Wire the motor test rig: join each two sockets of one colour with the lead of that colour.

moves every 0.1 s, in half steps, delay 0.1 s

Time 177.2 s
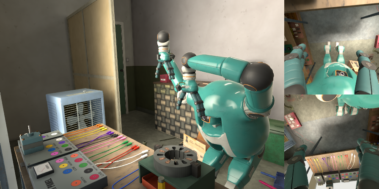C511 R530529536500600500554500416126t500425646i512574647m488574647e542501604 L552564466500600500447500585126t500575645i512426647m488426647e593520406

hold
R500496500 L500496500
R502488501e516482501 L500488500e490504499
R502476501e528466503 L502476501e486502498
R502466501e527456502 L502466501e487490500
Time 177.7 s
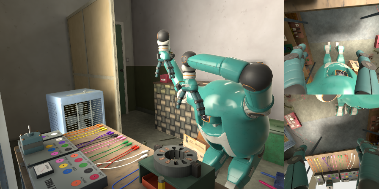C511 R531527536500600500554500416126t500425646i512574647m488574647e543500604 L552562466500600500447500585126t500575645i512426647m488426647e593520406

R502456501499500502500e517454499 L502456501e491478503
R502448501e511454497 L500448500499500502500e494472506
R502450501e507456498 L500450500e496470507
R500456500e506458500 L500456500e496468505
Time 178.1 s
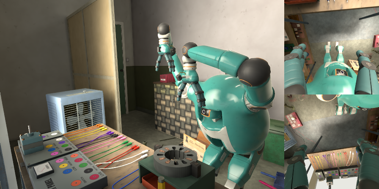C511 R531517536499600500554500416126t500425646i512574647m488574647e548490603 L553552466499600499447500585126t500575645i512426647m488426647e591516406

R499458502e506458502 L500458500e500466506
R501458503e508456502 L500456500e500464506
R502456501499500502500e510454503 L502456501497500501500e502462507
R502456501e510452501 L501456503e504460508
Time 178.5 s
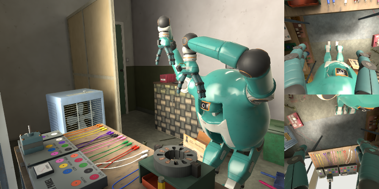C511 R531507536499600500554500416126t500425646i512574647m488574647e549480603 L553542466499600499447500585126t500575645i512426647m488426647e591509407

R502458501e510454503 L501458503e506460506
R502458501e508454502 L500460500e509460505
R502458501e510452503 L500458500e511460506
R502458501e511450504 L500458500e512458508
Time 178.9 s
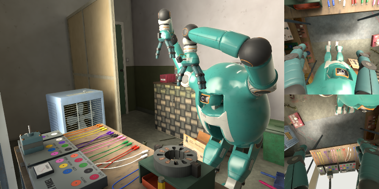C511 R532497536499600500554501416126t500425646i512574647m488574647e551470604 L553532467499600498447501584126t500575645i512426647m488426647e592500409

R502458501499500502500e511450504 L502456501e514458509
R502458501e511452506 L502458501499500502500e516458509
R500460500e510452503 L500460500e519458512
R498460499e506454502 L500462500500500500500e520458515
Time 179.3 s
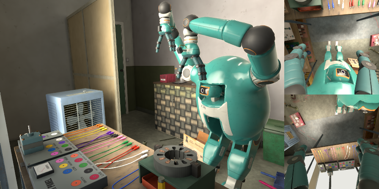C511 R532488537498600500554501416126t500425646i512574647m488574647e554459604 L553523467498600498447501585126t500575645i512426647m488426647e595490411

R496466499e502458501 L498468499e522464517
R494476498501500498500e504460499 L496476499501500498500e524470518
R492488498501500496500e501472496 L496490499e519484514
R491500495501500496500e492492493 L495504496503500497500e506502506
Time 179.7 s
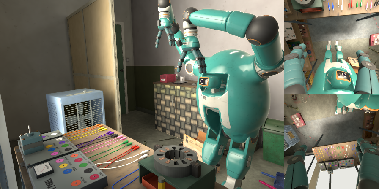C511 R532481536499600500554501416126t500425646i512574647m488574647e555449604 L553516467499600498447501585126t500575645i512426647m488426647e600482414

R491506495 L495510496e496512499
hold
hold
hold
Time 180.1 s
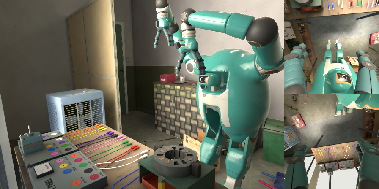C511 R530482535501600501554500416126t500425646i512574647m488574647e553448603 L552518466501600500447500585126t500575645i512426647m488426647e600483415

hold
B505498502
B516494504
B528488508
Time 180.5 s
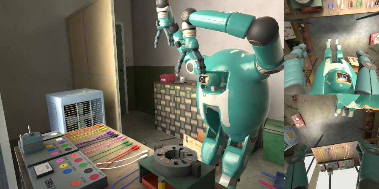C511 R530482535500600500554500416126t500425646i512574647m488574647e553448603 L552517466500600500446500584126t500575645i512426647m488426647e600483415

B538484511
B547481513
B553478515
B557477516
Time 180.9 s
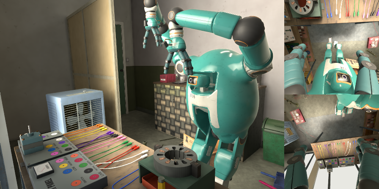C511 R510482528500600500557500418126t500425646i512574647m488574647e534448598 L534517460500600500443500582126t500575645i512426647m488426647e587483411

B558477516
B557477516
B553478515
B547481514
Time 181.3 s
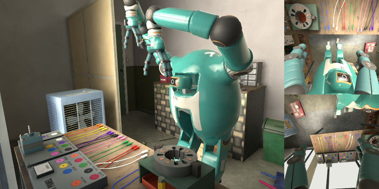C511 R483482517500600500561500421126t500425646i512574647m488574647e504448588 L511517450501600500439500580126t500575645i512426647m488426647e566483404

B538485511
B527489508
B516493505
hold
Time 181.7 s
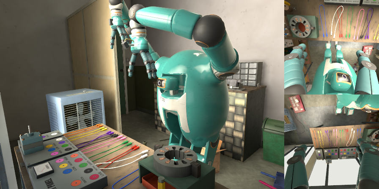C511 R466482510501600501563500423126t500425646i512574647m488574647e483448580 L496517443501600500437500578126t500575645i512426647m488426647e552483399

hold
hold
hold
hold
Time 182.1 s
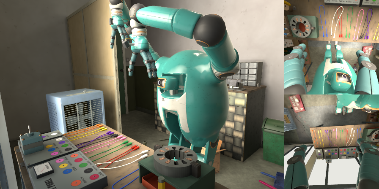C511 R467482510500600500564500423126t500425646i512574647m488574647e482448580 L497517444500600500437500578126t500575645i512426647m488426647e551483399

hold
hold
hold
hold
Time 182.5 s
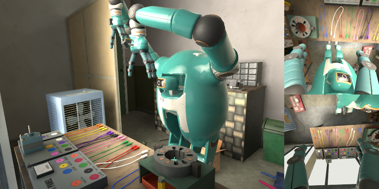C511 R467482510500600500564500423126t500425646i512574647m488574647e482448580 L497517444500600500437500578126t500575645i512426647m488426647e551483399

hold
E500504
E499522
E497552
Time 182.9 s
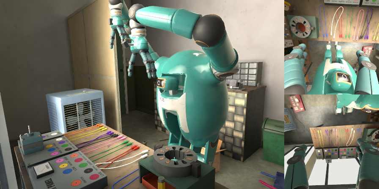C511 R466482510500600500564500423126t500425646i512574647m488574647e482448580 L497517444500600500437500578126t500575645i512426647m488426647e551483399

E496586
E494614
E494630
E494630
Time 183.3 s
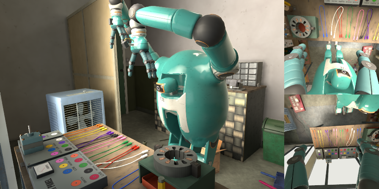C511 R467482510500600500564500423126t500425646i512574647m488574647e482448580 L497517444500600500437500578126t500575645i512426647m488426647e551483399

E494614
E496585
hold
hold
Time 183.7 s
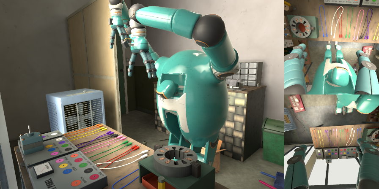C511 R467482510500600500564500423126t500425646i512574647m488574647e482448580 L497517444500600500437500578126t500575645i512426647m488426647e551483399

hold
hold
hold
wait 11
R497508501494496498500t500506500i500494500m500494500 L502500494500498500500
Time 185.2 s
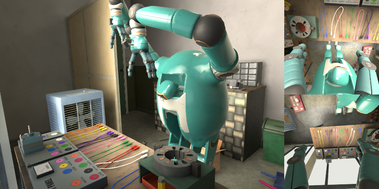C511 R467482510500600500564500423126t500425646i512574647m488574647e482448580 L497517444500600500437500578126t500575645i512426647m488426647e551483399

R495516502488492497500t500512500i500488500m500488500 L503500488500496500500e515488495
R491530507478482495500 L505500478500494500500e529478492
R487544512468472493500t500510499i500490499m500490499 L507498468501490503500e539476490
R481558514460462497500t500507500i500489500m500489500 L512496455501486503500e547480485
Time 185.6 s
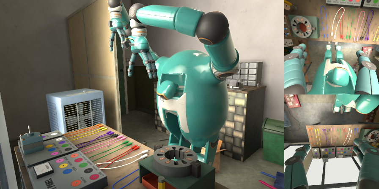C511 R466486510503600491569492428111t500435646i512563647m488563647e478452586 L497517441501600500435500576126t500575645i512426647m488426647e554480398

R479568513457452506500t500506500i500489500m500489500 L517498442501482503500e549492481
R479572513459448516500t500505500i500488500m500488500 L522500436501480503500e550504477
R479572513463446526500t500506500i500490500m500490500 L526500431499478502500
R480574511471448534500t500507500i500496500m500496500 L529502430499478502500
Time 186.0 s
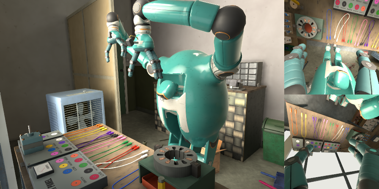C511 R461499513507593463589477460091t500443646i512551647m488551647e469473604 L501517429498600501426498567126t500575645i512426647m488426647e565478394

R480572511477448540500t500508500i500496500m500496500 L532500431499478502500
R479570513482448544500t500509500 L536502433499478502500
R479570513486448546500t500506500i500491499m500491499 L537502435499478502500
R480572511492448546500t500499500i500499500m500499500 L541502437499478502500
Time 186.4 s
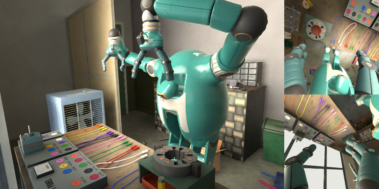C511 R457515516500585447600501502077t500451646i512545647m488545647e465496615 L508517414497600500415497553126t500575645i512426647m488426647e577481389

R480572511496450548500t500499500i500499500m500499500 L544502440499478502500
R480572511500450548500t500514498i500491499m500491499 L546504441500478500500
R480572511504448547500t500503500i500502500m500502500 L549504442500478500500
R481570510507446546500t500509499i500495500m500495500e517550511 L551502443499478502500
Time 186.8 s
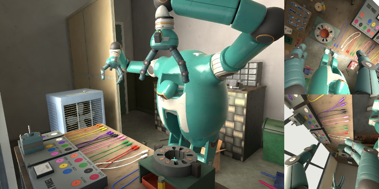C511 R452531518492581441585536539070t500455646i512541646m488541646e466516620 L517518400496600499408496538126t500575645i512426647m488426647e590483387

R481570510512446544500t500494500i500506500m500506500 L552502446499478502500e561502503
R480570511518446542500i500504500m500504500 L552504452500480500500e553498507
R478568511521444539500 L549502460498482499500
R478570511523442533500 L539504468498484499500
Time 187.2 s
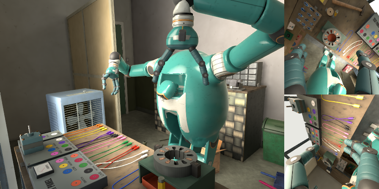C511 R448546521489582444546554570067t500457645i512541646m488541646e469524622 L529518389495600498403496522126t500575645i512426647m488426647e603483388

R477570508527440528500 L531502476500488500500
R478568506530438521500 L522502483500492500500
R478568506533438515500 L513500488
R477570508530438510500e458488459 L506500496500498500500
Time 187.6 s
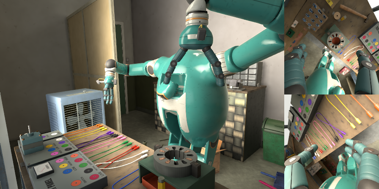C511 R443562523494590457499543590071t500455645i512543646m488543646e466520619 L536519383495600497401496513126t500575645i512426647m488426647e610484389

R479570509529438503500e456532454
R483574506526444500500
R486574503520456498500
R493568501514468497500
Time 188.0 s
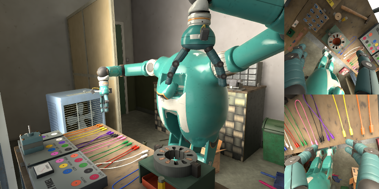C511 R438578526505597477457523587071t500455645i512543646m488543646e457523610 L537519382496600497401496512126t500575645i512426647m488426647e611484389

R497568501510480497500
R497556501
R500544500
R500528500
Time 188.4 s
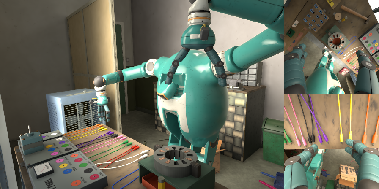C511 R437592526510598486443517580071t500455645i512543646m488543646e454532604 L537519382495600497401496512126t500575645i512426647m488426647e611484389

R500516500
R500508500
hold
hold
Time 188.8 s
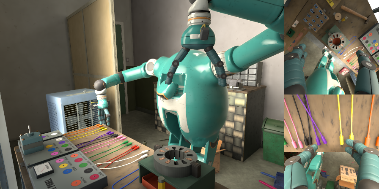C511 R437596526510599486443517581071t500455645i512543646m488543646e455534604 L537519382495600497401496512126t500575645i512426647m488426647e611484389

hold
R500502500500498500500
R500506500500496500500
R501510498500494500500
R501512498500492500500
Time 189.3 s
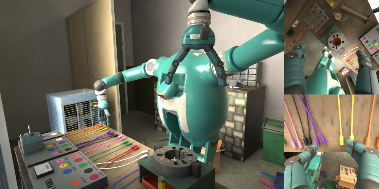C511 R437597526510599486442517580071t500455645i512543646m488543646e455535604 L537519382495600497401496512126t500575645i512426647m488426647e611484389

R500512500500492500500
R500512500500494500500
R500512500500494500500
R500510500500494500500
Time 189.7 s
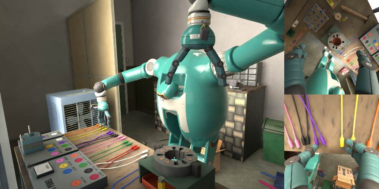C511 R437600526511598487438517577071t500455645i512543646m488543646e455536604 L537519382495600497401496512126t500575645i512426647m488426647e611484389

R502510501500496500500
R502510501
R500510500
R500510500
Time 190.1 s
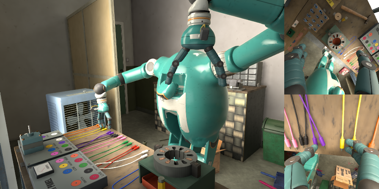C511 R437602526511598487436517575071t500455645i512543646m488543646e455537603 L537519382495600497401496512126t500575645i512426647m488426647e611484389

R500510500
R500510500
R498510499
R500510500
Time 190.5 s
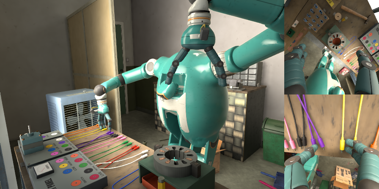C511 R437604526511598487436517575071t500455645i512543646m488543646e455539603 L537519382495600497401496512126t500575645i512426647m488426647e611484389

R500510500
R500500500
hold
hold
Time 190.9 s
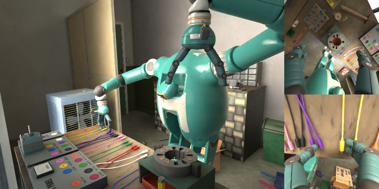C511 R437605526511599487436517575071t500455645i512543646m488543646e455539603 L537519382495600497401496512126t500575645i512426647m488426647e611484389

hold
hold
hold
R500498500
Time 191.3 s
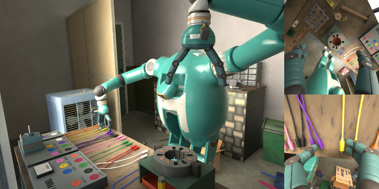C511 R437605526511599487436517575071t500455645i512543646m488544646e455539603 L537519382495600497401496512126t500575645i512426647m488426647e611484389

R500494500
R497496503
R493498508
R488500514
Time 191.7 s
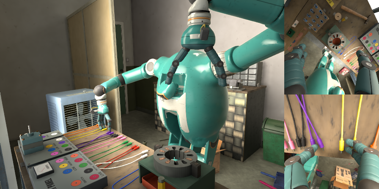C511 R437604527511598487436517575072t500455645i512543646m488544646e455538603 L537519382495600497401496512126t500575645i512426647m488426647e611484389

R484500517
R484500519
R484502519
R487502516
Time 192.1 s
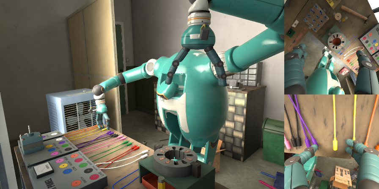C511 R433604530511598487436517575072t500455645i512543646m488544646e456536605 L537519382495600497401496512126t500575645i512426647m488426647e611484389

R491500511
hold
R497500501
hold
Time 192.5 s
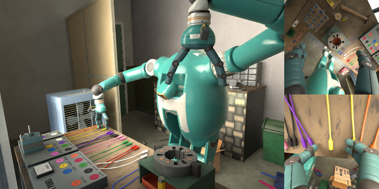C511 R432604532511599487436517575071t500455645i512543646m488544646e457535606 L537519382495600497401496512126t500575645i512426647m488426647e611484389

hold
Rt500504496i500496495m500496495
R501500498t500509491i500488484m500488484
R501500498503500499500t500512485
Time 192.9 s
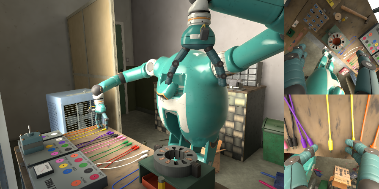C511 R432604532511599487436517575067t500457643i512541644m488541644e456535606 L537519382495600497401496512126t500575645i512426647m488426647e611484389

R501500498506500500500t500511488i500490489m500490489
R502498496507500503500t500507492i500490496m500490496
R502498496507500503500t500504497i500490499m500490499
R502500496507500503500t500502499i500495500m500495500
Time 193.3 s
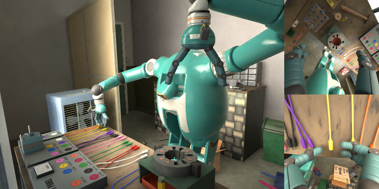C511 R432604532510599491436513575039t500470630i512527631m488527631e455536604 L537519382495600497401496512126t500575645i512426647m488426647e611484389

R502502496507500503500t500504500i500495500m500495500
R503502497507500503500t500507500i500496500m500496500
R502502496507500503500t500506500
R502502496507498503500t500504500
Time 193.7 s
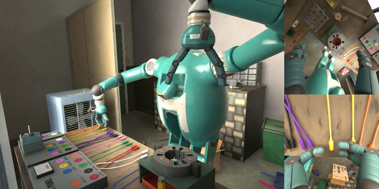C511 R432604531508600497435508576028t500475629i512520631m488521631e454537602 L537519382495600497401496512126t500575645i512426647m488426647e611484389

R502504496507498503500t500503500
R502504496507500505500t500500499i500498499m500498499
R503504497506500502500t500506497i500494498m500494498
R501502498504500502500t500502499i500498499m500498499
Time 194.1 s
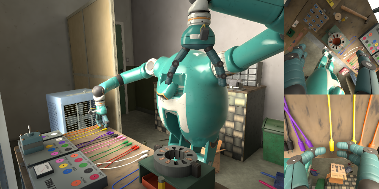C511 R433605531505600502435502576023t500478629i512518630m488519630e453538599 L537519382495600497401496512126t500575645i512426647m488426647e611484389

R501502498t500507498i500496498m500495498
R500502500502500501500t500499502i500503501m500503501
hold
Ri500504502m500504502
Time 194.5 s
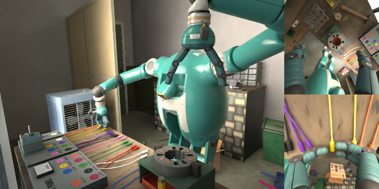C511 R433606530505600504435500576016t500482628i512516629m488516629e452539598 L537519382495600497401496512126t500575645i512426647m488426647e611484389

hold
hold
R494504498
R491510496500498500500
R493516497
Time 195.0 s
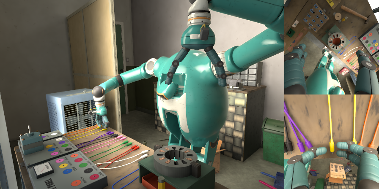C511 R432606530505600504435500576022t500480630i512519631m488519631e452539598 L537519382495600497401496512126t500575645i512426647m488426647e611484389

R494516498
R498516499
R501514498
R501510498
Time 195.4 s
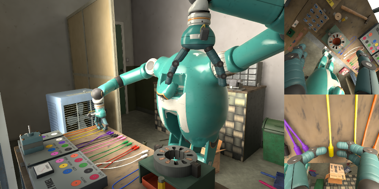C511 R431609530505600504434500575022t500480630i512519631m488519631e452541597 L537519382495600497401496512126t500575645i512426647m488426647e611484389

R500506500
hold
hold
hold
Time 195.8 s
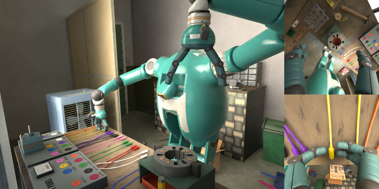C511 R431611530505600504434500575022t500480630i512519631m488519631e452542596 L537519382495600497401496512126t500575645i512426647m488426647e611484389

R500504500
hold
R500504500
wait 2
R500506500t500506500i500496501m500495500
hold
Ri500496501m500495500
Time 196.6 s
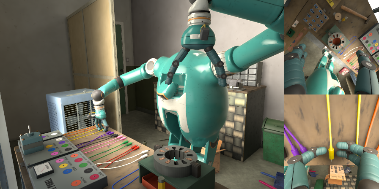C511 R431611530504600504434500575020t500481629i512518630m488518631e452542597 L537519382495600497401496512126t500575645i512426647m488426647e611484389

Rt500503500i500496501m500495500
Rt500502500i500496501m500495500
R503504499t500502500i500496501m500495500
R502502501t500498500i500496501m500501500
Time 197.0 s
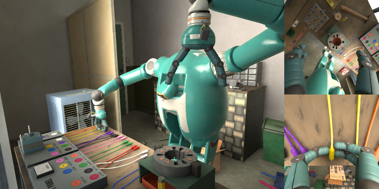C511 R431611530504600504434500575010t500486629i512513630m488513631e452542596 L537519382495600497401496512126t500575645i512426647m488426647e611484389

Rt500497500i500496501
R502502501i500496500
R503500499i500496500
Ri500496501
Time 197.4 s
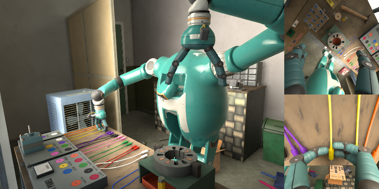C511 R431611530504600504434500575010t500484629i512509630m488513631e452542597 L537519382495600497401496512126t500575645i512426647m488426647e611484389

Ri500496501
Ri500496500
Rt500505498i500498498m500496498
Rt500514492i500492494m500490494
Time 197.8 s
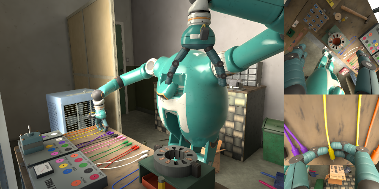C511 R431611530505600504434500575009t500483629i512505631m488513631e452542596 L537519382495600497401496512126t500575645i512426647m488426647e611484389

Rt500521487i500487490m500483490
Rt500517490i500489493m500486493
Rt500514492m500487493
Rm500486493
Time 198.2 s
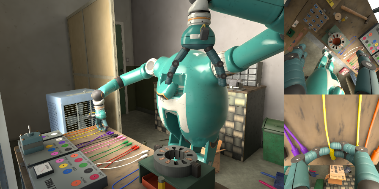C511 R431611530505600504434500575003t500488628i512504629m488512630e452542596 L537519382495600497401496512126t500575645i512426647m488426647e611484389

hold
Rt500514491i500488493
hold
R500498500
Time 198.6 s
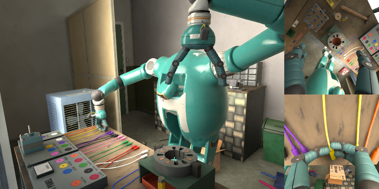C511 R431611530505600504434500575003t500488628i512504629m488512630e452542596 L537519382495600497401496512126t500575645i512426647m488426647e611484389

R500488500
R499472502
R499452502
R498436499500498500500
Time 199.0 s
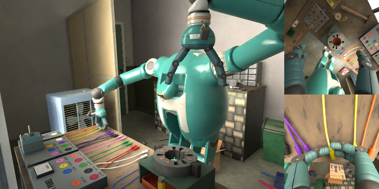C511 R431607530505600504434500575003t500488628i512504629m488512630e452540597 L537519382495600497401496512126t500575645i512426647m488426647e611484389

R496430494496496498500
R490436487493490495500
R480452475487478490500
R471468460476468486500
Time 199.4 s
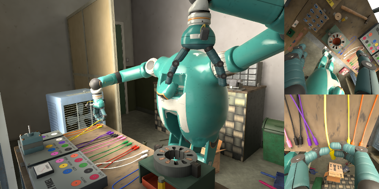C511 R429593528507600500429505571003t500488628i512504629m488512630e450533598 L537519382495600497401496512126t500575645i512426647m488426647e611484389

R461480447466460484500
R454486438455456484500
R454488434445462491500e500542474
R454490434436474502500t500517489i500487492m500484491
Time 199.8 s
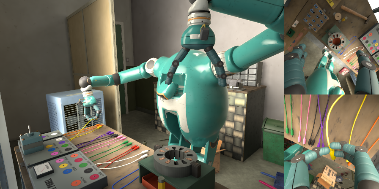C511 R421588515521595476414530542003t500488628i512504629m488512630e448536592 L537519382495600497401496512126t500575645i512426647m488426647e611484389

R454490434434488514500t500519487i500485490m500482489
R456490434436504524500t500520485i500484488m500480488
R456490434440516532500t500520485
R458490433442524537500i500484489
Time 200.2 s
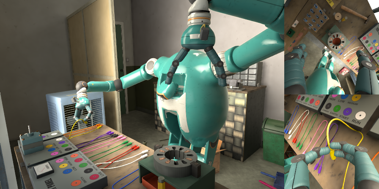C511 R410585499512575435408533521002t500488628i512503629m488512631e452547591 L537519382495600497401496512126t500575645i512426647m488426647e611484389

R459490431445532538500t500521485i500484489
R457490431451538536500
R458488429453542535500e550586462
R460490428457546532500e555594438
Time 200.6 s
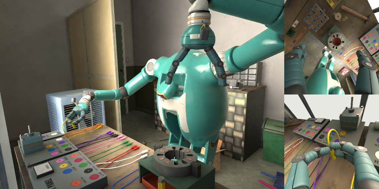C511 R399582484476544413408518534002t500489629i512503629m488512631e461562591 L537519382495600497401496512126t500575645i512426647m488426647e611484389

R465490432464548524500e562596413
R468486435469546518500e574596381
R467488439476546512500
R464498440484546507500
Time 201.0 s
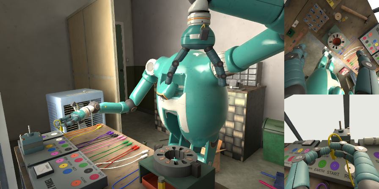C511 R390580471442515420421515559002t500489629i512503629m488512631e473582573 L537519382495600497401496512126t500575645i512426647m488426647e611484389

R469508444490538503500
R473516454496526500500e549504375
R479520468498514499500t500519486i500485490m500481488e526494416
R483520478t500517488i500486492m500482490e506492455
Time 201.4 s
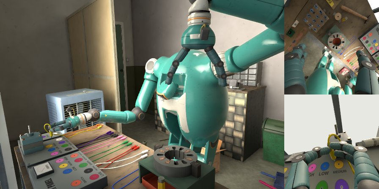C511 R383582461425509435437518576002t500489629i512503629m488512631e487589542 L537519382495600497401496512126t500575645i512426647m488426647e611484389

R488516487t500515490i500488493m500484491e498494478
R492508493e499494487
Re501496492
hold
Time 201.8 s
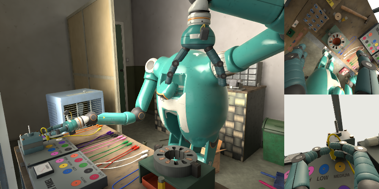C511 R380585459424509436438518576002t500488629i512503630m488512631e488587535 L537519382495600497401496512126t500575645i512426647m488426647e611484389

R500502500
hold
hold
hold
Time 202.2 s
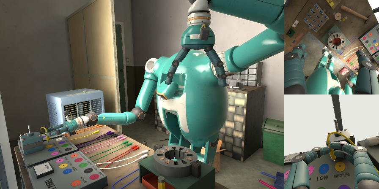C511 R380586459424510436438518576002t500488629i512503630m488512631e488587534 L537519382495600497401496512126t500575645i512426647m488426647e611484389

R494506510499500497500
R488512519499500493500e497502503
R492518514e500502500
R498518504e500500504
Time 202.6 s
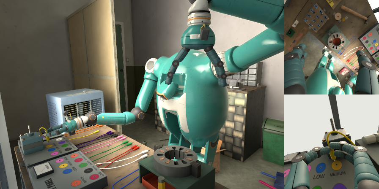C511 R379587461424511436439520576002t500488629i512503630m488512631e487587535 L537519382495600497401496512126t500575645i512426647m488426647e611484389

R500514500e498500506
R500514500e498500506
R500516500e498502506
R500512500e498500506
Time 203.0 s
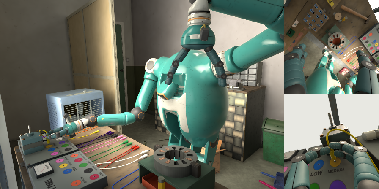C511 R379591461424511436439520576002t500488629i512503630m488512631e487588536 L537519382495600497401496512126t500575645i512426647m488426647e611484389

R500516500e498500504
R500512500503500499500
R500512500t500518488i500486491m500482490
Rt500520485i500485489m500481488
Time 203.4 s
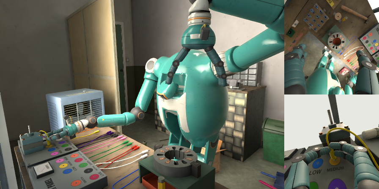C511 R379593461424512436439520577002t500488629i512503630m488512631e487587537 L537519382495600497401496512126t500575645i512426647m488426647e611484389

Rt500522484i500483488m500479487
Rt500522483
hold
R500512500
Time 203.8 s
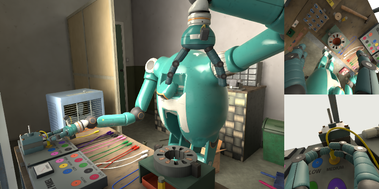C511 R379593461424512436439520577002t500488629i512502630m488512631e487588536 L537519382495600497401496512126t500575645i512426647m488426647e611484389

R500518500501500498500
R499524502
R501528503
R502530501
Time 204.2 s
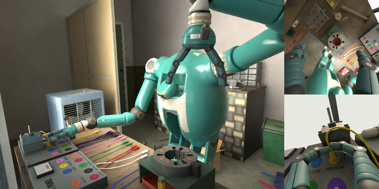C511 R379594461424512436439520577002t500488629i512502630m488512631e486587537 L537519383495600497401496512126t500575645i512426647m488426647e611484389

R500530500
hold
hold
hold
R500516500
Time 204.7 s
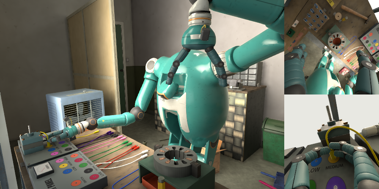C511 R379595461424511436439520577001t500488629i512502630m488512631e486587537 L537519383495600497401496512126t500575645i512426647m488426647e611484389

R500508500
R500502500
R500498500
hold
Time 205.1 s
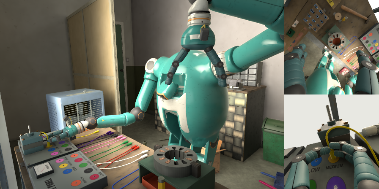C511 R379595461424513436439520577001t500488629i512502630m488512632e487588537 L537519382495600497401496512126t500575645i512426647m488426647e611484389

hold
R500498500t500519486i500485490m500481488
Rt500516489i500488492m500484491
Rt500517488i500487492m500483490
R502496501t500512492i500494495m500489493
R505494504t500501497i500507499m500499497
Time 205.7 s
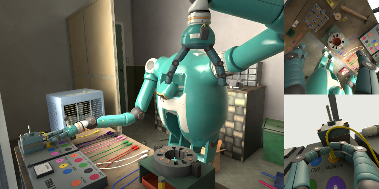C511 R379594461424513436439520577002t500488629i512502630m488512632e487588537 L537518382495600497401496512126t500575645i512426647m488426647e611484389

R513490512t500493500i500515500m500506498
R524482521t500491501i500516501m500507499
R537486530t500491501m500508500
R541484538501496498500i500506501m500504501
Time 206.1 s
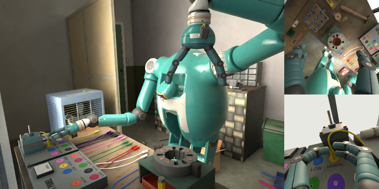C511 R381591464424512436439520577013t500484629i512513630m488515630e490589538 L537518382495600497401496512126t500575645i512426647m488426647e611484389

R538482546503488503500t500499500
R534486549503478508500
R527494550509466510500e460494624
R521498550513456510500e434470640
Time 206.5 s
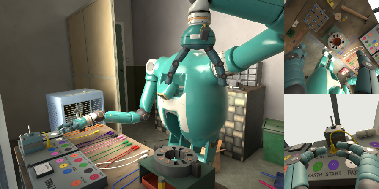C511 R390587473430512430432517571023t500480630i512519631m488519631e494593551 L537519382495600497401496512126t500575645i512426647m488426647e611484389

R520500556523448507500e413442650
R521504565535444505500e409418638
R522498567544444503500e414406610
R522494567553450498500
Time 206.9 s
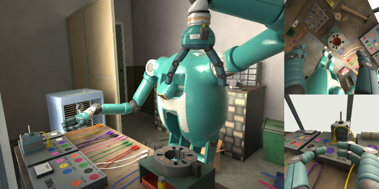C511 R396587484458523412410503544022t500480630i512519631m488519631e478582581 L537519382495600497401496512126t500575645i512426647m488426647e611484389

R523494566561458495500
R524494564566468492500
R524496564571480490500
R524496564574492489500
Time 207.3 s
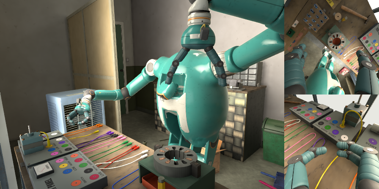C511 R402587498487561422401495512022t500480630i512519631m488519631e462561595 L537519382495600497401496512126t500575645i512426647m488426647e611484389

R524494562572506488500
R525496560567520489500
R525498560562534486500
R526498558556544484500e475474472
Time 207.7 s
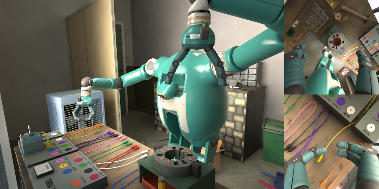C511 R408587512493593464401498514022t500480630i512519631m488519631e452542595 L537519382495600497401496512126t500575645i512426647m488426647e611484389

R524502553545544484500e483490474
R521508543532540485500
R515512532520532489500
R509516521513520490500
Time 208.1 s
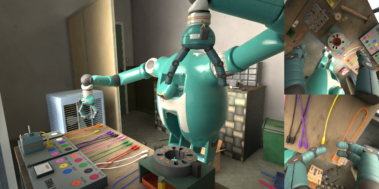C511 R414588525499600499410499544022t500480630i512519631m488519631e448538591 L537519382495600497401496512126t500575645i512426647m488426647e611484389

R504516510507510494500
R501514503
R500512500
R500508500
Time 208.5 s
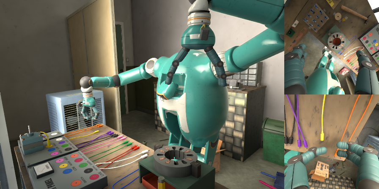C511 R415591528503600505415500553022t500480630i512519631m488519631e448539590 L537519382495600497401496512126t500575645i512426647m488426647e611484389

hold
R501502498
hold
hold
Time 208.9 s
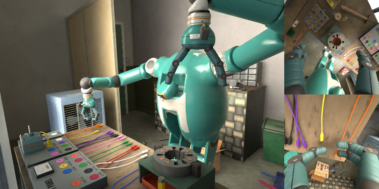C511 R415592528503600505415500553022t500480630i512519631m488519631e448540590 L537519382495600497401496512126t500575645i512426647m488426647e611484389

R503504497500502500500
R506510491500506500500
R511522483500512500500
R514530476500516500500
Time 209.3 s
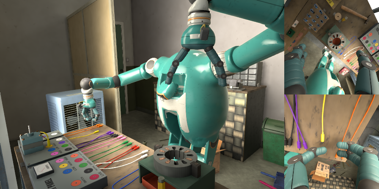C511 R416593527503600505416500554022t500480630i512519631m488519631e448541589 L537519382495600497401496512126t500575645i512426647m488426647e611484389

R516532472502518501500
R516530472502518501500
R513522479500514500500
R507514488
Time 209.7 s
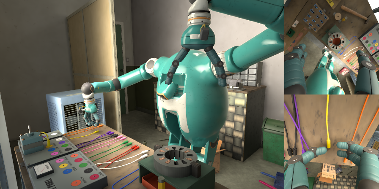C511 R419600521504600505424500565022t500480630i512519631m488519631e448546585 L537519382495600497401496512126t500575645i512426647m488426647e611484389

R504508495500504500500
hold
hold
hold
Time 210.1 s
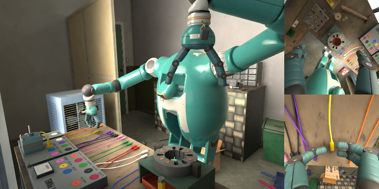C511 R420602520504600505427500568022t500480630i512519631m488519631e448547584 L537519382495600497401496512126t500575645i512426647m488426647e611484389

R501510503
R504520506
R505526504
R502528501497500501500
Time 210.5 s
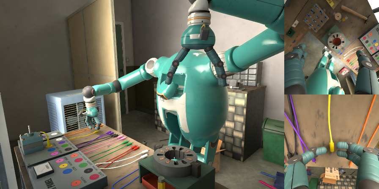C511 R421605521504600505427500568022t500480630i512519631m488519631e449548584 L537519382495600497401496512126t500575645i512426647m488426647e611484389

R500530500
R500526500
R500518500
R500512500
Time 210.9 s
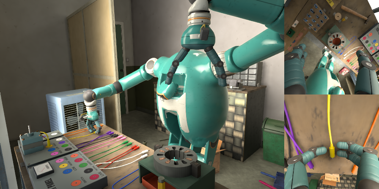C511 R421611521504600504427500568022t500480630i512519631m488519631e450550585 L537519382495600497401496512126t500575645i512426647m488426647e611484389

hold
hold
R500504500t500505500i500496501m500496500
Rt500506500m500495500
R500504500i500495501m500495500
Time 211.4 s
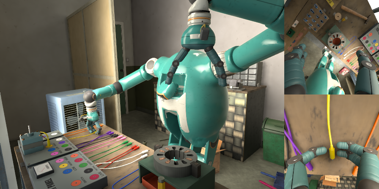C511 R421611521504600504427500568021t500481630i512519630m488519631e450551585 L537519382495600497401496512126t500575645i512426647m488426647e611484389

Rt500503500i500495501m500495500
Rt500502500i500496501m500495500
Rt500502500i500496501m500495500
R500502500t500498500i500496501m500500499
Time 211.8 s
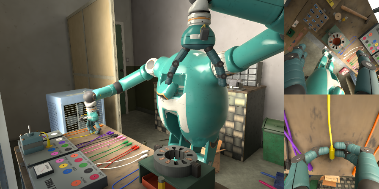C511 R421611521504600504427500568010t500486630i512513630m488513631e450551585 L537519382495600497401496512126t500575645i512426647m488426647e611484389

R500500500i500495500
Rt500500499i500501500m500499499
Rt500510495i500496497m500492496
Rt500518489i500490493m500485492
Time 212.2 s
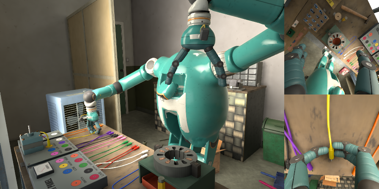C511 R421611521504600504427500568009t500484629i512509630m488513630e450551585 L537519382495600497401496512126t500575645i512426647m488426647e611484389

R500498500t500521485i500484490m500481489
Rt500520486i500483490
hold
R500500500m500482489
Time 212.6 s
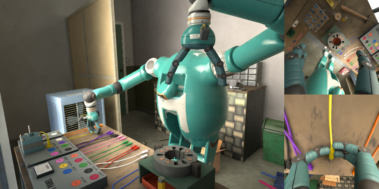C511 R421611521504600504427500568004t500489628i512509629m488510630e450551585 L537519382495600497401496512126t500575645i512426647m488426647e611484389

Rt500520485i500483490m500481489e493482501
Re481460503
R500500500500498500500e478448502
Re478448500
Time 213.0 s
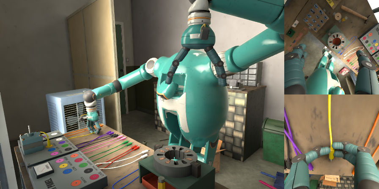C511 R421611520504600504427500568004t500489629i512508630m488510630e448546585 L537519382495600497401496512126t500575645i512426647m488426647e611484389

R500500500500500500500e481446499
Re483448495
Re483450493
Re486454492
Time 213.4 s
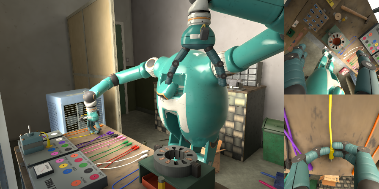C511 R421611521504600504426500568003t500489629i512508630m488510630e444535585 L537519382495600497401496512126t500575645i512426647m488426647e611484389

Re487456488
Re488456487
Re489458485
Re489460485
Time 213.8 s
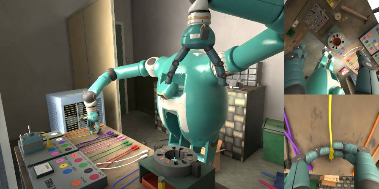C511 R421611520504600504426500568003t500489629i512508630m488510630e441525582 L537519382495600497401496512126t500575645i512426647m488426647e611484389

Re492462484
R500498500e492464482
Re493462480
R499500502502498501500e494464478
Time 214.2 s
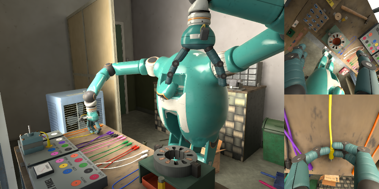C511 R421611520504600504427500568003t500489629i512508630m488510630e439516579 L537519382495600497401496512126t500575645i512426647m488426647e611484389

Re495464476
R500500500500500500500e497472481
hold
R500500500
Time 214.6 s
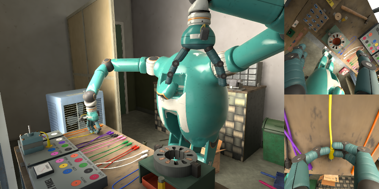C511 R421611521504600504426500568003t500489629i512508630m488510630e438509574 L537519382495600497401496512126t500575645i512426647m488426647e611484389

hold
hold
R500490500
R500478500
R500456500
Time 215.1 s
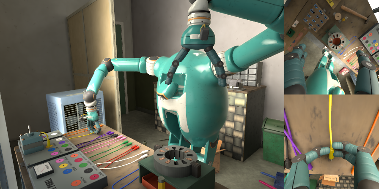C511 R421611521504600504426500568003t500489629i512508630m488510630e438508574 L537519382495600497401496512126t500575645i512426647m488426647e611484389

R500440500
R500430496497500497500
R499434487491502494500
R498448467480506490500
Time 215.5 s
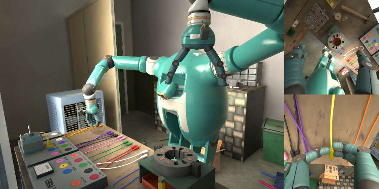C511 R421599520505600503426501568003t500489629i512508630m488510630e440503578 L537519382495600497401496512126t500575645i512426647m488426647e611484389

R500464446468508483500
R502480427454510481500
R502488410442512483500
R501490401434510488500e500528511
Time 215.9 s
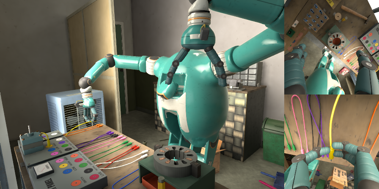C511 R421590508514597479432525569003t500489629i512508630m488510630e441502581 L537519382495600497401496512126t500575645i512426647m488426647e611484389

R504490396431506495500
R504490396431500506500
R502490395430496517500
R502492395438496531500
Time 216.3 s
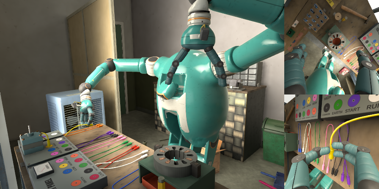C511 R421587485515575435435557550003t500489629i512508630m488510630e441511583 L537519382495600497401496512126t500575645i512426647m488426647e611484389

R504492394446500543500
R507490399459510548500
R509490404469518550500e480498432
R511486405478524549500e474466401
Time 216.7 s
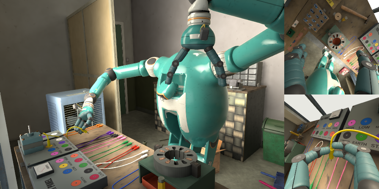C511 R420584463497547412419551530003t500489629i512508630m488510630e440526579 L537519382495600497401496512126t500575645i512426647m488426647e611484389

R508490412486528546500e479470383
R504494415490532546500
R504492405493538549500
R503490398494542552500
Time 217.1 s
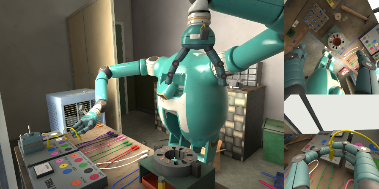C511 R421582443465529411413524542003t500489629i512508630m488510630e436522555 L537519382495600497401496512126t500575645i512426647m488426647e611484389

R501496401496540546500
R498504415498534536500
R491510432498524525500
R485518453500514515500
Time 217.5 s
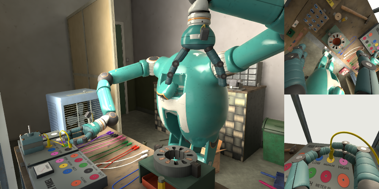C511 R420581423435511425424497565003t500489629i512508630m488510630e443531525 L537519382495600497401496512126t500575645i512426647m488426647e611484389

R483522472499506508500
R485522483499502502500
R490516492
R493508495
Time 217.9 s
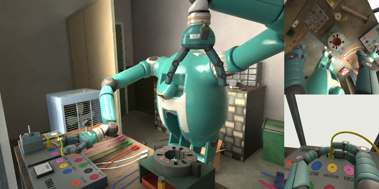C511 R416585416429506429429492570003t500489629i512508630m488510630e450538516 L537519382495600497401496512126t500575645i512426647m488426647e611484389

hold
hold
hold
R498508504499500502500
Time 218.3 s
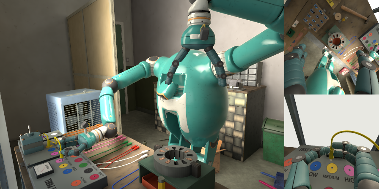C511 R415586415429506429429492570003t500489629i512508630m488510630e450539516 L537519382495600497401496512126t500575645i512426647m488426647e611484389

R500518506498500504500
R500522506
R499518502
R498514499
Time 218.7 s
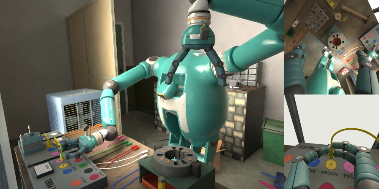C511 R415590416429504429429491570003t500489629i512508630m488510630e451541516 L537519382495600497401496512126t500575645i512426647m488426647e611484389

R500514500
R500514500
R500514500
R502514501504500495500
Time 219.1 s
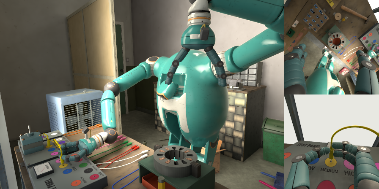C511 R415592416429504429429491570003t500489629i512508630m488510630e452543515 L537519382495600497401496512126t500575645i512426647m488426647e611484389

R500514500507500492500
R500510500
hold
hold
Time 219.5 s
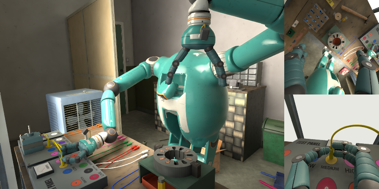C511 R415594416429508430429491570003t500489629i512508630m488510630e452543515 L537519382495600497401496512126t500575645i512426647m488426647e611484389

R500512500504500495500
R500518500507500494500
R501522503
R501526503
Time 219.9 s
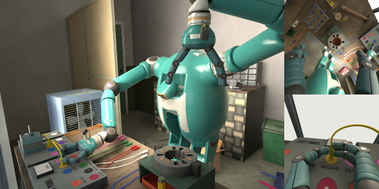C511 R415595416430511430429491570003t500489629i512508630m488510631e452542515 L537519383495600497401496512126t500575645i512426647m488426647e611484389

R501528503
R499524502
hold
R499524502503500497500
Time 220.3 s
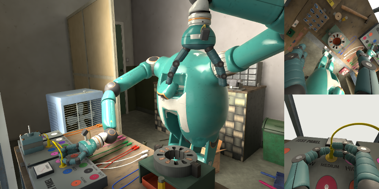C511 R415596416429511430429491570003t500489629i512508630m488510631e453543515 L537519383495600497401496512126t500575645i512426647m488426647e611484389

hold
hold
R499516502
R501508503
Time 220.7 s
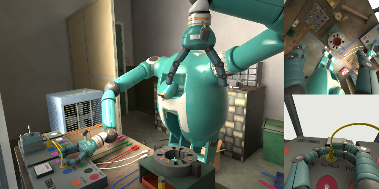C511 R415596416429512430429491570003t500489629i512508630m488510631e453543515 L537519383495600497401496512126t500575645i512426647m488426647e611484389

R499504502
R500502500
R500500500
hold
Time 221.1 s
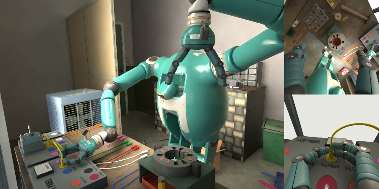C511 R415596416430513430429491570003t500488629i512508630m488510631e452543515 L537519382495600497401496512126t500575645i512426647m488426647e611484389

Rt500521484i500483489m500480487
hold
Rm500481488
R501500503t500515489i500489493m500487491
R504500506t500502496i500501498m500499497
R512494513t500493500i500510500m500508499
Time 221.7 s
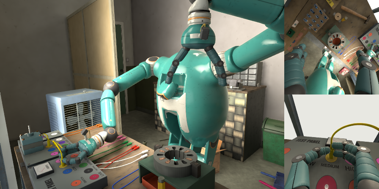C511 R415596416430513430429491570003t500488629i512508630m488510631e452542515 L537518382495600497401496512126t500575645i512426647m488426647e611484389

R523486522t500491501i500511501m500510500
R534480533t500490501i500511501m500510500
R540480540499498497500t500495501i500505501m500505501
R543482537494492493500t500499500m500501500
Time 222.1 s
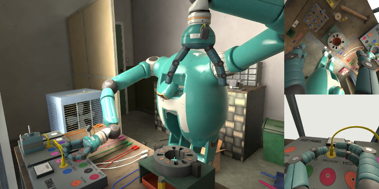C511 R420593421430513430429491570020t500481629i512518630m488518630e449540519 L537518383495600497401496512126t500575645i512426647m488426647e611484389

R546484530487486488500
R553490524480476479500
R559496520477464471500
R562500519480456464500e478486558
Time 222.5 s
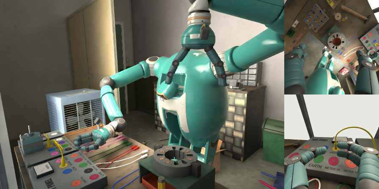C511 R430589427439512422422504562023t500479629i512520630m488519630e444538528 L537519382495600497401496512126t500575645i512426647m488426647e611484389

R565498516487450458500
R567496515498446456500
R567498515508444458500
R566496514518446460500
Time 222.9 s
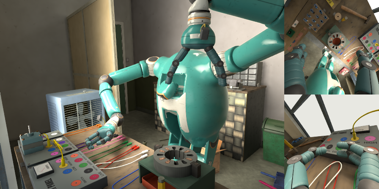C511 R446588430475516405411535529023t500480629i512520630m488519630e439533541 L537519382495600497401496512126t500575645i512426647m488426647e611484389

R566498514529448462500
R562496512536454469500
R556498510544462477500
R559494509551466482500
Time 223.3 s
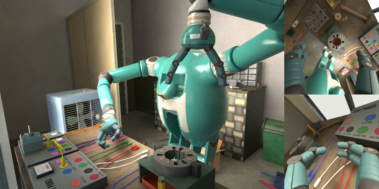C511 R462587433519535408418557505023t500480629i512520630m488519630e438530550 L537519382495600497401496512126t500575645i512426647m488426647e611484389

R568492508557470487500
R572492510562480495500e501402412
R570492509568492504500e517388395
R568494508568504513500
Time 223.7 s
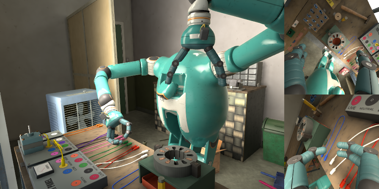C511 R477586435541564435423563513023t500480629i512520630m488519630e437518538 L537519382495600497401496512126t500575645i512426647m488426647e611484389

R570492509564514522500
R572496510560524527500
R572496508556530532500
R564504507547530532500
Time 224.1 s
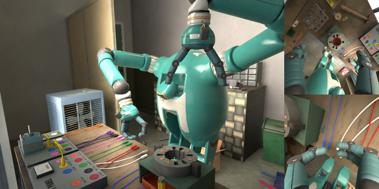C511 R492585437527592471420538546023t500480629i512520630m488519630e450493512 L537519382495600497401496512126t500575645i512426647m488426647e611484389

R556514506535526530500
R543528505525520523500
R527542502515512515500e559514451
R514546502508506507500
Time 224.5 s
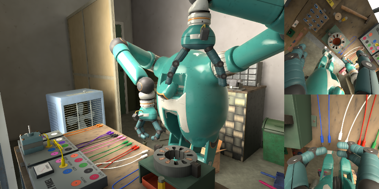C511 R504588439503600496426505567023t500480629i512520630m488519630e471486492 L537519382495600497401496512126t500575645i512426647m488426647e611484389

R504542500
R500536500
R500522500
R500510500
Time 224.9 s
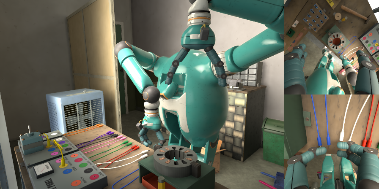C511 R506598440500600500428500569023t500480629i512520630m488519630e475491487 L537519382495600497401496512126t500575645i512426647m488426647e611484389

R500504500
hold
hold
Rt500502508i500489504m500489504
Rt500506508
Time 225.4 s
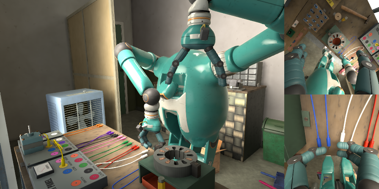C511 R506599440500600500427500569023t500480630i512520630m488519631e476492487 L537519382495600497401496512126t500575645i512426647m488426647e611484389

Ri500489503m500489503
Rt500504503i500496504m500497504
Rt500501502i500501506m500501506
Ri500503506m500503506
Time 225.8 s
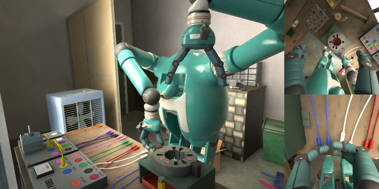C511 R506599440500600500427500569007t500485638i512509636m488509636e476492487 L537519382495600497401496512126t500575645i512426647m488426647e611484389

Rt500499502i500505506m500505506
Ri500506506m500506506
Rt500498502i500507506m500507506
Rt500496503
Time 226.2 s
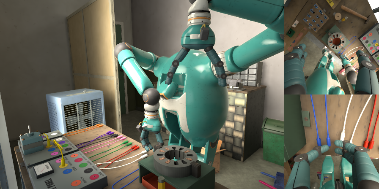C511 R506599440500600500427500569015t500484641i512516644m488516644e476492487 L537519382495600497401496512126t500575645i512426647m488426647e611484389

Rt500492505
Rm500501500
R501502498
R505508493
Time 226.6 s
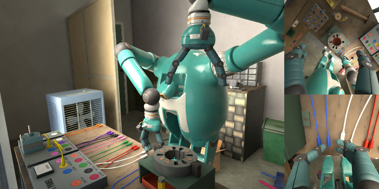C511 R506599440500600500427500569026t500476645i512520647m488519647e476492487 L537519382495600497401496512126t500575645i512426647m488426647e611484389

R507516488
R505522489
R502524494
R500522500
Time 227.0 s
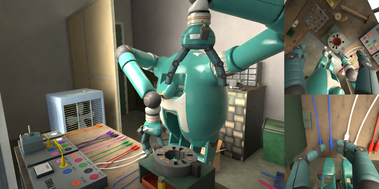C511 R507603437500600500428500569027t500476646i512520647m488520646e477495485 L537519382495600497401496512126t500575645i512426647m488426647e611484389

R500520500
R500516500
R498510499
R495504502
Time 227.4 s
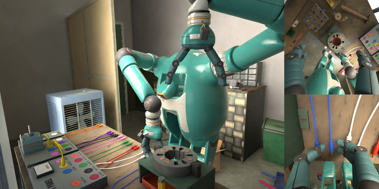C511 R507607438500600500428500569027t500476646i512520647m488520646e477498484 L537519382495600497401496512126t500575645i512426647m488426647e611484389

R491502507
R484500513t500501499
R480500518
R479500520
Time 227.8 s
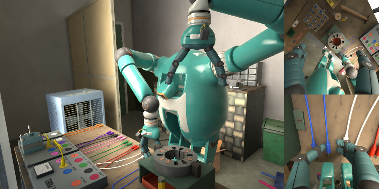C511 R504607439500600500427500569026t500476645i512519647m488520646e476498485 L537519382495600497401496512126t500575645i512426647m488426647e611484389

R482500518i500500499
R483500515i500501499
R487500510
Ri500503500
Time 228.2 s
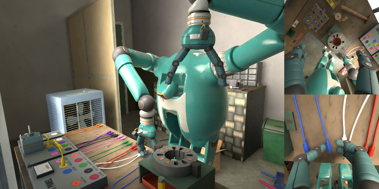C511 R501607443500600500428500569025t500477645i512518646m488520646e472496488 L537519382495600497401496512126t500575645i512426647m488426647e611484389

Ri500503501
Rt500499501i500504502
Ri500503503
Ri500503503
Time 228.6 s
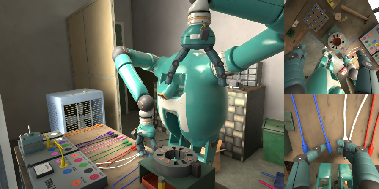C511 R500607443500600500427500569027t500476645i512520646m488520646e472496488 L537519382495600497401496512126t500575645i512426647m488426647e611484389

Ri500501502
Rt500484500i500516501m500516500
Rt500476500i500520500m500520501
Ri500520500m500520501
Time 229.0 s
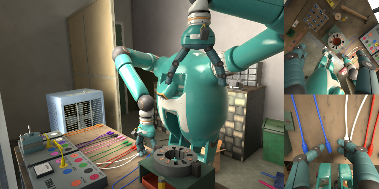C511 R500607443500600500427500569039t500469646i512526649m488526647e472496488 L537519382495600497401496512126t500575645i512426647m488426647e611484389

Ri500519498m500514499
Ri500518496m500508499
Ri500515496
Ri500502500
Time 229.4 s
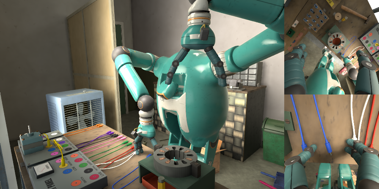C511 R500607443500600500428500569076t500452646i512548647m488543647e472496488 L537519382495600497401496512126t500575645i512426647m488426647e611484389

Ri500494502
Ri500491502
hold
Ri500497500
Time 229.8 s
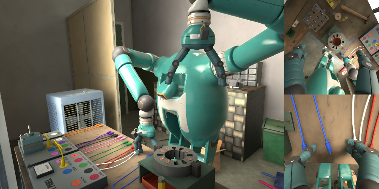C511 R500607443500600500428500569076t500452646i512546647m488544646e472496488 L537519382495600497401496512126t500575645i512426647m488426647e611484389

hold
Ri500500499
Rt500506496i500494492m500493491
Rt500511491i500489484m500488484
R500498500t500512487i500489485m500489485
R500496500501500498500t500512487i500490490m500490491
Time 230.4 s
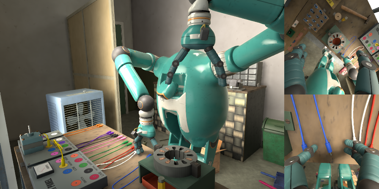C511 R500607443500600500428500569063t500457643i512537641m488536640e472496488 L537519382495600497401496512126t500575645i512426647m488426647e611484389

R500496500t500509491i500490496m500490497
R500496500503500499500i500490499m500488500
R501496498t500504499i500495500m500495500
R501496498503500499500t500505500i500495500m500495500
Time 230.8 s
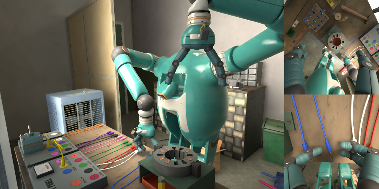C511 R500606443501600501428500569037t500470629i512525631m488524631e471496489 L537519382495600497401496512126t500575645i512426647m488426647e611484389

R501498498503500497500t500506500i500496500
Rt500506500
R501498498501500498500
R501498498501500498500t500504500
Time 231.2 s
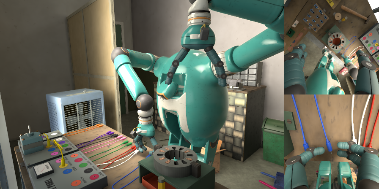C511 R500606443502600503428500569027t500476629i512520631m488520631e471497489 L537519382495600497401496512126t500575645i512426647m488426647e611484389

R501500498501500498500t500502499i500497499m500497499
R500502500503500499500t500500499i500499500m500499500
R500500500503500499500t500502499i500497499m500497499
Rt500501500i500501500m500501500
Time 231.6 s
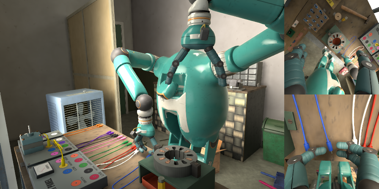C511 R500605443504600504428500569022t500479629i512518630m488518630e470498489 L537519382495600497401496512126t500575645i512426647m488426647e611484389

Rt500501501
hold
hold
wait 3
R501508492501478498500
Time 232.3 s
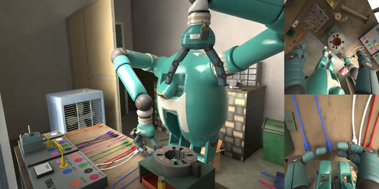C511 R500605443504600504428500569022t500480630i512519630m488519630e470498489 L537519382495600497401496512126t500575645i512426647m488426647e611484389

R502514484501462498500
R503518488500470500500
R500518494500486500500
R501520498
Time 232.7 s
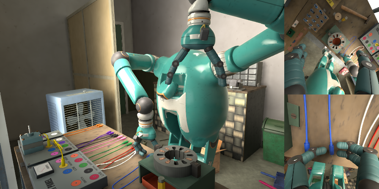C511 R501608440503600505415500553022t500480630i512519630m488519630e471502488 L537519382495600497401496512126t500575645i512426647m488426647e611484389

R500518500
R500512500
R500508500
hold
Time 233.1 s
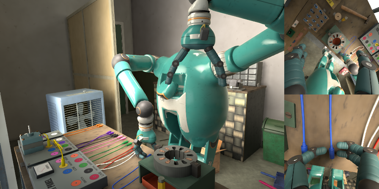C511 R501612440504600505415500553022t500480629i512519630m488519630e471505487 L537519382495600497401496512126t500575645i512426647m488426647e611484389

hold
Ri500500501
hold
Rt500504500i500497501m500496500
Ri500496501
R500506500t500504500m500495500
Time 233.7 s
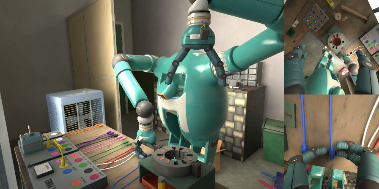C511 R501612440504600505415500553019t500482629i512518630m488518630e471505487 L537519382495600497401496512126t500575645i512426647m488426647e611484389

Rt500503501i500496501m500495501
R500504500i500496501m500495500
Rt500502501i500496501m500495500
Rt500503501i500496501m500498500
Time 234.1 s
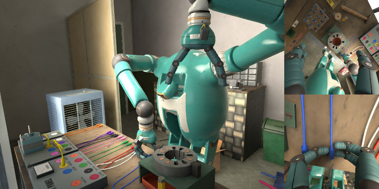C511 R501612440504600505415501553011t500485629i512513630m488512631e471505487 L537519382495600497401496512126t500575645i512426647m488426647e611484389

R499502502t500498501i500496501m500501500
Rt500498500i500496500
R499502502t500500499i500501500m500499499
Rt500509496i500495497m500491496
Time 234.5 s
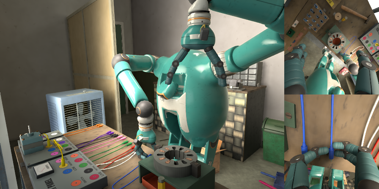C511 R501612440504600505415500553009t500485629i512509630m488513631e471505487 L537519382495600497401496512126t500575645i512426647m488426647e611484389

Rt500517490i500489493m500485492
R500500500t500521485i500484489m500481488
Rt500520485i500483489
Rt500519486i500483490
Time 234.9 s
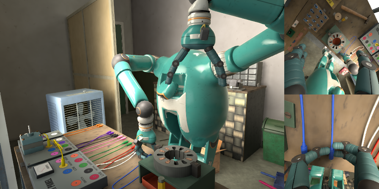C511 R501612440504600505415500553004t500488628i512509629m488510630e471505487 L537519382495600497401496512126t500575645i512426647m488426647e611484389

R500498500
R500490500t500519486m500481489
R500478500
R500458500
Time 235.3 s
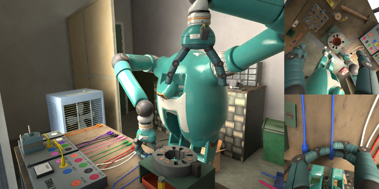C511 R501610440504600505415500553004t500489628i512509630m488510630e471505487 L537519382495600497401496512126t500575645i512426647m488426647e611484389

R500442500e496452509
R496432500499500497500
R490434498497502492500
R479448494489506480500
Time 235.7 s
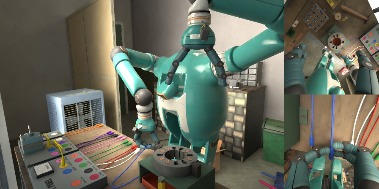C511 R500597440505600504415502553004t500489628i512509630m488510631e470496490 L537519382495600497401496512126t500575645i512426647m488426647e611484389

R466466488481508468500
R452480485469510459500
R443488481457514457500
R438492481446516463500
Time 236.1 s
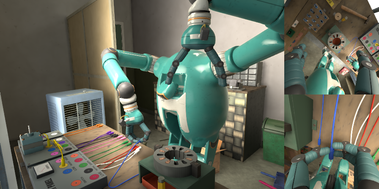C511 R492590437528595484423533555004t500489628i512509630m488510631e455496503 L537519382495600497401496512126t500575645i512426647m488426647e611484389

R439494479439516471500
R440492478433514484500
R440494478430512497500
R440492478433512510500e483534558
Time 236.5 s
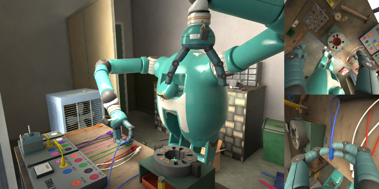C511 R478587431538571440437567539004t500489628i512509630m488510631e440511527 L537519382495600497401496512126t500575645i512426647m488426647e611484389

R446494478437512517500e497490512
R453490477444514525500e508456469
R456490480456518529500
R449492477462528534500
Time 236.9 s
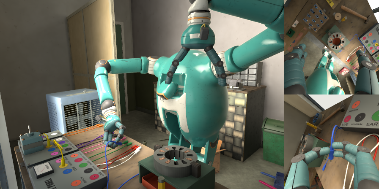C511 R466585426522542412428568515004t500489628i512509630m488510631e439511532 L537519382495600497401496512126t500575645i512426647m488426647e611484389

R448490474466536540500
R444488473475544546500
R443488470485552548500
R444488468494556547500
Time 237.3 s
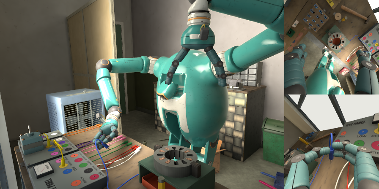C511 R453583421484524404415546526004t500489628i512509630m488510631e442510521 L537519382495600497401496512126t500575645i512426647m488426647e611484389

R445488467502558544500
R445488467509558542500
R445488467512558539500
R445490465513556536500
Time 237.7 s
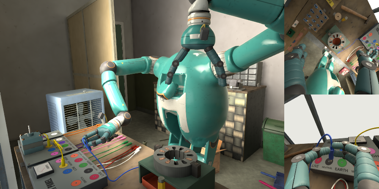C511 R439581416440515422423516562004t500489628i512509630m488510631e452514506 L537519382495600497401496512126t500575645i512426647m488426647e611484389

R452498465514548529500
R457506467512538522500
R462514471508526512500
R471518475504514506500
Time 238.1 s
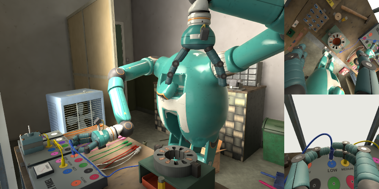C511 R428581410416507447446494584004t500489628i512509630m488510631e465522493 L537519382495600497401496512126t500575645i512426647m488426647e611484389

R480520481
R486520486
R491514490
R496508494
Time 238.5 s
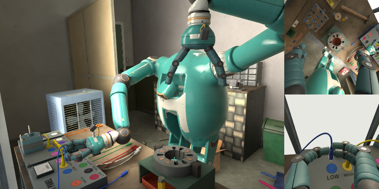C511 R423585406413506450450492586004t500489628i512509630m488510631e470530490 L537519382495600497401496512126t500575645i512426647m488426647e611484389

hold
R500500500
hold
hold
R501510503501500503500
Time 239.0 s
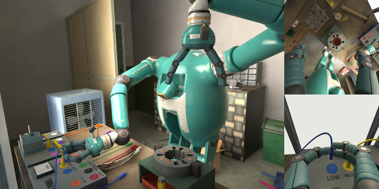C511 R423586406414506450450492586004t500489628i512509630m488510631e471532490 L537519382495600497401496512126t500575645i512426647m488426647e611484389

R500520504500500504500
R500524504500500504500
R499518502
R500516500
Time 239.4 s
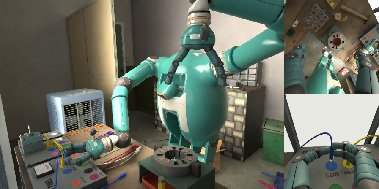C511 R423589407413504450450491586004t500489628i512509630m488510631e473535490 L537519382495600497401496512126t500575645i512426647m488426647e611484389

R500514500
R500512500
R500514500501500498500
R500514500502500494500
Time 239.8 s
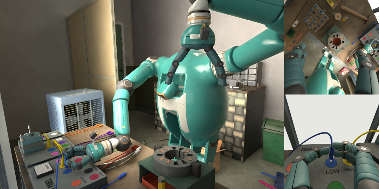C511 R423592407413504450450490586004t500489628i512509630m488510631e474539490 L537519382495600497401496512126t500575645i512426647m488426647e611484389

R502512501506500491500
R502510501505500493500
hold
Rt500520485i500483489m500480487
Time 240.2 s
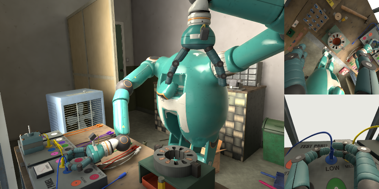C511 R423594407414509450450490586004t500489628i512508630m488510631e474538491 L537519382495600497401496512126t500575645i512426647m488426647e611484389

hold
hold
R500510500502500496500
R502516501503500493500
R502522501
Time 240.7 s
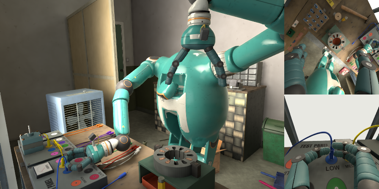C511 R423595407414510450450491586004t500489628i512508630m488510631e474538491 L537519382495600497401496512126t500575645i512426647m488426647e611484389

R502524501
R502522501
R502522501
hold
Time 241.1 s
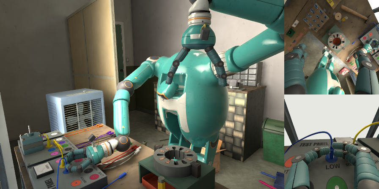C511 R423596407414511451450491586004t500489628i512509630m488510631e475540491 L537519383495600497401496512126t500575645i512426647m488426647e611484389

hold
R502514501
R502508501
R502504501
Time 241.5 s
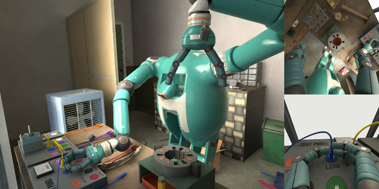C511 R423596407414512451450491586004t500489628i512509630m488510631e474539491 L537519383496600497401496512126t500575645i512426647m488426647e611484389

R502500501
hold
hold
hold
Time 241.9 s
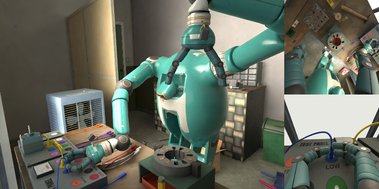C511 R423596407414513451449491586004t500489628i512508630m488510631e473538491 L537519382495600497401496512126t500575645i512426647m488426647e611484389

hold
R504500502
R507498503t500514490i500489493m500487491
R516494509t500502497i500501498m500499496
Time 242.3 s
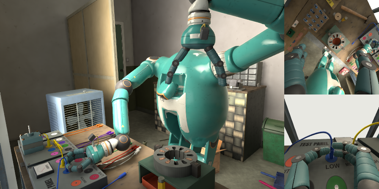C511 R423596407414512451449491586004t500488628i512508630m488510631e473538491 L537519382495600497401496512126t500575645i512426647m488426647e611484389

R528486516t500493501i500510501m500508499e488468497
R544478524t500492500i500511501m500509499e483456500
R550474531501498498500t500491502i500510502m500509501
R544480529496492494500t500495501i500505501m500504501
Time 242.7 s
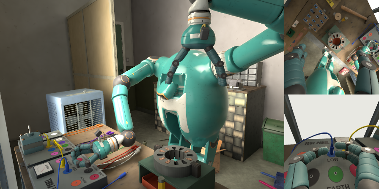C511 R430592411414513450449491585017t500483629i512516630m488516630e471532491 L537518382495600497401496512126t500575645i512426647m488426647e611484389

R538484524489484489500
R535490521484472481500
R531494519479460472500
R527500518477450467500t500501500
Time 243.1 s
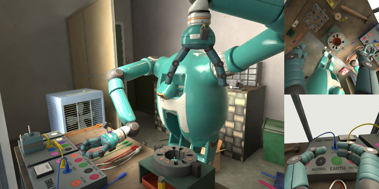C511 R439589415426516435435505576023t500479629i512519631m488519631e462523495 L537519382495600497401496512126t500575645i512426647m488426647e611484389

R528502516481446462500
R530502517487442458500
R530500517496440457500
R530502517511444457500e460462566
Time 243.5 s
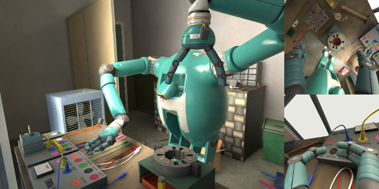C511 R447588418464522409417537542022t500480629i512519631m488519631e449517509 L537519382495600497401496512126t500575645i512426647m488426647e611484389

R528500516526450459500e471456555
R529500514544460462500e484446539
R527498513558472470500
R526494511566484477500
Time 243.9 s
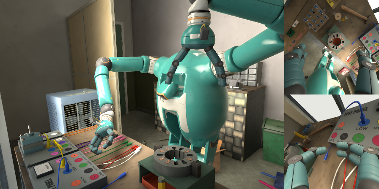C511 R455588421505547412421556525022t500480629i512519631m488519631e443507521 L537519383495600497401496512126t500575645i512426647m488426647e611484389

R530496510572490482500
R534496507574494489500
R534496507576498494500
R536496508574500504500
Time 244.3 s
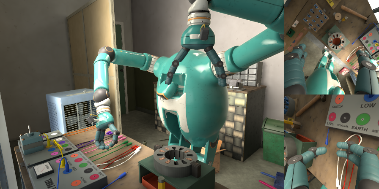C511 R462588423519583448425547547022t500480629i512519631m488519631e449494513 L537519382495600497401496512126t500575645i512426647m488426647e611484389

R536496508571502512500
R532496507560502516500
R528498505548502520500
R519498506532502517500
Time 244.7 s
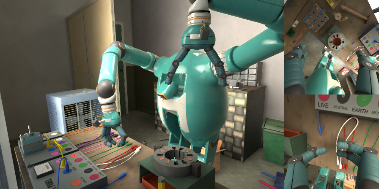C511 R470588425512599492424514563022t500480629i512519631m488519631e466489494 L537519382495600497401496512126t500575645i512426647m488426647e611484389

R511498505518502514500
R504500502508500507500
R502502501504500502500
hold
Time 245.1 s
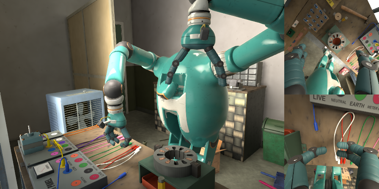C511 R472588426504600505424500564022t500480629i512519631m488519631e476491487 L537519382495600497401496512126t500575645i512426647m488426647e611484389

R500500500
hold
B504505500
B509513500
B515521500
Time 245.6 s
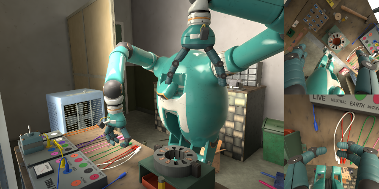C511 R472587426504600505424500565022t500480629i512519631m488519631e476491486 L537518382495600497401496512126t500575645i512426647m488426647e611484388

B518526500
B519527500
B516523500
B511515500
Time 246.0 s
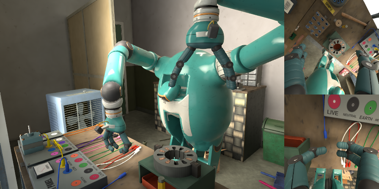C511 R473588412504600505424500565022t500480629i512519631m488519631e477491473 L538519368495600497401496512126t500575645i512426647m488426647e612484376

B504506500
hold
hold
hold
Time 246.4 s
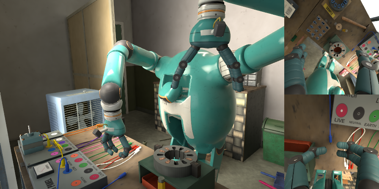C511 R473588407504600505424500565022t500480629i512519631m488519631e477491468 L538519364495600497401496512126t500575645i512426647m488426647e612484371

hold
hold
hold
hold
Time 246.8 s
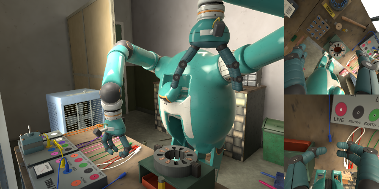C511 R473588408504600505424500565022t500480629i512519631m488519631e477491469 L538519364495600497401496512126t500575645i512426647m488426647e612484371

hold
hold
R501508498
R501516498
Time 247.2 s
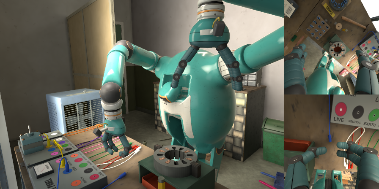C511 R473588408504600505424500565022t500480629i512519631m488519631e477491469 L538519364495600497401496512126t500575645i512426647m488426647e612484371

R503532499
R503546497
R506552496
R504550495e495542496
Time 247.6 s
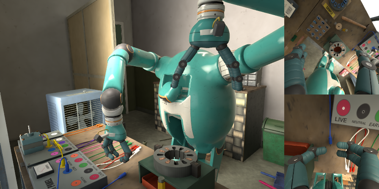C511 R474594407504600505424500565022t500480629i512519631m488519631e478496467 L538519364495600497401496512126t500575645i512426647m488426647e612484371

R503536497497498501500e494534500
R501522498e498520499
R499506497
hold
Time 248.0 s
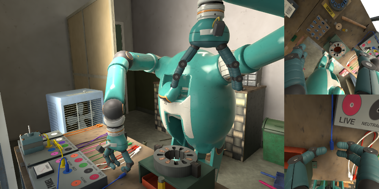C511 R474602406503600504423500564022t500480629i512519631m488519631e477503467 L538518364495600497401495512126t500575645i512426647m488426647e612484371

hold
hold
R501508503
R502518505503502499500
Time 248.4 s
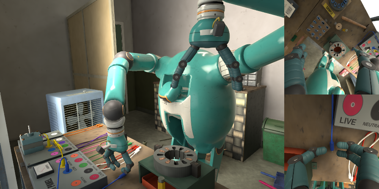C511 R474603407504600504423500564022t500480629i512519631m488519631e477503466 L538519364495600497401496512126t500575645i512426647m488426647e612484371

R503526503
R502528501500500500500
R502526501
R500524500
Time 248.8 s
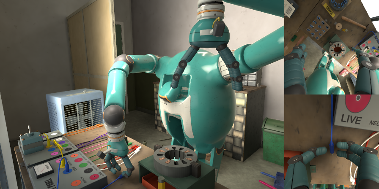C511 R475608407504600505424500565022t500480629i512519631m488519631e477508466 L538519364495600497401496512126t500575645i512426647m488426647e612484371

R500518500
R500510500
R500506500
hold
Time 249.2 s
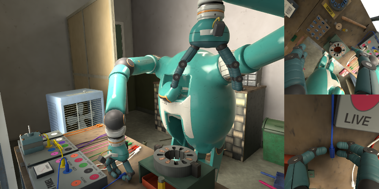C511 R475612407504600505424500564022t500480629i512519631m488519631e478511466 L538519364495600497401496512126t500575645i512426647m488426647e612484371

hold
Rt500504500i500496500m500496500
R500502500t500505500i500495500m500495500
Rm500495500
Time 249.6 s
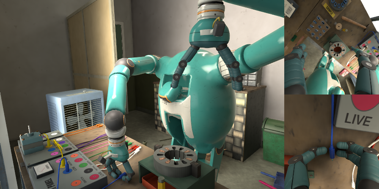C511 R475612407504600505424500564019t500482629i512518630m488517631e478511466 L538519364495600497401496512126t500575645i512426647m488426647e612484371

Rt500503500i500495500m500495500
Rt500503500i500496500m500495500
Ri500496500m500495500
R499500502t500498500i500496500m500500499
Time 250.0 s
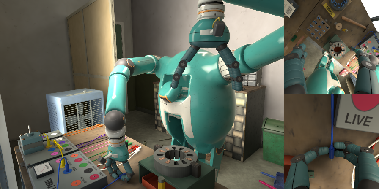C511 R475612407504600505424500564010t500486629i512512630m488512631e478511466 L538519364495600497401496512126t500575645i512426647m488426647e612484371

R499498502i500496500m500501499
R500498500i500496500
Ri500496500
Ri500495500
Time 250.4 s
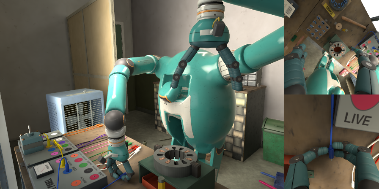C511 R475612408504600505424500564010t500483629i512508630m488513630e478511466 L538519364495600497401496512126t500575645i512426647m488426647e612484371

R500498500t500506498i500498499m500497499
Rt500514492i500492494m500490495
Rt500521486i500486489m500484490
Rt500521485i500483488m500482489
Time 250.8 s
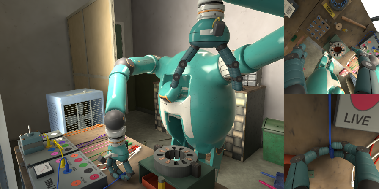C511 R475612407504600505424500564005t500487628i512507630m488511630e478510466 L538519364495600497401496512126t500575645i512426647m488426647e612484371

Rt500520486
Rt500520486
Rm500482489
Rt500520485i500482489
hold
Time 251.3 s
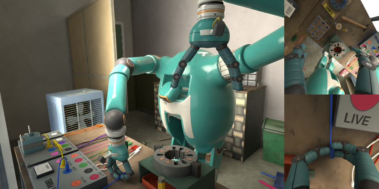C511 R475611407504600505424500564004t500488628i512507630m488511630e478510466 L538519364495600497401496512126t500575645i512426647m488426647e612484371

hold
R500490500
R500478500
R500458500
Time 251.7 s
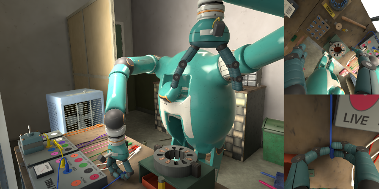C511 R475610407504600505424500564004t500488629i512507630m488511630e478510466 L538519364495600497401496512126t500575645i512426647m488426647e612484371

R499440502
R494432504496498498500
R485434509491498494500
R468448519481494488500
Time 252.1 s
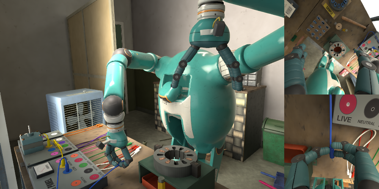C511 R474597408505600503423502564004t500488629i512507630m488511630e475500468 L539519364495600497401496512126t500575645i512426647m488426647e612484371

R451464530467492485500e421450578
R435478543451492482500e398464612
R423488551438492481500e384494647
R416492557430496486500e391524667
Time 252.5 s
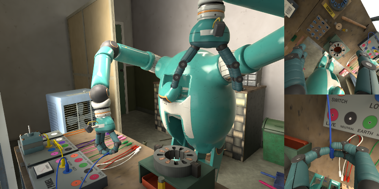C511 R462590415516595474421528555004t500488629i512507630m488511630e459489485 L538519364495600497401496512126t500575645i512426647m488426647e612484371

R419490555429504495500e413550672
R426488548434510503500e439564659
R432494544443514507500
R431492541444520510500
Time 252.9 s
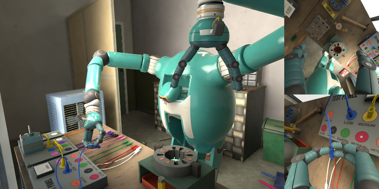C511 R445587425514571430423552537004t500488629i512507630m488511630e440498521 L538519364495600497401496512126t500575645i512426647m488426647e612484371

R423494546442528515500
R417492550444538525500
R419488549453546530500
R423488546466550536500
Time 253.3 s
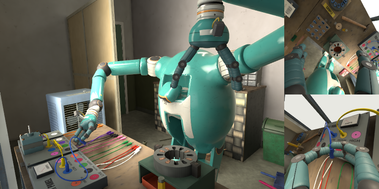C511 R427584436486538408423553534003t500488629i512507631m488511630e438515546 L538519364495600497401496512126t500575645i512426647m488426647e612484371

R418490547481556542500
R417490544494556545500
R415490545507556546500
R419492538515552543500
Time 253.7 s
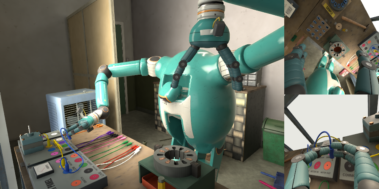C511 R408581447442517421427533560003t500488629i512507631m488511630e438519547 L538519364495600497401496512126t500575645i512426647m488426647e612484371

R426498528518544535500
R436506515515532528500
R450516501510522519500
R464522492507512509500
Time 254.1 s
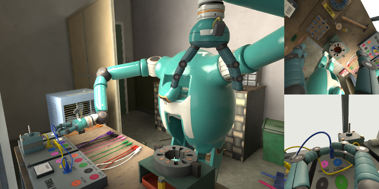C511 R393582454418508443443508582003t500488629i512507631m488511630e438523540 L538519364495600497401496512126t500575645i512426647m488426647e612484371

R477520488503504503500
R485516489
R490512492
R496506494
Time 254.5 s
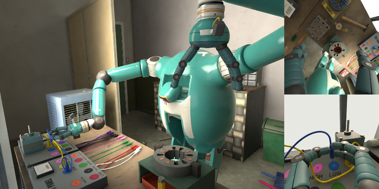C511 R388586452416506445446504584003t500488629i512507631m488511630e438528534 L538519364495600497401496512126t500575645i512426647m488426647e612484371

R499502497
hold
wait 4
R498508504498500504500
R498516506499500508500
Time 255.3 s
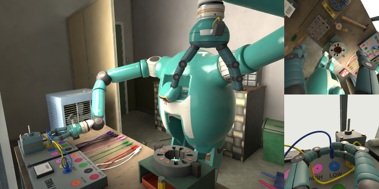C511 R387586451416507445446504584003t500488629i512507631m488511630e438528534 L538519364495600497401496512126t500575645i512426647m488426647e612484371

R498520504500500506500
R500516500
R500516500
R500514500
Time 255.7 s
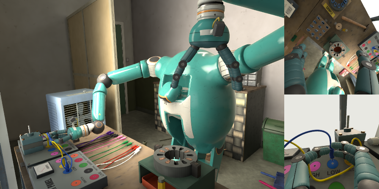C511 R387590452416503445445503584003t500488629i512507631m488511630e439532533 L538519364495600497401496512126t500575645i512426647m488426647e612484371

R500514500
R500514500
R501514498502500496500
R502514501506500491500
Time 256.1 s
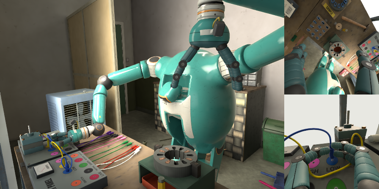C511 R387593452416503445445503584003t500488629i512507631m488511630e440535532 L538519364495600497401496512126t500575645i512426647m488426647e612484371

hold
R502506501502500496500t500521484i500481487m500481488
hold
hold
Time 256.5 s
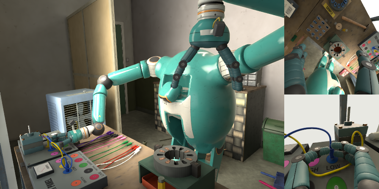C511 R387594452416507446446503584003t500488629i512507631m488511630e440534532 L538519364495600497401496512126t500575645i512426647m488426647e612484371

R502512501504500495500
R502518501505500493500
R502524501
R502528501
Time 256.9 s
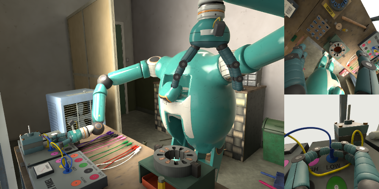C511 R387595452416510446446503584003t500488629i512506631m488511631e440533532 L539519364495600497401496512126t500575645i512426647m488426647e612484371

R502522501
R502524501
hold
hold
R501516503
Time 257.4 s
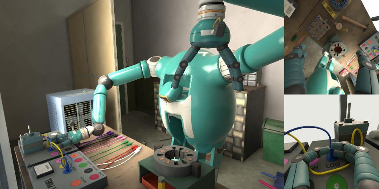C511 R387596452416509446446503584003t500488629i512506630m488511631e440535531 L539519364495600497401496512126t500575645i512426647m488426647e612484371

R501508503
R502504501503500497500
R502500501
hold
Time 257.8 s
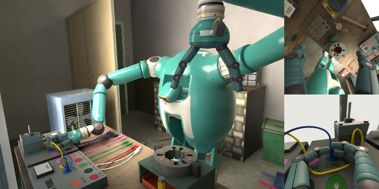C511 R387596452416511446446503584003t500488629i512506630m488511631e440534532 L538519364495600497401496512126t500575645i512426647m488426647e612484371

hold
hold
hold
R502500501i500482488
R505500504t500516489i500488492m500486491
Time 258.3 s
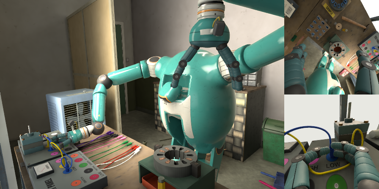C511 R387596452417511446446503584003t500488629i512506630m488511631e440533532 L538519364495600497401496512126t500575645i512426647m488426647e612484371

R510500506t500504497i500501497m500498496
R515498511t500494501i500510500m500506499
R524498516t500493501i500511500m500507499
R525498519t500492501i500511501m500507501
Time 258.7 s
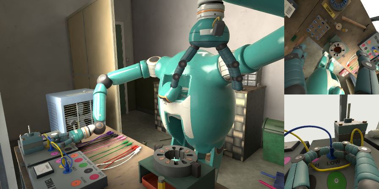C511 R389595453417511446446503584008t500486629i512511630m488513630e439533533 L538519364495600497401496512126t500575645i512426647m488426647e612484371

R520498515t500496500i500505501m500504501
R513500510m500501500
R507502505t500501500
hold
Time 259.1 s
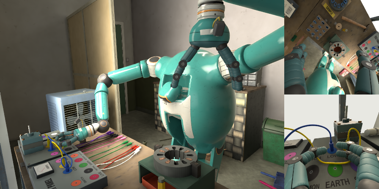C511 R393595456417511446446503584020t500481629i512518631m488518631e439532536 L538519364495600497401496512126t500575645i512426647m488426647e612484371

hold
hold
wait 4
R504500502t500491500i500508500m500508500
R509496506t500484502i500516503m500517503
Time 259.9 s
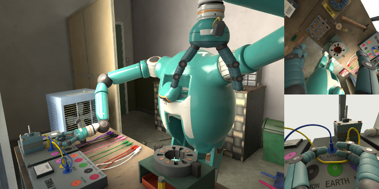C511 R393595456417511446446503584019t500482630i512518631m488517630e439532536 L538519364495600497401496512126t500575645i512426647m488426647e612484371

R513488510t500482508i500524514m500524515e498486506
R519482512498500499500t500480515i500516514m500516514
R526480517497498497500
R531482519495496491500i500505504m500505504
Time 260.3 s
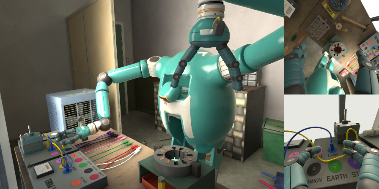C511 R396592458417511446446503584059t500463638i512539642m488539642e439530538 L538519364495600497401496512126t500575645i512426647m488426647e612484371

R537482521489494480500
R546486525483490467500i500503501
R556490532480486453500
R564492535478482443500
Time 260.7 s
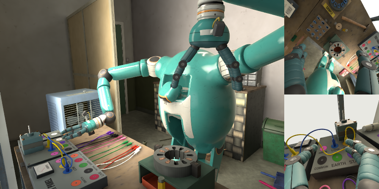C511 R405589462421519441444518581072t500455646i512544646m488544646e438524547 L538519364495600497401496512126t500575645i512426647m488426647e612484371

R567492536477480439500
R567492536481476436500
R567492536488472435500
R565494537496468436500
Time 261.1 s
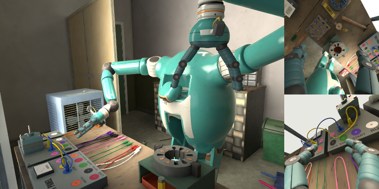C511 R419587469444538426450555566072t500455645i512544646m488544646e442514565 L538519364495600497401496512126t500575645i512426647m488426647e612484371

R558496532505468446500
R549496529511470457500
R546494525516470461500
R551494527527466461500e516488524
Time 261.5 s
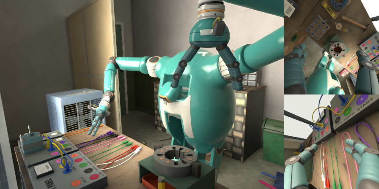C511 R433586476481554418463573557072t500455645i512544646m488544646e449505579 L538519364495600497401496512126t500575645i512426647m488426647e612484371

R561492531537460461500e506486507
R565492531550460467500e492482484
R569488528557464478500
R569492528565474494500
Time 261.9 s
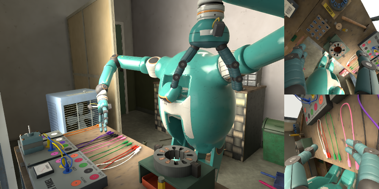C511 R447585482520574435467567566072t500455645i512544646m488544646e451502581 L538519364495600497401496512126t500575645i512426647m488426647e612484371

R570498529565484509500
R562506523553498524500
R552518517537510532500
R536532508519512527500
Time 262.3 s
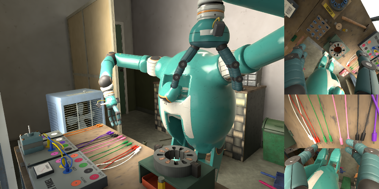C511 R463585489522594476457532584072t500455645i512544646m488544646e446498570 L538519364495600497401496512126t500575645i512426647m488426647e612484371

R524544499508508518500
R513546495501504507500
R507540492
R502528494
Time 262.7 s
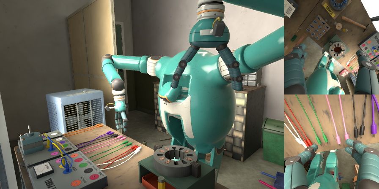C511 R468593490507598484459518589072t500455645i512544646m488544646e442503562 L538519364495600497401496512126t500575645i512426647m488426647e612484371

R501516498
R500508500
hold
hold
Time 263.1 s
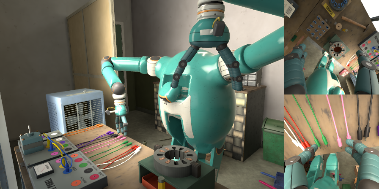C511 R469598489507598484459518589072t500455645i512544646m488544646e441506560 L538519364495600497401496512126t500575645i512426647m488426647e612484371

hold
hold
hold
R500498500
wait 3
Rt500519500i500481500m500481500
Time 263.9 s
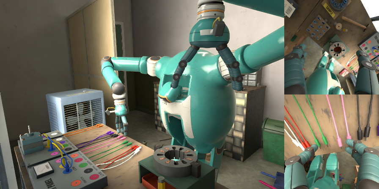C511 R469597489507598484459518589072t500455645i512544646m488544646e441506560 L538519364495600497401496512126t500575645i512426647m488426647e612484371

Rt500521500i500481501m500481501
Ri500481500m500481500
Ri500487500m500487500
hold
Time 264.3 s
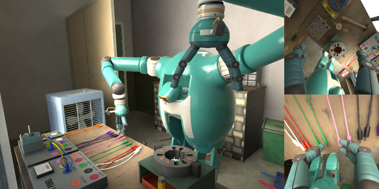C511 R469597489507598484459518589034t500474646i512526647m488526647e441506560 L538519364495600497401496512126t500575645i512426647m488426647e612484371

hold
hold
hold
hold
R498502506507490505500
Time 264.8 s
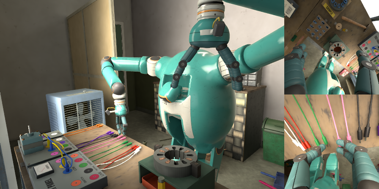C511 R469597489507598484459518589027t500476645i512520647m488520647e441506560 L538519364495600497401496512126t500575645i512426647m488426647e612484371

R495508511514480508500
R494514515519470512500e490500461
R491520518521468513500
R493524512516478509500
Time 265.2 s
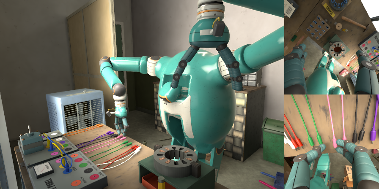C511 R468600492503600495443506582027t500476645i512520647m488520647e440506556 L538519364495600497401496512126t500575645i512426647m488426647e612484371

R498526506
R500524500
R500522500500500500500
R500516500
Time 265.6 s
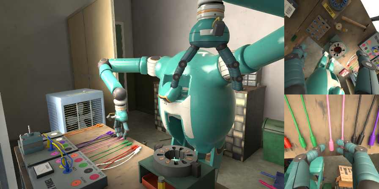C511 R467605493500600500438500578027t500476645i512520647m488520647e438509551 L538519364495600497401496512126t500575645i512426647m488426647e612484371

R500510500
R500506500
Rm500501500
Rm500502500
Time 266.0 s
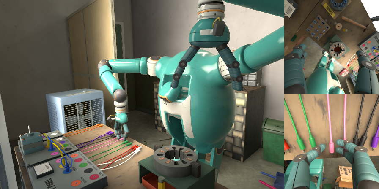C511 R467607493500600500438500578026t500476645i512520647m488519647e438511550 L538519364495600497401496512126t500575645i512426647m488426647e612484371

Rm500503500
R498500499m500504500
Rm500504501
hold
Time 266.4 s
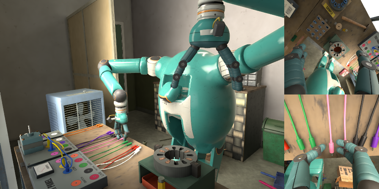C511 R467607493500600500438500578027t500476645i512519647m488521646e438511550 L538519364495600497401496512126t500575645i512426647m488426647e612484371

R500500500m500499501
Rm500497500
Rt500495500i500505500m500501500
Rt500475500i500520500m500520500
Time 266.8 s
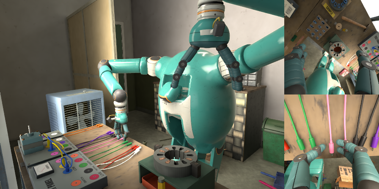C511 R467607493500600500438500578027t500476645i512520647m488520647e438511550 L538519364495600497401496512126t500575645i512426647m488426647e612484371

Rt500476500
Ri500520500m500521500
Rt500490499i500513499m500522498
Rt500497500i500507500m500511499
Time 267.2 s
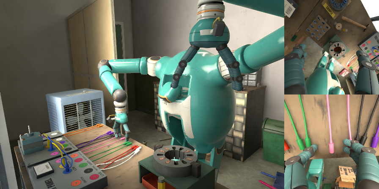C511 R467607493500600500438500578070t500453646i512540647m488540647e438511550 L538519364495600497401496512126t500575645i512426647m488426647e612484371

Rm500503500
Rt500501500m500496500
Rm500495501
Rm500497500
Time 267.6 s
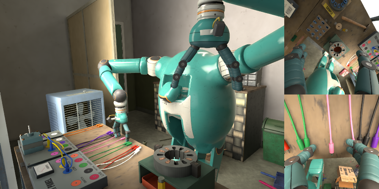C511 R467607493500600500438500578078t500451645i512545647m488547647e438511550 L538519364495600497401496512126t500575645i512426647m488426647e612484371

hold
hold
Rt500506497i500495493m500495493
R500500500499498502500t500510492i500488485m500488485
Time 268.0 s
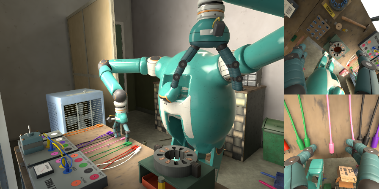C511 R467607493500600500438500578076t500452645i512544647m488544647e438511550 L538519364495600497401496512126t500575645i512426647m488426647e612484371

R500498500500498500500t500512488i500488485m500488485
R500496500t500513487i500490490m500490490
R498494499501500498500t500510491i500490496m500490496
R500494500i500490499m500490499
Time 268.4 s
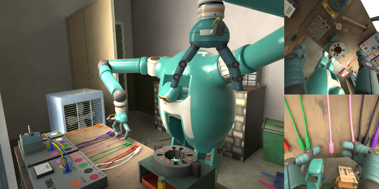C511 R467606493500600500437500578046t500467633i512530632m488530632e438511550 L538519364495600497401496512126t500575645i512426647m488426647e612484371

R500494500503500499500t500503498i500494499m500494499
R500496500503500499500t500504499i500494499m500494499
R499496497502500496500t500505500
Rt500503500i500500499m500500499
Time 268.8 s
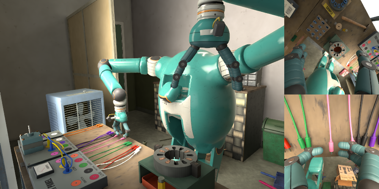C511 R467605493502600502437500578032t500473629i512522631m488522631e438510550 L538519364495600497401496512126t500575645i512426647m488426647e612484371

R498498499501500498500t500507498i500496498m500497498
R500498500503500499500t500502500i500498500m500499500
R500500500503500499500t500504501m500498501
Rt500506498i500495499m500495499
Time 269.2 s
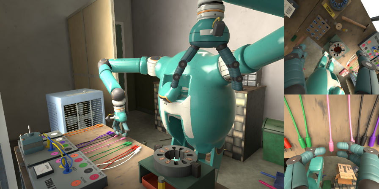C511 R466605493503600503437500578024t500478629i512519630m488520630e438509550 L538519364495600497401496512126t500575645i512426647m488426647e612484371

R500500500501500498500t500502501i500500501m500500501
Rt500506497i500495498m500495498
Rt500498501i500502501m500502501
hold
Rt500497502
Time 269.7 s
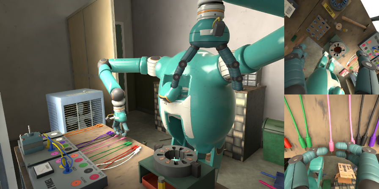C511 R467605493504600503437500578016t500483628i512516629m488516629e438509549 L538519364495600497401496512126t500575645i512426647m488426647e612484371

hold
hold
R497508497
R495516496
R497520497501502498500
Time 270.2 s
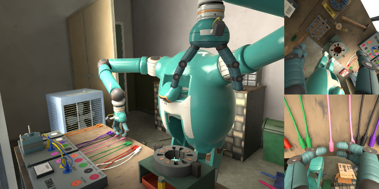C511 R466606493504600503437500578022t500480630i512518630m488519630e438510549 L538519364495600497401496512126t500575645i512426647m488426647e612484371

R498520499
R500520500500500500500
R500520500
R500514500
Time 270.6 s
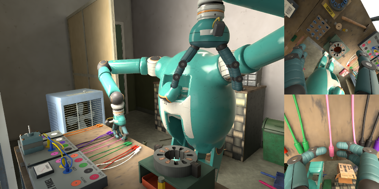C511 R466610492505600504438500578022t500480630i512518630m488519630e438513548 L538519364495600497401496512126t500575645i512426647m488426647e612484371

R500508500
R500506500
hold
Ri500501501
hold
Rt500505501i500497501m500496500
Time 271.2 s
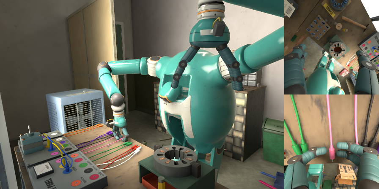C511 R466612492505600503437500578021t500480629i512519630m488519630e438514548 L538519364495600497401496512126t500575645i512426647m488426647e612484371

Ri500496501m500495500
R499506502
Rt500503500i500496501m500495500
R499506502i500496501m500495500
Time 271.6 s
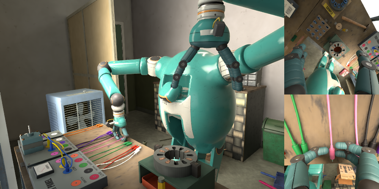C511 R466612492505600503437500578013t500485629i512515630m488515630e438514548 L539519364495600497401496512126t500575645i512426647m488426647e612484371

Rt500502500i500496501m500495500
Rt500498501i500496501m500501500
R500504500t500497501i500496501
Ri500496501m500502500
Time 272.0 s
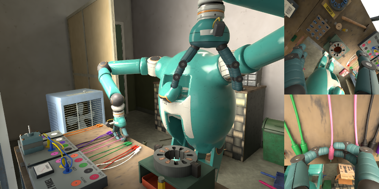C511 R466612492504600504438500578009t500485629i512511630m488512630e438514548 L538519364495600497401496512126t500575645i512426647m488426647e612484371

R500502500i500496501
Ri500496501
Ri500496501
R502502501t500505498i500498499m500497498
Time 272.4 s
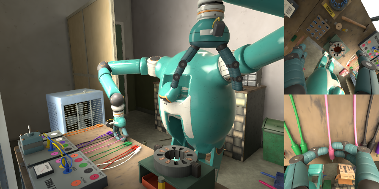C511 R465612492504600504438500578010t500484629i512507630m488513631e438514548 L538519364495600497401496512126t500575645i512426647m488426647e612484371

Rt500513493i500493495m500490495
Rt500521486i500486490m500483490
Rt500521485i500484489m500482489
R500500500t500520487m500483490
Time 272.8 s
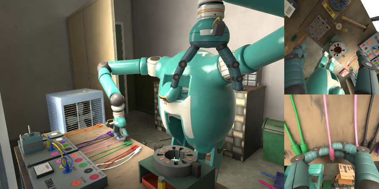C511 R466612492505600504438500578004t500488627i512507629m488511629e438514548 L538519364495600497401496512126t500575645i512426647m488426647e612484371

R500496500e500490496
R500486500
R500468500t500519486i500483489m500482489
R500448500
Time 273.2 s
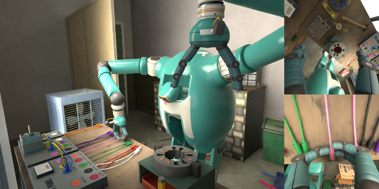C511 R466610492505600504438500578004t500488628i512507630m488512630e438512547 L538519364495600497401496512126t500575645i512426647m488426647e612484371

R499434497499498497500
R494430493497496497500
R485438483491492490500
R473456472482484482500
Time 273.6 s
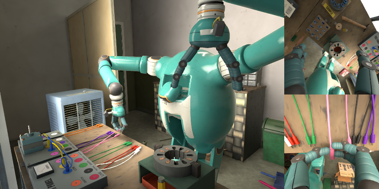C511 R465595491507600501436503577004t500488628i512507630m488512630e439504552 L538519364495600497401496512126t500575645i512426647m488426647e612484371

R460472456468478478500
R448482442452476476500
R442486435439480479500
R440486430431488489500
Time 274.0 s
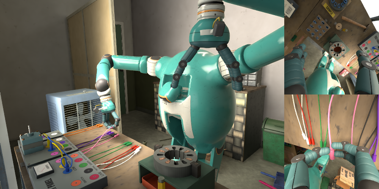C511 R455589480524594475428534560004t500488628i512507630m488511630e441503560 L538519364495600497401496512126t500575645i512426647m488426647e612484371

R439488427428500503500e510530534
R441490428429512514500
R444490432436518524500
R450492438447522528500
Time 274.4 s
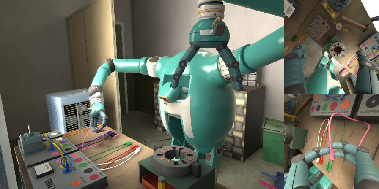C511 R441586463517570431426555538004t500488628i512507630m488511630e443509567 L538519364495600497401496512126t500575645i512426647m488426647e612484371

R459492442456522529500
R469492449465518527500e481472445
R474492457474514526500e481470440
R472494467480516527500e487492453
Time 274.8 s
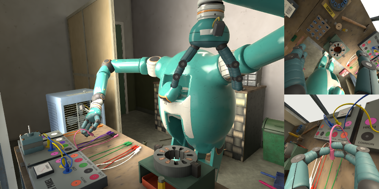C511 R431583451493548413420550534004t500488628i512507630m488511630e441511562 L538519364495600497401496512126t500575645i512426647m488426647e612484371

R476498469482514523500
R469492455479518530500
R455492436474526543500
R447494429475532550500
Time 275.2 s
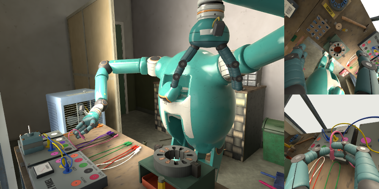C511 R424581442472530409415536538004t500488628i512507630m488511630e439512552 L538519364495600497401496512126t500575645i512426647m488426647e612484371

R450500432482530544500
R454506442488524534500
R462514456493516523500
R472520469497510514500
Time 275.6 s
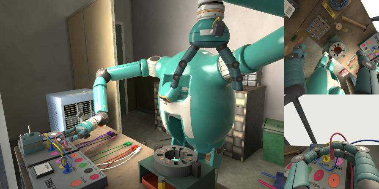C511 R412582429449509415416515552004t500488628i512507630m488511630e438524534 L538519364495600497401496512126t500575645i512426647m488426647e612484371

R480522479
R486518488
R490510492
R495506496e500498489
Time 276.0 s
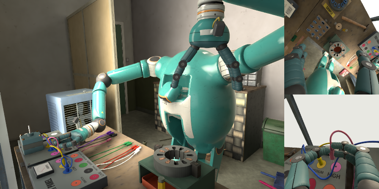C511 R408586425446506416417512554004t500488628i512507630m488511630e439531528 L538519364495600497401496512126t500575645i512426647m488426647e612484371

hold
hold
hold
hold
R498508504505500509500
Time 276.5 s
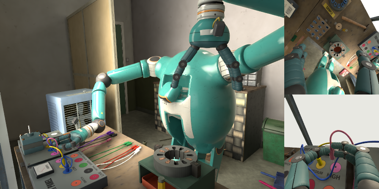C511 R408586425446506416417512554004t500488628i512507630m488511630e439530526 L538519364495600497401496512126t500575645i512426647m488426647e612484371

R498516504508500516500
R499520502
R500520500500500504500
R500516500
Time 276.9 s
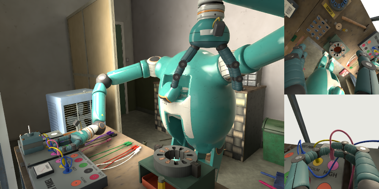C511 R407589426445505416416504555004t500488628i512507630m488511630e440532525 L538519364495600497401496512126t500575645i512426647m488426647e612484371

R500510500
R501504498497500497500
R504502495491500494500
R506502491487500490500
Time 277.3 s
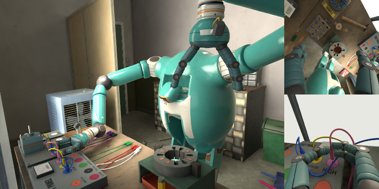C511 R407591425445504416416505555004t500488628i512507630m488511630e441534525 L538519364495600497401496512126t500575645i512426647m488426647e612484371

R507500488482500486500
R508500486483500489500
R507500488486500492500
R505500493
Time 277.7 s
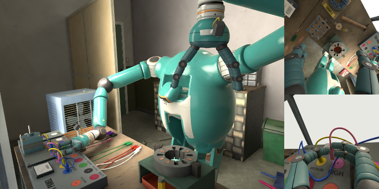C511 R409591423446498416417518553004t500488628i512507630m488511630e442539523 L538519364495600497401496512126t500575645i512426647m488426647e612484371

hold
R495496507507500505500
R493492512514500508500
R489484515521500513500
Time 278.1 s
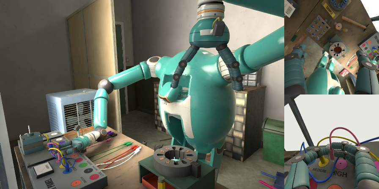C511 R409591423446498416417519553004t500488628i512507630m488511630e442539523 L538519364495600497401496512126t500575645i512426647m488426647e612484371

R492480514522500515500
R495482507515500511500
R499488502
R500494500
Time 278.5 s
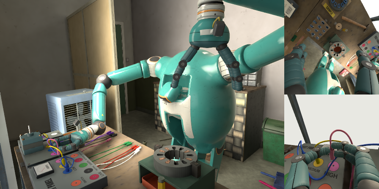C511 R408588425445504416416504555004t500488628i512507630m488511630e440532526 L538519364495600497401496512126t500575645i512426647m488426647e612484371

hold
hold
hold
R497506497489500506500
R497512497481500510500
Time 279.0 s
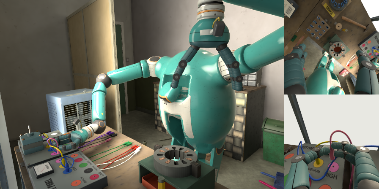C511 R408587425445505416416504555004t500488628i512507630m488511630e440531526 L538519364495600497401496512126t500575645i512426647m488426647e612484371

R501518498487500505500
R500516500495500502500
R500516500
R500514500
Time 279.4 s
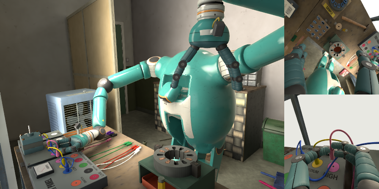C511 R407590425446495416416505554004t500488628i512507630m488511630e442538524 L538519364495600497401496512126t500575645i512426647m488426647e612484371

R500514500
R500514500
R502516501505500498500
R501522503511500494500
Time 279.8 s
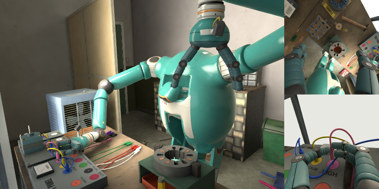C511 R407592425445494416416504554004t500488628i512507630m488511630e443540523 L539519364495600497401496512126t500575645i512426647m488426647e612484371

R501522503e497492497
hold
hold
hold
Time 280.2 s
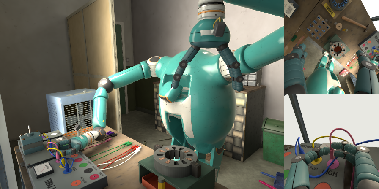C511 R407592425445498416416504555004t500488628i512507630m488511630e442538523 L539519364495600497401496512126t500575645i512426647m488426647e612484371

R501510503497500501500
R501500503494500504500
R500496500
R500494500
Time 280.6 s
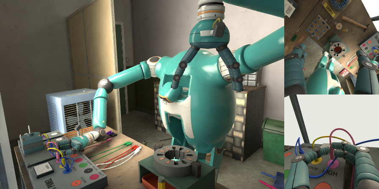C511 R407592425445496417416504555004t500488628i512507630m488511630e442539523 L538519364496600497401496512126t500575645i512426647m488426647e612484371

R500492500
hold
R500500500
hold
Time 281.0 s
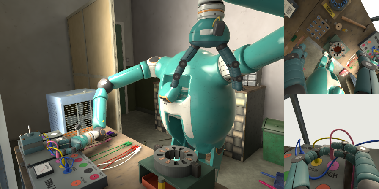C511 R407590425445495417416504555004t500488628i512507630m488511630e442538523 L539518364495600497401496512126t500575645i512426647m488426647e612484371

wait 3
R502504501
hold
R500502500
hold
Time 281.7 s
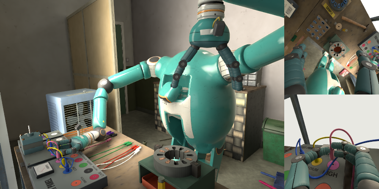C511 R407591425445495417416504555004t500488628i512507630m488511630e442539523 L538519364495600497401496512126t500575645i512426647m488426647e612484371

hold
R501502503
R502502505
R502504505
R501506503
R500510500
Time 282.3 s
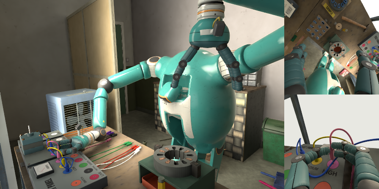C511 R408591426445495417416504555004t500488628i512507630m488511630e442539524 L538519364495600497401496512126t500575645i512426647m488426647e612484371

R500514500
R502518501504500495500
R503522503509498493500
R503522503509498495500
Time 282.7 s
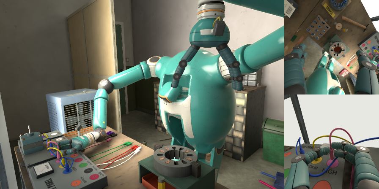C511 R408592426445495417417504555004t500488628i512507630m488511630e442539523 L539519364495600497401496512126t500575645i512426647m488426647e612484371

hold
hold
R501522503
R501520503
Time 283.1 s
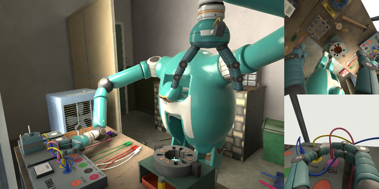C511 R408592426445498416416504554004t500488628i512507630m488511630e442538524 L539519364495600497401496512126t500575645i512426647m488426647e612484371

R501512503497500501500
R501506503494500504500
R502504501495500502500
hold
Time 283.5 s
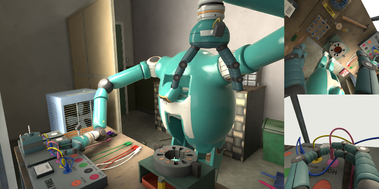C511 R408592426445495416416504554004t500488628i512507630m488511630e442539524 L539519364496600497401496512126t500575645i512426647m488426647e612484371

R500504500
hold
hold
R500506500
R500508500
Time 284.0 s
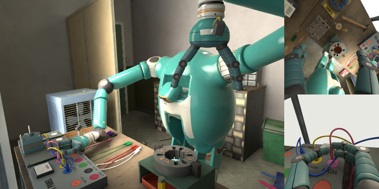C511 R408592426445494416416504554004t500488628i512507630m488511630e442540524 L539519364495600497401496512126t500575645i512426647m488426647e612484371

R502510501
hold
hold
hold
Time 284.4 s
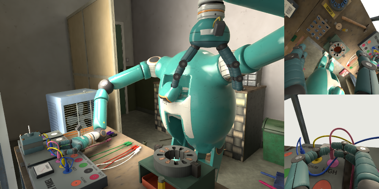C511 R408592426445494416416504554004t500488628i512507630m488511630e443540524 L539519364495600497401496512126t500575645i512426647m488426647e612484371

R500506500
hold
R502506501
R503504499
hold
R501502498
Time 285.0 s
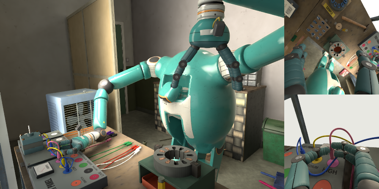C511 R408592426445494416416504554004t500488628i512507630m488512630e442540524 L538519364495600497401496512126t500575645i512426647m488426647e612484371

R499502497
R499504497
R501506498
R500508500
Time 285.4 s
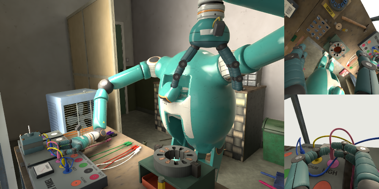C511 R408592425445494416416504554004t500488628i512507630m488511630e442540524 L539519364495600497401496512126t500575645i512426647m488426647e612484371

hold
R499508502
R499506502
R497504503
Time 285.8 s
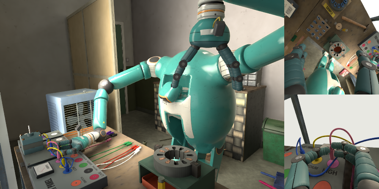C511 R408592425445494416416504554004t500488628i512507630m488511630e443540524 L539519364495600497401496512126t500575645i512426647m488426647e612484371

hold
R498504504
R500502504
R498502504
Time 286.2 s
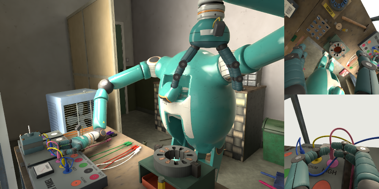C511 R407592426446494416416504554004t500488628i512507630m488511630e442540524 L539519364495600497401496512126t500575645i512426647m488426647e612484371

R498500504
R501500503
R502502501
R502506501
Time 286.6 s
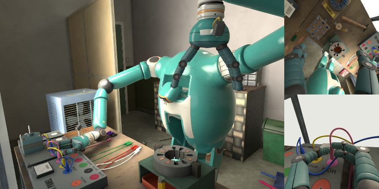C511 R408592426445494416416504554004t500488628i512507630m488511630e442539525 L538519364495600497401496512126t500575645i512426647m488426647e612484371

R500508500
R498510499
R498508499
R500508500
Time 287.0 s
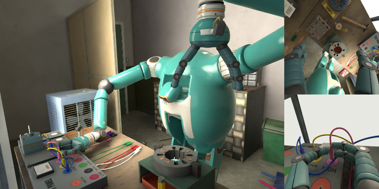C511 R408592426445494416416504554004t500488628i512507630m488511630e443540524 L539519364495600497401496512126t500575645i512426647m488426647e612484371

R500510500
R500510500501500498500
R500510500
R500510500501500498500
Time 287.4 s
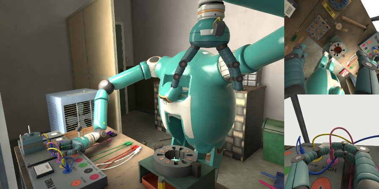C511 R408593426445495416416505554004t500488628i512507630m488511630e443541524 L539519364495600497401496512126t500575645i512426647m488426647e612484371

R500508500501500498500
hold
R501508503501500498500
R499510502
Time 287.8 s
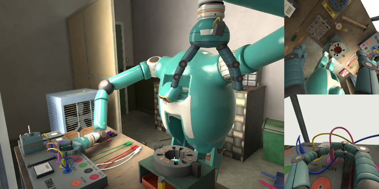C511 R408594426445495416416505555004t500488628i512507630m488511630e443541524 L539519364495600497401496512126t500575645i512426647m488426647e612484371

R500510500502500496500
R502512501
hold
hold
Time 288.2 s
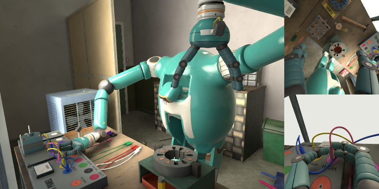C511 R408594426445496417417506555004t500488628i512507630m488511630e443541524 L539519364495600497401496512126t500575645i512426647m488426647e612484371

R502510501503500497500
R498502499500500500500
hold
hold
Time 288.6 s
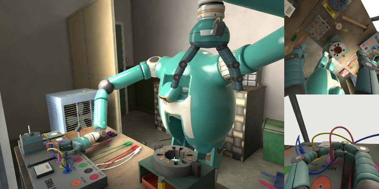C511 R408594426445496417417506555004t500488628i512507630m488511630e443540524 L539519364495600497401496512126t500575645i512426647m488426647e612484371

R500502500
hold
R500506500505500498500
R500514500512500496500
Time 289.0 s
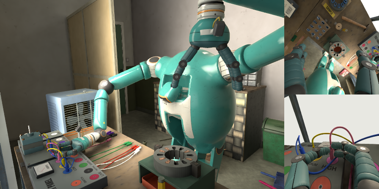C511 R408594426445496417417506555004t500488628i512507630m488511630e443541524 L539519364495600497401496512126t500575645i512426647m488426647e612484371

R501522503514498497500
R501528503
R501532503503500497500
R500534504
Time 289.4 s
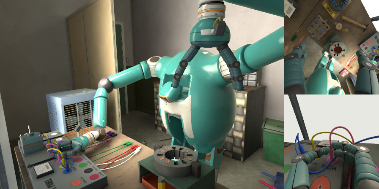C511 R408595426445502416416504555004t500488628i512507630m488511630e442539524 L539519364495600497401496512126t500575645i512426647m488426647e612484371

hold
hold
R500526504
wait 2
R500518504
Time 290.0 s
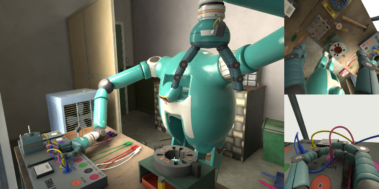C511 R408595426445502416417504555004t500488628i512507630m488511630e442540524 L539519364495600497401496512126t500575645i512426647m488426647e612484371

R500510504
R500506504
R500502504
hold
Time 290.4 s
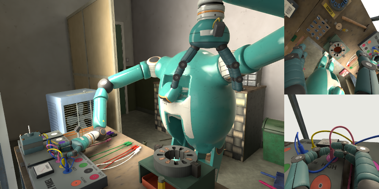C511 R408595426445503416416504555004t500488628i512507630m488511630e442539524 L538519364495600497401496512126t500575645i512426647m488426647e612484371

hold
hold
hold
R502502505t500520486i500482489m500482489
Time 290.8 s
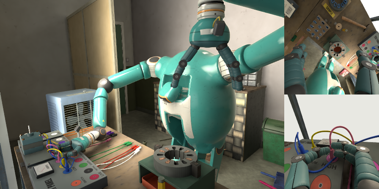C511 R408595426445503416416504555003t500488628i512507630m488511630e442538525 L538518364495600497401496512126t500575645i512426647m488426647e612484371

R503500510t500514491i500489493m500488493
R510496519t500502498i500502498m500499497
R518492531t500493502i500511500m500507500
R527484546t500491501i500513500m500508500
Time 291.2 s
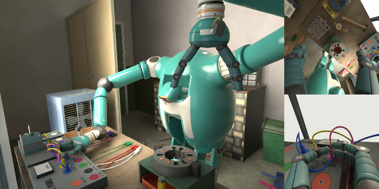C511 R409594428445503416416504555005t500488629i512508630m488511630e441538526 L538519364495600497401496512126t500575645i512426647m488426647e612484371

R532482554502500496500t500491502
R532484550499498487500t500496500i500505501
R532488550498498478500e492468546
R529492551498496462500
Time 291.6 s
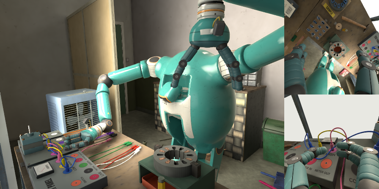C511 R416591439446507416417510555022t500480630i512519631m488519631e439533536 L538519364495600497401496512126t500575645i512426647m488426647e612484371

R528494553503490451500
R529494557516476450500
R530494560530464454500
R531496562542456465500
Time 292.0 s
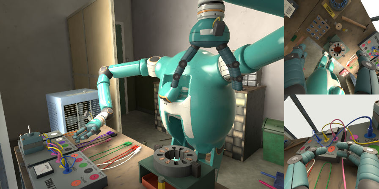C511 R423589450462529412419535546022t500480629i512519631m488519631e438521550 L538519364495600497401496512126t500575645i512426647m488426647e612484371

R531496562550452479500e520432562
R528498559552456489500e521464554
R521500554552462495500e518488546
R528498553552462500500e509484521
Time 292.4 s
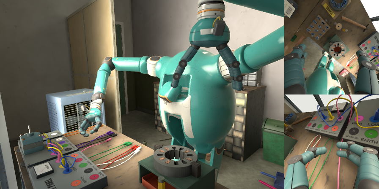C511 R431589463497562422412535531022t500480629i512519631m488519631e443507565 L539519364495600497401496512126t500575645i512426647m488426647e612484371

R529494555559460505500
R533494557563462509500
R534494555565466511500
R534496555563480515500
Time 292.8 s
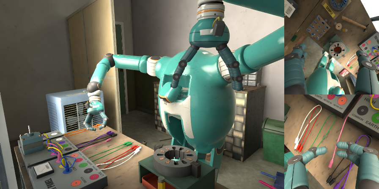C511 R438588476512589457404521518022t500480629i512519631m488519631e443501566 L538519364495600497401496512126t500575645i512426647m488426647e612484371

R534498555561498521500
R532506550544516520500
R526518541518534514500
R521532532503536508500
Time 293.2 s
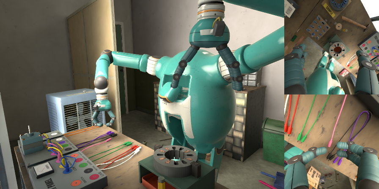C511 R445589488500600492403502525022t500480629i512519631m488519631e442496558 L538519364495600497401496512126t500575645i512426647m488426647e612484371

R514546519498526504500
R506548507
R501546498500504500500e492518482
R500534496
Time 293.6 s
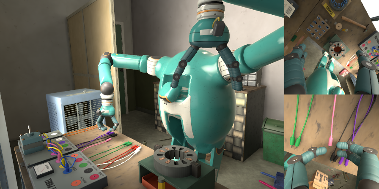C511 R447598492496600492409500540022t500480629i512519631m488519631e441500558 L538519364495600497401496512126t500575645i512426647m488426647e612484371

R499520497
R499512502
hold
hold
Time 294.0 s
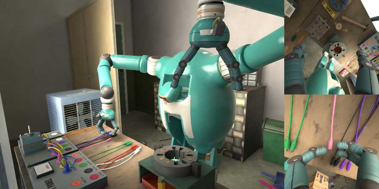C511 R447602491496600492409500541022t500480629i512519631m488519631e440502556 L538519364495600497401496512126t500575645i512426647m488426647e612484371

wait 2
R500504496506508496500
R499510491512518492500
R496516488516524492500
R496520488516526492500
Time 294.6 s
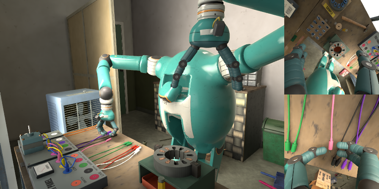C511 R447603490499600496412501547022t500480629i512519631m488519631e439503553 L538519364495600497401496512126t500575645i512426647m488426647e612484371

R499524491511518494500
R501526498
R500524500501502498500
R500522500
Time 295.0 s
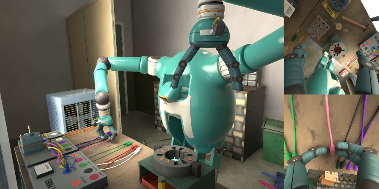C511 R447608489504600505418500558022t500480629i512519631m488519631e438507545 L538519364495600497401496512126t500575645i512426647m488426647e612484371

R500516500
R498510499
hold
R500504500i500501501
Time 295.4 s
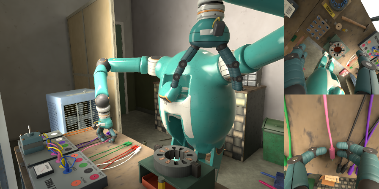C511 R447612489504600505419500558022t500480629i512518630m488519631e438509545 L538519364495600497401496512126t500575645i512426647m488426647e612484371

hold
hold
R500506500t500501501i500500502m500498500
Rt500505501i500496501m500495500
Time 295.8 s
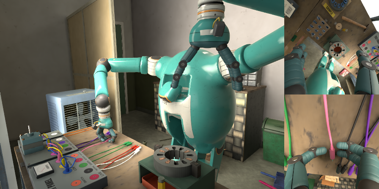C511 R447612489504600505419500558022t500480629i512518630m488519631e438509545 L538519364495600497401496512126t500575645i512426647m488426647e612484371

hold
Ri500496501m500495500
Rt500503500i500496501m500495500
Ri500496501m500495500
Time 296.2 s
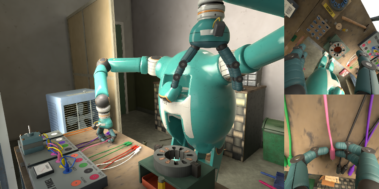C511 R447612489504600505419500558013t500485629i512515630m488515631e438509545 L539519364495600497401496512126t500575645i512426647m488426647e612484371

R501504503t500502500i500496501m500495500
Rt500498501i500496501m500500499
R502502501i500496501m500501500
Rt500498500i500496500
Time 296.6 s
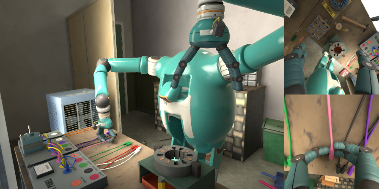C511 R447612489504600505419500558009t500486629i512511630m488512631e438509545 L538519364495600497401496512126t500575645i512426647m488426647e612484371

Ri500496500
Rt500504498i500498499m500497499
Rt500513493i500492495m500490495
Rt500520487i500486491m500484490
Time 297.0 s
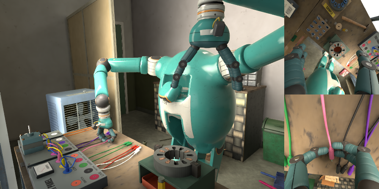C511 R447612489504600505419500558009t500484629i512508630m488513631e438509545 L538519364495600497401496512126t500575645i512426647m488426647e612484371

Rt500521485i500484489m500482489
Rt500520486
Ri500483490
hold
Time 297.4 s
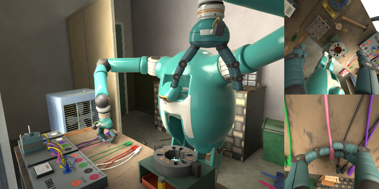C511 R447612489504600505419500558004t500489627i512508629m488511630e438509545 L538519364495600497401496512126t500575645i512426647m488426647e612484371

Rm500482489
hold
hold
R500492500
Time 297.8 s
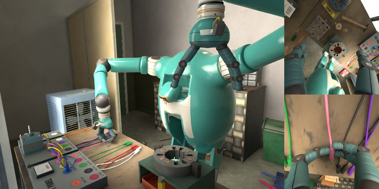C511 R447612489504600505419500558004t500489628i512508630m488511630e438509545 L538519364495600497401496512126t500575645i512426647m488426647e612484371

R500478500
R500456500e503470510
R500440500e505460515
R496432498496500498500
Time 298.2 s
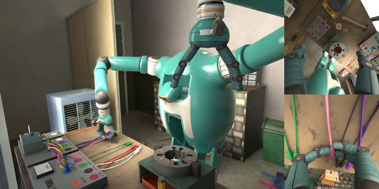C511 R447605489504600505419501558004t500489628i512508630m488511630e438505546 L538519364495600497401496512126t500575645i512426647m488426647e612484371

R493432495492498499500
R485448489481494494500
R474466479467492491500
R465480470452492491500
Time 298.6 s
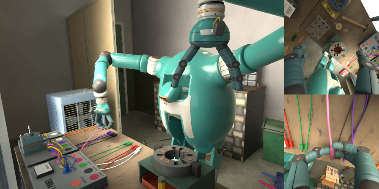C511 R444592486507600493417509555004t500489628i512508630m488511630e440498554 L539519364495600497401496512126t500575645i512426647m488426647e612484371

R458486466442494494500
R455490462436498498500
R453490457431504500500
R454490455432514502500
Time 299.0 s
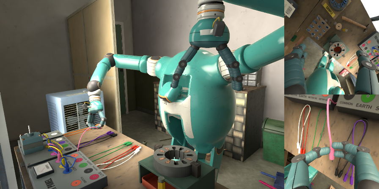C511 R435588478510587452416533543004t500489628i512508630m488511630e444501567 L538519364495600497401496512126t500575645i512426647m488426647e612484371

R453490457437524507500e509538530
R453490457443536511500e504532512
R456490454450542516500
R462488454463542522500
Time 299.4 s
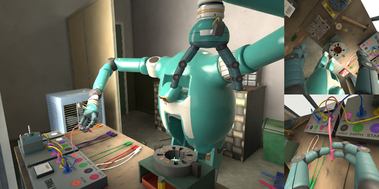C511 R423585468489558419422545543004t500489628i512508630m488511630e446508573 L538519364495600497401496512126t500575645i512426647m488426647e612484371

R469494459475542524500e474502442
R464488457483542532500
R460492456492544540500
R458486450497544549500
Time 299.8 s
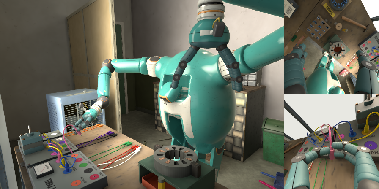C511 R414583459453537420429538559004t500489628i512508630m488511630e441511563 L538519364495600497401496512126t500575645i512426647m488426647e612484371

R456488450505544552500
R456492450508540549500
R457498452510534543500
R461506458508526533500
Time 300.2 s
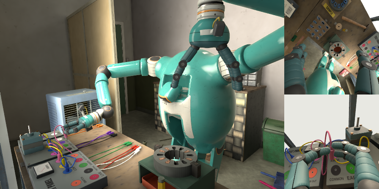C511 R403580449422518441441509580004t500489628i512508630m488511630e437520541 L538519364495600497401496512126t500575645i512426647m488426647e612484371

R467514465504516521500
R474520474502508512500
R480522481
R486518486
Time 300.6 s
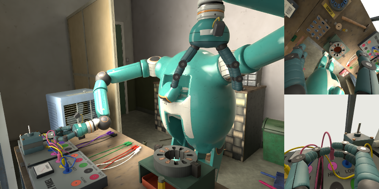C511 R396584443414508450450498587004t500489628i512508630m488511630e439528527 L538519364495600497401496512126t500575645i512426647m488426647e612484371

R490512492
R495508496
hold
R500500500
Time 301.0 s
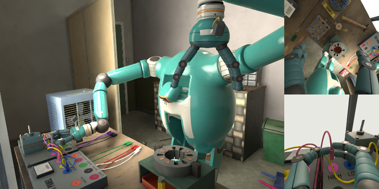C511 R394586441414508450450498586004t500489628i512508630m488511630e440531524 L538519364495600497401496512126t500575645i512426647m488426647e612484371

hold
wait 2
R498508506501500503500
R496516509500500504500
R497520507
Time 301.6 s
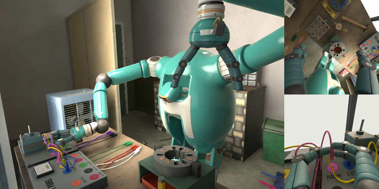C511 R394587442414507450450497586004t500489628i512508630m488511630e440531524 L538519364495600497401496512126t500575645i512426647m488426647e612484371

R497518501
R500516500
R500512500
R503504497498502499500
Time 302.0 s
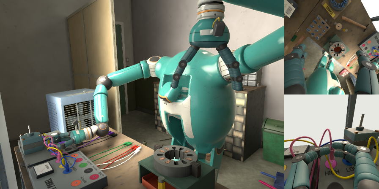C511 R394591443414506450450497586004t500489628i512508630m488511630e441534524 L538519364495600497401496512126t500575645i512426647m488426647e612484371

R507502494497500497500
R510500491490500487500
R512500492484500481500
R512500492486500481500
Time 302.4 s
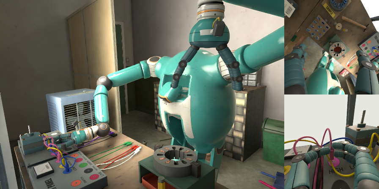C511 R395591441414509450450505587004t500489628i512508630m488511630e441535524 L538519364495600497401496512126t500575645i512426647m488426647e612484371

R512500492490500487500
R507500494494500493500
hold
R494496504504500506500
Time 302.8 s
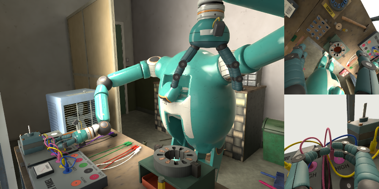C511 R397591440415512449451515586004t500489628i512508630m488511630e441535524 L538519364495600497401496512126t500575645i512426647m488426647e612484371

R489492511512500513500
R487484512516500519500
R488480508515500521500
R491482505512500513500
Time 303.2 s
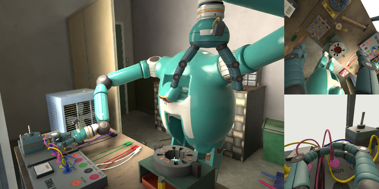C511 R395589442414508450450502587004t500489628i512508630m488511630e441534524 L538519364495600497401496512126t500575645i512426647m488426647e612484371

R497488501505500504500
R500492500
hold
hold
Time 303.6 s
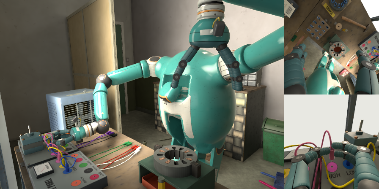C511 R394586442413506450450497587004t500489628i512508630m488511630e440532525 L538519364495600497401496512126t500575645i512426647m488426647e612484371

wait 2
R500508500496500505500
R501514498495500507500
R502520501496500505500
R500516500e505510489
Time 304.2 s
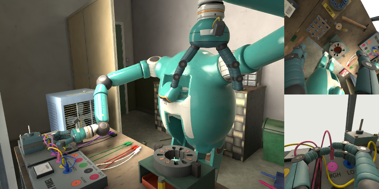C511 R395588442413503450450498587004t500489628i512508630m488511630e441534524 L538519364495600497401496512126t500575645i512426647m488426647e612484371

R500516500
R500512500
R500514500
R500514500501500498500
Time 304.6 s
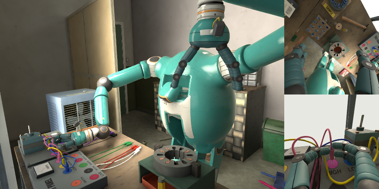C511 R395591442413501450450498587004t500489628i512508630m488511630e442537522 L538519364495600497401496512126t500575645i512426647m488426647e612484371

R502516501504500495500
R502516501506500491500
hold
R500508500502500496500
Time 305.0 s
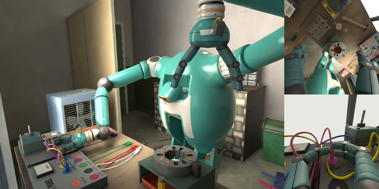C511 R395594442413505450450498587004t500489628i512508630m488511630e442537522 L539519364495600497401496512126t500575645i512426647m488426647e612484371

hold
R502506501
R502508501
R502514501504500495500
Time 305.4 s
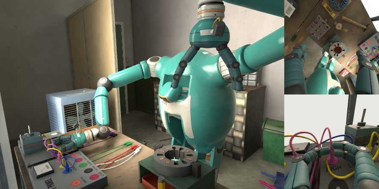C511 R395594442413506450450498587004t500489628i512508630m488511630e442537522 L539519364495600497401496512126t500575645i512426647m488426647e612484371

R502520501505500493500
R502524501
R502528501502500496500
R502524501
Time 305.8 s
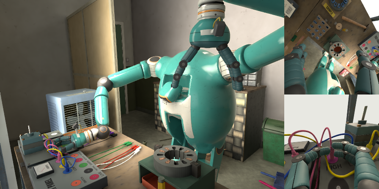C511 R395595442413509451450498587004t500489628i512508630m488511630e442537522 L539519364495600497401496512126t500575645i512426647m488426647e612484371

R502526501
hold
hold
hold
R501518503
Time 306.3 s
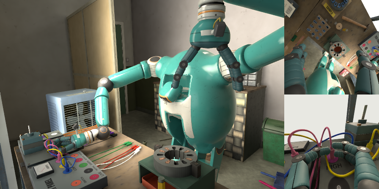C511 R394596442413508451451498587004t500489628i512508630m488511630e442537522 L539519364495600497401496512126t500575645i512426647m488426647e612484371

R501510503
R502504501
R502502501
R502502501
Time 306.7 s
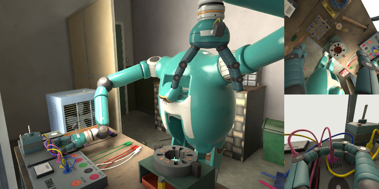C511 R395595442414510451450498587004t500489628i512508630m488511630e442536522 L539519364495600497401496512126t500575645i512426647m488426647e612484371

Rt500520486i500482489m500481489
hold
hold
R500500500
R500498500499500502500
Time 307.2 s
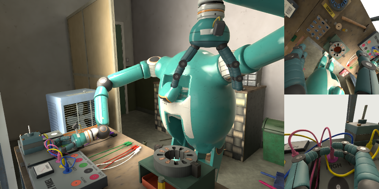C511 R395595442414510451450498587004t500489628i512508630m488511631e442536522 L539518364495600497401496512126t500575645i512426647m488426647e612484371

R500498500498500504500
hold
hold
E492498
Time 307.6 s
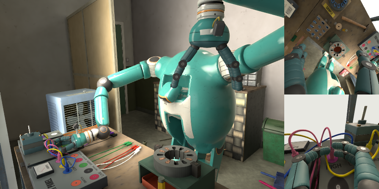C511 R395595442414508451450498587003t500489628i512508630m488511631e442537522 L538519364495600497401496512126t500575645i512426647m488426647e612484371

E471493
E449486
E440484
E454487
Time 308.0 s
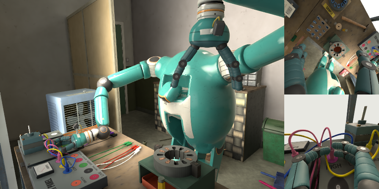C511 R395595442413508451450498587003t500489628i512508630m488511631e442537522 L538518364495600497401496512126t500575645i512426647m488426647e612484371

hold
hold
hold
hold
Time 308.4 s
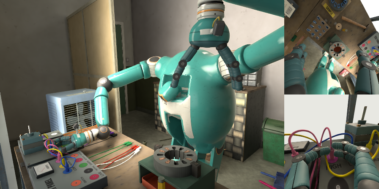C511 R395595442413508451450498587003t500489628i512508630m488511631e442537522 L538518364495600497401496512126t500575645i512426647m488426647e612484371

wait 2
R502498500t500520485i500482488m500481488
R504498502t500516489i500486491m500485491
R509498505t500505496i500498497m500495496
R517498508t500495501i500508500m500505499
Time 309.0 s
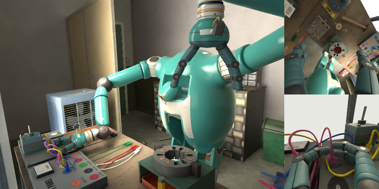C511 R395595442413508451450498587003t500489628i512508630m488511631e442537522 L538519364495600497401496512126t500575645i512426647m488426647e612484371

R524498513t500492501i500510500m500507500
R528502518t500492501i500511501m500507500
R522504515t500495501i500506501m500504501
R515502510i500502500
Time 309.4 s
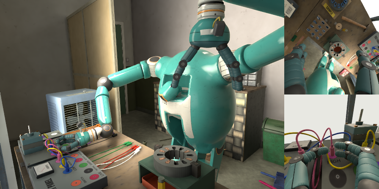C511 R399594444413508451450498587017t500482630i512516630m488516630e441536524 L539519364495600497401496512126t500575645i512426647m488426647e612484371

hold
Rt500501500
hold
hold
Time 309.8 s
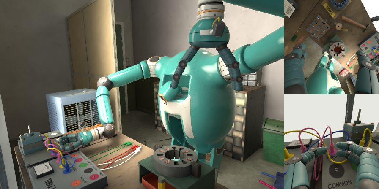C511 R401594446413508451450498587020t500481630i512518630m488518631e441536525 L538519364495600497401496512126t500575645i512426647m488426647e612484371

R504498502t500492500i500508500m500508500
R507494505t500484502i500516503m500516503
R513488508t500482508i500524514m500524514
R519482512t500480515i500516514m500516513
R524480519501496496500t500486513
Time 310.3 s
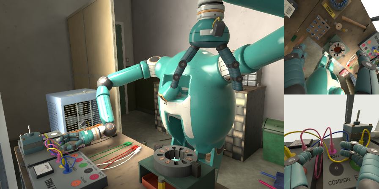C511 R403593447413508451450498587045t500469632i512531635m488531635e441535526 L538519364495600497401496512126t500575645i512426647m488426647e612484371

R525480527503494492500i500505505m500505505
R520484545506486485500
R516488563509478475500m500503502
R514488582515472466500
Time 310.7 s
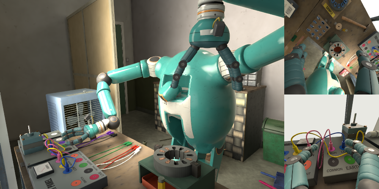C511 R408589453417515446445499584071t500455646i512543646m488543646e438529535 L538519364495600497401496512126t500575645i512426647m488426647e612484371

R516490595518466458500
R515490599518464452500
R515490599519466450500e549402619
R514492597518468452500
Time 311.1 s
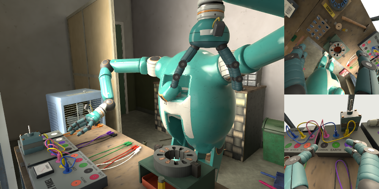C511 R412587472441544433428510569072t500455645i512544647m488544647e441508562 L538519364495600497401496512126t500575645i512426647m488426647e612484371

R512494594516468452500
R511498588514470455500
R509498574511476465500
R508498564508478469500
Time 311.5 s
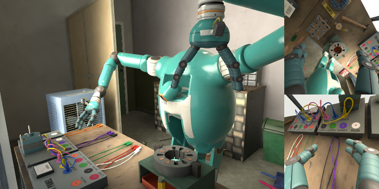C511 R416586491477566429421530554072t500455645i512544647m488544647e453498583 L538519364495600497401496512126t500575645i512426647m488426647e612484371

R507494555506476471500
R509494570506464471500e502498500
R512494590508454471500e497498494
R517492599524464483500
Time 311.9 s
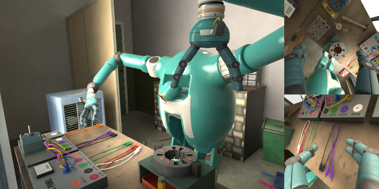C511 R419585506507572431420545539072t500455645i512544647m488544647e457498587 L538519364495600497401496512126t500575645i512426647m488426647e612484371

R521492600546482500500
R525494600560502508500
R524496598563516508500
R517504585556522505500
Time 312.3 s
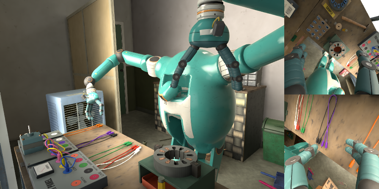C511 R424584528520587456417539540072t500455645i512544647m488544647e462493591 L538519364495600497401496512126t500575645i512426647m488426647e612484371

R515516571544522504500
R514532546532516502500
R513544524520510501500 L500500500
R511546507
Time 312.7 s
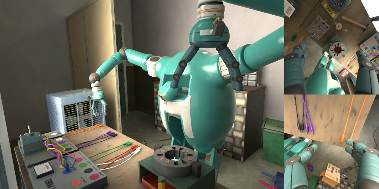C511 R428587544513598485424520562072t500455645i512544647m488544647e466490595 L538519364495600497401496512126t500575645i512426647m488426647e612484371

R508542499502502500500
R504532497
R502520498
R500508500
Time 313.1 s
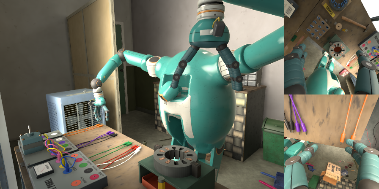C511 R429596545513598488426517565072t500455645i512544647m488544647e463493592 L538519364495600497401496512126t500575645i512426647m488426647e612484371

R500502498
hold
hold
R500500500
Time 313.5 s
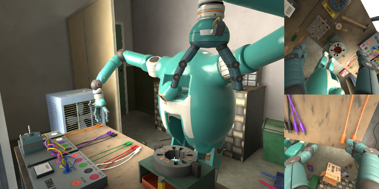C511 R430597545513598488426517565072t500455645i512544647m488544647e463493592 L538519364495600497401496512126t500575645i512426647m488426647e612484371

hold
R498500500500502500500
R493504495500508500500
R487508490500516500500
R483514490502522500500
R483518492502520500500
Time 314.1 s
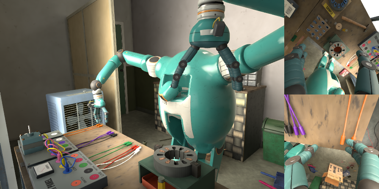C511 R428598544512598488430518569072t500455645i512544647m488544647e462494591 L538519364495600497401496512126t500575645i512426647m488426647e612484371

R491522495500510500500
R498522498500504500500
R500520500
R500516500
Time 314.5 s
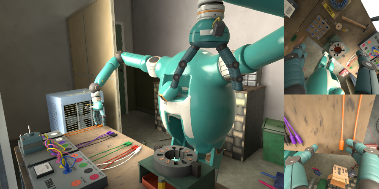C511 R426603543511599487437517576072t500455645i512544647m488544647e459497589 L538519364495600497401496512126t500575645i512426647m488426647e612484371

R500510500
R500506498
R505504495
R507504489
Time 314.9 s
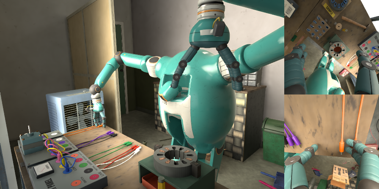C511 R426605542511599487437517576072t500455645i512544647m488544647e458498589 L539519364495600497401496512126t500575645i512426647m488426647e612484371

R514504482
R519504476i500498500
R521504475
R521502477i500497500
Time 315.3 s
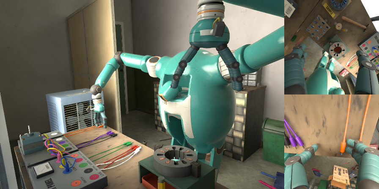C511 R428605539510599488437516576073t500455645i512546646m488544647e458498588 L538519364495600497401496512126t500575645i512426647m488426647e612484371

R516502482
R509502489
Rm500498500
Ri500500501
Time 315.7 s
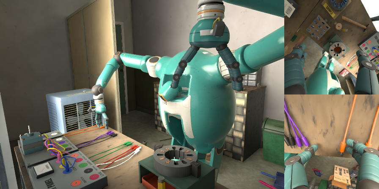C511 R431605536511599488437516576072t500455645i512544646m488545646e457498588 L538519364495600497401496512126t500575645i512426647m488426647e612484371

Rm500497500
R502502498i500501500
Rm500499500
R502504498t500506493i500492489m500492489
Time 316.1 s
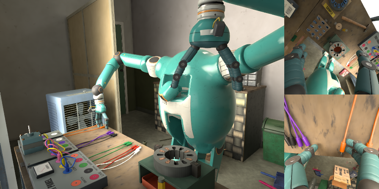C511 R431605536511599488437516576071t500455645i512544647m488543646e457498588 L539519364495600497401496512126t500575645i512426647m488426647e612484371

R502504498498500500500t500510488i500488484m500489484
R500502500500500500500t500511485i500488486m500489486
R498498504502500500500t500509489i500490492m500491492
R493496505506500503500t500507494i500490497m500490497
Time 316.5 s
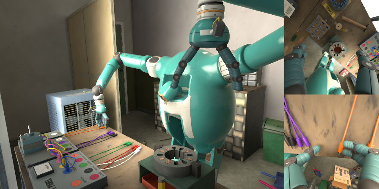C511 R431606535511599487437517576051t500464635i512532633m488532633e457498587 L538519364495600497401496512126t500575645i512426647m488426647e612484371

R493496507508500503500t500504498i500489499m500489499
R493498505508500503500t500503500i500495500m500495500
R493498505508500503500t500505500i500495500m500495500
R493498507508500503500t500508500i500497500
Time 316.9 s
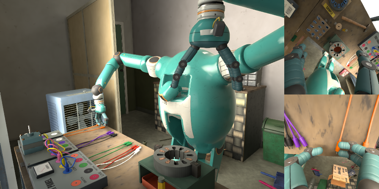C511 R430605537509599492437512577034t500471629i512522630m488522630e457498587 L538519364495600497401496512126t500575645i512426647m488426647e612484371

R493500509508500503500t500505500
R493500507508500503500t500504500
R493502507508500503500t500498500
R493502507508500503500t500503498i500496499m500496499
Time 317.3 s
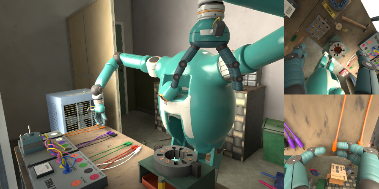C511 R429605539507600498437506577025t500477629i512519630m488519630e456498586 L538519364495600497401496512126t500575645i512426647m488426647e612484371

R493502507506500503500t500502500i500500501m500499500
R495502505504500502500t500505499i500496499m500496499
R498502504504500501500t500501501i500502501m500502501
Ri500501500
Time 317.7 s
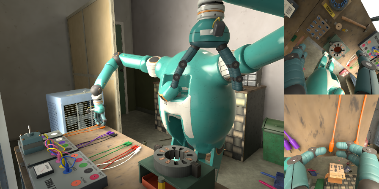C511 R427605540505600502436502577021t500480629i512518631m488517630e455499586 L538519364495600497401496512126t500575645i512426647m488426647e612484371

R498500500
Ri500501500m500501500
hold
hold
R498508498500520502500
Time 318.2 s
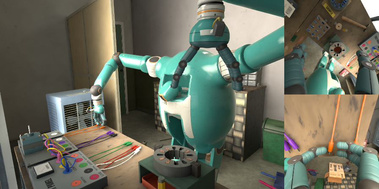C511 R427605540505600503436501577022t500480629i512519631m488519631e455499585 L538519364495600497401496512126t500575645i512426647m488426647e612484371

R497514496502538502500
R497518496502530500500
R498520498500514500500
R500522500
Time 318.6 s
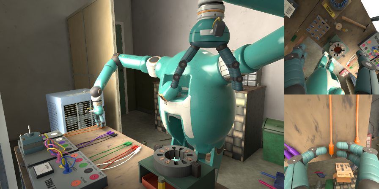C511 R426608540505600503452500588022t500480629i512519631m488519631e454501584 L538519364495600497401496512126t500575645i512426647m488426647e612484371

R500518500
R500514500
R500508500e497498496
Re497498496
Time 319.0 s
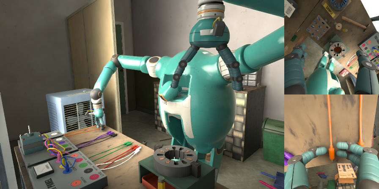C511 R426611540505600503454500589021t500480629i512518630m488519631e453502583 L539519364495600497401496512126t500575645i512426647m488426647e612484371

hold
Ri500501502
hold
Rt500500501
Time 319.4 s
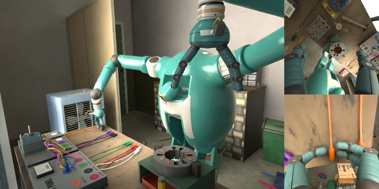C511 R426611540505600502454500589021t500480629i512518629m488519630e452502583 L539519364495600497401496512126t500575645i512426647m488426647e612484371

R502506500
R502506502500502500500i500502503
Rt500499502
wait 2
R504508502t500504500i500496501m500495500
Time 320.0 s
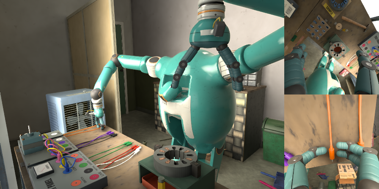C511 R426611540504600502455500589021t500480629i512518630m488519630e453502583 L539519364495600497401496512126t500575645i512426647m488426647e612484371

R504510502
Rt500504500
Rt500503501i500496501m500495500
R502508500i500496501m500495500
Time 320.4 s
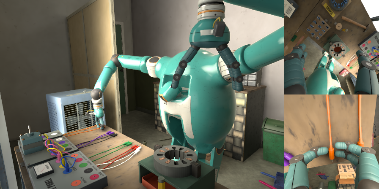C511 R426611540504600502455500589014t500484629i512515629m488514630e453502583 L539519364495600497401496512126t500575645i512426647m488426647e612484371

Rt500502501
R502506502t500498501i500496501m500501500
Ri500496501m500501500
R502504502i500496501
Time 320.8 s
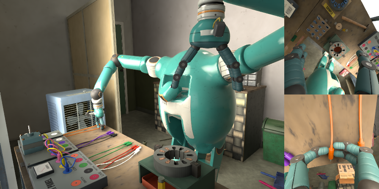C511 R426611540504600502455500589009t500485629i512511630m488512630e453502583 L539519364495600497401496512126t500575645i512426647m488426647e612484371

R502504500i500496501
Ri500496501
Rt500504499i500499500m500497499
Rt500513493i500492495m500490495
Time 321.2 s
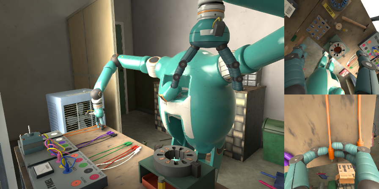C511 R426611540504600502455500589009t500484629i512507630m488512630e453502583 L539519364495600497401496512126t500575645i512426647m488426647e612484371

Rt500520487i500486491m500484490
Rt500521485i500484489m500482489
Rt500520486i500484490
Rt500519487
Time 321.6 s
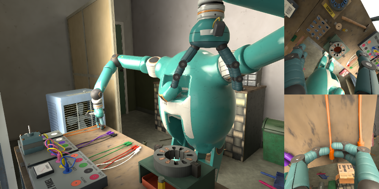C511 R426612540504600502455500589004t500488627i512507629m488511629e453502583 L538519364495600497401496512126t500575645i512426647m488426647e612484371

Rt500519487i500483490
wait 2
R500492500
R500480500
R500458500
R500440498
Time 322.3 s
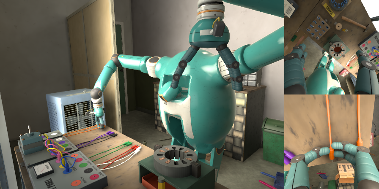C511 R426610540504600502455500589004t500488628i512507629m488511630e453501584 L538519364495600497401496512126t500575645i512426647m488426647e612484371

R501430494498498500500
R500432486494494501500
R500448468483488506500
R501464446474482513500
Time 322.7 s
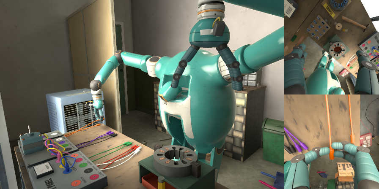C511 R426595538504600500453502588004t500488628i512507629m488511630e458495588 L539519364495600497401496512126t500575645i512426647m488426647e612484371

R502476426463474519500
R502486409455468522500
R501490401450468526500
R501490397448466530500
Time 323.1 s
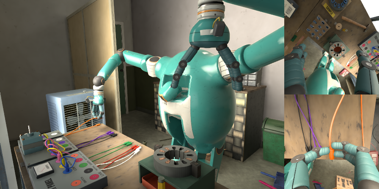C511 R426589522493596474436515575004t500488628i512507629m488511630e462493591 L539519364495600497401496512126t500575645i512426647m488426647e612484371

R501490397448468530500
R501490397448470530500
R499492397444474529500
R501492397442480527500
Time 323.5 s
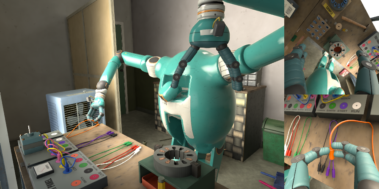C511 R426586499483576437416523550004t500488628i512507629m488511630e458496589 L538519364495600497401496512126t500575645i512426647m488426647e612484371

R505492402443490523500
R504492408445500519500e460566452
R501492411449514518500e461572444
R502490407455528518500
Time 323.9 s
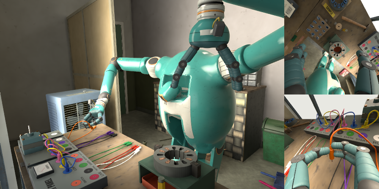C511 R426584477479540411408523533004t500488628i512507629m488511630e450509580 L538519364495600497401496512126t500575645i512426647m488426647e612484371

R502492407463538519500
R503488400477546525500
R503490398490552529500
R498496403505548527500e489578367
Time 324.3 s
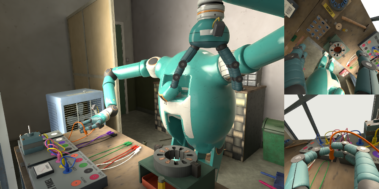C511 R425581456451511414416519550004t500488628i512507629m488511630e443528563 L538519364495600497401496512126t500575645i512426647m488426647e612484371

R493504416511538522500e498554379
R488510438510524515500
R485520458507514507500
R483520474504506502500
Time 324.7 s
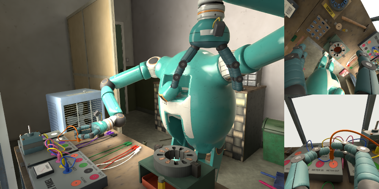C511 R423582439428505431431503573004t500488628i512507629m488511630e442541538 L538519364495600497401496512126t500575645i512426647m488426647e612484371

R486518484
R489514491
R495508495
R498504498
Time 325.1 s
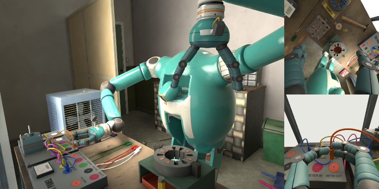C511 R419586435425505433433501575004t500488628i512507629m488511630e443544533 L538519364495600497401496512126t500575645i512426647m488426647e612484371

hold
hold
R498508504498500504500
R495516507493500507500
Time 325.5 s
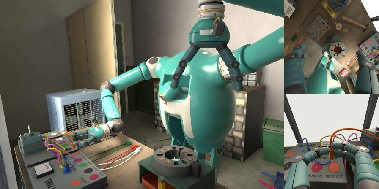C511 R419587435426505433433501574004t500488628i512507629m488511630e443544533 L538519364495600497401496512126t500575645i512426647m488426647e612484371

R497520506
R500518502
R500516500
R500514500
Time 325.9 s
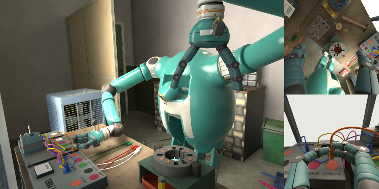C511 R419590436426501433433501574004t500488628i512507629m488511630e445548533 L538519364495600497401496512126t500575645i512426647m488426647e612484371

R502512498
R502514498
R500514500
R500514500502500498500
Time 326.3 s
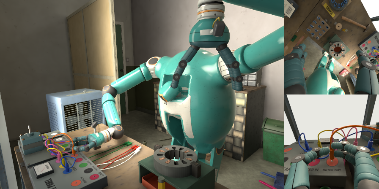C511 R419593436426501433433501574004t500488628i512507629m488511630e446550532 L538519364495600497401496512126t500575645i512426647m488426647e612484371

R500514500
hold
hold
R500514502
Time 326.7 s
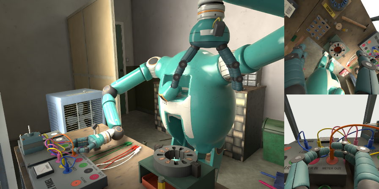C511 R419594436426501433433501574004t500488628i512507629m488511630e446550532 L539519364495600497401496512126t500575645i512426647m488426647e612484371

R500520502
R500524502502500498500
R502528502
R500524502
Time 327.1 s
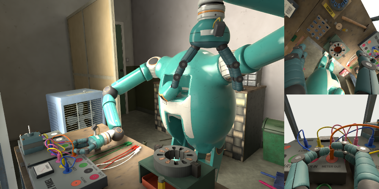C511 R419596436426501433433500574004t500488628i512507629m488511630e446551532 L539519364495600497401496512126t500575645i512426647m488426647e612484371

R500526502
hold
hold
R500516502
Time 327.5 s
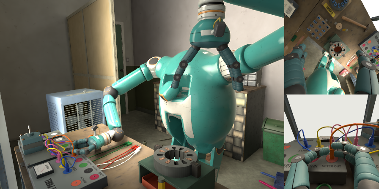C511 R419596436425501433433501575004t500488628i512507629m488511630e447551532 L539519364495600497401496512126t500575645i512426647m488426647e612484371

R500508502
R500502502
R500498502
Rt500520486i500483489m500482489
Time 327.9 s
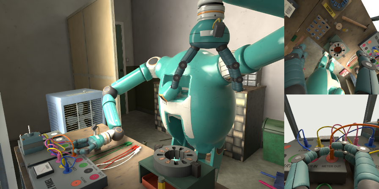C511 R419596436426502433433500574004t500488628i512507629m488511630e446551532 L538519364496600497401496512126t500575645i512426647m488426647e612484371

R500498500
hold
hold
R502498502
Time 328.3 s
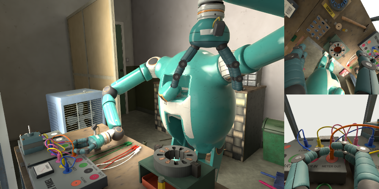C511 R419596436426502433433500574004t500488628i512507629m488511630e446551532 L538519364495600497401496512126t500575645i512426647m488426647e612484371

R503498504t500514490i500489493m500487492
R513492512t500502498i500502498m500499497
R523488523t500493502i500511501m500507500
R536482535500498500500t500491502i500513501m500509500
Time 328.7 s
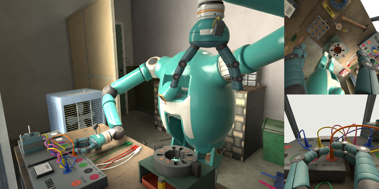C511 R420594437426502433433500575005t500487629i512508629m488511630e446551533 L538519364495600497401496512126t500575645i512426647m488426647e612484371

R543486544500496498500t500491502
R532486547502490496500t500496500i500505501e488472545
R520488551507480493500m500501500
R503492557514466488500
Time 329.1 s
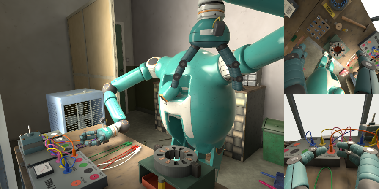C511 R428590446430504429429501570023t500480630i512519631m488519630e444547541 L539519364495600497401496512126t500575645i512426647m488426647e612484371

R490496565521456480500
R481496572526452469500
R478496574529454459500e512380592
R479498566529466459500e518404567
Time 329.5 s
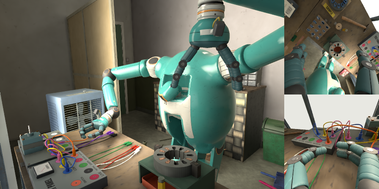C511 R426589460458527413411507545022t500480629i512519631m488519630e442526561 L538519364495600497401496512126t500575645i512426647m488426647e612484371

R480500558531480462500e521434553
R485498551531486464500e524466547
R480498558543488467500e526478548
R477500568556492471500e517478526
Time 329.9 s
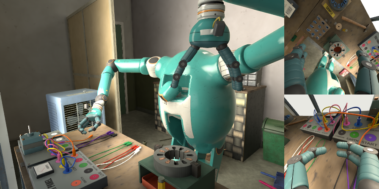C511 R424589472484555418409525534022t500480629i512519631m488519630e447511575 L538519364495600497401496512126t500575645i512426647m488426647e612484371

R481494570564492474500e505472505
R479494570569494481500
R479496570572496487500
R481498568574496491500
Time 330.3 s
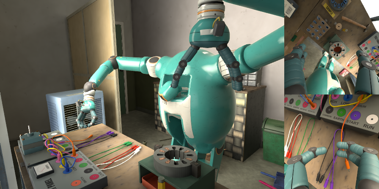C511 R419588488499588452412522542022t500480629i512519631m488519630e448505577 L538519364495600497401496512126t500575645i512426647m488426647e612484371

R484500562567498495500
R487504551557500499500
R491510535542500501500
R495514522528500502500
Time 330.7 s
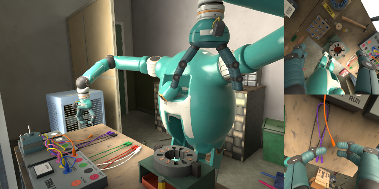C511 R416589502503600495412505548022t500480629i512519631m488519630e444504568 L538519364495600497401496512126t500575645i512426647m488426647e612484371

R498518512514500500500
R501516504
R502512500
R502508500
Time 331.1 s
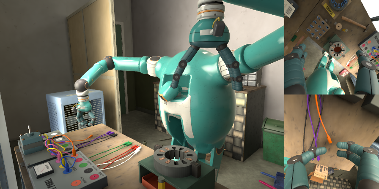C511 R416592505503600505412500548022t500480629i512519631m488519630e442505564 L538519364495600497401496512126t500575645i512426647m488426647e612484371

hold
R500502500
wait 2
R502506498500496500500
R502512498500492500500
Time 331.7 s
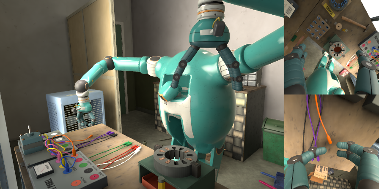C511 R416593505503600504412500548022t500480629i512519631m488519630e442506564 L538519364495600497401496512126t500575645i512426647m488426647e612484371

R504522497502484500500
R505528493502478500500
R505532491500476500500
R505532491500478500500
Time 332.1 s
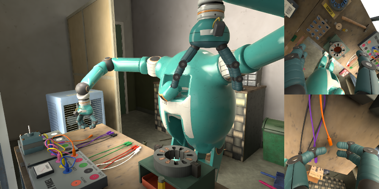C511 R417598504502600506407500538022t500480629i512519631m488519630e441508562 L538519364495600497401496512126t500575645i512426647m488426647e612484371

R505524495500482500500
R502514496500488500500
hold
hold
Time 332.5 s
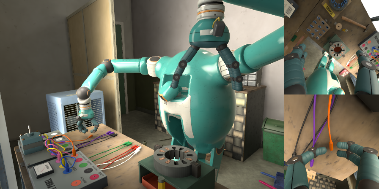C511 R418603503502600506403500525022t500480629i512519631m488519630e441511560 L538519364495600497401496512126t500575645i512426647m488426647e612484371

hold
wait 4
R502508502500502500500
R503518506
R503526506500502500500
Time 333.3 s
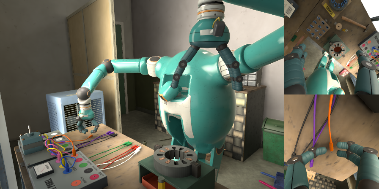C511 R418603503502600506403500525022t500480629i512519631m488519630e441511560 L538519364495600497401496512126t500575645i512426647m488426647e612484371

R502528502
R500528500
R500524500
R500518500
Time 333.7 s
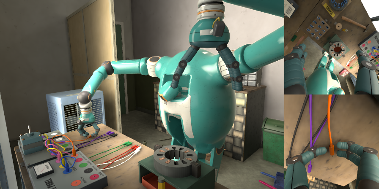C511 R418609503502600506403500526022t500480629i512519631m488519630e440514559 L538519364495600497401496512126t500575645i512426647m488426647e612484371

R500510500
hold
hold
R500504498492500503500
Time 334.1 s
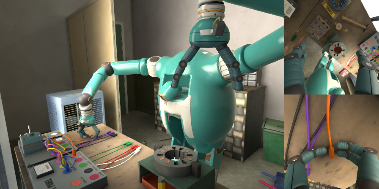C511 R418612503501600506404500526022t500480629i512519630m488519630e440515559 L539519364495600497401496512126t500575645i512426647m488426647e612484371

R498502498483498504500
R498502498486498502500
Rt500500501
R500502498498500502500
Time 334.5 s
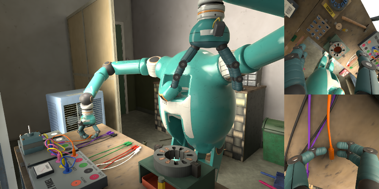C511 R418612503499600497403500525022t500480629i512519630m488519630e441515563 L539519364495600497401496512126t500575645i512426647m488426647e612484371

Ri500501501m500501501
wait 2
R500500500t500499501m500501501
R500496500
R500496498498500500500m500501501
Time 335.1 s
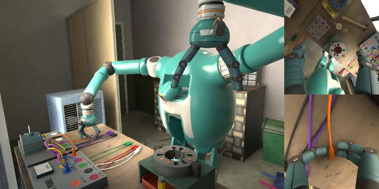C511 R418612503498600497403499525021t500480629i512519631m488519630e442514563 L539519364495600497401496512126t500575645i512426647m488426647e612484371

R500496498
R502498500
Ri500500499
hold
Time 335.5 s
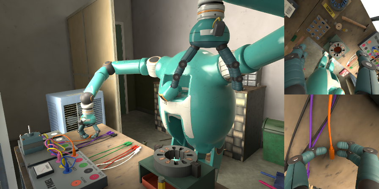C511 R418611503499600496403500525023t500480630i512519631m488519631e442514564 L538519364495600497401496512126t500575645i512426647m488426647e612484371

hold
Rt500505499i500495500m500494499
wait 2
Rt500503500i500495500m500495500
Rt500502500i500495500m500495500
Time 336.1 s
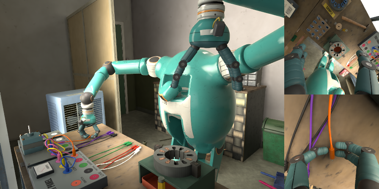C511 R418611503499600496403500525014t500484629i512515631m488514630e442514564 L538519364495600497401496512126t500575645i512426647m488426647e612484371

Rt500503500i500495500
Rt500499500i500495500m500501500
Ri500495500m500501500
Ri500495500
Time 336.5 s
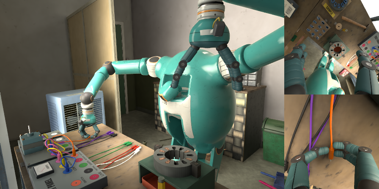C511 R418611503499600496403500525008t500485630i512510631m488511631e442514564 L538519364495600497401496512126t500575645i512426647m488426647e612484371

Rt500509495i500495496m500493496
Rt500518489i500490492m500486492
Rt500523484i500484488m500481488
Rm500482489
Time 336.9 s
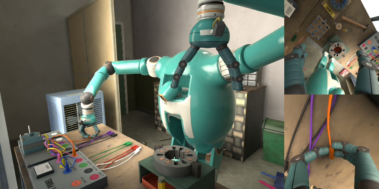C511 R418611503499600496403500525005t500487628i512507630m488511630e442514564 L538519364495600497401496512126t500575645i512426647m488426647e612484371

Rt500520486
Rm500481489
R500502500
Rt500520485i500483489
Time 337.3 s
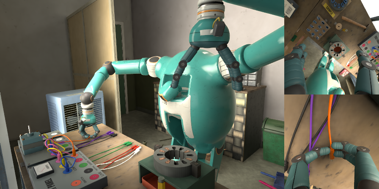C511 R418611503499600496403500525003t500488628i512507630m488511630e442514564 L538519364495600497401496512126t500575645i512426647m488426647e612484371

hold
R500504500
hold
R500504500
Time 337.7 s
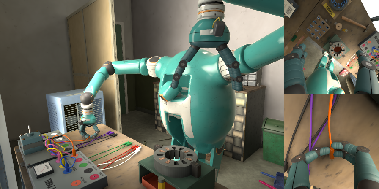C511 R418611503499600496403500525003t500488628i512507630m488510630e442514563 L538519364495600497401496512126t500575645i512426647m488426647e612484371

hold
hold
hold
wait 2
R500492502
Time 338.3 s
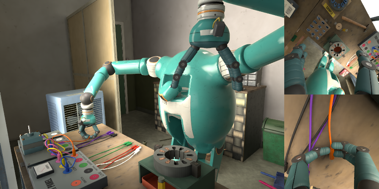C511 R418611502499600496403500525003t500488629i512507630m488510630e442514563 L538519364495600497401496512126t500575645i512426647m488426647e612484371

R500480502e500482502
R500458500
R500440498
R501430494498498500500
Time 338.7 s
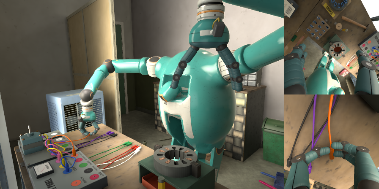C511 R418605503498600496403500525003t500488629i512507630m488510630e442511564 L538519364495600497401496512126t500575645i512426647m488426647e612484371

R504434488494496497500
R508448469485494494500
R513464447473490492500
R517480428463488491500
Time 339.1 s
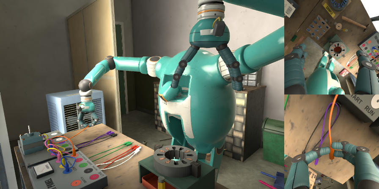C511 R419592497501599487402504522003t500488629i512507630m488510630e444505568 L538519364495600497401496512126t500575645i512426647m488426647e612484371

R521488412455486490500
R525490404449488491500
R525490400444490495500
R525490400444494497500e497536496
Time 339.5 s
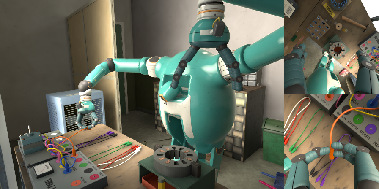C511 R424588477509589454402515509003t500488629i512507630m488510630e443509568 L538519364495600497401496512126t500575645i512426647m488426647e612484371

R527492401444498499500e497546492
R527492399443504501500e498558488
R527492399443510503500e498570482
R527494399447516507500
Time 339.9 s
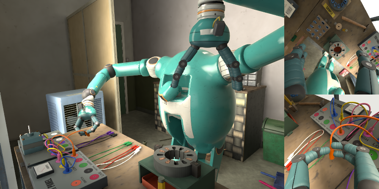C511 R429586454508562422401516503003t500488629i512507630m488510630e442519565 L538519364495600497401496512126t500575645i512426647m488426647e612484371

R527492399450520510500
R530488409457520508500e483510427
R526492425467522508500e486504424
R519494432472524511500
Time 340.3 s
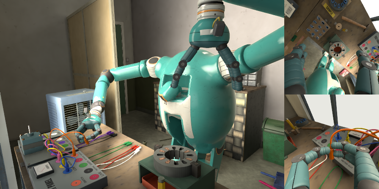C511 R434583433493533406402513512003t500488629i512507630m488510630e440527554 L538519364495600497401496512126t500575645i512426647m488426647e612484371

R522492420474532513500
R527490403474542515500
R530488391478548515500
R528490395486550516500
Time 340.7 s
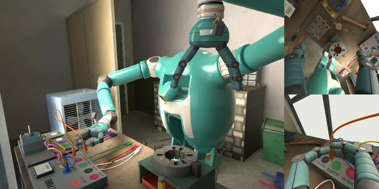C511 R438581414465513407407507536003t500488629i512507630m488510630e440534533 L538519364495600497401496512126t500575645i512426647m488426647e612484371

R521492404494546515500
R515498415498540512500
R502508436501528506500
R492518453502516502500
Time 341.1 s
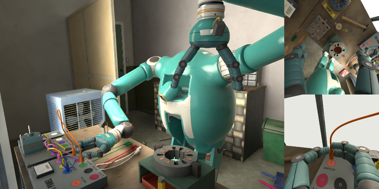C511 R442581395437505422422500563003t500488629i512507630m488510630e451546505 L538519364495600497401496512126t500575645i512426647m488426647e612484371

R484520470500508502500
R484520482
R489516491
R493508493
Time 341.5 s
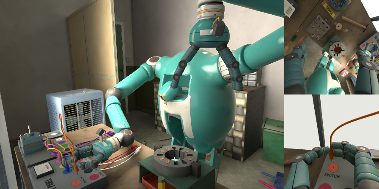C511 R438585389433504426426498567003t500488629i512507630m488510630e458549496 L538519364495600497401496512126t500575645i512426647m488426647e612484371

R496504498
hold
hold
hold
R498508502495500505500
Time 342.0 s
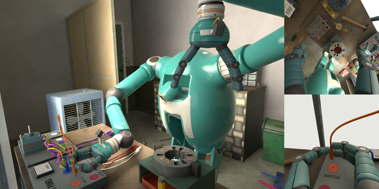C511 R438586389433504426426499567003t500488629i512507630m488510630e459550495 L538519364495600497401496512126t500575645i512426647m488426647e612484371

R498518504489500511500
R499522504
R500518502
R500514500500500502500
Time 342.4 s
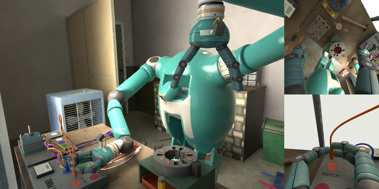C511 R437589389433498426426498567003t500488629i512507630m488510630e461553495 L538519364495600497401496512126t500575645i512426647m488426647e612484371

R502514500
R500512500
R498512500500500498500
R500514500505500495500
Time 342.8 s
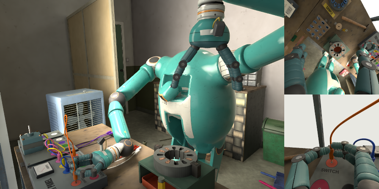C511 R437592390433497426426498567003t500488629i512507630m488510630e463555494 L538519364495600497401496512126t500575645i512426647m488426647e612484371

R500514500507500493500
R500510500507500495500
hold
hold
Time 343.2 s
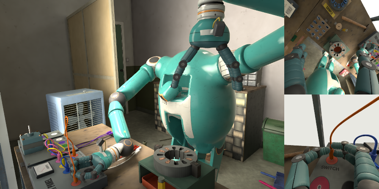C511 R437594389433502426426498567003t500488629i512507630m488510630e463555495 L539519364495600497401496512126t500575645i512426647m488426647e612484371

hold
R502512502502500496500
R502518502505500495500
R502522502
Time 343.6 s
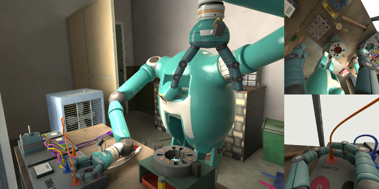C511 R437594389433503426426498567003t500488629i512507630m488510630e463555495 L538519364495600497401496512126t500575645i512426647m488426647e612484371

R502526502504500499500
R500524502
R500522502t500521484i500482489m500480488
R500524502
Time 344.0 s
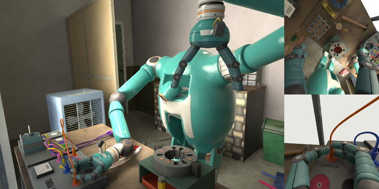C511 R437596389433504426426498567003t500488629i512507630m488510631e463555494 L539519364495600497401496512126t500575645i512426647m488426647e612484371

hold
hold
R500516502
R500508502
R500504502
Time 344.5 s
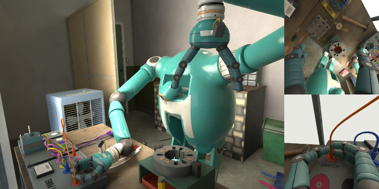C511 R437596389433505426426498567003t500488629i512507630m488510631e463555494 L539519364496600497401496512126t500575645i512426647m488426647e612484371

R500500502
hold
hold
hold
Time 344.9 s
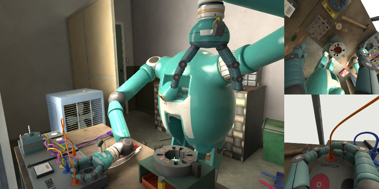C511 R437596390433506426426498567003t500488629i512507630m488510631e462555495 L538519364495600497401496512126t500575645i512426647m488426647e612484371

hold
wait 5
R502502502t500520488i500485492m500483491
R505500507t500504504i500503506m500500505
R512494514t500480514i500527515m500522513
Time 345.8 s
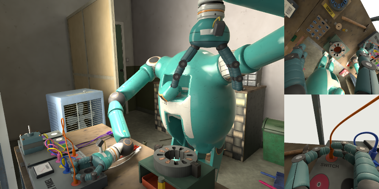C511 R438596390433505426426498567003t500488630i512507631m488510632e462555495 L538519364495600497401496512126t500575645i512426647m488426647e612484371

R521490525t500469514i500537515m500532513
R528484536t500465510i500536510m500531508
R535484545500498498500t500481504i500519503m500520504
R531482556497490496500t500493500m500508501
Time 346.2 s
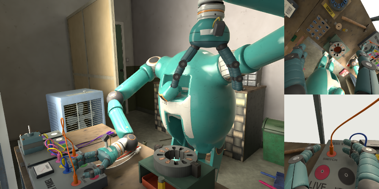C511 R443593396433506426426498567064t500459645i512541647m488539646e459554499 L538519364495600497401496512126t500575645i512426647m488426647e612484371

R522486565495482493500
R506490579496472487500t500500499
R496494592496462483500
R490496608503454478500e440426635
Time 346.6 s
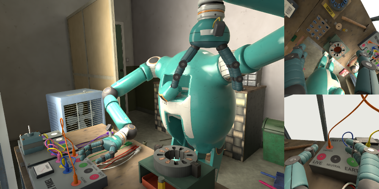C511 R447589411447508416416506554071t500456645i512544647m488544647e450550514 L539519364495600497401496512126t500575645i512426647m488426647e612484371

R489496614513450476500
R489492618521452475500
R489494618531456476500
R488494611537462479500
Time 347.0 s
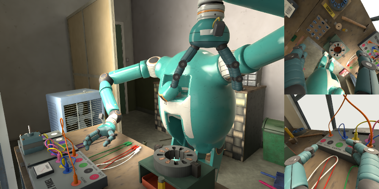C511 R446588436481524405405519523072t500455645i512544647m488544647e440532544 L538519364495600497401496512126t500575645i512426647m488426647e612484371

R488492605543468481500
R488494607551476482500
R488492611554484487500e530440577
R489490614558492489500e528428552
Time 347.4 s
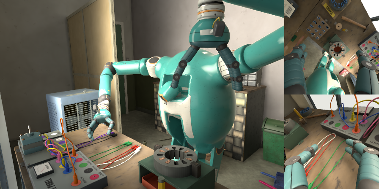C511 R445586459507555417405528511072t500455645i512544647m488544647e443515568 L538519364495600497401496512126t500575645i512426647m488426647e612484371

R490492612559500494500e526426536
R488490611561508498500e526438530
R490490612560514502500
R490492612558520505500
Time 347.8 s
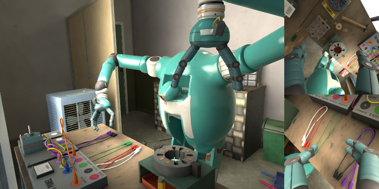C511 R444585484509584447406525524072t500455645i512544647m488544647e450501578 L538519364495600497401496512126t500575645i512426647m488426647e612484371

R490492610555524509500
R490492612555526511500
R490494610553528515500
R490504595544526516500
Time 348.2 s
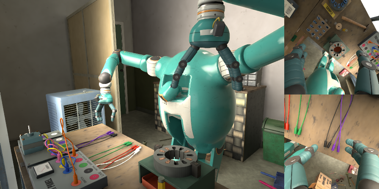C511 R443584509497599483411505546072t500455645i512544647m488544647e455494584 L538519364495600497401496512126t500575645i512426647m488426647e612484371

R489516581536522515500
R490532559525516511500
R491544539515510508500
R493546521509506505500
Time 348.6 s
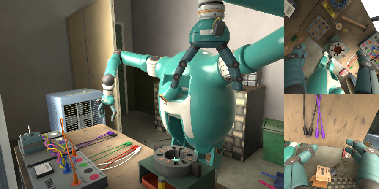C511 R441589526488599508419485557072t500455645i512544647m488544647e457494586 L538519364495600497401496512126t500575645i512426647m488426647e612484371

R493542509504502502500
R496532503
R498520502
R498508500
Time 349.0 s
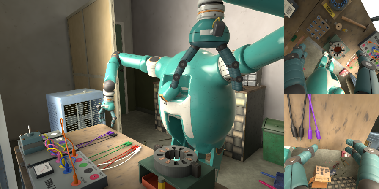C511 R440597528486598511421483558072t500455645i512544647m488544647e454498584 L538519364495600497401496512126t500575645i512426647m488426647e612484371

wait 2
R500500500
hold
R500502498
R497504492500498500500
R496508487500496500500
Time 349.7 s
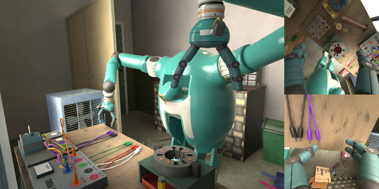C511 R440597528486598510421483558072t500455645i512544647m488544647e453499583 L538519364495600497401496512126t500575645i512426647m488426647e612484371

R494514483500496500500
R496518483500496500500
R497522490
R501522496e491504491
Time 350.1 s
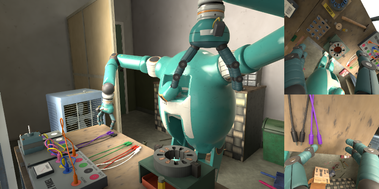C511 R439600525486598510419483556072t500455645i512544647m488544647e451501580 L538519364495600497401496512126t500575645i512426647m488426647e612484371

R500520500
R500516500
R500512500
R496506498
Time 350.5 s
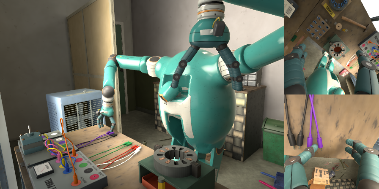C511 R439605525486598510419483556072t500455645i512544647m488544647e449503578 L538519364495600497401496512126t500575645i512426647m488426647e612484371

R488502496
R480502497
R470502500
R465502504
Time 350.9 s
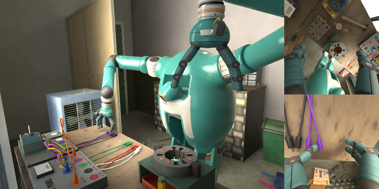C511 R437605524486599510419483556072t500455645i512544647m488544647e449503577 L539519364495600497401496512126t500575645i512426647m488426647e612484371

R465502506t500500501
R468502510
R470502514t500501501
R476502515
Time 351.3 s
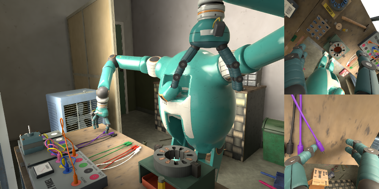C511 R430605525486599510418483555074t500453645i512544647m488544647e449503577 L539519364495600497401496512126t500575645i512426647m488426647e612484371

R482502514t500503500
R489502511t500503500
Rt500503500
Rt500503500
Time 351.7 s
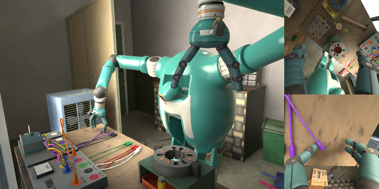C511 R426605527486599509419483556073t500454646i512544647m488544647e449502578 L538519364495600497401496512126t500575645i512426647m488426647e612484371

R498502502t500503500
hold
hold
R500502502500498500500t500502498i500498498m500498498
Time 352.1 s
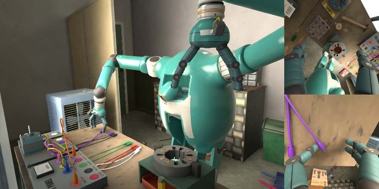C511 R425605528486599510419483556071t500455646i512544647m488544647e449502578 L538519364495600497401496512126t500575645i512426647m488426647e612484371

Rt500507492i500490487m500490487
R502502500498500498500t500510487i500488484m500488484
R506500497499500494500t500510486i500490487m500490487
R509498495499500492500t500508490i500490493m500491493
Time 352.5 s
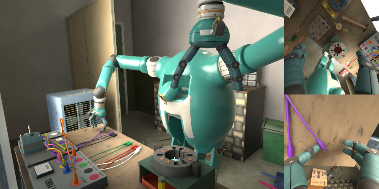C511 R426605528487599509418484555055t500462639i512534637m488534637e450502579 L538519364495600497401496512126t500575645i512426647m488426647e612484371

R509498493499500494500t500505495i500490498m500490498
R509498493497500494500t500503498i500489499m500489499
R509498493497500492500t500504500i500495500m500495500
R509500495499500492500t500505500i500496500m500496500
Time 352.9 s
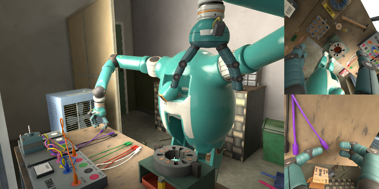C511 R428605527492599508417489555036t500471629i512523631m488524630e449502578 L538519364495600497401496512126t500575645i512426647m488426647e612484371

R509502495499500492500t500507500i500498500m500498500
R509502495497500492500t500504499i500498499
R509502495497502492500t500510496i500493497m500493497
R508504497499500494500t500501500i500499500m500499500
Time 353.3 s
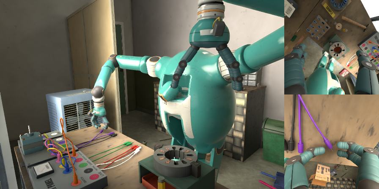C511 R430605525498600506417495556026t500477629i512520630m488520630e449503578 L538519364495600497401496512126t500575645i512426647m488426647e612484371

R506504497499500494500t500507498i500493498m500493498
R504502497t500499503i500503502m500503502
R504502499t500499502
R502502500500500498500
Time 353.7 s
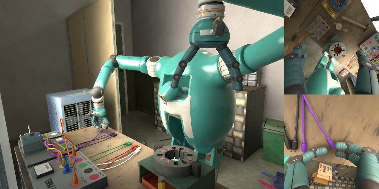C511 R431606524503600505417499556016t500482628i512515629m488515629e449503577 L538519364495600497401496512126t500575645i512426647m488426647e612484371

hold
hold
R498500498500488500500
R499500496500476500500
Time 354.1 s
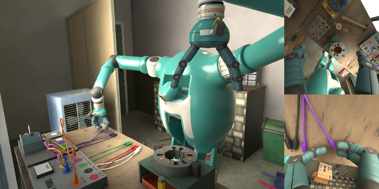C511 R431606524503600505417500556022t500480630i512519631m488519631e449503577 L538519364495600497401496512126t500575645i512426647m488426647e612484371

R497502492500464500500
R495504489500454500500
R495510489500454500500e492502485
R497514492500460500500
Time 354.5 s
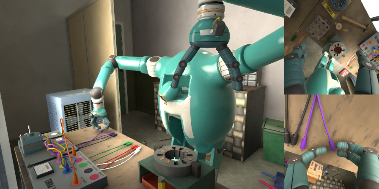C511 R431607523502600506405500533022t500480630i512519631m488519631e448504576 L538519364495600497401496512126t500575645i512426647m488426647e612484371

R497514494500474500500
R500516498
R500514498
R500514500
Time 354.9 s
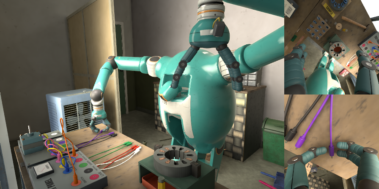C511 R430610522501600506401500513022t500480630i512519631m488519631e446505573 L538519364495600497401496512126t500575645i512426647m488426647e612484371

R500510500
R500506500
hold
hold
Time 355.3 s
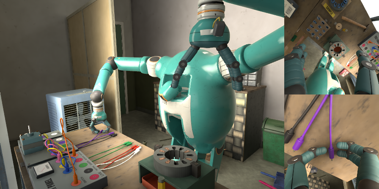C511 R430611521501600506401500514022t500480629i512519630m488519631e446506573 L539519364495600497401496512126t500575645i512426647m488426647e612484371

R500506500t500506500i500496501m500495500
R500508500
Ri500496501m500495500
Rt500503501i500496501m500495500
R504506501i500496501m500495500
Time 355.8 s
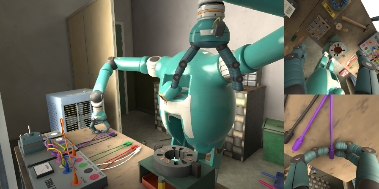C511 R430612521500600506401500514013t500485629i512515629m488515631e446506573 L539519364495600497401496512126t500575645i512426647m488426647e612484371

Rt500502501m500495500
R502504502t500497501i500496501m500501500
Ri500496501m500501500
R502502502t500503498i500498499m500496498
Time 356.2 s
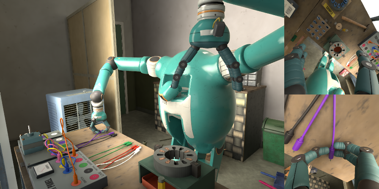C511 R430611521501600506401500514008t500486629i512512630m488512631e446506573 L539519364495600497401496512126t500575645i512426647m488426647e612484371

Rt500512493i500492496m500488494
Rt500520487i500487492m500482490
Rt500521485i500485490m500482488
Rt500520486i500485491m500482489
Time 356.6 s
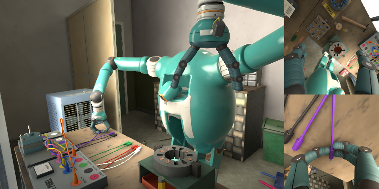C511 R430612521501600506401500514005t500488628i512510629m488510630e446506573 L538519364495600497401496512126t500575645i512426647m488426647e612484371

hold
R500498500i500484491m500481489
R500490500
R500474500
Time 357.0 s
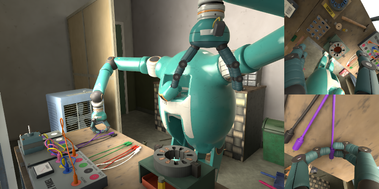C511 R430611522501600506401500514004t500489628i512509629m488511630e446506573 L538519364495600497401496512126t500575645i512426647m488426647e612484371

R500450500
R500426500
R500408500500500502500
R500396500498502502500
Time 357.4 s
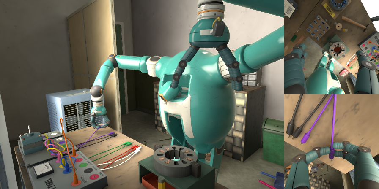C511 R430601522501600506401500514004t500489628i512509629m488510630e449501576 L538519364495600497401496512126t500575645i512426647m488426647e612484371

R499392496495506505500
R495394491490510513500t500520485i500484490m500480488
R490396487480514516500
R488398484470516516500
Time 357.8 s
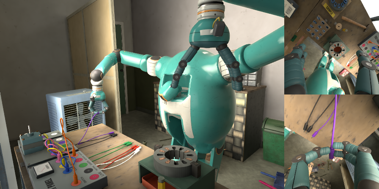C511 R430578520495600502402495518004t500489628i512509629m488510630e456493584 L538519364495600497401496512126t500575645i512426647m488426647e612484371

R486396482462514515500
R486392480456510510500
R486392480455506504500e559492546
R484392480452502500500
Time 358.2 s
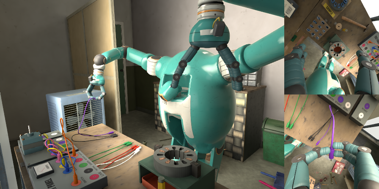C511 R426554516483596476405491530004t500489629i512509630m488510631e469487595 L538519364495600497401496512126t500575645i512426647m488426647e612484371

R482392480452498498500
R482392482452496496500
R484394480452494494500
R485394478455490492500
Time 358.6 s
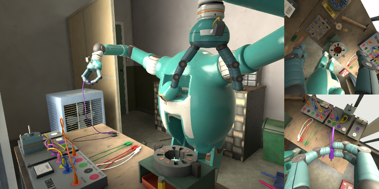C511 R423530511484581444405503531004t500489629i512509630m488510631e478487602 L538519364495600497401496512126t500575645i512426647m488426647e612484371

R483394478455486488500
R481394477458482484500
R481394475469476478500
R483396476479472473500
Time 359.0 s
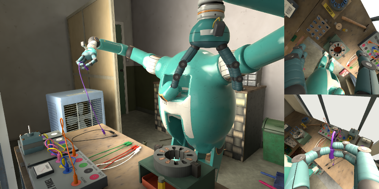C511 R419506506496559419404519519004t500489629i512509630m488510631e475487600 L538519364495600497401496512126t500575645i512426647m488426647e612484371

R483406478491474475500
R484422482503478478500
R490446487506484485500
R495468491503492490500e477484461
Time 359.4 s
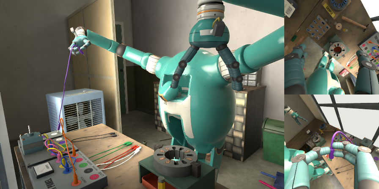C511 R416485501522550416407537498004t500489629i512509630m488510631e461484586 L538519364495600497401496512126t500575645i512426647m488426647e612484371

R498484498502496496500
hold
hold
hold
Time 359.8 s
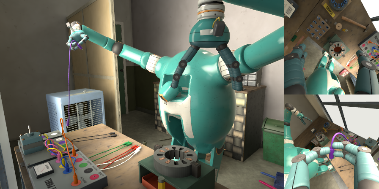C511 R415481500528551419409541494004t500489629i512509630m488510631e457482580 L538519364495600497401496512126t500575645i512426647m488426647e612484371

hold
hold
hold
hold
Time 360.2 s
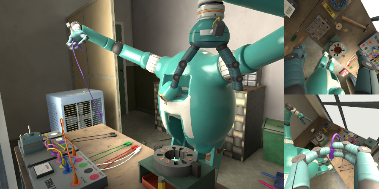C511 R415481500528551419409541495004t500489629i512509630m488510631e457482581 L538519364495600497401496512126t500575645i512426647m488426647e612484371

hold
hold
hold
hold
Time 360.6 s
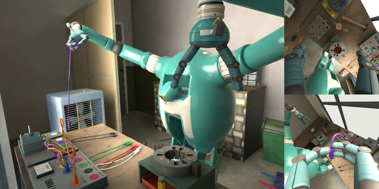C511 R415481500528551419409541495004t500489629i512509630m488510631e457482581 L538519364495600497401496512126t500575645i512426647m488426647e612484371

hold
hold
hold
hold
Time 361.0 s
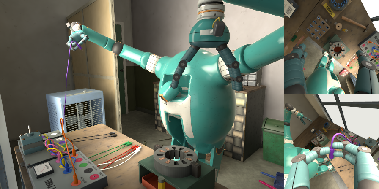C511 R415481500528551419409541495004t500489629i512509630m488510631e457482581 L538519364495600497401496512126t500575645i512426647m488426647e612484371

hold
hold
hold
hold
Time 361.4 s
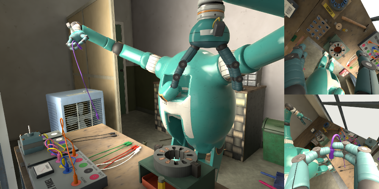C511 R415481500528551419409541495004t500489629i512509630m488510631e457482581 L538519364495600497401496512126t500575645i512426647m488426647e612484371

hold
hold
hold
hold
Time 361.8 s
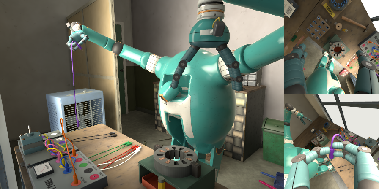C511 R415481500528551419409541495004t500489629i512509630m488510631e457482581 L538519364495600497401496512126t500575645i512426647m488426647e612484371

hold
hold
hold
hold
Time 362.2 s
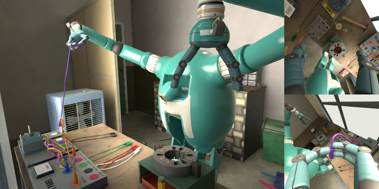C511 R415481500528551419409541495004t500489629i512509630m488510631e457482581 L538519364495600497401496512126t500575645i512426647m488426647e612484371

hold
hold
hold
hold
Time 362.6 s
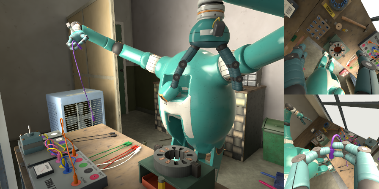C511 R415481500528551419409541495004t500489629i512509630m488510631e457482581 L538519364495600497401496512126t500575645i512426647m488426647e612484371

hold
hold
hold
hold
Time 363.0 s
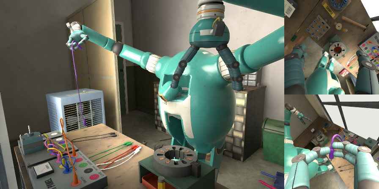C511 R415481500528551419409541495004t500489629i512509630m488510631e457482581 L538519364495600497401496512126t500575645i512426647m488426647e612484371

hold
hold
hold
hold
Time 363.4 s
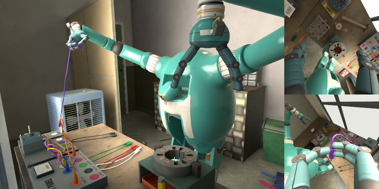C511 R415481500528551419409541495004t500489629i512509630m488510631e457482581 L538519364495600497401496512126t500575645i512426647m488426647e612484371

hold
hold
hold
hold
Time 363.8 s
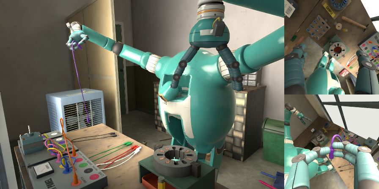C511 R415481500528551419409541495004t500489629i512509630m488510631e457482581 L538519364495600497401496512126t500575645i512426647m488426647e612484371

hold
hold
hold
hold
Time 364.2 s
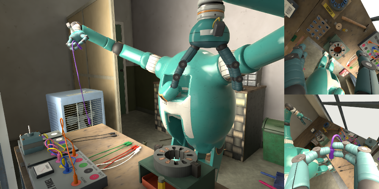C511 R415481500528551419409541495004t500489629i512509630m488510631e457482581 L538519364495600497401496512126t500575645i512426647m488426647e612484371

hold
hold
hold
hold
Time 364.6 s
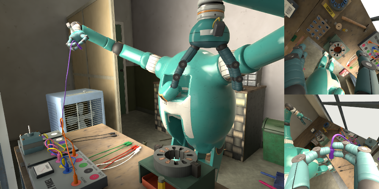C511 R415481500528551419409541495004t500489629i512509630m488510631e457482581 L538519364495600497401496512126t500575645i512426647m488426647e612484371

hold
hold
hold
hold
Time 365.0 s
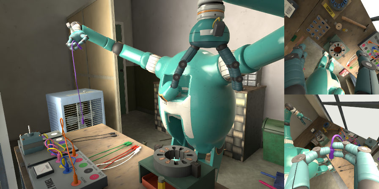C511 R415481500528551419409541495004t500489629i512509630m488510631e457482581 L538519364495600497401496512126t500575645i512426647m488426647e612484371

hold
hold
hold
hold
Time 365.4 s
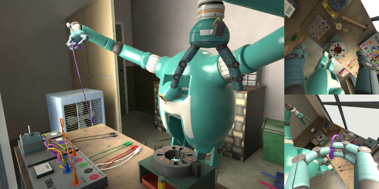C511 R415481500528551419409541495004t500489629i512509630m488510631e457482581 L538519364495600497401496512126t500575645i512426647m488426647e612484371

hold
hold
hold
hold
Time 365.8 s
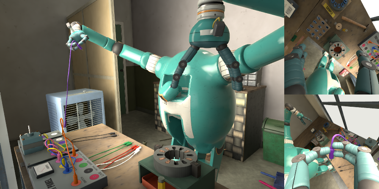C511 R415481500528551419409541495004t500489629i512509630m488510631e457482581 L538519364495600497401496512126t500575645i512426647m488426647e612484371

hold
hold
hold
hold
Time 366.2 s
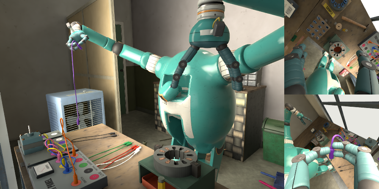C511 R415481500528551419409541495004t500489629i512509630m488510631e457482581 L538519364495600497401496512126t500575645i512426647m488426647e612484371

hold
hold
hold
hold
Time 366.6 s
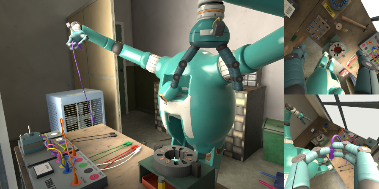C511 R415481500528551419409541495004t500489629i512509630m488510631e457482581 L538519364495600497401496512126t500575645i512426647m488426647e612484371

hold
hold
hold
hold
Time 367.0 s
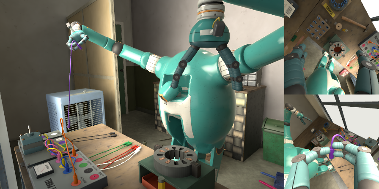C511 R415481500528551419409541495004t500489629i512509630m488510631e457482581 L538519364495600497401496512126t500575645i512426647m488426647e612484371

hold
hold
hold
hold
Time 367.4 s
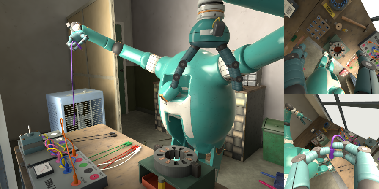C511 R415481500528551419409541495004t500489629i512509630m488510631e457482581 L538519364495600497401496512126t500575645i512426647m488426647e612484371

hold
hold
hold
hold
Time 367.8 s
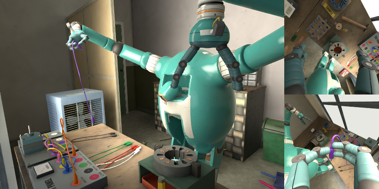C511 R415481500528551419409541495004t500489629i512509629m488510631e457482581 L538519364495600497401496512126t500575645i512426647m488426647e612484371

hold
hold
hold
hold
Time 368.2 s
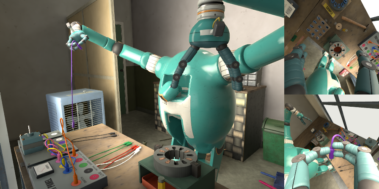C511 R415481500528551419409541495004t500489629i512509629m488510631e457482581 L538519364495600497401496512126t500575645i512426647m488426647e612484371

hold
hold
hold
hold
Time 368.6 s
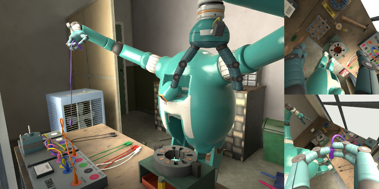C511 R415481500528551419409541495004t500489629i512509629m488510631e457482581 L538519364495600497401496512126t500575645i512426647m488426647e612484371

hold
hold
hold
hold
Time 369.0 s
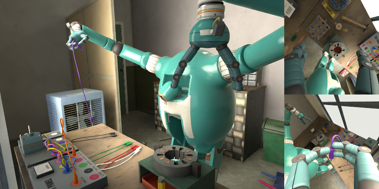C511 R415481500528551419409541495004t500489629i512509629m488510631e457482581 L538519364495600497401496512126t500575645i512426647m488426647e612484371

hold
hold
hold
hold
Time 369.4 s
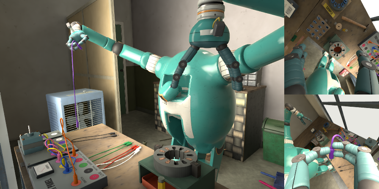C511 R415481500528551419409541495004t500489629i512509629m488510631e457482581 L538519364495600497401496512126t500575645i512426647m488426647e612484371

hold
hold
hold
hold
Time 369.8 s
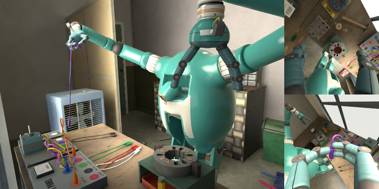C511 R415481500528551419409541495004t500489629i512509629m488510631e457482581 L538519364495600497401496512126t500575645i512426647m488426647e612484371

hold
hold
hold
hold
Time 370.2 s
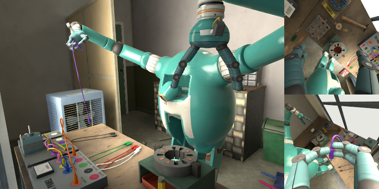C511 R415481500528551419409541495004t500489629i512509629m488510631e457482581 L538519364495600497401496512126t500575645i512426647m488426647e612484371

hold
hold
hold
hold
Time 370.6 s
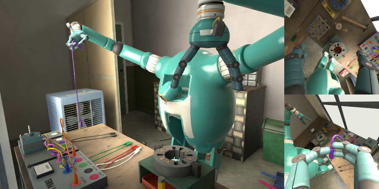C511 R415481500528551419409541495004t500489629i512509629m488510631e457482581 L538519364495600497401496512126t500575645i512426647m488426647e612484371

hold
hold
hold
hold
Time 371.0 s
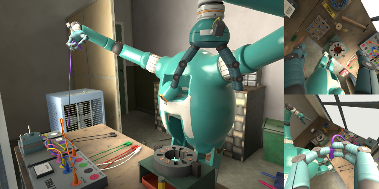C511 R415481500528551419409541495004t500489629i512509629m488510631e457482581 L538519364495600497401496512126t500575645i512426647m488426647e612484371

hold
hold
hold
hold
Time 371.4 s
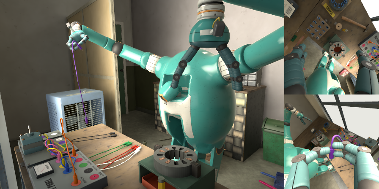C511 R415481500528551419409541495004t500489629i512509629m488510631e457482581 L538519364495600497401496512126t500575645i512426647m488426647e612484371

hold
hold
hold
hold
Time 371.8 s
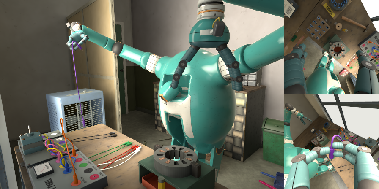C511 R415481500528551419409541495004t500489629i512509629m488510631e457482581 L538519364495600497401496512126t500575645i512426647m488426647e612484371

hold
hold
hold
hold
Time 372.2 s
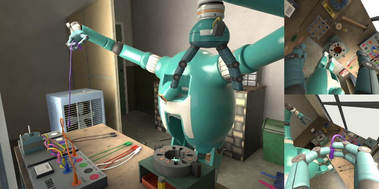C511 R415481500528551419409541495004t500489629i512509629m488510631e457482581 L538519364495600497401496512126t500575645i512426647m488426647e612484371

hold
hold
hold
hold
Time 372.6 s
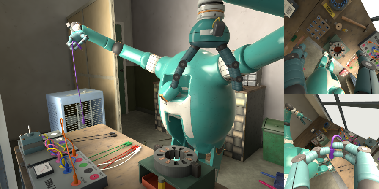C511 R415481500528551419409541495004t500489629i512509629m488510631e457482581 L538519364495600497401496512126t500575645i512426647m488426647e612484371

R502500498
R506500497
R513500496
R517500494
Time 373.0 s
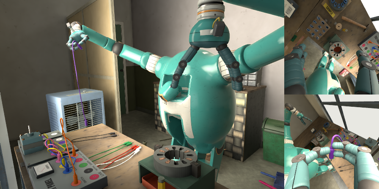C511 R416481499528551419409541495004t500489629i512509629m488510631e457482581 L538519364495600497401496512126t500575645i512426647m488426647e612484371

R521500491
R526500489
R530510488
R530522488
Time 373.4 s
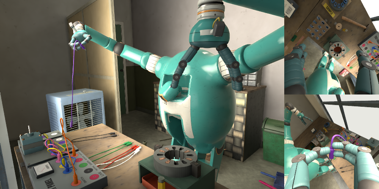C511 R420481497528551419409541495004t500489629i512509629m488510631e459482583 L538519364495600497401496512126t500575645i512426647m488426647e612484371

R530542488
R528560487498500500500
R524572489498502500500
R518578488498506502500
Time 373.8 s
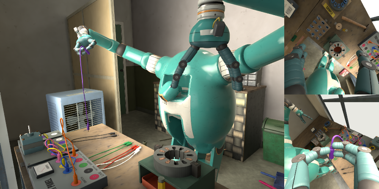C511 R427490494528551418409541495004t500489629i512509629m488510631e463484589 L538519364495600497401496512126t500575645i512426647m488426647e612484371

R503576490497514506500
R487572492497524508500
R464574495494532511500
R446578497492538515500
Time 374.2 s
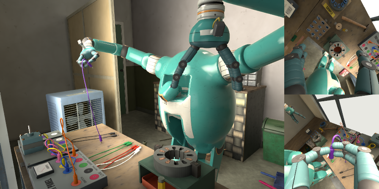C511 R427506492517550415408538504004t500489629i512509629m488510631e468487595 L538519364495600497401496512126t500575645i512426647m488426647e612484371

R436580500492542517500
R429580501492544517500
R425582500492546517500
R427580501494544517500
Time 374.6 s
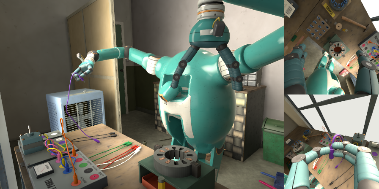C511 R413524492484545412409528531004t500489629i512509629m488510631e472488598 L538519364495600497401496512126t500575645i512426647m488426647e612484371

R439566500496536514500
R452552500497528510500
R456548500499526510500
R451552502499528510500
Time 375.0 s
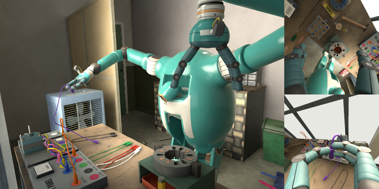C511 R399538493457540419418521554004t500489629i512509629m488510631e467489595 L538519364495600497401496512126t500575645i512426647m488426647e612484371

R439568500496536514500e454506452
R428578499498542516500
R418584497501546520500
R419592500505544523500
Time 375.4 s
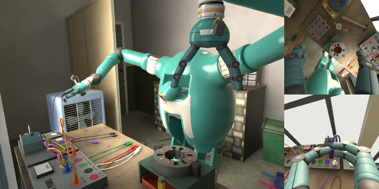C511 R386552493434533432433515572004t500489629i512509629m488510631e457491585 L539519364495600497401496512126t500575645i512426647m488426647e612484371

R421586502506536529500e431552394
R423584500508524535500
R430578497504510535500
R438570494501500526500
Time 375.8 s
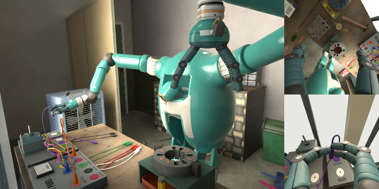C511 R369571494414519453451498587004t500489629i512509629m488510631e442502563 L538519364496600497401496512126t500575645i512426647m488426647e612484371

R451558490500496518500
R463544487501496510500
R476532487
R483522488
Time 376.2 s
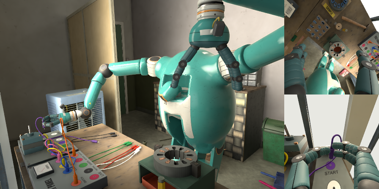C511 R358583492413506451450491586004t500489629i512509629m488510631e439518551 L538519364495600497401496512126t500575645i512426647m488426647e612484371

R489514493500502500500
R494506497
hold
hold
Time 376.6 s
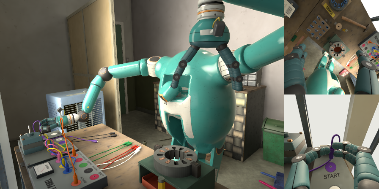C511 R355586490413506451451490586004t500489629i512509629m488510631e438522548 L538519364495600497401496512126t500575645i512426647m488426647e612484371

R498510500
R496520498498500502500
R498522498
R500518498
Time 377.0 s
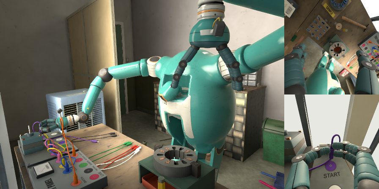C511 R355588490413505451451491587004t500489629i512509629m488510631e438525547 L538519364495600497401496512126t500575645i512426647m488426647e612484371

R500514500
R500514500
R500512500
R500516500
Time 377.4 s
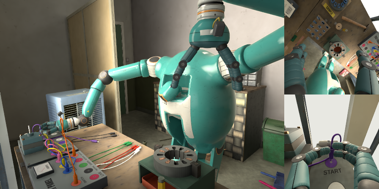C511 R355592490413504451451491587004t500489629i512509629m488510631e439528545 L538519364495600497401496512126t500575645i512426647m488426647e612484371

R500522500503500494500
R502526500506500489500
R504526502
R506526503505498495500
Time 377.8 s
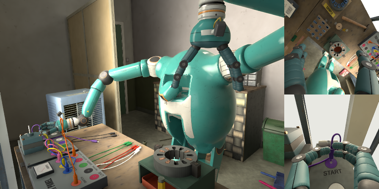C511 R354592490413506451451491587004t500489628i512509630m488510631e439528545 L539519364495600497401496512126t500575645i512426647m488426647e612484371

hold
hold
hold
R504514502500500502500e499506492
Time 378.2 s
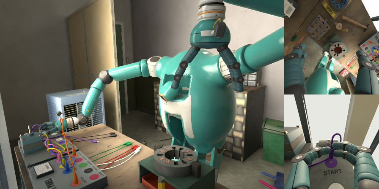C511 R354592490413508451451491586004t500489629i512509630m488510631e439527545 L539519364495600497401496512126t500575645i512426647m488426647e612484371

R504502502497500506500
R502498500
R500494500498500502500
hold
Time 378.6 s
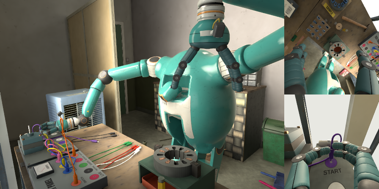C511 R355592490413505451451491587004t500489629i512509630m488510631e438527545 L538519364496600497401496512126t500575645i512426647m488426647e612484371

hold
hold
hold
R504502502
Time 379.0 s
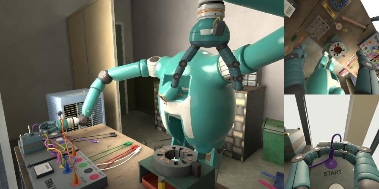C511 R355591490413504451451491587004t500489629i512509630m488510631e438527545 L539519364495600497401496512126t500575645i512426647m488426647e612484371

R507502505
R505504505
R502508500
R500512498
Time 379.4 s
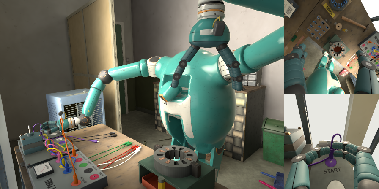C511 R356591491413504451451491587004t500489629i512509630m488510631e439527546 L539519364495600497401496512126t500575645i512426647m488426647e612484371

R500512500
R500514502502500496500
R502516500505500491500
R502512500505500493500
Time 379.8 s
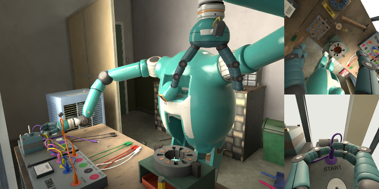C511 R356593490413506451451491587004t500489629i512509630m488510631e439528545 L539519364495600497401496512126t500575645i512426647m488426647e612484371

hold
hold
R502514502503500494500
R502520502505500493500
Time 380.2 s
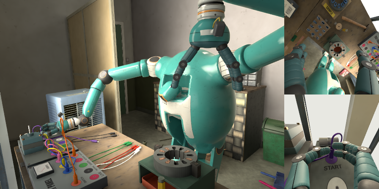C511 R356594490413509451451491586004t500489629i512509629m488510631e439527545 L539519364495600497401496512126t500575645i512426647m488426647e612484371

R502524502
R502526502502500496500
R502524502
R502526502
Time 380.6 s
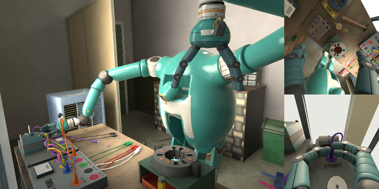C511 R355595490413511452451490586004t500489629i512509629m488510631e439528545 L539519364495600497401496512126t500575645i512426647m488426647e612484371

hold
hold
R504526502
hold
hold
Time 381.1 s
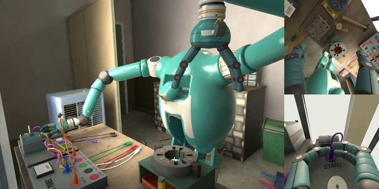C511 R355595490413511452451490586004t500489629i512509629m488510631e439528545 L539519364495600497401496512126t500575645i512426647m488426647e612484371

R502518502
R502510502
R502506502
R502502502
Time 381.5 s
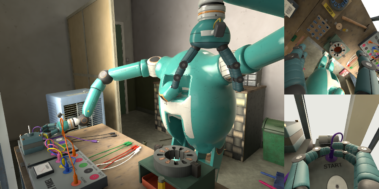C511 R355595490413512452451490586004t500489629i512509629m488510631e438527545 L539519364495600497401496512126t500575645i512426647m488426647e612484371

R502500502
hold
R502502500
hold
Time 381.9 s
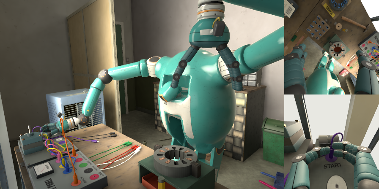C511 R355595490413513452450491586004t500489629i512509629m488510631e438526546 L538519364495600497401496512126t500575645i512426647m488426647e612484371

Rt500521484i500484490
R504500502t500515489i500490494m500486491
R505498505t500502497i500501499m500499497
R515494510t500493500i500509501m500508499
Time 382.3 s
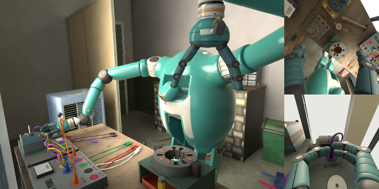C511 R356595490413513452450491586004t500488629i512509629m488510631e438526546 L538519364495600497401496512126t500575645i512426647m488426647e612484371

R528486516t500491500i500511501m500509499
R541478524t500490501m500509500
R549476527499498496500t500495501i500505501m500505501
R549480525500494488500t500499500m500501500
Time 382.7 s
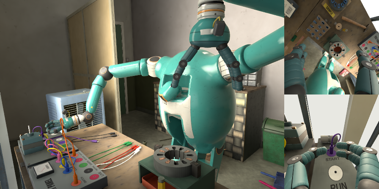C511 R363591494413513452450491586022t500480629i512519630m488519630e439522551 L539519364495600497401496512126t500575645i512426647m488426647e612484371

R550484519499492478500t500501500e510448544
R551488509497488463500e514440546
R554492501497484449500e520440551
R557500497498482439500
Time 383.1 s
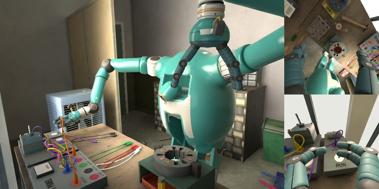C511 R374588497422530445444504583022t500480629i512519631m488519631e441510562 L539519364495600497401496512126t500575645i512426647m488426647e612484371

R555494497496482435500
R543498497499486449500
R526500499502492466500
R520502499501494474500
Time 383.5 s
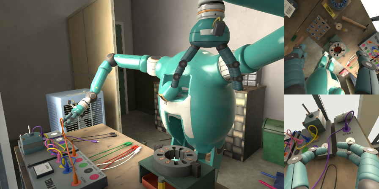C511 R385588496446555437442530576022t500480629i512519631m488519631e446501572 L539519364495600497401496512126t500575645i512426647m488426647e612484371

R519500496501496476500
R520502499501496476500
R520500499501496476500
R526502499502494468500
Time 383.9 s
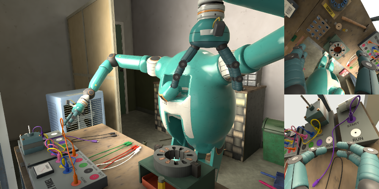C511 R390588495459565435446540574022t500480629i512519631m488519631e448501576 L538519364495600497401496512126t500575645i512426647m488426647e612484371

R535498496504492456500
R541496495506494450500
R550494488517498448500
R556496489529504445500
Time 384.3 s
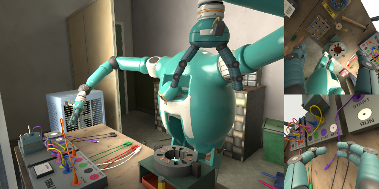C511 R398588494485576437459553574022t500480629i512519631m488519631e449505579 L538519364495600497401496512126t500575645i512426647m488426647e612484371

R556496489538518458500
R551498493542528475500
R551500493544536484500
R556500489548544484500
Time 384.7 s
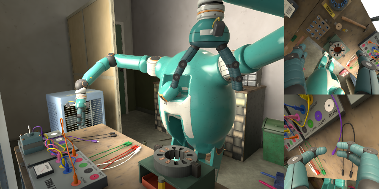C511 R411588492501592461485539591022t500480629i512519631m488519631e446500571 L538519364495600497401496512126t500575645i512426647m488426647e612484371

R554506489546546486500
R548516490542540487500
R539528493532532490500
R527542495521522495500
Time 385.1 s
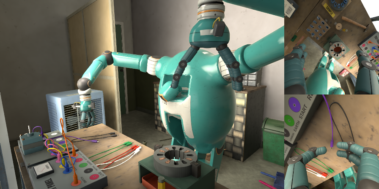C511 R423591491505600491517508598022t500480629i512519631m488519631e442497559 L538519364495600497401496512126t500575645i512426647m488426647e612484371

R517548496510512497500
R508546497504504499500
R502536498
R502524500
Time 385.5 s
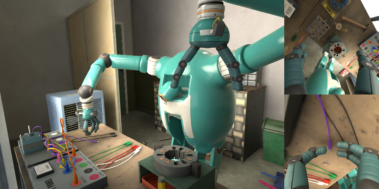C511 R426600490506600498525500597022t500480629i512519631m488519631e439501551 L538519364495600497401496512126t500575645i512426647m488426647e612484371

R502514500
hold
hold
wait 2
R503510494
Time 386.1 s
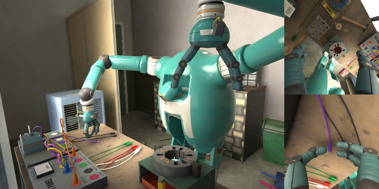C511 R426603490506600498525500597022t500480629i512519631m488519631e439503550 L538519364495600497401496512126t500575645i512426647m488426647e612484371

R506518489
R505526491502500500500
R502528496
R502526500
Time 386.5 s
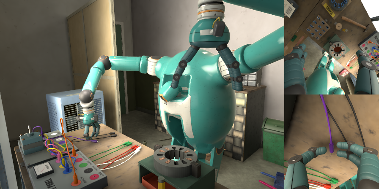C511 R427606489506600499525500597022t500480629i512519631m488519631e438505548 L538519364495600497401496512126t500575645i512426647m488426647e612484371

R500524502
R500518500
R500510498
R500504500
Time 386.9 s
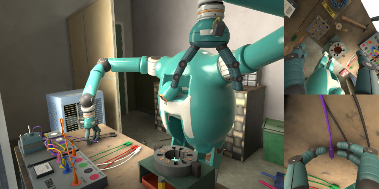C511 R427612489506600499525499597022t500480629i512519631m488519631e438508546 L538519364495600497401496512126t500575645i512426647m488426647e612484371

Ri500499500
hold
Ri500499501
Rt500504500i500496501m500496500
R500504500i500496501m500495500
R500506500t500504500i500496500
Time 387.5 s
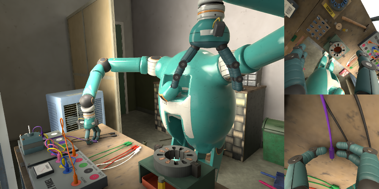C511 R427612489506600499525499597019t500482629i512518630m488518631e438508546 L539519364495600497401496512126t500575645i512426647m488426647e612484371

Rt500503500i500496500m500495500
R500504502500500500500t500503501i500496501m500495500
Ri500496501m500495500
Rt500500501i500496501m500499500
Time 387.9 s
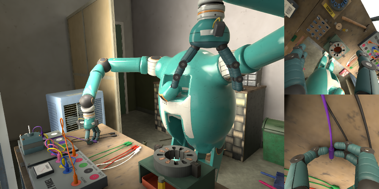C511 R427612488506600499525500597010t500485629i512513630m488512631e438508546 L539519364495600497401496512126t500575645i512426647m488426647e612484371

R502502502t500498501i500496501m500501500
Rt500498500i500496500
Rt500498500i500495500
R500500500t500508496i500495497m500493496
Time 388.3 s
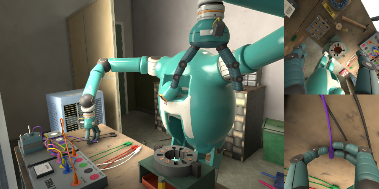C511 R427612489506600499525500597010t500484629i512509630m488513631e438508546 L538519364495600497401496512126t500575645i512426647m488426647e612484371

Rt500517490i500490494m500486492
Rt500523484i500485489m500481488
Rt500521485
Rt500520486i500484490m500482489
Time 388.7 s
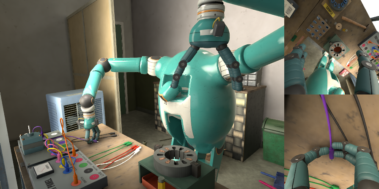C511 R427612489506600499525500597004t500488628i512508629m488511630e438508546 L538519364495600497401496512126t500575645i512426647m488426647e612484371

hold
R502492500m500481489
R502478500
R500456500
R498440500
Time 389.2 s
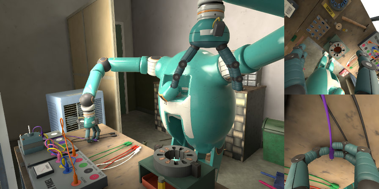C511 R427609489506600499525500597004t500488628i512508629m488511630e438507547 L538519364495600497401496512126t500575645i512426647m488426647e612484371

R498432500496500498500
R496434499491498495500
R490448499479494489500
R486466498468492484500
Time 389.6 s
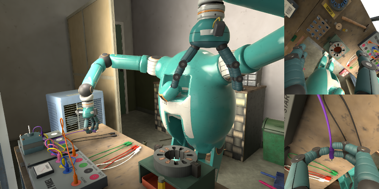C511 R427595488507600495524503597004t500488628i512508629m488511630e440500553 L538519364495600497401496512126t500575645i512426647m488426647e612484371

R480482495454492484500
R475490491439492486500
R473492490432492497500
R471490490432492511500
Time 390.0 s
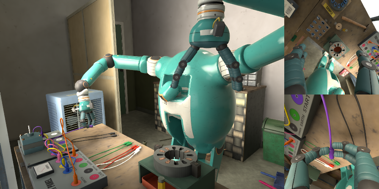C511 R423590486518591464520533592004t500488628i512508629m488511630e443503566 L538519364495600497401496512126t500575645i512426647m488426647e612484371

R471490490440494530500e525520554
R473492488452494546500
R475490489468494558500
R477492489481494566500
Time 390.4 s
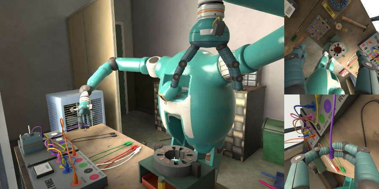C511 R415587484504570429503571570004t500488628i512508629m488511630e448508578 L538519364495600497401496512126t500575645i512426647m488426647e612484371

R474488486489494569500
R474490484495494570500
R476490483499494570500e490484483
R476486483501496571500e487492478
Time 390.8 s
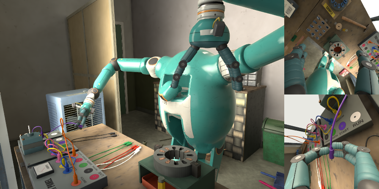C511 R409585481475558423463568563004t500488628i512508629m488511630e450508580 L538519364495600497401496512126t500575645i512426647m488426647e612484371

R474490486503502571500
R474490484501506571500
R472488482501514569500
R472494482504522563500
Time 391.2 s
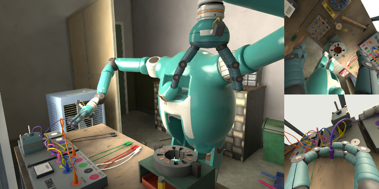C511 R403582478448539424434538565004t500488628i512508629m488511630e447509575 L538519364495600497401496512126t500575645i512426647m488426647e612484371

R472500482505526553500
R472506480507526541500
R472512480505520527500
R474518481502514516500
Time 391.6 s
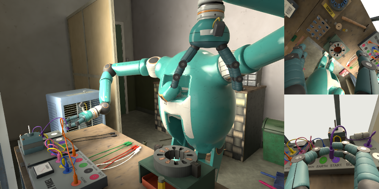C511 R396581474425517437437508577004t500488628i512508630m488511630e442519564 L538519364495600497401496512126t500575645i512426647m488426647e612484371

R478522483
R484520486
R489514491
R493508495
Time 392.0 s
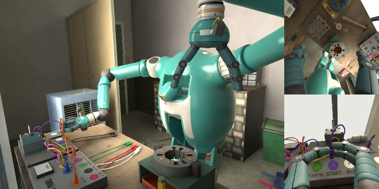C511 R391585471420512442441502581004t500488628i512508630m488511630e440526557 L538519364495600497401496512126t500575645i512426647m488426647e612484371

R496504498
hold
hold
R500510500503500508500
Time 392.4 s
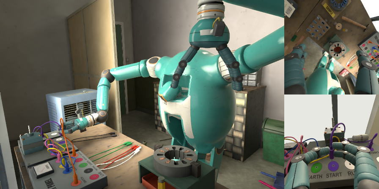C511 R390586470420512441441503581004t500488628i512508630m488511630e440527556 L538519364495600497401496512126t500575645i512426647m488426647e612484371

R498520498504500517500
R498524498502500512500
R498520500
R500516502
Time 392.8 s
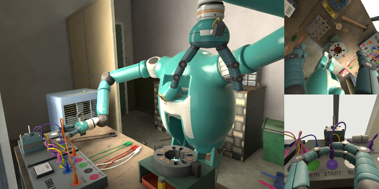C511 R390590470419507442441496581004t500488628i512508630m488511630e441531554 L538519364495600497401496512126t500575645i512426647m488426647e612484371

R500514500
R500514500
R500514500
R502520500
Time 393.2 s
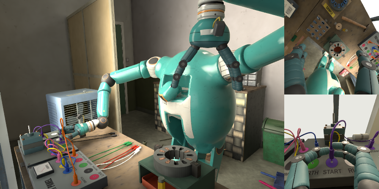C511 R390592470419506442441496581004t500488628i512508630m488511630e441533553 L539519364495600497401496512126t500575645i512426647m488426647e612484371

R502524502502500496500
R502526502
hold
hold
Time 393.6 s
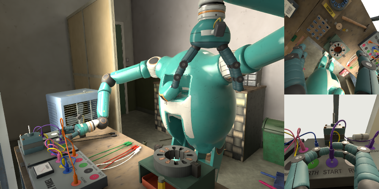C511 R390592470419506442442496581004t500488628i512508630m488511630e441534552 L539519364495600497401496512126t500575645i512426647m488426647e612484371

hold
R502512502
R502500502500500498500
R502496502
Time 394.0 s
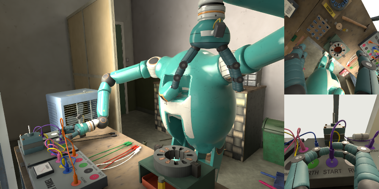C511 R390592470419507442442496581004t500488628i512508630m488511630e441533553 L539519364496600497401496512126t500575645i512426647m488426647e612484371

R500494500
R500492500
hold
hold
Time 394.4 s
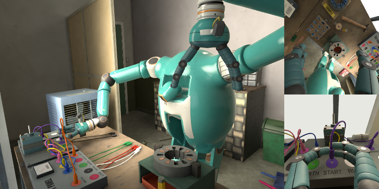C511 R390591470419507442442496581004t500488628i512508630m488511630e441532553 L538519364495600497401496512126t500575645i512426647m488426647e612484371

R500502500
hold
R504502502
R505502505
R503504504
R500508500
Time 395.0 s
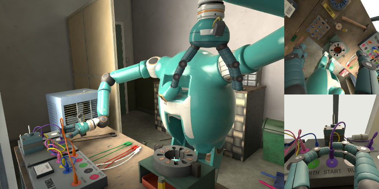C511 R390591470419507442442496581004t500488628i512508630m488511630e441532554 L538519364495600497401496512126t500575645i512426647m488426647e612484371

R500512500e499504490
R500514500
R500512500
R500516500502500498500
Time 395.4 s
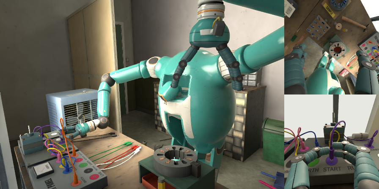C511 R390593471419507442442496581004t500488628i512508630m488511630e441533553 L538519364495600497401496512126t500575645i512426647m488426647e612484371

hold
hold
hold
R502512502
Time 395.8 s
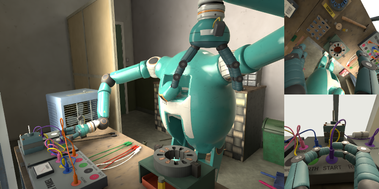C511 R390594470419507442442496581004t500488628i512508630m488511630e441534552 L539519364495600497401496512126t500575645i512426647m488426647e612484371

R502520502500500498500
R500524500
R500526502
R502522502502500498500
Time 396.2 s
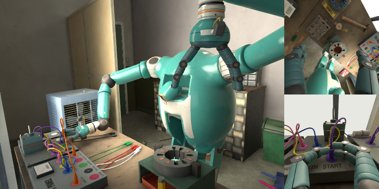C511 R390596470419507442442496581004t500488628i512508630m488511630e441535552 L539519364495600497401496512126t500575645i512426647m488426647e612484371

R504524502
hold
hold
R504516502
R504508502
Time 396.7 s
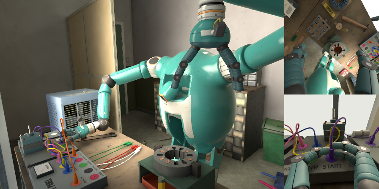C511 R390596470419507442442496581004t500488628i512508630m488511630e441535551 L539519364495600497401496512126t500575645i512426647m488426647e612484371

R504504502
R502500502
R502498502
hold
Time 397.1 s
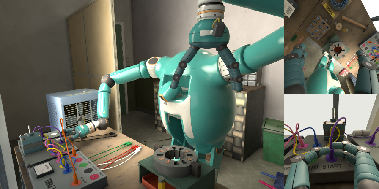C511 R390596470419509442442496581004t500488628i512508630m488511630e441534552 L538519364495600497401496512126t500575645i512426647m488426647e612484371

Rt500520485i500483488
hold
Rt500520486i500483489
R504500502t500515490i500489492m500487492
Rt500503498i500500498m500498498
R509500507t500495501i500508500m500506500
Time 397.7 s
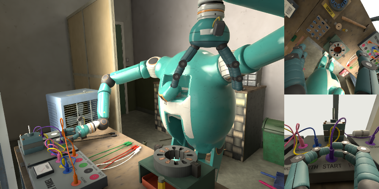C511 R390595471419508442442496581004t500488628i512508630m488511630e441534552 L538519364495600497401496512126t500575645i512426647m488426647e612484371

R517498512t500493501i500509500m500507500
R522500517t500493501i500509501m500507500
R522500517t500496501i500505501m500504501
R518500514t500499500i500502500m500501500
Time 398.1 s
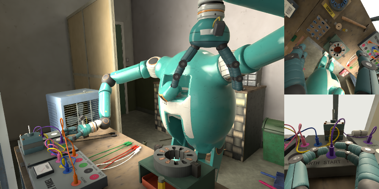C511 R393595473419508442442496581017t500482629i512516630m488517630e442534554 L539519364495600497401496512126t500575645i512426647m488426647e612484371

R515500510
R509502505i500499500
hold
hold
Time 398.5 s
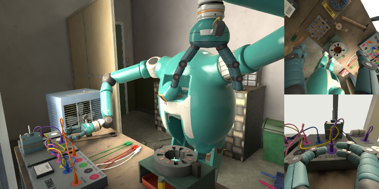C511 R397595475419508442442496581020t500481629i512518630m488518630e442533557 L538519364495600497401496512126t500575645i512426647m488426647e612484371

hold
hold
R502498502t500496500i500505500m500504500
R505494505t500487500i500513500m500513500
R513488510t500483505i500521509m500521509
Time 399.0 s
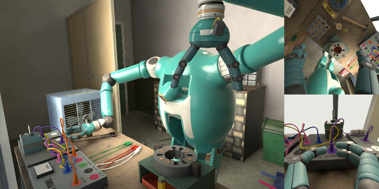C511 R397594475419508442442496581023t500479629i512519631m488519630e442533557 L538519364495600497401496512126t500575645i512426647m488426647e612484371

R518484514t500482513i500523516m500522516
R526482516498498498500t500485515m500516514
R533482512495492495500
R542484503491484489500
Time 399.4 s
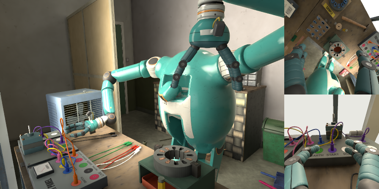C511 R402591478420509441441498580068t500458642i512544645m488544645e442531560 L538519364495600497401496512126t500575645i512426647m488426647e612484371

R553488497486476480500
R566492488484464470500e506466531
R577494484485456462500t500499499
R579492480489454458500t500499500
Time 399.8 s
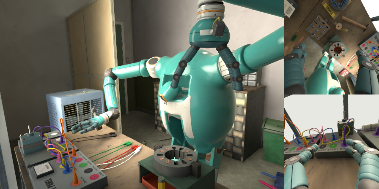C511 R415588476437514424426518565071t500456645i512544647m488544646e444525567 L538519364495600497401496512126t500575645i512426647m488426647e612484371

R581492478496454455500
R581492478504456450500
R581492478513460447500
R582492476523464449500
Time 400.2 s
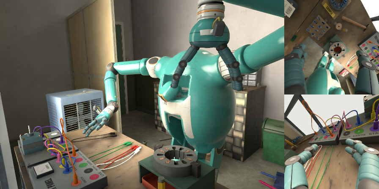C511 R434587470473529408421547539072t500455645i512544647m488544646e446516573 L538519364495600497401496512126t500575645i512426647m488426647e612484371

R580490474530468452500e497462492
R578490476536472456500
R574494477541476461500e492494483
R578492474547478466500e486510470
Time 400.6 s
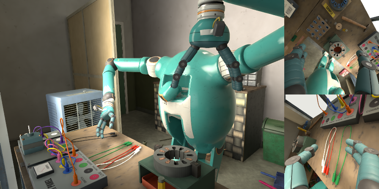C511 R452585465508553416433566535072t500455645i512544647m488544646e446508573 L538519364495600497401496512126t500575645i512426647m488426647e612484371

R584492473552476470500
R582492472557474481500
R584490471560472492500
R586490471560472508500
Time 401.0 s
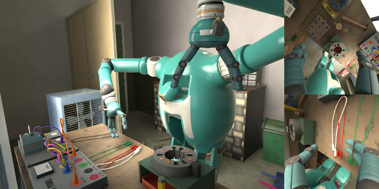C511 R471584459534577446438562549072t500455645i512544647m488544646e441509560 L538519364495600497401496512126t500575645i512426647m488426647e612484371

R586492471554472521500
R578496474543476530500
R565502480530482534500
R548508486518488529500
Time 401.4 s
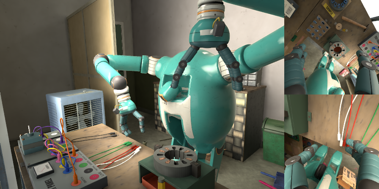C511 R489583453527595483421531552072t500455645i512544647m488544646e438503527 L538519364495600497401496512126t500575645i512426647m488426647e612484371

R532512490510492519500e521484428
R517514494503496510500
R506514497
R502512500
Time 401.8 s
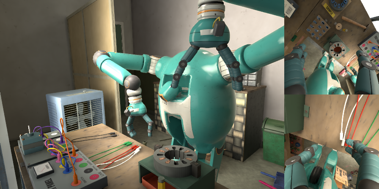C511 R495586452515599491415517550072t500455645i512544647m488544646e442499510 L539519364495600497401496512126t500575645i512426647m488426647e612484371

R500506500
R500504500
hold
hold
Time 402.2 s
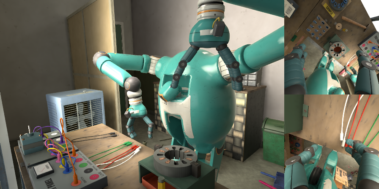C511 R495587452515598491415518550072t500455645i512544647m488544646e442500509 L538519364495600497401496512126t500575645i512426647m488426647e612484371

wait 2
R500504498
R502510498
R502522496
R505530495502502500500
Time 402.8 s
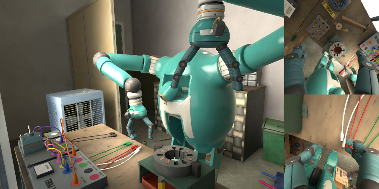C511 R495589451515598491415518550072t500455645i512544647m488544646e442501509 L538519364495600497401496512126t500575645i512426647m488426647e612484371

R505534495
R503532494500502500500
R502524496
R500514498
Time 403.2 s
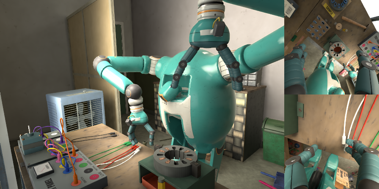C511 R496596450515598491416517551072t500455645i512544647m488544646e443506506 L538519364495600497401496512126t500575645i512426647m488426647e612484371

hold
R500502500
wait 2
R497500494
R492500485
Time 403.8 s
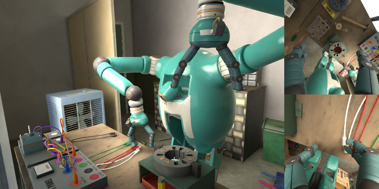C511 R496597450515598491416517551072t500455645i512544647m488544646e443507505 L538519364495600497401496512126t500575645i512426647m488426647e612484371

R485502478
R482506471
R484512472
R485518476
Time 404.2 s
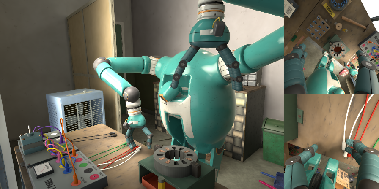C511 R493598445515598491416517551072t500455645i512544647m488544646e444508504 L538519364495600497401496512126t500575645i512426647m488426647e612484371

R490522487
R497522496e503508492
R500520500
R500518500
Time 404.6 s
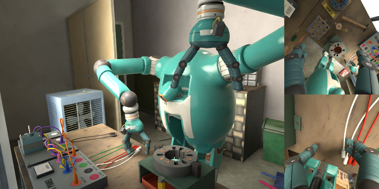C511 R491602442515598491416517551072t500455645i512544647m488544646e445511502 L538519364495600497401496512126t500575645i512426647m488426647e612484371

R500514500
R502508500
R507504505
R515500508
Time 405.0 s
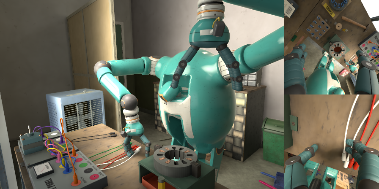C511 R491605442515598491416517551072t500455645i512544647m488544646e445513501 L538519364495600497401496512126t500575645i512426647m488426647e612484371

R526500505
R534500498
R539500495
R539500493
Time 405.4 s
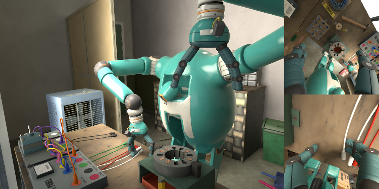C511 R496605443515599491416517551072t500455645i512544647m488544646e446513499 L538519364495600497401496512126t500575645i512426647m488426647e612484371

R531500496
R522500499
R510500499
hold
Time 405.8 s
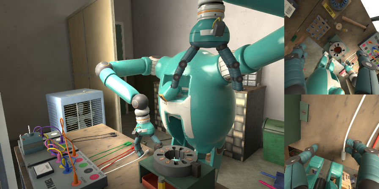C511 R503605442515599491416517551072t500455645i512544647m488544646e448514495 L538519364495600497401496512126t500575645i512426647m488426647e612484371

hold
hold
hold
Rt500504495i500495494m500495493
Rt500509490i500488484m500488484
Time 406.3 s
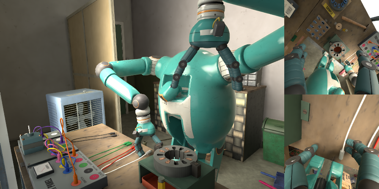C511 R503605442515598491416517551072t500455645i512544646m488544646e448515494 L538519364495600497401496512126t500575645i512426647m488426647e612484371

R496500503502500502500t500511485i500488485m500488485
R493498505505500505500t500511488i500490489m500489490
R493496507505500505500i500490497m500490497
R493498507505500505500t500504497i500490499m500489499
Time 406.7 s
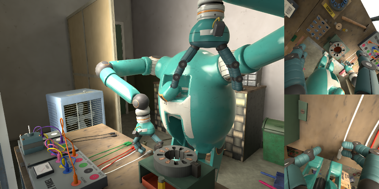C511 R502605443513599494415514551045t500468631i512530631m488530631e449514494 L538519364495600497401496512126t500575645i512426647m488426647e612484371

R491498507507500507500t500503499i500495500m500495500
R491498507507500507500t500505500i500495500m500495500
R491500507505500505500t500507500i500496500m500497500
R491502507505500505500
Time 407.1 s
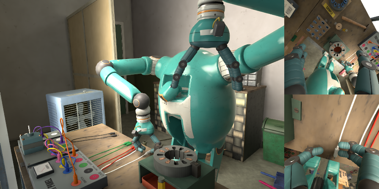C511 R500605445509600498415508552032t500473629i512522631m488522631e449512493 L538519364495600497401496512126t500575645i512426647m488426647e612484371

R491502507505500505500t500504500
R493502507505500505500t500503500
R493504505505500505500t500500499i500498499m500498499
R493504505505500505500t500506497i500493497m500493498
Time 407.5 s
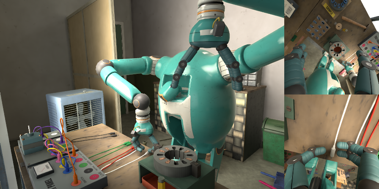C511 R499605446505600502415503552024t500478629i512519631m488519630e450512492 L538519364495600497401496512126t500575645i512426647m488426647e612484371

R496502503t500501499i500498499m500498499
R498500502502500502500t500506498i500495498m500495498
R498500502t500499502i500504501m500504501
hold
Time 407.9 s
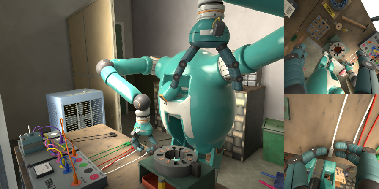C511 R498606447503600505415500552016t500482627i512515629m488515629e451512491 L538519364495600497401496512126t500575645i512426647m488426647e612484371

Ri500504502m500504502
hold
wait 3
R500498498
hold
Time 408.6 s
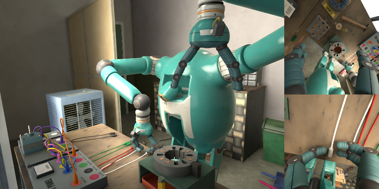C511 R498606447503600505415500552022t500480629i512519631m488519631e451512491 L538519364495600497401496512126t500575645i512426647m488426647e612484371

hold
hold
R503504504500510500500
R507506509500520500500
R510508513502528500500e500502500
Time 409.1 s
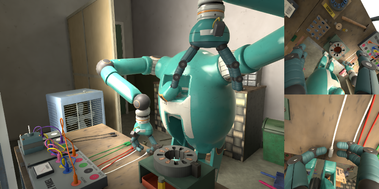C511 R498606447503600505416500555022t500480629i512519631m488519631e451512491 L538519364495600497401496512126t500575645i512426647m488426647e612484371

R510510513500532500500e500504500
R509512509500522500500
R503514504
R500514500
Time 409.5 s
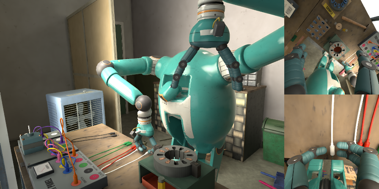C511 R500608450504600505429500570022t500480629i512519631m488519631e451513491 L538519364495600497401496512126t500575645i512426647m488426647e612484371

R500512500
R500508500
R500506500
hold
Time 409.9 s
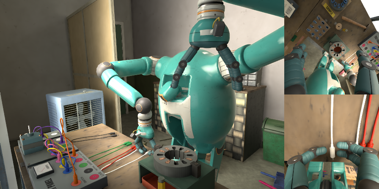C511 R500610450504600505429499570022t500480629i512519631m488519631e451515491 L538519364495600497401496512126t500575645i512426647m488426647e612484371

hold
hold
R500504502
R499506504
R499506504
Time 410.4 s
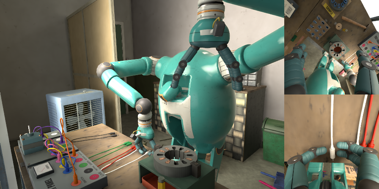C511 R500611450504600505429499570022t500480629i512519631m488519631e451515491 L538519364495600497401496512126t500575645i512426647m488426647e612484371

R499506504
hold
hold
R500506502t500506501i500496501m500495500
hold
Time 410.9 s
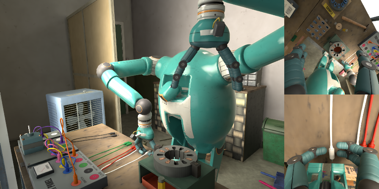C511 R500612450504600505429500570021t500480629i512518630m488519631e451516491 L538519364495600497401496512126t500575645i512426647m488426647e612484371

Ri500496501m500495500
Rt500503501i500496501m500495500
Ri500496501m500495500
Rt500502501i500496501m500495500
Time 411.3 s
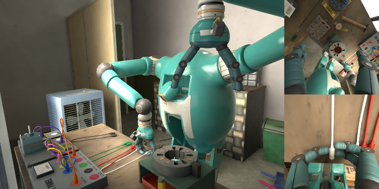C511 R500612450504600505429500570010t500486629i512514630m488513631e451516491 L538519364495600497401496512126t500575645i512426647m488426647e612484371

R500504502t500497500i500496500m500500499
Ri500495500
Rt500507496i500494497m500493496
R502502500t500516490i500489493m500486492
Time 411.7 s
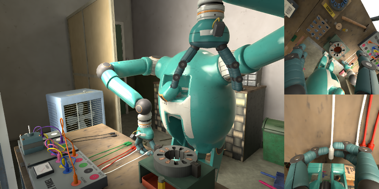C511 R500612451504600505429499570009t500485629i512510630m488512630e451516491 L538519364495600497401496512126t500575645i512426647m488426647e612484371

Rt500522485i500485490m500481489
Rm500482489
Rt500519487
Rm500481489
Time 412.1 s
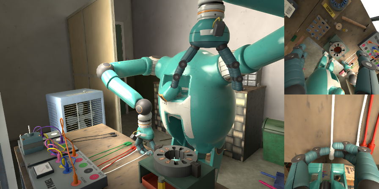C511 R500612451504600505429499570004t500489627i512509629m488511630e451516491 L538519364495600497401496512126t500575645i512426647m488426647e612484371

R500498500t500519487i500484490
R500488500
R500474500
R500450500
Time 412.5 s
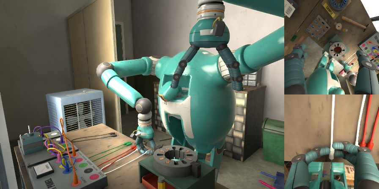C511 R500610451504600505429499570004t500489628i512509629m488511630e451515491 L538519364495600497401496512126t500575645i512426647m488426647e612484371

R498428502
R498408502
R498398502500498500500e495426520
R492396501498496502500
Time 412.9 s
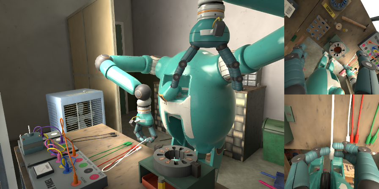C511 R500593451504600504429500570004t500489628i512509629m488511630e449505494 L538519364495600497401496512126t500575645i512426647m488426647e612484371

R484400502496492501500
R471406502492486503500
R463408503487484504500
R461408503485484506500
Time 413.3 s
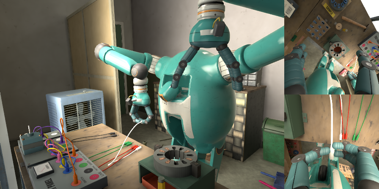C511 R495571451502600499423502564004t500489628i512509629m488511630e447490502 L538519364495600497401496512126t500575645i512426647m488426647e612484371

R459404503483484508500e497444568
R459406505483488510500
R457404503480490512500
R457406505480492512500
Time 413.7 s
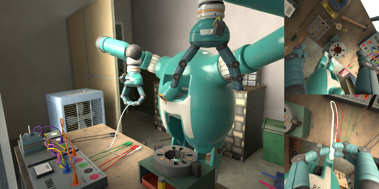C511 R486550451496599485417505555004t500489628i512509629m488511630e446479517 L539519364495600497401496512126t500575645i512426647m488426647e612484371

R457404505480494514500
R459404503480498514500
R459406503478498513500e514470562
R459408503478500513500
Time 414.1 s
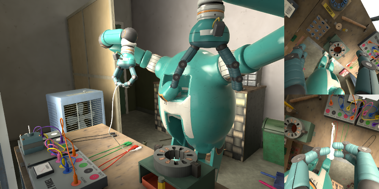C511 R476529452487594469414505551004t500489628i512509629m488511630e447472532 L538519364495600497401496512126t500575645i512426647m488426647e612484371

R457404503478500513500
R457404503478500511500
R457406505478498511500
R459406505476498511500
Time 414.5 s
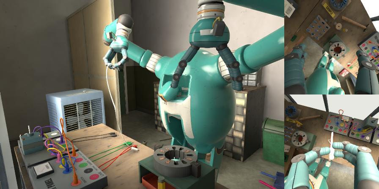C511 R466508452479586454414505550004t500489628i512509629m488511630e450468545 L538519364495600497401496512126t500575645i512426647m488426647e612484371

R459410503476498511500e515492542
R464420501481498510500
R471434502485498508500
R480456501489498505500
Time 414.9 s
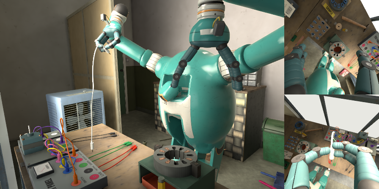C511 R458489453473576441412506548004t500489628i512509629m488511630e452467554 L539519364495600497401496512126t500575645i512426647m488426647e612484371

R488472500492498503500
R494488499
hold
hold
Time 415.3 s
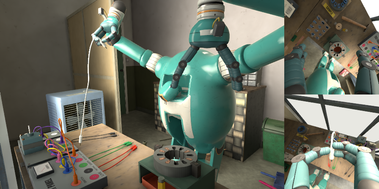C511 R455483453472572437412507546004t500489628i512509629m488511630e453467556 L538519364495600497401496512126t500575645i512426647m488426647e612484371

hold
hold
hold
hold
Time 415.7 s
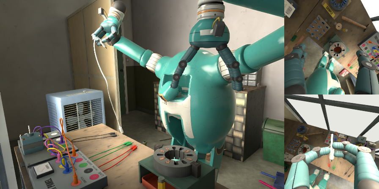C511 R455483453472572437412507546004t500489628i512509629m488511630e453467556 L538519364495600497401496512126t500575645i512426647m488426647e612484371

hold
hold
hold
R497500506
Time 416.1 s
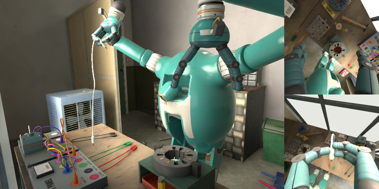C511 R455484453472572437412507546004t500489628i512509629m488511630e453467556 L538519364495600497401496512126t500575645i512426647m488426647e612484371

R494500511
R491500521
R488500533
R482500544
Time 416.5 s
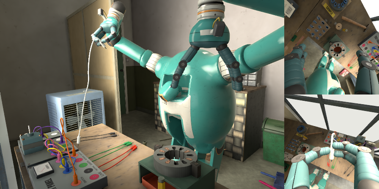C511 R454483456472572437412507546004t500489628i512509629m488511630e453468559 L538519364495600497401496512126t500575645i512426647m488426647e612484371

R477502551
R474508557
R474520557
R474542557
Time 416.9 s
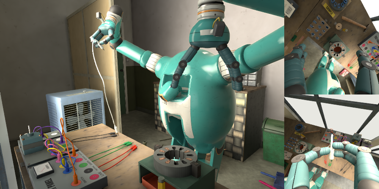C511 R449485468472572436412507546004t500489628i512509629m488511630e455472569 L538519364495600497401496512126t500575645i512426647m488426647e612484371

R474562559
R470574561500498498500
R464576560499494494500
R452576558496490487500
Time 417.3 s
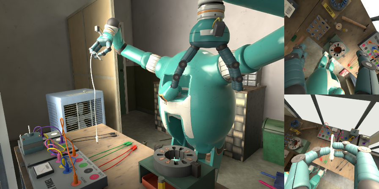C511 R443499481473572436411507546004t500489628i512509629m488511630e462480585 L538519364495600497401496512126t500575645i512426647m488426647e612484371

R441572553490488481500
R432572546479492475500
R424576539469502476500e530524532
R424580528466516485500
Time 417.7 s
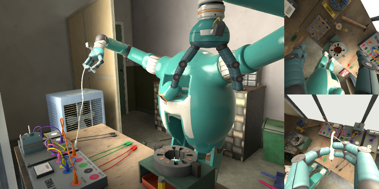C511 R430515492488567426412526539004t500489628i512509629m488511630e472486597 L538519364495600497401496512126t500575645i512426647m488426647e612484371

R429578519467528494500
R431584515472536500500
R432582511475540509500
R434580510480542514500
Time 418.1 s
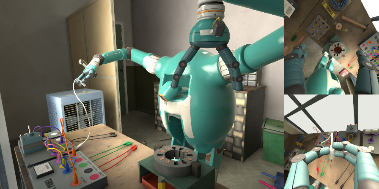C511 R413532496472548417422539549004t500489628i512509629m488511630e475490601 L538519364495600497401496512126t500575645i512426647m488426647e612484371

R436578510486540516500
R436578508489540523500
R434580508494540528500
R432584507500536530500e423528438
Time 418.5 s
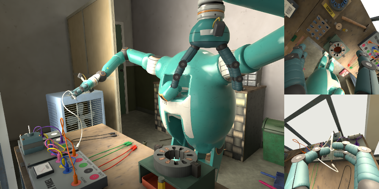C511 R398549499441534426435535568004t500489628i512509629m488511630e469490597 L539519364495600497401496512126t500575645i512426647m488426647e612484371

R431584507506532535500e420544431
R431584507509528539500e423560423
R431578503513522542500
R436570500513514538500
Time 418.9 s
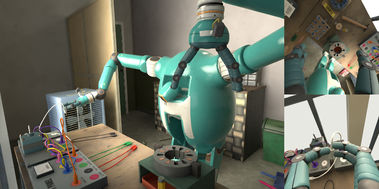C511 R382567503419518444446514583004t500489628i512509629m488511630e453499582 L538519364495600497401496512126t500575645i512426647m488426647e612484370

R444572497514508530500
R453558490509504521500
R462546485504502513500
R472534484503502506500
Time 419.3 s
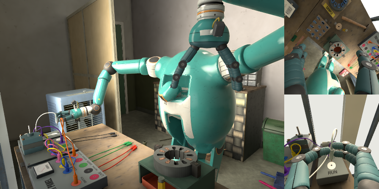C511 R370580502414506450449495586004t500489628i512509629m488511630e443514568 L538519364495600497401496512126t500575645i512426647m488426647e612484371

R482524486
R489516489
R493510493
hold
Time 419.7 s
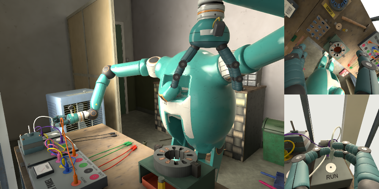C511 R367585500413505450450493586004t500489628i512509629m488511630e441520562 L538519364495600497401496512126t500575645i512426647m488426647e612484371

hold
hold
R502510500500500498500
R504518499
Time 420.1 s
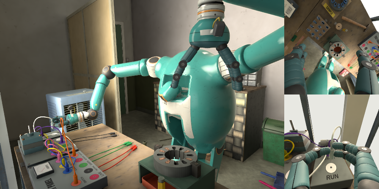C511 R366586500413505450450494586004t500489628i512509629m488511630e441521562 L538519364495600497401496512126t500575645i512426647m488426647e612484371

R504522499
R502518500
R500516500
R498512500
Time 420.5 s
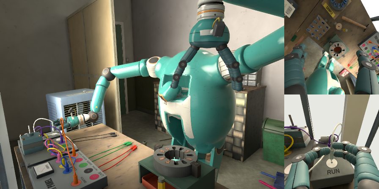C511 R367590500413506450450494586004t500489628i512509629m488511630e441524560 L538519364495600497401496512126t500575645i512426647m488426647e612484371

R500514500
R500514500
R500514498
R502516498500500498500
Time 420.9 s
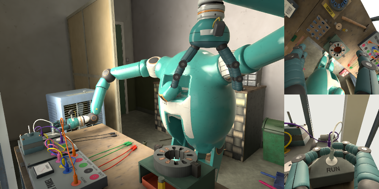C511 R367593500413505450450494586004t500489628i512509629m488511630e441526559 L539519364495600497401496512126t500575645i512426647m488426647e612484371

hold
hold
hold
R500516500502500496500
R500522500
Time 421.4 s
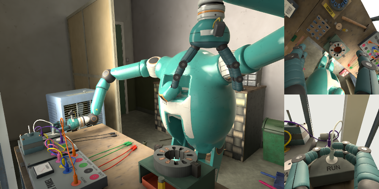C511 R367594500413506450450494586004t500489628i512509629m488511630e441527559 L539519364495600497401496512126t500575645i512426647m488426647e612484371

R502526500
R502524500
R502528500
R502528500e500512488
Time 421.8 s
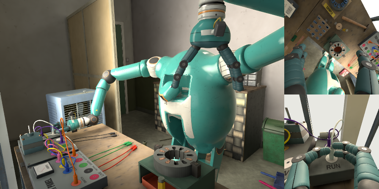C511 R367595500413506451450494587004t500489628i512509629m488511630e441528558 L539519364495600497401496512126t500575645i512426647m488426647e612484371

R502528500e500510488
hold
hold
hold
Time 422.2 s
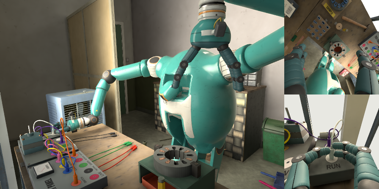C511 R367595500413506451450494587004t500489627i512509629m488511630e441528557 L539519364495600497401496512126t500575645i512426647m488426647e612484371

R502518500
R502510500
R502504500
R500498500
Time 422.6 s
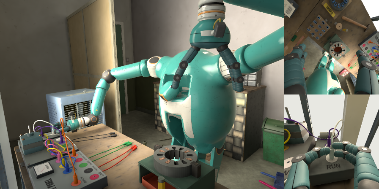C511 R367595500413507451450494586004t500489628i512509629m488511630e441527558 L539519364495600497401496512126t500575645i512426647m488426647e612484371

R500498500498500502500
R500498500498500502500
hold
hold
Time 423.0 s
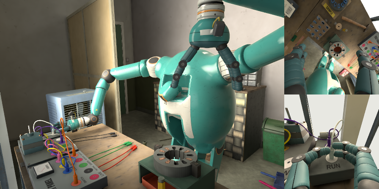C511 R367595500413507450450494586004t500489628i512509629m488511630e441527558 L538519364495600497401496512126t500575645i512426647m488426647e612484371

Ri500484490
R504500501t500514491i500489494m500486492
R509498505t500502498i500500499m500497497
R517498508t500494502i500508501m500506500
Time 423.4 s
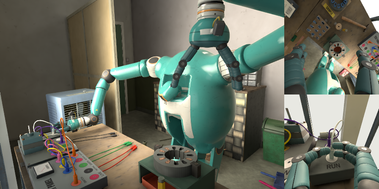C511 R367595500413506450450494586004t500489628i512509629m488511631e441527558 L538518364495600497401496512126t500575645i512426647m488426647e612484371

R523498513t500492501i500509501m500507499
R528500516t500492502i500509501m500507500
R523504513t500496501i500504501m500504501
R515504510t500499500m500501500
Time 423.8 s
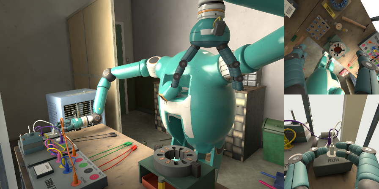C511 R372594502413506451450494587019t500481630i512517630m488517630e442525561 L539519364495600497401496512126t500575645i512426647m488426647e612484371

hold
hold
R502502500
hold
hold
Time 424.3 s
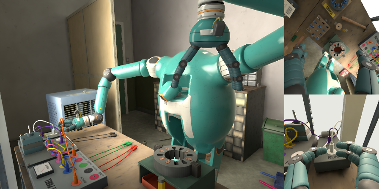C511 R373594503413507450450494586020t500481629i512518631m488518630e442525563 L538519364495600497401496512126t500575645i512426647m488426647e612484371

hold
R504498501t500492500i500508500m500508500
R508494503t500485502i500516503m500516503
R513488508t500482508i500524514m500524514
R519484512t500480516i500516514m500516514
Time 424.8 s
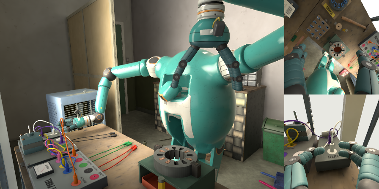C511 R375593504413507451450494586038t500472630i512527633m488527632e442524563 L538519364495600497401496512126t500575645i512426647m488426647e612484371

R523482513500496498500
R525482509501492492500t500492508i500505504m500505505
R526482505502486484500
R524484499505480474500i500503501
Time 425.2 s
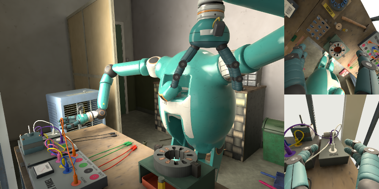C511 R380589506416511447447496584070t500455646i512542646m488542646e444519568 L538519364495600497401496512126t500575645i512426647m488426647e612484371

R523486493511474463500
R524484489516470454500
R524484487521472448500
R526486485523476447500
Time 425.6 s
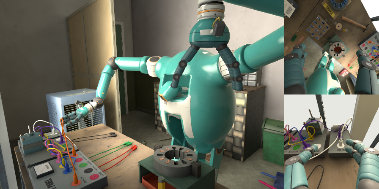C511 R385586503435538434432508573072t500455645i512544646m488544647e448506577 L538519364495600497401496512126t500575645i512426647m488426647e612484371

R519490490522484458500
R513494496518492472500
R511498493515494478500
R509496493513496479500e503512508
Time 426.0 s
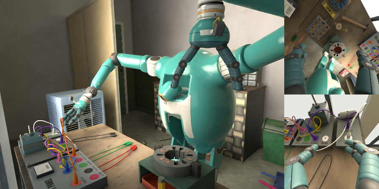C511 R390585501456563436428518567072t500455645i512544646m488544647e452499581 L538519364495600497401496512126t500575645i512426647m488426647e612484371

R509496495513496477500e503514508
R515494492520494468500e493506491
R523486481532492458500
R527488479542494453500
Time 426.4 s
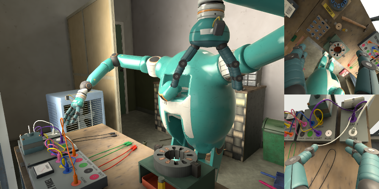C511 R393583499473578444430525567072t500455645i512544646m488544647e451501581 L539518364495600497401496512126t500575645i512426647m488426647e612484371

R525484477548498458500
R527486479554506473500
R531486480558514491500
R531488482551524515500
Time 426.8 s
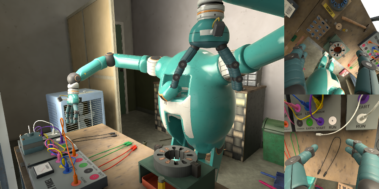C511 R399581495496597476437517576072t500455645i512544646m488544647e444500567 L538519364495600497401496512126t500575645i512426647m488426647e612484371

R531492482536532535500
R524500485521534541500
R516510486511530538500
R505526491504522529500
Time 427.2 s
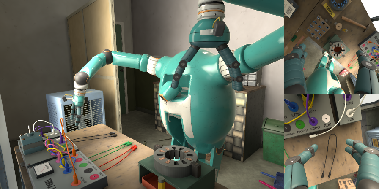C511 R405580492472596503456485589072t500455645i512544646m488544647e441495556 L539519364495600497401496512126t500575645i512426647m488426647e612484371

R495540495500514518500
R488544500501508508500
R484540502
R488530502
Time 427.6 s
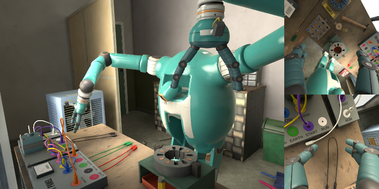C511 R403588491462592508467478592072t500455645i512544646m488544647e439499551 L538519364495600497401496512126t500575645i512426647m488426647e612484371

R492518501
R496510501
hold
hold
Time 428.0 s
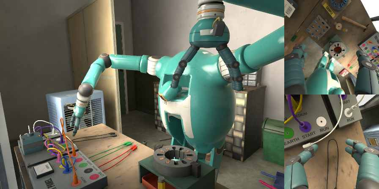C511 R402592491462592508467478592072t500455645i512544646m488544647e439502549 L538519364495600497401496512126t500575645i512426647m488426647e612484371

R496500498
R495502495498500502500
R491508491e498500488
R487514490
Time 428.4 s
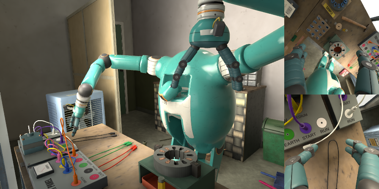C511 R401593491461592507467479592072t500455645i512544646m488544647e439502549 L538519364495600497401496512126t500575645i512426647m488426647e612484371

R487520490
R493524493
R494524497
R498524498
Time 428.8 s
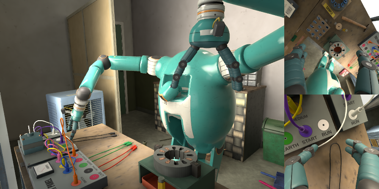C511 R398597489461592507467479592072t500455645i512544646m488544647e438504546 L538519364495600497401496512126t500575645i512426647m488426647e612484371

R498524498
R496522498
R498516498
R498512498
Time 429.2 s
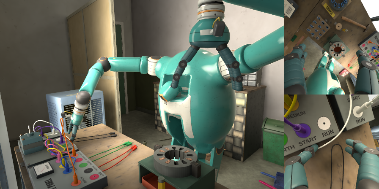C511 R398602489461592507467479592071t500456645i512544646m488544647e438507544 L538519364495600497401496512126t500575645i512426647m488426647e612484371

R498510500
R498508500500500498500t500498500
R500506500502500496500
R506502501507500493500
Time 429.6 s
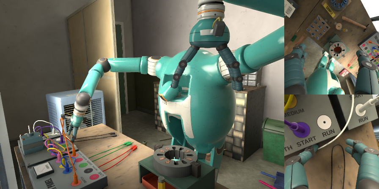C511 R398604489462592507467479592071t500456645i512544646m488544647e437508543 L538519364495600497401496512126t500575645i512426647m488426647e612484371

R514500502512500485500
R522496499517500480500
R527496497519500478500
R526496499519500478500
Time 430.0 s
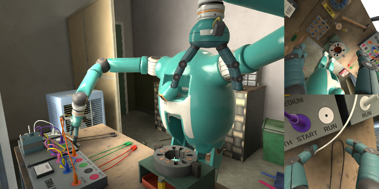C511 R402604489473595516464474590072t500455645i512544646m488544647e437508540 L538519364495600497401496512126t500575645i512426647m488426647e612484371

R522498505517500480500
R517498508514500484500
R517498512509500491500
R516500514502500496500
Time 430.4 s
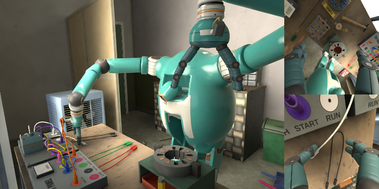C511 R407603490486595527460469586072t500455645i512544646m488544647e437509534 L538519364495600497401496512126t500575645i512426647m488426647e612484371

R511500511
hold
hold
hold
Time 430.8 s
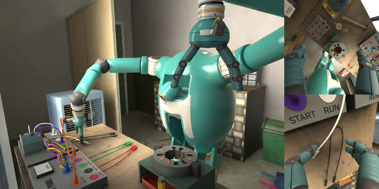C511 R409603492487595527459470586072t500455645i512544646m488544647e437509536 L538519364495600497401496512126t500575645i512426647m488426647e612484371

hold
R498502500t500504496i500496495m500496495
R498502500502502500500t500509491i500488484m500488484
R500500498500506500500t500512486i500488485m500488485
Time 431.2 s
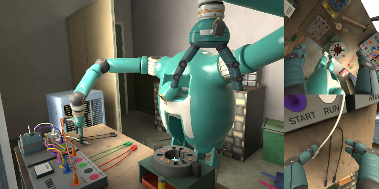C511 R408603492487595527460469586068t500457644i512541644m488541644e437509536 L538519364495600497401496512126t500575645i512426647m488426647e612484371

R502498496498510500500t500511488i500490489m500490489
R505496495494520501500t500508492i500490496m500490496
R509494493490528503500i500490499m500490499
R509492491487534504500t500502499i500495500m500494500e501488510
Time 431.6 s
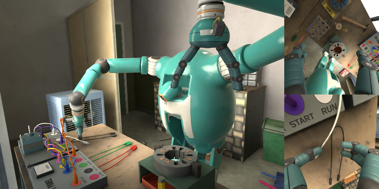C511 R409603491489596526470472591040t500470630i512527631m488527631e437509535 L538519364495600497401496512126t500575645i512426647m488426647e612484371

R511492489485540504500t500504500i500495500m500495500
R512494487486542502500t500506500i500496500m500496500
R512496487486540502500t500506500
R511500489485540504500t500504500
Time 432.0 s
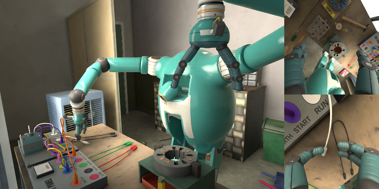C511 R412601488493598519499481598029t500475630i512521631m488521631e437508538 L538519364495600497401496512126t500575645i512426647m488426647e612484371

R511502489485542504500t500504500
R512506487486542502500t500500499i500499499m500498499
R512508487486540502500t500506497i500494498m500494497
R511510491487536504500t500501499i500498499m500498499
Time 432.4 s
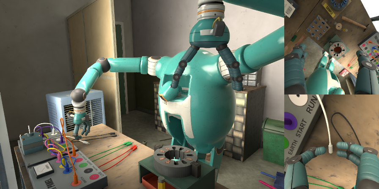C511 R414602485495599510531492595024t500478629i512519630m488519631e437508541 L538519364495600497401496512126t500575645i512426647m488426647e612484371

R509508493490530503500t500506497i500495498m500496498
R507506493492522501500t500499502i500503502m500503502
R505504495494514501500
Ri500504502
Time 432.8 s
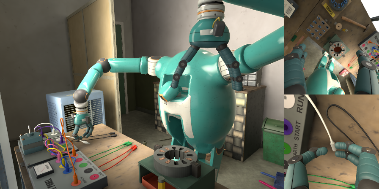C511 R416603484495600504549499587017t500482628i512516630m488516630e437509543 L538519364495600497401496512126t500575645i512426647m488426647e612484371

R500500500500502500500
Rm500501500
hold
R500500502500498500500
R499502504501488504500
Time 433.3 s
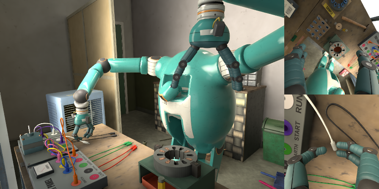C511 R416604483495600503551500586022t500480630i512519631m488519631e437509543 L538519364495600497401496512126t500575645i512426647m488426647e612484371

R499506506503478506500
R499510508503468508500
R499516510503464510500e500496502
R499518506503476508500
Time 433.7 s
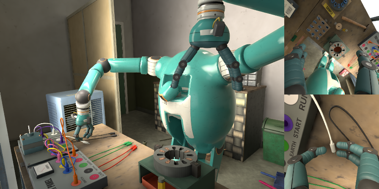C511 R416605485490599504537500593022t500480630i512519631m488519631e437509544 L538519364495600497401496512126t500575645i512426647m488426647e612484371

R500516502501490504500
R500516500
R500516500
R500512500
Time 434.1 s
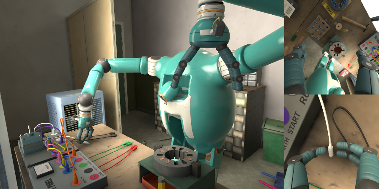C511 R416609485486599504526500596022t500480630i512519631m488519631e437509543 L538519364495600497401496512126t500575645i512426647m488426647e612484371

R498508500
hold
hold
hold
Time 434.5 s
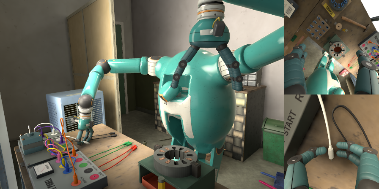C511 R416610486486599504527500596022t500480630i512519631m488519631e437511543 L538519364495600497401496512126t500575645i512426647m488426647e612484371

Rt500506500i500495500m500495500
hold
Ri500495500m500495500
Rt500503500i500494500m500495500
Rt500503500i500495500m500495500
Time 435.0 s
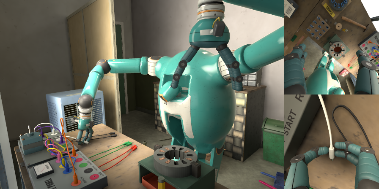C511 R416610485486599504527500596012t500485630i512514631m488514631e437511543 L538519364495600497401496512126t500575645i512426647m488426647e612484371

Ri500494500m500495500
Rt500498499i500494499m500500499
Rt500498499i500497499
Rt500509495i500493496m500492496
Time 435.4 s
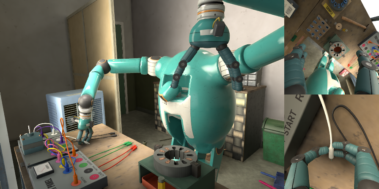C511 R416610485486599504527500596008t500485630i512509631m488512631e437510543 L538519364495600497401496512126t500575645i512426647m488426647e612484371

Rt500518489i500488492m500485492
Rt500523483i500484488m500481488
Rt500521484i500483488
Rm500481489
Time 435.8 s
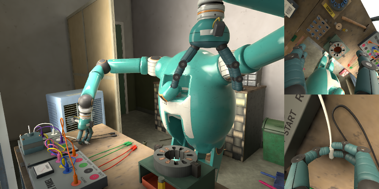C511 R416610485486599504527500596004t500488629i512507630m488510630e437510543 L538519364495600497401496512126t500575645i512426647m488426647e612484371

hold
Rt500521484
R502502500i500483489
hold
R500504500
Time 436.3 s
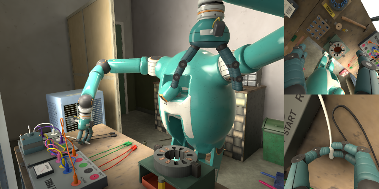C511 R416610485486599504527500596003t500488629i512507630m488510630e437510543 L538519364495600497401496512126t500575645i512426647m488426647e612484371

R500504500
hold
R500504500
hold
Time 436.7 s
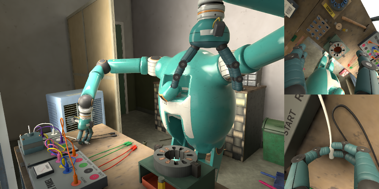C511 R416611485486599504527500596003t500488629i512507630m488510630e437511543 L538519364495600497401496512126t500575645i512426647m488426647e612484371

hold
R502494500
R502480500
R498458500500500500500
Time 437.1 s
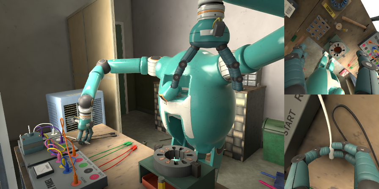C511 R416610486486599504527500596003t500488629i512507630m488510630e437510543 L538519364495600497401496512126t500575645i512426647m488426647e612484371

R498438500
R498432502498496500500
R496434501494492499500
R492446501486484498500
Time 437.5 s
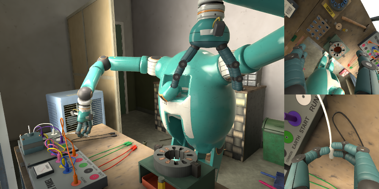C511 R415599485486599503525501597003t500488629i512507630m488510630e438504547 L539519364495600497401496512126t500575645i512426647m488426647e612484371

R486464502478476499500
R479480503466468502500
R475488503457460505500
R473490503452458512500
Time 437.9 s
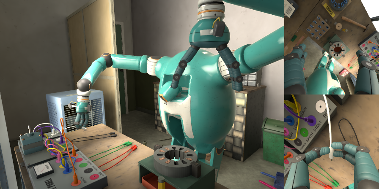C511 R412590485487598483508518598003t500488629i512507630m488510630e441501559 L538519364495600497401496512126t500575645i512426647m488426647e612484371

R473492503449462520500
R476492501450470526500
R478492501454476530500
R482494502464486530500
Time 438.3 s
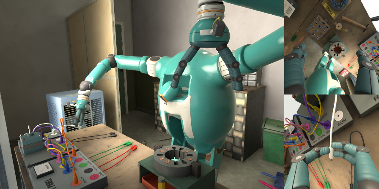C511 R406587485483583446478550584003t500488629i512507630m488510630e447503573 L538519364495600497401496512126t500575645i512426647m488426647e612484371

R486496500475494525500
R490496497481494522500
R490496499483496520500
R490498499483496520500
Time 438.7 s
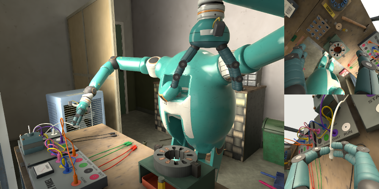C511 R403585485473565429460560570003t500488629i512507630m488510630e449506579 L538519364495600497401496512126t500575645i512426647m488426647e612484371

R486496500482496532500
R478496501479496550500e508538515
R476490497482496560500e503536506
R474492497488496563500e497536494
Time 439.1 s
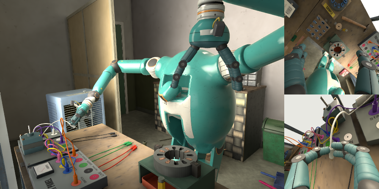C511 R399583485461546420443555560003t500488629i512507630m488510630e451513583 L538519364495600497401496512126t500575645i512426647m488426647e612484371

R472490496493496566500
R472492496497496566500
R472500494500496559500
R471502490502496549500
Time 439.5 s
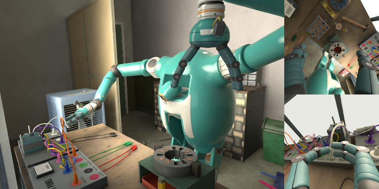C511 R393581484447519417421524556003t500488629i512507630m488510630e451521581 L539519364495600497401496512126t500575645i512426647m488426647e612484371

R472510486502498534500
R474520484501500522500
R478522485500500512500
R482522486
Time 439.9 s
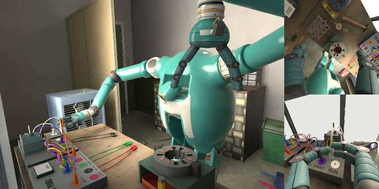C511 R386583482446505416416500554003t500488629i512507630m488510630e449530576 L538519364495600497401496512126t500575645i512426647m488426647e612484371

R487516488
R493510493
R496506498
hold
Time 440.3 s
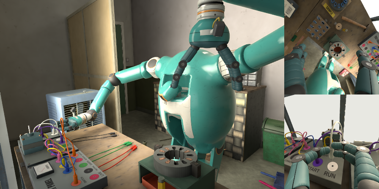C511 R383586479446504416416499554003t500488629i512507630m488510630e448534572 L538519364495600497401496512126t500575645i512426647m488426647e612484371

hold
R498504502496500503500
R499510504491500505500
R501516504494500503500
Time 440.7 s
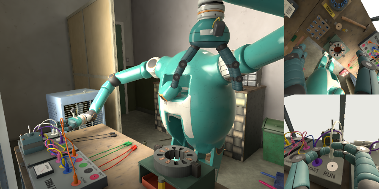C511 R383587479446502416416498554003t500488629i512507630m488510630e448536571 L538519364495600497401496512126t500575645i512426647m488426647e612484371

R500516502
R500516500
R500514500
R500514500
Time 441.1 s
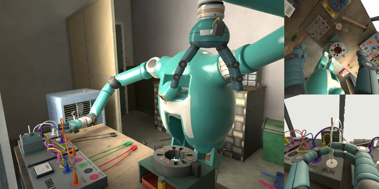C511 R383590480446499416416499554003t500488629i512507630m488510630e449539570 L538519364495600497401496512126t500575645i512426647m488426647e612484371

R500514500
R500514500
R500516500
R500512500502500498500
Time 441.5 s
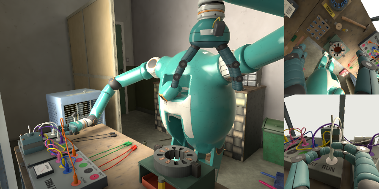C511 R383593480446499416416499554003t500488629i512507630m488510630e449541569 L539519364495600497401496512126t500575645i512426647m488426647e612484371

hold
hold
R500514500
R500520500
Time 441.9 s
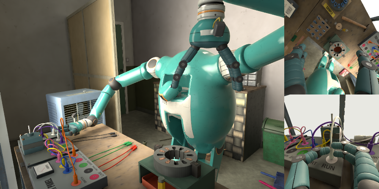C511 R383593480446500416416499554003t500488629i512507630m488510630e449541569 L539519364495600497401496512126t500575645i512426647m488426647e612484371

R502526500502500498500
R502530500
R500526500
R500528502
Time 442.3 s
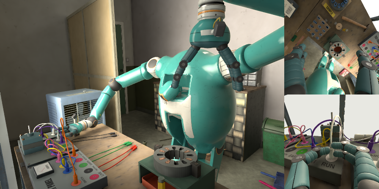C511 R383595480446499416416499554003t500488629i512507630m488510630e449543568 L539519364495600497401496512126t500575645i512426647m488426647e612484371

hold
hold
hold
R500518500
R500508500
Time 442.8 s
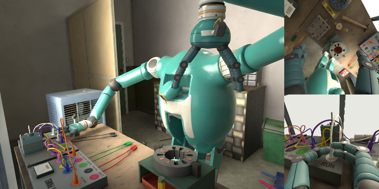C511 R383595480446499416416498554003t500488629i512507630m488510630e449543567 L539519364495600497401496512126t500575645i512426647m488426647e612484371

R500502500
R500498500500500500500
R500498500
Rt500522483i500482488m500480487
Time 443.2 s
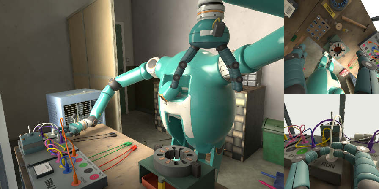C511 R383595480446501416416499554003t500488629i512507630m488510631e449542569 L538519364495600497401496512126t500575645i512426647m488426647e612484371

hold
hold
R500498502t500521484m500480488
R501498504t500516489i500489492m500486492
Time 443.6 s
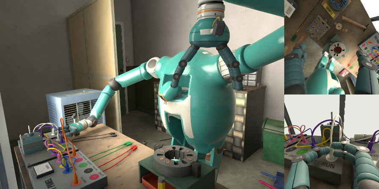C511 R383595480446500416416499554003t500488629i512507630m488510631e449542569 L538519364495600497401496512126t500575645i512426647m488426647e612484371

R505498509t500504496i500501498m500498497
R510498515t500495499i500509500m500507499
R513500522t500493500i500511500m500508499
R516502528t500492501i500510501m500508500
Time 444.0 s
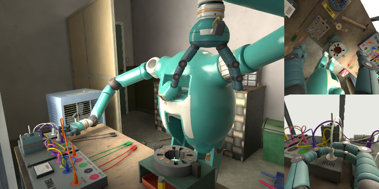C511 R385594482446500416416498554008t500487628i512511630m488512630e449541570 L538519364495600497401496512126t500575645i512426647m488426647e612484371

R515504522t500496501i500505501m500504501
R510504513
R505504507
Rm500499500
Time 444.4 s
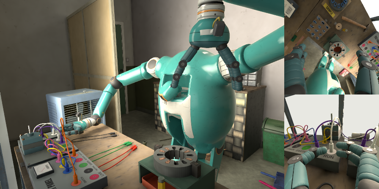C511 R387594486445500416416499555020t500481629i512518631m488518631e451540574 L538519364495600497401496512126t500575645i512426647m488426647e612484371

hold
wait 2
R501498504t500496500i500504500m500504500
R505494509t500487500i500512500m500513500
R508490513t500483505i500520509m500521509
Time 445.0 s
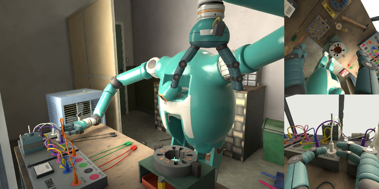C511 R388594487446500416416499554023t500479629i512520631m488519631e451539574 L538519364495600497401496512126t500575645i512426647m488426647e612484371

R512486520t500482513i500522516m500523516
R520484521502498498500t500485515
R528484518505496493500i500508508e501460524
R544484506510492483500i500502502
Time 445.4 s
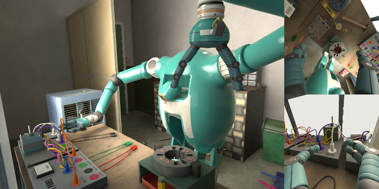C511 R391591490446502416416499554068t500459643i512543646m488544646e452535578 L538519364495600497401496512126t500575645i512426647m488426647e612484371

R559486494516488474500
R575484481523484465500
R592490474530480455500t500499499
R599490470532480452500t500499500
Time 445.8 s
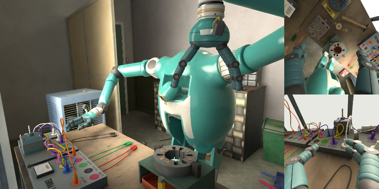C511 R406588488458525413412512546071t500456646i512544647m488544647e452522584 L538519364495600497401496512126t500575645i512426647m488426647e612484371

R597490470532482452500
R584490473528486457500
R567492478522488467500
R559494479518490470500e485462474
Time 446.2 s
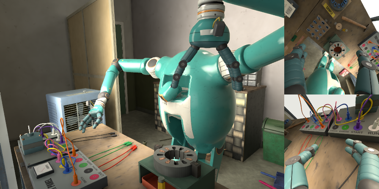C511 R426587482481554418415532541072t500455646i512544647m488544647e453510585 L538519364495600497401496512126t500575645i512426647m488426647e612484371

R568494477519490464500e482468465
R582492470522486454500
R595492468527482449500
R599492466529476449500
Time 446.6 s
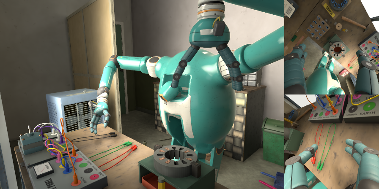C511 R442586477507568427424551540072t500455646i512544647m488544647e450504580 L539519364495600497401496512126t500575645i512426647m488426647e612484371

R601490465533472460500
R602490463543470481500
R599492464550472506500
R599494466551478523500
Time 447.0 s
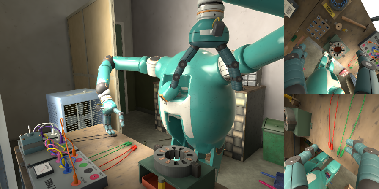C511 R466584469536580452429557541072t500455646i512544647m488544647e443505566 L538519364495600497401496512126t500575645i512426647m488426647e612484371

R593498468546484530500e480456340
R581508470538490531500
R568522475529494528500
R551536482518496518500
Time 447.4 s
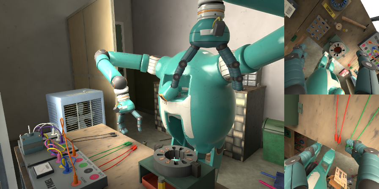C511 R485586463522596485415526545072t500455646i512544647m488544647e439496533 L539519364495600497401496512126t500575645i512426647m488426647e612484371

R532544488509498509500
R517544492504500502500
R508538497
R504526499500500500500
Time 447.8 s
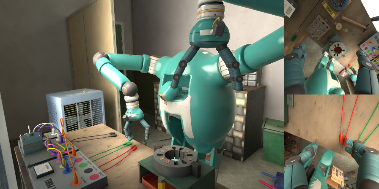C511 R491595461515598492413517545072t500455646i512544647m488544647e441501515 L538519364495600497401496512126t500575645i512426647m488426647e612484371

R502514498
hold
hold
hold
R497502492
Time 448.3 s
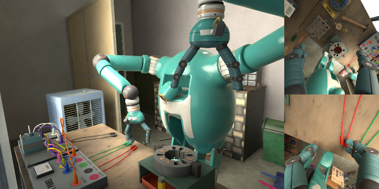C511 R492598460515599492413517545072t500455646i512544647m488544647e441504514 L538519364495600497401496512126t500575645i512426647m488426647e612484371

R494506481500502500500
R491512473e505504480
R491516473500502500500
R494520481
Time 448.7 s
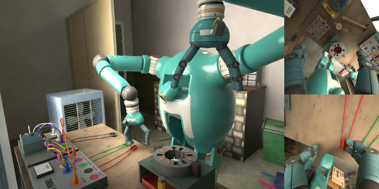C511 R490599457515599492413517546072t500455646i512544647m488544647e441504511 L538519364495600497401496512126t500575645i512426647m488426647e612484371

R497520492
R498520498
R500518500
R500512500
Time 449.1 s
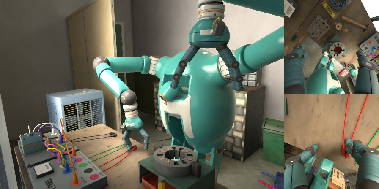C511 R490603454515599492413517546072t500455646i512544647m488544647e442507509 L538519364495600497401496512126t500575645i512426647m488426647e612484371

R502506500
R510504503
R519502507
R528500504
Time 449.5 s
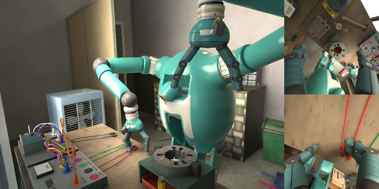C511 R491605454515599492413517547072t500455646i512544647m488544647e442509508 L538519364495600497401496512126t500575645i512426647m488426647e612484371

R534500498
R537500493
R534500490
R525500491
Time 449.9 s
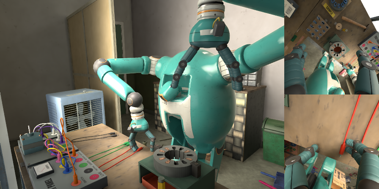C511 R497605454515599492413517547072t500455646i512544647m488544647e443510504 L538519364495600497401496512126t500575645i512426647m488426647e612484371

R517500492
hold
hold
R500500500
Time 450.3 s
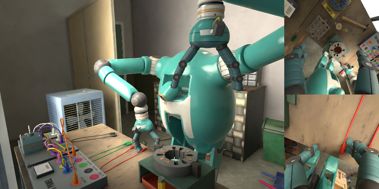C511 R501605453515599492413517547072t500455646i512544647m488544647e445511501 L538519364495600497401496512126t500575645i512426647m488426647e612484371

hold
Rt500503495i500496494m500496494
R500500502500502500500t500508491i500488484m500488484
R498500502t500511486i500488485
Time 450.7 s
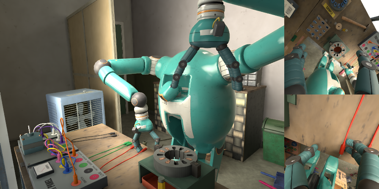C511 R501605453515599492413517547070t500456645i512543646m488543646e445511501 L538519364495600497401496512126t500575645i512426647m488426647e612484371

R496500503502500502500t500511487i500490489m500490489
R494498503503500504500t500508492i500490496m500490496
R492498503505500505500i500490499m500490499e505486491
R492498503505500505500t500503499i500495500m500493500
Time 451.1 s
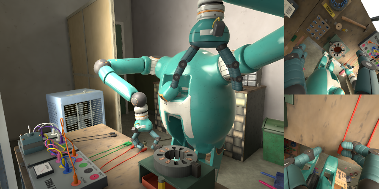C511 R501605453514599493413515548043t500469630i512529631m488529631e445511501 L538519364495600497401496512126t500575645i512426647m488426647e612484371

R492498503505500505500t500504500i500495500m500495500
R491500505505500505500t500506500i500496500m500496500
R489500505505500507500t500506500
R489500505507500507500
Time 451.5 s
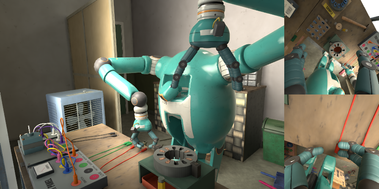C511 R499605454510599497413510548031t500474629i512521631m488521631e446509499 L538519364495600497401496512126t500575645i512426647m488426647e612484371

R489502505507500505500t500504500
R491504505505500505500t500500499i500499499m500498499
R492504503505500505500t500506497i500494497m500493497
R494502503505500505500t500501499i500499499m500498499
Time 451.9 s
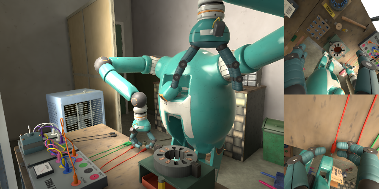C511 R496605456506600502413504548024t500478629i512519630m488519631e447508497 L538519364495600497401496512126t500575645i512426647m488426647e612484371

R496500501t500507497i500495498m500495498
R498500502502500502500t500499502i500503502m500504502
hold
hold
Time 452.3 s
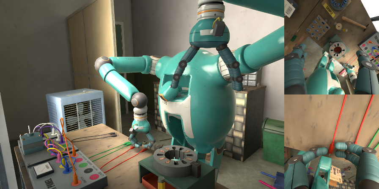C511 R495606456503600505412501548015t500483627i512516629m488515629e448508496 L538519364495600497401496512126t500575645i512426647m488426647e612484371

hold
R500504500500512500500
R502506502500524500500
R501510506498534500500
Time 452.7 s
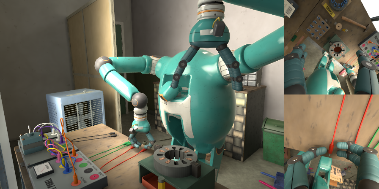C511 R495606456503600505414500551022t500480629i512519631m488519631e448508496 L538519364495600497401496512126t500575645i512426647m488426647e612484371

R501514506498536500500
R501516504500524500500
R500516500500510500500
R500516500
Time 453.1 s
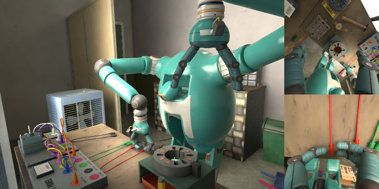C511 R495609457504600504428500569022t500480629i512519631m488519631e447511498 L538519364495600497401496512126t500575645i512426647m488426647e612484371

R500516500
R500512500
R500506500
hold
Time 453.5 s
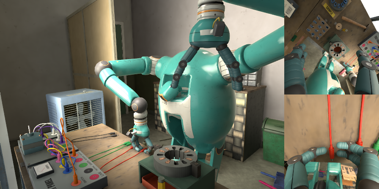C511 R495612457504600504429500570022t500480629i512519630m488519631e447513497 L538519364495600497401496512126t500575645i512426647m488426647e612484371

hold
R500506500t500506501i500496501m500495500
hold
Ri500496501m500495500
Rt500503500i500496501m500495500
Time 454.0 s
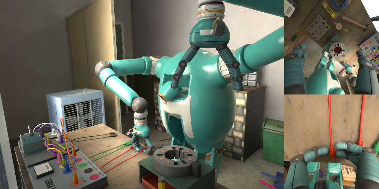C511 R496612457504600504429501570014t500485629i512516630m488515631e447513497 L539519364495600497401496512126t500575645i512426647m488426647e612484371

Rt500502500i500496501m500495500
Ri500496501m500495500
R500504502t500497501i500496501m500501500
Ri500496501m500501500
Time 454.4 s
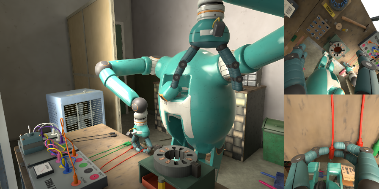C511 R495612457504600504429501570009t500486629i512512630m488512631e447513497 L538519364495600497401496512126t500575645i512426647m488426647e612484371

R500502500i500495500
Rt500504498i500498499m500495498
Rt500514492i500493495m500488494
Rt500521486i500488491m500483490
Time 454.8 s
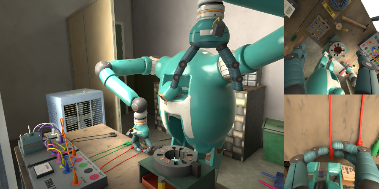C511 R495612457504600504429500570008t500485629i512509630m488512630e447513497 L538519364495600497401496512126t500575645i512426647m488426647e612484371

Rt500521486i500484490m500482489
hold
R500498502m500481489
R500490502
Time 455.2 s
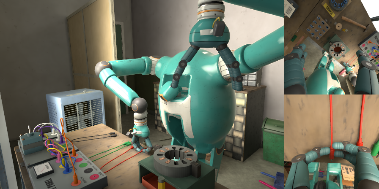C511 R495612457504600504429500570004t500489628i512509629m488511630e447513497 L538519364495600497401496512126t500575645i512426647m488426647e612484371

R500478500t500519486
R500458500e498464502
R500440500
R498434500501500496500
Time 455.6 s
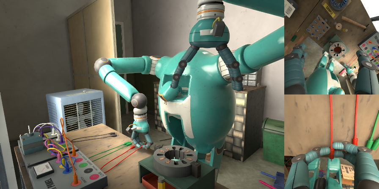C511 R495605457504600504429501570004t500489628i512509629m488511631e446509498 L538519364495600497401496512126t500575645i512426647m488426647e612484371

R492434497499498490500
R483448494497498477500
R471466490494496465500
R461482489484496454500
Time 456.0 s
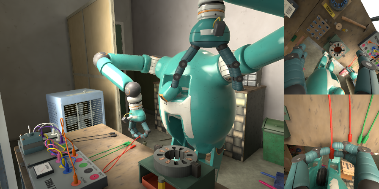C511 R493592456516599502428511569004t500489628i512509629m488511631e444501505 L539519364495600497401496512126t500575645i512426647m488426647e612484371

R454490484471500446500
R450492483456504450500
R450492483447510461500
R452492484439516476500
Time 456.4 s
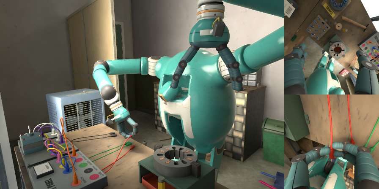C511 R483589452549584477440552561004t500489628i512509629m488511631e437512529 L538519364495600497401496512126t500575645i512426647m488426647e612484371

R452494484435522492500
R454494484437524506500
R456492484442526515500
R467494488456522516500e514514546
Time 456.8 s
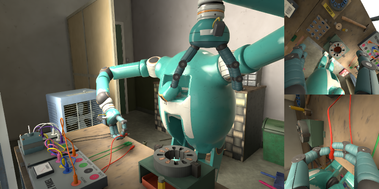C511 R472587448543562434450577539004t500489628i512509629m488511631e439523552 L538519364495600497401496512126t500575645i512426647m488426647e612484371

R477496489470518514500
R479496489478516515500
R485500492480514514500
R485494490476514515500
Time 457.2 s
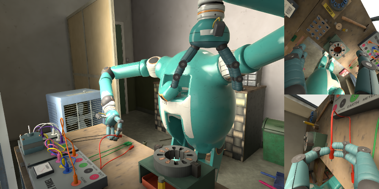C511 R466586445526549417445578529004t500489628i512509629m488511631e441523558 L538519364495600497401496512126t500575645i512426647m488426647e612484371

R477494489475520523500
R468494486474524529500
R464494483473528535500
R460494481475536541500
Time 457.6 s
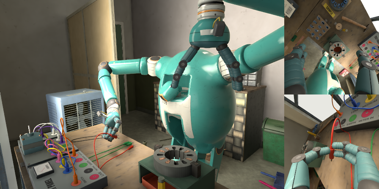C511 R460584442505535406435572524004t500489628i512509629m488511631e438514550 L539519364495600497401496512126t500575645i512426647m488426647e612484371

R456492478478542548500
R455490476483546550500
R455490474491548551500
R455490474500550550500e509546418
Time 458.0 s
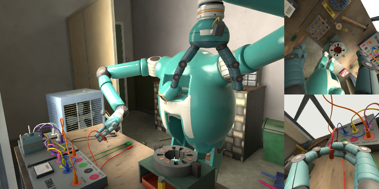C511 R449582438465517408422549539004t500489628i512509629m488511631e438522540 L538519364495600497401496512126t500575645i512426647m488426647e612484371

R455488474508550547500
R453488474514552544500
R455492472519548539500e521524412
R457498472520540531500e522512420
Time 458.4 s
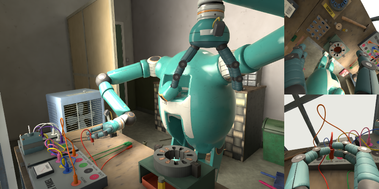C511 R438580433430507429431518570004t500489628i512509629m488511631e440531522 L538519364495600497401496512126t500575645i512426647m488426647e612484371

R461504473517532522500e520512438
R465514475512520514500
R472522480507512507500
R478520483
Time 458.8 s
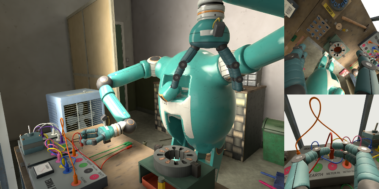C511 R430582428417503445445498583004t500489628i512509629m488511631e445534508 L538519364495600497401496512126t500575645i512426647m488426647e612484371

R485518488
R491512493
R495508495
hold
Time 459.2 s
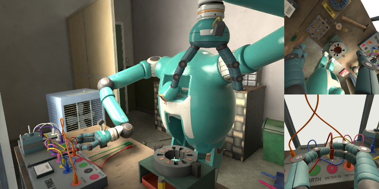C511 R427585426416502446446498584004t500489628i512509629m488511631e446536506 L538519364495600497401496512126t500575645i512426647m488426647e612484371

hold
hold
R502512500502500502500
R502522500503500504500
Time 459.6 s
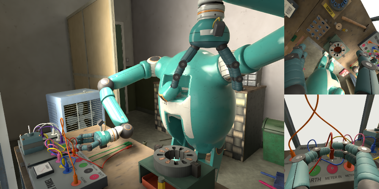C511 R427586426416502446446498584004t500489628i512509629m488511631e446537506 L538519364495600497401496512126t500575645i512426647m488426647e612484371

R502524500
R500518500502500502500
R500516500
R500514500
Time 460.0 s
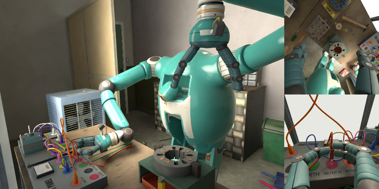C511 R427591426416501446446495584004t500489628i512509629m488511631e448540505 L538519364495600497401496512126t500575645i512426647m488426647e612484371

R500512500
R500512500
R500514500500500498500
R502514500
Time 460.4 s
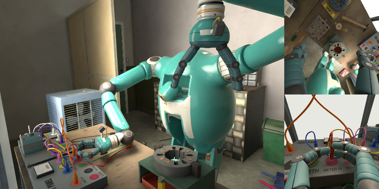C511 R427593426416501446446495584004t500489628i512509629m488511631e449542505 L538519364495600497401496512126t500575645i512426647m488426647e612484371

R502512500502500498500
hold
hold
R500512500500500498500
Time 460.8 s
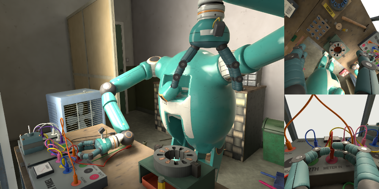C511 R427594426416502446446494584004t500489628i512509629m488511631e449542505 L539519364495600497401496512126t500575645i512426647m488426647e612484371

R500518500
R502522500
R502526500
R502522500
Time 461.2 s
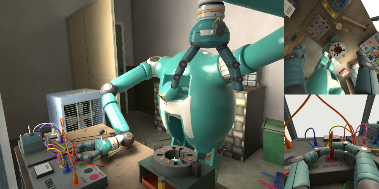C511 R427596426416502446446495584004t500489628i512509629m488511631e450543504 L539519364495600497401496512126t500575645i512426647m488426647e612484371

R502524500502498496500
hold
hold
hold
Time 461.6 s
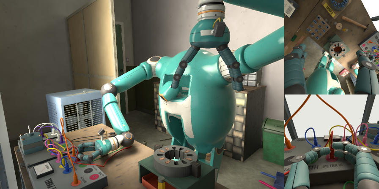C511 R427596426416502446446495584004t500489628i512509629m488511631e450544504 L539519364495600497401496512126t500575645i512426647m488426647e612484371

hold
R502516500
R502508500502500498500
R502504500
R502500500
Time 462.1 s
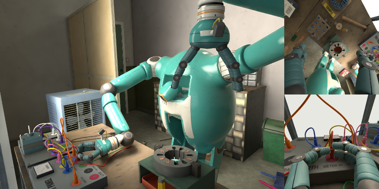C511 R427596426416503446446495584004t500489628i512509629m488511631e450543505 L538519364496600497401496512126t500575645i512426647m488426647e612484371

hold
R502500500t500520485i500483489m500480487
hold
hold
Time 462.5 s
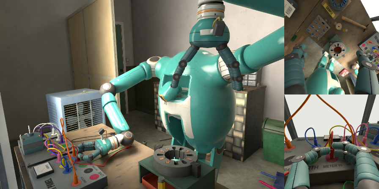C511 R427596426416504446446495584004t500489628i512509629m488511631e449543505 L538519364495600497401496512126t500575645i512426647m488426647e612484371

Rt500520486i500483490m500480488
R504500502t500514490i500489493m500486491
R511500506t500502498i500500499m500497497
R517500510t500493501i500508501m500505499
R524500515t500492501i500509501m500507499
R526502517t500492501i500509501m500507500
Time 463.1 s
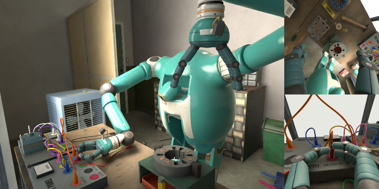C511 R428596427416503446446495584006t500488628i512510630m488512631e449543505 L538519364495600497401496512126t500575645i512426647m488426647e612484371

R518502514t500496501i500504501m500504501
R513502510t500499500i500501500m500501500
hold
R502502502t500501500
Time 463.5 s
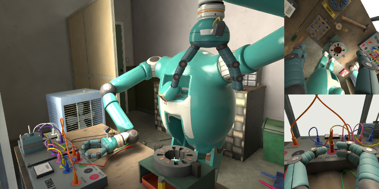C511 R433595430416503446446495584020t500481630i512518631m488518631e449544506 L538519364495600497401496512126t500575645i512426647m488426647e612484371

hold
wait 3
R504498502t500491500i500508500m500508500
R507494505t500484502i500517503m500517503
R513490508t500482508i500524514m500524514
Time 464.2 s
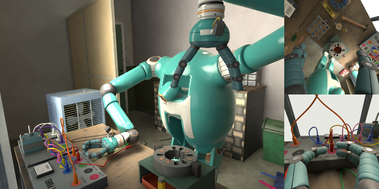C511 R434595430416504446446495584021t500480630i512518631m488519630e449544506 L538519364495600497401496512126t500575645i512426647m488426647e612484371

R519486512t500480515i500517514m500517514
R524482515499498496500m500509510
R526482517499494492500t500492508i500505505m500505505
R525484521498484482500i500503502
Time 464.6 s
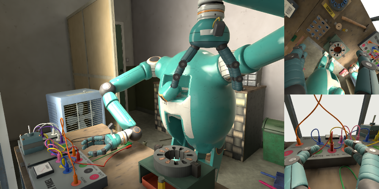C511 R437592433416504445445496584067t500457643i512541644m488541644e448542507 L538519364495600497401496512126t500575645i512426647m488426647e612484371

R525488523496476471500
R527490528493470459500
R528492530493466447500
R530492530494466439500e470426591
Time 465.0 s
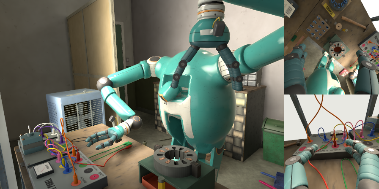C511 R444589437429519432433511574072t500455645i512544646m488544647e442534518 L538519364495600497401496512126t500575645i512426647m488426647e612484371

R530492530496468435500
R530492530496470435500
R530492530497472433500
R530494530497474431500
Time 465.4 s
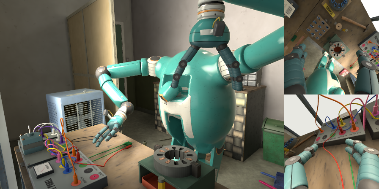C511 R451588443461541417432548556072t500455645i512544646m488544647e437519538 L538519364495600497401496512126t500575645i512426647m488426647e612484371

R531494528497476433500
R523496523497478445500
R518498518499480458500
R518500516499480462500
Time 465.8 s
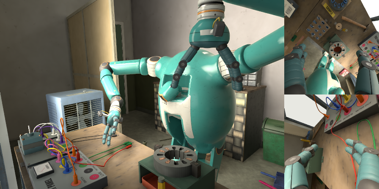C511 R458586449498547412454578543072t500455645i512544646m488544647e440515557 L538519364495600497401496512126t500575645i512426647m488426647e612484371

R520498517505476460500
R519498523513466459500
R525492523523458465500e506526503
R533492524537454481500e484484466
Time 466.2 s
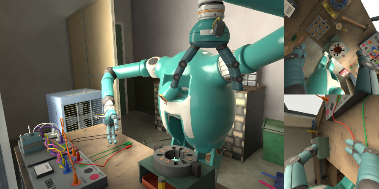C511 R463586453529547417471587539072t500455645i512544646m488544647e444525567 L538519364495600497401496512126t500575645i512426647m488426647e612484371

R535488523550454502500e472442436
R535492523558462522500
R533488522556472537500
R535494525552480547500
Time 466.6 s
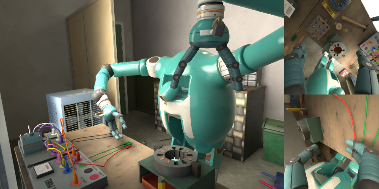C511 R471584458552569449459572556072t500455645i512544646m488544647e439515556 L538519364495600497401496512126t500575645i512426647m488426647e612484371

R533498522544488552500
R530508516534496551500
R527522510523500541500
R522536503513500528500
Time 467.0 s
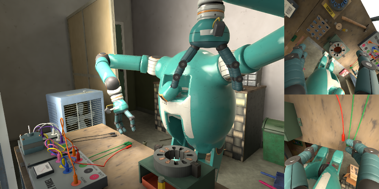C511 R479585464526595481434531568072t500455645i512544646m488544647e438500537 L538519364495600497401496512126t500575645i512426647m488426647e612484371

R514544500506500515500
R508544497501500506500
R504536497
R504524497
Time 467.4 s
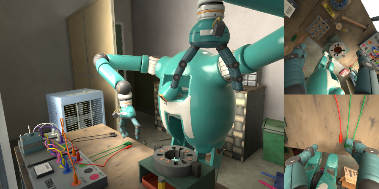C511 R482594464512598488431517570072t500455645i512544646m488544647e438503526 L538519364495600497401496512126t500575645i512426647m488426647e612484371

R502514498
hold
R500502500
hold
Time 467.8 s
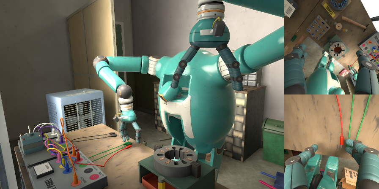C511 R482597464512598488431518570072t500455645i512544646m488544647e438505525 L538519364495600497401496512126t500575645i512426647m488426647e612484371

hold
R499508494
R497516490
R499522494502498500500e502508484
R498524498
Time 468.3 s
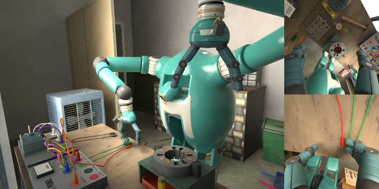C511 R482599463513598487431518570072t500455645i512544646m488544647e438507524 L538519364495600497401496512126t500575645i512426647m488426647e612484371

R498522498
R500522500
R500514500
R500508500
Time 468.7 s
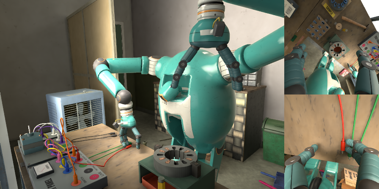C511 R482604462513599488430517569072t500455645i512544646m488544647e438509522 L538519364495600497401496512126t500575645i512426647m488426647e612484371

R504504497
R511502493
R518500486
R523500479
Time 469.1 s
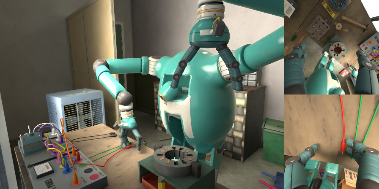C511 R483605461512599488430517569072t500455645i512544646m488544647e438511521 L538519364495600497401496512126t500575645i512426647m488426647e612484371

R523500477
R521500477
R516500482
R511500489
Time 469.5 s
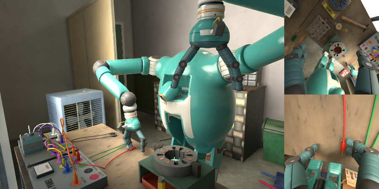C511 R488605457513599489430517569072t500455645i512544646m488544647e440512514 L538519364495600497401496512126t500575645i512426647m488426647e612484371

R507500495
hold
hold
hold
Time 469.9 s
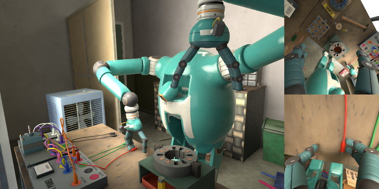C511 R489605455513599489430517569072t500455645i512544646m488544647e441513512 L538519364495600497401496512126t500575645i512426647m488426647e612484371

R500500502t500503496i500496495m500496495
R498500504500500502500t500508491i500488484m500488484
R496498503502500502500t500511486m500488485
R493498505504500502500t500511487i500490489m500490489
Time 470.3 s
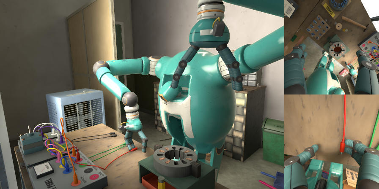C511 R489605456512599488430517569063t500458642i512538642m488539642e440513513 L538519364495600497401496512126t500575645i512426647m488426647e612484371

R493498505505500505500t500508492i500490496m500490496
R493498507507500505500i500490499m500490498
R493498505508500503500t500503499i500495500m500494500
R491500507508500503500t500504500i500495500m500495500
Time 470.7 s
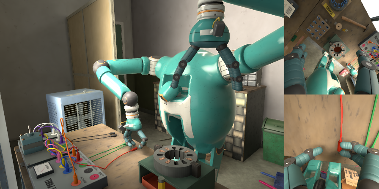C511 R488605457509599492430512570038t500471630i512525631m488525631e441512512 L538519364495600497401496512126t500575645i512426647m488426647e612484371

R491500507508500503500t500506500i500496500m500496500
R491500505507500505500t500506500e504490488
R493502505507500505500e504490486
R493502507508500503500t500504500
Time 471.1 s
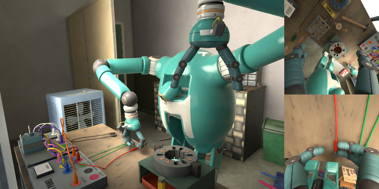C511 R486605458507600498429506571027t500476629i512520631m488520631e441510510 L538519364495600497401496512126t500575645i512426647m488426647e612484371

R493504507506500503500t500499500
R493504505506500503500t500503498i500495498m500495498
R496502503t500502500i500499500m500499500
R498500502t500505498i500496498m500496498
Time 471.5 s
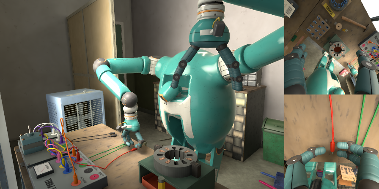C511 R484606460505600503429501571024t500478629i512519630m488519630e442510508 L538519364495600497401496512126t500575645i512426647m488426647e612484371

Rt500501501i500502501m500502501
hold
hold
R498506500502508500500
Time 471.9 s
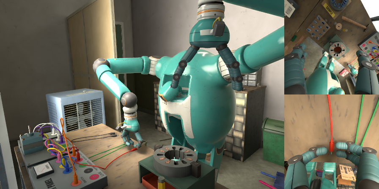C511 R484606460504600503429501571020t500481629i512518630m488518630e442509508 L538519364495600497401496512126t500575645i512426647m488426647e612484371

R496514499502516502500
R498518500502512500500
R500520500500506500500
R500520498
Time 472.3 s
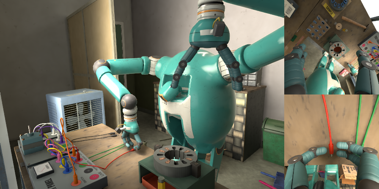C511 R483608460504600505435499576021t500480629i512519631m488519631e442511508 L538519364495600497401496512126t500575645i512426647m488426647e612484371

R500518500
R500512500
R500508500
hold
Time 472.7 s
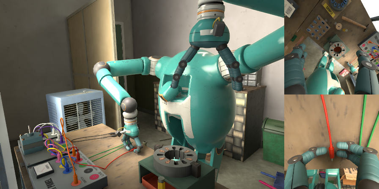C511 R484612460504600504436499577021t500480629i512519630m488519631e442514507 L538519364495600497401496512126t500575645i512426647m488426647e612484371

Rt500499501
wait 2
R498506500t500504501i500496501m500495500
hold
Ri500496501
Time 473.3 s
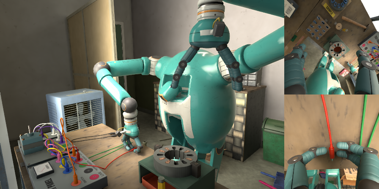C511 R484612460504600504436500577020t500481629i512519630m488518631e442514507 L538519364495600497401496512126t500575645i512426647m488426647e612484371

Rt500503501i500496501m500495500
Ri500496501m500495500
Rt500502501i500496501m500495500
R500504502t500498501i500496501m500501500
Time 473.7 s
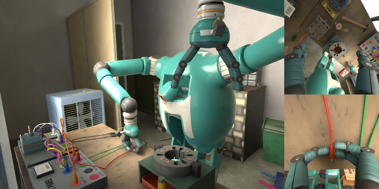C511 R484612460504600504436500577011t500485629i512514630m488512631e442514507 L539519364495600497401496512126t500575645i512426647m488426647e612484371

Ri500496501m500501500
R500502502i500495500
R500502502
Rt500501500i500501500m500499499
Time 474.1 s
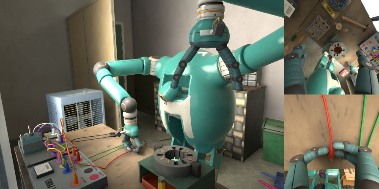C511 R483612460504600504436500577010t500484629i512510630m488512631e442514507 L538519364495600497401496512126t500575645i512426647m488426647e612484371

Rt500509495i500495497m500493496
Rt500517490i500489493m500486492
Rt500522485i500483489m500482489
hold
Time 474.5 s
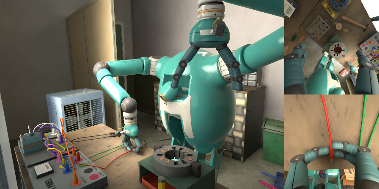C511 R483612460504600504436500577006t500487628i512508629m488511630e442514507 L538519364495600497401496512126t500575645i512426647m488426647e612484371

hold
Ri500483490m500482490
hold
hold
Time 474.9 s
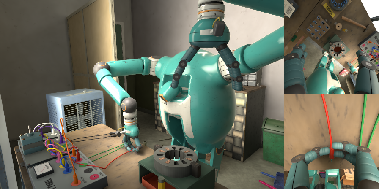C511 R483612460504600504436499576004t500488628i512508629m488511630e442514507 L538519364495600497401496512126t500575645i512426647m488426647e612484371

hold
R500492500
R500478500
R500458500
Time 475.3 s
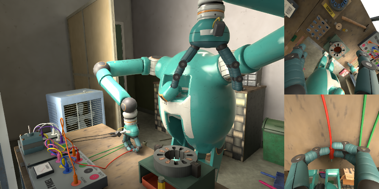C511 R483611460504600504436499576004t500488628i512508630m488510630e442514507 L538519364495600497401496512126t500575645i512426647m488426647e612484371

R500440500t500520486i500482489m500481489
R498432498499498496500
R497434494497494492500e495456524
R494450487492488483500e492472533
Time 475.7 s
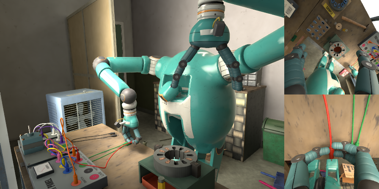C511 R483599460505600503435501576004t500488628i512508630m488510631e441506510 L539519364495600497401496512126t500575645i512426647m488426647e612484371

R489466476485482472500t500521485i500482488m500481488
R482482469477478463500
R479488461465476457500
R477492459455480458500
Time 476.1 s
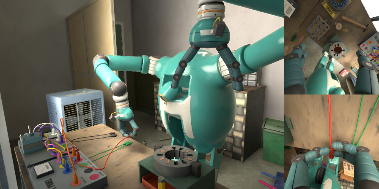C511 R481591455524597493429522566004t500488629i512507630m488510631e439505520 L539519364495600497401496512126t500575645i512426647m488426647e612484371

R477494457446484463500
R479494457439492470500
R479494457435502475500
R479494457434510483500
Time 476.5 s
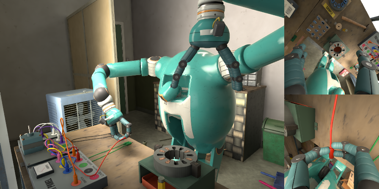C511 R476588445550578463434562542003t500488629i512507630m488510631e437519535 L538519364495600497401496512126t500575645i512426647m488426647e612484371

R481492457434518493500
R484492456437526502500
R486494456440534508500
R486494456448538515500
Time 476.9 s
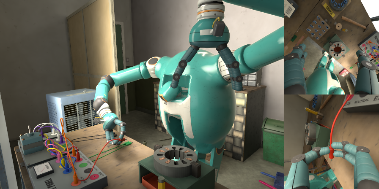C511 R471586434546548425441579515003t500488629i512507630m488510631e441538549 L538519364495600497401496512126t500575645i512426647m488426647e612484371

R488492456455540520500e506516489
R492490457463540523500e486474456
R491488461472540527500e483474441
R487492462480540530500e494498437
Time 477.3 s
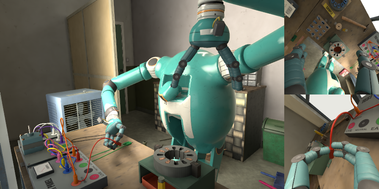C511 R468584424515523404432573507003t500488629i512507630m488510631e443542547 L538519364495600497401496512126t500575645i512426647m488426647e612484371

R485494460485544536500
R484488454490548545500
R484490450500548548500
R482490449508546549500e524514392
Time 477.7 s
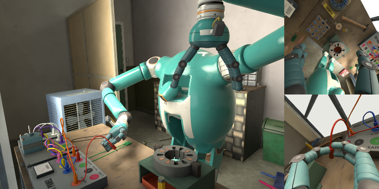C511 R463582416479511403419553524003t500488629i512507630m488510631e443544531 L538519364495600497401496512126t500575645i512426647m488426647e612484371

R482488449513544552500e531508389
R480490449516542550500e539510398
R480498453517536541500
R479504459516526532500
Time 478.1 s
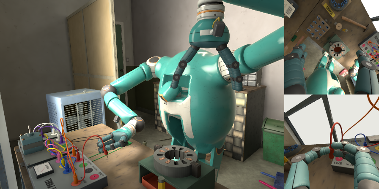C511 R459580405446506416418517554003t500488629i512507630m488510631e450547508 L538519364495600497401496512126t500575645i512426647m488426647e612484371

R476514467511516522500
R475520475506510513500
R480522481
R486520486
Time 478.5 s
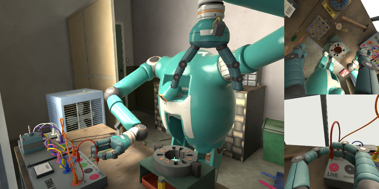C511 R453583398433502425425498566003t500488629i512507630m488510631e457549498 L538519364495600497401496512126t500575645i512426647m488426647e612484371

R489514491
R495508495
hold
hold
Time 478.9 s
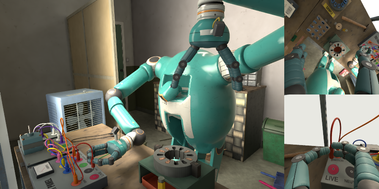C511 R451586396433502426426497567003t500488629i512507630m488510631e458550496 L538519364495600497401496512126t500575645i512426647m488426647e612484371

hold
R499512504
R499524508498500502500
R501526506
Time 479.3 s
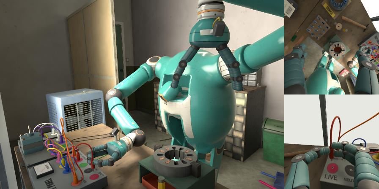C511 R451588396433502426426497567003t500488629i512507630m488510631e458551497 L538519364495600497401496512126t500575645i512426647m488426647e612484371

R500520502
R500516500
R500514500
R500512500
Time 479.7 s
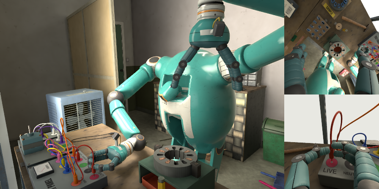C511 R451592397433500426426497567003t500488629i512507630m488510631e460554497 L538519364495600497401496512126t500575645i512426647m488426647e612484371

R500514500
R500514500
R500514500502500498500
R500514500
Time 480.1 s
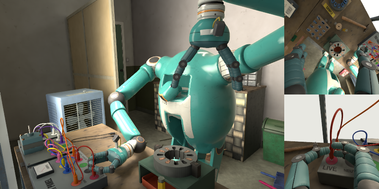C511 R451595397433501426426497567003t500488629i512507630m488510631e461555497 L539519364495600497401496512126t500575645i512426647m488426647e612484371

hold
hold
R500514500
R500520500
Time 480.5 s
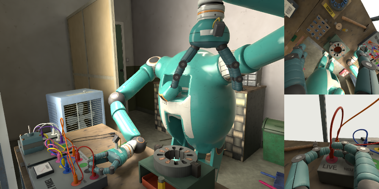C511 R451595397433501426426497567003t500488629i512507630m488510631e462555496 L539519364495600497401496512126t500575645i512426647m488426647e612484371

R500524502502500498500
R500528502
R500524500
R500526500
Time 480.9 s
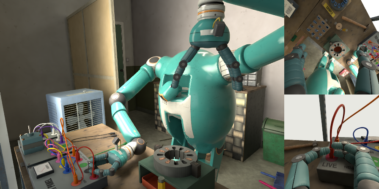C511 R451597397433501426426497567003t500488629i512508630m488510631e462556496 L539519365495600497401496512126t500575645i512426647m488426647e612484371

hold
hold
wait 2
R500516500
R500508502
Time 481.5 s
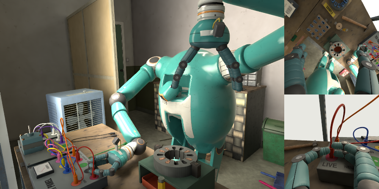C511 R451597397433501426426497567003t500488629i512508630m488511631e463556496 L539519365496600497401496512126t500575645i512426647m488426647e612484371

R500504500
R500500500
hold
hold
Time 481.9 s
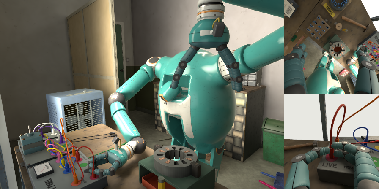C511 R451596397433502426425497567003t500488629i512507630m488510631e461556497 L538519364495600497401496512126t500575645i512426647m488426647e612484371

hold
hold
R502502502
R504502502t500515489i500488492m500486491
R507502509t500503497i500500498m500498497
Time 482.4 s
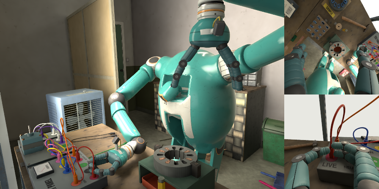C511 R451596397433502426426497567003t500488629i512507630m488510631e462556497 L538519364495600497401496512126t500575645i512426647m488426647e612484371

R514502514t500494500i500509500m500506499
R519502521t500493500i500510500m500508499
R521502523t500492501i500510501m500508500
R514500518t500496501i500505501m500504501
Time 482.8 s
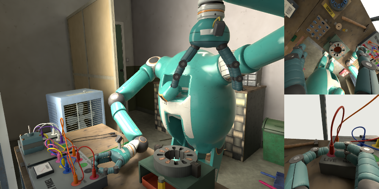C511 R454596400433502426426497567015t500483629i512515630m488515630e461556498 L539519364495600497401496512126t500575645i512426647m488426647e612484371

R510500513t500499500
hold
R504502502t500501500
hold
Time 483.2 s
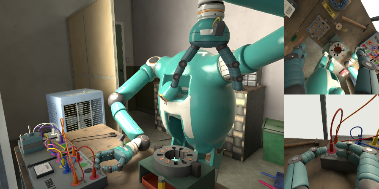C511 R456596403433502426426497567020t500481629i512518631m488518631e460557500 L538519364495600497401496512126t500575645i512426647m488426647e612484371

hold
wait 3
R498504500
hold
R500502500
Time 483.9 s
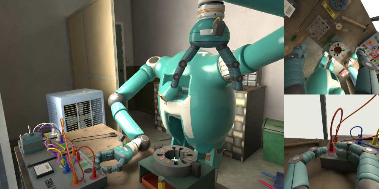C511 R455597403433502426426497567019t500481629i512518631m488518631e461557500 L538519364495600497401496512126t500575645i512426647m488426647e612484371

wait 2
R504498502t500491500i500508500m500508500
R507494507t500484502i500517503m500516503
R510490513t500482508i500524514m500524514
R514486518t500480516i500516514m500516514
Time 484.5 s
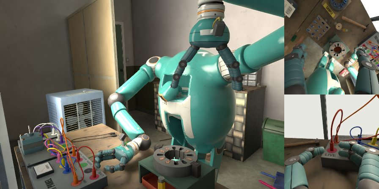C511 R457596404433502426425497567039t500472631i512527633m488527633e460557500 L538519364495600497401496512126t500575645i512426647m488426647e612484371

R517484522498496498500
R516482528499492496500t500492508i500504504m500505504
R511486538499482490500i500503502
R510490544499470480500m500503501
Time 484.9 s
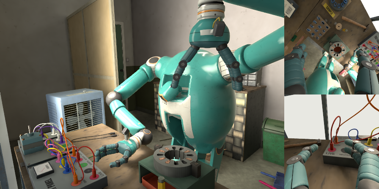C511 R460592409437504422422500563070t500455646i512542646m488542646e457555504 L538519364495600497401496512126t500575645i512426647m488426647e612484371

R507492553500458470500
R504492561503450462500
R505492567510448457500e444410606
R505494567516450454500e458408603
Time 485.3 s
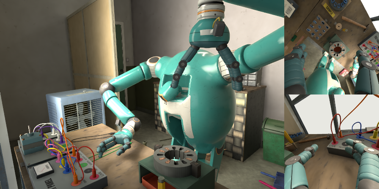C511 R463590421467516407409520536072t500455645i512544647m488544646e445544522 L538519364495600497401496512126t500575645i512426647m488426647e612484371

R506492565523454450500e475416600
R504494563527458451500e488436595
R503494551525468461500
R501498538522476471500
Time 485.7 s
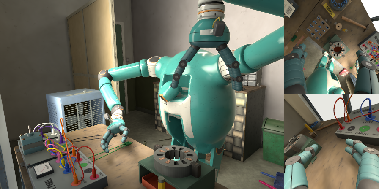C511 R465588434507535407414550512072t500455645i512544647m488544646e438527543 L538519364495600497401496512126t500575645i512426647m488426647e612484371

R502496531519482476500
R500498532521484477500e519536555
R501496542530480470500e519538553
R501498557545478463500e510510532
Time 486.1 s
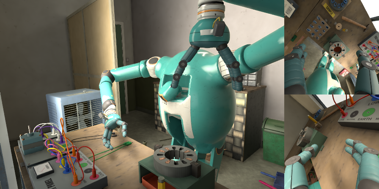C511 R466588442528546416424564510072t500455645i512544647m488544646e441528556 L539519364495600497401496512126t500575645i512426647m488426647e612484371

R508490560553478463500e496470501
R510486560558480471500
R510490560565486482500
R510492560571492493500
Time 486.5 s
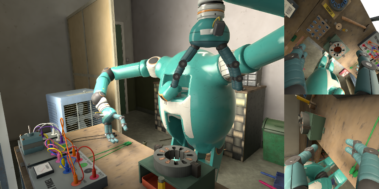C511 R469586455552564444439574528072t500455645i512544647m488544646e441524558 L538519364495600497401496512126t500575645i512426647m488426647e612484371

R510492560571500509500
R512492560568506521500
R512490562562510534500
R514492560555514543500
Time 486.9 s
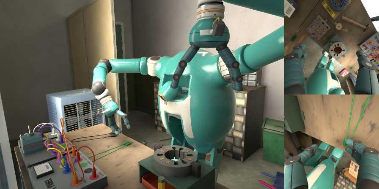C511 R471585470546587482436546561072t500455645i512544647m488544646e438510550 L538519364495600497401496512126t500575645i512426647m488426647e612484371

R514494560544518550500
R514496560535522555500
R511504554526522552500
R508516545516518544500
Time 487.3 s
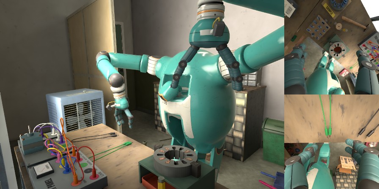C511 R474584483510599508437500578072t500455645i512544647m488544646e438498541 L538519364495600497401496512126t500575645i512426647m488426647e612484371

R504532533508514531500e497506461
R501544522504508519500
R498546516501504508500
R497540510
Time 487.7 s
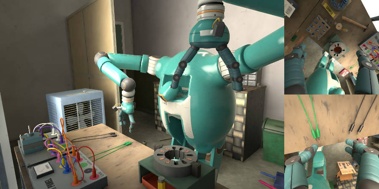C511 R475592490491599514446483582072t500455645i512544647m488544646e438500533 L538519364495600497401496512126t500575645i512426647m488426647e612484371

R497530506
R500518502500500500500
R500508500
hold
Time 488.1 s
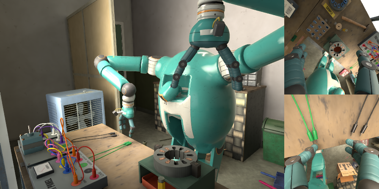C511 R474597491490599514446483583072t500455645i512544647m488544646e437504533 L538519364495600497401496512126t500575645i512426647m488426647e612484371

hold
R500500500
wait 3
R500498500
hold
hold
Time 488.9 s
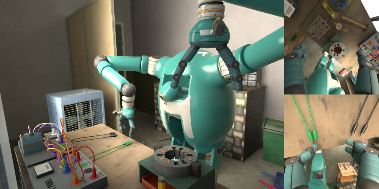C511 R474597492491599514446483583072t500455645i512544647m488544646e437505533 L538519364495600497401496512126t500575645i512426647m488426647e612484371

hold
R499504492498500498500t500505493i500493490m500492490
R498506484497500496500t500510489i500488484m500488484
R496512471495498491500t500512485i500489485m500489485
R493518461492498487500t500510489i500490492m500490492
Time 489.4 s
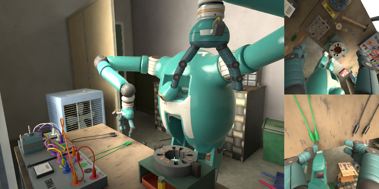C511 R474598490492599513446485583059t500460640i512536639m488536639e437505533 L538519364495600497401496512126t500575645i512426647m488426647e612484371

R494520455490500487500t500507493i500490497m500490497
R494518455490500487500t500503498i500488500m500488500
R496514467491498489500t500503500i500495500m500495500
R497508479493498493500t500505501i500495500m500495500e500502498
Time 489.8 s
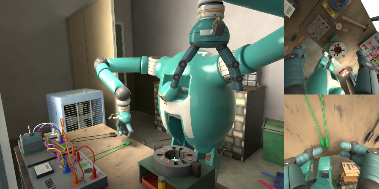C511 R473602480502600506445496583036t500471629i512524631m488524631e437508532 L538519364495600497401496512126t500575645i512426647m488426647e612484371

R499504492496500498500t500508501
Rt500505500
R500500500t500504500
Rt500500498i500498499m500498499
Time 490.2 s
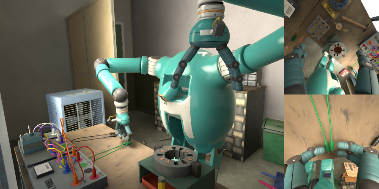C511 R472603478505600503444500583026t500477630i512520631m488520631e437509532 L538519364495600497401496512126t500575645i512426647m488426647e612484371

Rt500502500i500499500m500499500
Rt500504498i500496499m500496499
Rt500509496i500492497m500493497
Rt500501500i500501500m500501500
Rm500503501
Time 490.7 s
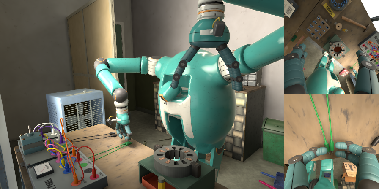C511 R472603478505600503444500583014t500483627i512515629m488515629e437509532 L538519364495600497401496512126t500575645i512426647m488426647e612484371

hold
hold
R500508502
R502518502500498500500
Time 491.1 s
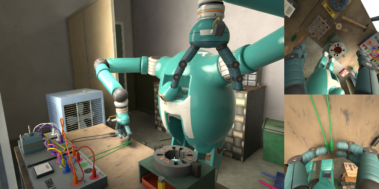C511 R472603478505600503444500583021t500480629i512519630m488519630e437509532 L538519364495600497401496512126t500575645i512426647m488426647e612484371

R502526502
R500528500
R500526500
R500524500
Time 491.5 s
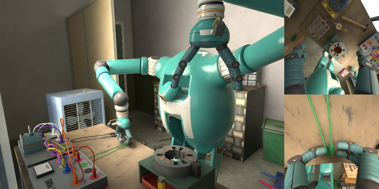C511 R472609478505600503443500582021t500481629i512519630m488519630e437512531 L538519364495600497401496512126t500575645i512426647m488426647e612484371

R500522502
R499520504t500496504
Rt500495507
R497516506t500493508
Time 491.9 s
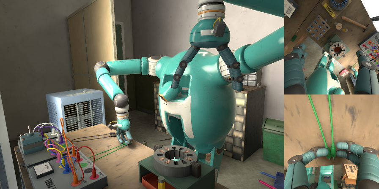C511 R473610477505600502443501582018t500484623i512519630m488519630e437514530 L539519364495600497401496512126t500575645i512426647m488426647e612484371

Rt500493509
Rt500491510
Rt500490511
R497510506t500489512
R497504506t500488512
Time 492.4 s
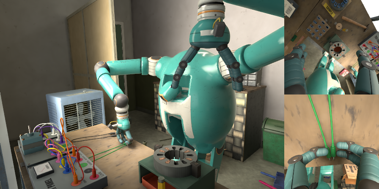C511 R473610477505600502443501582018t500484624i512519630m488519630e437514531 L539519364495600497401496512126t500575645i512426647m488426647e612484371

R497498506t500488512
R498492504t500489510
R500486502t500491508
R500482502
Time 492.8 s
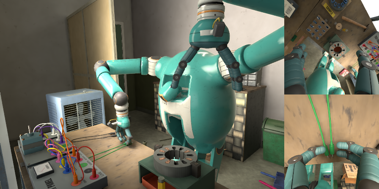C511 R472607478505600503443501582026t500476634i512519630m488519630e437512532 L538519364495600497401496512126t500575645i512426647m488426647e612484371

R500482500t500498501
R500484500t500506495
R500492500t500508493
R500498500t500507493
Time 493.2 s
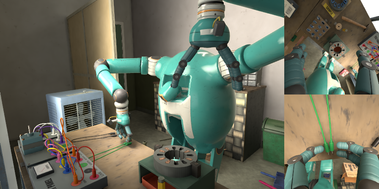C511 R472604478505600503443500583028t500474635i512519630m488519630e437510532 L539519364495600497401496512126t500575645i512426647m488426647e612484371

Rt500504496
hold
R500498500t500496499i500505500m500505500
R500492500t500487501i500514501m500514501
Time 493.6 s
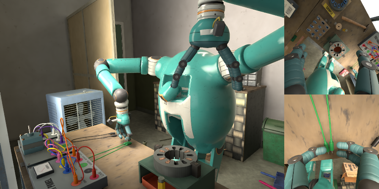C511 R472604478505600503444500583022t500480630i512519630m488519630e437510532 L538519364495600497401496512126t500575645i512426647m488426647e612484371

R500486500t500484507i500521512m500522512
R501476504502500500500t500481514i500516514m500517514e502478502
R503472508t500486514
R504480519505500507500i500507506m500506506
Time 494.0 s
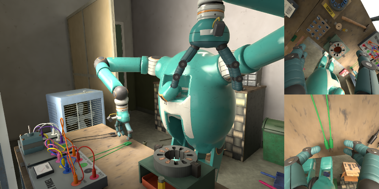C511 R472599478504600504443499582061t500461639i512539642m488540642e437507533 L538519364495600497401496512126t500575645i512426647m488426647e612484371

R508492533511500511500i500504503
R508498543512500514500t500499501m500503502
R508500545512500516500i500501501
R508500535508500513500
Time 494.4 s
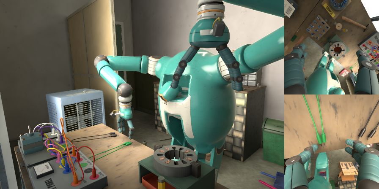C511 R474597486496599511444489582072t500455646i512544646m488544646e437504533 L538519364495600497401496512126t500575645i512426647m488426647e612484371

R505500523505500509500
R503500510
hold
R500500500
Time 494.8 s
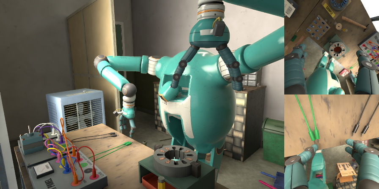C511 R475597491491599514445483582072t500455645i512544646m488544647e437505532 L538519364495600497401496512126t500575645i512426647m488426647e612484371

hold
R502502502
R509508507
R519516512
R517522512
R507526505
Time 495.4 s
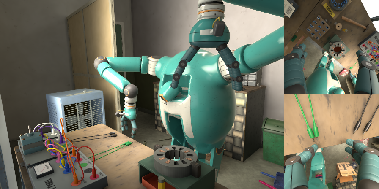C511 R477600492491599514445483581072t500455645i512544646m488544647e437506531 L538519364495600497401496512126t500575645i512426647m488426647e612484371

R502526502500498500500
R500522500e499510490
R500514500
R498508498
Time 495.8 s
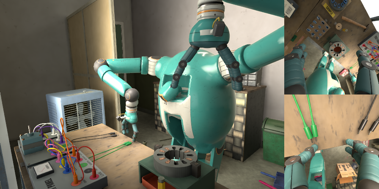C511 R478605493491599514444483581072t500455645i512544646m488544647e437510530 L538519364495600497401496512126t500575645i512426647m488426647e612484371

R491504493
R481502488
R478500485
R482500482t500499500
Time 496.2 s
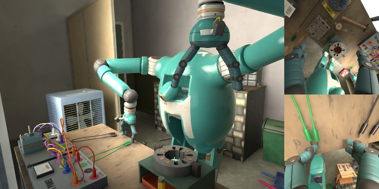C511 R475605491491599514444483581071t500456645i512544646m488544647e437510529 L539519364495600497401496512126t500575645i512426647m488426647e612484371

R489500476
R498500471
R504500466
R507500461
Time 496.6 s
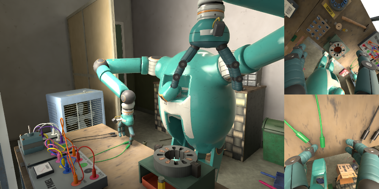C511 R473605486491599514444483581072t500455645i512544646m488544647e437510527 L538519364495600497401496512126t500575645i512426647m488426647e612484371

R509502461
R509500461
R506500469
R503502478
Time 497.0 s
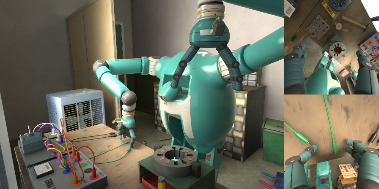C511 R475605477491599514444483581072t500455645i512544646m488544647e439511519 L538519364495600497401496512126t500575645i512426647m488426647e612484371

R500500488
hold
hold
hold
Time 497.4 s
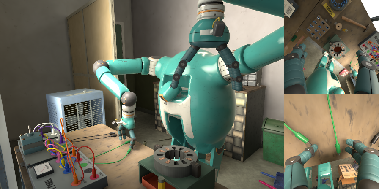C511 R475605475491599514444483581072t500455645i512544646m488544647e439512516 L538519364495600497401496512126t500575645i512426647m488426647e612484371

hold
R500500502t500503496i500496495m500496495
R500500502500502500500t500508491i500488484m500488484
R499500504498502498500t500511486i500488485m500488485
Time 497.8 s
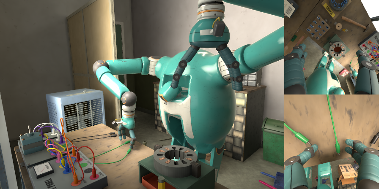C511 R475605475491599514444483581068t500457644i512541644m488541644e439512516 L538519364495600497401496512126t500575645i512426647m488426647e612484371

R498498504497500496500t500511488i500490489m500490489
R497498506497500496500t500508492i500490496m500490496
R497498506497500494500t500505496i500490499m500490499
R497498506495500493500t500503499i500495500m500494500
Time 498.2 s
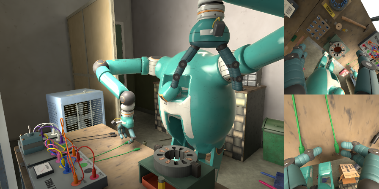C511 R475605476493599512444486582040t500470630i512527631m488527631e439512519 L538519364495600497401496512126t500575645i512426647m488426647e612484371

R497500508495500493500t500504500i500495500m500495500
R497502508495500493500t500506501i500496500m500496500
R495502505495500493500t500506500e499492522
R495502505495500493500
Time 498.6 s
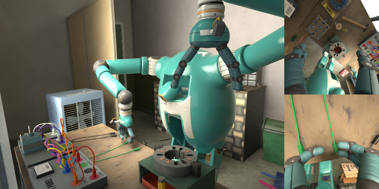C511 R474605477499600508444493582029t500475630i512521631m488521631e438511525 L538519364495600497401496512126t500575645i512426647m488426647e612484371

R497502506497500494500t500504500
R499504508497500494500t500500499i500498499m500498499
R496502503497502496500t500506496i500494497m500494497
R498502502496500498500t500501499i500498499m500498499
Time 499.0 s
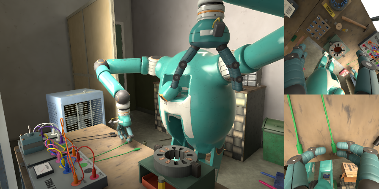C511 R474606478503600505444498583023t500478629i512519630m488519630e437510529 L538519364495600497401496512126t500575645i512426647m488426647e612484371

R500502502498500498500t500501501i500501501m500501501
hold
hold
hold
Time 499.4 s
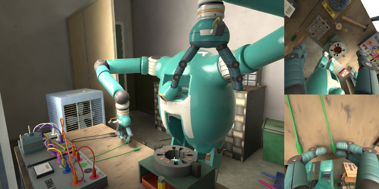C511 R473606479505600504444499583021t500480629i512518630m488518631e437511531 L538519364495600497401496512126t500575645i512426647m488426647e612484371

R499506504500484500500i500501500m500501500
R499512508498470500500
R499518508498476500500
R499520506500490500500
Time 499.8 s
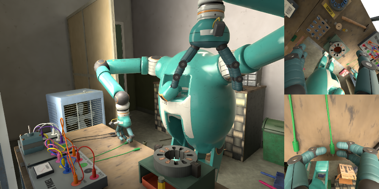C511 R473608480504600503433500575022t500480630i512519631m488519631e437511532 L538519364495600497401496512126t500575645i512426647m488426647e612484371

R500520502
R500516500
R500512498
hold
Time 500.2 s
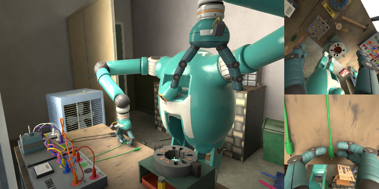C511 R473611480504600504432500573022t500480630i512519631m488519631e437514531 L538519364495600497401496512126t500575645i512426647m488426647e612484371

R500504500
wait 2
R500506500t500505501i500496501m500495500
hold
Ri500496501m500495500
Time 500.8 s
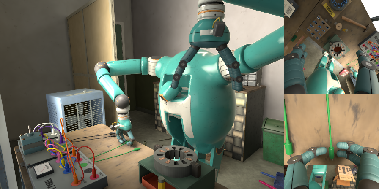C511 R473612480504600504432500573021t500481629i512519630m488519631e437514531 L539519364495600497401496512126t500575645i512426647m488426647e612484371

Rt500503501i500496501m500495500
Ri500496501m500495500
Rt500502501i500496501m500495500
R500504502t500498501i500496501m500500499
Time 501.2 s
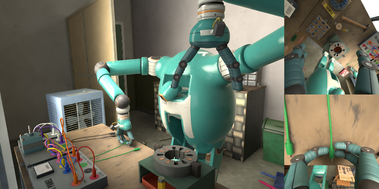C511 R473612480504600503432500573011t500485629i512514630m488513631e437514531 L539519364495600497401496512126t500575645i512426647m488426647e612484371

Rt500498500i500495500
R500502502i500495500m500501499
Ri500495500
Rt500501500i500501500
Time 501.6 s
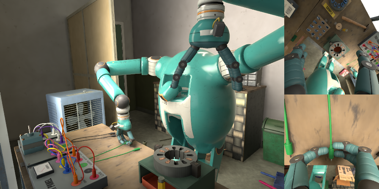C511 R473612480504600504432500573010t500484629i512509630m488513630e437514531 L538519364495600497401496512126t500575645i512426647m488426647e612484371

Rt500509496i500496497m500494497
Rt500517490i500490493m500487493
Rt500522485i500483489m500482489
hold
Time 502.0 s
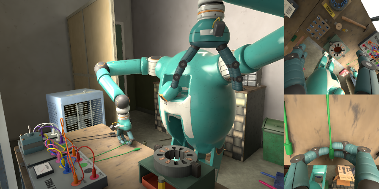C511 R473612480504600504432500573006t500487628i512508629m488511630e437514531 L538519364495600497401496512126t500575645i512426647m488426647e612484371

hold
hold
Rm500482490
hold
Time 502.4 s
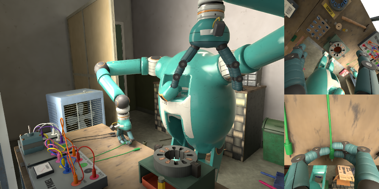C511 R473612480504600504432500573004t500488628i512508629m488511629e437514531 L538519364495600497401496512126t500575645i512426647m488426647e612484371

hold
R500490500
R500478500
R500458500
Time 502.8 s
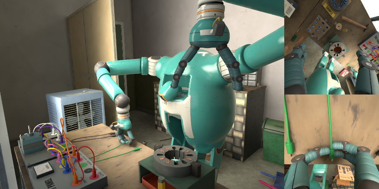C511 R473610480504600504432500573004t500488628i512508629m488511630e437514531 L538519364495600497401496512126t500575645i512426647m488426647e612484371

R500440502500500498500t500520486i500482489m500482489
R496432501501498496500e501450520
R488434498497496492500e502452531
R476448497493494479500
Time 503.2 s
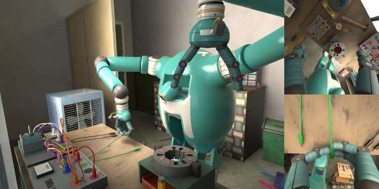C511 R473597480506600503431502572004t500489628i512508630m488511630e437506535 L538519364495600497401496512126t500575645i512426647m488426647e612484371

R464464495484492468500
R450478494468492464500
R441488490452494464500
R437492490441498476500
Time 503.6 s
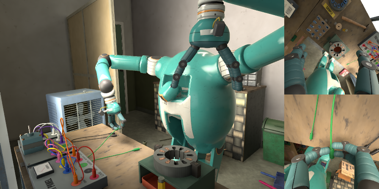C511 R464590478529595486431531566004t500489628i512508630m488511630e439502550 L538519364495600497401496512126t500575645i512426647m488426647e612484371

R437492490434502493500
R437490490434506512500
R437490488436510526500
R441490488443514535500
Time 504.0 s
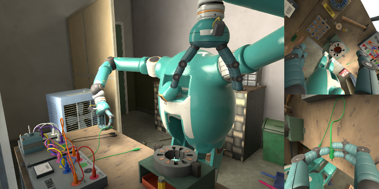C511 R449587475527578443432557546004t500489628i512508630m488511630e445507570 L538519364495600497401496512126t500575645i512426647m488426647e612484371

R441492488450520542500
R437492486455524549500
R442490482459528549500e497498494
R442486480463532550500
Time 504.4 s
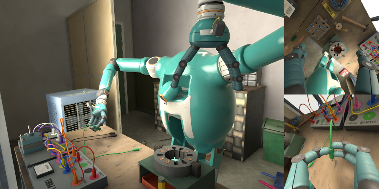C511 R435585472493556417420547538004t500489628i512508630m488511630e449508579 L538519364495600497401496512126t500575645i512426647m488426647e612484371

R438490484471538551500
R438492482477542550500
R438490480482548548500
R436488480488552547500
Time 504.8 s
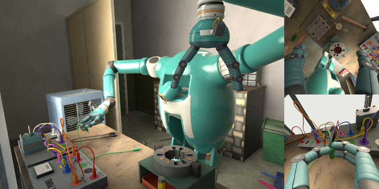C511 R421582469453529417420525554004t500489628i512508630m488511630e446513573 L538519364495600497401496512126t500575645i512426647m488426647e612484371

R438492478494552544500
R443496476499548536500
R447504475503542527500
R457512476504530517500
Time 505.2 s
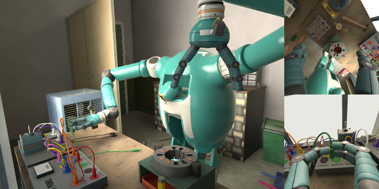C511 R407581465420509440440504580004t500489628i512508630m488511630e441527558 L538519364495600497401496512126t500575645i512426647m488426647e612484371

R467518478503518510500
R474520483
R482520486
R489514491
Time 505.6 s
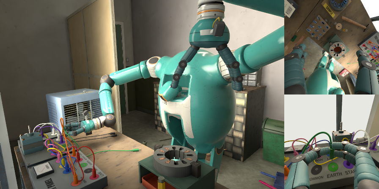C511 R399585461414504450450499586004t500489628i512508630m488511630e441535547 L538519364495600497401496512126t500575645i512426647m488426647e612484371

R493508493
hold
hold
R500500500
hold
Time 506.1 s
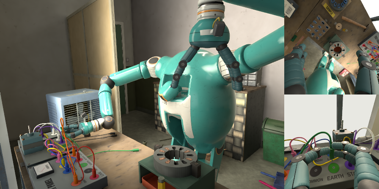C511 R398586460414504450449499586004t500489628i512508630m488511630e441536546 L538519364495600497401496512126t500575645i512426647m488426647e612484371

R500502500
R501508504498500500500
R503516508
R501520506e501506494
R500518502
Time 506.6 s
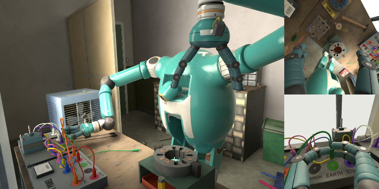C511 R399589461414504450450500586004t500489628i512508630m488511630e441537546 L538519364495600497401496512126t500575645i512426647m488426647e612484371

R500516500
R500514500500500498500
R500514500
R500514500
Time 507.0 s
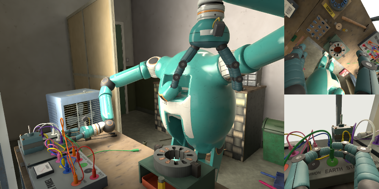C511 R398592461414504449449500586004t500489628i512508630m488511630e442539544 L538519364495600497401496512126t500575645i512426647m488426647e612484371

R500514500
R500514500500500498500
R502512500
hold
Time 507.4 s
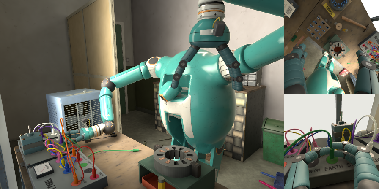C511 R398594461414504449449501586004t500489628i512508630m488511630e442540544 L539519364495600497401496512126t500575645i512426647m488426647e612484371

hold
R500506500
R500512500502500498500
R500518500
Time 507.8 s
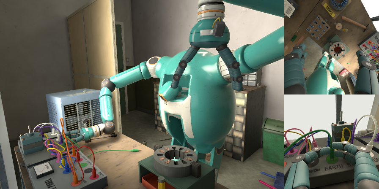C511 R398594461414505449449501586004t500489628i512508630m488511630e442541544 L539519364495600497401496512126t500575645i512426647m488426647e612484371

R502524500
R502528502
R502524500
R502524500
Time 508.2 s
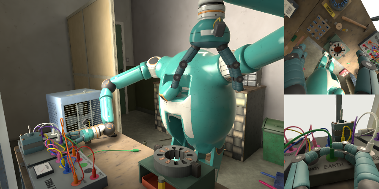C511 R398596461414504450450500586004t500489628i512508630m488511630e443542543 L539519364495600497401496512126t500575645i512426647m488426647e612484371

hold
R500524502502500496500
hold
hold
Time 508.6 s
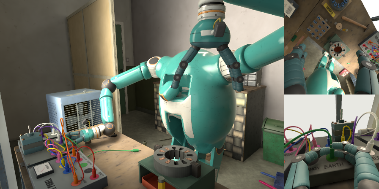C511 R398596461414504450450500586004t500489628i512508630m488511630e443542543 L539519364495600497401496512126t500575645i512426647m488426647e612484371

R502516502
R502508502
R500504500
R500500500
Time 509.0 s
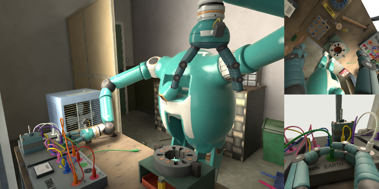C511 R398596461414506450450500586004t500489628i512508630m488511631e442541543 L539519364496600497401496512126t500575645i512426647m488426647e612484371

hold
R500500500
hold
hold
Rm500481488
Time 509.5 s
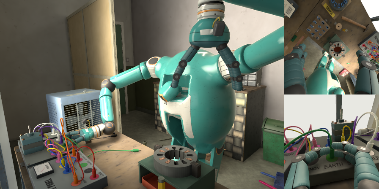C511 R398596461414506450450500586004t500489628i512508630m488511631e442541544 L538519364495600497401496512126t500575645i512426647m488426647e612484371

R504500502t500514490i500488492m500487491
R509500505t500503498i500500498m500497497
R517500510t500494501i500509500m500505499
R524500515t500493501i500510500m500507500
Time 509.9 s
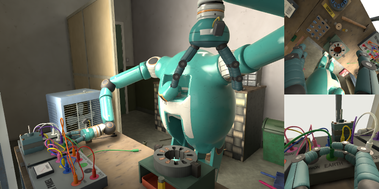C511 R399596462414506450450500586005t500488629i512509630m488512631e442541544 L538519364495600497401496512126t500575645i512426647m488426647e612484371

R526500516t500492501i500510501m500507500
R521500513t500496501i500505501m500504501
R515502508
R507502505
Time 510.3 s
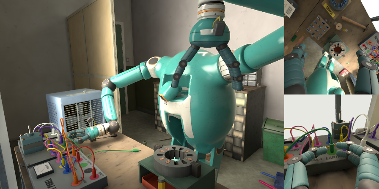C511 R404595465414506450450500586020t500481630i512518630m488518630e443541546 L539519364495600497401496512126t500575645i512426647m488426647e612484371

Ri500499500
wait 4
R500502500
hold
hold
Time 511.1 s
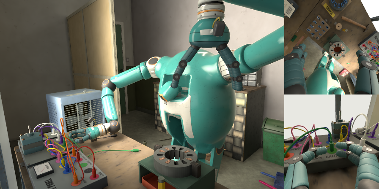C511 R405595465414506450450500586020t500481630i512517630m488518631e443541547 L538519364495600497401496512126t500575645i512426647m488426647e612484371

R504500501t500499500i500502500m500501500
R508496503
R515490510
R521484513
R524482513498496498500
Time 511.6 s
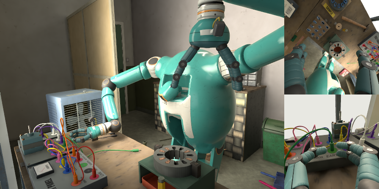C511 R407594466414506450450500586022t500480630i512519630m488519631e443541548 L538519364495600497401496512126t500575645i512426647m488426647e612484371

R529482512497492494500
R535486511494482487500
R540492505489472478500
R546496500486462466500
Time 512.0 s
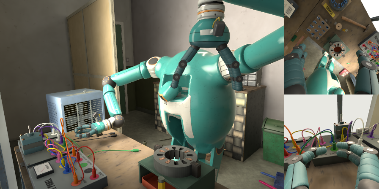C511 R413590468418509444444505583022t500480630i512519630m488519631e442537554 L538519364495600497401496512126t500575645i512426647m488426647e612484371

R551496497488454456500e501436555
R555496495493452449500
R557496495497456443500
R555494495504460440500
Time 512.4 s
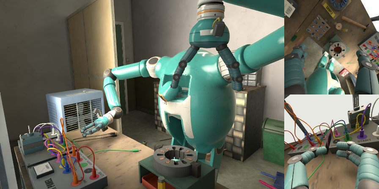C511 R425590467445524420427533560022t500480630i512519630m488519631e443525565 L538519364495600497401496512126t500575645i512426647m488426647e612484371

R553496495508464437500
R549498494512472441500
R545498494515478445500
R545498492519480446500
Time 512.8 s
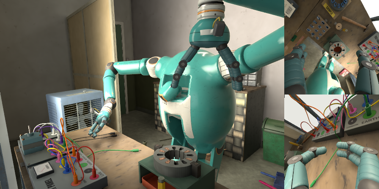C511 R437589465483544412436563544022t500480630i512519630m488519631e445515572 L539519364495600497401496512126t500575645i512426647m488426647e612484371

R549500492526482443500e508536513
R553498493532484440500
R556496491540488441500
R558494485549490448500
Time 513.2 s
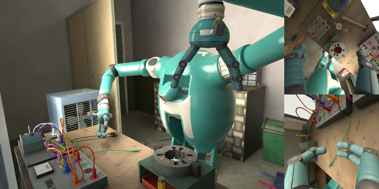C511 R449589463517559421462578550022t500480630i512519630m488519631e446520574 L538519364495600497401496512126t500575645i512426647m488426647e612484371

R560496486560494459500
R560496488566498474500
R558496489569504493500
R560498490569510509500
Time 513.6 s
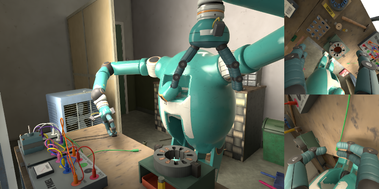C511 R463589461541576450482560578022t500480630i512519630m488519631e440514557 L538519364495600497401496512126t500575645i512426647m488426647e612484371

R560498488565514527500
R556504487556518537500
R550514488539518541500e517456367
R541526493524516535500
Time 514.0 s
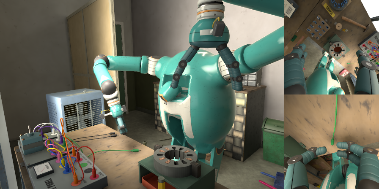C511 R476589459526596489485515598022t500480630i512519630m488519631e438503529 L538519364495600497401496512126t500575645i512426647m488426647e612484371

R527538495513512524500
R516546498506506513500
R508546499
R504538501
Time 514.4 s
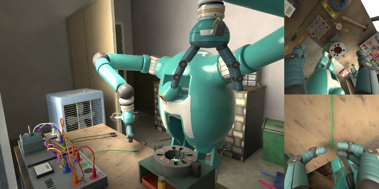C511 R482597458506600500492500600022t500480630i512519630m488519631e442502511 L538519364495600497401496512126t500575645i512426647m488426647e612484371

R502524498
R502512500
R500506500
R500502500
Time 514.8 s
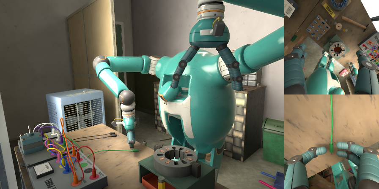C511 R482603458506600500492500600022t500480630i512519630m488519631e442506509 L538519364495600497401496512126t500575645i512426647m488426647e612484371

hold
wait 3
R500498500
hold
hold
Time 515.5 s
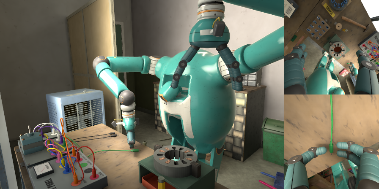C511 R482603458506600500492500600022t500480630i512519630m488519631e442506509 L538519364495600497401496512126t500575645i512426647m488426647e612484371

hold
R508508501500504500500
R516518500500506500500
R514526500
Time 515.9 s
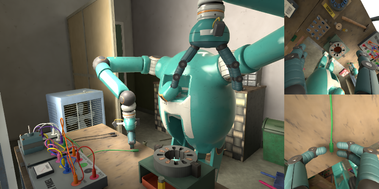C511 R484604458506600500494500600022t500480630i512519630m488519631e442507509 L538519364495600497401496512126t500575645i512426647m488426647e612484371

R506528501
R502528500e503514492
R500526500e503512492
R498518500
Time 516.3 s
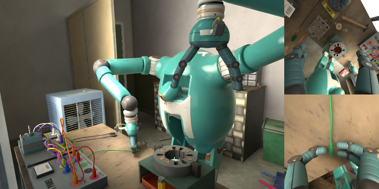C511 R485610458506600500495500600022t500480630i512519630m488519631e443511506 L538519364495600497401496512126t500575645i512426647m488426647e612484371

R500510500
R500504500
hold
Ri500500501
hold
Rt500504500i500497501m500496500
R500504500t500505500i500496501m500495500
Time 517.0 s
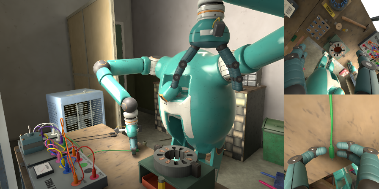C511 R485612458506600500495500600022t500480629i512519630m488519631e443512506 L538519364495600497401496512126t500575645i512426647m488426647e612484371

R500506500i500496501
Rt500503500i500496501m500495500
Rt500502501i500496501m500495500
Rt500502501i500496501
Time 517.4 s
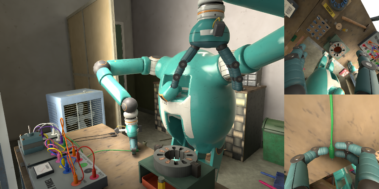C511 R485612458506600500495500600012t500485629i512515630m488514630e443512506 L539519364495600497401496512126t500575645i512426647m488426647e612484371

R500504500t500498501i500496501m500500501
Ri500496501m500501500
R500502502i500496501
Ri500496501
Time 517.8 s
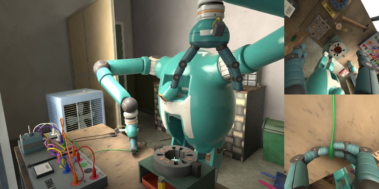C511 R485612458506600500495500600010t500485629i512511630m488512630e443512506 L538519364495600497401496512126t500575645i512426647m488426647e612484371

Ri500499500
R498500498t500509496i500495497m500493497
Rt500517490i500489493m500487493
Rt500522484i500484489m500482489
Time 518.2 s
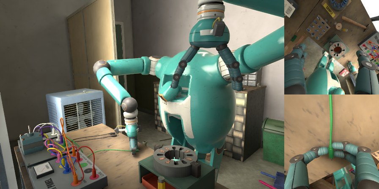C511 R485612458506600500495500600007t500486629i512509630m488511630e443512506 L538519364495600497401496512126t500575645i512426647m488426647e612484371

Rt500520485i500483489m500482489
hold
R502490500t500519487i500483490
R502478500
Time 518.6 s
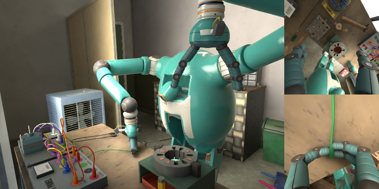C511 R485611458506600500495500600004t500488628i512508629m488511630e443512506 L538519364495600497401496512126t500575645i512426647m488426647e612484371

R500458500t500520486
R500442502
R498432500498498498500
R494434497497494494500
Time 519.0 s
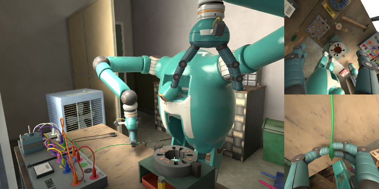C511 R485601458506600500494500600004t500489628i512508630m488511630e442506508 L538519364495600497401496512126t500575645i512426647m488426647e612484371

R489448493492484483500
R481466488487476474500
R474482483478468467500
R471492478466464463500
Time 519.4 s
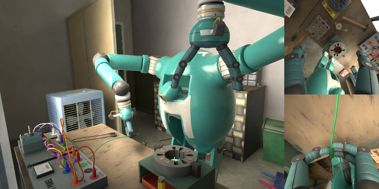C511 R482591456521598493482511598004t500489628i512508630m488511630e440502517 L538519364495600497401496512126t500575645i512426647m488426647e612484371

R467494478454466464500
R467494478446470467500
R467494478437478476500
R469494476431488485500
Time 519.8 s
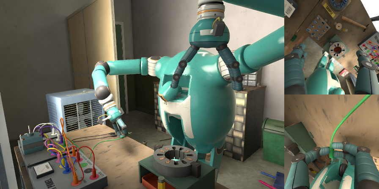C511 R475589450547582468468550581004t500489628i512508630m488511630e437513535 L538519364495600497401496512126t500575645i512426647m488426647e612484371

R469494476430500495500
R471494478431508505500
R473494478433518516500
R473496476439526522500
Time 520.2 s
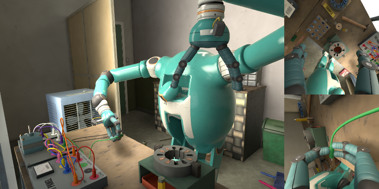C511 R468587444545556431468583546004t500489628i512508630m488511630e440528552 L538519364495600497401496512126t500575645i512426647m488426647e612484371

R473496474448532532500
R475494473453536536500
R481488475463534534500e485470474
R482490480474530531500e485476464
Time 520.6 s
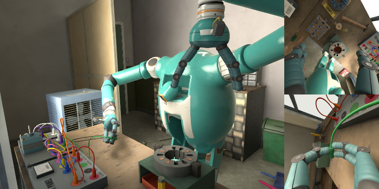C511 R461585438515533407455586523004t500489628i512508630m488511630e443535560 L538519364495600497401496512126t500575645i512426647m488426647e612484371

R478496481481532534500e489496460
R477494477485536540500
R473492472488544549500
R472490468493548552500
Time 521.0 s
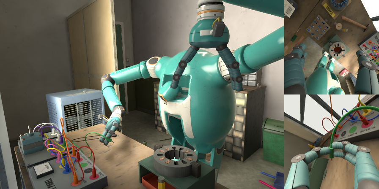C511 R456583434483520404438574526004t500489628i512508630m488511630e441534551 L538519364495600497401496512126t500575645i512426647m488426647e612484371

R472490470501548553500
R472490470509546552500
R472490468516546550500
R470490468522548549500e522520396
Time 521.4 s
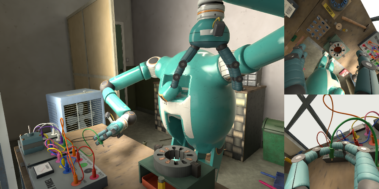C511 R449582428445510417428545553004t500489628i512508630m488511630e442543534 L538519364495600497401496512126t500575645i512426647m488426647e612484371

R470492468527546544500e526510396
R470496468527538538500
R471506472525530527500
R471512474518522518500
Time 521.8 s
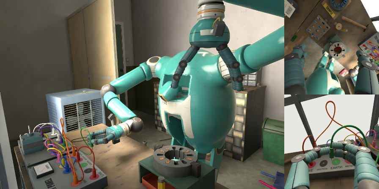C511 R442581422421503438439510579004t500489628i512508630m488511630e448546513 L539519364495600497401496512126t500575645i512426647m488426647e612484371

R473520476511514511500
R476522481505506505500
R484520486
R489514491
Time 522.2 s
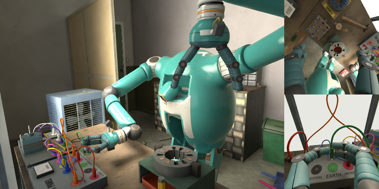C511 R436585417416502446446499584004t500489628i512508630m488511630e452549505 L538519364495600497401496512126t500575645i512426647m488426647e612484371

R495510495
hold
hold
hold
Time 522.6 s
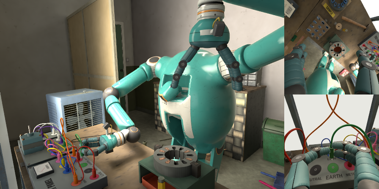C511 R435586416416502446446500584004t500489628i512508630m488511630e453550505 L538519364495600497401496512126t500575645i512426647m488426647e612484371

R500510502504500499500
R500522502506500497500
R500524502504500499500
R500518500
R500514500
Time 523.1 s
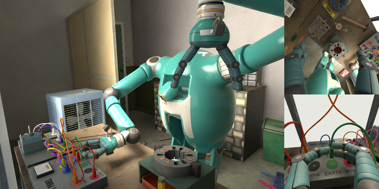C511 R435590417416505446446498584004t500489628i512508630m488511630e454551505 L538519364495600497401496512126t500575645i512426647m488426647e612484371

R500514500
R500514500
R502514500
R500514500
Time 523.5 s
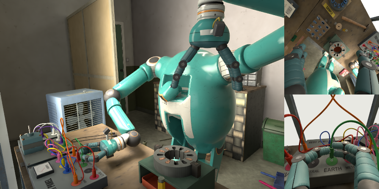C511 R435593417416504446446498584004t500489628i512508630m488511630e455552504 L538519364495600497401496512126t500575645i512426647m488426647e612484371

R500514500502500498500
R502512500
hold
hold
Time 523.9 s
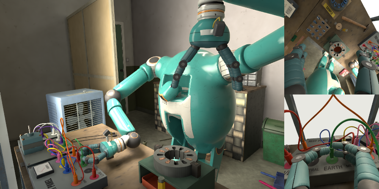C511 R435595417416504446446498584004t500489628i512508630m488511630e455553504 L539519364495600497401496512126t500575645i512426647m488426647e612484371

Rt500520485i500482489m500481488
hold
R500504502500500498500
R500512502
R500518502502500498500
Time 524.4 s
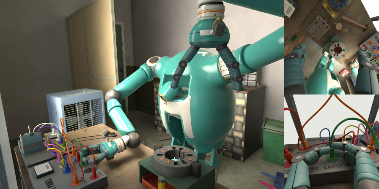C511 R435595417416505446446498584004t500489628i512508630m488511630e455553504 L538519364495600497401496512126t500575645i512426647m488426647e612484371

R502524502
R502528502
R502528502
R500522502
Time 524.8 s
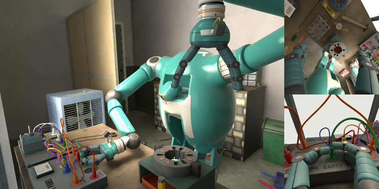C511 R435597417416505446446498584004t500489628i512508630m488511630e456554504 L539519364495600497401496512126t500575645i512426647m488426647e612484371

hold
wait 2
R500514502
R502506502
R500502502
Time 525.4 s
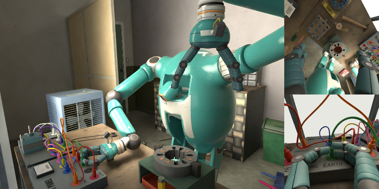C511 R435597417416505446446498584004t500489628i512508630m488511630e456554504 L539519364495600497401496512126t500575645i512426647m488426647e612484371

R500498502
hold
hold
hold
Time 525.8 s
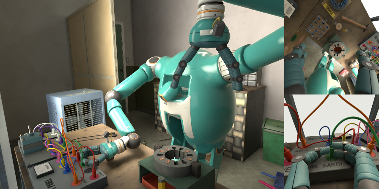C511 R435597417416507446446498584004t500489629i512508630m488511631e455554504 L538519364495600497401496512126t500575645i512426647m488426647e612484371

hold
R502498502m500481488
R504498502t500515490i500488493m500487492
R509498507t500503497i500500498m500498497
R517498512t500494500i500509500m500506499
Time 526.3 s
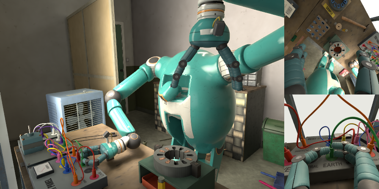C511 R435597417416506446446497584004t500488629i512508630m488511631e456554504 L538519364495600497401496512126t500575645i512426647m488426647e612484371

R524498515t500493500i500510500m500508500
R526500517t500492501i500510501m500508501
R520502515t500496501i500505501m500504501
R515502510t500499500i500501500
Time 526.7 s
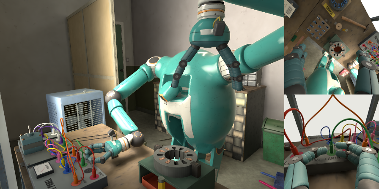C511 R440596420416506446446498584019t500481629i512517630m488517631e455554506 L539519364495600497401496512126t500575645i512426647m488426647e612484371

Rt500501500
hold
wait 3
R502502500
hold
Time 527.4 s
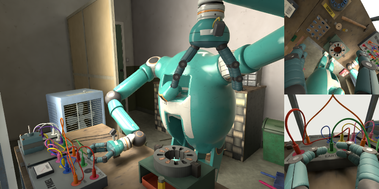C511 R441596421416506446446497584019t500481630i512518630m488518631e455555506 L538519364495600497401496512126t500575645i512426647m488426647e612484371

R500502500
R500502500
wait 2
R502498502t500491500i500509500m500508500
R505494505t500484502i500517504m500517504
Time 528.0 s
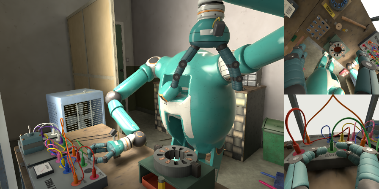C511 R441596421416506446446497584019t500481630i512518630m488518631e456555506 L538519364495600497401496512126t500575645i512426647m488426647e612484371

R513488510t500482508i500524515m500524514
R519484512498500500500t500480515i500517514m500517514
R522482517496498498500i500509510
R521482525495494495500t500492508i500504504m500504504
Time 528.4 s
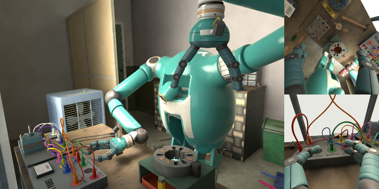C511 R444593423416506446446498584064t500460640i512541644m488541644e455555507 L538519364495600497401496512126t500575645i512426647m488426647e612484371

R516486534487486490500
R510490546480478483500
R505494555473470474500
R504494565468462466500
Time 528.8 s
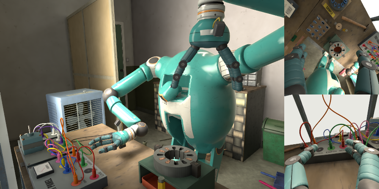C511 R448590431425507435436514575072t500455645i512544646m488544646e450552516 L538519364495600497401496512126t500575645i512426647m488426647e612484371

R503494571469460460500
R503496573473458456500e473438617
R501496571482460453500
R501494571491462448500
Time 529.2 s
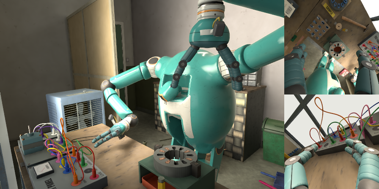C511 R449589446450510414427550548071t500455645i512544646m488544646e442542541 L538519364495600497401496512126t500575645i512426647m488426647e612484371

R503494571501468444500
R501492571512474441500
R501492569522482440500
R501492567530488441500
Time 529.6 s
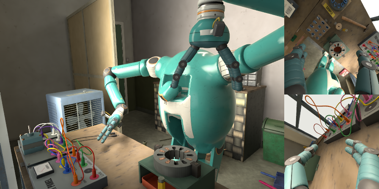C511 R450587461478527406446577535071t500455645i512544646m488544646e442524564 L538519364495600497401496512126t500575645i512426647m488426647e612484371

R501492567537492444500
R501492567543492449500
R503490567546492454500
R501490567552490458500e525442525
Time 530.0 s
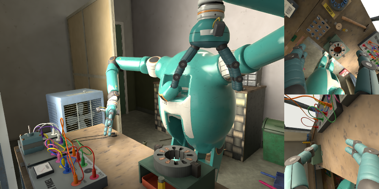C511 R452586476500557418477580555071t500455645i512544646m488544646e449506579 L538519364495600497401496512126t500575645i512426647m488426647e612484371

R502490563557486467500e513458506
R502492565561486478500
R504492565563486494500
R504498563561486510500
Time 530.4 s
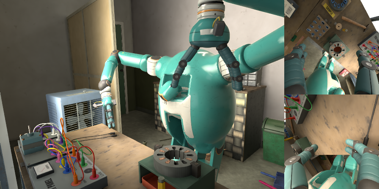C511 R453584491522583448487555582071t500455645i512544646m488544646e453495582 L538519364495600497401496512126t500575645i512426647m488426647e612484371

R503508551550490523500
R503520539537494529500
R503532521523498525500
R503542506512500516500
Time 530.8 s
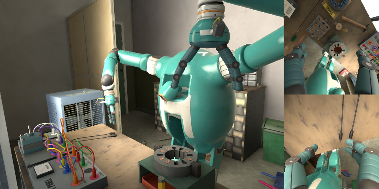C511 R454587502510597479475522594071t500455645i512544646m488544646e452493578 L538519364495600497401496512126t500575645i512426647m488426647e612484371

R504546499505500507500
R503540494
R503530494
R502518496
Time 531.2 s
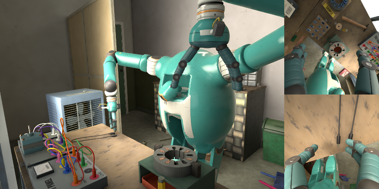C511 R455596502505598483475517595071t500455645i512544646m488544646e448496573 L538519364495600497401496512126t500575645i512426647m488426647e612484371

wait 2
R500500500
hold
R500502498
R499508494500504502500
R497514490498506502500
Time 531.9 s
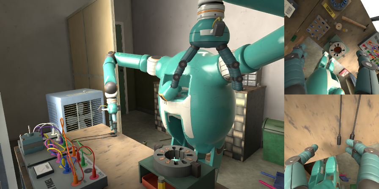C511 R455598501505598483475517595071t500455645i512544646m488544646e447498571 L538519364495600497401496512126t500575645i512426647m488426647e612484371

R497520492e490506483
R499524496500502500500
R500522498
R498518500
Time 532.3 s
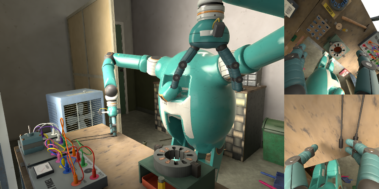C511 R455602500504598483477518596071t500455645i512544646m488544646e444499568 L538519364496600497401496512126t500575645i512426647m488426647e612484371

R500516500
R500510500
R498504504
R494502511
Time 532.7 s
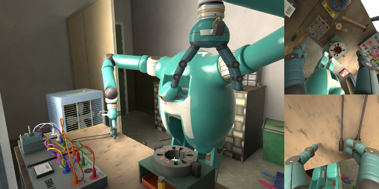C511 R455605500504598483478518596071t500455645i512544646m488544646e444501567 L538519364495600497401496512126t500575645i512426647m488426647e612484371

R493502521
R492502529m500502501
R494502533i500501501
R494502533i500502501
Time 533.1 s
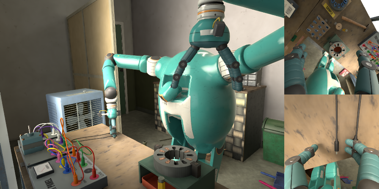C511 R453605503504598483478518596070t500455645i512543646m488542646e445500570 L538519364495600497401496512126t500575645i512426647m488426647e612484371

R495502526
R496502518i500502500m500503500
R499504510m500504500
hold
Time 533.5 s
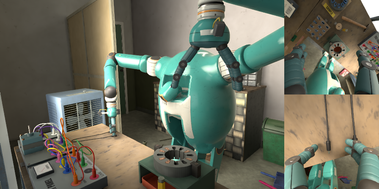C511 R452605509503598483477518596071t500455645i512543647m488543647e448499575 L539519364495600497401496512126t500575645i512426647m488426647e612484371

Ri500503500
hold
Ri500503500m500505500
Ri500503500
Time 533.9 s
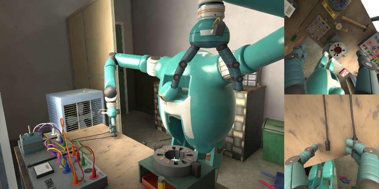C511 R452605509503598483477518596071t500455645i512543647m488543646e448499575 L539519364495600497401496512126t500575645i512426647m488426647e612484371

Rt500505493i500494490m500495490
R502504502502500498500t500510489i500489484m500489484
Rt500512485i500489485m500488485
R501498496504500499500t500510489i500490491m500489491
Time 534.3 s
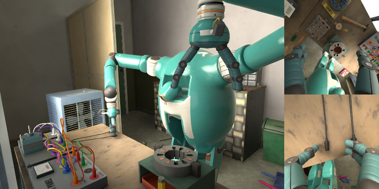C511 R452606509504599484478517596060t500460640i512537639m488537639e448499575 L538519364495600497401496512126t500575645i512426647m488426647e612484371

R499496494506500499500t500507494i500489497m500489497
R499496494508500499500i500489500m500488500
R501498494508500499500t500503500i500495500m500495500
R501498494508500501500t500505500i500495500m500495500
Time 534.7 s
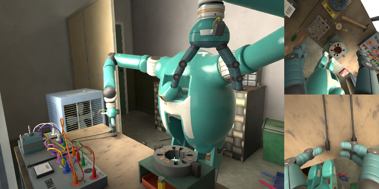C511 R452605509505599488478513597036t500471629i512524631m488524630e447499572 L538519364495600497401496512126t500575645i512426647m488426647e612484371

R501500492508500501500t500508500
R501500492508500499500t500505500
R501502494508500499500t500504500
R501502494508500499500t500499500i500499500m500499500
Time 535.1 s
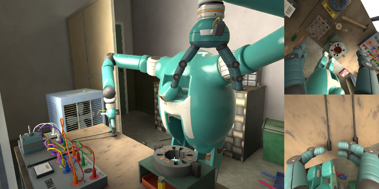C511 R453605507505600494478507597025t500477630i512520631m488520630e444500568 L538519364495600497401496512126t500575645i512426647m488426647e612484371

R501504494508500499500t500505497i500494498m500494498
R501502494506500499500t500501499i500498499m500499499
R501502494504500501500t500507497i500494498m500495498
R501502496504500501500t500500501i500503501m500503501
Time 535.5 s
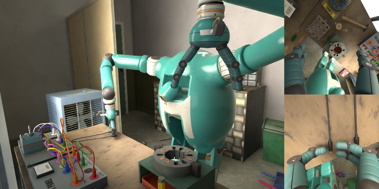C511 R453606506506600500478502597019t500480628i512516630m488516629e443501564 L538519364495600497401496512126t500575645i512426647m488426647e612484371

R500502498i500503501
hold
hold
R498506498t500499501
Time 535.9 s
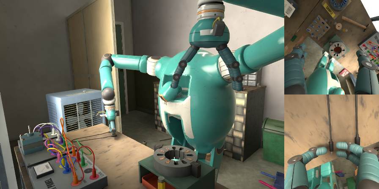C511 R453606505506600501478500597021t500481629i512518630m488518630e442501562 L538519364495600497401496512126t500575645i512426647m488426647e612484371

R494512497
R494516497
R498518500e496504485
R500520500e496504485
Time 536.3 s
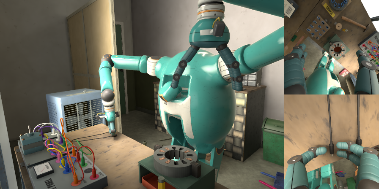C511 R452608505506600501478500597022t500480630i512519630m488519630e441503561 L538519364495600497401496512126t500575645i512426647m488426647e612484371

R500516500e497508494
R500512500
R500508500
hold
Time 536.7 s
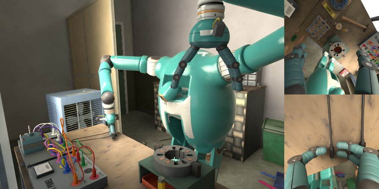C511 R452612505506600501478500597022t500480629i512519630m488519630e441504559 L538519364495600497401496512126t500575645i512426647m488426647e612484371

Ri500500501
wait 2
R500506500t500505500i500496501m500495500
R500508500
hold
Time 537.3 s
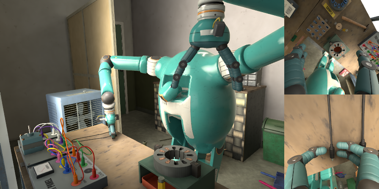C511 R452612505506600501478500597021t500481629i512519630m488518630e441504559 L539519364495600497401496512126t500575645i512426647m488426647e612484371

Ri500496501m500495500
Rt500502501
R500504500i500497501m500496500
Rt500500501i500497501m500500501
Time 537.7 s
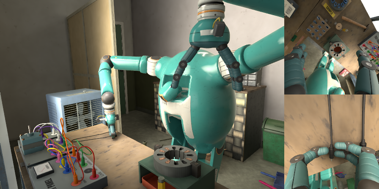C511 R452612505506600501478500597011t500485628i512514629m488513630e441504559 L539519364495600497401496512126t500575645i512426647m488426647e612484371

R500502502t500497501i500496501m500501500
hold
Ri500496501
Ri500496501
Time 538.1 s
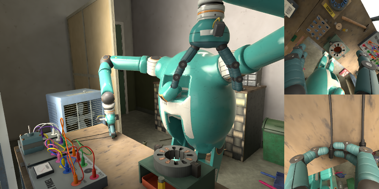C511 R452612505506600501478500597010t500484629i512511630m488513631e441504559 L538519364495600497401496512126t500575645i512426647m488426647e612484371

Ri500496501
Ri500499501
Rt500509496i500496497m500494497
Rt500517490i500490493m500487493
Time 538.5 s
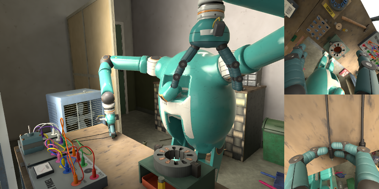C511 R452612505506600501478500597010t500483629i512507630m488513630e441504559 L539519364495600497401496512126t500575645i512426647m488426647e612484371

Rt500522485i500485489m500483489
R500500500t500520486i500484490m500483490
hold
Rt500519487i500483490m500483490
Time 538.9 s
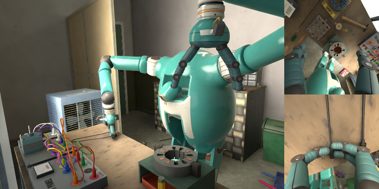C511 R452612505506600501478500597004t500488627i512507629m488511629e441504559 L538519364495600497401496512126t500575645i512426647m488426647e612484371

hold
Rm500482490
R500500500
R500492500
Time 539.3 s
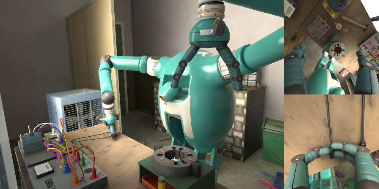C511 R452612505506600501478500597004t500488628i512507629m488511630e441504559 L538519364495600497401496512126t500575645i512426647m488426647e612484371

R500480500
R500458500t500520486i500482489m500482489
R500440500
R498432498496498498500
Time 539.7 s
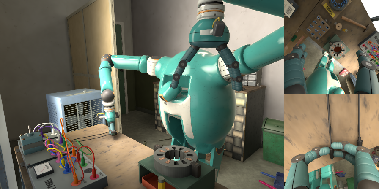C511 R452607505506600501478500597004t500488628i512507630m488511630e442501561 L538519364495600497401496512126t500575645i512426647m488426647e612484371

R497434496493496491500
R489450489484494484500
R484468480473492478500
R477484473457490476500
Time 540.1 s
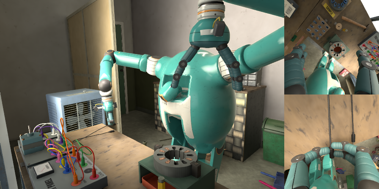C511 R451593503512599495475508597004t500488628i512507630m488511630e446495569 L539519364495600497401496512126t500575645i512426647m488426647e612484371

R472492466442488478500
R471494462436488496500
R471494460434490514500
R471494462441490533500
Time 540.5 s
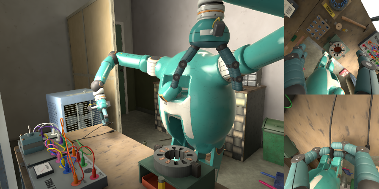C511 R445590495524588459471547583004t500488628i512507630m488511630e450497578 L538519364495600497401496512126t500575645i512426647m488426647e612484371

R473494462451492548500
R479496463463494550500
R478496467472496547500e495498491
R482496467476498545500e484486470
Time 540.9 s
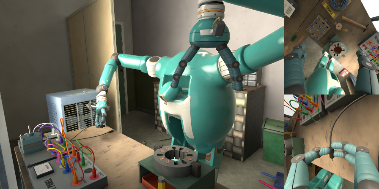C511 R438588487502572431448560561004t500488628i512507630m488511630e453500583 L538519364495600497401496512126t500575645i512426647m488426647e612484371

R482494467478500548500e477484459
R480498471480502548500e475500458
R476492465477506551500e475524462
R475494458474514557500e468548453
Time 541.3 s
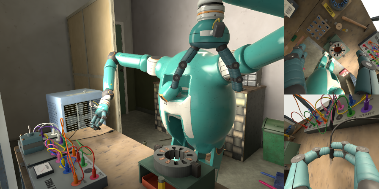C511 R433587480480557420428547551004t500488628i512507630m488511630e449498575 L538519364496600497401496512126t500575645i512426647m488426647e612484371

R473498456476524559500
R470492452476534557500
R466492449483542552500
R463496447488548545500
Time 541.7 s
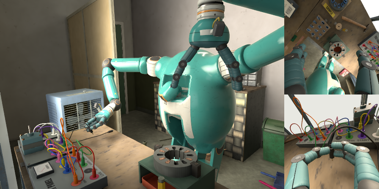C511 R426585470448527419422523558004t500488628i512507630m488511630e441511561 L538519364495600497401496512126t500575645i512426647m488426647e612484371

R461498446494546533500
R456500448499538522500
R456500452502526514500
R457502458501514508500e502514450
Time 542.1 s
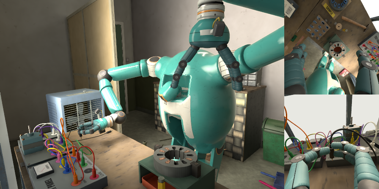C511 R417585460420507440440506580004t500488628i512507630m488511630e438527541 L538519364495600497401496512126t500575645i512426647m488426647e612484371

R462504467500506502500e502502466
R469504474
R478504481
R487504488
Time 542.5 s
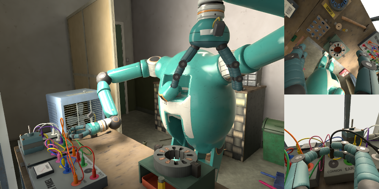C511 R409585453416505445446504584004t500488628i512507630m488511630e439529532 L538519364495600497401496512126t500575645i512426647m488426647e612484371

R493502493
hold
hold
hold
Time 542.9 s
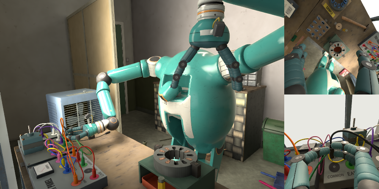C511 R407586451416505445446504584004t500488628i512507630m488511630e439530531 L538519364495600497401496512126t500575645i512426647m488426647e612484371

hold
hold
R500498502
hold
hold
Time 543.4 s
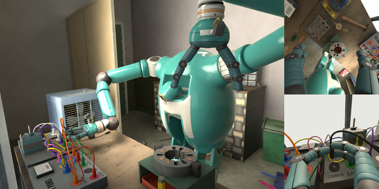C511 R407586451416505445445504584004t500488628i512507630m488511630e439529532 L538519364495600497401496512126t500575645i512426647m488426647e612484371

hold
R498510502
R496522503502500500500
R498524504
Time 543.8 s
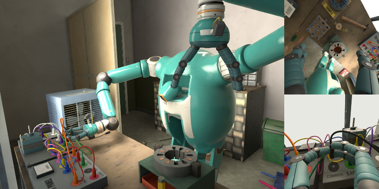C511 R406587451416505445446504584004t500488628i512507630m488511630e439530532 L538519364495600497401496512126t500575645i512426647m488426647e612484371

R500520502
R500516500
R500514498
R500514500
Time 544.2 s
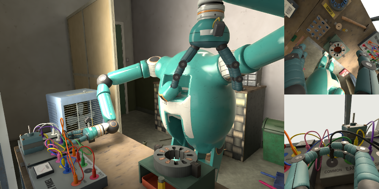C511 R406591452416505445446503584004t500488628i512507630m488511630e440533531 L538519364495600497401496512126t500575645i512426647m488426647e612484371

R500514500
R500514500
R500514500502500498500
hold
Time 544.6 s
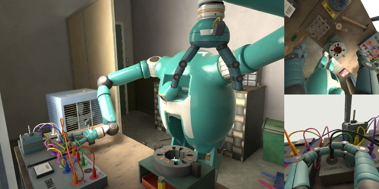C511 R406594452416505445445503584004t500488628i512507630m488511630e440535530 L539519364495600497401496512126t500575645i512426647m488426647e612484371

hold
hold
R500512502
R500518502
R502522502
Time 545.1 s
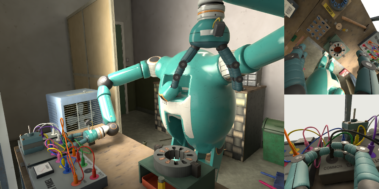C511 R406595452416506445446503584004t500488628i512507630m488510630e440535530 L539519364495600497401496512126t500575645i512426647m488426647e612484371

R500524502
R500522502
R500524502
R500524502502500496500
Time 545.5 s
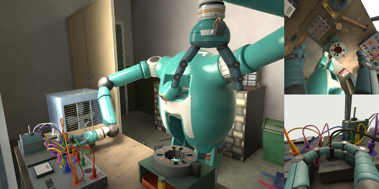C511 R406596452416505445446503584004t500488628i512507630m488511630e441537529 L539519364495600497401496512126t500575645i512426647m488426647e612484371

hold
hold
R500514502
R500508502
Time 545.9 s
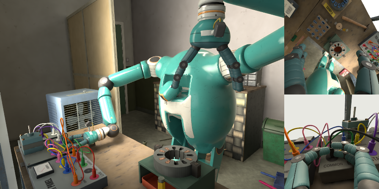C511 R406596452416505446446503584004t500488628i512507630m488511630e441537529 L539519364495600497401496512126t500575645i512426647m488426647e612484371

R498504502
R498500502
hold
hold
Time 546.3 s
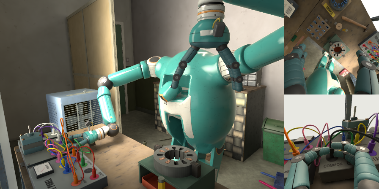C511 R406596452417507445445503584004t500488628i512507630m488511631e440536530 L539519364495600497401496512126t500575645i512426647m488426647e612484371

hold
hold
R500500502t500521485i500482488
R502500502t500515490i500488492m500487492
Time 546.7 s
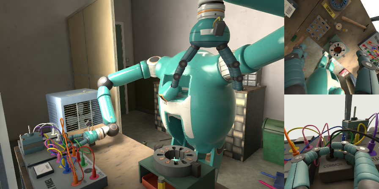C511 R406596452416507445445503584004t500488628i512507630m488511631e440536530 L539519364495600497401496512126t500575645i512426647m488426647e612484371

R507500507t500503497i500501497m500498497
R515500510t500494501i500510500m500506500
R522498515t500493501i500511500m500508500
R526500517t500493502i500511502
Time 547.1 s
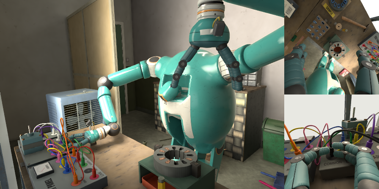C511 R408596453416507446446503584009t500486628i512511629m488512630e440536531 L538519364495600497401496512126t500575645i512426647m488426647e612484371

R521500513t500497501i500505501
R515500510i500501500m500501500
hold
hold
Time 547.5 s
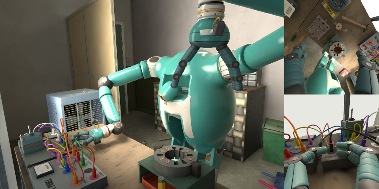C511 R412595456416507446446503584020t500481630i512518631m488518631e440536533 L538519364495600497401496512126t500575645i512426647m488426647e612484371

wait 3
R500502498
hold
R502502500
hold
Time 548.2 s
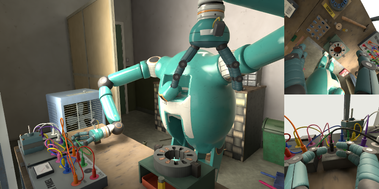C511 R412595456416507445446503584020t500481630i512518630m488518631e440536532 L538519364495600497401496512126t500575645i512426647m488426647e612484371

R500502500
hold
R502500500t500499500i500501500m500501500
R506496503
R509492507e496490499
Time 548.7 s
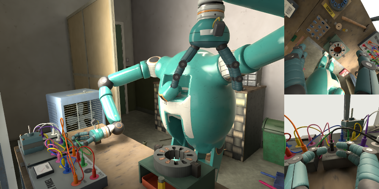C511 R413595456416507445446503584020t500481630i512518630m488518631e440536532 L538519364495600497401496512126t500575645i512426647m488426647e612484371

R515486512
R520482517500498498500
R523482521499496496500
R522484529499490492500
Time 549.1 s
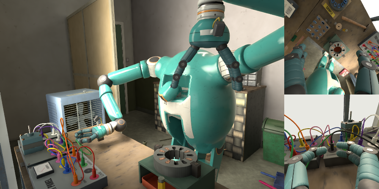C511 R416592459417508445445504583021t500480630i512519630m488519631e440534534 L538519364495600497401496512126t500575645i512426647m488426647e612484371

R521488539498480484500
R519492553500470472500
R520496563503462462500
R521496571510458457500
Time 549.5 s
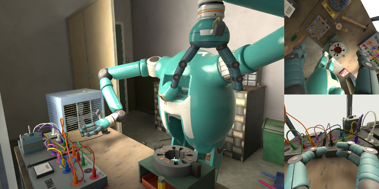C511 R421590468430520431433515573021t500480630i512519630m488519631e438524547 L538519364495600497401496512126t500575645i512426647m488426647e612484371

R523496574518456454500
R523496574526458457500
R523496572533462460500
R518498563537468466500
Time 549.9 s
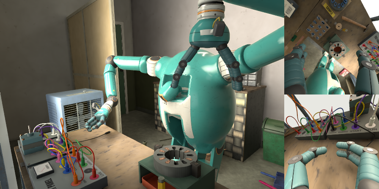C511 R428589483465548420421531553021t500480630i512519630m488519631e446504572 L538519364495600497401496512126t500575645i512426647m488426647e612484371

R511498552533476476500
R508498543531484482500
R509498538530486484500e521496527 Le500502500
R517496542539482483500e518492520
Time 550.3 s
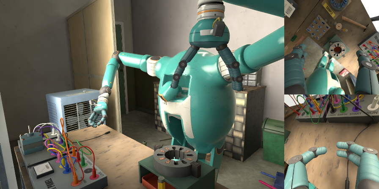C511 R431589493488570430419534547021t500480630i512519630m488519631e455497584 L538519364495600497401496512126t500575645i512426647m488426647e612484371

R523496557552482485500
R522494563562486490500
R524500564565492496500
R521508557558498503500
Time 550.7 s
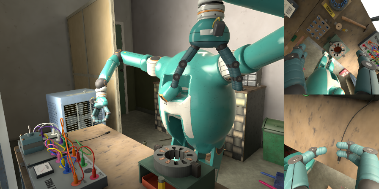C511 R437589507503592462416523549021t500480630i512519630m488519631e457494587 L538519364495600497401496512126t500575645i512426647m488426647e612484371

R518518547549500508500
R514532532535502509500
R508544517521502507500
R503548508512500504500
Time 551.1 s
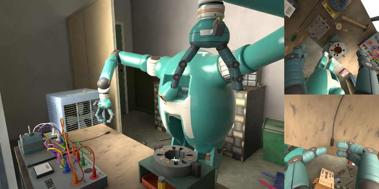C511 R440594516498600493416502554021t500480630i512519630m488519631e454495582 L538519364495600497401496512126t500575645i512426647m488426647e612484371

R500542502
R500532500
R500522498
hold
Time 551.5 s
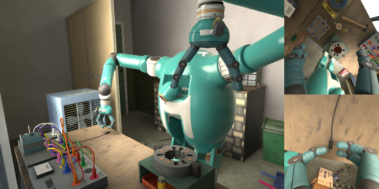C511 R440602517497600496416500554021t500480630i512519630m488519631e450499578 L538519364495600497401496512126t500575645i512426647m488426647e612484371

R500504500
hold
hold
R499508496509516493500e485502476
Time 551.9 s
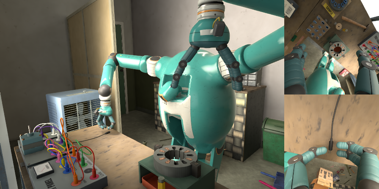C511 R440603517497600496416500554021t500480630i512519630m488519631e449500577 L538519364495600497401496512126t500575645i512426647m488426647e612484371

R497516492516528488500
R497522492511522491500
R499526496504510497500
R502526500502504498500
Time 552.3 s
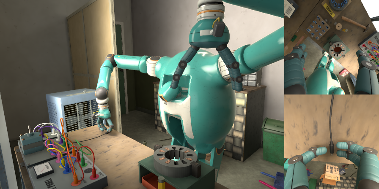C511 R440607516504600504424500566021t500480630i512519630m488519631e446502571 L538519364495600497401496512126t500575645i512426647m488426647e612484371

R500524500
R500518500
R500510500
R500504500
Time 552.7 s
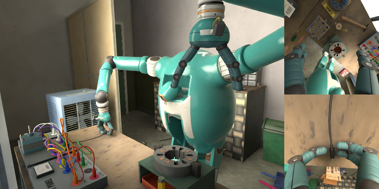C511 R440611516504600504425500566021t500481629i512519630m488519631e444505569 L539519364495600497401496512126t500575645i512426647m488426647e612484371

Rt500499500
R500504500
hold
R500504500t500504501i500497501m500496500
Ri500496501m500495500
R500506500t500504501
Rt500503500i500496501m500495500
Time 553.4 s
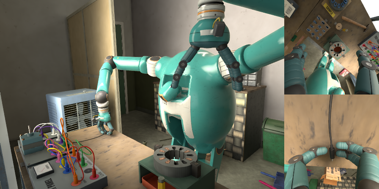C511 R440612516504600504425500566017t500483629i512517630m488516631e444505569 L539519364495600497401496512126t500575645i512426647m488426647e612484371

Rt500503501i500496501m500495500
Ri500496501m500495500
R500504502t500498501i500496501m500500501
R500504502i500496501m500501500
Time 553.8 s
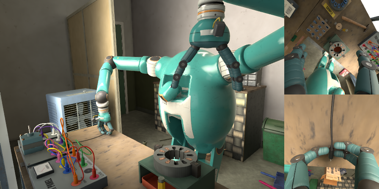C511 R440612516504600504425500566009t500486629i512512630m488512631e444505569 L539519364495600497401496512126t500575645i512426647m488426647e612484371

Ri500496501
R502502500t500500501i500501501m500499500
Rt500509496i500496498m500492496
R502502500t500517490i500490494m500485492
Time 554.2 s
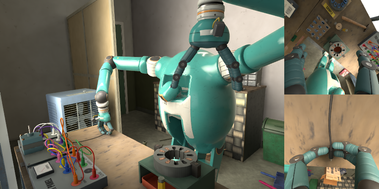C511 R440612516504600504425500566009t500484629i512509630m488512631e444505569 L538519364495600497401496512126t500575645i512426647m488426647e612484371

Rt500521485i500484490m500482489
Rt500520486i500483490m500482489
R500500500
R500498500m500481489
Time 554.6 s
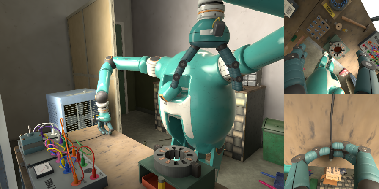C511 R440612516504600504425500566004t500488628i512509629m488510630e444505569 L538519364495600497401496512126t500575645i512426647m488426647e612484371

R500490500
R500478500t500520486i500483490m500481488
R500458500
R500440500
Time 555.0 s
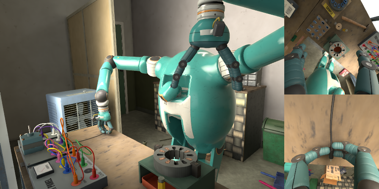C511 R440609516504600504425500566004t500488628i512509629m488510631e445504570 L538519364495600497401496512126t500575645i512426647m488426647e612484371

R501432494496500498500
R502434484493498493500
R502448466483494488500
R503464444470490482500
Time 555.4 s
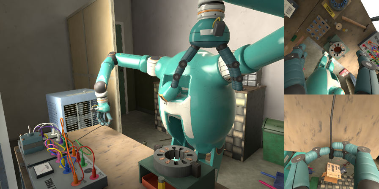C511 R440595514506600501425504566004t500488628i512509630m488510631e448498575 L539519364495600497401496512126t500575645i512426647m488426647e612484371

R506480422457488474500
R508488406445490473500e493512491
R509490396436494478500e491522491
R510488392431500485500e492532497
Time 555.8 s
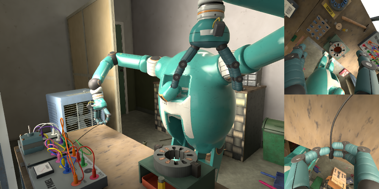C511 R442589497523593472423535554004t500488628i512509630m488510631e448498575 L538519364495600497401496512126t500575645i512426647m488426647e612484371

R512492393430510495500
R510490392432520507500
R512492405447524519500
R513494417460526525500
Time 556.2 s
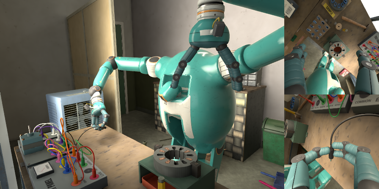C511 R443586473522568430427559534004t500488628i512509630m488510631e446507574 L538519364495600497401496512126t500575645i512426647m488426647e612484371

R516490421468526526500
R515490427474522527500
R510490437482520528500
R507494442486522528500
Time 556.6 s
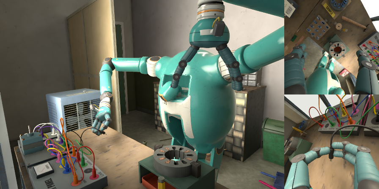C511 R445584455496550414422552534004t500488628i512509630m488510631e441507562 L538519364495600497401496512126t500575645i512426647m488426647e612484371

R506492436488524533500
R509492416488528543500
R511490399489532551500
R512490391493536556500
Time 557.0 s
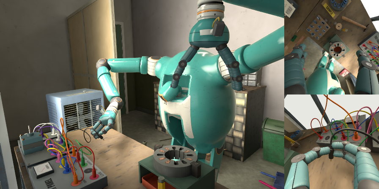C511 R446582440469538413417534545004t500488628i512509630m488510631e437511539 L538519364495600497401496512126t500575645i512426647m488426647e612484371

R512490391495536558500
R509496398495530552500
R501502415497524540500
R490512436498518528500
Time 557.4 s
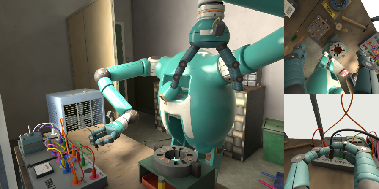C511 R447581418438516423423502563004t500488628i512509630m488510631e444525505 L538519364495600497401496512126t500575645i512426647m488426647e612484371

R484518454498512516500
R484522472499504506500
R486518484
R489514491
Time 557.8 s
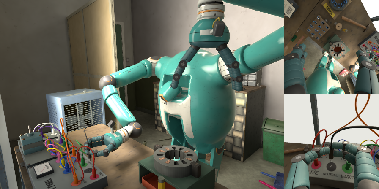C511 R444584407429506430430492570004t500488628i512509630m488510631e452532493 L538519364495600497401496512126t500575645i512426647m488426647e612484371

R493508495
hold
hold
hold
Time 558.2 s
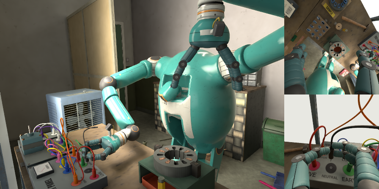C511 R442586406429506429429492570004t500488628i512509630m488510631e452534493 L538519364495600497401496512126t500575645i512426647m488426647e612484371

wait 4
R500510502498500502500
R500522502496500503500
R502524502
R500518500500500502500
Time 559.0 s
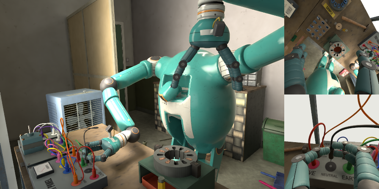C511 R442589406429504429429492570004t500488628i512509630m488510631e453536493 L538519364495600497401496512126t500575645i512426647m488426647e612484371

R500516500
R500516500
R500514500
R500512500
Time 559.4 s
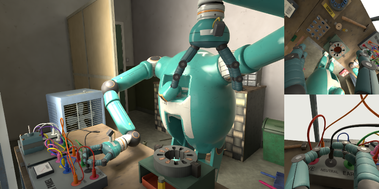C511 R442592406429503429429492570004t500488628i512509630m488510631e455539493 L538519364495600497401496512126t500575645i512426647m488426647e612484371

R500514500
R498514500500500498500
R498512500
hold
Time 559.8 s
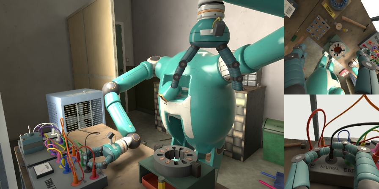C511 R443594406429503429429492570004t500488628i512508630m488510631e456541492 L539519364495600497401496512126t500575645i512426647m488426647e612484371

hold
hold
R500512500502500498500
R500518500
R500522500
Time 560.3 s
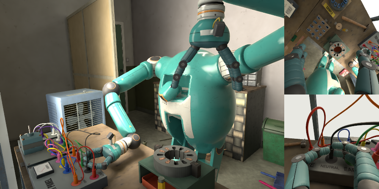C511 R443595406429504430430492571004t500488628i512509630m488510631e456541492 L539519364495600497401496512126t500575645i512426647m488426647e612484371

R500522500
R500524500
hold
R500526500
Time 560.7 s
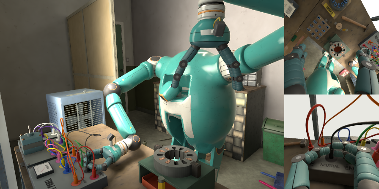C511 R443596406429503430430492571004t500489628i512509630m488510631e457542492 L539519365495600497401496512126t500575645i512426647m488426647e612484371

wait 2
R501524504
R501524506
hold
R499524504
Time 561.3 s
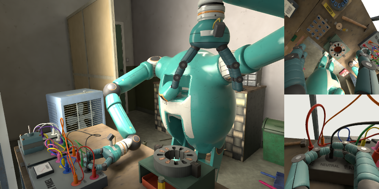C511 R443596406429503430430492571004t500488628i512509630m488510631e456542492 L539519364495600497401496512126t500575645i512426647m488426647e612484371

hold
hold
hold
R499516504
R499508504
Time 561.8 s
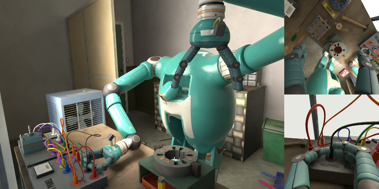C511 R443596406429503430430492571004t500488628i512509630m488510631e456542492 L539519364495600497401496512126t500575645i512426647m488426647e612484371

R499502504
R499498504
hold
hold
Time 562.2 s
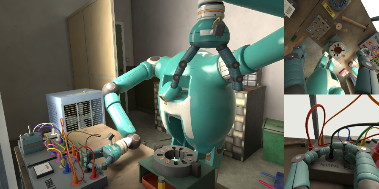C511 R443596406429505430429492570004t500488629i512508630m488510631e455541493 L538519364495600497401496512126t500575645i512426647m488426647e612484371

hold
hold
R502500502i500483489m500480487
R503500504t500515490i500489493m500486492
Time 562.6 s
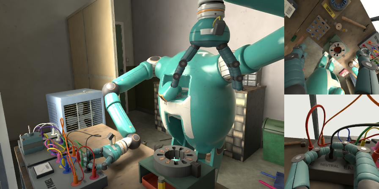C511 R443596407429505430429492570004t500488629i512508630m488510631e456541493 L539518364495600497401496512126t500575645i512426647m488426647e612484371

R507498509t500503497i500500498m500498497
R512498516t500494501i500508501m500507499e498494500
R520498521t500493500i500510501m500508499
R521500523t500493500m500509500
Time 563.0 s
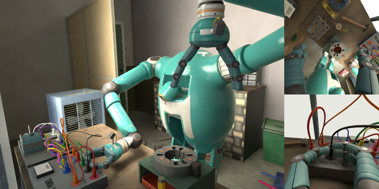C511 R444595408429504430430492570009t500486629i512511630m488512630e455541493 L538518364495600497401496512126t500575645i512426647m488426647e612484371

R516504518t500497500m500504500
R511502511i500501500m500501500
R507502505
hold
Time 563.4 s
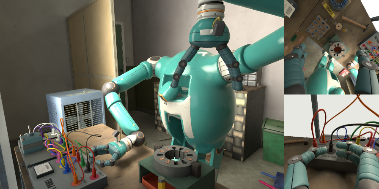C511 R448595412429505430429492570020t500481629i512518631m488518630e455541494 L538519364495600497401496512126t500575645i512426647m488426647e612484371

R502502500
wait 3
R500502500
hold
hold
R500502500
hold
hold
R504498502t500499501i500501500m500501501
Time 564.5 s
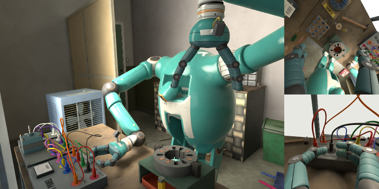C511 R448596412429505430429492570019t500481629i512518631m488518630e455541494 L538519364495600497401496512126t500575645i512426647m488426647e612484371

R507494507
R511490511t500499500m500501500
R514486516
R517482524500500498500
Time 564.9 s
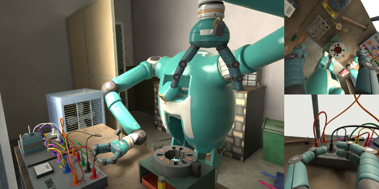C511 R450594414429505430429492570021t500480630i512518631m488518631e454540494 L538519364495600497401496512126t500575645i512426647m488426647e612484371

R518480533
R514478546504500497500
R509480558507500493500
R503478573507500489500
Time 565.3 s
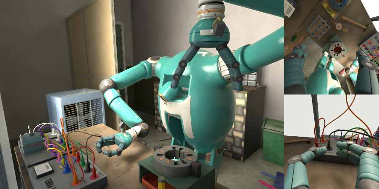C511 R453589422429509430429492570021t500480629i512519631m488519630e451537497 L538519364495600497401496512126t500575645i512426647m488426647e612484371

R501478583509500489500
R500480581509500489500
R499484566507502491500
R500490544505502495500
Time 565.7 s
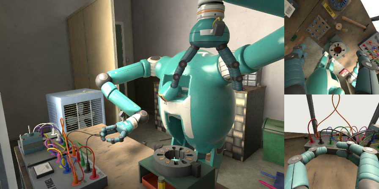C511 R454585439431519430428493570021t500480629i512519631m488519630e444530508 L538519364495600497401496512126t500575645i512426647m488426647e612484371

R501494526504500497500
hold
R500500502
hold
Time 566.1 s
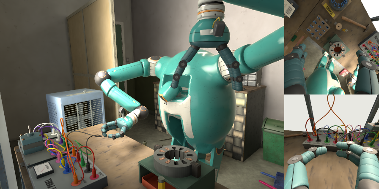C511 R454583444431522431428493570021t500480629i512519631m488519630e441527513 L538519364495600497401496512126t500575645i512426647m488426647e612484371

R500500500
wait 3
R498498500
hold
R500500500
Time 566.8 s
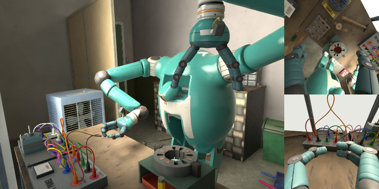C511 R454583444431522431429493570021t500480629i512519631m488519630e441527513 L538519364495600497401496512126t500575645i512426647m488426647e612484371

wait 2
Re504490486
Re506474469
R500500500e510464457
Re514462453
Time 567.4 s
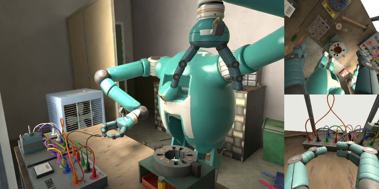C511 R454583444431522431428493570021t500480629i512519631m488519630e442524510 L538519364495600497401496512126t500575645i512426647m488426647e612484371

R500500502t500495500i500505500m500505500e516466454
R503500504t500488501i500512500m500512500e513478465
R511502509e509492479
R516498516502500498500
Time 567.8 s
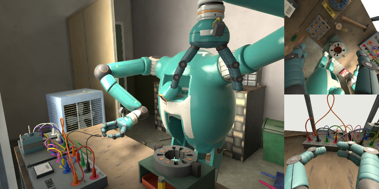C511 R454583445431522431428494569029t500476630i512522631m488522630e445517501 L538519364496600497401496512126t500575645i512426647m488426647e612484371

R521498523505500495500
R524500531512502485500
R521498537517502478500t500500499
R523496541522500473500
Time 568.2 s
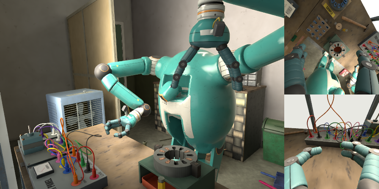C511 R459583450432529432428494569045t500468630i512530631m488530631e445516501 L538519364495600497401496512126t500575645i512426647m488426647e612484371

R531502538524496471500e494442513
R546512520518492472500e547404419
R520510515514498484500e613368345
R482492516510508499500e631382362
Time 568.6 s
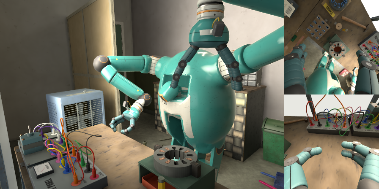C511 R467585457443552436425500567045t500469629i512531631m488530631e447502498 L538519365496600497401496512126t500575645i512426647m488426647e612484371

R474488511503508504500e579440434
hold
hold
hold
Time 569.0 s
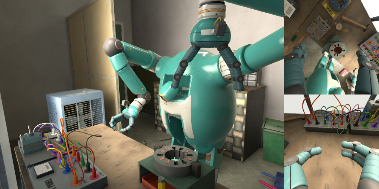C511 R464583459441554439427498569045t500469629i512531631m488530631e464487481 L539519364495600497401496512126t500575645i512426647m488426647e612484371

hold
hold
hold
hold
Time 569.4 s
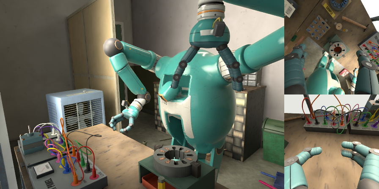C511 R464584459441554440427498569045t500469629i512531631m488530631e464487480 L539519364495600497401496512126t500575645i512426647m488426647e612484371

hold
hold
hold
hold
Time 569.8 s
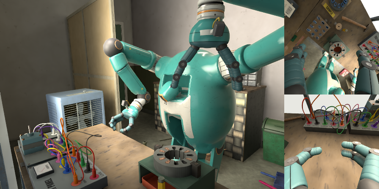C511 R464584459441554440427498569045t500469629i512531631m488530631e464487480 L538519364495600497401496512126t500575645i512426647m488426647e612484371

hold
hold
hold
hold
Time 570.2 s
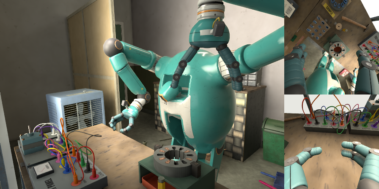C511 R464584459441554440427498569045t500469629i512531631m488530631e464487480 L538519364495600497401496512126t500575645i512426647m488426647e612484371

done
